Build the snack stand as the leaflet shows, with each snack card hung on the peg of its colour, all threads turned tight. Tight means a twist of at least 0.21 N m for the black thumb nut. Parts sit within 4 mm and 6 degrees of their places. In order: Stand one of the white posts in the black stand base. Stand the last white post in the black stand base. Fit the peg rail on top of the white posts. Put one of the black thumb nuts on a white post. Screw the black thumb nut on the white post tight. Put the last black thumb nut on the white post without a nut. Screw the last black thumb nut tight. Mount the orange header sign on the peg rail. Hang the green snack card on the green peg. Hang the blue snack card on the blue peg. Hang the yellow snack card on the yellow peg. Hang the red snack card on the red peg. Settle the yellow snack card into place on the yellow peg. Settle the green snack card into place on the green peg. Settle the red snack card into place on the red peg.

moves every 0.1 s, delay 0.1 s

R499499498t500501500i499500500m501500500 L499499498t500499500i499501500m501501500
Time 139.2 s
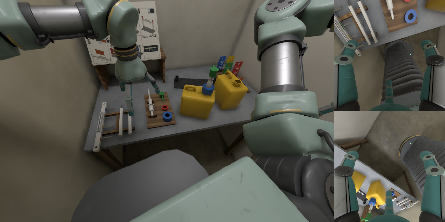C549 R610563289500600500409500458142t500418647i571541647m429541647e566520340 L470577335500600500591500542142t500582647i571459647m429459647e415517290 E476549

R503506496500498501500t500509500i492496500m508496500 Lt500491500i492505500m508505500
R508517493499496503500t500512500i490494500m510494500 Lt500488500i490506500m510506500
R516532488498493506500t500511500i491494500m509494500 Lt500489500i490505500m510505500
R523544484496490508500t500508499i491495499m509495499 Lt500492500i491505500m509505500
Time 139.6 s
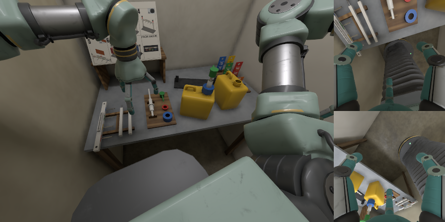C549 R612569287497600498411496455124t500430647i561535647m439535647e571523339 L470577334500600500591500542125t500570647i561465647m439465647e415517290 E476549

R527552482496488509500t500506500i491495500m509495500e540538497 L501498499t500494500i490505500m510505500
R528556481496487509500t500505500i491495500m509495500 Lt500495500i490506500m510506500
R527556480496487509500t500506500i490494500m510494500 Lt500495500i491506500m509506500
R525557479495487509500t500507500i490494500m510494500 Lt500493500i490506500m510506500
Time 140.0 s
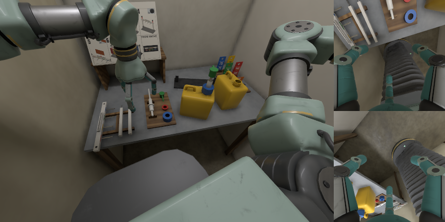C549 R620586281487599493419485444106t500436647i552530647m448530647e582533338 L470577335500600500591500542105t500564647i551470647m449470647e415517290 E476549

R522557478493487508500t500508500i490494500m510494500 Lt500492500i490506500m510506500
R519558476492488508500t500508500i490494500m510494500 Lt500492500i490506500m510506500
R515558475490488507500t500508500i490494500m510494500e516546494 Lt500492500i490506500m510506500
R511558473488489506500t500508500i490494500m510494500e510548494 Lt500492500i489506500m511506500e503502502
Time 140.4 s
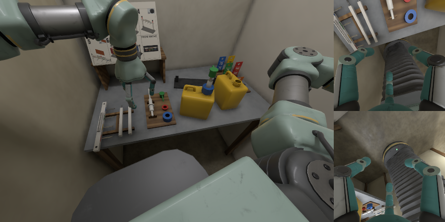C549 R628607273477596481431471434081t500446647i539523647m461523647e593547335 L470577335500600500591500542081t500554647i539478647m461477647e415517290 E476549

R506557471487489505500t500508500i489494500m511494500e503551496 Lt500492500i489506500m511506500
R502556468486491504500t500511500i489494500m511494500e500550495 Lt500489500i489506500m511506500
R498556466487494503500t500512500i489494500m511494500e501547492 Lt500488500i490506500m510506500
R496555464488497502500t500512500i495497500m505497500 Lt500488500i495503500m505503500
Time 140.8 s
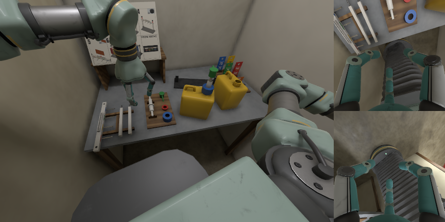C549 R631628262474589463442455432054t500458647i527516647m473516647e596564332 L470577335500600500591500542054t500543647i527485647m473485647e415517290 E476549

R494553462491501501500t500512500i495497500m505497500 Lt500487500i496502500m504502500
R493551459494506499500t500513500 Lt500496499i497501499m503501499
R493542465498508498500t500504498i492495497m508495497 Lt500490496i485508493m515508493
R494527475500507498500t500515493i478487488m522487488 Lt500495500i500500499m500501500
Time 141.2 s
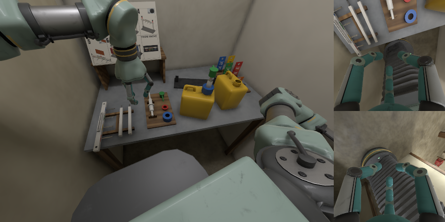C549 R629647249472585455441448439034t500473647i521512647m479512647e600578327 L470577335500600500591500542037t500531646i521488646m479488646e415517290 E476549

R496515485501505498500t500504499i495497498m505497498 Lt500491498i491506496m509506496
R496509489501504499500t500514496i488493494m512493494 Lt500482493i482511489m519511489
R497508490501504499500t500495504i512507506m488507506 Lt500499500i501500501m499499500
R497508489501504499500t500495503 Lt500506503i512493505m488493505
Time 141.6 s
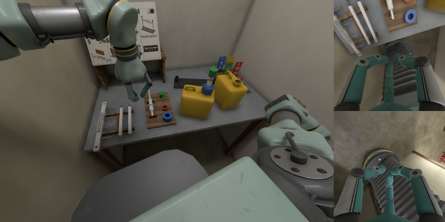C549 R627654243470585457436449443006t500484643i508504641m492504641e604582321 L469577335500600500591500542004t500515642i507497639m494497640e415517290 E476549

R497509489501504498500e504508492
R498507491501504499500t500498501e491530493
R497507492501504499500e473564487
R496512487501505499500e465585473
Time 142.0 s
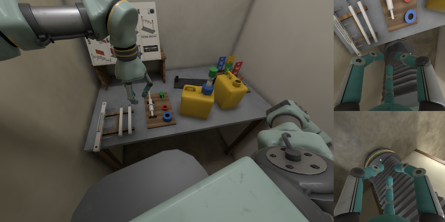C549 R626657240469586460432451446029t500477646i519511646m481511646e606585318 L470577335500600500591500542033t500525646i521488646m479488646e415517290 E476549

R493522477502509497500e467589454
R492529468504513496500e471584434
R490535461505517495500e469580416
R489539456506519494500e466570402
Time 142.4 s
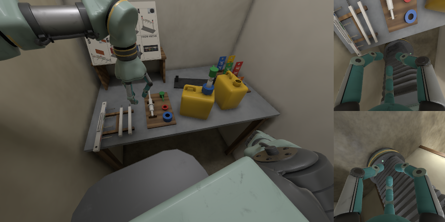C549 R624665232468588465425454453029t500477647i520511646m480511646e594615304 L470577335500600500591500542034t500525646i522488646m478488646e415517290 E476549

R488542453506521493500e465555398
R488543452507522493500e466538402
R487544452507522493500 L499500499
R486544452507522493500e472513418
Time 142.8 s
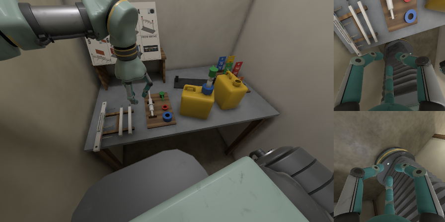C549 R620681217467592480412462471029t500477647i520511646m480511646e583636270 L470577335500600500591500542034t500525646i522488646m478488646e415517290 E476549

R486544452506522493500e474505426
R486544453506522493500e478498433
R487544453506522493500e482493439
R487544454506522493500e487489443
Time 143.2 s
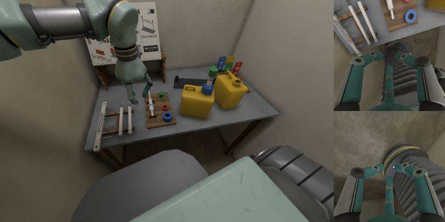C549 R615699198471596497404471496030t500477647i520511646m480511646e572639236 L470577335500600500591500542034t500525646i522488646m478488646e415517291 E476549

R488542456506521493500e493486449
R489539460505519493500e499483456
R492531468504516494500e504482465
R494523476503512495500e506484474
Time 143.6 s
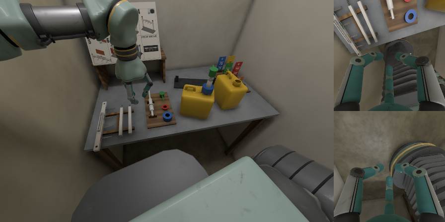C549 R611712185477597508404476516030t500477647i520511646m480511646e571634222 L470577335500600500591500542034t500525646i522488646m478488646e415517291 E476549

R497514486502507497500e505490484
R498507493e502496493
Re500499499
hold
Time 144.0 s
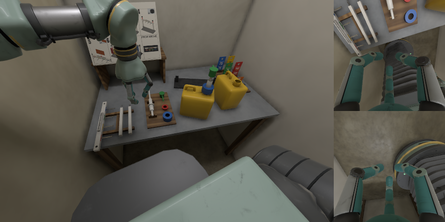C549 R610717180481597512405479524030t500477647i520511646m480511646e574629215 L470577335500600500591500542034t500525646i522488646m478488646e415517291 E476549

hold
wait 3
L499497497
hold
hold
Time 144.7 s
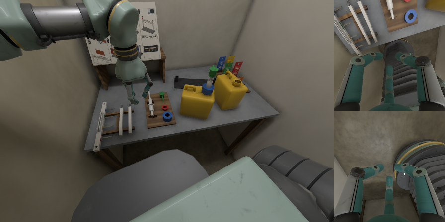C549 R610717180481598512405479523030t500477647i520511646m480511646e574629215 L470577335500600500591500542034t500525646i522488646m478488646e415517291 E476549

hold
hold
B500497496
B500490484
B500480468
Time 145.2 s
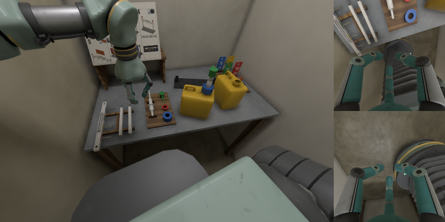C549 R610717180481598512405479523030t500477647i520511646m480511646e574629215 L470577335500600500591500542034t500525646i522488646m478488646e416517291 E476549

B500471453
B499463441
B499457432
B499453426
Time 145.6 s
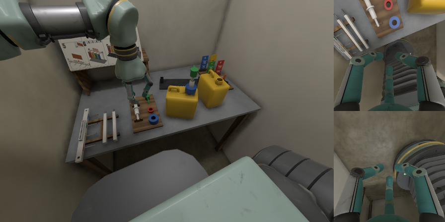C549 R611717180482598512405479523030t500477647i520511646m480511646e576629214 L470577335500600500591500542034t500525646i522488646m478488646e420517294 E476549

B498452424
B498454426
B498458433
B499464442
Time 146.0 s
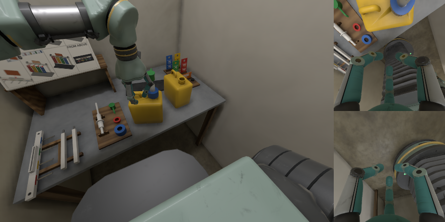C549 R610717180481597512405479523030t500477647i520511646m480511646e575629213 L470577335500600500591500542034t500525646i522488646m478488646e418517293 E476549

B500472455
B500481470
B500491486
hold
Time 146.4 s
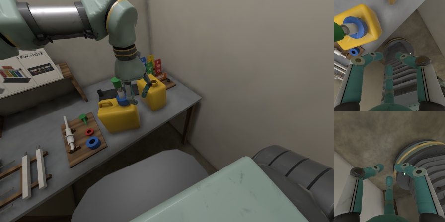C549 R609717180481597512405479523030t500477647i520511646m480511646e572629214 L469576334499600500591501542034t500525646i522488646m478488646e413517290 E476549

hold
hold
hold
hold
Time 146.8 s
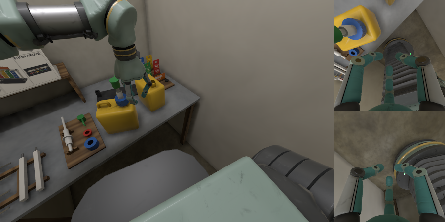C549 R610717180482598512405479523030t500477647i520511646m480511646e574630215 L469576335500600500591500542034t500525646i522488646m478488646e416517291 E476549

hold
hold
hold
E501500
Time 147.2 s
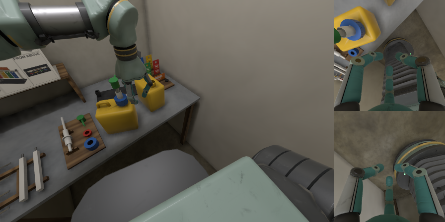C549 R610717180481597512405479523030t500477647i520511646m480511646e574629215 L470577335500600500591500542034t500525646i522488646m478488646e415517291 E476549

E514499
E540498
E575496
E608495
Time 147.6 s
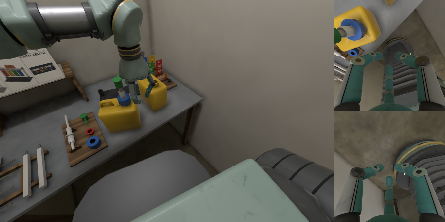C549 R607717175482598513406479528030t500477647i520511646m480511646e573630211 L474577336500600500593500537034t500525646i522488646m478488646e418517295 E478549

E633494
E645493
E643493
E627494
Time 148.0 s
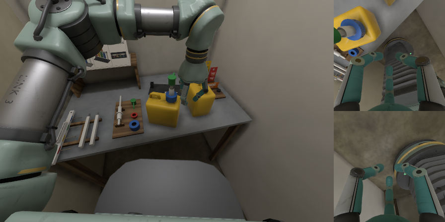C548 R560718125492598521436479574030t500477647i520511646m480511646e550630174 L534577332500600500598500482034t500525646i522488646m478488646e464517327 E511547

E599495
E563497
hold
hold
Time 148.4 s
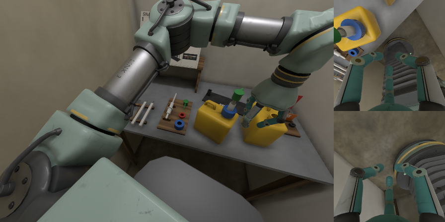C546 R513718109500598522470479593030t500477647i520511646m480511646e524630158 L571577309500600500583500444034t500525646i522488646m478488646e505518332 E534546

hold
hold
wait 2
L499494499496498499500
L500489498491496499500
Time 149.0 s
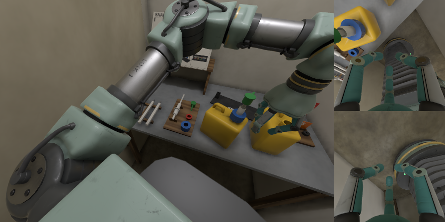C546 R510718108501598522473479594030t500477647i520511646m480511646e522630157 L573578307500600500582500442034t500525646i522488646m478488646e508518332 E536546

L501483497486493498500
L501479496482492498500
L502476495480491497500
L502475495479490497500
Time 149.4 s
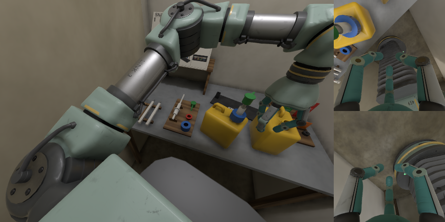C546 R510718108501598522473479594030t500477647i520511646m480511646e522630157 L574573306502599486585491448034t500525646i522488646m478488646e506520335 E536546

L502476495480490497500
L502476495480490497500
L501476495479490497500
L502477495479490497500
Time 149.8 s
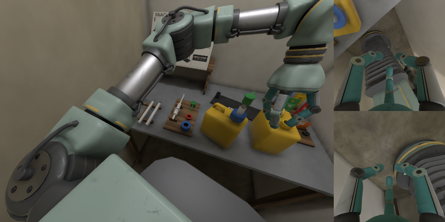C546 R510718108501598522473479594030t500477647i520511646m480511646e522630157 L576564303509592462590476463034t500525646i522488646m478488646e503524339 E536546

L501477494479490497500
L502477494479490497500
L501476494479490497500
L501477494479490497500
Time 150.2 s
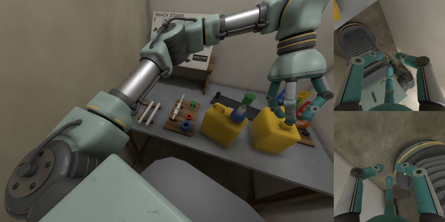C546 R510718108501598522473479594030t500477647i520511646m480511646e522630157 L577556301518579441592466482034t500525646i522488646m478488646e500530343 E536546

L501477494479490497500
L502477494479490496500
L502477494479490496500
L502477493479490497500
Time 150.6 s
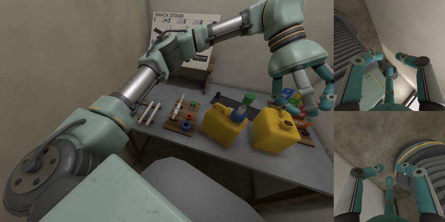C546 R510718108501598522473479594030t500477647i520511646m480511646e522630157 L578547298529561426592461504034t500525646i522488646m478488646e496538347 E536546

L501477493479490497500
L501477493479491497500
L501477493479491497500
L502477493479490497500
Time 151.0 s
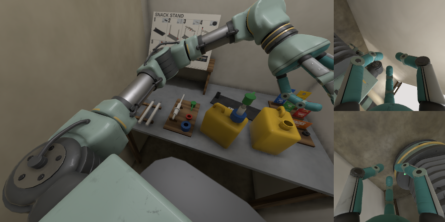C546 R510718108501598522473479594030t500477647i520511646m480511646e522630157 L580538296542536417588461527034t500525646i522488646m478488646e493550350 E536546

L502477492479490497500
L502477492479490497500
L501477492479490497500
L501478493479490497500
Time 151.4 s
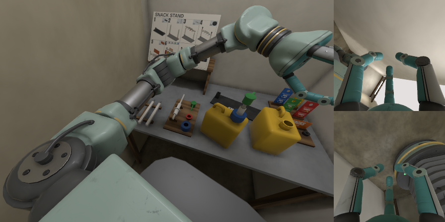C546 R510718108501598522473479594030t500477647i520511646m480511646e522630157 L581529293553513416582468547034t500525646i522488646m478488646e491559351 E536546

L501480495480490497500
L500483498480489497500
L499487502480488498500
L497491507480488499500
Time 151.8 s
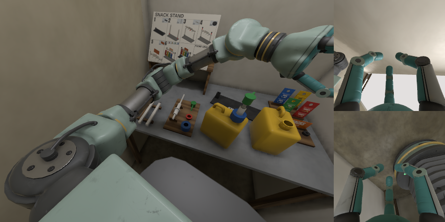C546 R510718108501598522473479594030t500477647i520511646m480511646e522630157 L582523292562494422575478562034t500525646i522488646m478488646e489565351 E536546

L496495513481487500500
L496498517481487501500
L495503521482486502500
L494506523482486503500
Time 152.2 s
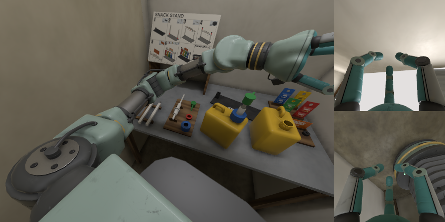C546 R510718108501598522473479594030t500477647i520511646m480511646e522630157 L582520297575475439562497578034t500525646i522488646m478488646e479570354 E536546

L493507525482485503500
L493507526482485503500
L493507527482485503500
L493507529483485503500
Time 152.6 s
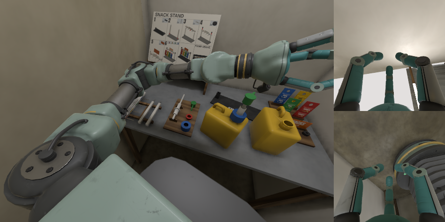C546 R510718108501598522473479594030t500477647i520511646m480511646e522630157 L580523305584467457549515586034t500525646i522488646m478488646e468560357 E536546

L494508529483485503500
L494508528483485504500
L494508527483485504500
L494507527483485504500
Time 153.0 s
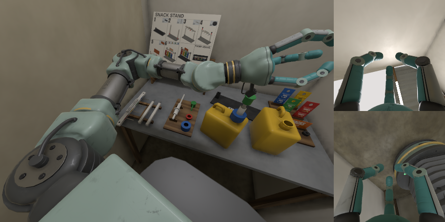C546 R510718108501598522473479594030t500477647i520511646m480511646e522630157 L578526317591464481533535588034t500525646i522488646m478488646e461551357 E536546

L494507527483485504500
L495507526482485503500e500496500
L495508526482485503500
L495507526482485503500
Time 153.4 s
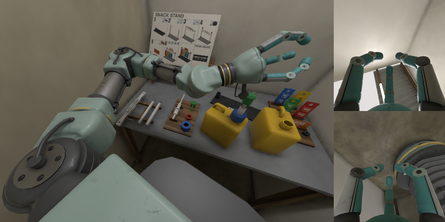C546 R510718108501598522473479594030t500477647i520511646m480511646e522630157 L576529327594467505515555582034t500525646i522488646m478488646e459549357 E536546

L495507526483485504500
L495507526483485504500
L495507526483485504500
L495506525483486503500
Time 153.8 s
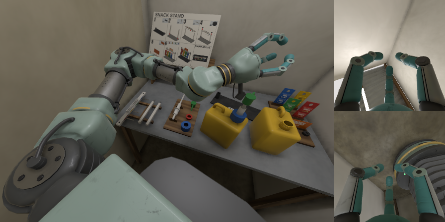C546 R510718108501598522473479594030t500477647i520511646m480511646e522630157 L575532338592475529498572570034t500525646i522488646m478488646e461549357 E536546

L496504517488490502500
hold
L499499501
hold
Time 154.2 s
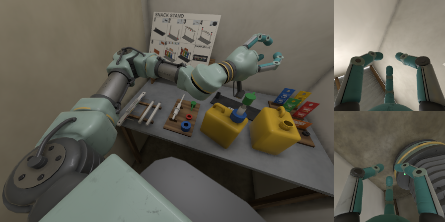C546 R510718108501598522473479594030t500477647i520511646m480511646e522630157 L573535345588483544487582556034t500525646i522488646m478488646e463549357 E536546

hold
hold
hold
L500498498
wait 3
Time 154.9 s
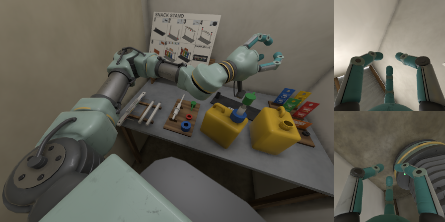C546 R510718108501598522473479594030t500477647i520511646m480511646e522630157 L574535345588483544487582556034t500525646i522488646m478488646e463549357 E536546

L498501509494495501500e504496499
L496504518488489503500e507492499
L495505526483486503500
L495507527483485504500
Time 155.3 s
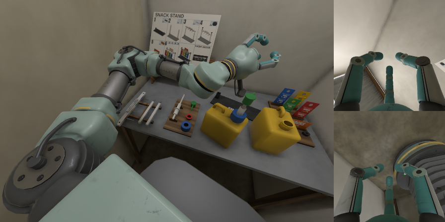C546 R510718108501598522473479594030t500477647i520511646m480511646e522630157 L573536349585489552482586548034t500525646i522488646m478488646e464548357 E536546

L495506527483485503500
L495506527483485504500
L495506527482485504500
L495506527482485504500
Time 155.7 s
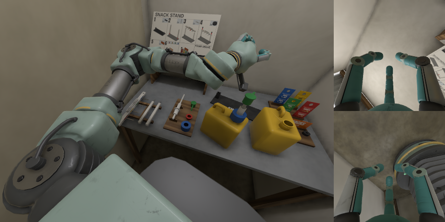C546 R510718108501598522473479594030t500477647i520511646m480511646e522631157 L571540361572508569470593521034t500525646i522488646m478488646e469546356 E536546

L494507526482485503500
L492508525483484502500e510489497
L490510522483484502500
L487512520484484501500
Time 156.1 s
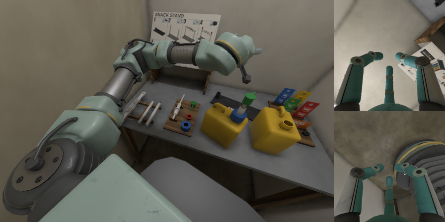C546 R510718108501598522473479594030t500477647i520511646m480511646e522631157 L568543370560524577466594498034t500525646i522488646m478488646e472544356 E536546

L483515516484483501500
L480517513485483500500
L477519509485482499500
L474521507486482499500
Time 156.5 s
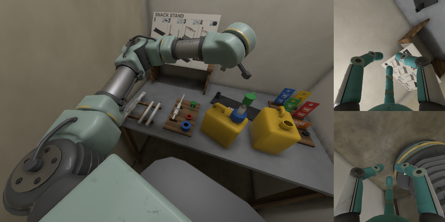C546 R510718108501598522473479594030t500477647i520511646m480511646e522630157 L562549376543540581468591472034t500525646i522488646m478488646e474541355 E536546

L472522506486481499500
L472523505487481499500
L472523504486481498500
L471523504486481498500
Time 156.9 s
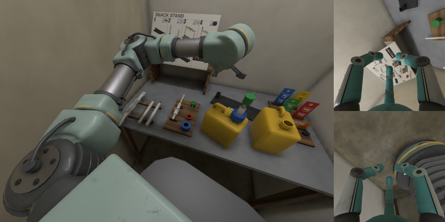C546 R510718108501598522473479594030t500477647i520511646m480511646e522630157 L551559378523555581480584449034t500525646i522488646m478488646e472539355 E536546

L471523505486481498500
L471523505487481498500
L471524505487481498500
L471523504486481498500
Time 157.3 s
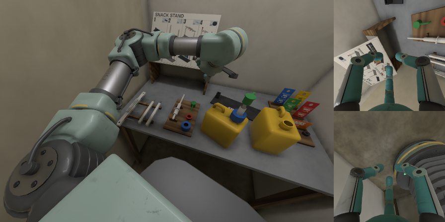C546 R510718108501598522473479594030t500477647i520511646m480511646e522630157 L542567380509566575494575435034t500525646i522488646m478488646e470536355 E536546

L471524505486481498500
L471523505486481498500
L471523505487481498500
L471523505486481498500
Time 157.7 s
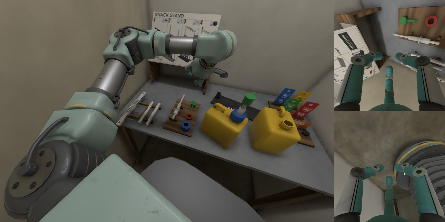C546 R510718108501598522473479594030t500477647i520511646m480511646e522630157 L531577382494577563513563424034t500525646i522488646m478488646e466535355 E536546

L471524505486482498500
L471524505486482498500
L470524505487482498500
L471524505487481498500e485513503
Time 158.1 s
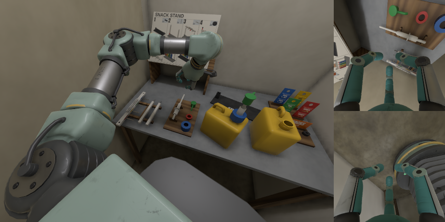C546 R510718108501598522473479594030t500477647i520511646m480511646e522630157 L520586383484587546533549419034t500525646i522488646m478488646e461536356 E536546

L471523506487481498500
L471524505486481499500
L470524506486482498500
L470524505486482498500
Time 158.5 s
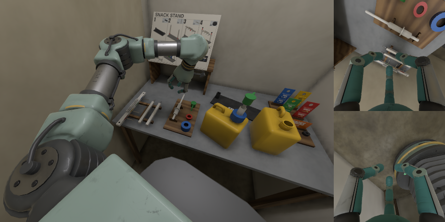C546 R510718108501598522473479594030t500477647i520511646m480511646e522630157 L508596385476594524555533423034t500525646i522488646m478488646e454541356 E536546

L470524505487482498500
L470524505487481498500
L471524506487481498500
L470524506487481498500
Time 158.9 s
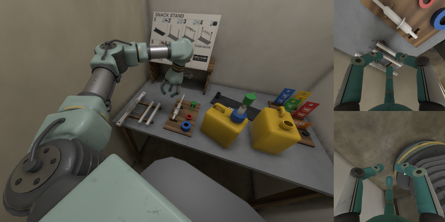C546 R510718108501598522473479594030t500477647i520511646m480511646e522630157 L499605386476597505570521432034t500525646i522488646m478488646e449545357 E536546

L470524506487482498500
L470524505487482498500
L470524505487482498500
L471525504487482499500
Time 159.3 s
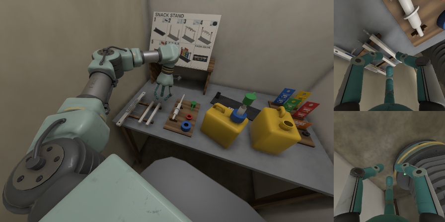C546 R510718108501598522473479594030t500477647i520511646m480511646e522630157 L487615388481596481586507449034t500525646i522488646m478488646e444551356 E536546

L473528502488483499500
L477530499490487499500
L484528495494492499500
L491521494
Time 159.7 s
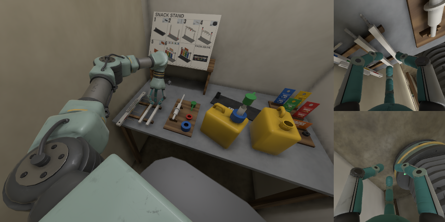C546 R510718108501598522473479594030t500477647i520511646m480511646e522630157 L479624388486593466593501464034t500525646i522488646m478488646e442556356 E536546

L496512494500499500500
L499505496
L500501498
hold
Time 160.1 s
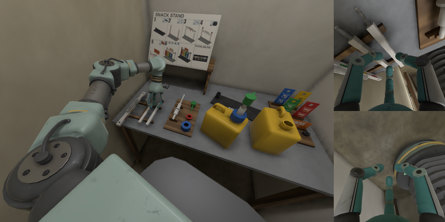C546 R510718108501598522473479594030t500477647i520511646m480511646e522630157 L478629387487593465594500466034t500525646i522488646m478488646e440559356 E536546

hold
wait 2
L499505496500500499500
L498513493
L496519491
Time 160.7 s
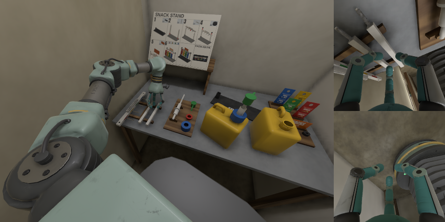C546 R510718108501598522473479594030t500477647i520511646m480511646e522630157 L478630387487593465594500466034t500525646i522488646m478488646e440560356 E536546

L497519491500500499500
L497517492
L499513493t500498500i498501500m502501500
L499508495t500497499i497502499m504502499
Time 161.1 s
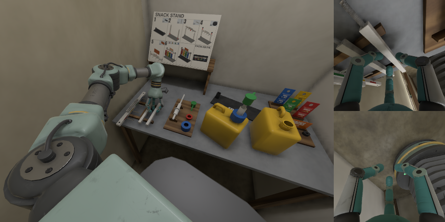C546 R510718108501598522473479594030t500477647i520511646m480511646e522630157 L477637384488593465594499466034t500525646i522488646m478488646e438564355 E536546

Lt500498500i498501500m502501500
Lt500497499i495502498m505503498
Lt500500501i500500501m500500501
Lt500498499i497502499m504502499
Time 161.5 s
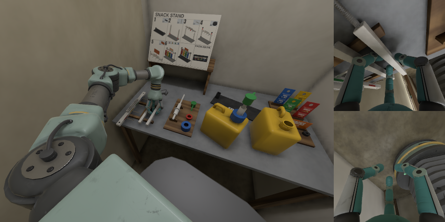C546 R510718108501598522473479594030t500477647i520511646m480511646e522630157 L476640383488593465594499466026t500522646i518489645m482490646e437565355 E536546

Lt500493498i492505497m509505497
Lt500488495i485509493m515509492
hold
Lt500488495i491507495m509508495
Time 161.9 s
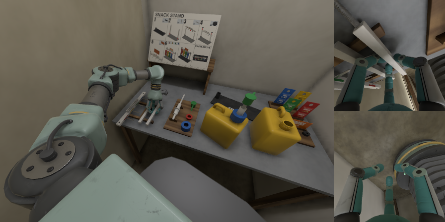C546 R510718108501598522473479594030t500477647i520511646m480511646e522630157 L476640383488593465594499466013t500520645i509492643m491492643e437565355 E536546

Lt500487494i496507497m504507497
Li498507498m503508498
Lt500487494
hold
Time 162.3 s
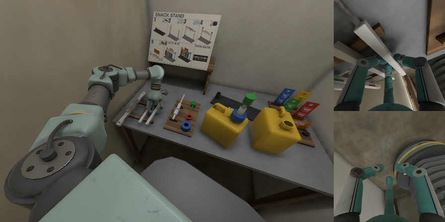C546 R510718108501598522473479594030t500477647i520511646m480511646e522630157 L476640383488593465594499466012t500519645i509492643m492492643e437565355 E536546

Lt500488495i493506495m507507495
hold
hold
L501499499
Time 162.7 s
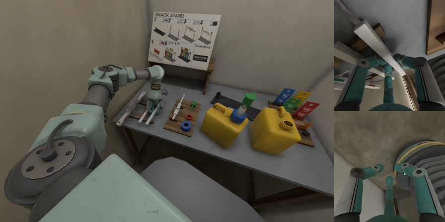C546 R510718108501598522473479594030t500477647i520511646m480511646e522630157 L476640383488593465594499466011t500519646i508492642m493492643e437565355 E536546

hold
hold
hold
L502488503
L503476507
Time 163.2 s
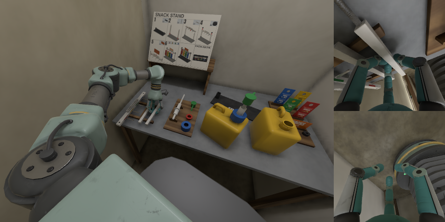C546 R510718108501598522473479594030t500477647i520511646m480511646e522630157 L477640383488593465594499466011t500519646i507492642m493492643e438565355 E536546

L504462512502501497500
L503455513503502494500
L502450514505503489500
L500449514507504485500
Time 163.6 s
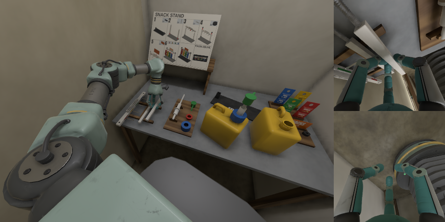C546 R510718108501598522473479594030t500477647i520511646m480511646e522630157 L478627388492594467593495464011t500519646i507492642m493492643e436558355 E536546

L499449514508505482500
L500449513509505481500
L503448512508506480500
L506447511507506480500
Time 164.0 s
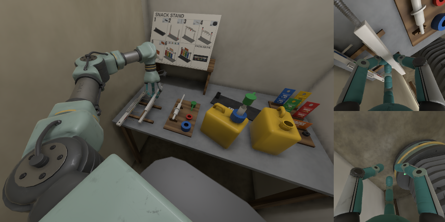C546 R510718108501598522473479594030t500477647i520511646m480511646e522630157 L478612393508596475589481459011t500519646i507492642m493492643e429553353 E536546

L509445509506507480500
L513445507505507480500
L517443505504508480500
L521443503502509480500
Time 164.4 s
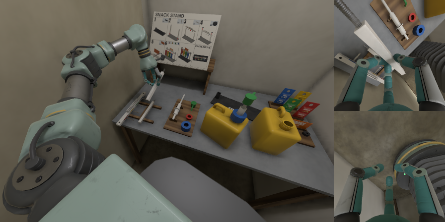C546 R510718108501598522473479594030t500477647i520511646m480511646e522630157 L482591397533592482577462448011t500519646i507492642m493492643e424548351 E536546

L524443501501509480500
L526445500502509481500
L526451501504509481500
L524458503507509482500
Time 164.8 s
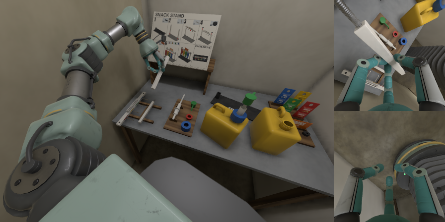C546 R510718108501598522473479594030t500477647i520511646m480511646e522630157 L490573398550584479562448441011t500519646i507492642m493492643e427544352 E536546

L519470505511507483500
L515481508514505485500
L509494509517503487500
L506502510518502488500
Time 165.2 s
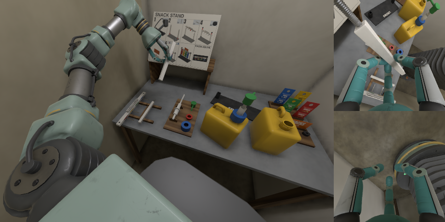C546 R510718108501598522473479594030t500477647i520511646m480511646e522630157 L499561401566573484543446428011t500519646i507492642m493492643e428544352 E536546

L504508510519501489500
L503510511520500490500
L503511511520500491500
L502511511520500491500
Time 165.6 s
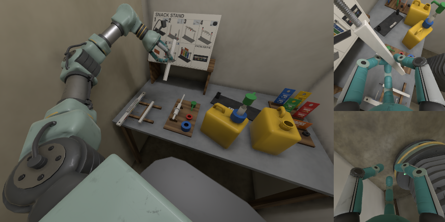C546 R510718108501598522473479594030t500477647i520511646m480511646e522630157 L500564405576566500535459416011t500519646i507492642m493492643e421552350 E536546

L502511511520500490500
L502511511520500490500
L503511511520500490500
L503510511520500491500
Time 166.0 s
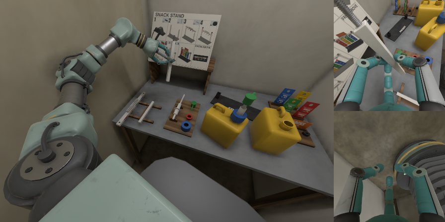C546 R510718108501598522473479594030t500477647i520511646m480511646e522630157 L501568410582556513532475409011t500519646i507492642m493492643e415557347 E536546

L502510510519499492500
L502508509516499493500
L500507507512499494500
L498504505509500495500
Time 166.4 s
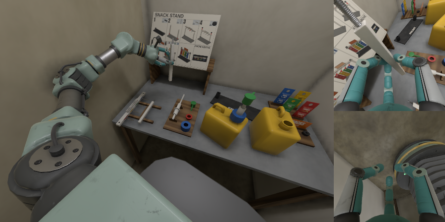C546 R510718108501598522473479594030t500477647i520511646m480511646e522630157 L502572414587543525531494405011t500519646i507492642m493492643e410563345 E536546

hold
hold
L496499501
hold
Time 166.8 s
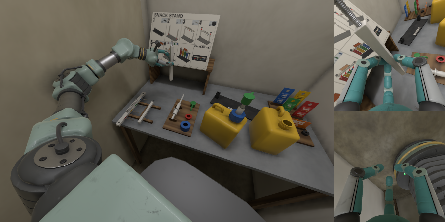C546 R509718109501597522473479594030t500477647i520511646m480511646e521630157 L502573416588538528530500405011t500519646i507492642m493492643e409565344 E536546

hold
L507499503
L519499506
L534499509
L542499509
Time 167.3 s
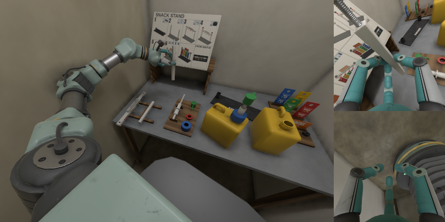C546 R511718108501598522473479594030t500477647i520511646m480511646e523630157 L509573418588537528530500405011t500519646i507492642m493492643e416566347 E536546

L539498506
L529497503
L514497501
hold
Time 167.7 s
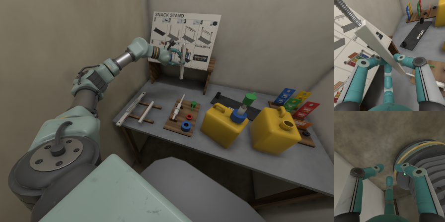C546 R510718108501598522473479594030t500477647i520511646m480511646e522630157 L519573420588538528530500405011t500519646i507492642m493492643e423567350 E536546

hold
hold
L501498499
hold
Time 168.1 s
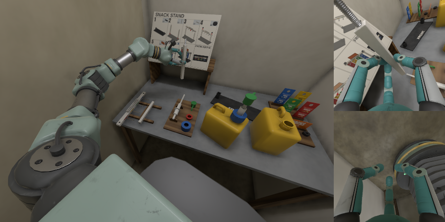C546 R510718108501598522473479594030t500477647i520511646m480511646e522630157 L520573420588538528530500405011t500519646i507492642m493492643e425567351 E536546

hold
hold
L500498498 B500502495
B501505486
B502510475
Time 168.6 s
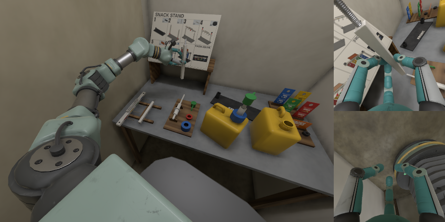C546 R510718108501598522473479594030t500477647i520511646m480511646e521630157 L520573420588538528530500405011t500519646i507492642m493492643e425567352 E536546

B502514465
B503517456
B504520447
B505524439
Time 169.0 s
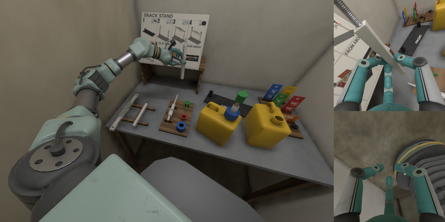C546 R510718108501598522473479594030t500477647i520511646m480511646e522630157 L520573420588538528530500405011t500519646i507492642m493492643e425567351 E536546

B505527431
B506529426
B507530421
B507531418
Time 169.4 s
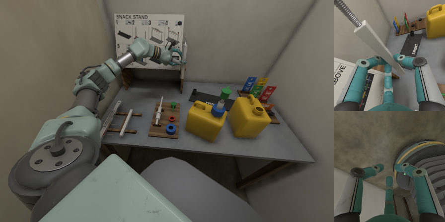C546 R510718108501598522473479594030t500477647i520511646m480511646e522630157 L520573420588538528530500405011t500519646i507492642m493492643e425567351 E536546

B507532415
B507533414
B508533415
B508532417
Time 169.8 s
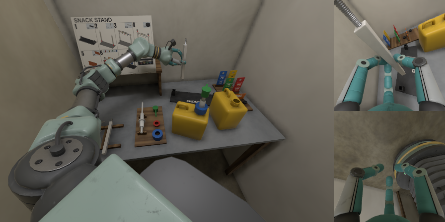C546 R510718108501598522473479594030t500477647i520511646m480511646e522630157 L520573420588538528530500405011t500519646i507492642m493492643e425567351 E536546

B507530420
B506528424
B505527430
B505524437
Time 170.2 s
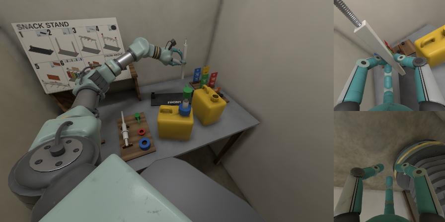C546 R510718108501598522473479594030t500477647i520511646m480511646e523630156 L520574420588538528530499405011t500519646i507492642m493492643e425567350 E536546

B504521445
B504518454
B503515463
B502511473
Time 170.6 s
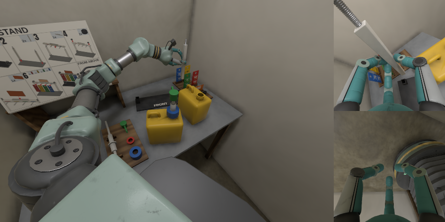C546 R510718108501598522473479594030t500477647i520511646m480511646e523630156 L520573420588538528530500405011t500519646i507492642m493492643e425567350 E536546

B501506483
hold
hold
hold
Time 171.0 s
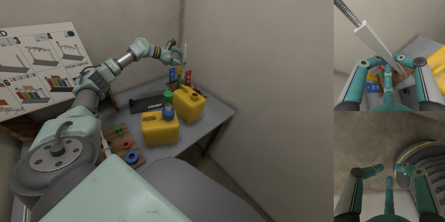C546 R510718108501598522473479594030t500477647i520511646m480511646e523630156 L520573420588538528530500405011t500519646i507492642m493492643e425567350 E536546

hold
hold
L494506502
L489514505
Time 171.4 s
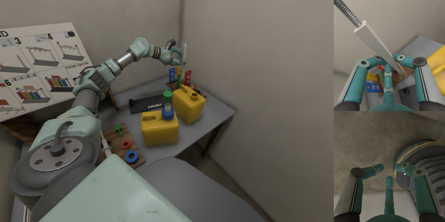C546 R510718108501598522473479594030t500477647i520511646m480511646e522630157 L520573420588538528530500405011t500519646i507492642m493492643e425567351 E536546

L480525509500499500500
L476532513
L472537515
L473538515501499500500
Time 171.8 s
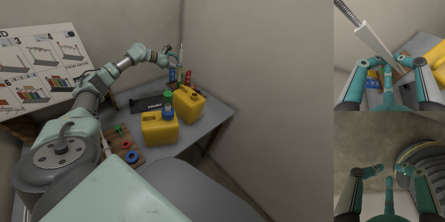C546 R510718108501598522473479594030t500477647i520511646m480511646e522630157 L514581423588538529531499405011t500519646i507492642m493492643e423571350 E536546

L479537511
L487534506
L494527502
L497519500500499500500
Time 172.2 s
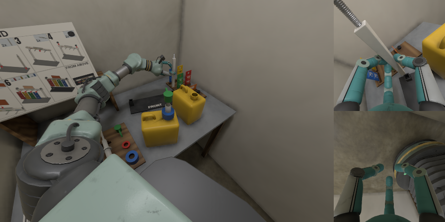C546 R510718108501598522473479594030t500477647i520511646m480511646e522630157 L506597428588537529532500405011t500519646i507492642m493492643e424579348 E536546

L499510499
hold
hold
hold
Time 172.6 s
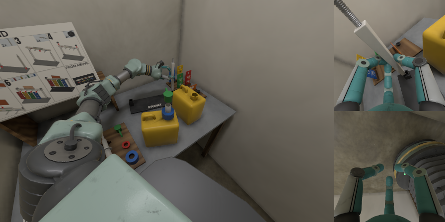C546 R510718108501598522473479594030t500477647i520511646m480511646e522630157 L505601428588537530532500405011t500519646i507492642m493492643e424580347 E536546

L501498498
L501499498499502501500
L502500498498504501500
L502501498497505501500
L502502498497505501500
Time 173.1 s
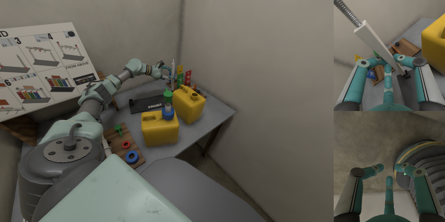C546 R510718108501598522473479594030t500477647i520511646m480511646e522630157 L506602428588539527530499405011t500519646i507492642m493492643e425580348 E536546

L501503498
L501504498
L500504498
L500504499
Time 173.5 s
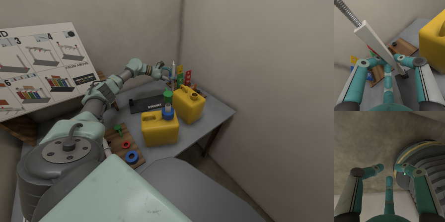C546 R510718108501598522473479594030t500477647i520511646m480511646e522630157 L506604428589540523526497404011t500519646i507492642m493492643e428580349 E536546

L500505499
L500505499
L500506498
L500505498
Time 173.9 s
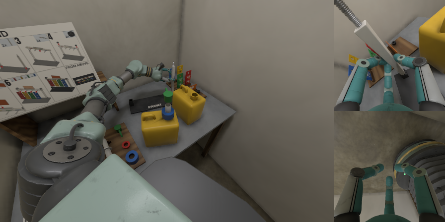C546 R510718108501598522473479594030t500477647i520511646m480511646e522630157 L506606428589540523526497404011t500519646i507492642m493492643e429581349 E536546

L500505498
L500505499
L500505499
L501505499
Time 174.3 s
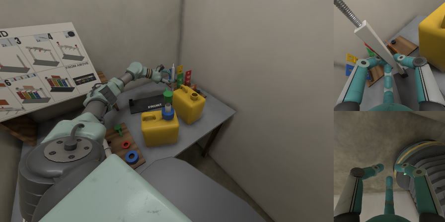C546 R510718108501598522473479594030t500477647i520511646m480511646e522630157 L506609428589540523526497404011t500519646i507492642m493492643e429583348 E536546

L500505499
L500505498
L500505498
L500504499
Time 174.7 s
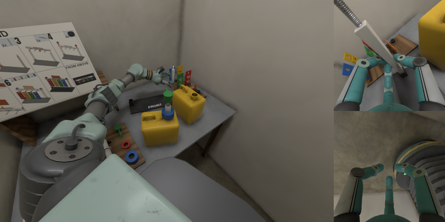C546 R510718108501598522473479594030t500477647i520511646m480511646e522630157 L506611428589540523526497404011t500519646i507492642m493492643e430584348 E536546

L500505499
L500505499
L501505498
L500505499
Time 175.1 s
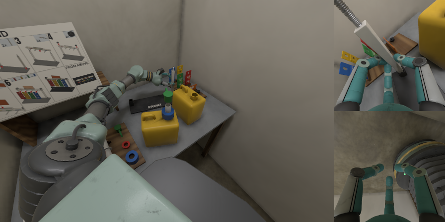C546 R510718108501598522473479594030t500477647i520511646m480511646e522630157 L506614428589540523526497404011t500519646i507492642m493492643e431585348 E536546

L500505499
hold
hold
L500498498
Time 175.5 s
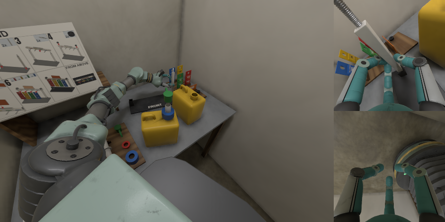C546 R510718108501598522473479594030t500477647i520511646m480511646e522630157 L506616428589540523526497404011t500519646i507492642m493492643e431586348 E536546

hold
hold
Lt500491497i496505498m504506497
Lt500497499i499502499m501502499
Lt500501500i501500500m499500500
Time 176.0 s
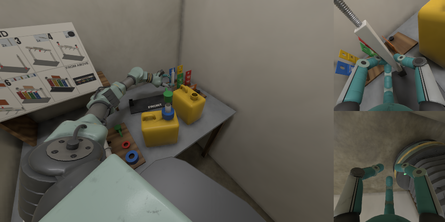C546 R510718108501598522473479594030t500477647i520511646m480511646e522630157 L506616428589540523526497404011t500519646i507492642m493492643e431586348 E536546

Lt500502500i502499500m498499500
Lt500503500i503499500m497499500
Lt500503499i503498500m496498500
hold
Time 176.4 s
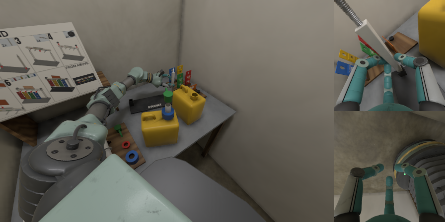C546 R510718108501598522473479594030t500477647i520511646m480511646e522630157 L506616428589540523526497404016t500522646i509491642m492490643e431586348 E536546

Lt500500499
L499497499t500499500i501500500
L490493496i503500501m497499501
L479488493t500501501i506499502m494499502
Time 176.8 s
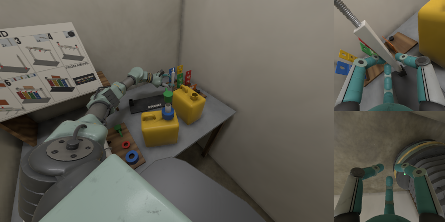C546 R510718108501598522473479594030t500477647i520511646m480511646e522630157 L506616428589540523526497404020t500523645i511489642m489489643e430586348 E536546

L468484490t500502501i507499503m492499503
R500500499 L464482489499500501500i507499503m493499503
L471484490495498506500i505499502
L483487491490497511500m497500501
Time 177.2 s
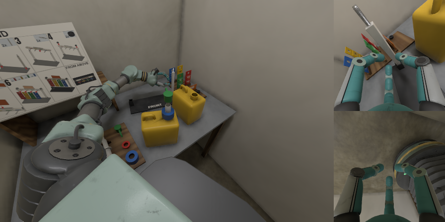C546 R510718108501598522473479594030t500477647i520511646m480511646e522630157 L497611425589540523527497404029t500524646i518489645m482488646e422584345 E536546

L495491492487496515500
L501493493486495516500
L503495494486495517500
L502495495486495517500
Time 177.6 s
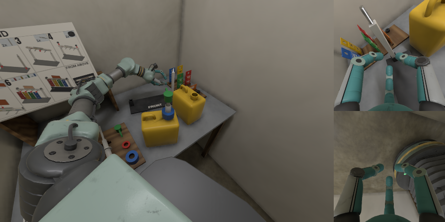C546 R510718108501598522473479594030t500477647i520511646m480511646e522630157 L492609423580556520532488406032t500524646i521488646m479488647e418576346 E536546

L502495495486495517500
L502495494486494517500
L502495491487494517500
L501495489487494517500
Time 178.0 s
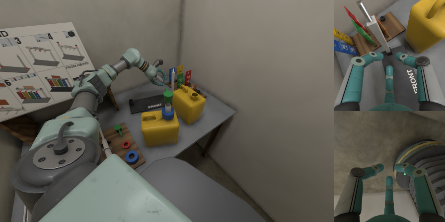C546 R510718108501598522473479594030t500477647i520511646m480511646e522630157 L493608421566574514541480411033t500524646i521488646m479488647e423569350 E536546

L500494485488494517500
L499494482488493518500
L497494478489493518500
L496494475489492518500
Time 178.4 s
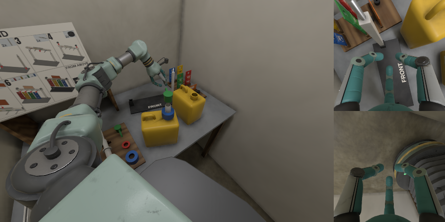C546 R510718108501598522473479594030t500477647i520511646m480511646e522630157 L492607415545589504555476420033t500524646i521488646m479488647e430562353 E536546

L495494472490492518500
L494494470491492519500
L492495469491492519500
L490496470491491519500
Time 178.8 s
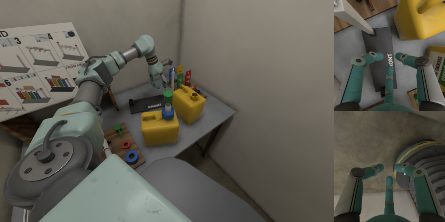C546 R510718108501598522473479594030t500477647i520511646m480511646e522630157 L490606407527596497565480427033t500524646i521488646m479488647e431558354 E536546

L486498471491491519500
L482500474492490518500
L477502476492490518500
L473505479493489518500
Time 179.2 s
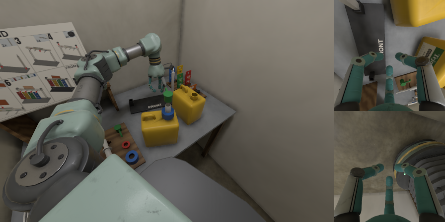C546 R510718108501598522473479594030t500477647i520511646m480511646e522630157 L484606397505599489577489437033t500524646i521488646m479488647e432553354 E536546

L470507482493489518500
L467509485493488518500
L467510487494489516500e498492499
L470509489495490514500e499489499
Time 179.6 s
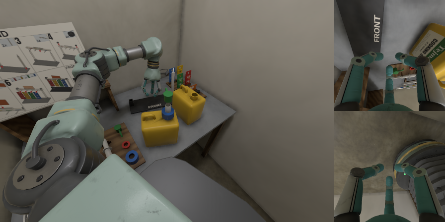C546 R510718108501598522473479594030t500477647i520511646m480511646e522630157 L473609390485597479586502448033t500524646i521488646m479488647e431550354 E536546

L476507491496493511500e500489499
L483504493497495508500
L491501496499497504500
hold
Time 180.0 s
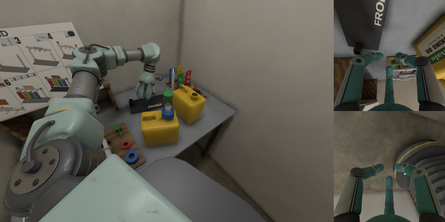C546 R510718108501598522473479594030t500477647i520511646m480511646e522630157 L464612387474592472589512457033t500524646i521488646m479488647e431547353 E536546

L499499498
hold
hold
hold
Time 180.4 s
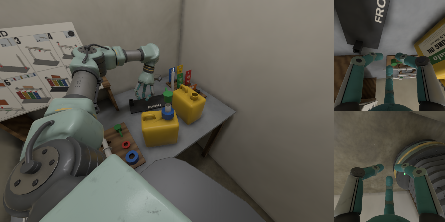C546 R510718108501598522473479594030t500477647i520511646m480511646e522630157 L463612386473592472590514458033t500524646i521488646m479488647e431547353 E536546

B501498505
B502493513
L501498499 B504488523
B506483532
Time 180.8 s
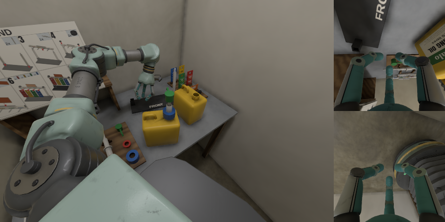C547 R511718108501598522473479594030t500477647i520511646m480511646e523630156 L463612386473592471590513458033t500524646i521488646m479488647e431547353 E536546

B509479541
B511475550
B512471558
B513467565
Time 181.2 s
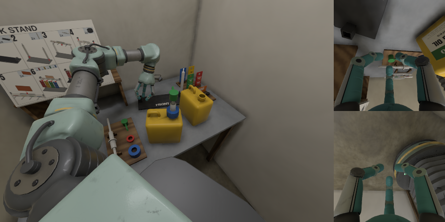C546 R510718108501598522473479594030t500477647i520511646m480511646e523630157 L463612386473592472590514458033t500524646i521488646m479488647e431547353 E536546

B515464571
B516462576
B517461581
B518459584
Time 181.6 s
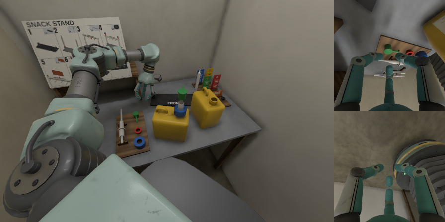C546 R510718108501598522473479594030t500477647i520511646m480511646e522630157 L463612386473592472590514458033t500524646i521488646m479488647e431547354 E536546

B519458586
B519457586
B519457586
B519458584
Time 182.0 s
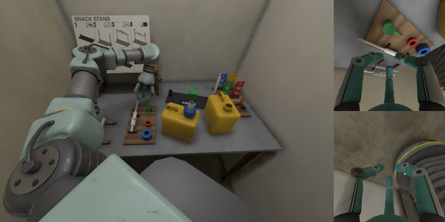C546 R510718108501598522473479594030t500477647i520511646m480511646e518630157 L463612386473592472590514458033t500524646i521488646m479488647e432547356 E536546

B518459582
B517461578
B516464574
B514467568
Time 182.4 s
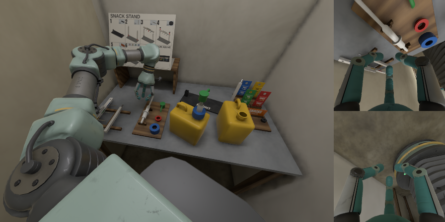C546 R510718108501598522473479594030t500477647i520511646m480511646e518630157 L463612386473592472590514458033t500524646i521488646m479488647e432547356 E536546

B513470561
B511473553
B509477545
B507481537
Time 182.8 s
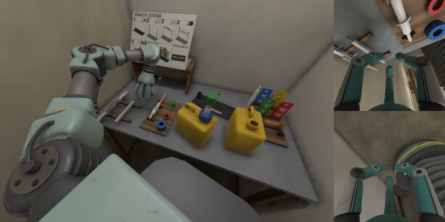C546 R510718108501598522473479594030t500477647i520511646m480511646e520630157 L462612386473592472590514458033t500524646i521488646m479488647e431547355 E536546

B505486528
B503491518
hold
hold
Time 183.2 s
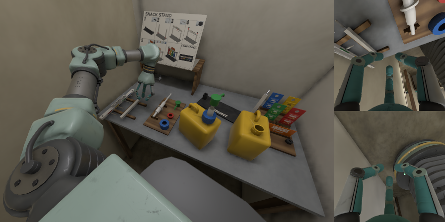C546 R510718108501598522473479594030t500477647i520511646m480511646e521630157 L462612386473592472590514458033t500524646i521488646m479488647e430547354 E536546

hold
hold
hold
hold
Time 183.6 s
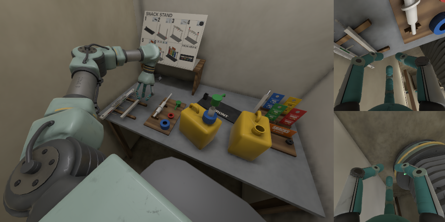C546 R510718108501598522473479594030t500477647i520511646m480511646e522630157 L463612386473592472590514458033t500524646i521488646m479488647e431547353 E536546

L493502504
L485506511
L474512519
L468515524
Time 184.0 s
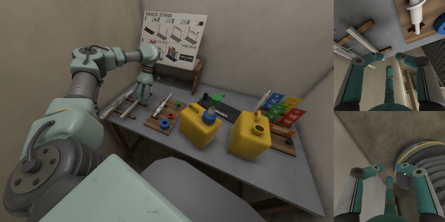C546 R510718108501598522473479594030t500477647i520511646m480511646e522630157 L458614390473592471590513458033t500524646i521488646m479488647e430549353 E536546

L463518527
L463519526
L469521518
L477523509501501501500
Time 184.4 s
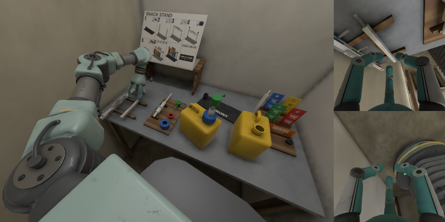C546 R510718108501598522473479594030t500477647i520511646m480511646e522630157 L447621398473592471590513458033t500524646i521488646m479488647e431553354 E536546

L486520501
L492515497
L496508496
L498504497
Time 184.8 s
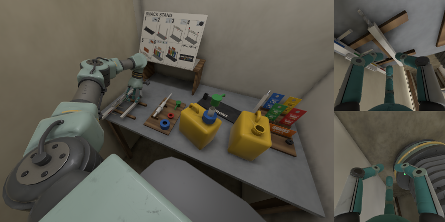C546 R510718108501598522473479594030t500477647i520511646m480511646e522630157 L441628399472592472589514458033t500524646i521488646m479488647e430558353 E536546

hold
hold
hold
L498505496500500499500
L496513494
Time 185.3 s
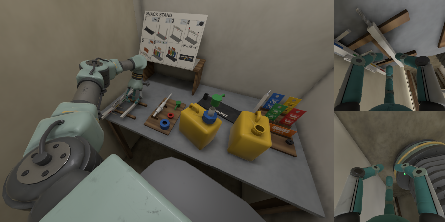C546 R510718108501598522473479594030t500477647i520511646m480511646e522630157 L441629399472592472589514458033t500524646i521488646m479488647e430559353 E536546

L493519492500500499500
L494520492
L495517493
L496513494t500498500i499501500m502501500
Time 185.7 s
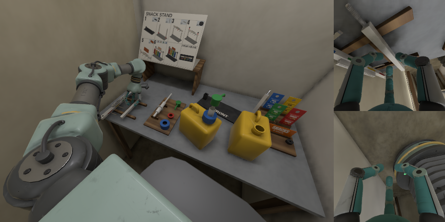C546 R510718108501598522473479594030t500477647i520511646m480511646e522630157 L439635397473592472590513458033t500524646i521488646m479488647e428561352 E536546

L497507496t500497499i497502499m505503498
Lt500498500i499501500m501501500
Lt500497499i496503499m505503498
Lt500492497i490506496m510506496
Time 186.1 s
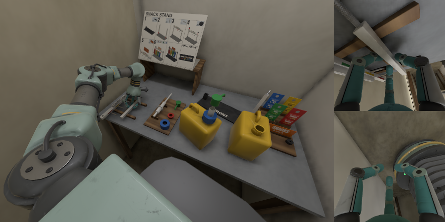C546 R510718108501598522473479594030t500477647i520511646m480511646e522630157 L438639396473592472590513458028t500522646i519489646m482489646e426563352 E536546

Lt500488495i485509493m516509492
Lm513508493
Lt500488496m508507496
Lt500487494i496506497m503506498
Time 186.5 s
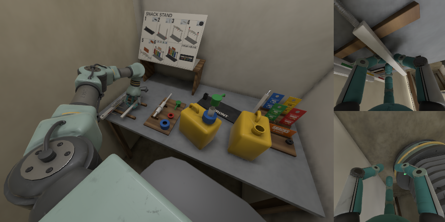C546 R510718108501598522473479594030t500477647i520511646m480511646e522630157 L438639396473592472590513458013t500520645i509492642m492492642e426563352 E536546

Li498507498m502507498
Lt500487494
hold
Lt500489495i494506496m506507496
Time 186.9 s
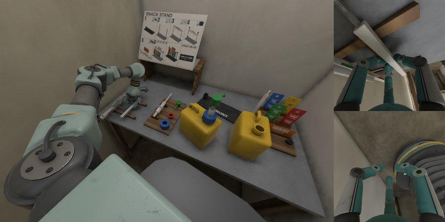C546 R510718108501598522473479594030t500477647i520511646m480511646e522630157 L438639396473592472590513458012t500519645i509492643m492492642e426563352 E536546

L502493501
L505482504
L512470507501501498500
L519462508503502497500
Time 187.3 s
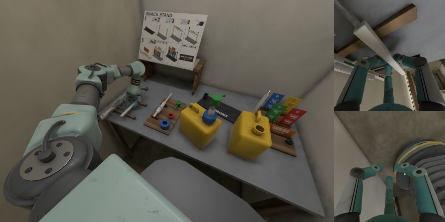C546 R510718108501598522473479594030t500477647i520511646m480511646e522630157 L440635397473592472590513457011t500519645i508492642m493492642e427561352 E536546

R500500499 L530459507506504493500
L541460506509506489500
L548461505512507486500
L552462504513508484500
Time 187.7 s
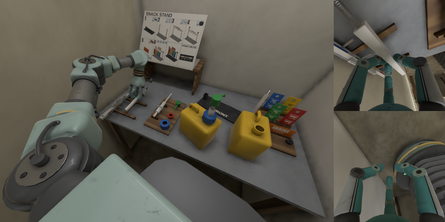C546 R510718108501598522473479594030t500477647i520511646m480511646e522630157 L453621401483597483588507453011t500519645i508492642m493492642e426554352 E536546

L554463504514508484500
L554465503514508484500
L554468503514508484500
L555470503514508484500
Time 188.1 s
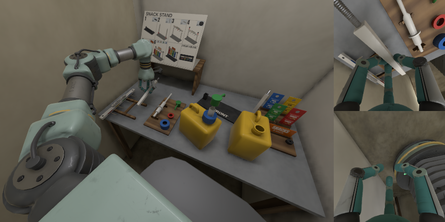C546 R510718108501598522473479594030t500477647i520511646m480511646e522630157 L470611403499600499584500446011t500519645i508492642m493492642e424551351 E536546

L556473502514508484500
L557476502514508485500
L558479501515507485500
L558482501515507485500
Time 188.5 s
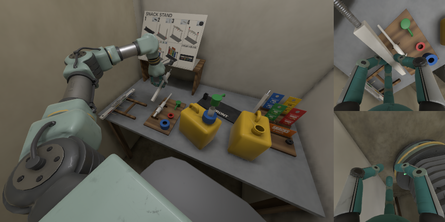C546 R510718108501598522473479594030t500477647i520511646m480511646e522630157 L493601405521596517577495436011t500519645i508492642m493492642e426550352 E536546

L559485501515507484500
L559487501515507485500
L560488503516507485500
L561488504517505485500
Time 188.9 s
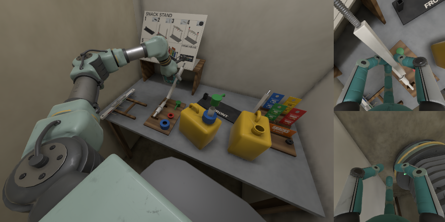C546 R510718108501598522473479594030t500477647i520511646m480511646e522630157 L515596406540586532570494429011t500519645i508492642m493492642e431553354 E536546

L560490507517503485500
L560492509517501485500
L560495512517499485500
L559497515517497485500
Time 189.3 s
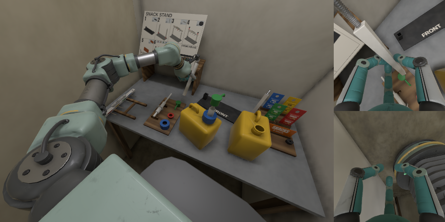C546 R510718108501598522473479594030t500477647i520511646m480511646e522630157 L534594410553572545567496426011t500519645i508492642m493492642e438557355 E536546

L559499516517496485500
L558500518517495485500
L553504517516494486500
L545510516514494488500
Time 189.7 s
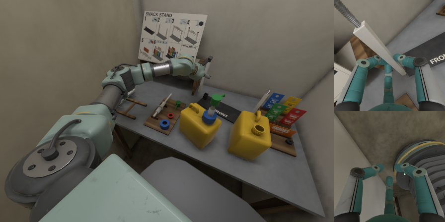C546 R510718108501598522473479594030t500477647i520511646m480511646e522630157 L556593416562551560570499429011t500519645i508492642m493492642e452566357 E536546

L531517511510496492500e535539491
L516520506506497496500e522536490
L504518502e510527492
L500509500501499499500e504515495
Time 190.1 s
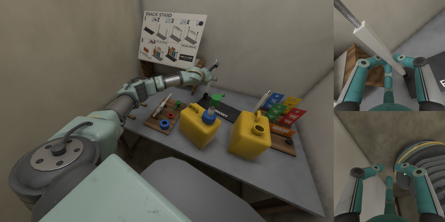C546 R510718108501598522473479594030t500477647i520511646m480511646e522630157 L566599420563538568573500432011t500519645i508492642m493492642e464579354 E536546

hold
hold
hold
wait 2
L499498499
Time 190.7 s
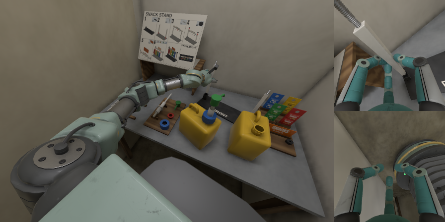C546 R510718108501598522473479594030t500477647i520511646m480511646e522630156 L566601421563537568573500432011t500519645i508492642m493492642e465583353 E536546

L498498499
hold
hold
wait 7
L500500500499501500500
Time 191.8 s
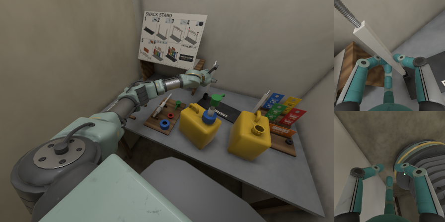C546 R510718108501598522473479594030t500477647i520511646m480511646e522630157 L566601421563537568573500432011t500519645i508492642m493492642e465583353 E536546

L500501500499503500500
L500502500498504500500
L499502500498504500500
L499503500498503500500
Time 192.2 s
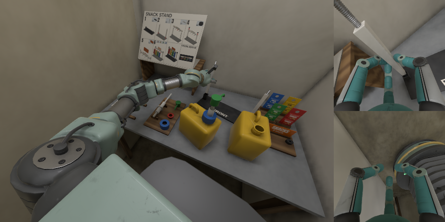C546 R510718108501598522473479594030t500477647i520511646m480511646e522630156 L566602421565539565571499430011t500519645i508492642m493492642e464582353 E536546

L499504500
L499505499
L500506498
L500505498
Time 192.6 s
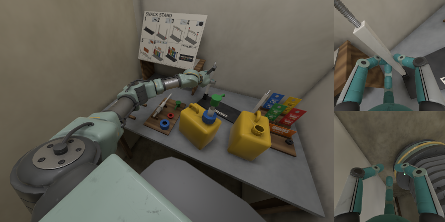C546 R510718108501598522473479594030t500477647i520511646m480511646e522630156 L566604421566540563570498428011t500519645i508492642m493492642e464582353 E536546

L500505499
L499505499
L499505499
L500505499
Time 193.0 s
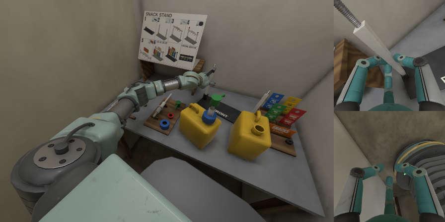C546 R510718108501598522473479594030t500477647i520511646m480511646e522630156 L566607421566540563570498428011t500519645i508492642m493492642e464583353 E536546

L500505499
L500505499
L500505499
L500505499
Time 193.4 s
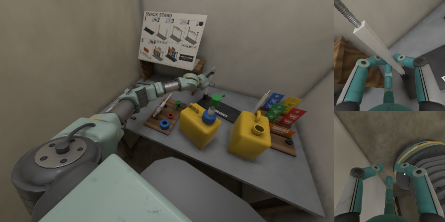C546 R510718108501598522473479594030t500477647i520511646m480511646e522630156 L566609421566540563570498428011t500519645i508492642m493492642e464585352 E536546

L500505499
L499505499
L500505499
L500506498
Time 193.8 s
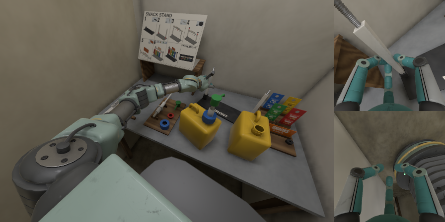C546 R510718108501598522473479594030t500477647i520511646m480511646e522630156 L566611421566540563570498428011t500519645i508492642m493492642e465586352 E536546

L500506498
L499505499
L499505500
L499505499
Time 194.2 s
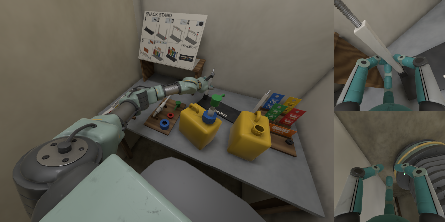C546 R510718108501598522473479594030t500477647i520511646m480511646e522630156 L566614421566540563570498428011t500519645i508492642m493492642e465588351 E536546

hold
hold
L500498499
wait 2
Lt500494497i497503498m503504498
Lt500499500i500501500m500501500
Lt500501500i501499500m499499500
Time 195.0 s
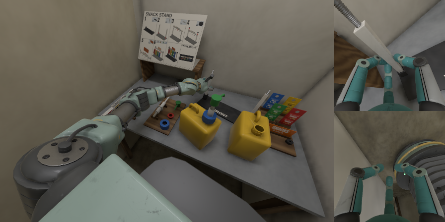C546 R510718108501598522473479594030t500477647i520511646m480511646e522630157 L566616421566539563570498428013t500521646i508492642m493492643e465589351 E536546

Lt500502500i503499500m498499500
Lt500503499i503498500m497498500
Li503499500m497499500
hold
Lt500500501i506498502m494498502
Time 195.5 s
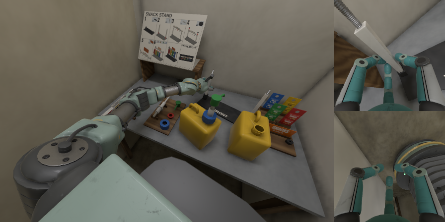C546 R510718108501598522473479594030t500477647i520511646m480511646e522630157 L566615421566539563570498428019t500523645i511490642m490490643e465589351 E536546

L496496496t500501501i508498503m492498503
L490489490i508498503m491498503e485496503
L482480483i506499502
L477474478m496499501
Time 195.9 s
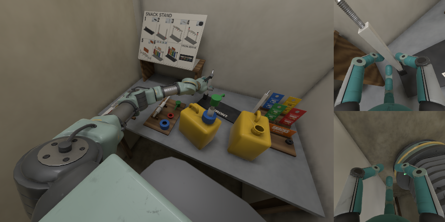C546 R510718108501598522473479594030t500477647i520511646m480511646e522630156 L564614419566540563570498428029t500524646i518488645m482488645e463588351 E536546

L470474477499500501500t500499500i500501500m500501500
L461479480496499503500t500495498i494504498m506504498
L451485486493499505500t500498500i499501500m501501500
L443494492490498507500t500501501i502499501m498499501
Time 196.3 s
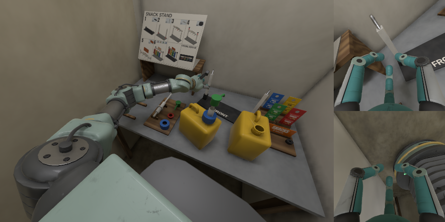C546 R510718108501598522473479594030t500477647i520511646m480511646e522630157 L550605411565544563571497429024t500521645i517490645m483490645e446584352 E536546

L438499496488498508500
L436503498487498508500
L435503498487498508500
L436503499487498509500
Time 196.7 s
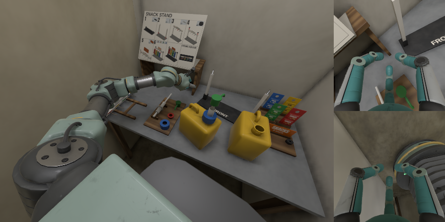C546 R510718108501598522473479594030t500477647i520511646m480511646e522630157 L531606410559557557573494432031t500524647i520488646m480488646e433578351 E536546

L436503499487497509500
L436503499486497509500
L436503498486497509500
L436503498487497510500
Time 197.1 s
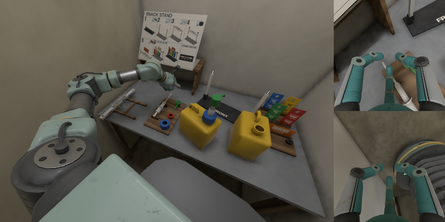C546 R510718108501598522473479594030t500477647i520511646m480511646e522630157 L505609410549573547576490436031t500524647i521488646m480488646e415569346 E536546

L436503498487496510500
L436503499488496510500
L436503499487496509500
L437503499488496509500
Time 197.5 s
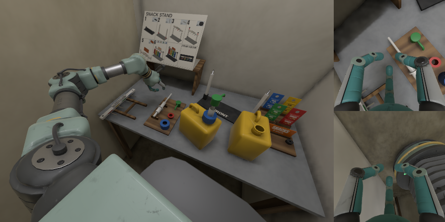C546 R510718108501598522473479594030t500477647i520511646m480511646e522630157 L484611409539583539580490440031t500524647i521488646m480488646e408565343 E536546

L437503499488496510500
L437503499488496510500
L436503499488496510500
L436504499488496510500
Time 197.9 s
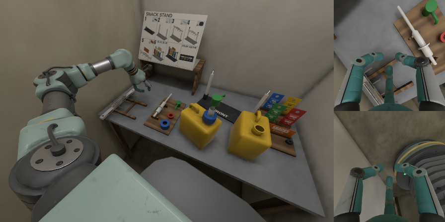C546 R510718108501598522473479594030t500477647i520511646m480511646e522630157 L461612409528592527583491446031t500524647i521488646m480488646e402561339 E536546

L437504499488496511500
L437504499489496511500
L437504499489495511500
L436504499489495511500
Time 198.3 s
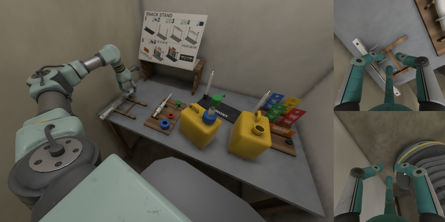C546 R510718108501598522473479594030t500477647i520511646m480511646e523630157 L438615408515598514587494451031t500524647i521488646m480488646e399560337 E536546

L441507499489496510500
L449513499491497509500
L463518499494497507500
L479519499497498505500
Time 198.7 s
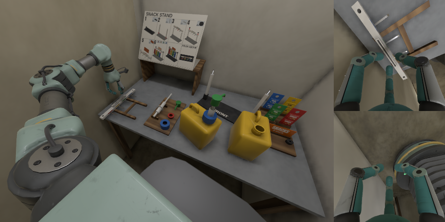C546 R510718108501598522473479594030t500477647i520511646m480511646e523630157 L415619408502600501590499456031t500524647i521488646m480488646e401560338 E536546

L492516499
L499509499
L500504500
L500500500500500500500
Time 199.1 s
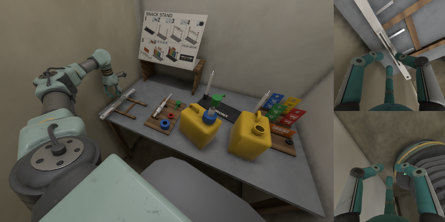C546 R510718108501598522473479594030t500477647i520511646m480511646e523630157 L413624407500600500590500457031t500524647i521488646m480488646e401562338 E536546

hold
L501498499
hold
hold
L500506499
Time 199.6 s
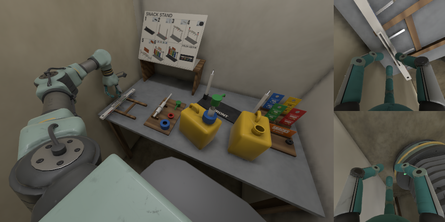C546 R510718108501598522473479594030t500477647i520511646m480511646e523630157 L413624408500600500590500457031t500524647i521488646m480488646e402562338 E536546

L501514498
L501521498
L501521499
L501518499
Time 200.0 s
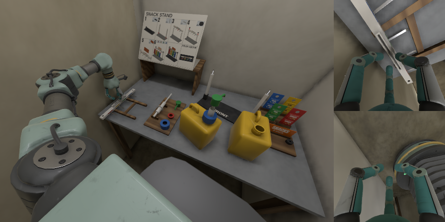C546 R510718108501598522473479594030t500477647i520511646m480511646e523630157 L413630407500600500590500457031t500524647i521488646m480488646e402563338 E536546

L501514499t500498500i498501500m502501500
L501508499t500496499i496502499m504502499
Lt500498500i498501500m502501500
Lt500496498i495503498m505503498
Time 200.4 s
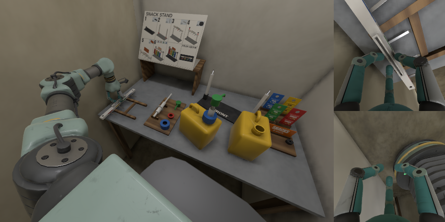C546 R510718108501598522473479594030t500477647i520511646m480511646e523630157 L413635407500600500590500457026t500521646i518490646m482489646e403565339 E536546

Lt500501501i500500501m499500501
Lt500496501i497501501m503502501
Lt500497501i498501501
Lt500495500i496502500m504502500
Lt500499500i496503500m505503500
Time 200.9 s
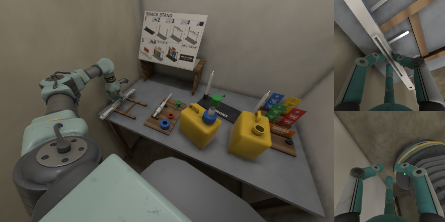C546 R510718108501598522473479594030t500477647i520511646m480511646e523630157 L413635407500600500590500457020t500518647i515491647m484491647e403565339 E536546

Li496503500m501500500
Li496503500
L501499499t500499499i495503499
Lt500496498i497502498m504503498
Lt500491496i492506495m510506495
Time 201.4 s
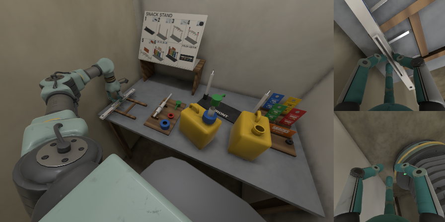C546 R510718108501598522473479594030t500477647i520511646m480511646e523630157 L413635407500600500590500457016t500518647i511492647m486491647e403565339 E536546

Lt500486494i487509491m515509491
Lt500485493i486511490m514509491
Li489510492m509509494
Li491510493m506509495
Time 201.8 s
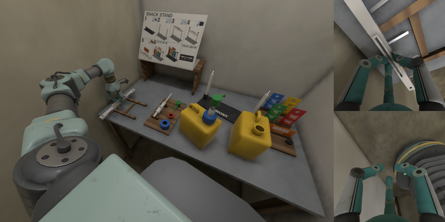C546 R510718108501598522473479594030t500477647i520511646m480511646e523630157 L413635407500600500590500457007t500516646i507493644m494493644e403565339 E536546

Li492511494m506509496
hold
hold
Li493512493m505510495
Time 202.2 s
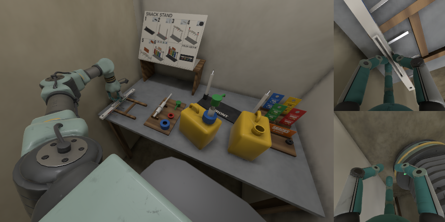C546 R510718108501598522473479594030t500477647i520511646m480511646e523630157 L413635407500600500590500457007t500517647i507494645m493494644e403565339 E536546

hold
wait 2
L501487499
L502475499500501500500i494513494m504510496
L504464496500504500500
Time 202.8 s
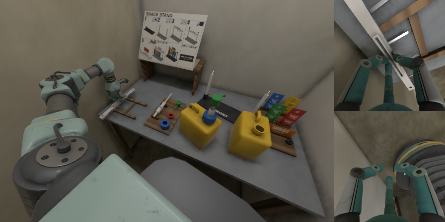C546 R510718108501598522473479594030t500477647i520511646m480511646e523630156 L414632407500600500590500457007t500517647i507494645m493494644e402564338 E536546

L508462492499508500500
L514467487499513500500t500484492i495513494m503510496
L519474483499518500500
L523480481499521500500
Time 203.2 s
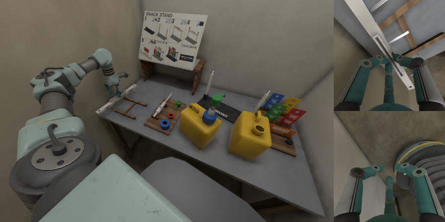C546 R510718108501598522473479594030t500477647i520511646m480511646e523630157 L417622405500600499585499447007t500517647i507495645m493494644e400561337 E536546

L523481480499522500500m502510497
L524481480499522499500
L523481480499522499500
L523482480499522499500
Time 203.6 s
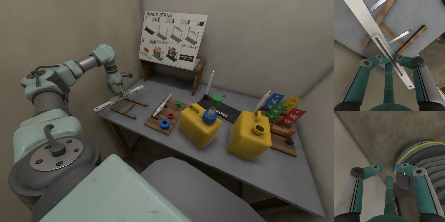C546 R510718108501598522473479594030t500477647i520511646m480511646e523630157 L426615397500600498565499424007t500517647i507495645m493494645e396559334 E536546

L523482480499522500500
L524482480499522500500i496512494m501511496
L523481481499521499500
L523481481499521499500
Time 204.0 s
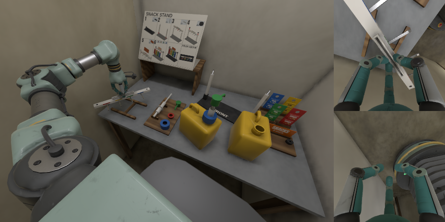C546 R510718108501598522473479594030t500477647i520511646m480511646e523630157 L434609390500600498542498409007t500517647i507495645m493495644e396557334 E536546

L523481480499522499500t500485493i489508492m511507493
L524482480499522499500
L524482480498521499500
L522483482498519499500
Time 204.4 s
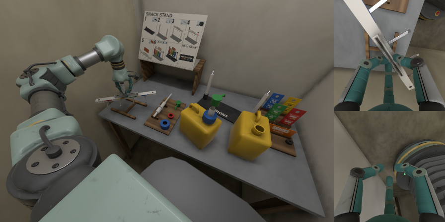C546 R510718108501598522473479594030t500477647i520511646m480511646e523630157 L441603384500600497520497402007t500517647i506494644m494494644e396557334 E536546

L519485484499517500500
L514488488500514500500
L510491491500510500500
Le500496501
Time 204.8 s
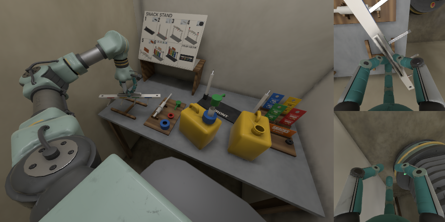C546 R510718108501598522473479594030t500477647i520511646m480511646e522630157 L448599379500600496498496400007t500517647i506494644m494494644e398556336 E536546

Re500501501
L501498499
L501499499499500500500
hold
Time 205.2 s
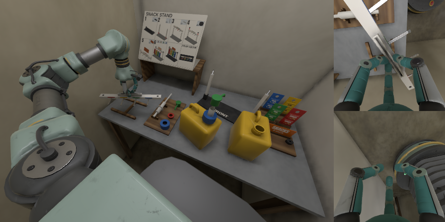C546 R510718108501598522473479594030t500477647i520511646m480511646e523630157 L448598379500600495496495400007t500517647i506494644m494494644e398555336 E536546

hold
L500497499
R500496499e500496500 L500494499e498493499
R500489499e500489500 L500488499e498487499
R500481499e499481500 L501480499e499480499
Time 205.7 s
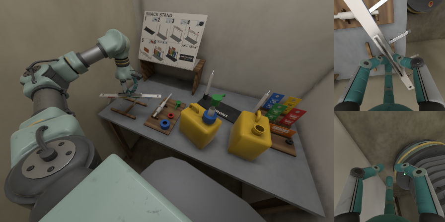C546 R510718108501598522473479594030t500477647i520511646m480511646e523630157 L448598378500600495496495400007t500517647i506494644m494494644e398554336 E536546

R500474500e498477502 L501472499e500476500
R501470500e498476504 L501468499e500473500
R501470500e498476504 L500468499e500473500
R500473500e499476502 L500471499e500474500
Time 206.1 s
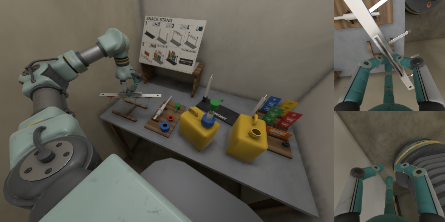C546 R510717108501598522473479594030t500477647i520511646m480511646e522631158 L448597378500600495496495400007t500517647i506494644m494494644e398554336 E536546

R500475500e500476500 L500473499e499476500
R500476500e500475500 L501474499e499476499
R501475500e500475500 L501474499e499476500
R500476500e500474500 L501474499e499475499
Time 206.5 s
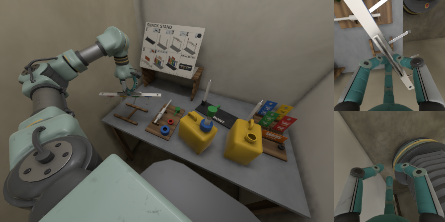C546 R510716108501598522473479594030t500477647i520511646m480511646e522631158 L448596379500600495496495400007t500517647i506494644m494494644e398554336 E536546

R500475499e500474500 L501473499e499475499
R500475499e500474499 L501473499e499475499
R501478499e502473497 L501477499e499476499
R500486499e503477496 L501484499e498481498
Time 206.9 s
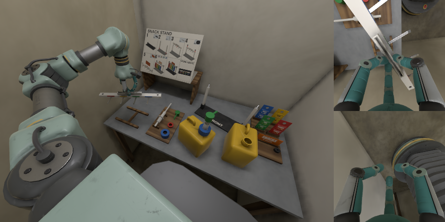C546 R510716108501598522473479594030t500477647i520511646m480511646e522631158 L448596379500600495496495400007t500517647i506494644m494494644e398554336 E536546

Re502486497
R500499499
hold
hold
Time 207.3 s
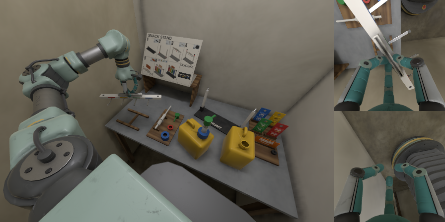C546 R510718108501598522473479594030t500477647i520511646m480511646e523630156 L448599379500600495496495400007t500517647i506494644m494494644e398555336 E536546

L500497499
hold
B501500498
B504497490
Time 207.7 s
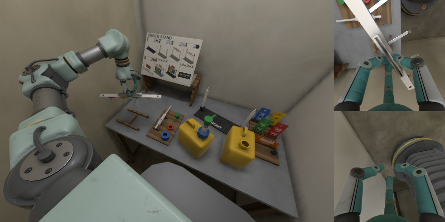C546 R510718108501598522473479594030t500477647i520511646m480511646e522630157 L448598379500600495496495400007t500517647i506494644m494494644e398555336 E536546

R501499500 B508494477
B512490464
L505498500 B517487452
Lm509509493 B521484442
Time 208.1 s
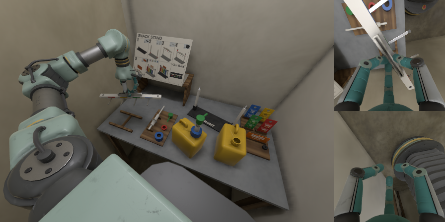C546 R511718108501597522473479594030t500477647i520511646m480511646e524630157 L449598378500600495496495400007t500517647i506494644m494494644e399555336 E536546

B523481433
B525479426
B527478421
B528477419
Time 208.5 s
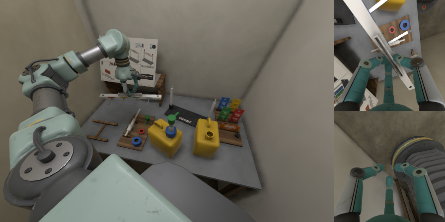C546 R511718108501598522473479594030t500477647i520511646m480511646e523630157 L449598378500600495496495400007t500517647i506494644m494494644e394555332 E536546

B527477419
B527477421
L500497498501500500500 B526479425
B524480431
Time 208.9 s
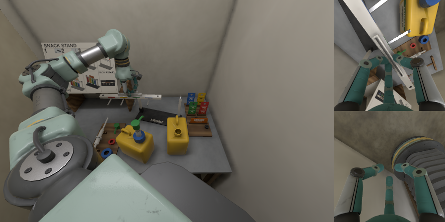C546 R510718108501598522473479594030t500477647i520511646m480511646e522630156 L448598378500600495496495400007t500517647i506494644m494494644e398555336 E536546

B520483439
B517486449
B514490461
B510493474
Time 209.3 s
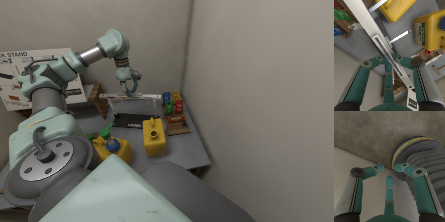C546 R510718108501598522473479594030t500477647i520511646m480511646e522630156 L448598378500600495496495400007t500517647i506494644m494494644e394555334 E536546

B505497487
hold
hold
hold
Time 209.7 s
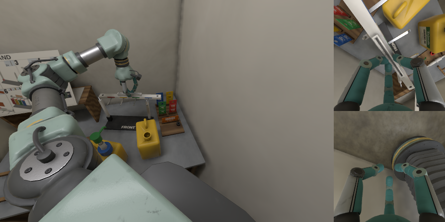C546 R510718108501598522473479594030t500477647i520511646m480511646e522630156 L448598378500600495496495400007t500517647i506494644m494494644e397555335 E536546

hold
hold
L492498507
L481498516
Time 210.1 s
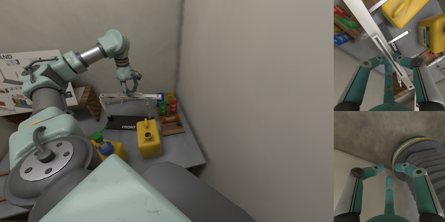C546 R510718108501598522473479594030t500477647i520511646m480511646e522630157 L448598379500600495496495400007t500517647i506494644m494494644e398555336 E536546

L466499527
L460500533
L462506531
L470512525
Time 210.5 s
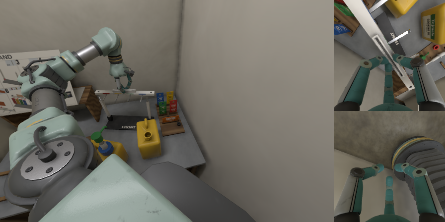C546 R510718108501598522473479594030t500477647i520511646m480511646e523630157 L437599388500600495496495400007t500517647i506494644m494494644e397555335 E536546

L483517514
L493516506
L499511501
L500505499
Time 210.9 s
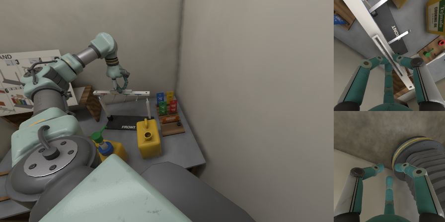C546 R510718108501598522473479594030t500477647i520511646m480511646e523630157 L430605394500600495496495400007t500517647i506494644m494494644e398556336 E536546

hold
hold
hold
L501503499499501501500
L501508498497501502500
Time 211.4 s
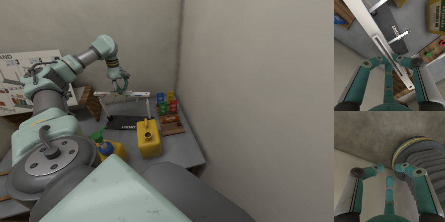C546 R510718108501598522473479594030t500477647i520511646m480511646e523630157 L430606394500600495496495400007t500517647i506494644m494494644e398557335 E536546

L501514498
L501516499
L501517499
L501516499
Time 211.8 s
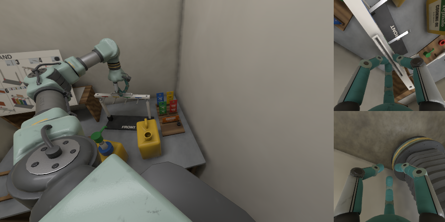C546 R510718108501598522473479594030t500477647i520511646m480511646e522630157 L430611393498600492496492400007t500517647i506494644m494494644e399559336 E536546

L500513500
L501509500
L501504501
hold
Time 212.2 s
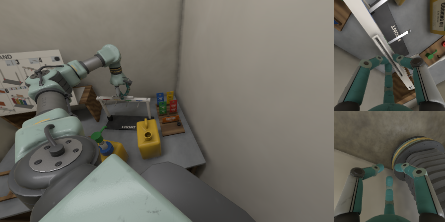C546 R510718108501598522473479594030t500477647i520511646m480511646e523630157 L430616394498600492496492400007t500517647i506494644m494494644e399560336 E536546

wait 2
L500499499t500486493m509508493
Lt500491495i495505496m504505496
Lt500500498i506499500m494499500
Lt500506500i514495502m486495503
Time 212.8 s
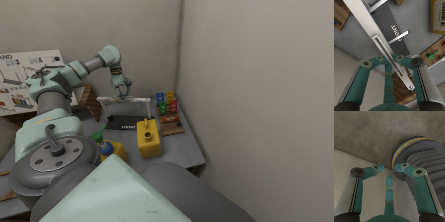C546 R510718108501598522473479594030t500477647i520511646m480511646e522630157 L430617394498600493495492400008t500517647i506493644m493493644e399560336 E536546

L501498499t500507500i515494502m485494503
Lt500507501i513495503m488495503
Lt500503500i506497501m495498501
Li503499501
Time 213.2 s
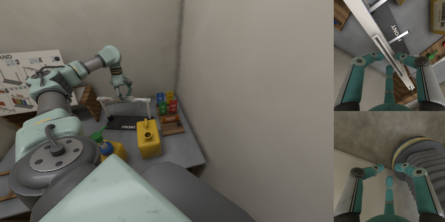C546 R510718108501598522473479594030t500477647i520511646m480511646e522630157 L430617394498600493496493400033t500525647i521488646m479488647e399560336 E536546

L501497499t500499500m501500500
L501487500
L503476501500501500500t500502500i504498501m498499500
L513469502500504500500i502499500
L527470502501508499500i501499500
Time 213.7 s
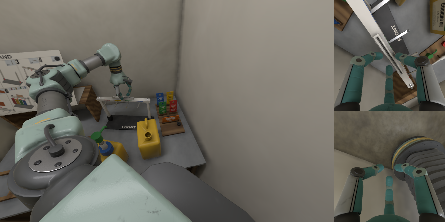C546 R510718108501598522473479594030t500477647i520511646m480511646e523630157 L431613394498600493495492400034t500525647i523487647m479488647e399559337 E536546

L544479501501514499500t500501500m499499500
L556489501501518499500
L563497501501520499500
L565500502502521498500
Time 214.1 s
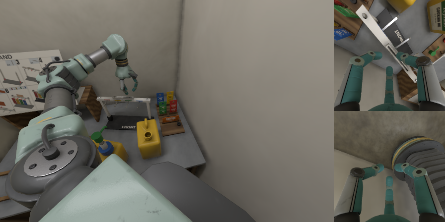C546 R510718108501598522473479594030t500477647i520511646m480511646e523630157 L443606395499600494481494402038t500527647i524487647m477487647e406558342 E536546

L564501502502521497500
L563502502502521497500
L562508502502520498500
L560516501503520499500
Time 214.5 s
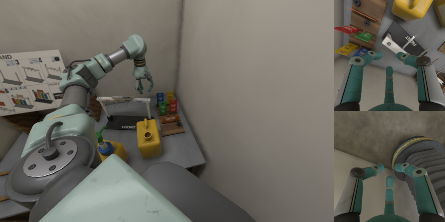C546 R510718108501598522473479594030t500477647i520511646m480511646e522630157 L469607397500600496453497412038t500527647i524487647m477486647e423561351 E536546

L556527499503519500500
L552534498503517500500
L548540497503516501500
L545541497503515501500
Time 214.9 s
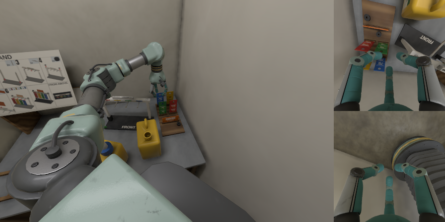C546 R510718108501598522473479594030t500477647i520511646m480511646e522630157 L489617397499600499434499424038t500527647i524486647m477486647e437569354 E536546

L536542496502513501500
L526539497502509501500
L514532498501505501500
L507522499
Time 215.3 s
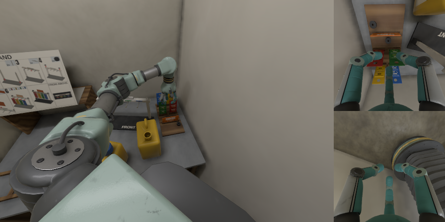C546 R510718108501598522473479594030t500477647i520511646m480511646e522630157 L500630396498600501425499434038t500527647i524486647m477486647e445576354 E536546

L502512499
L500506499
hold
hold
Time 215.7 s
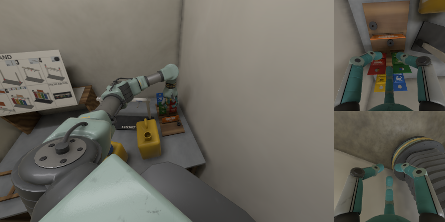C546 R510718108501598522473479594030t500477647i520511646m480511646e522630157 L502637397497600502423499436038t500527647i524486647m477486647e447580353 E536546

hold
L501504498500498503500
L503510498500496507500
L504516498499494509500
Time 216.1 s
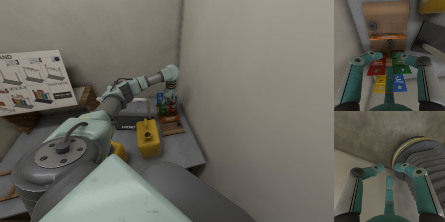C546 R510718108501598522473479594030t500477647i520511646m480511646e522630157 L502639396494600501425497434038t500527647i524486647m477486647e449581353 E536546

L504519499499495508500
L501522499498496505500
L499523499
L497523499499499501500
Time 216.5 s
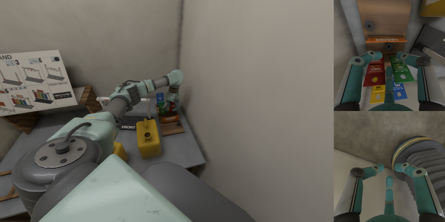C546 R510718108501598522473479594030t500477647i520511646m480511646e522630157 L502647396487599499429489431038t500527647i524486647m477486647e456583353 E536546

L498523500499500500500
L498523500498500500500
L499523500
L499523500499500500500
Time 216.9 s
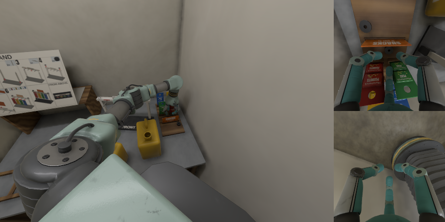C546 R510718108501598522473479594030t500477647i520511646m480511646e522630157 L502655397487599497429488431038t500527647i524486647m477486647e458586352 E536546

L499523500499500500500
L498522500498500500500
L498522499
L498520500499500500500
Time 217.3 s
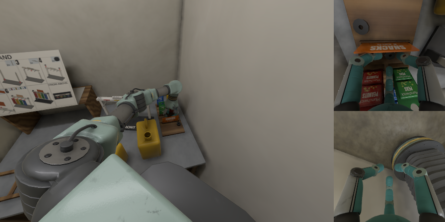C546 R510718108501598522473479594030t500477647i520511646m480511646e522630157 L501664397486599494429486431038t500527647i524486647m477486647e463591350 E536546

L499517500i499501500m501501500
L499511500t500496499i494503498m505503498
L499506499500500500500t500493497i490505496m509506496
Lt500491497i488506495m510506496
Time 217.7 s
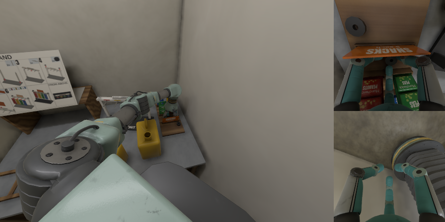C546 R510718108501598522473479594030t500477647i520511646m480511646e522630157 L501669397487599494429486431031t500525646i521488646m481488645e465593349 E536546

Lt500501501i502499501m496499502
L499500499i506497503m495498503
Li503499502m497499502
Lt500497499i496503499m503502499
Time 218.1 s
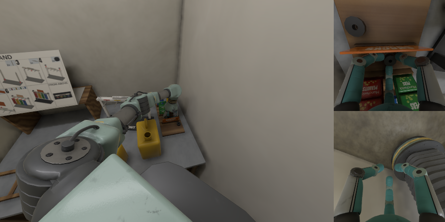C546 R510718108501598522473479594030t500477647i520511646m480511646e522630157 L501669397487599494429486431030t500524646i520488646m482489646e465593349 E536546

Lt500492497i490506495m508505496
Lt500491497i489506495m509506496
hold
Li492505497
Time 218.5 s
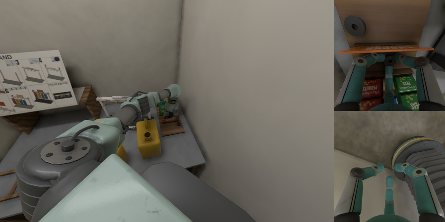C546 R510718108501598522473479594030t500477647i520511646m480511646e522631157 L501669397487599494429486431024t500522646i516490645m484490645e466593349 E536546

hold
hold
hold
hold
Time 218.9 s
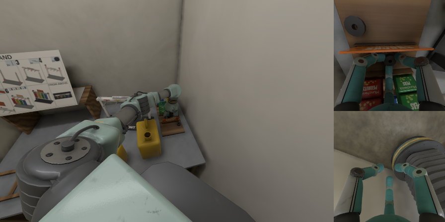C546 R510718108501598522473479594030t500477647i520511646m480511646e522630157 L501669397487599494429486431024t500522646i516490645m484490645e465593349 E536546

hold
hold
hold
hold
hold
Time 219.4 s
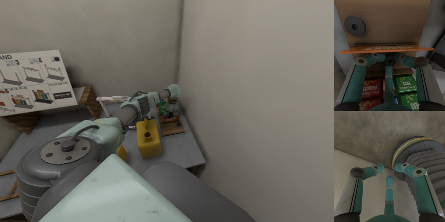C546 R510718108501598522473479594030t500477647i520511646m480511646e522630157 L501669397487599494429486431024t500522646i516490645m484490645e465593349 E536546

hold
hold
hold
hold
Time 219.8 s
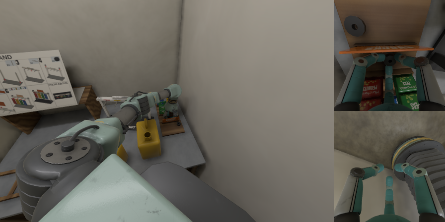C546 R510718108501598522473479594030t500477647i520511646m480511646e522630157 L501669397487599494429486431024t500522646i516490645m484490645e465593349 E536546

hold
hold
hold
L499489498
L500477497501500500500m506507496
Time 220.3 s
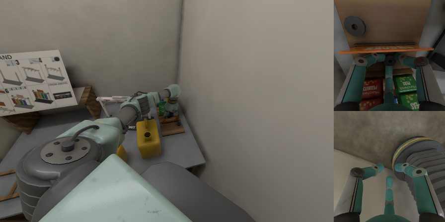C546 R510718108501598522473479594030t500477647i520511646m480511646e522630157 L501669397486599494429486431024t500522646i516490645m484490645e465593349 E536546

L502465498502500500500
L502459497503500500500
L503457497503500500500
L502457497t500494497i495504497m506504497
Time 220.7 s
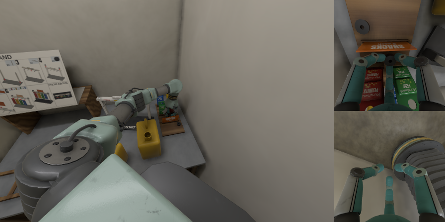C546 R510718108501598522473479594030t500477647i520511646m480511646e522630157 L502658397487599497429488431023t500522646i516491645m484491645e460590350 E536546

L497456498502497500500t500495498i497503498m504503498
L491454499501494499500
L480451499501488499500
L472449499499483499500
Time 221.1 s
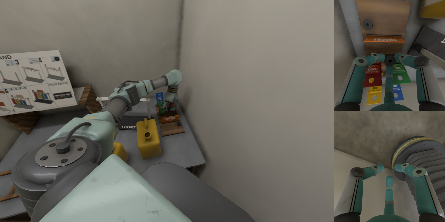C546 R510718108501598522473479594030t500477647i520511646m480511646e522630157 L500643396487599499432490427024t500522646i516490645m484490645e454583353 E536546

L467448499499480499500
L467448499498479498500t500494498i495504498m506504498
L470449497498479498500i494505497m507504497
L472449495497479499500i495504498m506504498
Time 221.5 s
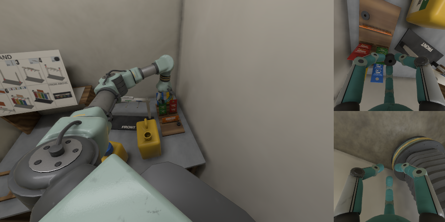C546 R510718108501598522473479594030t500477647i520511646m480511646e522630157 L488623396491599494454491412024t500522646i516491645m484490645e440569355 E536546

L472450493497479499500t500495498i496503498m504503498
L471450492497479500500
L468452491497479500500m504504498
L466457490498480501500
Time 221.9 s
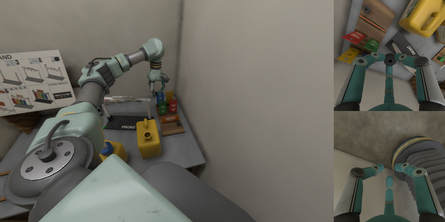C546 R510718108501598522473479594030t500477647i520511646m480511646e522630157 L479607394493599490475488404024t500522646i517491645m484490645e432560354 E536546

L468469491498482501500
L473483492499485501500
L483499494499490501500
L492509496
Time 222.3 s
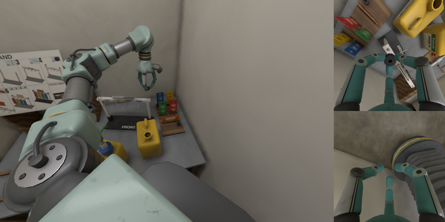C546 R510718108501598522473479594030t500477647i520511646m480511646e522631157 L468598391495599486498486401024t500522646i517491645m484490645e422552350 E536546

L498510498
L501505499
hold
hold
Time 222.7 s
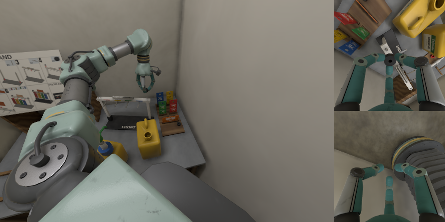C546 R510718108501598522473479594030t500477647i520511646m480511646e522630157 L467601391495599486499486401024t500522646i517491645m484490645e421553350 E536546

hold
hold
hold
hold
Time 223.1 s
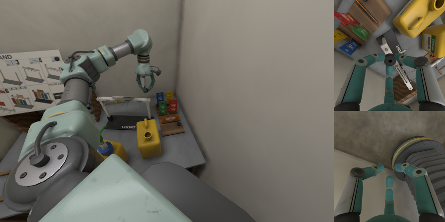C546 R510718108501598522473479594030t500477647i520511646m480511646e522630157 L467601391495599486499486401024t500522646i517491645m484490645e421553350 E536546

hold
hold
hold
hold
hold
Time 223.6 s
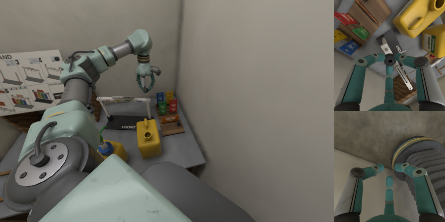C546 R510718108501598522473479594030t500477647i520511646m480511646e522630157 L467601391495599486499486401024t500522646i517491645m484490645e421553350 E536546

L500514499501500500500
L500528499502500500500
L499533499
L500524499e499518499
L500515499e499512499
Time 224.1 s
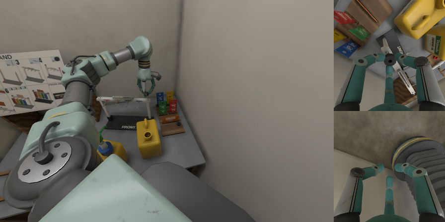C546 R510718108501598522473479594030t500477647i520511646m480511646e522630157 L467609391495599487499487401024t500522646i517491645m484490645e420557350 E536546

L501510499
L501507499
L500506498
L500504498
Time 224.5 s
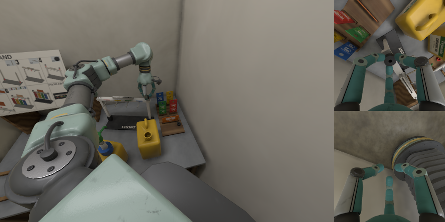C546 R510718108501598522473479594030t500477647i520511646m480511646e522630157 L467614391495599487499487401024t500522646i517491645m484490645e420561350 E536546

Li497504498m505503497
hold
Lt500494498i496504498m506504497
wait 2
Lt500497499i498502499m503502499
Lt500501500i500501500m500500501
Lt500502500i501499500m499499500
Lt500503500i503499500m498499500
Li503498500m497499500
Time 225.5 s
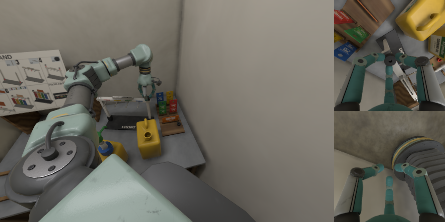C546 R510718108501598522473479594030t500477647i520511646m480511646e522631157 L467615391495599488499487401027t500524646i518490645m483490645e420561350 E536546

Li502499500m498499500
Li503498500m497498500
Li503498501m497498501
L500498499502500499500t500501500m497498501
L500498498504500498500m497499501
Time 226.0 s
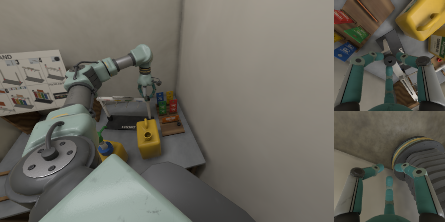C546 R510718108501598522473479594030t500477647i520511646m480511646e522630157 L467615391495599488499487401034t500526646i522488646m479487646e420561349 E536546

L500498498506500498500
L500498497508500497500i501499500
L501497497508500497500
L500497497506500497500
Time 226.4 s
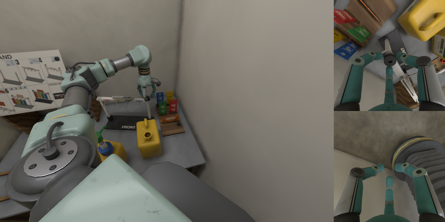C546 R510718108501598522473479594030t500477647i520511646m480511646e522630157 L467615391498600495498495400037t500527646i523487646m477487646e415562347 E536546

L500497498504490498500
L500498499502472499500
L500499499501454500500
L501499499500442500500
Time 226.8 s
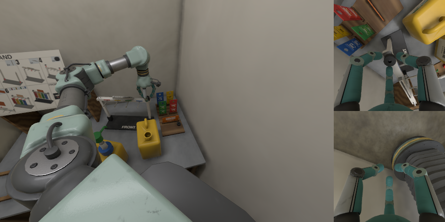C546 R510718108501598522473479594030t500477647i520511646m480511646e522630157 L467615391500600500518500402037t500527646i523487646m477487646e413561346 E536546

L501498498500436500500t500496500i496502500m504502500
L501498499500434500500
L500498499500445500500i496502500m504502500
L500499499500467500500t500496500i496502500m504502500
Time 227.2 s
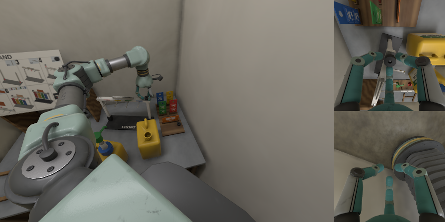C546 R510718108501598522473479594030t500477647i520511646m480511646e522630157 L467615391500600500581500442031t500523646i521488646m480488647e413559346 E536546

Lt500495498i493504497m507504497
Lt500487495i484510492m517510491
Lt500481490i476514484m524515484
Lt500481490i476514484m524514484
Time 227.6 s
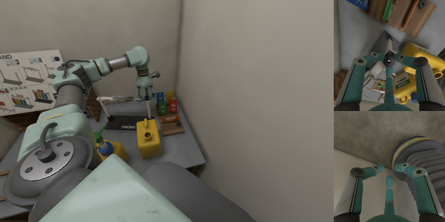C546 R510718108501598522473479594030t500477647i520511646m480511646e522630157 L467615391500600500591500459023t500520645i517490646m483490646e413558346 E536546

L500497498500510500500i476513485
L500497498500527500500t500482491
L500497498500546500500
L501498499501559500500m524512485
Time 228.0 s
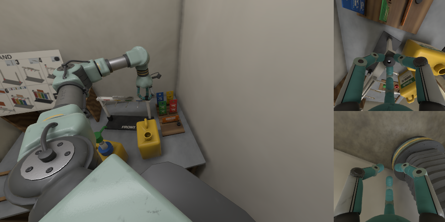C546 R510718108501598522473479594030t500477647i520511646m480511646e522630157 L467615391500600500582500442022t500519645i516490645m483492645e413559346 E536546

L501498499501565500500t500484492i481513488m522509487
L501498499501567500500t500488495i486511492m518506491
L500498499500567500500
L501498499500567500500t500487494i484512490m520507490
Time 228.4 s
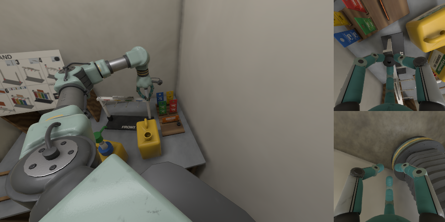C546 R510718108501598522473479594030t500477647i520511646m480511646e522630157 L467615391500600500517500401023t500520645i516489645m483492645e413561346 E536546

L500498499500567500500t500487494i485511491m518506491
L501498499500568500500
L500498499500568500500
L500498499501568500500t500485493i482512489m520508489
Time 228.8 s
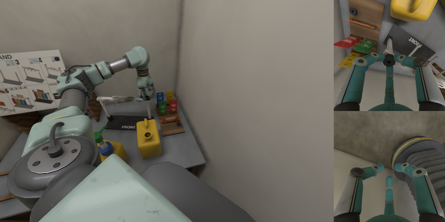C546 R510718108501598522473479594030t500477647i520511646m480511646e522630157 L467615391501600499439500421023t500520645i517490645m483491645e414563346 E536546

L500498499501567500500t500484492i481513488m522508488
L500498498501567500500t500482491i479515486m524510486
L501498498500567500500e504513500
L501498499500568500500
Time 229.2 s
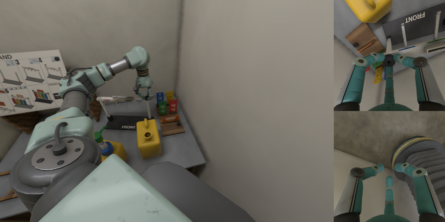C546 R510718108501598522473479594030t500477647i520511646m480511646e522630157 L467615391500600500400500502022t500519645i517490645m484491645e414567346 E536546

L501498499500568500500t500482491i477515485m525510485
L500498499501567500500
L500498498501567500500
L500498499501567500500
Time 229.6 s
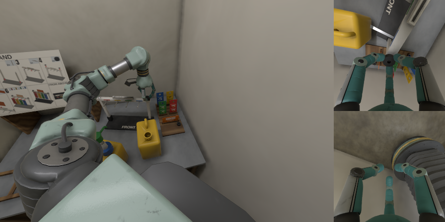C546 R510718108501598522473479594030t500477647i520511646m480511646e522630157 L467616391500600500426500568022t500519645i517490645m484491645e416570346 E536546

L501498499500568500500
L501498499500568500500
L500498498500568500500e506515499
L500498499501567500500
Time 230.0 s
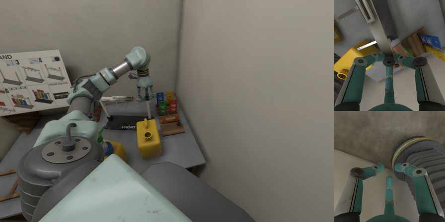C546 R510718108501598522473479594030t500477647i520511646m480511646e522630157 L467616391500600500511500599022t500519645i517490645m484491645e417575346 E536546

L500498499501567500500e504511499
L501498499500567500500e501502500
L500498498500568500500e498497500
L500498499500568500500
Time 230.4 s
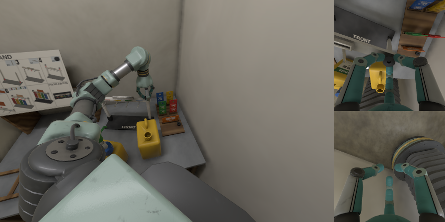C546 R510718108501598522473479594030t500477647i520511646m480511646e522630157 L467616391500600500574500567022t500519645i517490645m484491645e419578346 E536546

L500497499500555500500t500491496i488508494m513505494
L501498499500533500500t500499500i499500500m501500500
L500498499500513500500t500501500i501499500m499499500
L500498498t500503500i502499500m498499500
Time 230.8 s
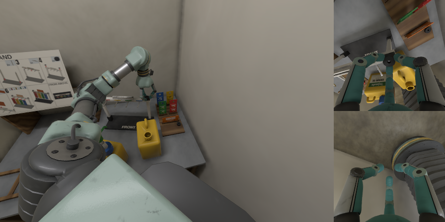C546 R510718108501598522473479594030t500477647i520511646m480511646e522630157 L467615391500600500599500514025t500520646i518489646m482490646e419579346 E536546

Lt500504499i503499499m498498499
hold
Lt500501500i502499500m498498500
Lt500500501
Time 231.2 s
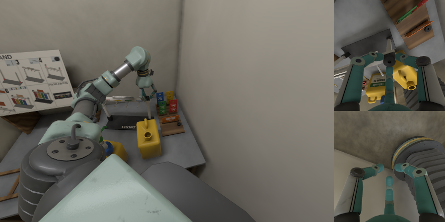C546 R510718108501598522473479594030t500477647i520511646m480511646e522630157 L467615391500600500599500513032t500524645i521488645m480488645e419579346 E536546

hold
L501498499500490500500t500502501i502499501m498499501
L500498499500473500500
L500498499500454500500m498499501
L500498499500442500500t500501500i501500500
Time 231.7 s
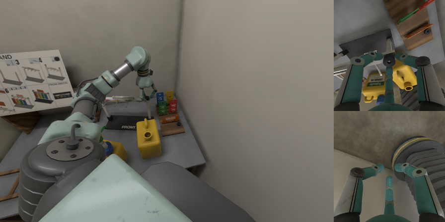C546 R510718108501598522473479594030t500477647i520511646m480511646e522630157 L467615391500600500595500531035t500526646i522487646m478487646e418577346 E536546

L501498499500436500500t500501500i501500500
L501498499500433500500
L500499499500432500500
L500499498500433500500
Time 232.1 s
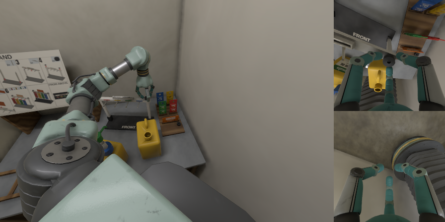C546 R510718108501598522473479594030t500477647i520511646m480511646e522630157 L467615391500600500554500584037t500526646i523487646m477487647e416573346 E536546

L500498498500433501500e497492500
L501498499500433501500
L501498499500433500500
L500498499500433500500
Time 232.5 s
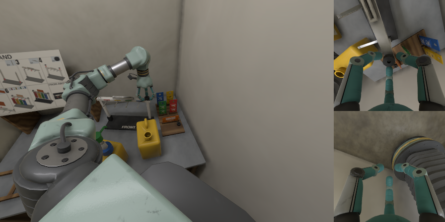C546 R510718108501598522473479594030t500477647i520511646m480511646e522631157 L467615391500600500475500597037t500527646i523487646m477487647e415569346 E536546

L500498499500433500500
L500498499500432500500
L500498499500432500500
L500498499500432500500
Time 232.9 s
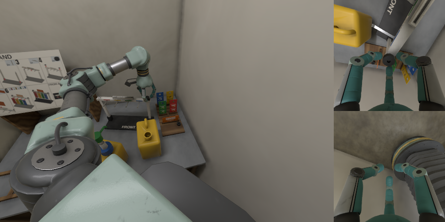C546 R510718108501598522473479594030t500477647i520511646m480511646e522631157 L467615391500600500412500547037t500527646i523487646m477487647e414566346 E536546

L501499498500433500500
L501499498500433500500
L500498499500433500500
L500498499500433500500
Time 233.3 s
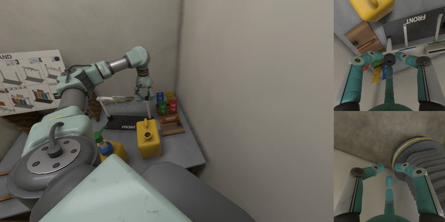C546 R510718108501598522473479594030t500477647i520511646m480511646e522631157 L467615391500600500410500457037t500527646i523487646m477487647e414562346 E536546

L500498499500433500500
L501498498500433500500
L501498499500432500500
L501498499500432500500
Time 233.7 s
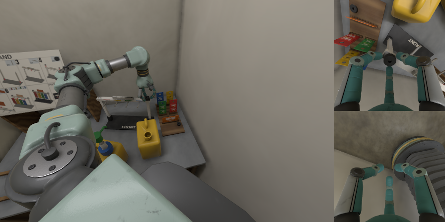C546 R510718108501598522473479594030t500477647i520511646m480511646e522631157 L467615391500600500461500408037t500527646i523487646m477487647e413560346 E536546

L500498499500432500500
L500498499500433500500
L500499498500433500500t500496500i496502500m505503500
L500499498500433500500
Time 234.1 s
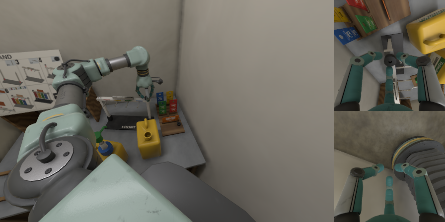C546 R510718108501598522473479594030t500477647i520511646m480511646e522631157 L467615391500600500542500409037t500527646i523487646m477487647e413558346 E536546

L500498498500445500500t500496500i496502500
L500498499500467500500t500499500i499500500m501501499
Lt500492497i490506496m511506495
Lt500484493i480512489m520512488
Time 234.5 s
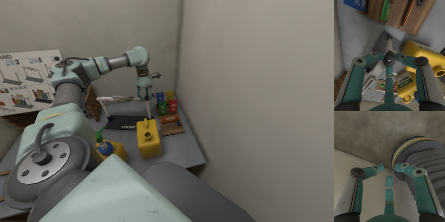C546 R510718108501598522473479594030t500477647i520511646m480511646e522631157 L467615391500600500590500456028t500523646i519489646m482489647e413556346 E536546

Lt500479490i475515484m526515484
hold
L501498499501510500500i476512485
L501498499501527500500
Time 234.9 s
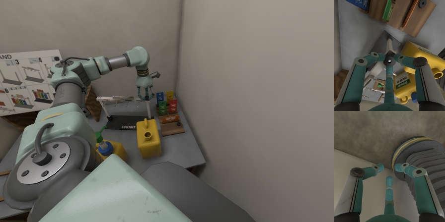C546 R510717108501598522473479594030t500477647i520511646m480511646e522631157 L467615391500600500591500458022t500520646i517491645m484491645e413556346 E536546

L501498498500546500500
L500498498500558500500t500482490
L500498499500565500500
L500498499501567500500
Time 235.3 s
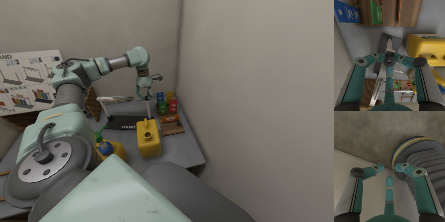C546 R510718108501598522473479594030t500477647i520511646m480511646e522631157 L467615391500600500563500422022t500519645i517490645m483491646e413557346 E536546

L501498499500568500500
L501498499500567500500
L501498499500567500500
L500498499500567500500
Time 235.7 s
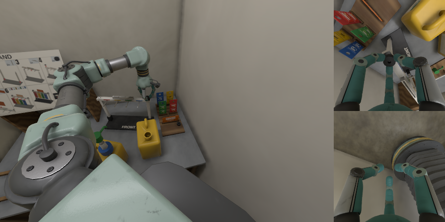C546 R510718108501598522473479594030t500477647i520511646m480511646e522631157 L467615391500600500476500403022t500519645i516490645m483491646e414560346 E536546

L500498499500568500500
L500498499500568500500
L500498499500568500500
L500498499500567500500
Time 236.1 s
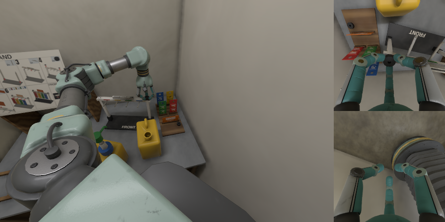C546 R510718108501598522473479594030t500477647i520511646m480511646e522631157 L467615391500600500412500453022t500519645i517490645m483491646e414563346 E536546

L500498498500567500500
L500498498500567500500
L501498499501568500500
L501498499501568500500
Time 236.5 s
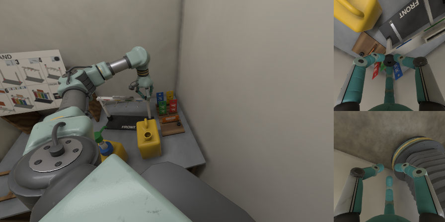C546 R510717108501598522473479594030t500477647i520511646m480511646e522631157 L467616391500600499403500523022t500519645i516490645m483491646e414565346 E536546

L501498499500568500500
L500498498500567500500
L500498499500567500500t500482491m526515483
L500498499500567500500
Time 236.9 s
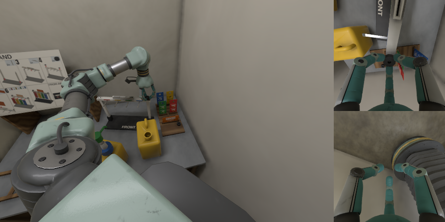C546 R510718108501598522473479594030t500477647i520511646m480511646e522631157 L467616391500600500451500587022t500519645i516490645m483491646e415568346 E536546

L501498499500568500500
L501498499501568500500e504514499
L500498499501568500500
L500498498501567500500
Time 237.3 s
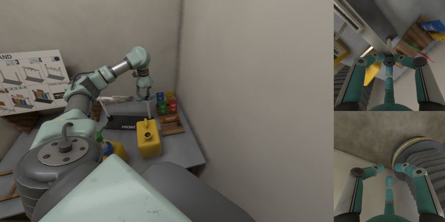C546 R510718108501598522473479594030t500477647i520511646m480511646e522631157 L467616391500600500532500595022t500519645i516490645m483491646e416572346 E536546

L500498498500567500500
L501498498500567500500
L501498499500555500500t500491496i487506494m514508493e507513500
L500498499500533500500t500501500i499500500m501500500
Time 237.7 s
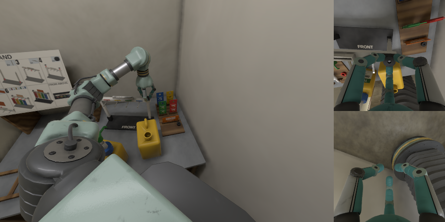C546 R510718108501598522473479594030t500477647i520511646m480511646e522630157 L467616391500600500591500541022t500519645i516490645m483491646e418576346 E536546

L500498499500514500500t500501500i501499500m499499500
L500498499t500502500i502499500m498499500
Lt500503500i503499500m498498500
hold
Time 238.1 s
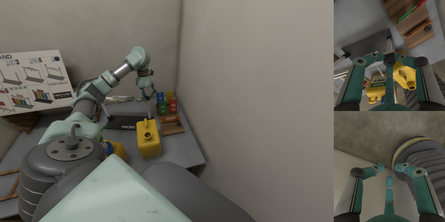C546 R510718108501598522473479594030t500477647i520511646m480511646e522631157 L467616391500600500599500512028t500522646i518488646m481489646e419579346 E536546

hold
Lt500501500i502499500m498499500
L501498499500490500500t500502500i502499500m497499500
L500498499500472500500i502499500
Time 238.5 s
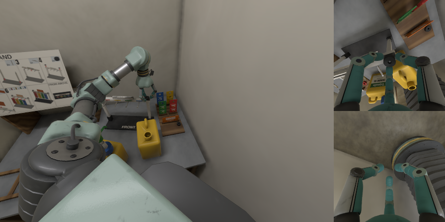C546 R510718108501598522473479594030t500477647i520511646m480511646e522631157 L467616391500600500599500514033t500525646i521487646m478488646e419578346 E536546

L500498499500454500500i502499500m498499500
L500498498500441500500t500501501
L501498498500436500500
L500498499500433501500
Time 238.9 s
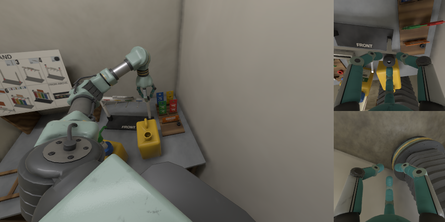C546 R510718108501598522473479594030t500477647i520511646m480511646e522631157 L467616391500600500577500563037t500526646i523486646m477487646e417575346 E536546

L500499499500433500500
L500499499500432500500
L500498498501433500500e497492500
L501498498500433500500
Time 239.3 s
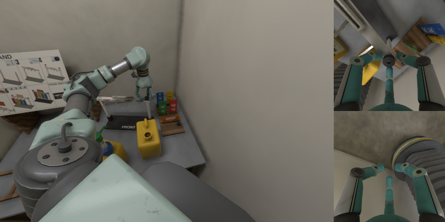C546 R510718108501598522473479594030t500477647i520511646m480511646e522631157 L467616391500600500495500600037t500527647i523486646m476487646e415570346 E536546

L501498499500433500500
L501498499500432500500
L500498499500432500500
L500498499500433500500
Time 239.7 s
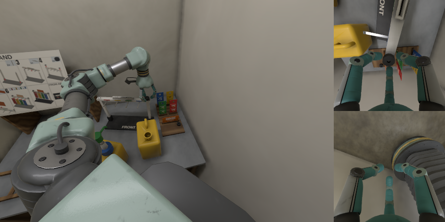C546 R510718108501598522473479594030t500477647i520511646m480511646e522630157 L467616391500600500423500564037t500527647i523486646m476487646e414567346 E536546

L500499499500433500500
L501498499500433500500
L500498498500433500500
L500498498500433500500
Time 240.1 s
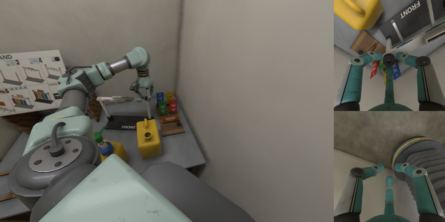C546 R510718108501598522473479594030t500477647i520511646m480511646e522630157 L467616391500600500400500497037t500527647i523486646m476487646e414564346 E536546

L500498499500433500500
L500498499500432500500
L501498499500432500500
L501498499500432500500
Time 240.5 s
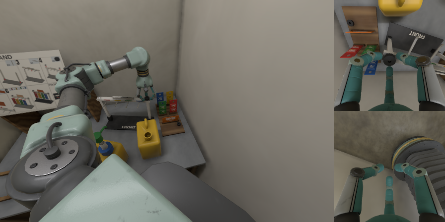C546 R510718108501598522473479594030t500477647i520511646m480511646e522630157 L467616391500600500435500424037t500527647i523486646m476487646e414562346 E536546

L501499499500433500500
L500499499500433500500
L500498498500433500500
L500498498500433500500
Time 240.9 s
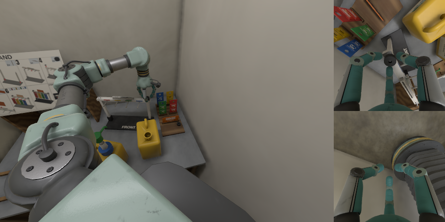C546 R510718108501598522473479594030t500477647i520511646m480511646e522630157 L467616391500600500512500401037t500527647i523486646m476487646e414559346 E536546

L500498498500433500500t500495500i497502501m504502500
L501498499501433500500
L501498499501445500500t500494500i496502500m504502500
L501498499500467500500t500499500i498501500
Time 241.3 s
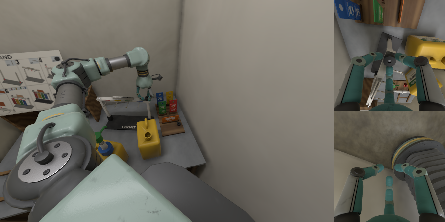C546 R510718108501598522473479594030t500477647i520511646m480511646e522630157 L467616391500600500581500441031t500522647i521488647m479488647e413557346 E536546

L500499499500487500500t500494498i492505497m507504497
Lt500486493i483510491m517510491
Lt500479489i475515484m525514484
Li477514485m523513486
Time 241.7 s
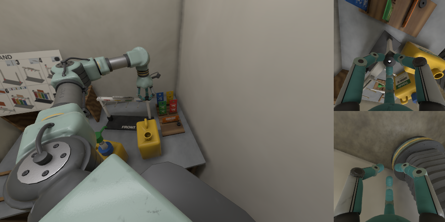C546 R510718108501598522473479594030t500477647i520511646m480511646e522630157 L467616391500600500591500458023t500519646i517490646m483490645e413556346 E536546

L500497498500510500500m523514486
L500497498500527500500t500480490i477514485m523514485
L500498498500546500500
L501498499500558500500
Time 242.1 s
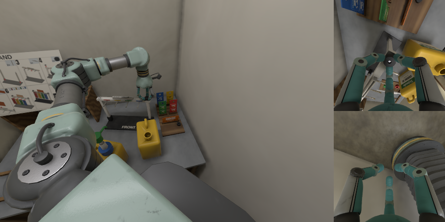C546 R510718108501598522473479594030t500477647i520511646m480511646e522630157 L467616391500600500576500435022t500519646i516490645m483490645e413557346 E536546

L501498499500565500500
L501498499500567500500
L500498499500568500500
L500498499500567500500t500481490i478515486m523513486
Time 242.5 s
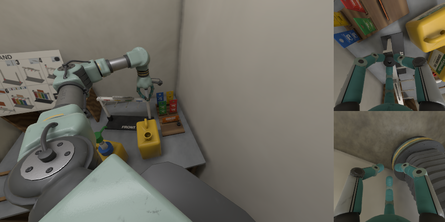C546 R510718108501598522473479594030t500477647i520511646m480511646e522630157 L467616391500600500516500401022t500519646i516490645m483490645e413559346 E536546

L500498499500567500500
L500498499500567500500
L500498499500568500500
L500498499500568500500
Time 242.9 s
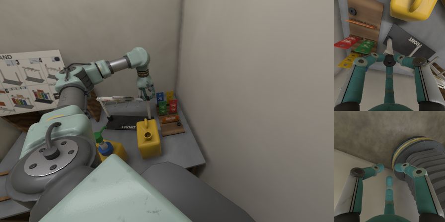C546 R510718108501598522473479594030t500477647i520511646m480511646e522630157 L467616391500600500438500421022t500519646i516490645m483490645e414561346 E536546

L500498499500568500500
L501498499500567500500
L501498499500567500500
L501498498500567500500
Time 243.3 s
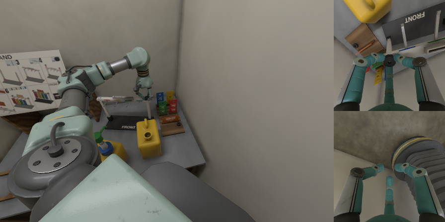C546 R510718108501598522473479594030t500477647i520511646m480511646e522630157 L467616391500600499400500492022t500519646i516490645m483490645e414564346 E536546

L500498498500568499500
L500498498501568499500
L500498499501568500500
L501498499501567500500
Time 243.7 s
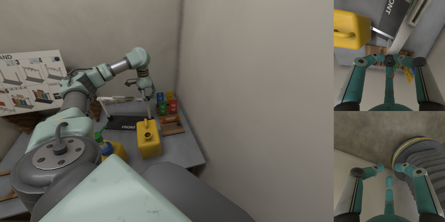C546 R510718108501598522473479594030t500477647i520511646m480511646e522630157 L467616391500600500435500576022t500519646i516490645m483490645e414567346 E536546

L501498499500567500500
L501498499500567500500
L500498499500568500500
L500498499501568500500
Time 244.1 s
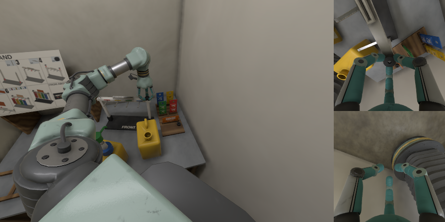C546 R510718108501598522473479594030t500477647i520511646m480511646e522630157 L467616391500600500501500600022t500519646i516490645m483490645e415570346 E536546

L500498498500568500500e504514499
L501498498500567500500i479515486m522514486
L501498499500567500500
L501497499500567500500
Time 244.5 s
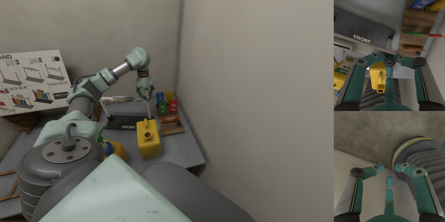C546 R510718108501598522473479594030t500477647i520511646m480511646e522630157 L467616391500600500575500567022t500519646i516490645m483490645e417574346 E536546

L500498499501555500500t500490496i489508494m512508494
L500498498501534500500t500499500i499500500m501500500
Lt500501500i501499500m499499500
Lt500502500i502499500m498498500
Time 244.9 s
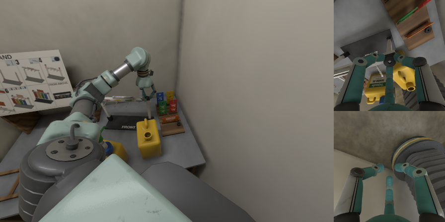C546 R510718108501598522473479594030t500477647i520511646m480511646e522630157 L467616391500600500599500513025t500520646i517489646m481490646e418578345 E536546

Lt500503499i503499499m498498499
Lt500503500i503499500
Lt500503500
Lt500503501i503499501m498499501
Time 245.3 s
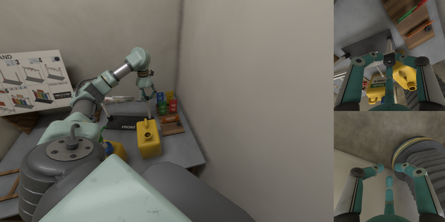C546 R510718108501598522473479594030t500477647i520511646m480511646e522630157 L467616391500600500599500512032t500524646i520487646m479488645e418578345 E536546

L500498499500490500500
L500498499500473500500t500502500m498499501
L500498499500455500500e497492501
L501498499500442500500t500501500i501500500
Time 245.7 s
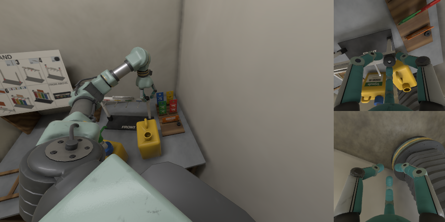C546 R510718108501598522473479594030t500477647i520511646m480511646e522630157 L467616391500600500593500538036t500526646i522487646m478487646e417576346 E536546

L500498499500436500500
L500498499500434500500
L500498499500434500500
L500498499500434500500
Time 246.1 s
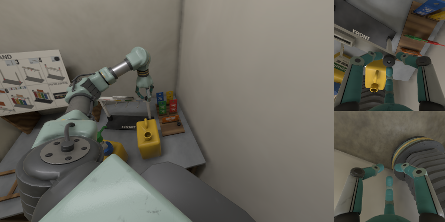C546 R510717108501598522473479594030t500477647i520511646m480511646e522631157 L467616391500600500547500588037t500527647i523487646m477487646e416573346 E536546

L500498499500433500500
L501498498500433500500
L501498498500433500500
L500498499500434500500
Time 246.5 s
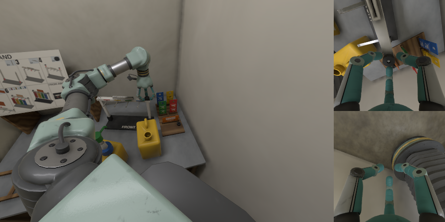C546 R510718108501598522473479594030t500477647i520511646m480511646e522631157 L467616391500600500467500595037t500527647i523487646m477487646e415568346 E536546

L500499499500434500500
L500499499500434500500
L501498499500433500500
L501498499500433500500
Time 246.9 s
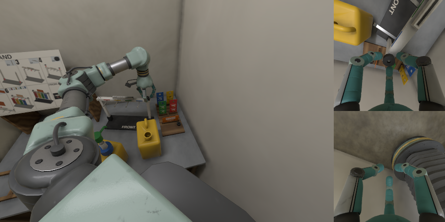C546 R510718108501598522473479594030t500477647i520511646m480511646e522631157 L467616391500600500409500541037t500527647i523487646m477487646e414565346 E536546

L501498499500433500500
L500498499500434500500
L500498498500434500500
L500498498500434500500
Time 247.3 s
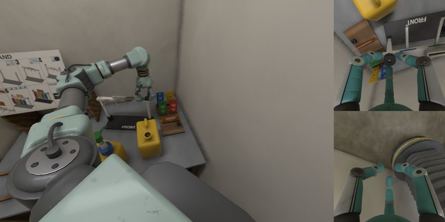C546 R510718108501598522473479594030t500477647i520511646m480511646e522631157 L467616391500600500408500461037t500527647i523487646m477487646e414562346 E536546

L500498498500434500500t500495500i496502500m503502500
L500498499500433500500
L501499499500446500500t500495500i496502500m503502500
L501499499500467500500t500497500i497502500m503502500
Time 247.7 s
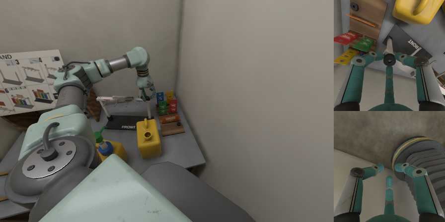C546 R510718108501598522473479594030t500477647i520511646m480511646e522631157 L467616391500600500465500406030t500523647i520488646m480488646e413560346 E536546

Lt500497499i497502499m503502499
Lt500490495i487507493m512507494
L500498499t500485493i481511490m518510491
Lm516509491
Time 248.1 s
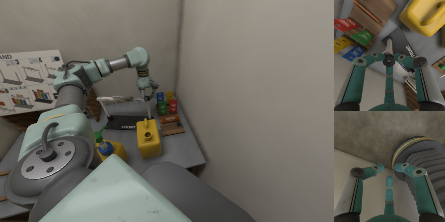C546 R510718108501598522473479594030t500477647i520511646m480511646e522631157 L467616391500600500483500401024t500520646i517490646m483491645e413559346 E536546

Lt500487494i483510491
L501497499500510500500
L501497499500527500500
L501498498500545500500m515507492
L500498498501558500500
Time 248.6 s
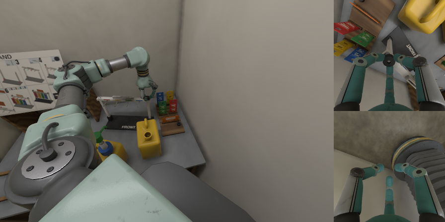C546 R510717108501598522473479594030t500477647i520511646m480511646e522631157 L467616391500600500472500404023t500519645i517490646m483492645e413559346 E536546

L500498498501564500500
L500498499500566500500
L500498499500566500500t500487494i483512490m518507491
L501498499500567500500i484512491m517506492
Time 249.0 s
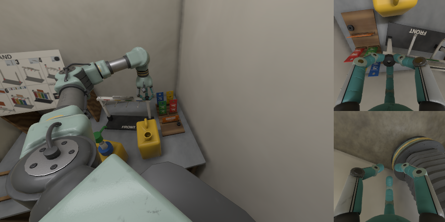C546 R510718108501598522473479594030t500477647i520511646m480511646e522631157 L467616391500600500414500448023t500519645i517489646m483492645e413562346 E536546

L500498499501561500500
L501498499501549500500i483512490m518506491
L500498498500539500500i484511491m516506492
L501498498500533500500
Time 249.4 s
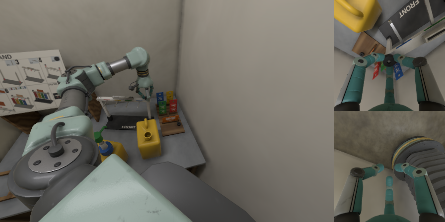C546 R510717108501598522473479594030t500477647i520511646m480511646e522631157 L467616391500600500402500520023t500519645i517490646m483491645e414564346 E536546

L500498499500532500500
L501497499501532500500
L500497499501532500500
L501498498501532500500
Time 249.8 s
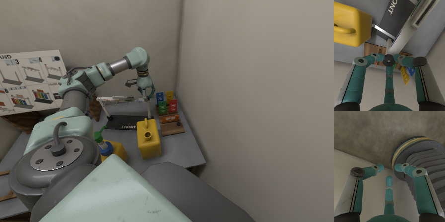C546 R510717108501598522473479594030t500477647i520511646m480511646e522631157 L467616391500600500421500561023t500519645i517490646m483491645e414566346 E536546

L501498499500532500500
L501498499500532500500e503508500
L500498499500532500500
L500497498500532500500i483513489m518506491
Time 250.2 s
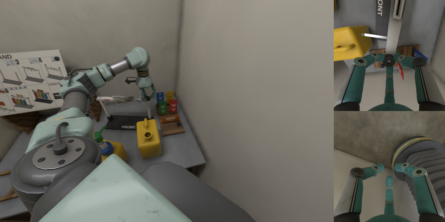C546 R510718108501598522473479594030t500477647i520511646m480511646e522630157 L467616391500600500451501587023t500519645i517490646m483491645e415568346 E536546

L500497499501532500500t500485493i481515488m521507489
L501498499501532500500t500483491i478516485m523508487
L501498499501532500500t500482491i477517484m525509486
L500498499500532500500m525508486
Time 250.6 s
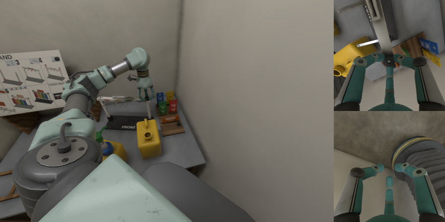C546 R510718108501598522473479594030t500477647i520511646m480511646e522630157 L467617391500600500483500599022t500518645i516489646m483492645e415570346 E536546

L501497499500532500500i479518484
L501497499500532500500
L501497499501529500500i481520485m527505486
L501498498500522500500
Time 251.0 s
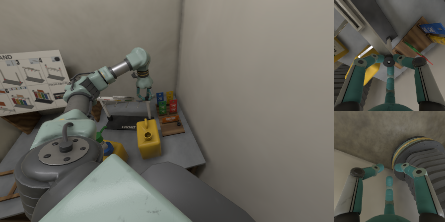C546 R510718108501598522473479594030t500477647i520511646m480511646e522630157 L467617391500600500521500598022t500518645i514487645m481494645e416571346 E536546

L501497498500516500500t500484492i483522486m528502486
L500497499500512500500
L500497499501511500500i483523485m528500486
L500498499501511500500t500485492i484524486
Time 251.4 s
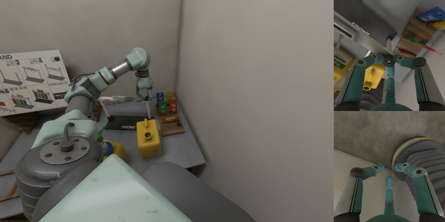C546 R510718108501598522473479594030t500477647i520511646m480511646e522630157 L467617391500600500544500590022t500518645i514487645m481494645e416573346 E536546

L500498499500512500500
L500498499500499500500i485524486m529499486
hold
Lt499485492i485525485m529497486
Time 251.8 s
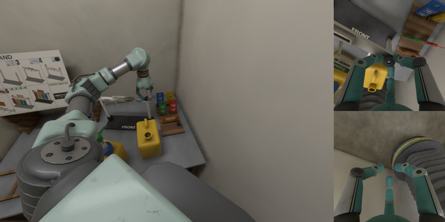C546 R510718108501598522473479594030t500477647i520511646m480511646e522630157 L467617391500600500551500586022t500518645i514487645m481494645e416573346 E536546

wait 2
Lt499488494i486520488m524500489
Lt500495498i494507497m508501497
Lt500501500i501500500m499500500
Lt500502500i502499500m499499500
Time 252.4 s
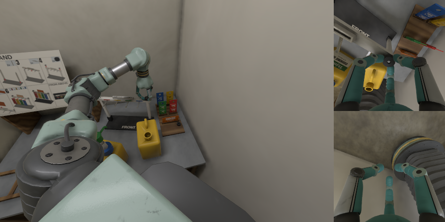C546 R510718108501598522473479594030t500477647i520511646m480511646e522630157 L467617391500600500546500589023t500518645i515486645m480494645e416573346 E536546

Lt500503500i503499500m499497500
Lt500504500i504499500m498497500
Lm498497500
Lm499497500
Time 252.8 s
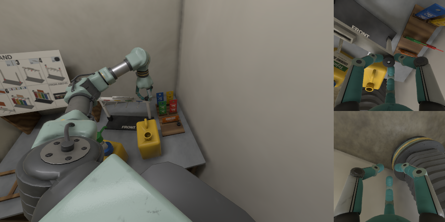C546 R510718108501598522473479594030t500477647i520511646m480511646e522630157 L467616391500600500547500588031t500522646i518485646m477492645e416573346 E536546

Lt500502500i502500500
Lt500503501i503501501m500497501
L501497498i503501501
L501488498t500502501i503501501m499498501
L502478498m500499500
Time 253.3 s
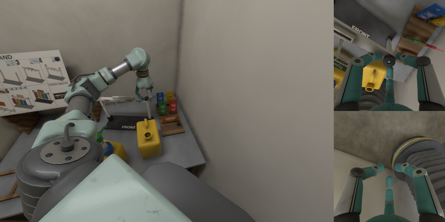C546 R510718108501598522473479594030t500477647i520511646m480511646e522630157 L467616391500600500547500588036t500526646i522486646m477488646e416573346 E536546

L509469496500498497500m500499500
L519468493498496494500
L534478490497494490500
L546493487497493487500
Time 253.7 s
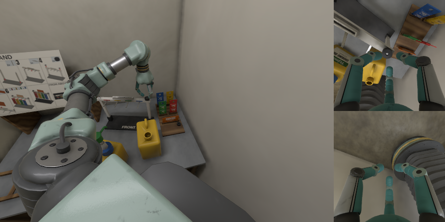C546 R510718108501598522473479594030t500477647i520511646m480511646e522630157 L470608390503600500545499589037t500527647i523486647m477487646e417568347 E536546

L550513487499494490500
L548528488501496495500
L543539490502499500500
L539545491504501504500
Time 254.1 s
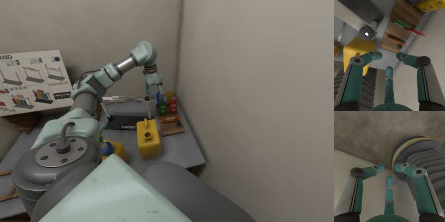C546 R510718108501598522473479594030t500477647i520511646m480511646e522630157 L486610386515599498538496592038t500527647i523486647m477487646e423572349 E536546

L536547492505502506500
L536548492505502506500
L536547493504503506500e538533498
L537547494503505507500
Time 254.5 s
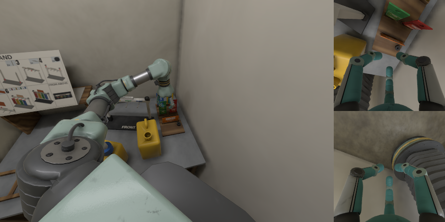C546 R510718108501598522473479594030t500477647i520511646m480511646e522630157 L501629383508600503541494591038t500527647i523486647m477487646e437585350 E536546

L538546496502508507500
L538545498500510507500
L531543500499509505500
L522539500499507504500
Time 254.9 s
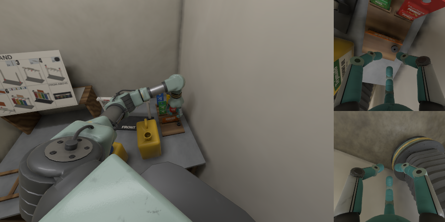C546 R510718108501598522473479594030t500477647i520511646m480511646e522630157 L513644383501600504548496587038t500527647i523486647m477487646e450593349 E536546

L512531500500504502500
L505523500
L501513500500501500500
L500506500
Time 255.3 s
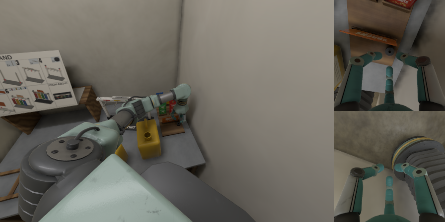C546 R510718108501598522473479594030t500477647i520511646m480511646e522630157 L519657383497600503554499584038t500527647i523486647m477487646e460599346 E536546

hold
hold
hold
L499506499499499499500
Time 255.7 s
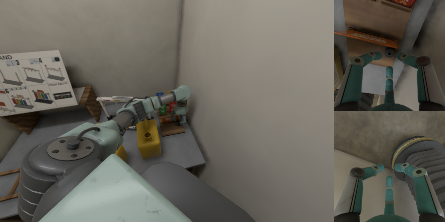C546 R510718108501598522473479594030t500477647i520511646m480511646e522630157 L519659383497600502555499584038t500527647i523486647m477487646e460600346 E536546

L499515499498498498500
L499522499498497498500
L500522499499498498500
L500518499
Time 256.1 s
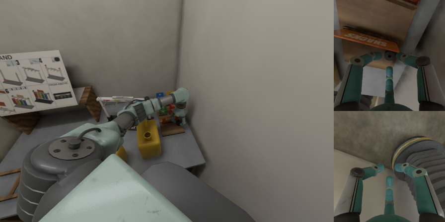C546 R510718108501598522473479594030t500477647i520511646m480511646e522630157 L519665383499600500552500585038t500527647i523486647m477487646e461602344 E536546

L500514499t500499500i500501500
L500508499t500496499i495503499m504502499
L500504500t500498500i498501500m502501500
Lt500497499i496502499m504502499
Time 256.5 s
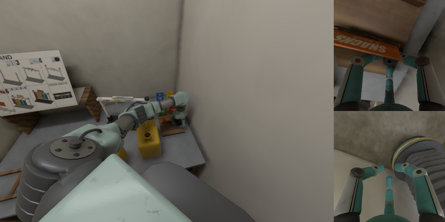C546 R510718108501598522473479594030t500477647i520511646m480511646e522630157 L519670383500600500552500585034t500524646i521488646m478488646e462604343 E536546

Lt500501500i501500500m500500501
Lt500501500i501500500
Lt500497501i498502501m502501501
Li497502500m504502500
Lt500495500i496502500m505503500
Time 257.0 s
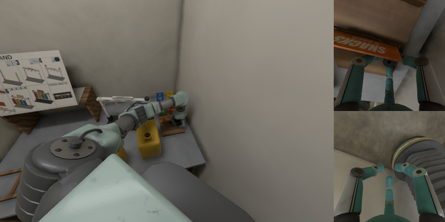C546 R510718108501598522473479594030t500477647i520511646m480511646e522630157 L519670383500600500552500585028t500522647i520489647m481489647e462604343 E536546

Lt500494500i495502500m505503500
Lt500498499i498501499m503501499
Lt500495497i493504497m507504496
Lt500492495i489506494m511506493
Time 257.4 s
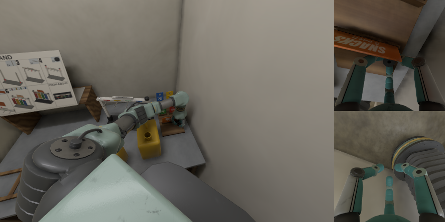C546 R510718108501598522473479594030t500477647i520511646m480511646e522630157 L519670383500600500552500585026t500520647i519489647m482489648e462604343 E536546

Lt500491496i489506494m512507494
Lm511506495
hold
Lm510507495
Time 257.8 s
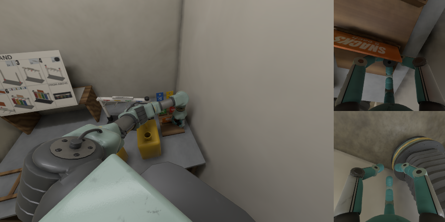C546 R510718108501598522473479594030t500477647i520511646m480511646e522630157 L519670383500600500552500585024t500520646i517490646m483490646e462604343 E536546

Lt500494498i493504497m507505497
hold
hold
L500486499i494504497
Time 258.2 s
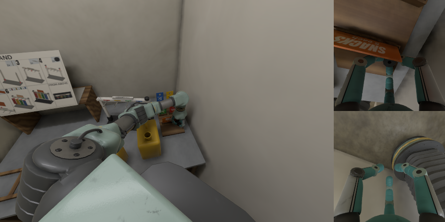C546 R510718108501598522473479594030t500477647i520511646m480511646e522630157 L519670383500600500552500585024t500520647i517490646m482490647e462604343 E536546

L499473499
L494458500500497500500
L488452500499493500500
L478447501499487500500
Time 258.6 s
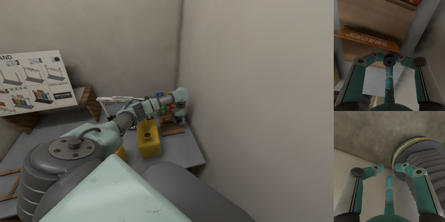C546 R510718108501598522473479594030t500477647i520511646m480511646e522630157 L518661383500600500551500586024t500520646i518490646m482490647e459602345 E536546

L470445502500482500500t500493497i492505497m509505496
L464444503500479500500t500492497i491506496m510506495
L463444504500478500500t500491496i490507495m511506494
L463443504499478500500
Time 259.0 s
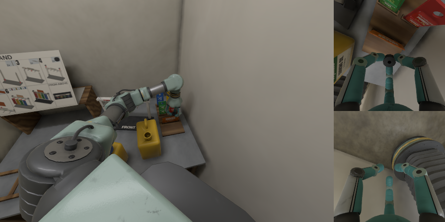C546 R510718108501598522473479594030t500477647i520511646m480511646e522630157 L507642384500600501531499595024t500520646i518490646m483490646e448592349 E536546

L463443504499478500500m510506495
L461445504499477500500
L459448504500477500500
L455453503500477500500t500493497i491505496m508506496
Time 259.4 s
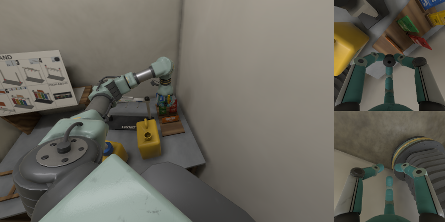C546 R510718108501598522473479594030t500477647i520511646m480511646e522630157 L494622386501600500503500600024t500520646i518490646m483490646e435578352 E536546

L451457503499477500500t500494498i493504497m506505497
L447461503499477499500
L444466503499477499500
L441471502499478499500
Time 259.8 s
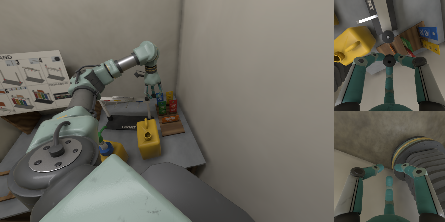C546 R510718108501598522473479594030t500477647i520511646m480511646e522630157 L474606388502600500471500596024t500520647i518490646m483490646e417564348 E536546

L439475502499478499500
L437478502499478499500
L436480503499477499500
L436483503499477499500
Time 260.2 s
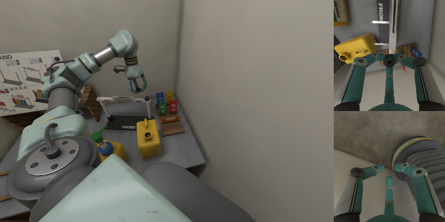C546 R510718108501598522473479594030t500477647i520511646m480511646e522630157 L452598389503600500446502584024t500520647i518490646m483490646e403558340 E536546

L436486504499477500500
L436489504499478501500
L435491505500478501500
L435494505500478502500
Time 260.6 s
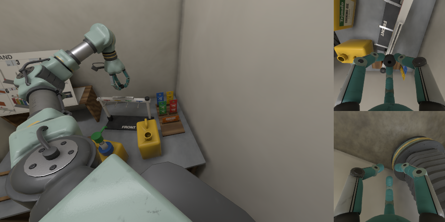C546 R510718108501598522473479594030t500477647i520511646m480511646e523630157 L431595390504600499427503569024t500520647i518490646m483490646e396555334 E536546

L435496505500477502500
L435498506500477503500
L436500506500478503500
L444506505500481503500
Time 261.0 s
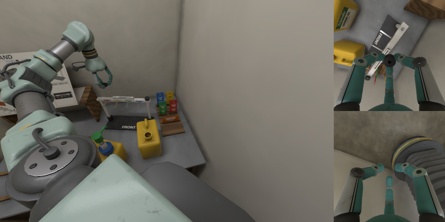C546 R511718108501598522473479594030t500477647i520511646m480511646e523630157 L405594393501600500409501542024t500520647i518490646m483490646e389553327 E536546

L455512503500485502500
L472517502500490501500
L487518501t500493497i493505497
L497513500
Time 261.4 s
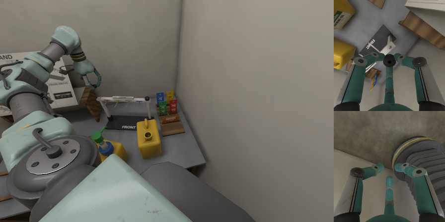C546 R511718108501598522473479594030t500477647i520511646m480511646e523630157 L393599394500600500404501529024t500520647i518490646m483490646e388553326 E536546

hold
hold
hold
hold
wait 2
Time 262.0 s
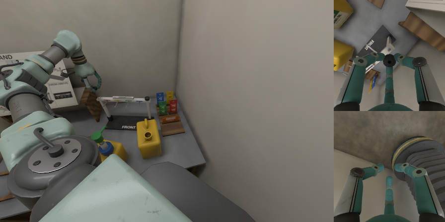C546 R511718108501598522473479594030t500477647i520511646m480511646e523630157 L392601394500600500404500529024t500520647i518490646m483490646e387553325 E536546

L502499500
hold
hold
hold
L501498499
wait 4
L502514499499500501500
L502528499498500501500
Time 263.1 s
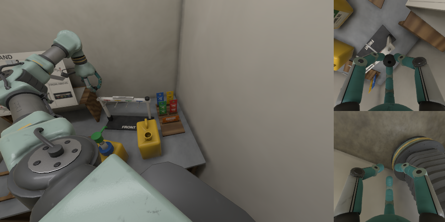C546 R511718108501598522473479594030t500477647i520511646m480511646e523630157 L392602394500600500404500529024t500520647i518490646m483490646e387553325 E536546

L502533498
L501525499
L501515499
L501510499
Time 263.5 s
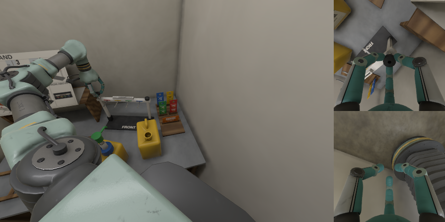C546 R511718108501598522473479594030t500477647i520511646m480511646e523630157 L393612394499600498404500529024t500520647i518490646m483490646e388555325 E536546

L501507499
L501506499
L501504499
hold
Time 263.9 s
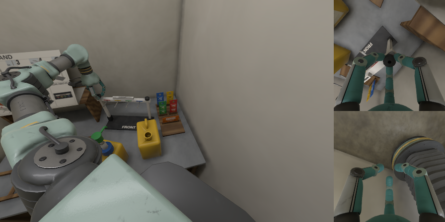C546 R511718108501598522473479594030t500477647i520511646m480511646e523630157 L393615394499600498404500529024t500520647i518490646m483490646e387555325 E536546

hold
Lt500493497i493506496m506505498
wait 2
L501499500500516500500t500492497i492506496m507505497
L501499500500533500500
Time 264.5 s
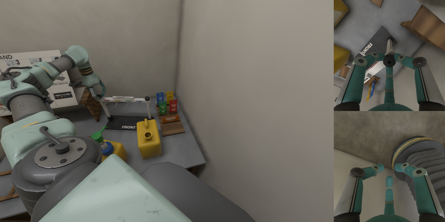C546 R511718108501598522473479594030t500477647i520511646m480511646e523630157 L393616394499600498404500529024t500520646i518490646m482490647e387555325 E536546

L501499499500549500500t500493497i493506496m506504497
L501499499500555500500
L501499499500558500500i494506497
L501499499500559500500
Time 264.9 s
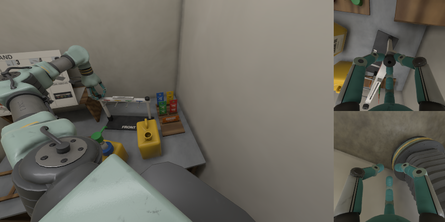C546 R511718108501598522473479594030t500477647i520511646m480511646e523630157 L393616394499600499429500571024t500520646i518490646m482491647e387555325 E536546

L501499499500559500500t500492497i493507496m507505497
L501499499501559500500i492507496m508505497
L501499499501559500500
L501498499500556500500t500494498i494505497m506503498
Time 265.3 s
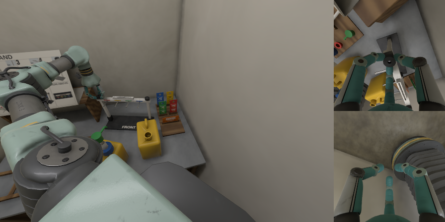C546 R511718108501598522473479594030t500477647i520511646m480511646e523630157 L393616394498600500503500600024t500520646i518490646m482491646e386554324 E536546

L501499500500539500500t500498499i498502499m502501499
L501499500500520500500t500501500i501500500m499500500
Lt500502500i502499500m498499500
Lt500503500i503499500m497498500
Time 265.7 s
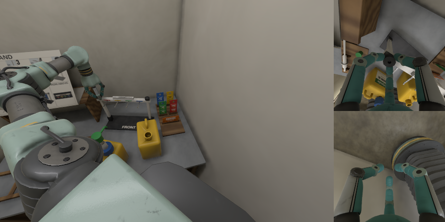C546 R511718108501598522473479594030t500477647i520511646m480511646e523630157 L393616394499600501544499590026t500521647i518489646m482490647e386554324 E536546

Lt500504500i504498500m496498500
Lt500504500i504498500m496497500
Lt500503500
L501498499i501499500
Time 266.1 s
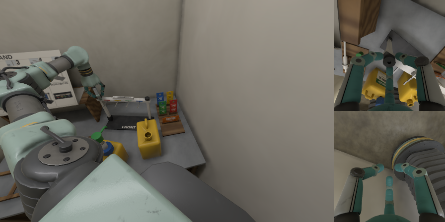C546 R511718108501598522473479594030t500477647i520511646m480511646e523630157 L393616394499600501545499589036t500526647i523487646m477488647e386554323 E536546

L501497499
L501496499500497500500
L501496500500482500500
L501497500500465500500
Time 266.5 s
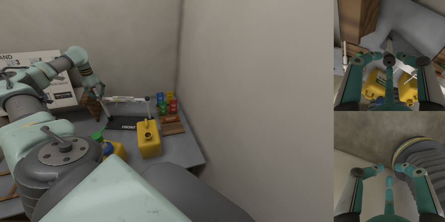C546 R511718108501598522473479594030t500477647i520511646m480511646e523630157 L393616394499600501543500590038t500527647i523487646m476487647e386554323 E536546

L501498500500449500500
L501498499500440501500
L501498499500436501500
L501499499500434500500
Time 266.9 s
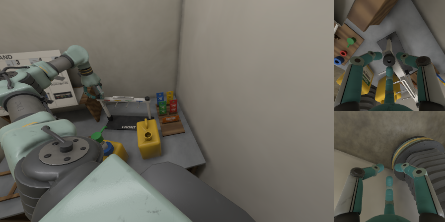C546 R511718108501598522473479594030t500477647i520511646m480511646e523630157 L393615394498600500493500600038t500527647i523487646m476487647e386554324 E536546

L501499500500434500500
L501499500500434500500
L501498500500434500500
L501499499500434500500
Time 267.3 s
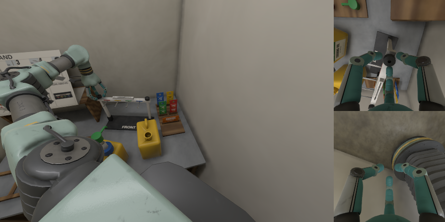C546 R511718108501598522473479594030t500477647i520511646m480511646e523630157 L393616394498600499417500556038t500527647i523487646m476487647e387555325 E536546

L501498499500434500500
L501499499500435500500
L501498500500435500500
L501499499500434500500
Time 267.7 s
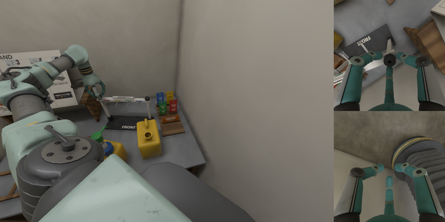C546 R511718108501598522473479594030t500477647i520511646m480511646e523630157 L393615394500600498401500488038t500527647i523487646m476487647e387555325 E536546

L501498499500434500500
L500498499500434500500
L500498499500435500500
L501498499500434500500
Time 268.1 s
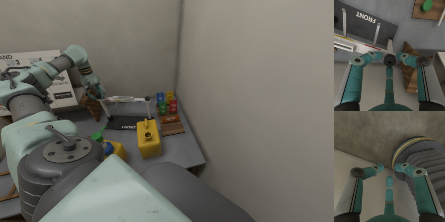C546 R511718108501598522473479594030t500477647i520511646m480511646e523630157 L393615394501600499448500414038t500527647i523487646m476487647e387555325 E536546

L501499499500434500500
L501499499500434500500
L500499499500434500500
L501498499500434500500
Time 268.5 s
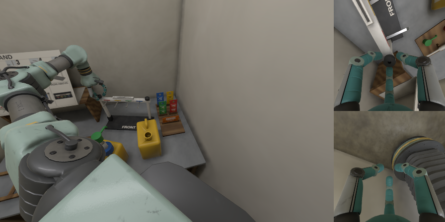C546 R511718108501598522473479594030t500477647i520511646m480511646e523630157 L393616394502600500517499401038t500527647i523487646m476487647e387554324 E536546

L501498500500434500500
L501498500500435500500
L501498499500435500500
L501498499500435500500t500495500i497502500m504502500
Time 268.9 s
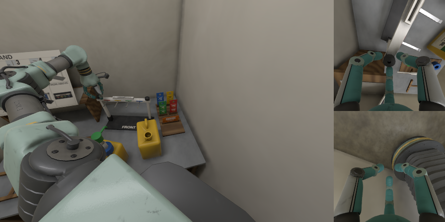C546 R511718108501598522473479594030t500477647i520511646m480511646e523630157 L393616394501600501588499452038t500527647i523487646m476487647e386553323 E536546

L501499499500434500500i496502500m505503500
L501499500500438500500t500495500i496502500
L501499500500456500500t500497500i496502500m504502500
Lt500495498i494504498m507504497
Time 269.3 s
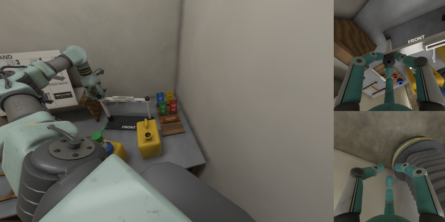C546 R511718108501598522473479594030t500477647i520511646m480511646e523630157 L393616394500600502598499520029t500522647i520488646m480489647e386553323 E536546

L501498499t500488495i485508493m515509492
Lt500481491i478512487m522514486
L501498499t500483492i480511488m520512488
Lt500485492i482511489m518511489
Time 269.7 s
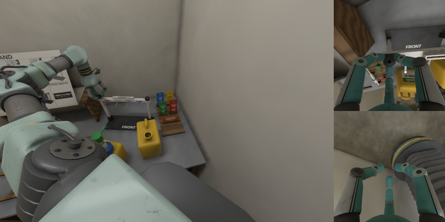C546 R511718108501598522473479594030t500477647i520511646m480511646e523630157 L393616394500600502592499538023t500519646i517490646m483490646e386553323 E536546

L501498499500503501500t500487494i485510492m516510491
L501498499500517501500t500488494i486509492m515510491
L501498499500535500500t500487494
L501498499500552500500i485510491
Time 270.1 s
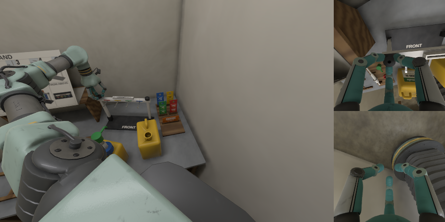C546 R511718108501598522473479594030t500477647i520511646m480511646e523630157 L393616394499600502594500533023t500519646i517490646m483490646e386553323 E536546

L501498499500560500500
L501498500501564500500
L501498500500565500500m516510491
L501498500500566500500
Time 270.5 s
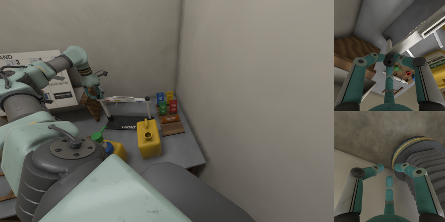C546 R511718108501598522473479594030t500477647i520511646m480511646e523630157 L393616394501600502594500466023t500519646i516489646m483490646e386553323 E536546

L501498499500566500500
L501498499500566500500
L501498499500565500500
L501498499500565500500
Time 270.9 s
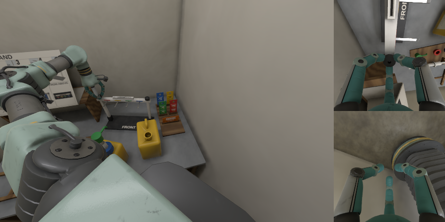C546 R511718108501598522473479594030t500477647i520511646m480511646e523630157 L393616394502600500541500409023t500519646i516489646m483490646e386554324 E536546

L501498499500565500500
L501498499500566500500i486511491
L501498500500566500500
L501498500500566500500
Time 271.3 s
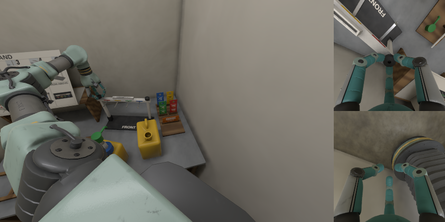C546 R511718108501598522473479594030t500477647i520511646m480511646e523630157 L393616394502600499453499412023t500519646i517490646m483490646e387555325 E536546

L501498499500566500500
L501498499500566500500
L501498499500565500500
L502498499500565500500
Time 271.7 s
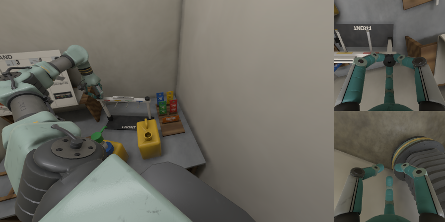C546 R511718108501598522473479594030t500477647i520511646m480511646e523630157 L393616394500600498404499473023t500519646i517490646m483490646e388555325 E536546

L502498499500565500500
L501498499500566500500
L501498499500566500500t500486493i485512491m517511490
L501498499500566500500
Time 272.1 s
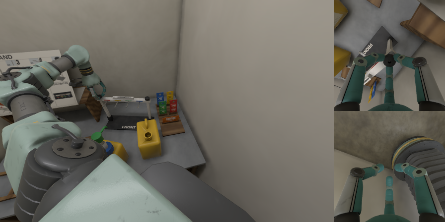C546 R511718108501598522473479594030t500477647i520511646m480511646e523630157 L393616394499600498409500541023t500519646i517490646m483490646e388555325 E536546

L501498499500565500500
L501497499500565500500
L501497499500565500500t500485493i484512490
L501498499500566500500m518511490
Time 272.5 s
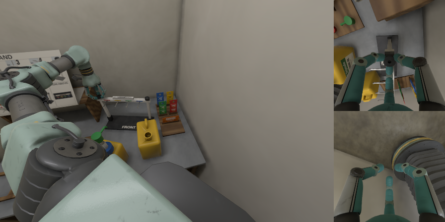C546 R511718108501598522473479594030t500477647i520511646m480511646e523630157 L393616394498600499466500594023t500519646i517490646m483490646e387554324 E536546

L501498499500562500500t500488495i488510493m514509493
L501498499500544500500t500496498i496503498m505503498
Lt500501500i501500500m499500500
Lt500502500i502499500m498499500
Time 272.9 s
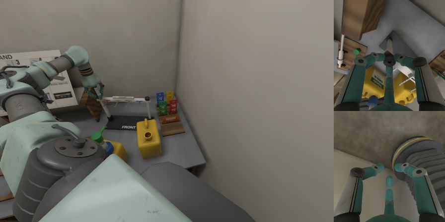C546 R511718108501598522473479594030t500477647i520511646m480511646e523630157 L393616394498600501541500591024t500520646i518490646m483490646e386553324 E536546

L501498499500501500500t500503500i502499500m497498500
Lt500504500i503498500m497498500
hold
Li502499500m498499500
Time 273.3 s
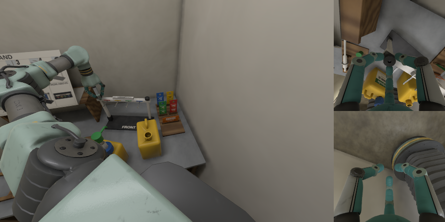C546 R511718108501598522473479594030t500477647i520511646m480511646e523630157 L393616394498600501543500590030t500524646i520488646m480489646e386553323 E536546

L501498500500497500500t500502500i502499500m498499500
L501499500500482500500m498499500
L501499500500464500500
L500499499500448500500
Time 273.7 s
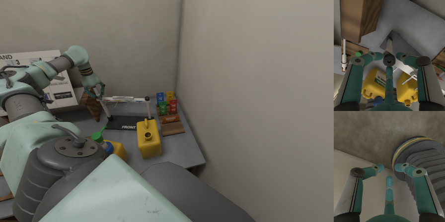C546 R511718108501598522473479594030t500477647i520511646m480511646e523630157 L393616394498600501538500592036t500526646i522487646m478487646e386553324 E536546

L500498499500440500500
L501498499500436500500
L501498500500435500500
L501499500500435500500
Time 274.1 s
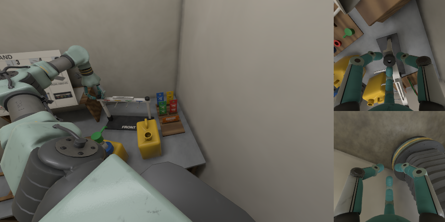C546 R511718108501598522473479594030t500477647i520511646m480511646e523630157 L393616394498600500471500596037t500527646i523487646m477487646e387554324 E536546

L501499500500435500500
L501499499500435500500
L501498499500434500500
L500498499500434500500
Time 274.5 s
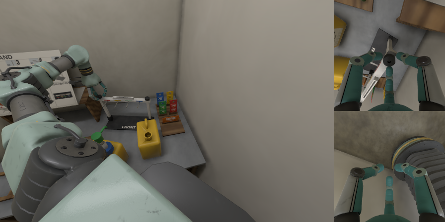C546 R511718108501598522473479594030t500477647i520511646m480511646e523630157 L393616394499600498407500537037t500527646i523487646m477487646e387555325 E536546

L500498499500434500500
L501499499500435500500
L501499499500435500500
L501498499500435500500
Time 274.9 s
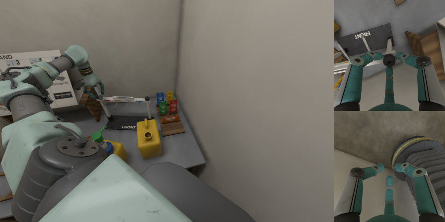C546 R511718108501598522473479594030t500477647i520511646m480511646e523630157 L393616394501600498409500458037t500527646i523487646m477487646e387555325 E536546

L501498499499434500500
L501498500500434500500
L501499500500435500500
L500499499500435500500
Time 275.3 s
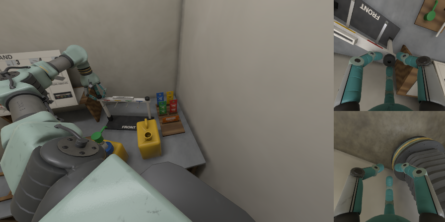C546 R511718108501598522473479594030t500477647i520511646m480511646e523630157 L393616394502600499458499409037t500527646i523487646m477487646e387555325 E536546

L501498499500435500500
L500498499500434500500
L501498499500435500500
L501499499500435500500
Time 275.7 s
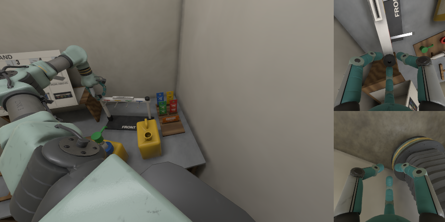C546 R511718108501598522473479594030t500477647i520511646m480511646e523630157 L393616394502600500536500407037t500527646i523487646m477487646e386553324 E536546

L501498499500435500500
L501499499500434500500
L501498499500434500500t500496500i498502500m503502500
L501498500500434500500i497502500m504502500
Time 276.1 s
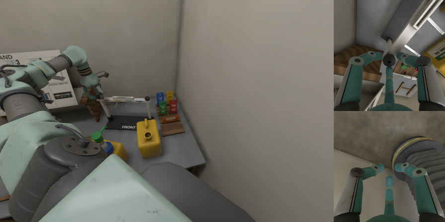C546 R511718108501598522473479594030t500477647i520511646m480511646e523630157 L393616394501600502596499471037t500527646i523487646m477487646e386552323 E536546

L501498500500438500500t500496500
L501499500500457500500t500496500i497502500m504502500
L501499499t500500501i500499500m501500500
Lt500495498i493504497m507504497
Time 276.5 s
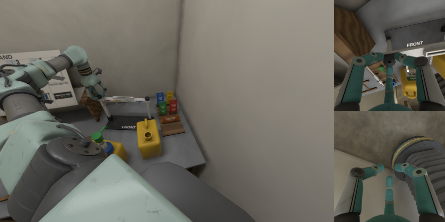C546 R511718108501598522473479594030t500477647i520511646m480511646e523630157 L393616394500600502593499536028t500521646i520489646m481489646e386552323 E536546

Lt500489495i486508493m514509493
Lt500491496i489507495m511507494
L501498499500503500500t500489495i486508494m514509493
L501498499500517500500t500486494i484509492m516510491
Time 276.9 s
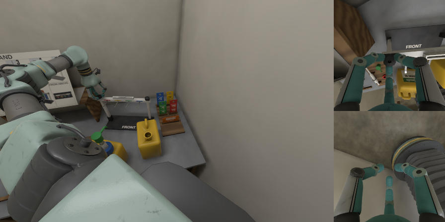C546 R511718108501598522473479594030t500477647i520511646m480511646e523630157 L393616394500600502593499538023t500520646i517490645m484490645e386552323 E536546

L501498499500535500500
L501498500501552500500t500486493i484510491m517510490
L501498500501560500500t500486493i484511491m518510490
L501498500500564500500t500485493i484512490
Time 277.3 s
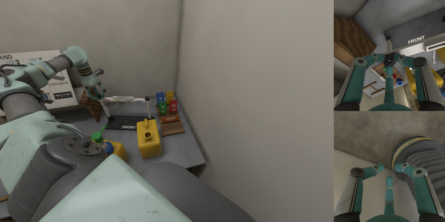C546 R511718108501598522473479594030t500477647i520511646m480511646e523630157 L393616394501600502600499494023t500520646i516489645m484490645e386552323 E536546

L501498499500565500500i483512490m519511489
L501498499500565500500
L501498499500565500500t500484492i482513489m520512488
L501498499500566500500
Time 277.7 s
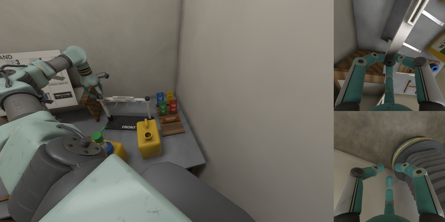C546 R511718108501598522473479594030t500477647i520511646m480511646e523630157 L393616394502600501573499432022t500520646i516490645m484490645e386553323 E536546

L501498499500566500500i481513488
L501498500500566500500t500483491m521512487
L501498499500565500500t500482491i480514487m522513486
L501498499501565500500i479515486
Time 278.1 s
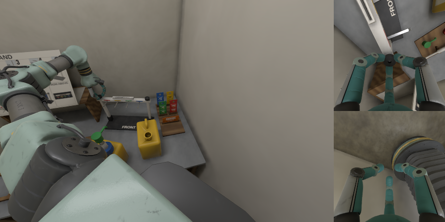C546 R511718108501598522473479594030t500477647i520511646m480511646e523630157 L393616394502600499501499400022t500520646i516490645m484490645e387554324 E536546

L501498499501565500500t500481490m523514485
L501498499500566500500
L501498499500566500500
L501498499500565500500
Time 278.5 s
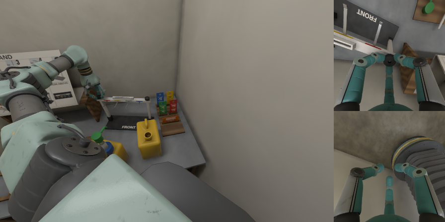C546 R511718108501598522473479594030t500477647i520511646m480511646e523630157 L393616394501600498422500437022t500520646i516490645m484490645e388555325 E536546

L501498499500565500500
L501498499500565500500
L501498499500566500500
L501498499501566500500
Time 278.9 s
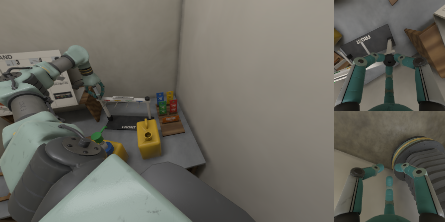C546 R511718108501598522473479594030t500477647i520511646m480511646e523630157 L393616394500600498401500512022t500520646i516490645m484490645e388555325 E536546

L501498499501565500500
L501498499500565500500
L501498499500565500500
L501498499500566500500
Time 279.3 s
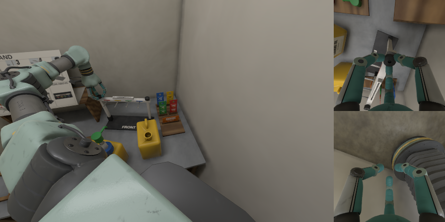C546 R511718108501598522473479594030t500477647i520511646m480511646e523630157 L393616394498600499440500580022t500520646i516490645m484490645e387554325 E536546

L501498499500566500500
L501498499500566500500
L501498500500561500500t500486493i483512490m517511490
L501498499500543500500t500495498i494504497m506504497
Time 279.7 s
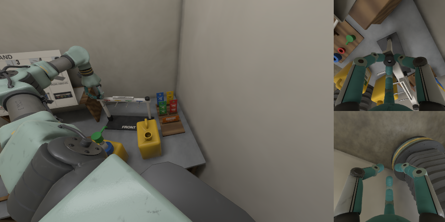C546 R511718108501598522473479594030t500477647i520511646m480511646e523630157 L393616394498600500516500599022t500520646i516490645m484490645e386553324 E536546

L501498499500522500500t500501500i501500500m499500500
Lt500502500i502499500m499499500
Lt500503500i503499500m498498500
Lt500503500i503499500m498498500
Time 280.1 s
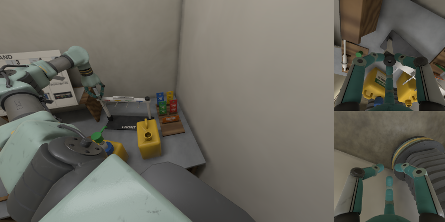C546 R511718108501598522473479594030t500477647i520511646m480511646e523630157 L393616394498600501543500590026t500522646i518489646m482490646e386553324 E536546

Li502499500
Li502499500m497499500
Lt500502500m497499500
L501498500500497500500i502499501m497499501
L501498500500482500500i502499501
L501498500500465500500
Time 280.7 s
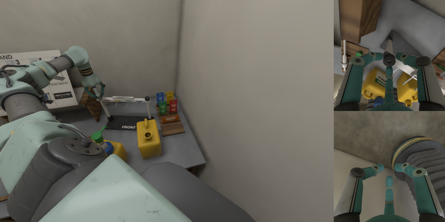C546 R511718108501598522473479594030t500477647i520511646m480511646e523630157 L393616394498600501542500591035t500526646i522488646m478487646e386553324 E536546

L501499499500448500500
L501499499500440500500m499500500
L501498499500436500500
L500498500500435500500
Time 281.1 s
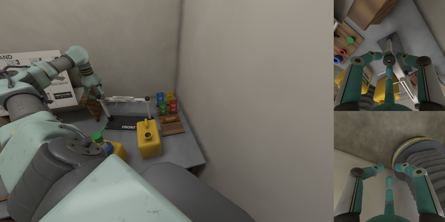C546 R511718108501598522473479594030t500477647i520511646m480511646e523630157 L393616394498600500490500599037t500526646i523487646m477487647e387554324 E536546

L500498499500434501500
L501499499500434501500
L501499499500435500500
L501499500500435500500
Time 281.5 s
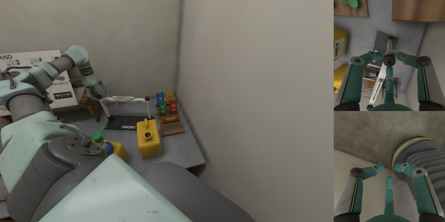C546 R511718108501598522473479594030t500477647i520511646m480511646e523630157 L393616394498600499415499553037t500526646i523487646m477487647e387555325 E536546

L500499499500435500500
L501499499500434500500
L501498499500434500500
L501498499500434500500
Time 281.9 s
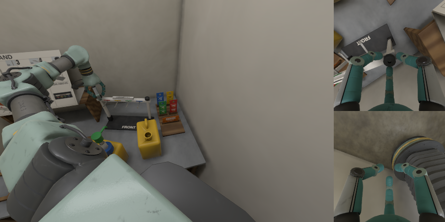C546 R511718108501598522473479594030t500477647i520511646m480511646e523630157 L393616394500600498403500476037t500526646i523487646m477487647e387555325 E536546

L501498499500435500500
L500499499500435500500
L501499499500435500500
L501498500500434500500
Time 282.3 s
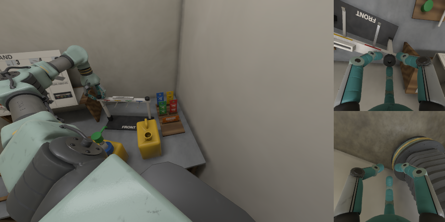C546 R511718108501598522473479594030t500477647i520511646m480511646e523630157 L393616394501600499441500419037t500526646i523487646m477487647e387554325 E536546

L501498499500434500500
L500498499500434500500
L500498499500435500500
L501498499500435500500
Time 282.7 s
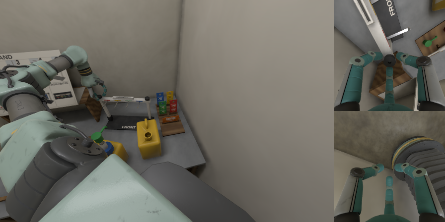C546 R511718108501598522473479594030t500477647i520511646m480511646e523630157 L393616394502600500518500402037t500526646i523487646m477487647e386553324 E536546

L501498500500435500500
L501499499500435500500
L501499500500435500500
L501498499500434500500t500497500i497502500m504502500
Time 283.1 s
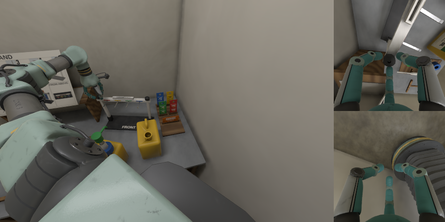C546 R511718108501598522473479594030t500477647i520511646m480511646e523630157 L393616394501600501583499445037t500526646i523487646m477487647e386552324 E536546

L501498499500434500500t500496500i496502500m505502500
L501498499500438500500i496502500m505502500
L501499499501457500500t500496501i496502500m504502500
Lt500498500i497502499m504502499
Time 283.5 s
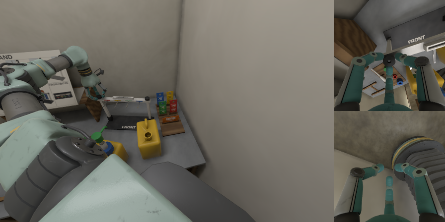C546 R511718108501598522473479594030t500477647i520511646m480511646e523630157 L393616394500600502598500521029t500523646i520489646m481489647e386551323 E536546

L501498499500494500500t500492496i489507494m511507494
Lt500486493i481511489m519512489
Lt500485493i481511489m519512489
L501498500t500487494i484509491m516510491
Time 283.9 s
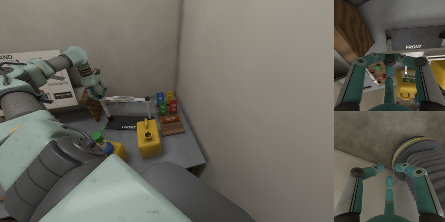C546 R511718108501598522473479594030t500477647i520511646m480511646e523630157 L393616394500600502592499539023t500520646i517490645m484490646e386551323 E536546

Li485509492m515510491
hold
L501498499500503500500
L501498499500518500500
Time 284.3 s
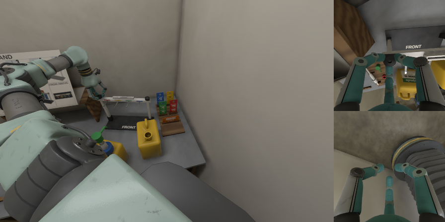C546 R511718108501598522473479594030t500477647i520511646m480511646e523630157 L393616394500600502592499539023t500520646i517491645m484490645e386551323 E536546

L501498499500535500500
L501498499501552500500
L501498499501560500500
L501498499501564500500
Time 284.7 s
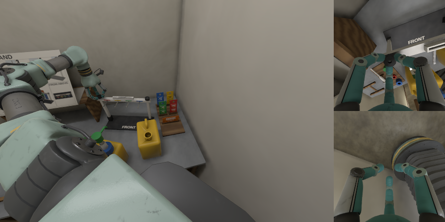C546 R511718108501598522473479594030t500477647i520511646m480511646e523630157 L393616394501600502600499505023t500520646i516490645m484490646e386551323 E536546

L501498499500565500500
L501498499500566501500
L501498500500566500500
L501498500500565500500
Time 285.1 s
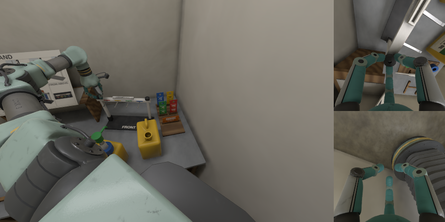C546 R511718108501598522473479594030t500477647i520511646m480511646e523630157 L393616394502600501574499433023t500520646i516490645m484491646e386552323 E536546

L501498500500565500500t500486493i484511491m516511490
L501498499500565500500t500485493i483512490m518511489
L501498499501566500500
L501498499501566500500
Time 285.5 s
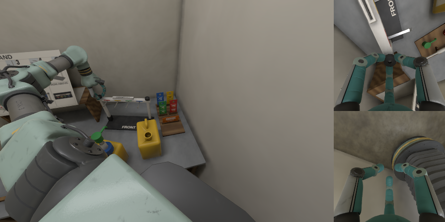C546 R511718108501598522473479594030t500477647i520511646m480511646e523630157 L393616394502600499503499400022t500520646i516491645m484491645e387554324 E536546

L501498499500566500500t500487494i486510492m515510491
L501498499500565500500
L501498499500565500500
L501498499500565500500
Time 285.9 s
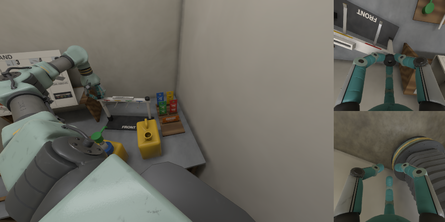C546 R511718108501598522473479594030t500477647i520511646m480511646e523630157 L393616394501600498423500436023t500520646i516491645m484491645e388555325 E536546

L501498499500566500500
L501498499500566500500
L500498499501565500500
L500498499501565500500
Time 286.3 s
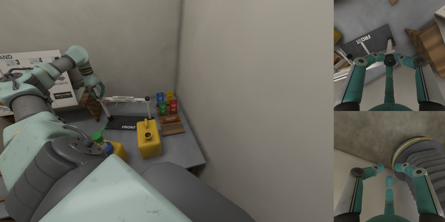C546 R511718108501598522473479594030t500477647i520511646m480511646e523630157 L393616394500600497401500511023t500520646i516491645m484491645e388556325 E536546

L500498499501565500500
L501498499500566500500
L501498499500566500500
L501498499500566500500
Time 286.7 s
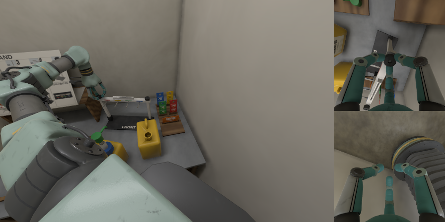C546 R511718108501598522473479594030t500477647i520511646m480511646e523630157 L393616394498600499431500573023t500520646i516491645m484491645e387555325 E536546

L501498499500565500500
L501498499500565500500
L501498499500562500500t500490496i489508494m511508494
L501498499500544500500t500497498i496503498m504503498
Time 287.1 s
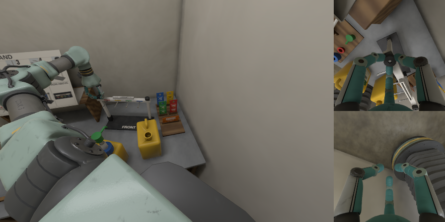C546 R511718108501598522473479594030t500477647i520511646m480511646e523630157 L393617394498600500515500599023t500520646i516491645m484491646e387553324 E536546

Lt500501500i501500500m499500500
Lt500502500i502499500m499499500
L501498499501501500500t500503500i503499500m498498500
Lt500503500i503499500m498498500
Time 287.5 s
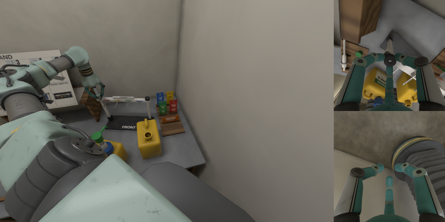C546 R511718108501598522473479594030t500477647i520511646m480511646e523630157 L393616394498600501542500591027t500523646i518490646m482490646e386552324 E536546

L501498499t500502500
Lt500500499
Lt500501500i502499500m497498500
L501499500500497500500i502498501
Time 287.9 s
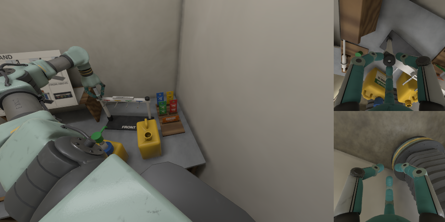C546 R511718108501598522473479594030t500477647i520511646m480511646e523630157 L393616394498600502542499591032t500525645i521488646m480488646e386552323 E536546

L501499500500483500500t500502501
L501499500500467500500i502499501m498499501
L501498499500452500500
L501498499500444500500
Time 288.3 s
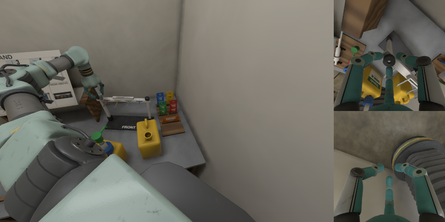C546 R511718108501598522473479594030t500477647i520511646m480511646e523630157 L393616394498600501519499598037t500527646i523487647m477487646e386552324 E536546

L501499499499440500500
L501499499500439500500
L501499500500439500500
L500498499500439500500
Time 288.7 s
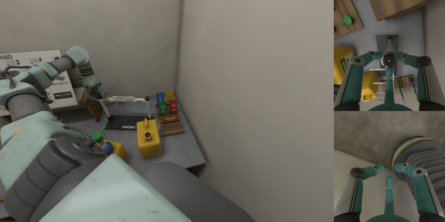C546 R511718108501598522473479594030t500477647i520511646m480511646e523630157 L393616394498600499449500586038t500527646i523487647m477486647e387554325 E536546

L501498499500439500500
L501498499500439500500
L501499500500439500500
L500499499500439500500
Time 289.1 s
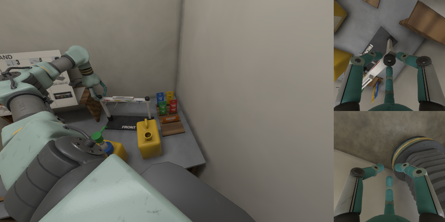C546 R511718108501598522473479594030t500477647i520511646m480511646e523630157 L393616394499600498402500519038t500527646i523487647m477486647e387555325 E536546

L500499499500439500500
L500498499500439500500
L501498499500438500500
L501498499500438500500t500497501i496502500m504503500
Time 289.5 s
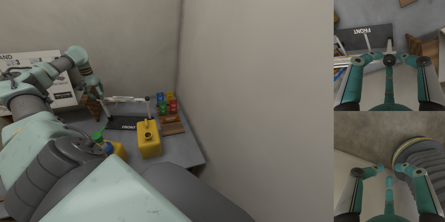C546 R511718108501598522473479594030t500477647i520511646m480511646e523630157 L393616394501600498411500455038t500527646i523487647m477486647e387555325 E536546

L501499499500439500500t500496501i495502500m505503500
L501499499500443500500t500495500i495503500m505503500
L501499499500460500500t500497499i497502499m504502499
Lt500490496i488507494m512507494
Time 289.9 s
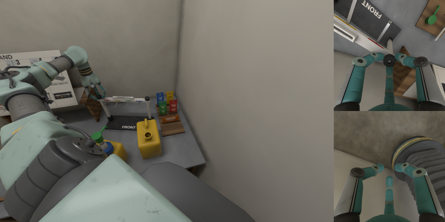C546 R511718108501598522473479594030t500477647i520511646m480511646e523630157 L393616394502600499464500407028t500522647i519489647m481489647e387554325 E536546

L501498500500494500500t500485493i481511489m519511489
Lt500486494i484509491m517510491
Lt500486494i484509491m516510491
L501497499m516511491
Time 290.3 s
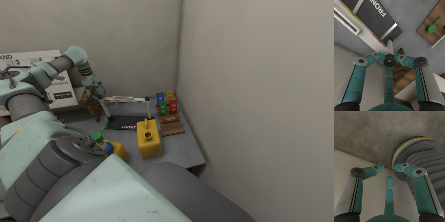C546 R511718108501598522473479594030t500477647i520511646m480511646e523630157 L393617394502600499474499403023t500520646i517491645m484490646e387554324 E536546

hold
L501497499500503500500m515511491
L501497499500518500500
L501498499500535500500
L501498499500542500500
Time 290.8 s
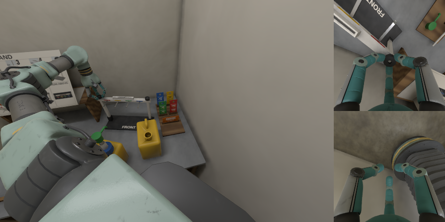C546 R511718108501598522473479594030t500477647i520511646m480511646e523630157 L393616394502600499463499407023t500520646i516490645m484490646e387554325 E536546

L500498499500539500500
L501498499500534500500
L501498499500532500500
L501498499500532500500t500486493i485511491m517510490
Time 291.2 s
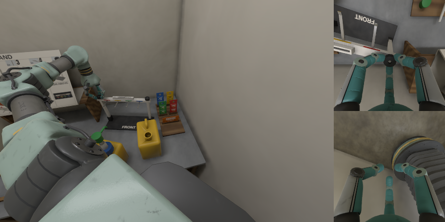C546 R511718108501598522473479594030t500477647i520511646m480511646e523630157 L393616394501600498424499435023t500520646i516490645m483491646e387555325 E536546

L501498499500532500500t500485493i484512491
L501498499500532500500m518511490
L501498499500532500500t500484493i483512490
L501498499500532500500m519511489
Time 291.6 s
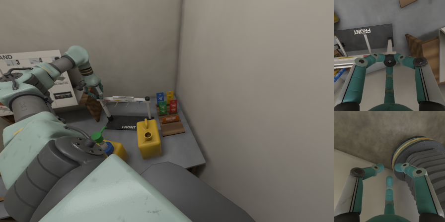C546 R511718108501598522473479594030t500477647i520511646m480511646e523630157 L393617394500600497405499469022t500520646i516490646m483491646e388556325 E536546

L500498499500532500500
L500498499501532500500t500485493i485512491m518510490
L501498499501533500500
L501498499500533500500t500484492i484513489m519511489
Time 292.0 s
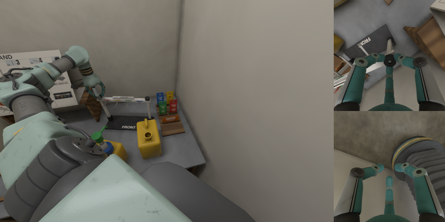C546 R511718108501598522473479594030t500477647i520511646m480511646e523630157 L393617394499600498401500513022t500520646i515490646m483491646e387555325 E536546

L501498499500533500500
L501498500500532500500i485514490m519509489
L501498499500532500500
L501498499500532500500i486516490m521509489
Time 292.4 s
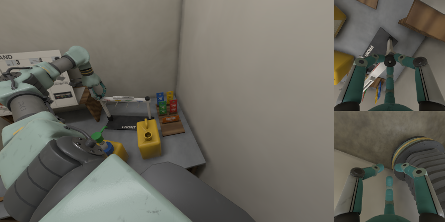C546 R511718108501598522473479594030t500477647i520511646m480511646e523630157 L393617394499600498411500546022t500520646i514489645m482492646e387555325 E536546

L501498499500533500500m522509488
L501498500500533500500
L501498500500532500500i488518490m524507488
L502498500500525500500i489519490m524505488
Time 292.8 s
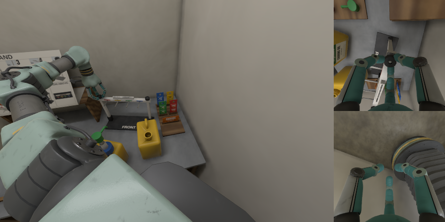C546 R511718108501598522473479594030t500477647i520511646m480511646e523630157 L393617394498600499436500577023t500520646i513488645m481494646e387555325 E536546

L502498500500519500500
L502498500500514500500i491520490m524504488
L501499500500496500500
Lt499484492i491521490m525502488
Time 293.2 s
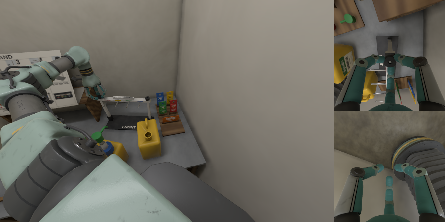C546 R511718108501598522473479594030t500477647i520511646m480511646e523630157 L393617394498600499454500589023t500520646i513488645m480494646e387554325 E536546

Lt499484492i492522490m526502488
hold
hold
L501498499500505500500t499483492i489522489m527504487
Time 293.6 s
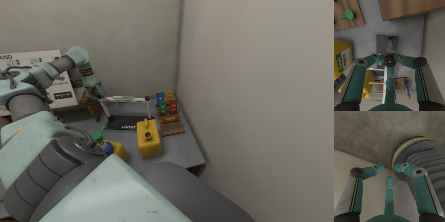C546 R511718108501598522473479594030t500477647i520511646m480511646e523630157 L392617394498600499446500584023t500520646i514489645m481492646e387554325 E536546

L501498499500508500500t499482491i488523488m527504486
L501498499500508500500t499482491m528504486
Lt499483491m528503486
Lt499484492i486513490m527503487
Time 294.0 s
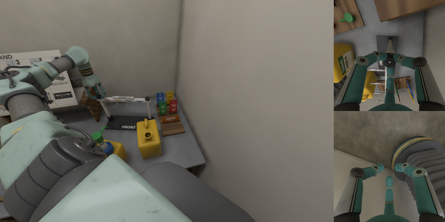C546 R511718108501598522473479594030t500477647i520511646m480511646e523630157 L392617394498600499451500587022t500519645i517496645m481492646e387554324 E536546

L502498499t499485492i486511491m527502487
Lt499486493m527502488
Lt499489495i490508494m519506491
Lt500496499i497503499m507501498
Lt500501500i501500500m500499500
Lt500502500i502500500m499498500
Lt500503500i503499500m498498500
Lt500503500i503499500m497497500
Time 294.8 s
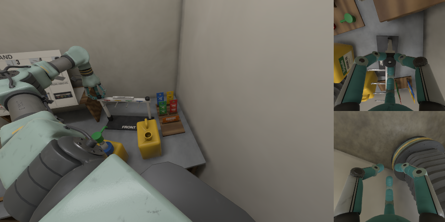C546 R511718108501598522473479594030t500477647i520511646m480511646e523630157 L392617394498600499452500588027t500522646i519495645m479491646e387554325 E536546

Lt500505500i505495500m497497500
Lt500505500i504494501m498497500
Lt500503500i503494501m499497500
Lm500498500
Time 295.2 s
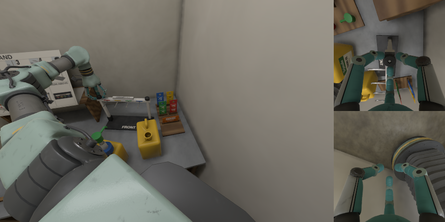C546 R511718108501598522473479594030t500477647i520511646m480511646e523630157 L393617394498600499452500588036t500527646i523491646m476488646e387554325 E536546

L501497500
L501487500i500499500
L503475500t500497500i496501500m504502500
L509468501500495500500t500496500
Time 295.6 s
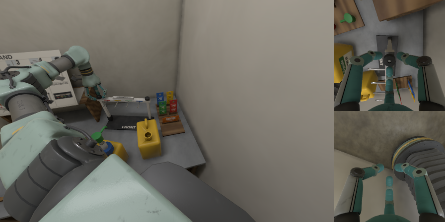C546 R511718108501598522473479594030t500477647i520511646m480511646e523630157 L393616394498600499453500588039t500528646i524487646m476486647e387554325 E536546

L517469504500490499500t500496500i496502500m504502500
L525479507499483499500t500496500i496502500m504502500
L530489510499480499500t500501500i499500500m501500500
L533496511499478499500t500494498i492504497m508505497
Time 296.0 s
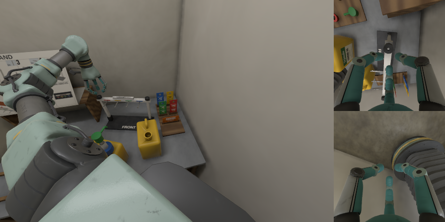C546 R511718108501597522473479594030t500477647i520511646m480511646e523630157 L399605396499600499441501581028t500522646i519489646m481489647e392561330 E536546

L533497510499477499500t500497500i499501500m502501500
L533497509499477498500t500493498i492505496m509505496
L533496509500477498500t500500501i502499501m498499501
L533497510500477498500
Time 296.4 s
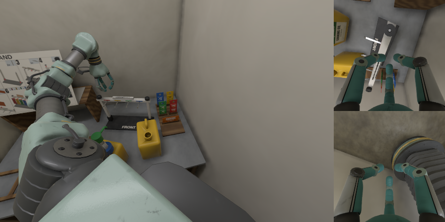C546 R511718108501598522473479594030t500477647i520511646m480511646e523630156 L409605399501600498423502564019t500519645i515491645m485492645e397564334 E536546

L533497510500477498500
L533497510499477498500
L533497509499478498500
L534497509499478498500
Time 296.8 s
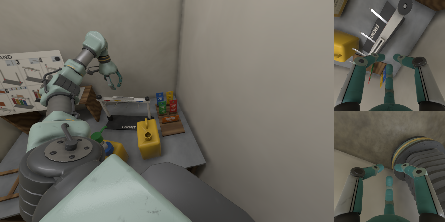C546 R510718108501598522473479594030t500477647i520511646m480511646e523630157 L420604403504600498408505540023t500519646i517490646m483490646e403566339 E536546

L533497508500478499500
L534497506500477499500i500500501
L534497503500477499500
L535497500500477499500
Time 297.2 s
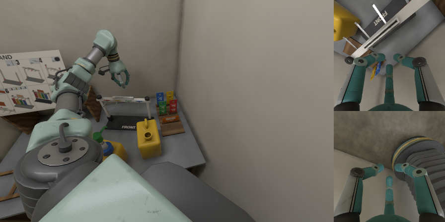C546 R510718108501598522473479594030t500477647i520511646m480511646e523630157 L434603407507600499401507510023t500519646i517490646m483490646e411566344 E536546

L536498498500477500500
L537498495499477500500
L537498492499477501500
L538499489500478501500
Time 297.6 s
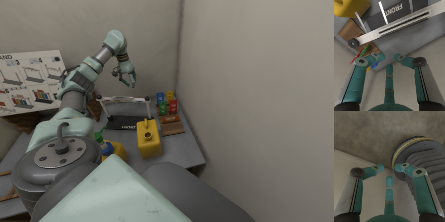C546 R510718108501598522473479594030t500477647i520511646m480511646e523630157 L445603407507600500401507485023t500519646i517490647m483490646e413565346 E536546

L538499487500478502500
L538499486500478502500
L539499486499477501500
L539500487499477501500
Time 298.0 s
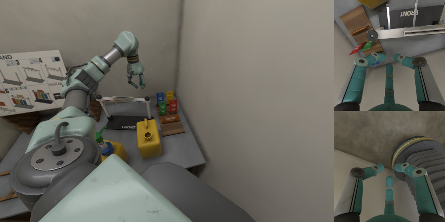C546 R510718108501598522473479594030t500477647i520511646m480511646e522630157 L458603403504600502409505459023t500519646i517490647m483490646e417565347 E536546

L538500487499477501500
L536503488500477502500
L535506488500477501500
L533511489500477501500e518506506
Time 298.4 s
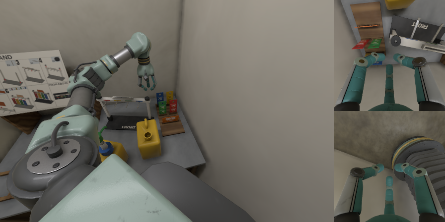C546 R510718108501598522473479594030t500477647i520511646m480511646e522630157 L471604399502600501424502435023t500519646i517490647m483490646e422563350 E536546

L530515490499478501500
L528521490499478501500
L526524492499477500500
L524527492500477500500
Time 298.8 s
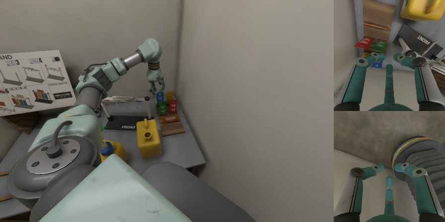C546 R510718108501598522473479594030t500477647i520511646m480511646e522630157 L483610396500600501445501416023t500519646i517490647m483490646e429566352 E536546

L522530493500477500500
L521532493500478500500
L521532494500478499500
L521532494500478499500
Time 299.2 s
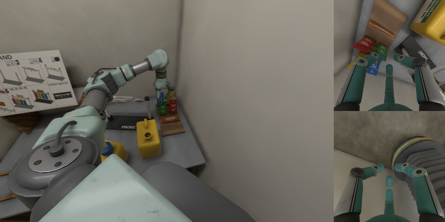C546 R510718108501598522473479594030t500477647i520511646m480511646e522630157 L492622393500600500474500403023t500519646i517490647m483490646e435571353 E536546

L522532494500477499500
L522533493500477500500
L521533493500478500500
L518534494500481500500
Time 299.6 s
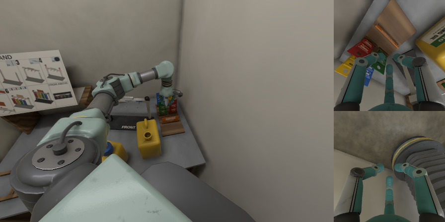C546 R510718108501598522473479594030t500477647i520511646m480511646e522630157 L499633392500600500499500400023t500519646i517490647m483490646e440576353 E536546

L514535495500485499500
L509531496500491499500
L504524498500495500500
L501513499
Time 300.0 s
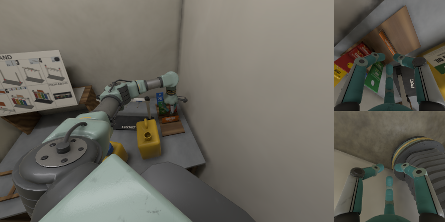C546 R510718108501598522473479594030t500477647i520511646m480511646e522630157 L504647390500600499520499402023t500519646i517490647m483490646e445583352 E536546

L500506499
hold
hold
hold
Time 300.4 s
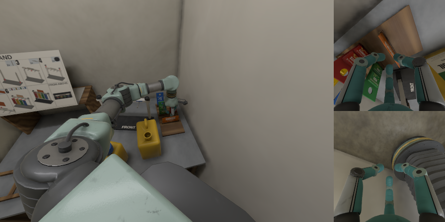C546 R510718108501598522473479594030t500477647i520511646m480511646e522630157 L504650390500600499520499402023t500519646i517490647m483490646e446584352 E536546

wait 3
L499498499
hold
hold
L499499498
hold
hold
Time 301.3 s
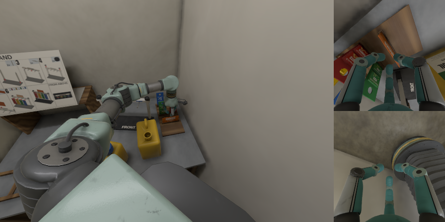C546 R510718108501598522473479594030t500477647i520511646m480511646e522630157 L504650390500600499520499402023t500519646i517490647m483490646e446584352 E536546

L500506500
L500514500
L500521500
L500521500
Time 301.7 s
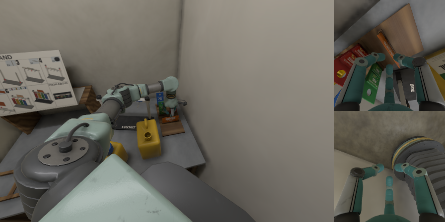C546 R510718108501598522473479594030t500477647i520511646m480511646e522630157 L504652390500600499521499402023t500519646i517490647m483490646e446585352 E536546

L500518499
L500514499501500500500t500498501i498501500m502501501
L500508499t500497499i495503498m503502499
Lt500498500i498501500m502501500
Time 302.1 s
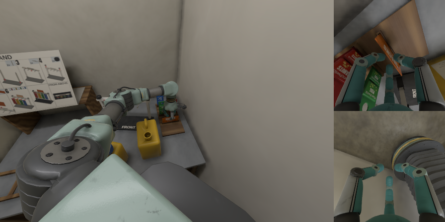C546 R510718108501598522473479594030t500477647i520511646m480511646e522630157 L504659390500600499521499402023t500519646i517490647m483490646e448589350 E536546

L500500499
hold
Lt500496500i496502500m504502500
Li495503500
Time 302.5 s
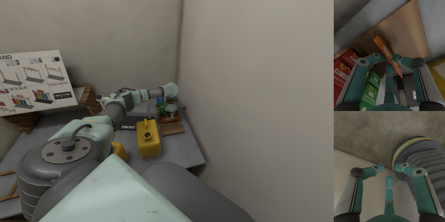C546 R510718108501598522473479594030t500477647i520511646m480511646e522630157 L504661390500600500521500402018t500517646i515491647m485491646e448590350 E536546

Lt500495500m504502500
Lt500496500i495503500m504502500
Lt500496500i495503500m504502500
L500498499i495503499m504503500
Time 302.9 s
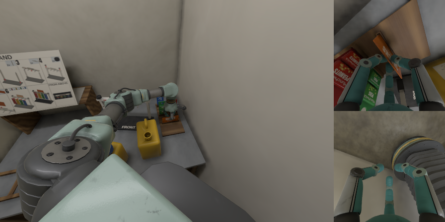C546 R510718108501598522473479594030t500477647i520511646m480511646e522630157 L504661390500600500521500402007t500512647i509494647m490494647e448590350 E536546

Lt500501500i495504499m504503500
Lt500497499i496503498m502502499
Lt500493497i493505496m505503496
Lt500489495i491506493m509505493
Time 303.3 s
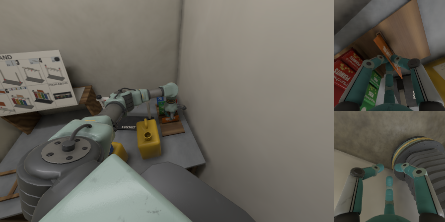C546 R510718108501598522473479594030t500477647i520511646m480511646e522630157 L504661390500600500521500402003t500512647i506496647m492495647e448590350 E536546

Li490507493m510506493
Lm509506494
Lt500491495i491507494m508506495
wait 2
L500486499
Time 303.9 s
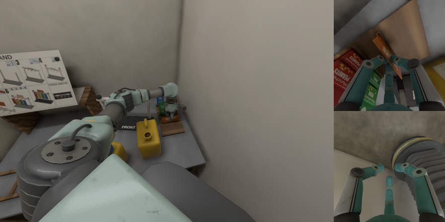C546 R510718108501598522473479594030t500477647i520511646m480511646e522630157 L504661390500600500521500402001t500510646i506496646m493496646e448590350 E536546

L499473499
L496459497
L492452494500501500500
L485446491499502500500e477476504
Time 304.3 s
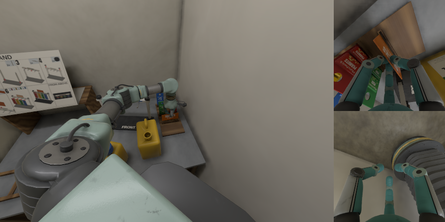C546 R510718108501598522473479594030t500477647i520511646m480511646e522630157 L503649390500600500520500402001t500510646i506496646m493496646e444584352 E536546

L479442488499503499500m507507495
L475441486498504500500
L474440485498504500500
L473440485498504500500
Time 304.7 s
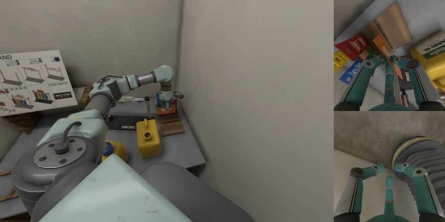C546 R510718108501598522473479594030t500477647i520511646m480511646e522630157 L496632386501600499517499401001t500510646i506496646m493496646e436576352 E536546

L471441486498504500500
L466445488498505500500
L460449491499505500500
L452456495499505500500
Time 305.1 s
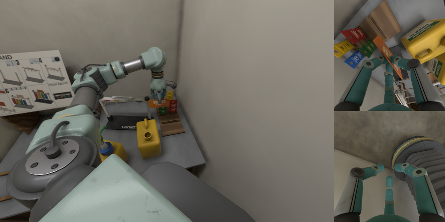C546 R510718108501598522473479594030t500477647i520511646m480511646e522630157 L485612382501600497511497401001t500510646i506496646m493496646e425564351 E536546

L446463499499506499500i492508494m506507495
L442472503499506499500
L439478506500507499500
L438483509500506500500
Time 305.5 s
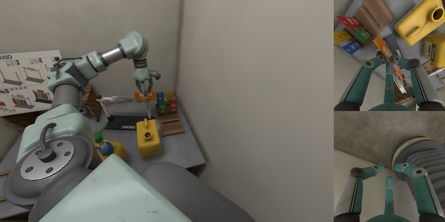C546 R510718108501598522473479594030t500477647i520511646m480511646e522630157 L463599382502600497503497400001t500510646i506496646m493496645e408556343 E536546

L438484511501506500500
L440486516501505501500
L442489520502504501500
L449497521502503502500
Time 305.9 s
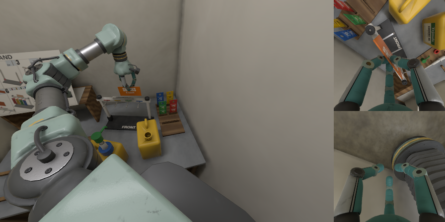C546 R510718108501598522473479594030t500477647i520511646m480511646e523630157 L441594388502600498496498400001t500510646i506496646m493496645e399554336 E536546

L459506519503502502500t499490495i493507495m506507496
L475514512
L489517506
L498512501
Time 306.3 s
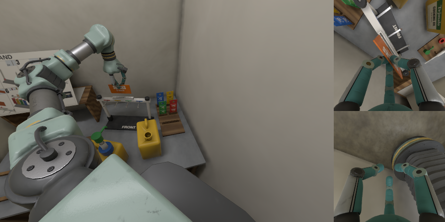C546 R511718108501598522473479594030t500477647i520511646m480511646e523630157 L430598393501600500494500400001t500510646i506496646m493496646e396555334 E536546

hold
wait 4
Lt499489494i494507495
L502498499
hold
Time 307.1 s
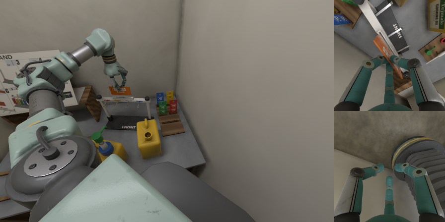C546 R510718108501598522473479594030t500477647i520511646m480511646e523630157 L430600393500600500494500400001t500510646i506496646m493496646e396555334 E536546

hold
hold
L503502499499501504500
L504505500499501507500
L505507500499501507500
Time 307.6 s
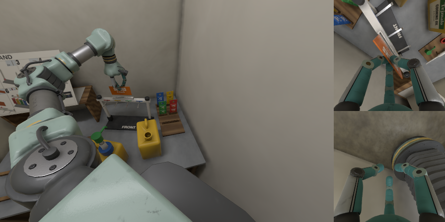C546 R510718108501598522473479594030t500477647i520511646m480511646e523630157 L430600393499600500494500400001t500510646i506496646m493496646e396556334 E536546

L503506500
L501507499
L500506498
L502504498
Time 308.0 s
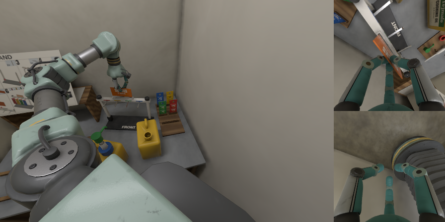C546 R510718108501598522473479594030t500477647i520511646m480511646e522630157 L431603393493600499493498400001t500510646i506496646m493496646e398557336 E536546

L503502498500500499500
L501503499500500496500
L498505500499500493500
L497505501497500494500
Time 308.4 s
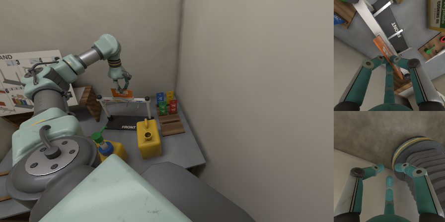C546 R510718108501598522473479594030t500477647i520511646m480511646e523630157 L431605393495600499493498400001t500510646i506496646m493496646e398557336 E536546

L499505502494500496500
L501503503493500499500
L501503503493500500500
L501501502495500501500
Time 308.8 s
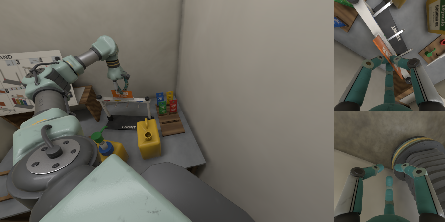C546 R511718108501598522473479594030t500477647i520511646m480511646e523630157 L431607394501600492493492401001t500510646i506496646m493496646e400558337 E536546

Lt499489494i495508496m505507496
L501499499499500500500
hold
hold
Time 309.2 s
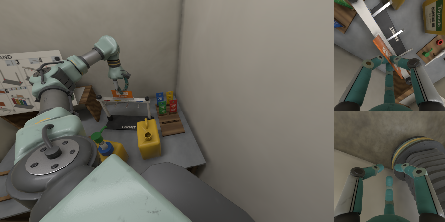C546 R510718108501598522473479594030t500477647i520511646m480511646e523630157 L430608394500599488493488401001t500510646i506496646m493496646e401558338 E536546

hold
Lt500495497i497504498m503504498
Lt500500501i500500501m501500500
Lt500501500i501499500m499499500
Lt500502500i503499500m497499500
Lt500503499i504498499m496498499
Lt500508499i510495500m493496500
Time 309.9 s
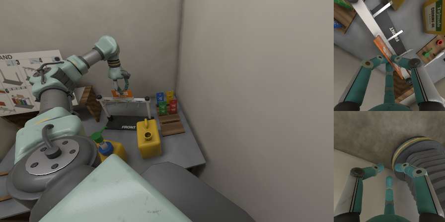C546 R510718108501598522473479594030t500477647i520511646m480511646e523630157 L431608394500599488493488401006t500513647i507495647m491495646e401558338 E536546

hold
Lt500504500i506497500m495497501
hold
Li501500500
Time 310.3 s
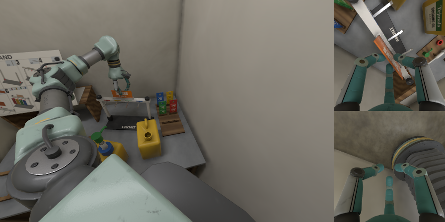C546 R510718108501598522473479594030t500477647i520511646m480511646e523630157 L431608394500599488493488401021t500520646i516490646m484491646e401558338 E536546

L500492499
L500481499
L507471501
L519467503500498500500
L535473507501497500500
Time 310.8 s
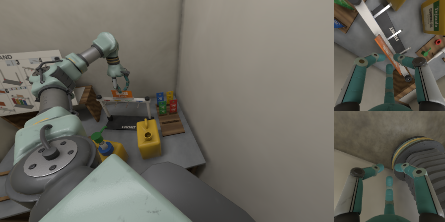C546 R511718108501598522473479594030t500477647i520511646m480511646e523630157 L432602395501599488493488401022t500519646i516490646m484491646e403556340 E536546

L548485511501495500500
L556499514501494500500
L558511517501492499500
L557518518501492499500e543513520
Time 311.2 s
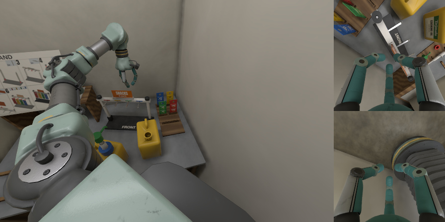C546 R510718108501598522473479594030t500477647i520511646m480511646e523630157 L445597398501599489498489401022t500519646i516490646m484491646e412555346 E536546

L556522518501492499500
L555526517500492499500
L553529515501492500500
L551532514501492501500
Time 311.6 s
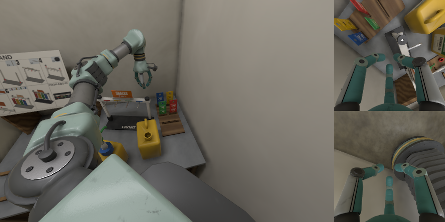C546 R510718108501598522473479594030t500477647i520511646m480511646e522630156 L466605405503599489508489401022t500519646i516490646m484491646e428559352 E536546

L549534512501492501500
L543536510501493501500
L534538507501494501500
L522534503
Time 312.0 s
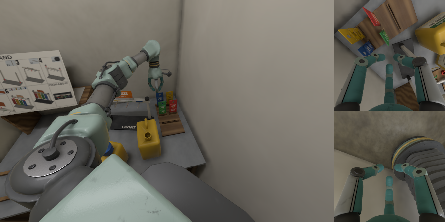C546 R510718108501598522473479594030t500477647i520511646m480511646e522630156 L484619411503599490519490402022t500519646i516490646m484491646e449567356 E536546

L512526500501498501500
L504516498
L501508498
L500503498
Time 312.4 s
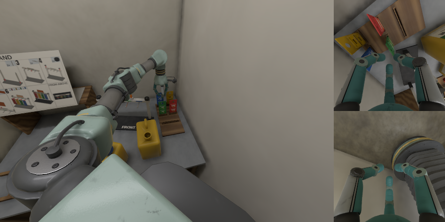C546 R510718108501598522473479594030t500477647i520511646m480511646e522630156 L489628411502600490522490403022t500519646i516490646m484491646e452570356 E536546

hold
hold
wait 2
L500498499
L500502499
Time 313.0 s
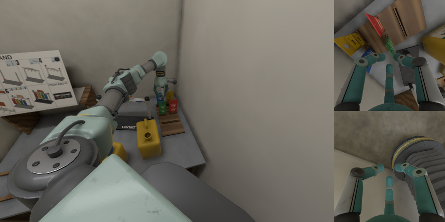C546 R510718108501598522473479594030t500477647i520511646m480511646e522630156 L489630411502600491522491403022t500519646i516490646m484491646e452571356 E536546

L500510498
L501518497
L501522497
L500521497500501500500
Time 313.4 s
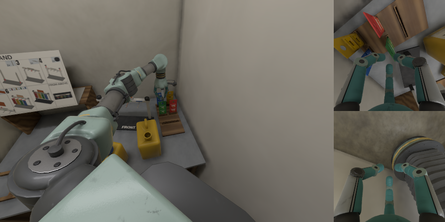C546 R510718108501598522473479594030t500477647i520511646m480511646e522630156 L489634411502600491522491403022t500519646i516490646m484491646e453572356 E536546

L500517498
L500511498t500499500i499501500m501501500
L501505498t500496499i495503498m505503498
L500501498t500499500i499501500m501500500
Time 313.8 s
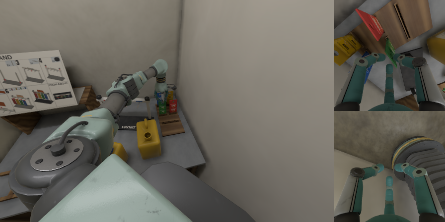C546 R510718108501598522473479594030t500477647i520511646m480511646e522630156 L489640411502600491521490403021t500519646i516491646m484491646e454576355 E536546

Lt500497499i496503498m504502498
Lt500499501i501500501m499499501
Lt500498499i498501499m502501499
Lt500499501i500500502m500500502
Lt500496500i498501501m502501501
Lt500497501i497501501m502501501
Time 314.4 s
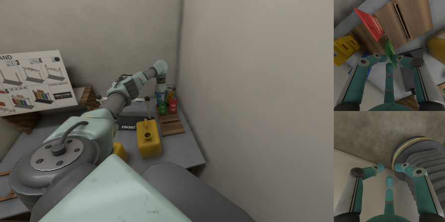C546 R510718108501598522473479594030t500477647i520511646m480511646e522630156 L489641411502600491521490403014t500515646i513493646m487492646e454576355 E536546

Lt500496500i496502500m504503500
Lt500501500i495503500m504503500
Li495503500m504503500
Li495503500m505503500
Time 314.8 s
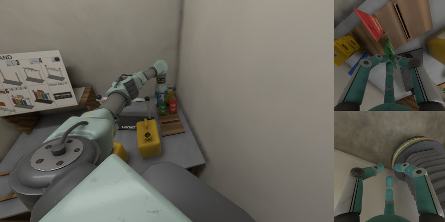C546 R510718108501598522473479594030t500477647i520511646m480511646e522630157 L489641411502600491521490403007t500513647i509494647m490495647e454576355 E536546

Li496503500m505502500
Lt500497499i497502498m503501498
Lt500493497i492504495m507504495
Lt500492497i491505494m509504494
Lm508504495
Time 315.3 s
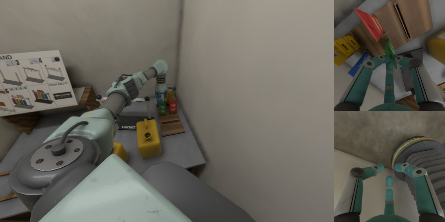C546 R510718108501598522473479594030t500477647i520511646m480511646e522630156 L489641411502600491521490403002t500513646i506497647m493497647e454576355 E536546

hold
hold
L500487500
L500474500
L499459497500500499500
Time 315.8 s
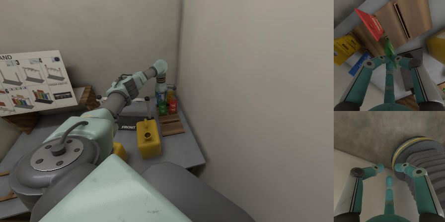C546 R510718108501598522473479594030t500477647i520511646m480511646e522630156 L489639411502600491521490403001t500512646i506497647m494497646e454576355 E536546

L498452492500501499500
L498447482500502498500
L497444473500503498500
L497443466500504498500
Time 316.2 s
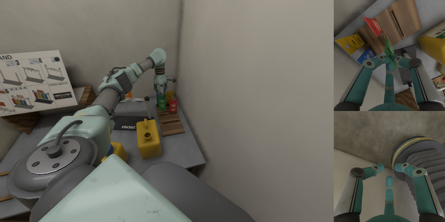C546 R510718108501598522473479594030t500477647i520511646m480511646e522630156 L488622407504600491519490402001t500512646i506497647m494497646e448569356 E536546

L496443464500504498500
L497443464500504498500
L496443465500504497500
L491445464500504497500
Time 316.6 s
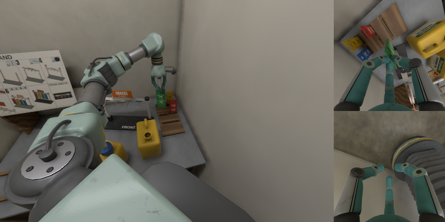C546 R510718108501598522473479594030t500477647i520511646m480511646e522630156 L487603396506600492514491401001t500512646i506497647m494497646e435560354 E536546

L484448463500504497500
L471457463499502497500
L460467464499501497500
L449480468499500497500
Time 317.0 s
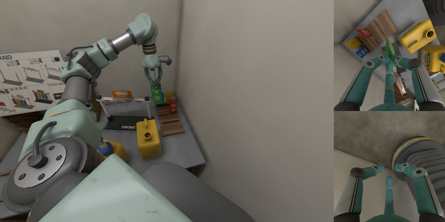C546 R510718108501598522473479594030t500477647i520511646m480511646e522630157 L480586383509599492510491401001t500512646i506497647m494497646e423550351 E536546

L444491472499500497500
L440501476498499497500
L440507479499499498500
L442516482502501500500
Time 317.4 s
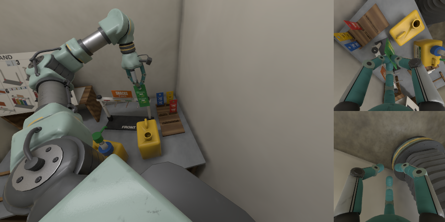C546 R510718108501598522473479594030t500477647i520511646m480511646e522630157 L458584373513599491510490401001t500512646i506497647m494497646e399550337 E536546

L448525486505504503500
L457536492509508507500
L468542497511511510500
L479545501511511509500
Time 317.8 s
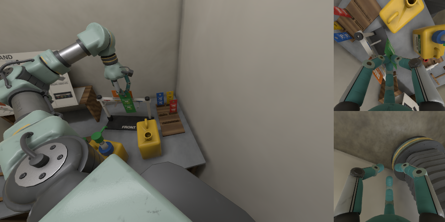C546 R511718108501598522473479594030t500477647i520511646m480511646e523630157 L441596370507600500503500400001t500512646i506497647m494497646e387553325 E536546

L487544503508508507500
L493542504505504504500
L498538504
L500531503
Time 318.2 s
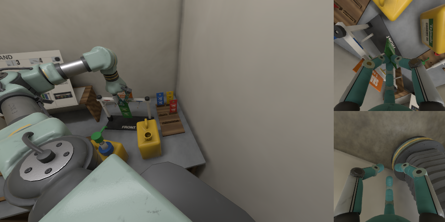C546 R510718108501598522473479594030t500477647i520511646m480511646e523630157 L437610371501600507495507400001t500512646i506497647m494497646e384554322 E536546

L501523503
L501513501
L501505500
hold
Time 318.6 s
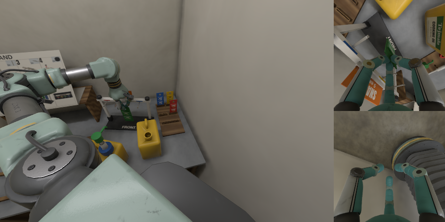C546 R510718108501598522473479594030t500477647i520511646m480511646e523630157 L437618372500600507495507400001t500512646i506497647m494497646e385554322 E536546

hold
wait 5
L502499503
L503499508500500499500
L503499513
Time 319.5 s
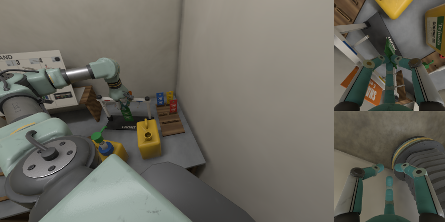C546 R510718108501598522473479594030t500477647i520511646m480511646e523630157 L437618373501600507496507400001t500512646i506497647m494497646e385555323 E536546

L503499515
L502499515
L502498515
L501498515
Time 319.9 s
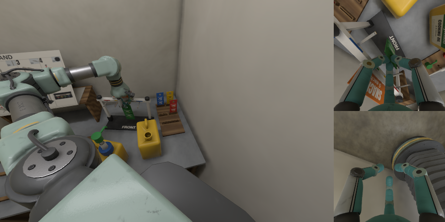C546 R510718108501598522473479594030t500477647i520511646m480511646e523630157 L438618377502600507496507400001t500512646i506497647m494497646e387555325 E536546

L501498515
L501500512
L501502508
L501502504
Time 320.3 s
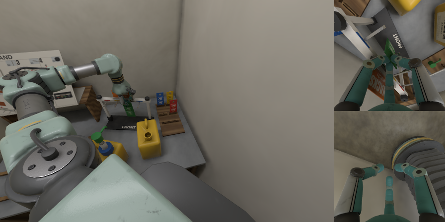C546 R510718108501598522473479594030t500477647i520511646m480511646e523630157 L438618383502600507495507400001t500512646i506497647m494497646e390556328 E536546

hold
hold
hold
L501499499t500497499i496502498m504502498
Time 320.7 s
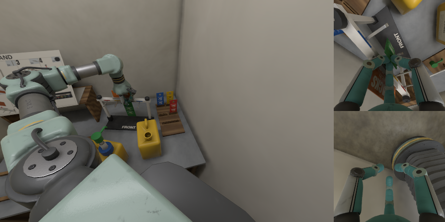C546 R510718108501598522473479594030t500477647i520511646m480511646e523630157 L438619384501600507496507400001t500512646i506497647m494497646e390556328 E536546

Lt500499500i499500500m501500500
Lt500501500i501499500m499499500
Lt500503500i502499500m498499500
Lt500504499i503499499m497499499
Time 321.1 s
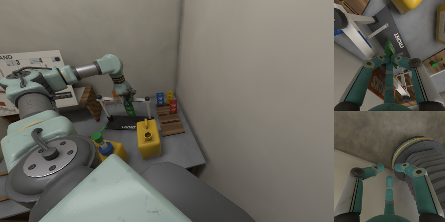C546 R510718108501598522473479594030t500477647i520511646m480511646e523630157 L438619384501600507496507400004t500513647i507496647m493496647e390556328 E536546

Lt500504500
Li503498500m497498500
Lt500499500i505497500m496498500
L501492499
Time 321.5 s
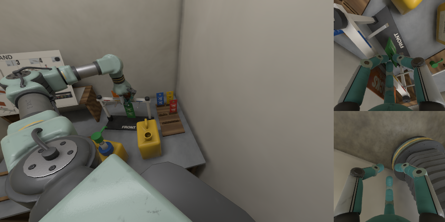C546 R510718108501598522473479594030t500477647i520511646m480511646e523630157 L438619384501600507496507400010t500517646i509495646m490495646e390556328 E536546

L500482498
L499470496t500499500
L497460492m499499500
L492454486t500503500i503498500m496497500
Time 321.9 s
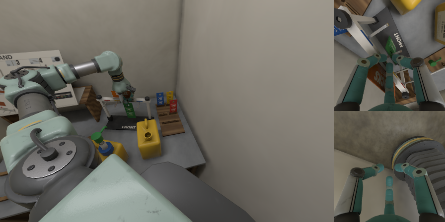C546 R510718108501598522473479594030t500477647i520511646m480511646e523630157 L438614383502600507496507400014t500515646i513493646m487493646e390555328 E536546

L487451479
L483454475
L483459475
L486466479
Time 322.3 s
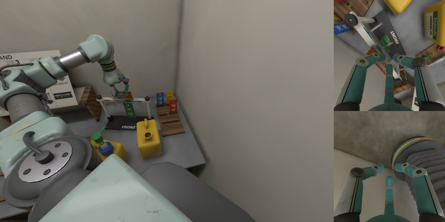C546 R510718108501598522473479594030t500477647i520511646m480511646e523630157 L433596376502600508496508400021t500518646i516491646m484491646e385553322 E536546

L490474484
L494483490
hold
hold
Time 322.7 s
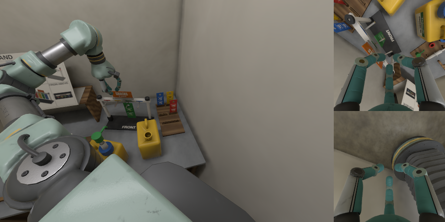C546 R510718108501598522473479594030t500477647i520511646m480511646e523630157 L430588371502600508496508400022t500518646i516491646m483490646e383552320 E536546

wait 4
L501499500
hold
hold
hold
B500501497
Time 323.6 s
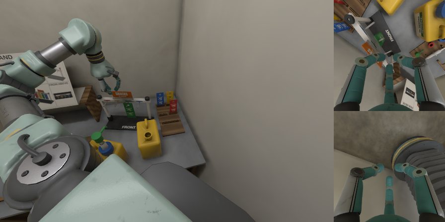C546 R510718108501598522473479594030t500477647i520511646m480511646e523630157 L429588371502600507496507400022t500518646i516491646m483490646e383552320 E536546

B501503487
B502507472
B502511456
B503514444
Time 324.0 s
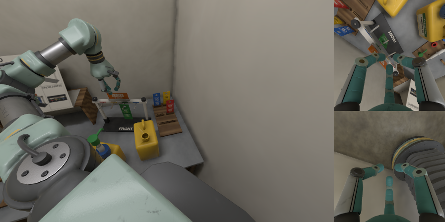C546 R510718109501597522473479594030t500477647i520511646m480511646e524630158 L429588371501600507496507400022t500518646i516491646m483490646e381552318 E536546

B504517434
B505519427
B505519423
L502499500 B506519423
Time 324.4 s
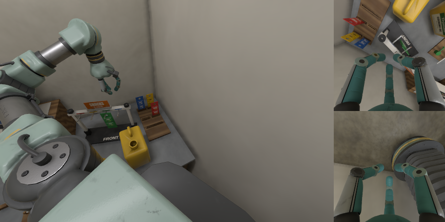C546 R510718108501597522473479594030t500477647i520511646m480511646e525630157 L429588371502600507496507400022t500518646i516491646m483490646e381552316 E536546

B505518426
B504517432
B504514442
B503511454
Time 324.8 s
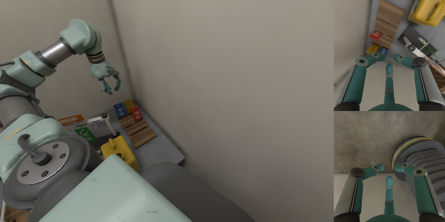C546 R511718108501598522473479594030t500477647i520511646m480511646e525630156 L430588371501600507496507400022t500518646i516491646m483490646e382552316 E536546

B502508469
B501504484
hold
hold
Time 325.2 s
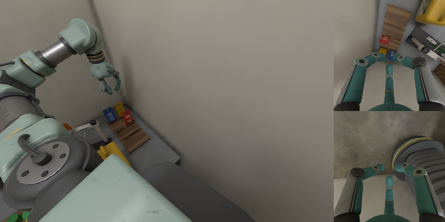C546 R511718108501598522473479594030t500477647i520511646m480511646e523630156 L430588371501600507496507400022t500518646i516491646m483490646e383552319 E536546

hold
hold
hold
hold
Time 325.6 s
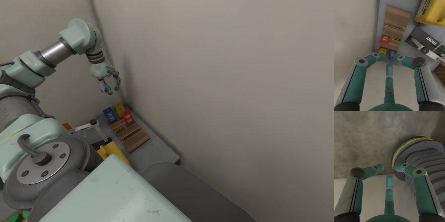C546 R510718108501598522473479594030t500477647i520511646m480511646e523630157 L429588371502600507496507400022t500518646i516491646m483490646e383552320 E536546

hold
hold
L499503509499496500500
L496509522497492500500
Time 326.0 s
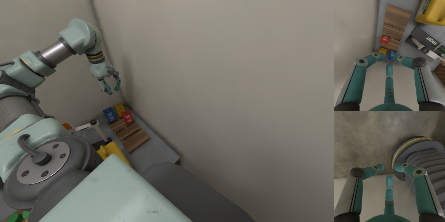C546 R510718108501598522473479594030t500477647i520511646m480511646e523630157 L429588372502600507497507400022t500518646i516491646m483490646e383552320 E536546

L493516537494487501500
L491521546493483501500
L486525545493481501500
L480528537494479500500
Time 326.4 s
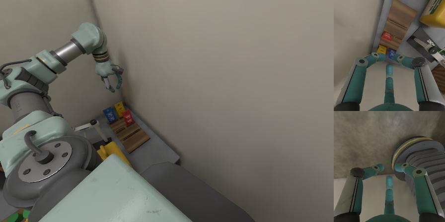C546 R510718108501598522473479594030t500477647i520511646m480511646e523630157 L427594384500600500512500401022t500518646i516491646m483490646e388553326 E536546

L470530522496479499500
L463531510497478498500
L457532501498479498500
L456532499499479499500
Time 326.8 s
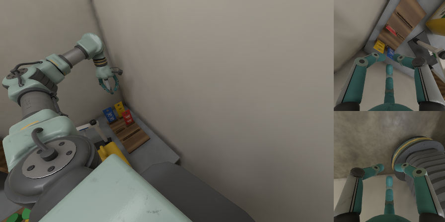C546 R510718108501598522473479594030t500477647i520511646m480511646e523630156 L416606392503600494537493408022t500518646i516491646m483490646e392555330 E536546

L456532500499479500500
L459532503499479500500
L466534503499482500500
L476535502499486500500
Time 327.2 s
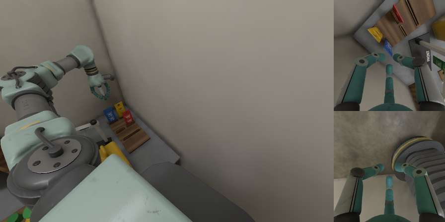C546 R511718108501598522473479594030t500477647i520511646m480511646e523630157 L399619392506600493562491422022t500518646i516491646m483490646e389556327 E536546

L487530500499492500500
L495522499500496500500
L499512499
L501505499
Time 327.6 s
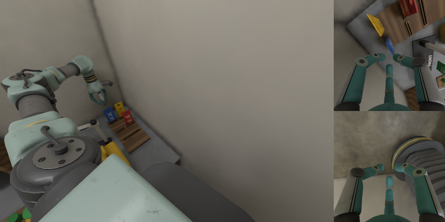C546 R511718108501598522473479594030t500477647i520511646m480511646e523630156 L395628392507599492568490427022t500518646i516491646m483490646e390558328 E536546

hold
hold
hold
L501507499
L502515498
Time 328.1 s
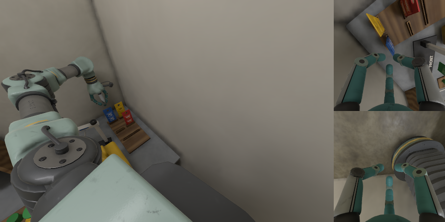C546 R511718108501598522473479594030t500477647i520511646m480511646e523630157 L395629393507600493568490427022t500518646i516491646m483490646e390558328 E536546

L503522497
L503522497
L503519498
L502515498t500498500i498501500m502501500
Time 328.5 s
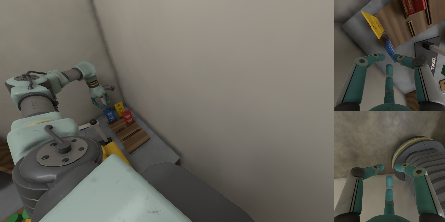C546 R511718108501598522473479594030t500477647i520511646m480511646e523630157 L396636392507600493568490427022t500518646i516491646m483490646e391559328 E536546

L501509499i496502499m503501499
L501504499i498501500m502501500
Lt500499500i497501499m502501500
Lt500495498i494504497m506504497
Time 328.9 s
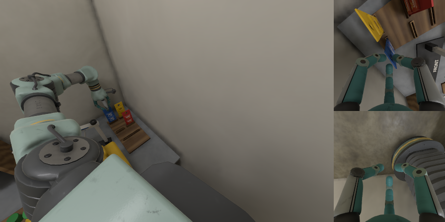C546 R511718108501598522473479594030t500477647i520511646m480511646e523630157 L396641392507600493568490427017t500517646i514492646m485491646e391561329 E536546

Lt500499500i499501500m500501500
Lt500497499i496502498m503502498
Lt500498501i499500502m500500502
Lt500498501m501500502
Lt500503501i499501502m501500502
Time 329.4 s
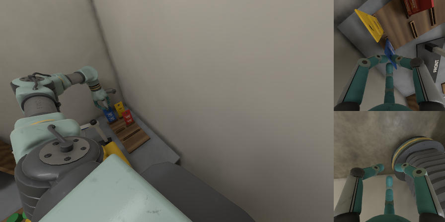C546 R511718108501598522473479594030t500477647i520511646m480511646e523630157 L396641392507600493568490427009t500513645i510494645m488494645e391561329 E536546

Li497502501m503502501
Li496503500m504502500
Li495503500m505503500
Lm505503499
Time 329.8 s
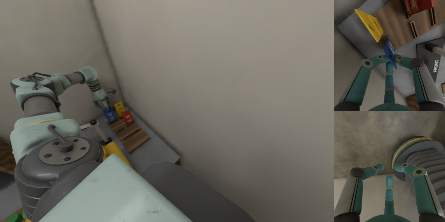C546 R511718108501598522473479594030t500477647i520511646m480511646e523630157 L396641392507600493568490427008t500516646i508496647m490495647e391561329 E536546

Lm505503499
Lt500496499i495503497m505502497
Lt500497500i497501499m504501499
Lt500496500
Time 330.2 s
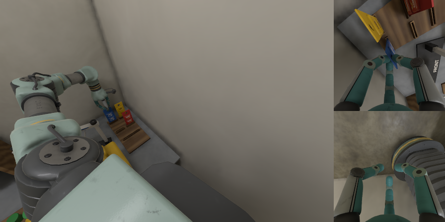C546 R511718108501598522473479594030t500477647i520511646m480511646e523630157 L396641392507600493568490427003t500515646i506498647m493497647e391561329 E536546

Lt500498499i494502497m505502498
Lt500496497i490505494m509505494
Lt500495497i489506493m510505494
Lt500494497m510505494
Li489505494
hold
Lt500495498
hold
L500492499
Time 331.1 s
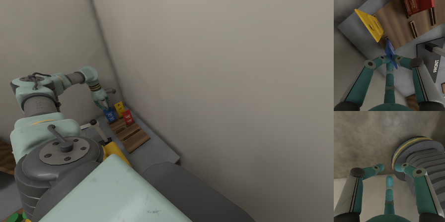C546 R511718108501598522473479594030t500477647i520511646m480511646e523630157 L396641392507600493568490427001t500514646i505499647m494498647e391561329 E536546

L499481500
L501470497
L507463492501501500500
L516463480501502501500
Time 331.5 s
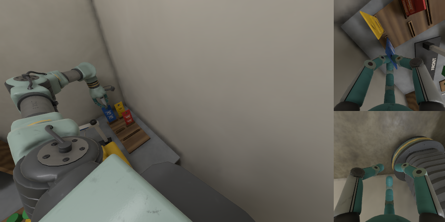C546 R511718108501598522473479594030t500477647i520511646m480511646e523630156 L396634391507600493568490427001t500514646i505499647m494498647e390559328 E536546

L525467468501503501500
L534471459501504501500
L539474456502504500500e479488472
L543474458503504499500
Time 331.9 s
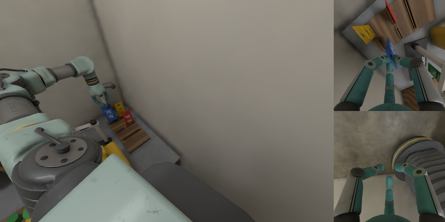C546 R511718108501598522473479594030t500477647i520511646m480511646e523630157 L405623381505600495565493424001t500514646i505499647m494498647e383553319 E536546

L546475463504503498500
L550475469504503496500
L553476475505503494500
L552475475506504493500
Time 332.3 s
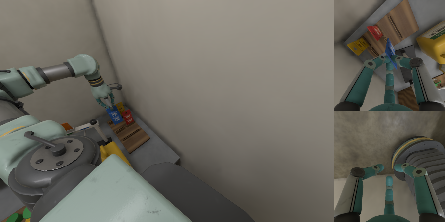C546 R511718108501598522473479594030t500477647i520511646m480511646e523630157 L422615368507600500562496421001t500514646i505499647m494498647e378550312 E536546

L545475470507504493500e494498489
L526477461506505496500e489496478
L500483454503505500500e484491465
L478489450501505504500e481489454
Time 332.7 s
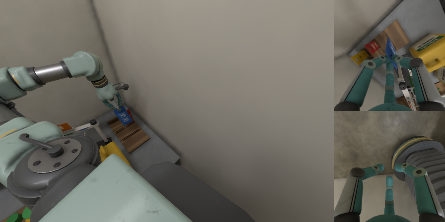C546 R510718108501598522473479594030t500477647i520511646m480511646e522630157 L435606357514599508557499418001t500514646i505499647m494498647e376549307 E536546

L464493451500504506500e481488446
L460494453499504506500e483488442
L459496454499504507500e487487440
L459496454498505508500e490489439
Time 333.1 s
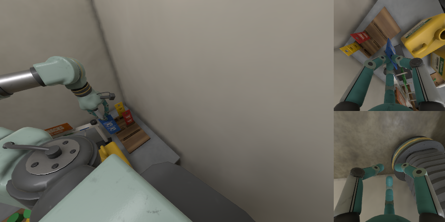C546 R511719109501597522473479594030t500477647i520511646m480511646e523630157 L423605340508599508553503415001t500514646i505499647m494498647e369545290 E536546

L460496454499504508500e494492437
L463500459499504507500e497498442
L470510467499503506500e498508453
L479521480
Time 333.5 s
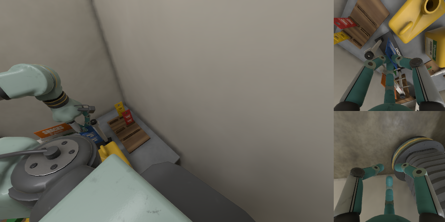C546 R510718109501597522473479594030t500477647i520511646m480511646e523630157 L408604324499600507548507412001t500514646i505499647m494498647e367542267 E536546

L489530493499501502500
L496531501
L499527503e499519504
L501518502
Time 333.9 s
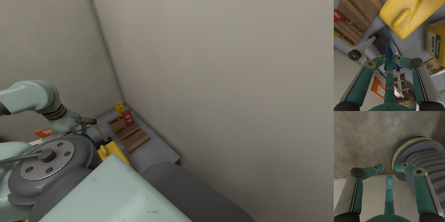C546 R511718109501598522473479594030t500477647i520511646m480511646e523631158 L404614321497600506546507412001t500514646i505499647m494498647e366547261 E536546

hold
hold
hold
hold
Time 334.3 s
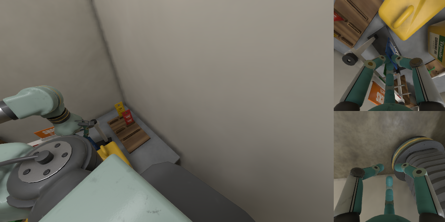C546 R511718109501597522473479594030t500477647i520511646m480511646e523630157 L404618321497600506546507412001t500514646i505499647m494498647e366551261 E536546

L501499501
hold
hold
hold
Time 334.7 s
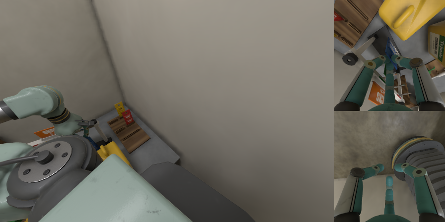C546 R511718109501598522473479594030t500477647i520511646m480511646e523630157 L403618321497600506546507412001t500514646i505499647m494498647e366551261 E536546

hold
hold
L500499505501498500500
L499499510503497500500
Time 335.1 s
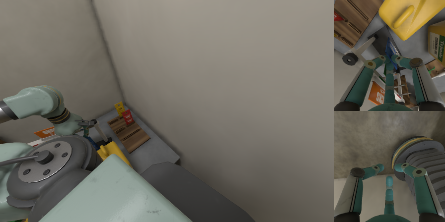C546 R511718109501597522473479594030t500477647i520511646m480511646e523630157 L403618322497600506546507412001t500514646i505499647m494498647e366551261 E536546

L497499514
L495499514
L494499514e500504509
L494499514e500504509
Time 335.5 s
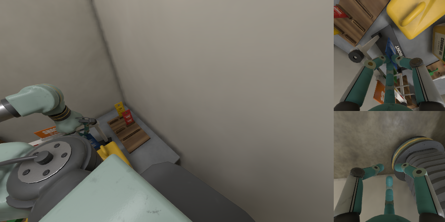C546 R511718109501597522473479594030t500477647i520511646m480511646e523630157 L402618326497600509549509413001t500514646i505499647m494498647e366552263 E536546

L494499515e500504510
L494499514e500502509
L496500511e500502507
L497501507e501502506
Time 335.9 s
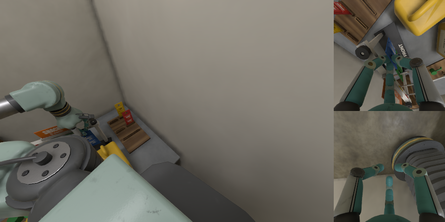C546 R511718109501597522473479594030t500477647i520511646m480511646e523630157 L399618331497600508549509413001t500514646i505499647m494498647e366553267 E536546

L500501504e500502503
L500500502
hold
hold
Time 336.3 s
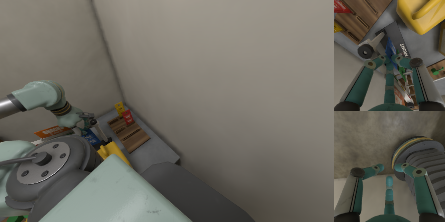C546 R511718109501597522473479594030t500477647i520511646m480511646e523630157 L398619333497600509549509413001t500514646i505499647m494498647e366554267 E536546

hold
hold
hold
L502499501
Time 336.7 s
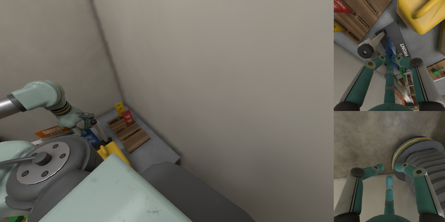C546 R511718109501597522473479594030t500477647i520511646m480511646e523630157 L398619333497600509549509413001t500514646i505499647m494498647e366554267 E536546

hold
hold
L502498501
hold
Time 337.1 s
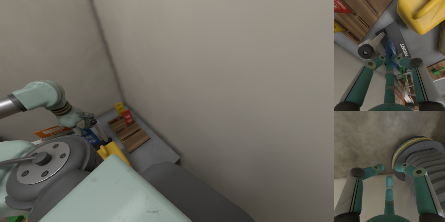C546 R511718109501597522473479594030t500477647i520511646m480511646e523630157 L398619333497600509549509413001t500514646i505499647m494498647e366554268 E536546

hold
hold
hold
L501499499
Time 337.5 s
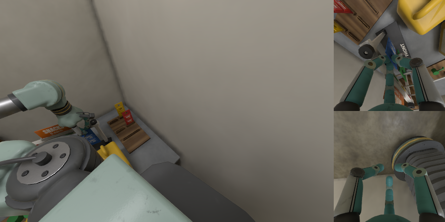C546 R511718109501597522473479594030t500477647i520511646m480511646e523630157 L398619333497600509549509413001t500514646i505499647m494498647e366554268 E536546

L502499498
hold
hold
hold
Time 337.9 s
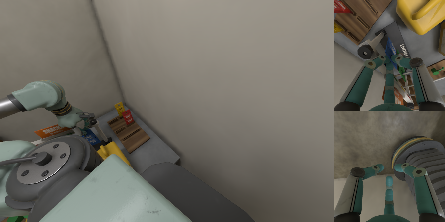C546 R511718109501597522473479594030t500477647i520511646m480511646e523630157 L399619332497600509549509413001t500514646i505499647m494498647e366554267 E536546

Lt500496498i492504495m508503496
Lt500499500i497501499m503501499
Lt500501500i501500500m499500500
Lt500502500i502499500m498499500
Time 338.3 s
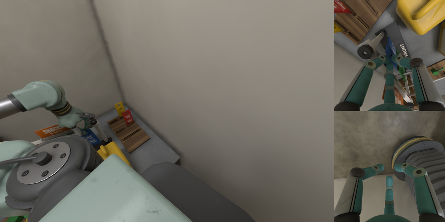C546 R511718109501597522473479594030t500477647i520511646m480511646e523630157 L399619332497600509549509413003t500515646i506498648m493497647e366554267 E536546

Lt500503499i503498499m497498499
Lt500503500
Li504498500m496498500
Lt500500501i506496500m495497500
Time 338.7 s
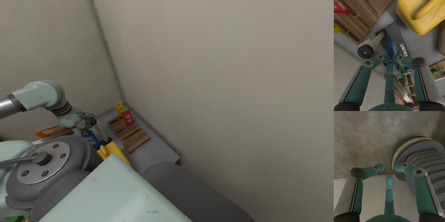C546 R511718109501597522473479594030t500477647i520511646m480511646e523630157 L399619332497600509549509413009t500518646i509497647m491496646e366554267 E536546

L501497500t500497500m497497500
L502487499t500497500i503497500
L502475500t500502500i504496500m496497500e501487500
L504466510499498500500e501482511
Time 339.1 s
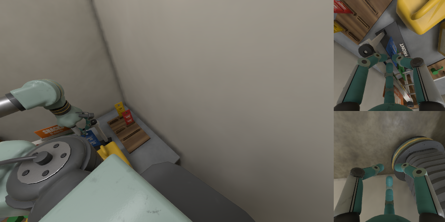C546 R511718109501597522473479594030t500477647i520511646m480511646e523630157 L399617332497600509549509413014t500515646i514493647m487493646e366553267 E536546

L505464523498497500500e502482526
L507471541497496499500
L508478554497495498500
L506483562496494497500e512494561
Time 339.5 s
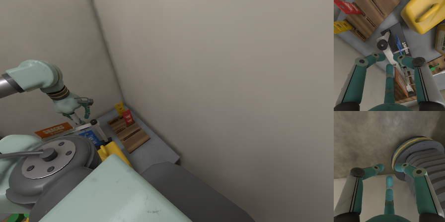C546 R511719109501597522473479594030t500477647i520511646m480511646e523630157 L400605344498600506553506415022t500519646i516490647m484491646e367545281 E536546

L502483563496494497500e515500560
L497482562496494497500e518506559
L493480561496494497500
L491480561496493497500
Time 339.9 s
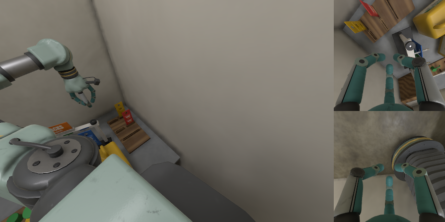C546 R511718108501598522473479594030t500477647i520511646m480511646e523630157 L400600363501600500558500419022t500519646i516490647m483491646e371545296 E536546

L490480561496492497500
L490483556496492498500
L491485549496493499500
L493489537497495499500
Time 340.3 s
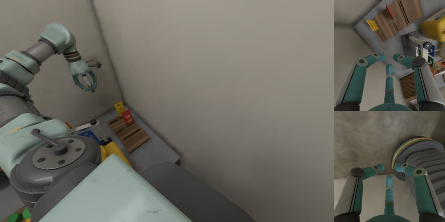C546 R511718108501598522473479594030t500477647i520511646m480511646e523630157 L396593386506600494566491425022t500519646i516490647m483491646e385551322 E536546

L496491526498496500500
L498493514
L499495505
hold
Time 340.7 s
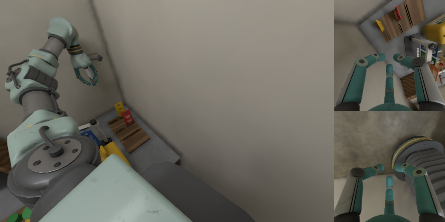C546 R510718108501598522473479594030t500477647i520511646m480511646e523630156 L395591393507599492569489428022t500519646i516490647m483491646e393554331 E536546

hold
hold
hold
hold
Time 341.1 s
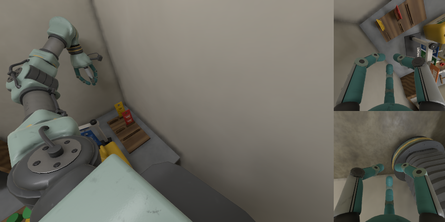C546 R511718108501598522473479594030t500477647i520511646m480511646e523630157 L394591393507599492569490428022t500519646i516490647m483491646e393554331 E536546

hold
L500498498
hold
hold
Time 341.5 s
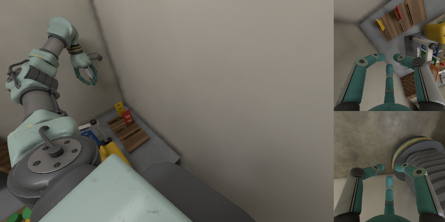C546 R511718108501598522473479594030t500477647i520511646m480511646e523630157 L394591393507600493569490428022t500519646i516490647m483491646e393554331 E536546

hold
hold
hold
B503499499
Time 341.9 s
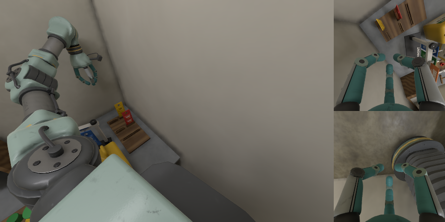C546 R511718108501598522473479594030t500477647i520511646m480511646e523630157 L394591393507600492569490428022t500519646i516490647m483491646e393554331 E536546

B510497497
B516496496
B514496497
hold
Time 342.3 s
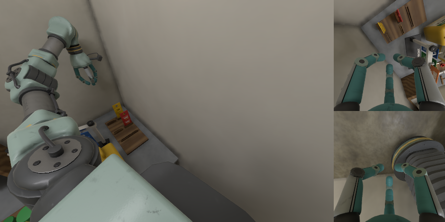C546 R511718109501597522473479594030t500477647i520511646m480511646e523630157 L394591393507600493569490428022t500519646i516490647m483491646e393554331 E536546

hold
hold
hold
hold
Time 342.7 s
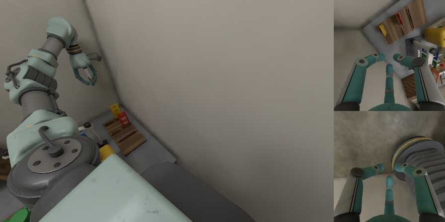C546 R510718108501597522473479594030t500477647i520511646m480511646e523630157 L394591393507600493569490428022t500519646i516490647m483491646e393554331 E536546

hold
hold
hold
hold
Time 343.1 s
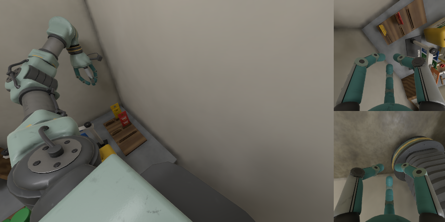C546 R510718108501598522473479594030t500477647i520511646m480511646e523630156 L394591393506600492569490428022t500519646i516490647m483491646e392554331 E536546

hold
L505504505
L511511513
L519520524
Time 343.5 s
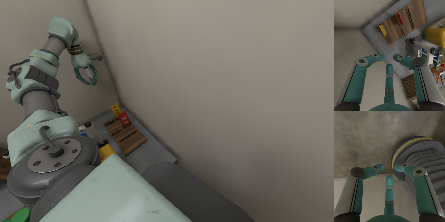C546 R511718108501597522473479594030t500477647i520511646m480511646e523630157 L396592395507599493569490428022t500519646i516490647m483491646e395555333 E536546

L523524529
L521529524
L515529515
L507525505
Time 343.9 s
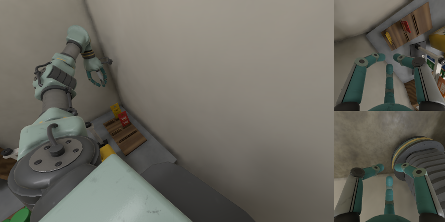C546 R510718108501598522473479594030t500477647i520511646m480511646e523630156 L402601403507599492569490428022t500519646i516490647m483491646e402558339 E536546

L503518501
L501510498
L501504498
hold
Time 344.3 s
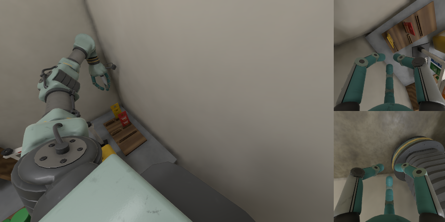C546 R511718108501598522473479594030t500477647i520511646m480511646e523630157 L403608404506599492569490428022t500519646i516490647m483491646e404561340 E536546

hold
hold
L501508498500499500500
L502517497
L503524496
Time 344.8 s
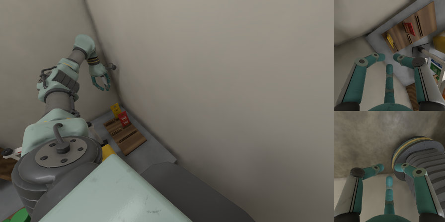C546 R510718108501598522473479594030t500477647i520511646m480511646e523630157 L403609404507600493569490428022t500519646i516490647m483491646e403562339 E536546

L503525496501499500500
L503525496
L502525497
L502525497
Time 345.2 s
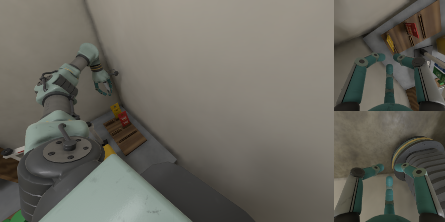C546 R511718108501598522473479594030t500477647i520511646m480511646e523630157 L404619403506600493570490429022t500519646i516490647m483491646e400566337 E536546

L502525497
L503525497
L503525497
L503525497
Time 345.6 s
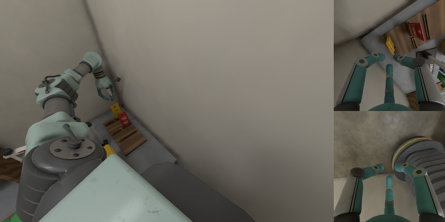C546 R510718108501598522473479594030t500477647i520511646m480511646e523630157 L404628402507600493570491429022t500519646i516490647m483491646e400568336 E536546

L502525497
L502522497
L502517498t500498500i498501500m502501500
L502510498t500497499i496503498m504502498
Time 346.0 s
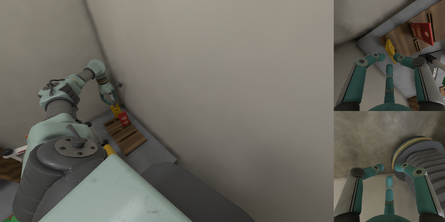C546 R511718108501598522473479594030t500477647i520511646m480511646e523630157 L405638401507600493570490429022t500519646i516490647m483491646e400572336 E536546

L501504499t500498500i498501500m502501500
L501500499t500498499i497502499m503501499
Lt500500501i500500501m500499501
Lt500498499i497502499m502501499
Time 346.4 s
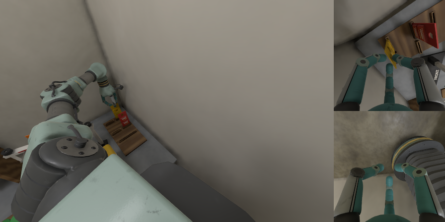C546 R511718108501598522473479594030t500477647i520511646m480511646e523630157 L405640401507600493570490429015t500516646i513492646m487492646e401573336 E536546

Lt500498501i499501501m501501501
Lt500496501i497502501m503502501
Lt500496501i497502501
Lt500495500i495502500m504502500
Lt500499500i495503500m505503500
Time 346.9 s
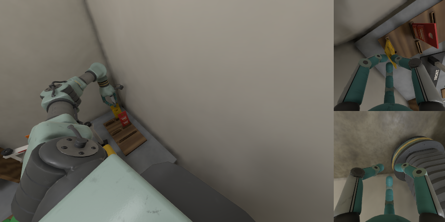C546 R511718108501598522473479594030t500477647i520511646m480511646e523630157 L405640401507600493570490429010t500513647i511494647m489493647e401573336 E536546

Li495503500m505503500
Lt500500499i497502499m505503499
Lt500496498i497502498m502501498
Lt500492497i493504496m506503496
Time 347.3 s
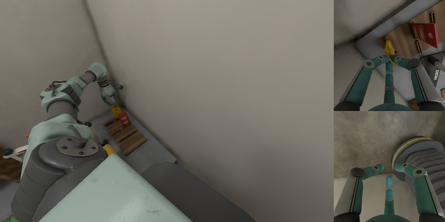C546 R511718108501598522473479594030t500477647i520511646m480511646e523630157 L405640401507600493570490429003t500512647i507496647m493496647e401572336 E536546

Lt500491496i491505494m508505494
Lm508505495
Li491506494
hold
Li492505495
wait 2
L499487500
L499476501
L498465502
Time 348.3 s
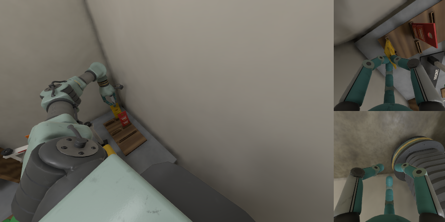C546 R511718108501598522473479594030t500477647i520511646m480511646e523630156 L405639401507600493570490429001t500511647i506496646m493496646e401572336 E536546

L499461501
L498459501
L498458502
L498458502
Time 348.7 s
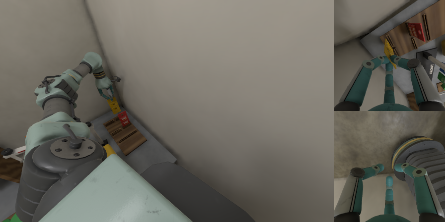C546 R511718108501598522473479594030t500477647i520511646m480511646e523630157 L404625402507600493570491429001t500511647i506496646m493496646e400568336 E536546

L497459501
L494462495
L489468488
L482479478
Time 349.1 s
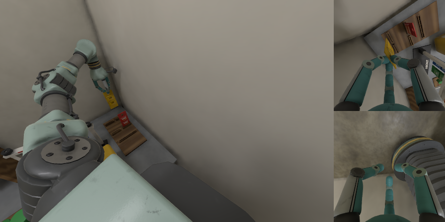C546 R510718108501598522473479594030t500477647i520511646m480511646e523630156 L403612402507600493570491429001t500511647i506496646m493496646e400563337 E536546

L479489471
L481496471
L486498477
L493499487
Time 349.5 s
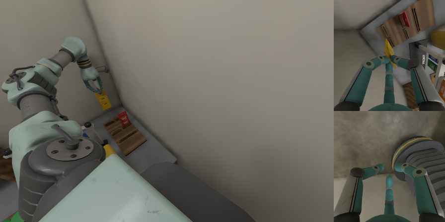C546 R511718108501598522473479594030t500477647i520511646m480511646e523630157 L395608393506600493570491429001t500511647i506496646m493496646e389556327 E536546

hold
hold
hold
hold
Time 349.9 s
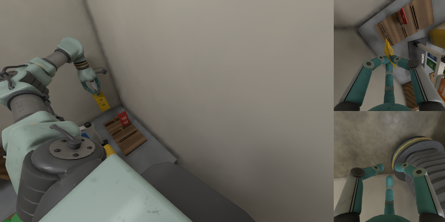C546 R511718108501598522473479594030t500477647i520511646m480511646e523630157 L394608391507600493570491429001t500511647i506496646m493496646e388555325 E536546

B500500501
B499497510
B498493526
B496487545
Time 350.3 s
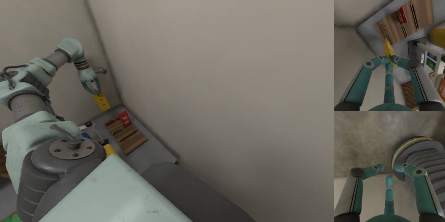C547 R511718108501598522473479594030t500477647i520511646m480511646e522630156 L395608391507600493570490429001t500511647i506496646m493496646e389555326 E536546

B495484558
B494481566
B494481567
B495483561
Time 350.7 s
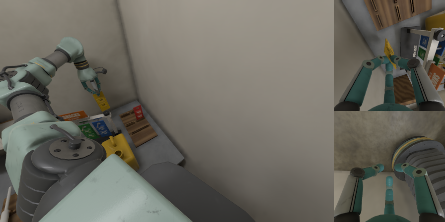C546 R511718108501598522473479594030t500477647i520511646m480511646e521630157 L395608391507600493570491429001t500511647i506496646m493496646e390554329 E536546

B496486549
B497491532
B499496514
hold
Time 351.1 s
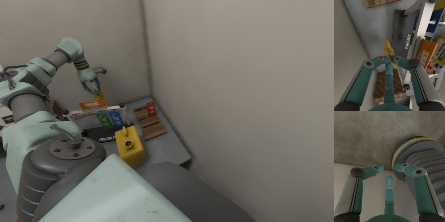C546 R510718109501597522473479594030t500477647i520511646m480511646e522630158 L394608392507600494570491429001t500511647i506496646m493496646e387555327 E536546

hold
hold
hold
L501496497500500500500
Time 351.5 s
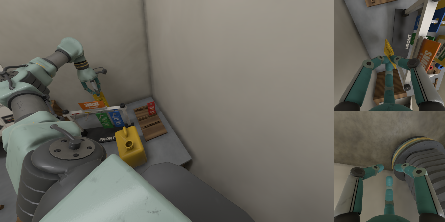C546 R511718108501598522473479594030t500477647i520511646m480511646e523630156 L395608391507600493570490429001t500511647i506496646m493496646e388555325 E536546

L501497498
hold
hold
hold
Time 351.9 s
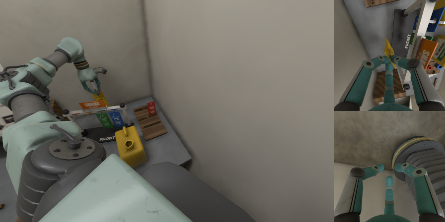C546 R511718108501598522473479594030t500477647i520511646m480511646e523630157 L394608391507600493570490429001t500511647i506496646m493496646e388555326 E536546

hold
hold
L501486494503502500500
L500473489506504499500
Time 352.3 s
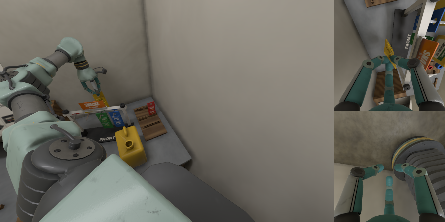C546 R511718108501598522473479594030t500477647i520511646m480511646e523630157 L394608391507600493570490429001t500511647i506496646m493496646e388555326 E536546

L499456482509507498500
L499446477511508497500
L500438475513509497500
L500437474514509497500e480472458
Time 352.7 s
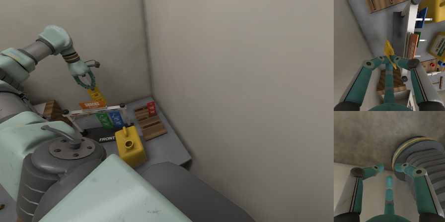C546 R511718108501598522473479594030t500477647i520511646m480511646e523630157 L394593386509600504563497423001t500511647i506496646m493496646e382546316 E536546

L500437473513510497500e483479459
L499441471512510497500
L499450462508511499500
L498464452504510502500
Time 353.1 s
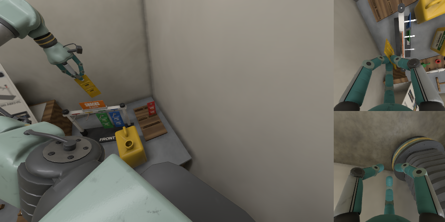C546 R511718108501598522473479594030t500477647i520511646m480511646e523630157 L394571376513597519554509416001t500511647i506496646m493496646e375536302 E536546

L499486444497509505500e490484454
L499506441492507507500e492489458
L500526444489506508500e493497464
L499537450489506509500e494501468
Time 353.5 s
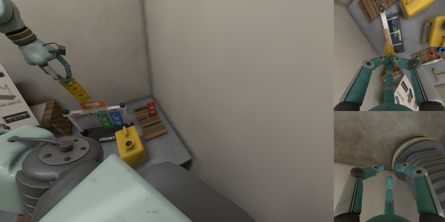C546 R511718109501597522473479594030t500477647i520511646m480511646e523630157 L393568357509599515544509411001t500511647i506496646m493496646e371530286 E536546

L501547460491507508500e493513475
L501554469494508506500e492524481
L503560479497509504500e491534486
L503562487499510503500e492539491
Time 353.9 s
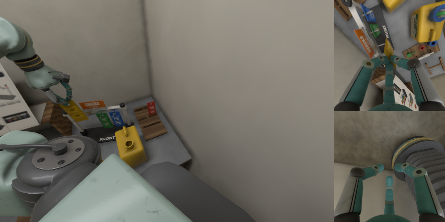C546 R510718109501597522473479594030t500477647i520511646m480511646e523631157 L392585342501600505535504407001t500511647i506496646m493496646e369534276 E536546

L504564493501511502500e494541494
L504562498502511501500e495542494
L502554506502509501500e497537502
L500542514502507501500e501530511
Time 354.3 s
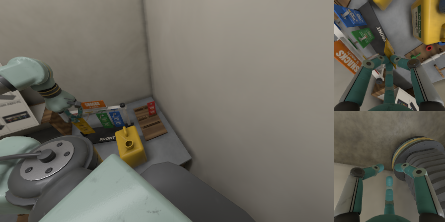C546 R511718108501598522473479594030t500477647i520511646m480511646e523630157 L393608340499600506523506403001t500511647i506496646m493496646e366548272 E536546

L498526521
L498513521
L499503515
L500499507
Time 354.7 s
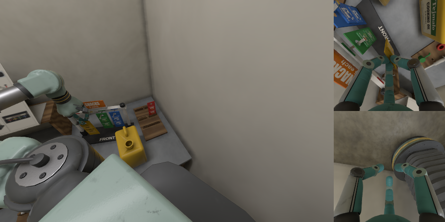C546 R511718108501598522473479594030t500477647i520511646m480511646e523631157 L392618347499600507518507402001t500511647i506496646m493496646e367556278 E536546

hold
hold
hold
hold
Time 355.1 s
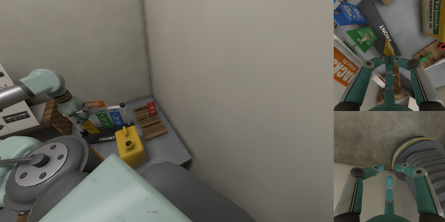C546 R511718109501597522473479594030t500477647i520511646m480511646e523631157 L392618347499600507518507402001t500511647i506496646m493496646e367556279 E536546

hold
hold
L502499501
hold
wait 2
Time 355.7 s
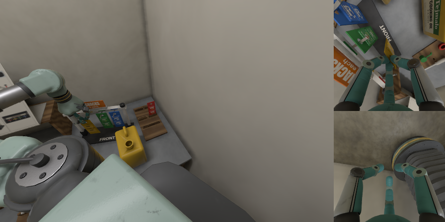C546 R511718108501597522473479594030t500477647i520511646m480511646e523630157 L392618348499600507518507402001t500511647i506496646m493496646e367556279 E536546

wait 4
L501498504498499500500
L501498508497499499500
L500498513
L500499515
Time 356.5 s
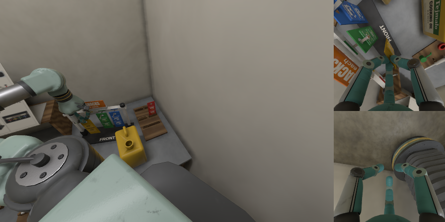C546 R511718109501597522473479594030t500477647i520511646m480511646e523631157 L392618349499600506519506402001t500511647i506496646m493496646e367555281 E536546

L499499516
L498499516
L498498516
L498499515e504503514
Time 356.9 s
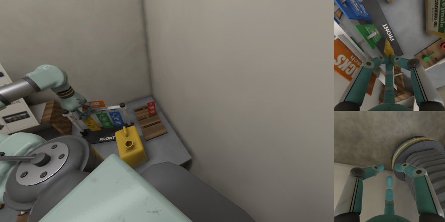C546 R511718108501597522473479594030t500477647i520511646m480511646e523630157 L391618354500600504519504402001t500511647i506496646m493496646e368555286 E536546

L499500512e503504511
L500502508e502504507
L500502504e501502504
L501501502
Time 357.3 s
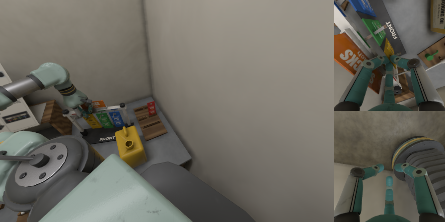C546 R511718108501597522473479594030t500477647i520511646m480511646e523630157 L390618358500600504519504402001t500511647i506496646m493496646e369556289 E536546

hold
hold
hold
Lt500496499i496503498m504502498
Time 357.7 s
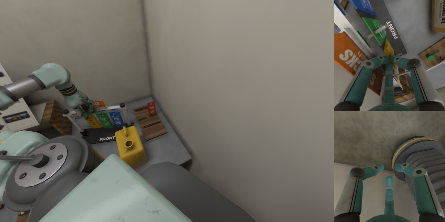C546 R511718108501598522473479594030t500477647i520511646m480511646e523630157 L390619359500600505519505402001t500511647i506496646m493496646e369556290 E536546

Lt500499500i499500500m501500500
Lt500501500i501499500m499499500
Lt500503499i502499499m497499499
Lt500504499i503499499m496499499
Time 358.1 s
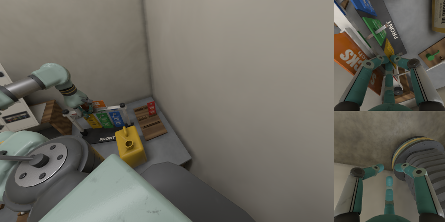C546 R511718108501597522473479594030t500477647i520511646m480511646e523630157 L390619359500600505519505402004t500512647i507495647m492495647e369556290 E536546

Lt500504500i504498500m496498500
Lt500502500i505497500
Li504498500m498499501
L501493500t500499500
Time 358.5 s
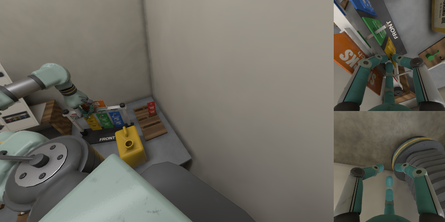C546 R511718108501597522473479594030t500477647i520511646m480511646e523630157 L390619359500600505519505402012t500516647i510493646m489493646e369556290 E536546

L501482499
L507470499500499500500t500503500i504498500m496498500
L518463499499498500500e502488506
L533464500499497500500e504489513
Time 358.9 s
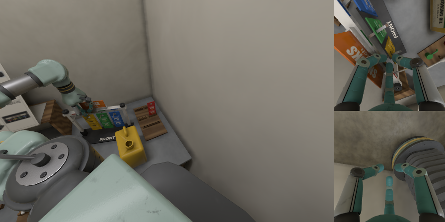C546 R511718108501598522473479594030t500477647i520511646m480511646e523630157 L390614359500600505519505402015t500516647i513492646m487492647e369554289 E536546

L548470502499495499500m498499500
L557478506499494499500
L561484511498493498500
L560489518498494497500
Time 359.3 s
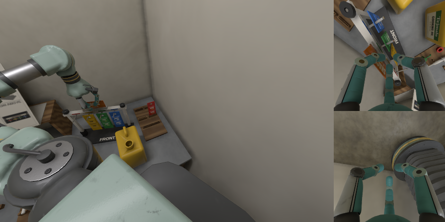C546 R511718108501597522473479594030t500477647i520511646m480511646e523630157 L404603360501600504525504403021t500519647i516490646m484491646e371550296 E536546

L558495525498494497500
L554501533498496496500
L550506539497496496500
L547509542497497495500
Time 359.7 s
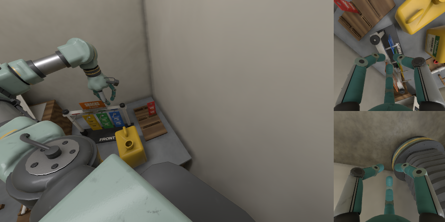C546 R510718108501598522473479594030t500477647i520511646m480511646e523630157 L425601368504600502532500405022t500519647i516490646m484491646e379550313 E536546

L546511543497497496500
L545513543498497497500
L544516543498497498500e544513543
L543518543498497499500e548512540
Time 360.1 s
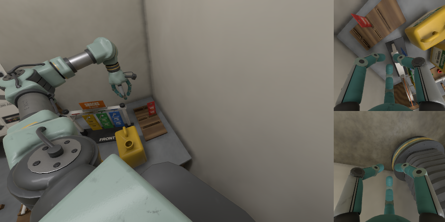C546 R510718108501598522473479594030t500477647i520511646m480511646e523630157 L441605383509600497535494407022t500519647i516490646m484491646e392556331 E536546

L542521542497497501500e553512538
L541524541497496503500e558513536
L540527540497496504500
L536528536498496504500
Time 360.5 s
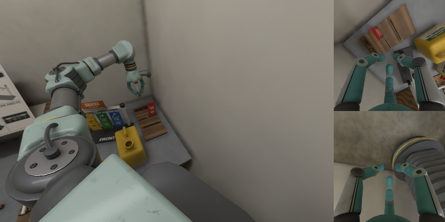C546 R510718108501598522473479594030t500477647i520511646m480511646e523630157 L456613398509599493539490408022t500519647i516490646m484491646e411560345 E536546

L530531528498497504500
L520530518
L510526508
L503517502
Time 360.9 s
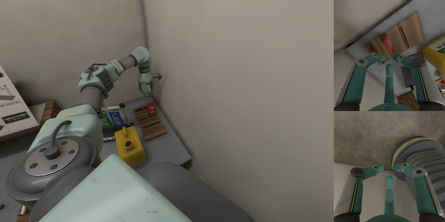C546 R510718108501598522473479594030t500477647i520511646m480511646e522630156 L467626410504599490543489410022t500519647i516490646m484491646e433566353 E536546

L500508499
hold
L501499499
hold
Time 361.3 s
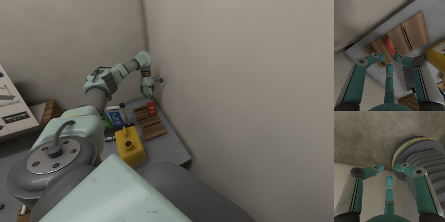C546 R510718108501598522473479594030t500477647i520511646m480511646e522630156 L468629410505599490543489410022t500519647i516490646m484491646e434568353 E536546

hold
hold
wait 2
L500498498
L499498497
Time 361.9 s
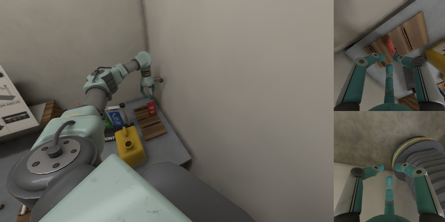C546 R510718108501598522473479594030t500477647i520511646m480511646e522630157 L468629410504599490543489410022t500519647i516490646m484491646e433568353 E536546

hold
L499498497
hold
hold
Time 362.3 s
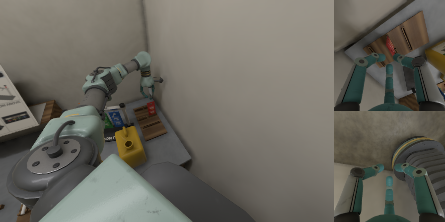C546 R510718108501598522473479594030t500477647i520511646m480511646e522630157 L468629410504599490543489410022t500519647i516490646m484491646e433568353 E536546

hold
L500506498
L500514496
L500521495500501500500
L501521496
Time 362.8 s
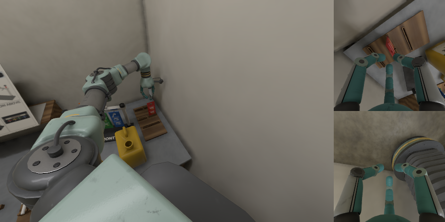C546 R510718108501598522473479594030t500477647i520511646m480511646e522630157 L468631409504599490543489410022t500519647i516490646m484491646e432569353 E536546

L501518497
L501513497t500498500i498502500m502501500
L501508497t500496499i497502499m504502499
Lt500498500i498501500m502501500
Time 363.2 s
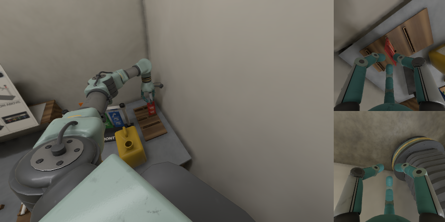C546 R510718108501598522473479594030t500477647i520511646m480511646e522630156 L468639408504599490542489410021t500518647i516490646m484491646e433572352 E536546

Lt500497499i497502499m503502499
Lt500501501i500500501m500500501
Lt500497501i498501501m502502501
Lt500496501i497502501m503502501
Lt500494500i496503500m505503500
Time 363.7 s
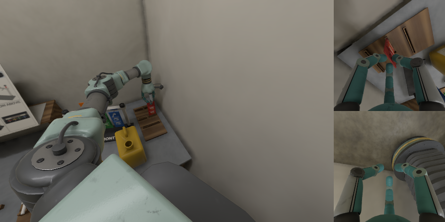C546 R510718108501598522473479594030t500477647i520511646m480511646e522630157 L468640408504599490542489410015t500515647i513492646m487492647e433573352 E536546

Lt500494500i495503500m505503500
Lt500499499i495503499m505503499
Li495503500m501501499
L500499499i495503499
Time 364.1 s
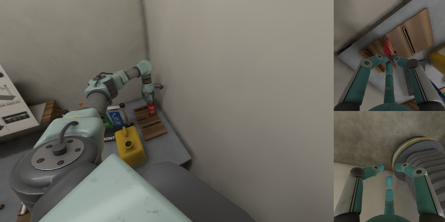C546 R510718108501598522473479594030t500477647i520511646m480511646e522630157 L468640408504599490542489410005t500511648i509494647m491495648e433573352 E536546

Lt500494498i497502498m504502498
Lt500491497i494504495m509505496
Lt500490496i493505494m510506495
L500498499
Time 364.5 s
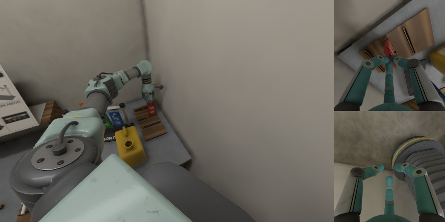C546 R510718108501598522473479594030t500477647i520511646m480511646e522630157 L468640408504599490542489410001t500510647i506495646m494496646e433573352 E536546

hold
Lm508505495
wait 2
L500486500
L499474500
L496461496501500499500i494504496
L492457488501500498500
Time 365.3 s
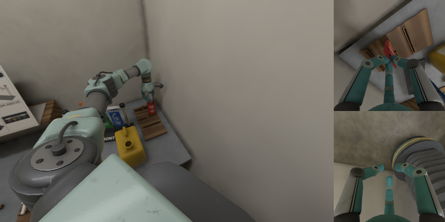C546 R510718108501598522473479594030t500477647i520511646m480511646e522630156 L468635408505599490542489410001t500510647i506495646m494495646e431570352 E536546

L485456475502500497500i493505496
L480457463503501496500
L477459455503501495500
L477459453503501494500
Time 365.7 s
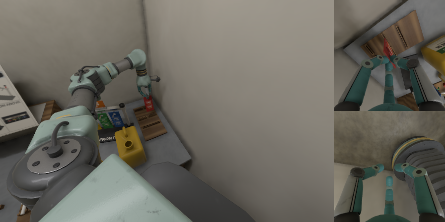C546 R510718108501598522473479594030t500477647i520511646m480511646e522630156 L463620400508599494541491409001t500510647i507495646m494495646e413563346 E536546

L478458453502501494500
L478459454502501494500
L477460454502501494500
L475461454503501494500
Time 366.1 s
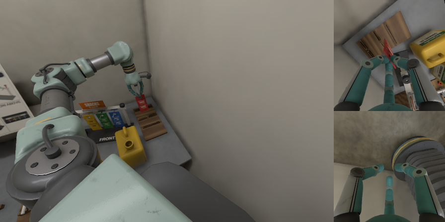C546 R510718108501598522473479594030t500477647i520511646m480511646e523630157 L455606384515599498540492409001t500510647i507495646m494495646e396556334 E536546

L472464453503501495500
L468468452503502497500
L465473453504503499500
L462478453504503500500
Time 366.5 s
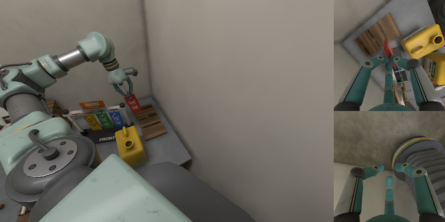C546 R510718108501598522473479594030t500477647i520511646m480511646e523630157 L445594368521598502538494408001t500510647i507495646m494495646e382551317 E536546

L459484455504504501500e468494443
L456490456504504502500e472496440
L452498461503504503500e476502440
L450505466503504504500e480504440
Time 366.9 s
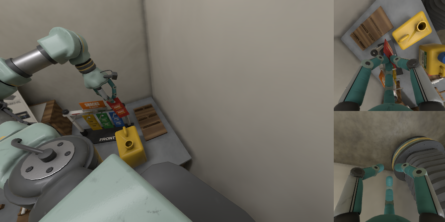C546 R510718108501598522473479594030t500477647i520511646m480511646e523630157 L432589354520598506534499406001t500510647i507495646m494495646e373550302 E536546

L448514473501505505500e485510447
L448521479501505507500
L448527485500504507500
L449531489500504508500e496519467
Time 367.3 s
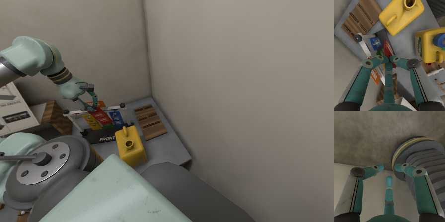C546 R511718109501597522473479594030t500477647i520511646m480511646e523630157 L413594343515599508529504404001t500510647i507495646m494495646e367552282 E536546

L449532490499504508500e498523473
L449532491499504508500e499527474
L449532491499504507500
L451531492500504507500
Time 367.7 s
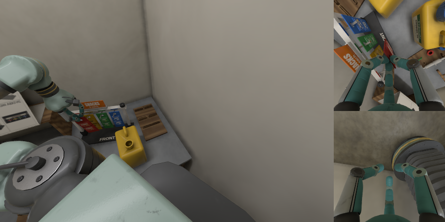C546 R511718109501597522473479594030t500477647i520511646m480511646e523631157 L394605339507600507523505403001t500510647i507495646m494495646e366560271 E536546

L458527501500503506500e503525493
L467521512500502505500e503521506
L479513520500501504500m507506496e502512516
L490506521e502507519
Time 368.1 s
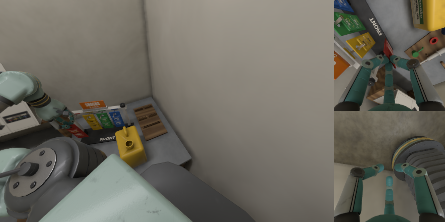C546 R511718109501597522473479594030t500477647i520511646m480511646e523630157 L377616339500600507519507402001t500510647i506495646m494495646e367569267 E536546

L498501514e501502512
hold
hold
hold
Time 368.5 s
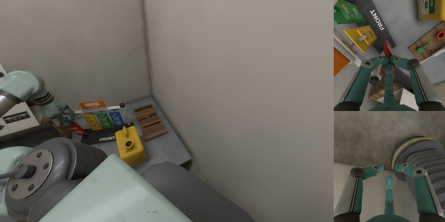C546 R511718108501598522473479594030t500477647i520511646m480511646e523630157 L374618344498600507518507402001t500510647i506495646m494495646e367570271 E536546

L501498500
hold
hold
hold
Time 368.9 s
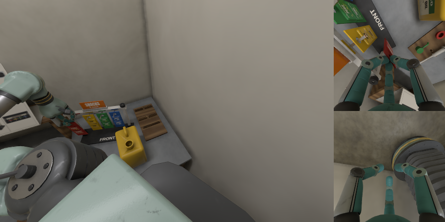C546 R511718108501597522473479594030t500477647i520511646m480511646e523630157 L374618344498600507518507402001t500510647i506495646m494495646e367570272 E536546

hold
hold
L502499505497499500500
L502500510495498499500
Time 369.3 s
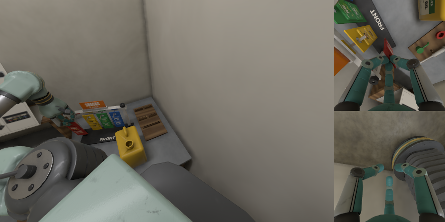C546 R511718109501597522473479594030t500477647i520511646m480511646e523630157 L374618344498600507518507402001t500510647i506495646m494495646e367570272 E536546

L501500515t500491496m506507496
L499499516
L499498516499500500500t500492496m508505495
L499498516
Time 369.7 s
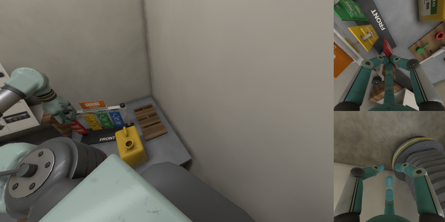C546 R511718108501598522473479594030t500477647i520511646m480511646e523630157 L374618348499600502520502402001t500510647i506495646m494496647e367568278 E536546

L499498516e503501517
L498499516
L499501513
L500503508
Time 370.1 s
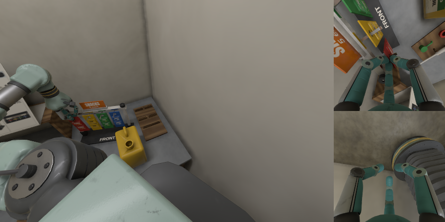C546 R511718108501597522473479594030t500477647i520511646m480511646e523630157 L373618354499600502520502402001t500510647i506495646m494495646e368567284 E536546

L501502504
L501500502
L501499501
hold
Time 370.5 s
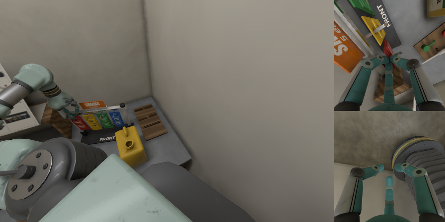C546 R511718108501597522473479594030t500477647i520511646m480511646e523630157 L373619356499600502520502402001t500510647i506495646m494495646e369568286 E536546

hold
hold
hold
L502499501
L503500501
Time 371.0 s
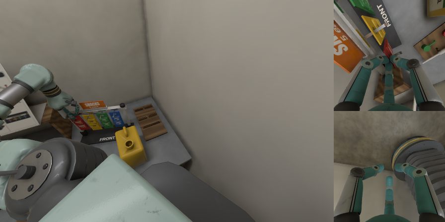C546 R511718108501597522473479594030t500477647i520511646m480511646e523630157 L373619356499600502520502402001t500510647i506495646m494495646e369568286 E536546

hold
L502499501
hold
hold
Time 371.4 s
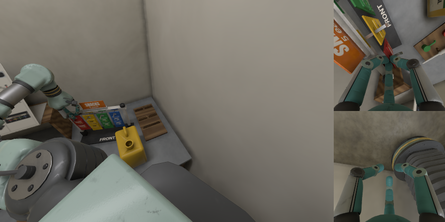C546 R511718108501597522473479594030t500477647i520511646m480511646e523630157 L373619356499600502520502402001t500510647i506495646m494495646e369567286 E536546

Lm507506495
Lt500494497i494504496m506506496
Lt500497499i497502499m503502499
Lt500501500i501500500m500499500
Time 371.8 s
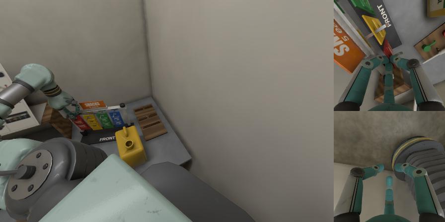C546 R511718108501597522473479594030t500477647i520511646m480511646e523630157 L373619356499600502520502402001t500510647i506495646m494495646e369567286 E536546

Lt500502500i502499500m499499500
Lt500503500i503499500m497499500
Lt500504500i503498500m496498500
Lt500505500i505498500m494498500
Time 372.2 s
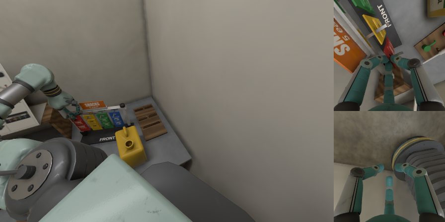C546 R511718108501597522473479594030t500477647i520511646m480511646e523630157 L373619356499600502520502402005t500512647i508494647m493494647e369567286 E536546

Lt500505500
hold
Li501500500
Lm499500500
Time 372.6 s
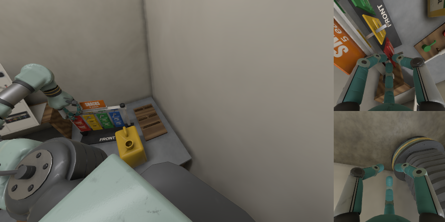C546 R511718108501597522473479594030t500477647i520511646m480511646e523630157 L373619356499600502520502402015t500516647i513492646m487492647e369568286 E536546

L502490500
L502479499
L503468496t500499500e498487499
L504463490t500502500i503498500m497499500e497484494
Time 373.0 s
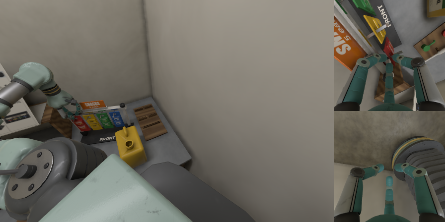C546 R511718108501598522473479594030t500477647i520511646m480511646e523630157 L373615356499600502520502402016t500517647i513492646m487492647e369565286 E536546

L505463481t500510500i510494500m490495500e496486487
L506467473t500511500i511494500m490494500e495484479
L507471468
L507474467
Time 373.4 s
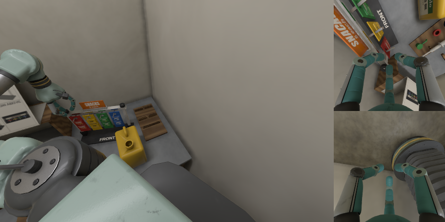C546 R511718108501597522473479594030t500477647i520511646m480511646e523630157 L374604351499600502520502402032t500525647i520488646m480488647e367561282 E536546

L506479473m498499500
L505485480
L504491489
L503495494
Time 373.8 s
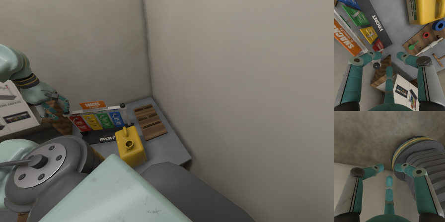C546 R511719109501597522473479594030t500477647i520511646m480511646e523630157 L376597340499600502520502402040t500528647i524486647m476486647e366555272 E536546

L502497498
hold
hold
hold
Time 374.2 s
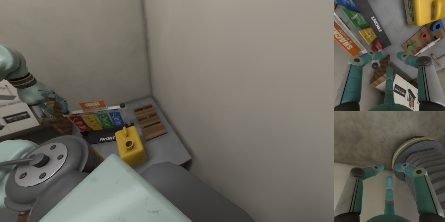C546 R511719109501597522473479594030t500477647i520511646m480511646e523630157 L376596339499600502520502402040t500528647i524486647m476486647e366554271 E536546

hold
L501503511504501501500t500497500i498501500m502501500
L502508522507501502500t500489500i491505500m509506500e501521510
L502515533511501502500t500497499i497502499m504502499e503533518
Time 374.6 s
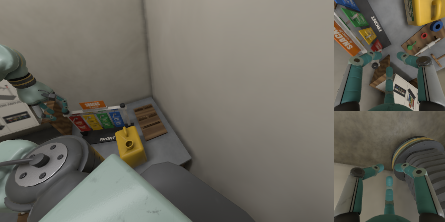C546 R511719109501597522473479594030t500477647i520511646m480511646e523630157 L376596340499600503520503402039t500527647i524486646m476486647e366555272 E536546

L502520537511501502500t500494498i492505497m509505497e504536517
L501525533510501502500t500495500i496502500m505503500e505536513
L501527525507501501500t500497501i498501501m502502501e505530509
L501524514t500497501i499501501m501501501e504523504
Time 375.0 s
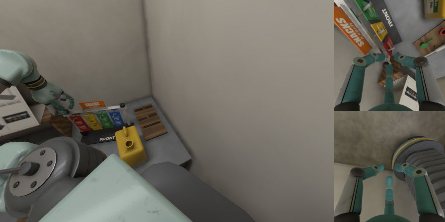C546 R511718108501598522473479594030t500477647i520511646m480511646e523630157 L376603352497599515518516403021t500519646i516491645m485491645e367566277 E536546

L501518507502500500500t500499499i498501499m502501499e503517501
L501511503t500495498i494504497m507504497
L501506501t500499500i499500500m501500500
L501502501t500497499i497502499m503502499
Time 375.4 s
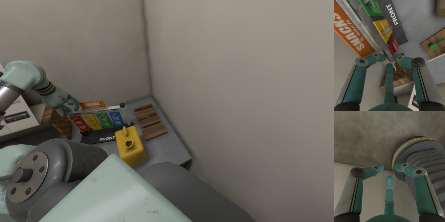C546 R511718108501597522473479594030t500477647i520511646m480511646e523630157 L376611356497598519518519404013t500515645i513493645m488493645e369573279 E536546

Lt500496498i495503498m505503497
Lt500502501i501499501m498499501
Li503498502
Lm495497503
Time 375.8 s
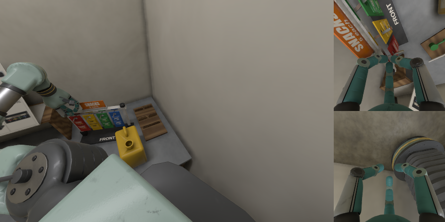C546 R511718108501597522473479594030t500477647i520511646m480511646e523630157 L376611356496598519518519404010t500514645i511493645m489494645e369573279 E536546

hold
hold
hold
L502504501
L502509502
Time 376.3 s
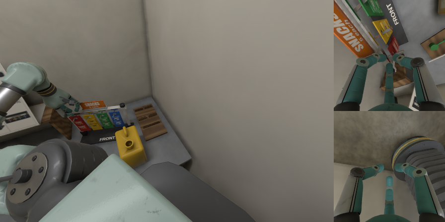C546 R511718108501597522473479594030t500477647i520511646m480511646e523630157 L376612356496598519518519404017t500517647i514492646m486492647e369573279 E536546

L502512502
L501511502
L501510502
L501509502e502508500
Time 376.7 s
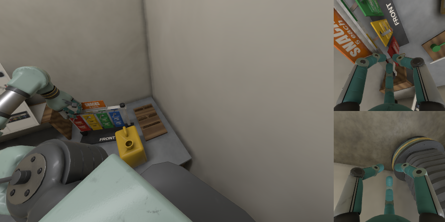C546 R511718108501597522473479594030t500477647i520511646m480511646e523630157 L376616357497598519518519404017t500517647i514492646m486492647e369575279 E536546

L501508502e502508500
L501506501e502507501
L501504501e501504500
Le501503501
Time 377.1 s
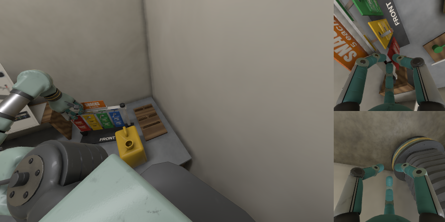C546 R511718108501597522473479594030t500477647i520511646m480511646e523630157 L376619357497598519518519404017t500517647i514492646m486492647e370577279 E536546

hold
Lt500496500i497502500m504502500
Lt500495500
Lt500495500i496502500m505503500
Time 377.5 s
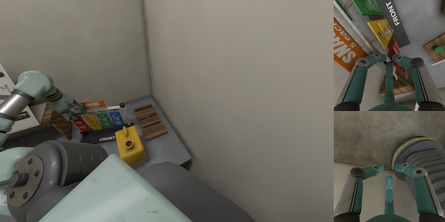C546 R511718108501597522473479594030t500477647i520511646m480511646e523630157 L376620357496598519518519404014t500515647i513492646m487493647e370578279 E536546

Lt500495500i496502500m505503500
Lt500495500i496502500m505503500
Lt500500499i496503500m501501500
Lt500501499i495503500
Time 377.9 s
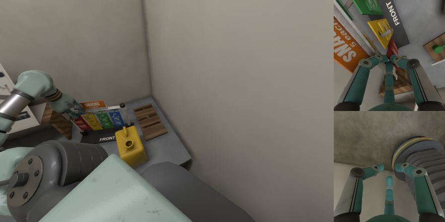C546 R511718108501597522473479594030t500477647i520511646m480511646e523630157 L376619357496598519518519404006t500511648i510494647m491494648e370578279 E536546

Li495504499
Lt500497499i498502498m503502498
Lt500493497i496503496m507505496
Lt500491496i494504495m510506494
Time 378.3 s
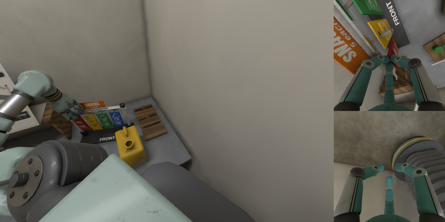C546 R511718108501597522473479594030t500477647i520511646m480511646e523630157 L376619357496598519518519404004t500512647i507496647m492495647e370578279 E536546

hold
Lm507505496
hold
hold
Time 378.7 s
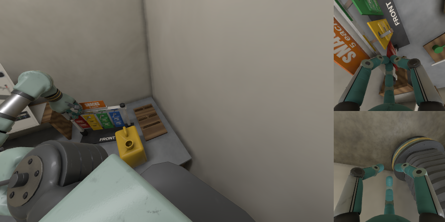C546 R511718108501597522473479594030t500477647i520511646m480511646e523630157 L376620357497598519518519404001t500510646i506496646m493495646e370578279 E536546

hold
hold
L501497500499498501500
L502496501498496502500
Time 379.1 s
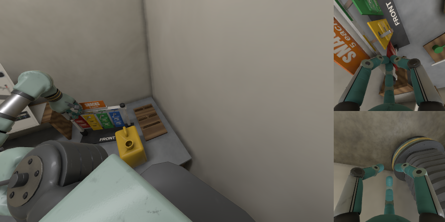C546 R511718108501597522473479594030t500477647i520511646m480511646e523630157 L376619357496598519519519404001t500510646i506496646m493495646e370578279 E536546

L502496500496497501500
L502497499494498500500
L501498497493500499500
L501499497493500499500
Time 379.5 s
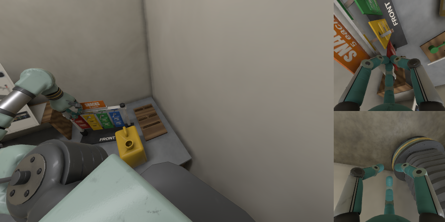C546 R511718108501597522473479594030t500477647i520511646m480511646e523630157 L376619357495599513521514403001t500510646i506496646m493495646e369575281 E536546

Li494505497m506506496
L501500499497500500500
hold
hold
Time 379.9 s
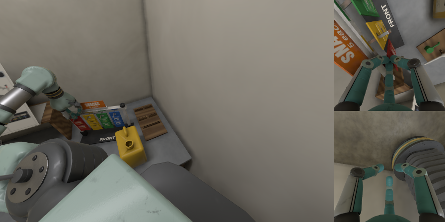C546 R511718108501597522473479594030t500477647i520511646m480511646e523630157 L376619356496600508521509403001t500511646i506496646m493496646e369572283 E536546

hold
Lt500495497i496504497m505505497
Lt500498499i499501499m502502499
Lt500501500i501500500m499500500
Lt500502500i502499500m498499500
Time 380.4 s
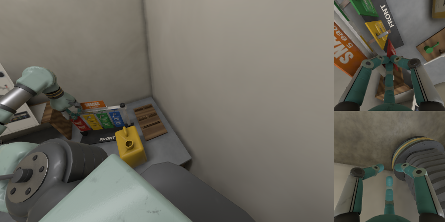C546 R511718108501597522473479594030t500477647i520511646m480511646e523630157 L376619356496600508521508403003t500512647i507496646m493496646e369572283 E536546

Lt500503500i503498500m497498500
Lt500503500i504498500m496498500
Li503498500
Lt500501500i504498500m497498500
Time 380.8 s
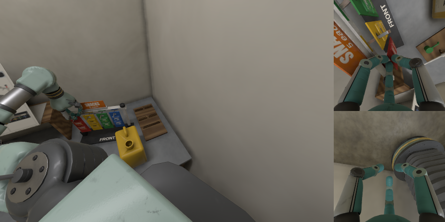C546 R511718108501597522473479594030t500477647i520511646m480511646e523630157 L376619356496600508521508403010t500515647i510494646m490494646e369572283 E536546

L501498500m498499500
L502492500
L503485499
L507480500501500500500e499492502
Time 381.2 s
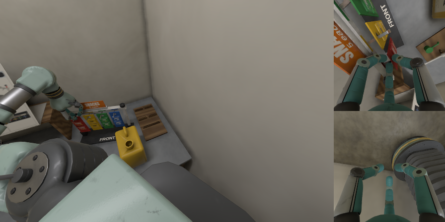C546 R511718108501597522473479594030t500477647i520511646m480511646e523630157 L376619356496600508521508403014t500516647i513492646m487492646e369571283 E536546

L513480500t500501500i502499500m498499500e499493501
L522486502502501500500e500497503
L529492503503502500500
L534498505504502500500
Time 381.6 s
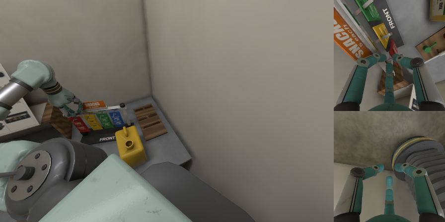C546 R511718108501597522473479594030t500477647i520511646m480511646e523630157 L381612356496599509521510403017t500516647i514491646m486492646e369568284 E536546

L534499505504502500500
L529500504503502500500
L522499503503501500500
L514499502e501505502
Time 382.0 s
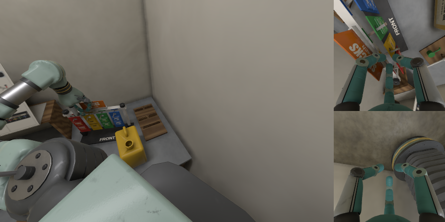C546 R511718108501597522473479594030t500477647i520511646m480511646e523630157 L391612358496599514518514403018t500516647i515491646m485491646e369568286 E536546

L508499501e501504502
hold
hold
hold
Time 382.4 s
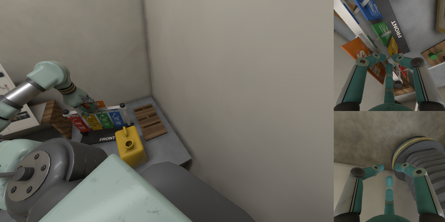C546 R511718108501598522473479594030t500477647i520511646m480511646e523630157 L394612358496599515518516403018t500516647i515491646m485491646e369568287 E536546

L501504501
L502510502
L501514503500500499500
L501513503
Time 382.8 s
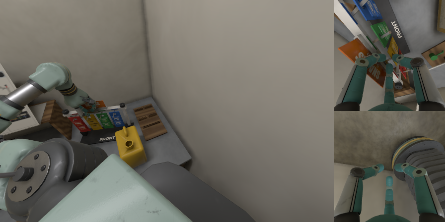C546 R511718108501597522473479594030t500477647i520511646m480511646e523630157 L394615359496599515518516403018t500516647i515491646m485491646e369569287 E536546

L501510503
L502508502
L501505501
hold
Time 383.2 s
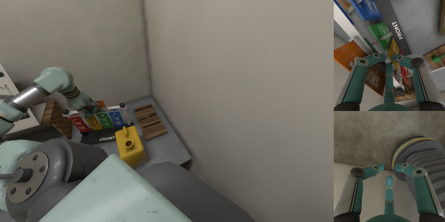C546 R511718108501597522473479594030t500477647i520511646m480511646e523630157 L394619360497599515519516403018t500516647i515491646m485491646e370571287 E536546

hold
Lt500496500i497502500m503502500
Lt500495500m504502500
Lt500495500i496502500m504502500
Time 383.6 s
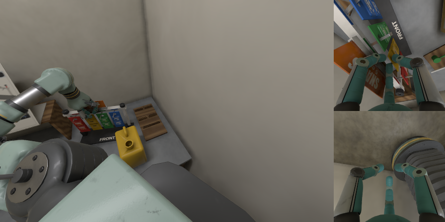C546 R511718108501597522473479594030t500477647i520511646m480511646e523630157 L394619360497599515519516403015t500514647i514492646m487492646e370571287 E536546

Lt500495500i496502500m504503500
Lt500495500i496502500m504503500
Lt500499500i496503500m504503500
Li495503500m500500499
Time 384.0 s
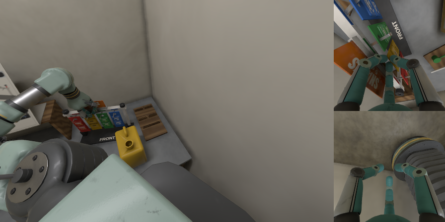C546 R511718108501597522473479594030t500477647i520511646m480511646e523630157 L394619360497599515519516403006t500510648i510493647m491494647e370571287 E536546

Lt500500499i495504499m499500499
Li495504499
Lt500494498i496503497m506504498
Lt500490496i493505495m510506496
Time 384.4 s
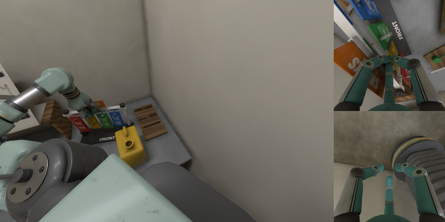C546 R511718108501597522473479594030t500477647i520511646m480511646e523630157 L394619360497599515519516403005t500512647i506495647m490494646e370571287 E536546

hold
Li493506495
hold
hold
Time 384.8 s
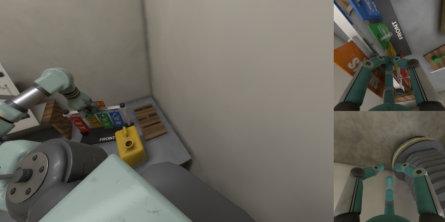C546 R511718108501597522473479594030t500477647i520511646m480511646e523630157 L394619360497599515519516403001t500510647i506495646m493495646e370571287 E536546

Li494506495
hold
hold
hold
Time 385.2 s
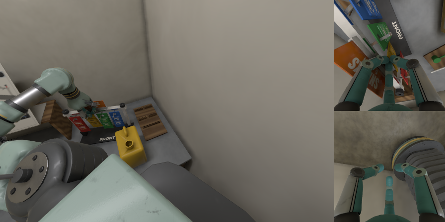C546 R511718108501597522473479594030t500477647i520511646m480511646e523630157 L394619360497599515519516403001t500510647i506495646m493495646e370571287 E536546

hold
L500499500498499499500i494506496m506506496
L499498501497498498500e501500504
L498498501495498497500
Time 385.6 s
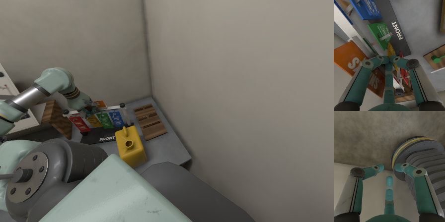C546 R511718108501597522473479594030t500477647i520511646m480511646e523630157 L394619360498599514519514403001t500510647i506495646m493495646e370571287 E536546

L498498501495498497500
L498498501495497497500
L498498501495497497500
hold
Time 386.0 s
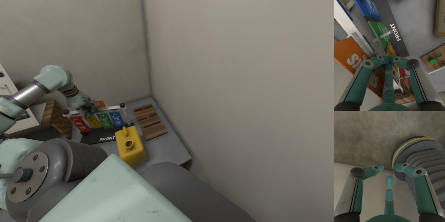C546 R511718108501597522473479594030t500477647i520511646m480511646e523630157 L393619360502600508523508403001t500510647i506495646m493495646e370570289 E536546

L500500500498499499500
L501500500499500500500
hold
Lt501492496i495506497m506506496
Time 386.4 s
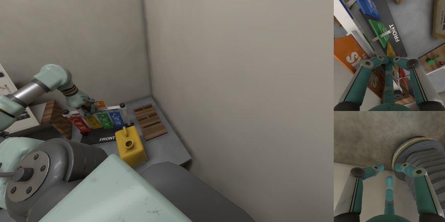C546 R511718108501597522473479594030t500477647i520511646m480511646e523630157 L392619360503600506524505403001t500510647i506495646m493495646e370569290 E536546

hold
hold
L501499499
L501499498t501494497i496505497m504505497
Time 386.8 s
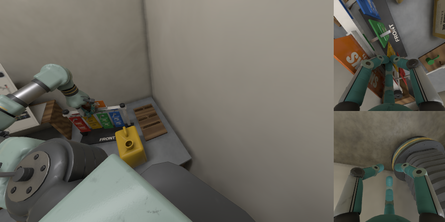C546 R511718108501598522473479594030t500477647i520511646m480511646e523630157 L392620360503600505524505403001t500510647i507496647m493495646e370568290 E536546

Lt500498499i499502499m501502499
Lt500501500i501500500m499500500
Lt500502500i502499500m498499500
Lt500503500i503498500m497498500
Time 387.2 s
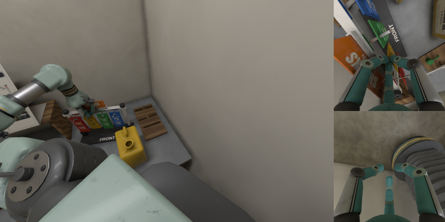C546 R511718108501598522473479594030t500477647i520511646m480511646e523630157 L392619359503600506524505403004t500512648i508495647m493495646e370568290 E536546

Lt500504499i504498499m495498500
Li504498500m493497501
Lm493497501
L502497500i502499501m493498502
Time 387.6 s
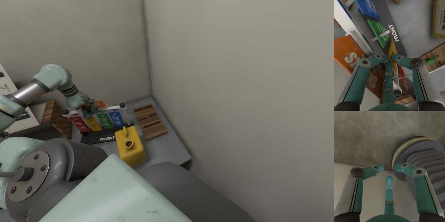C546 R511718108501597522473479594030t500477647i520511646m480511646e523630157 L392620359503600505524505403012t500516647i511493646m489493645e370568290 E536546

L501491500t500499500
L502484500t500501500i502499500m494498501
L507480500i502499500m500499500e500494503
L514480500501501501500m502500500
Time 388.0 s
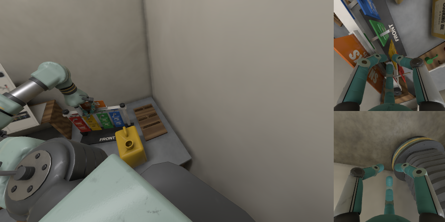C546 R511718108501598522473479594030t500477647i520511646m480511646e523630157 L392616359503600505524505403018t500516647i513492647m483491647e370567290 E536546

L524486502502502502500
L532493504503503503500m502501500
L537498505503503503500
L536500505503503503500e505499516
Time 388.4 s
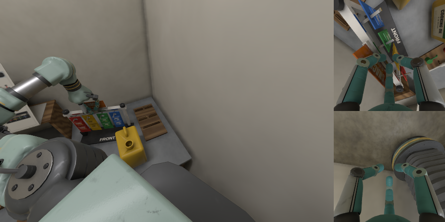C546 R511718108501597522473479594030t500477647i520511646m480511646e523630157 L401612360501600508521508403018t500517647i514491647m485491647e370565293 E536546

L531499504503503502500e505498515
L523499503503502502500e504499511
L515499502
L508499501
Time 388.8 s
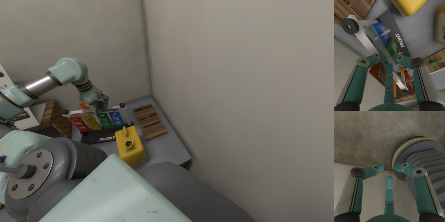C546 R510718108501597522473479594030t500477647i520511646m480511646e523630157 L410613362498599512518512402018t500517647i514491647m486491647e372564298 E536546

hold
hold
hold
hold
hold
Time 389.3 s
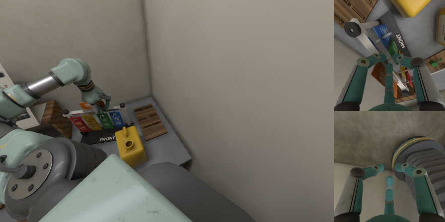C546 R511718108501598522473479594030t500477647i520511646m480511646e523630157 L411613362498599512518512402018t500517647i514491647m486491647e372563299 E536546

hold
L500504501499500500500
L500510501
L499513502
L500512501499500500500
L500510501
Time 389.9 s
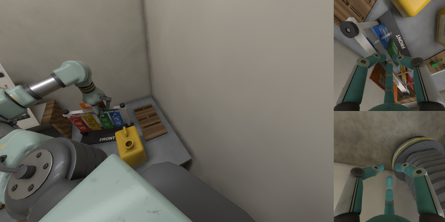C546 R511718108501598522473479594030t500477647i520511646m480511646e523630157 L411616362498599511518511402018t500517647i514491647m486491647e372564299 E536546

L501509501
hold
hold
hold
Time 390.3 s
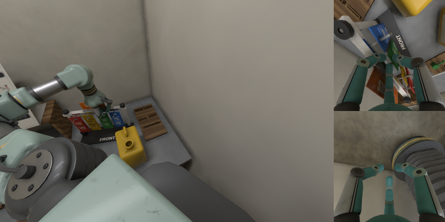C546 R511718108501598522473479594030t500477647i520511646m480511646e523630157 L411620363498599510518510402017t500517647i514491647m486492647e372564299 E536546

Lt500495500i496503500m504502500
Li495503500m505503500
Lt500495500i495503500m505503500
Lt500495500i495503500m505503500
Lt500494500i495503500m505503500
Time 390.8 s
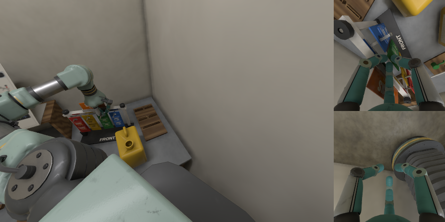C546 R511718108501598522473479594030t500477647i520511646m480511646e523630157 L411620363498599510518511402008t500512647i510494647m489494647e372564299 E536546

Lt500500499i494504499m506503499
Lt500496498i496503497m504503497
Lt500493496i493505495m507505495
Lt500490495i493505494m507505494
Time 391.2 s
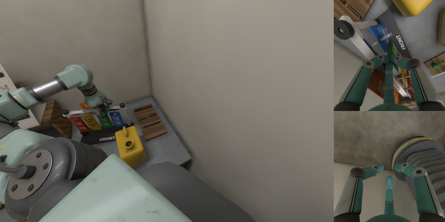C546 R511718108501598522473479594030t500477647i520511646m480511646e523630157 L411620363498599510518511402003t500512647i507495648m493495647e372564299 E536546

Lt500491496m507505495
Lt500492497m506505496
hold
hold
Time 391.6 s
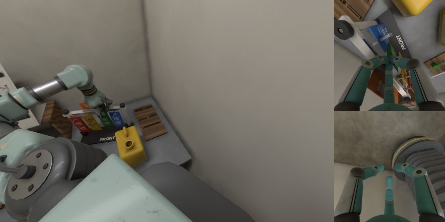C546 R511718108501598522473479594030t500477647i520511646m480511646e523630157 L411620363498599510518511402001t500510647i507495646m494495646e372564299 E536546

hold
L500498500499499498500
L498498500498499497500t500492496i494506496m506506496
L497497499497499495500e500506498
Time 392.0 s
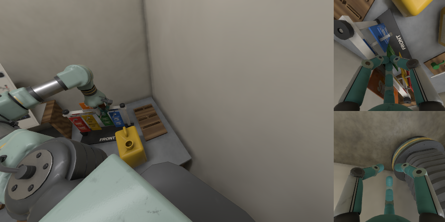C546 R511718108501598522473479594030t500477647i520511646m480511646e523630157 L411620363498599510518510402001t500510647i506495646m494495646e372564299 E536546

L497497499497499496500
L498498499497500497500
hold
L500500500
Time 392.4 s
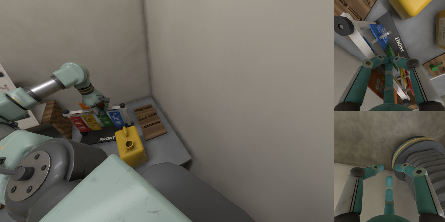C546 R511718108501598522473479594030t500477647i520511646m480511646e523630157 L410619362504600506520506402001t500510647i507495646m494495646e372565299 E536546

Li495506496m505507496
hold
hold
Lt500494496i496505497m504505497
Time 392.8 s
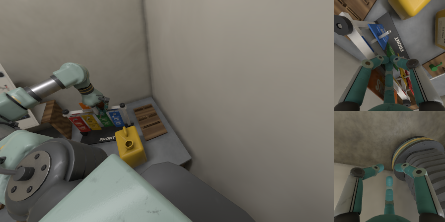C546 R511718108501598522473479594030t500477647i520511646m480511646e523630157 L409619362504600506519505402001t500510647i507495646m493496646e372565299 E536546

Lt500498499i499502499m501502499
Lt500501500i501500500m499500500
Lt500502500i502499500m498499500
Lt500503500i503498500m497498500
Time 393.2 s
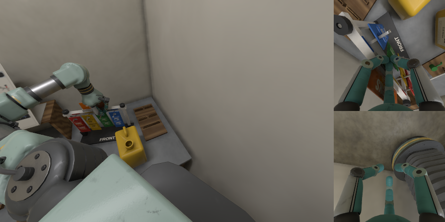C546 R511718108501598522473479594030t500477647i520511646m480511646e523630157 L409619362504600506519505402004t500512648i507495646m493495646e372565299 E536546

Lt500504500i504498500m496498500
Li504498500m496498500
Lt500501499
Li502499500m498499500
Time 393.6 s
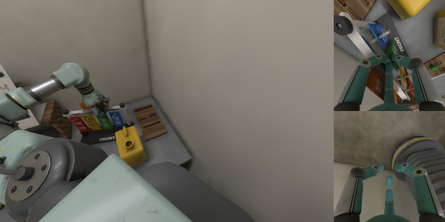C546 R511718108501598522473479594030t500477647i520511646m480511646e523630157 L409619362504600506519505402012t500516647i511493646m489493646e372565299 E536546

hold
L502497500
L501492500
L501485499
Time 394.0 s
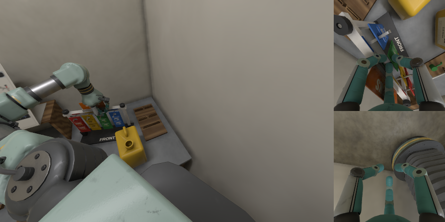C546 R511718108501598522473479594030t500477647i520511646m480511646e523630157 L409619362504600506520505402014t500515646i513492646m488492646e372565299 E536546

L498479498
L495476496t500505500i504498500m495498500
L485478491502500501500t500513500i512494500m488494500
L475481486503500502500e493504478
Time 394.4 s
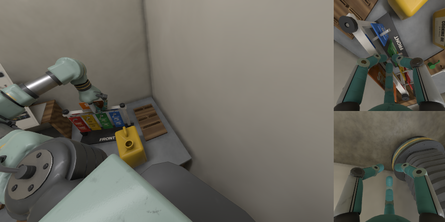C546 R511718108501598522473479594030t500477647i520511646m480511646e523630157 L408612362504600506519505402019t500518646i514491646m485491646e372563297 E536546

L467484482504500503500e491509469
L465484481504500503500
L465485481504500503500
L465485482504500503500
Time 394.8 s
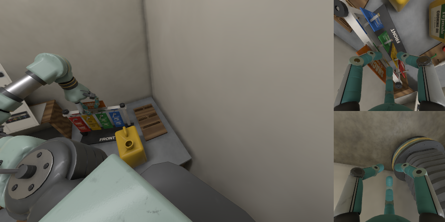C546 R511718108501598522473479594030t500477647i520511646m480511646e523630157 L398607357501599510519510402039t500528646i524486646m476486646e369565289 E536546

L467486483504501503500e496507473
L469487484e497507476
L476490487503500502500
L483492491
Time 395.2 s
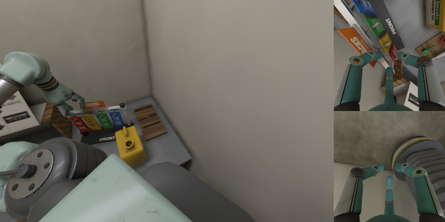C546 R511718108501597522473479594030t500477647i520511646m480511646e523630157 L384602350498599515518515403040t500528646i524486646m476486646e367567277 E536546

L491495495
L496497498500500501500
hold
hold
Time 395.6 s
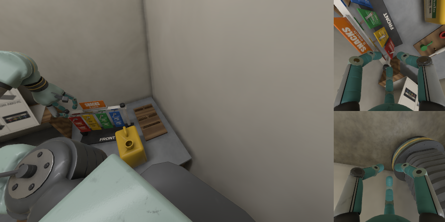C546 R511718109501597522473479594030t500477647i520511646m480511646e523630157 L380601348497599517518517403040t500528646i524486646m476486646e367568275 E536546

hold
L498507507498500500500t500496500i497502500m503502500
L495515515495500499500t500488500i490506500m510505500
L493522520494500499500m510505500e504506523
L493523520494500499500t500499500i498501500m502501500e505509523
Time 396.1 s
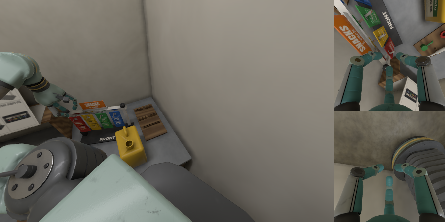C546 R511718109501597522473479594030t500477647i520511646m480511646e523630157 L379603350497599515518515403033t500524647i522488646m479488647e367568277 E536546

L495521514t500496498i494503497m506504497
L498517508498500500500t500499500i499500500m501501500
L500511502t500494498i495503498m505503498
Lt500494498i493504497m507504497
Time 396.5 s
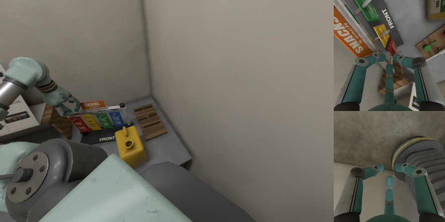C546 R511718108501598522473479594030t500477647i520511646m480511646e523630157 L377611355499600509518509402018t500517646i515492645m486492645e369571283 E536546

L501501500
hold
Lt500504502i505497503m496497503
Lt500501501i501499502m499499502
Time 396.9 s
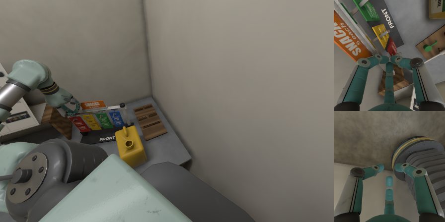C546 R511718108501597522473479594030t500477647i520511646m480511646e523630157 L377613355499600509518509402004t500511644i508495643m492495643e369572283 E536546

Lt500503502i504498503m496498503
Lt500499500i500501500m500501500
L501500500t500501500i501500500m499500500
L501502501t500502501i502499501m498499501
L501505501t500503501i503498501m497498501
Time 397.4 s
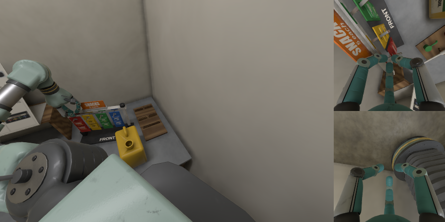C546 R511718108501597522473479594030t500477647i520511646m480511646e523630157 L377613355498600509518509402010t500514645i512494645m489494645e369572283 E536546

L501506501m497498501
L501507501
L501507501
L501506501e502508501
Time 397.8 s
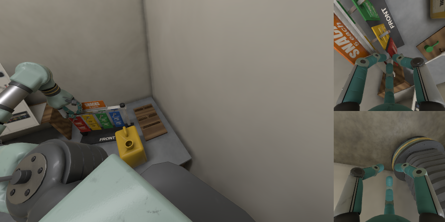C546 R511718108501597522473479594030t500477647i520511646m480511646e523630157 L377615356499600509518509402017t500516646i514492646m486492646e369573283 E536546

L501505501
L501506501
L501505500
L502503500
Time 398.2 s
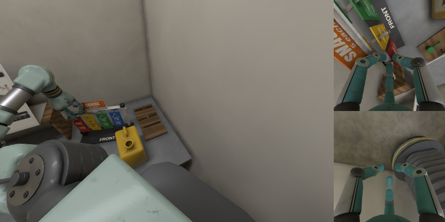C546 R511718108501597522473479594030t500477647i520511646m480511646e523630157 L376619356499600509518509402017t500517646i515492646m485492646e370575283 E536546

hold
hold
Lt500496500i497501500m503502500
Lt500495500i496502500m504502500
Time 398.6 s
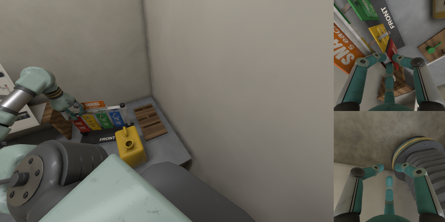C546 R511718108501597522473479594030t500477647i520511646m480511646e523630157 L377619356499600509518509402017t500516646i515492646m485492646e370576283 E536546

Lm504502500
Lt500495500i496502500m504502500
Lt500495500i496502500m504502500
Lt500501500i496502500m504502500
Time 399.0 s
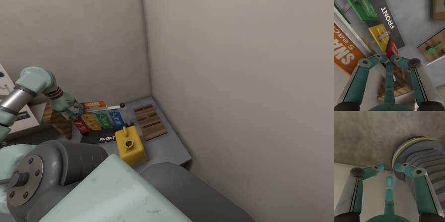C546 R511718108501597522473479594030t500477647i520511646m480511646e523630157 L377619356499600509518509402008t500511647i511494647m490494647e370576283 E536546

Lt500501500i496503500m500501500
Li495504499m499500499
Li495503500
Lt500495498i497502498m505503498
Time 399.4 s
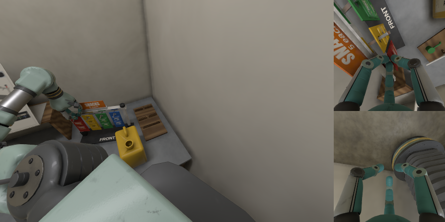C546 R511718108501597522473479594030t500477647i520511646m480511646e523630157 L377619356499600509518509402005t500513647i506496647m490494646e370576283 E536546

L501499500t500492496i494504495m510506496
Lt500491496
Li493505495
hold
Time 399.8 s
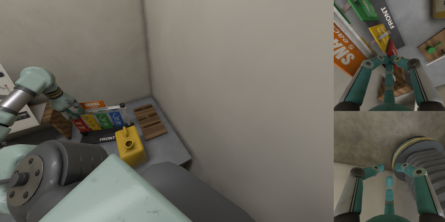C546 R511718108501597522473479594030t500477647i520511646m480511646e523630157 L376619356499600509518509402001t500511647i506496646m493495646e370576283 E536546

Lt500493497
hold
hold
L501498500
L501497500
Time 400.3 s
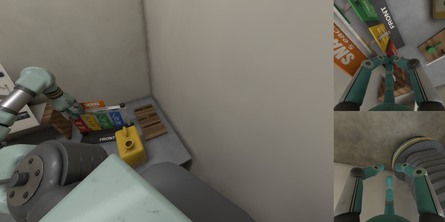C546 R511718108501597522473479594030t500477647i520511646m480511646e523630157 L376619356499600509518509402001t500511647i506496646m493495646e370576283 E536546

L500497501500498498500
L499497501500497497500t500493496i494506496m506506496
hold
L500499500
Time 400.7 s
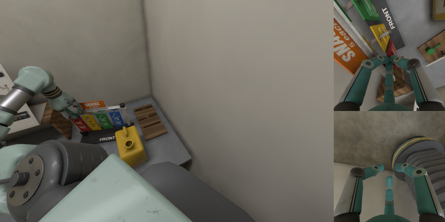C546 R511718108501597522473479594030t500477647i520511646m480511646e523630157 L376619356501600509521508403001t500511647i506496646m493496646e370575283 E536546

hold
hold
hold
Lt500495498i496504497m505504497
Lt500498499i499501499m502502499
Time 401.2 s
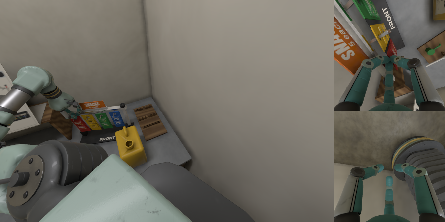C546 R511718108501597522473479594030t500477647i520511646m480511646e523630157 L376619356501600509521508403001t500511647i506496646m493496646e370575283 E536546

Lt500501500i501500500m499500500
Lt500502500i502499500m498499500
Lt500503500i503498500m497498500
Lt500503500i504498500m496498500
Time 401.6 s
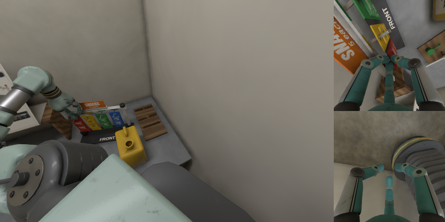C546 R511718108501597522473479594030t500477647i520511646m480511646e523630157 L376619356501600509521508403004t500513647i507496646m492495646e370575283 E536546

Lm496498500
Lt500500499i503498500
L501497500i503499500m498499500
L501491499i502499500
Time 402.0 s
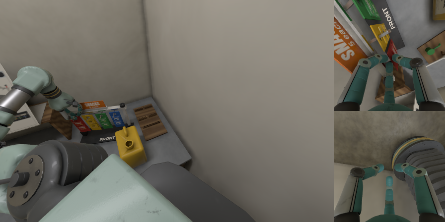C546 R511718108501597522473479594030t500477647i520511646m480511646e523630157 L376619356501600509521508403012t500516647i511494646m488493646e370575283 E536546

L501484499
L502478497501500500500e498491499
L503475495t500505500i504497500m496498500e498491499
L505471489501501501500t500513500i511493500m489493500
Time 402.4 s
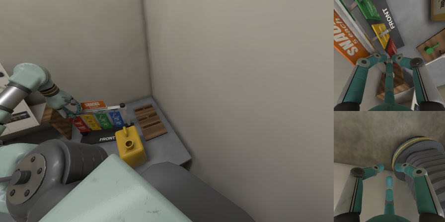C546 R511718108501597522473479594030t500477647i520511646m480511646e523630157 L376614355501600509521509403014t500515646i513493646m487492646e369572282 E536546

L507469483502501502500m489494500
L509467479502501503500
L509469478503501503500
L508474482502502502500e497489486
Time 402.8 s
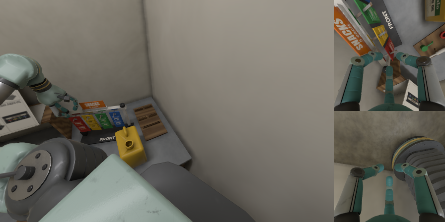C546 R511718108501598522473479594030t500477647i520511646m480511646e523630157 L377605351499599512520512403037t500527646i523487646m477487646e368568278 E536546

L506482487e498493489
L504489493e499496495
hold
L502497500
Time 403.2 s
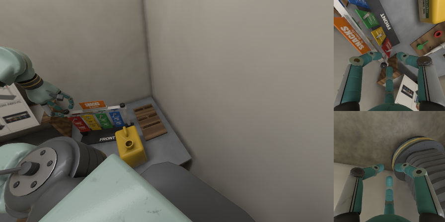C546 R511718109501597522473479594030t500477647i520511646m480511646e523630157 L379597345498599514518514403039t500528646i524486646m476486646e367564274 E536546

hold
hold
hold
hold
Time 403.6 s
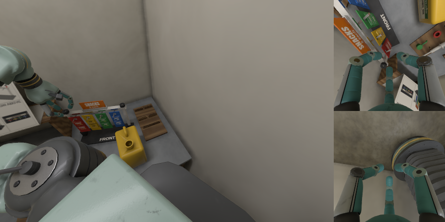C546 R511718109501597522473479594030t500477647i520511646m480511646e523630157 L379597345498599513518514403039t500528646i524486646m476486646e367563274 E536546

hold
hold
hold
hold
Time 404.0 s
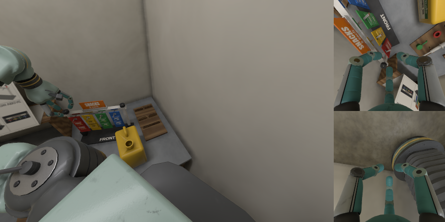C546 R511718108501597522473479594030t500477647i520511646m480511646e523630157 L379597345498599513518514403039t500528646i524486646m476486646e367563274 E536546

done
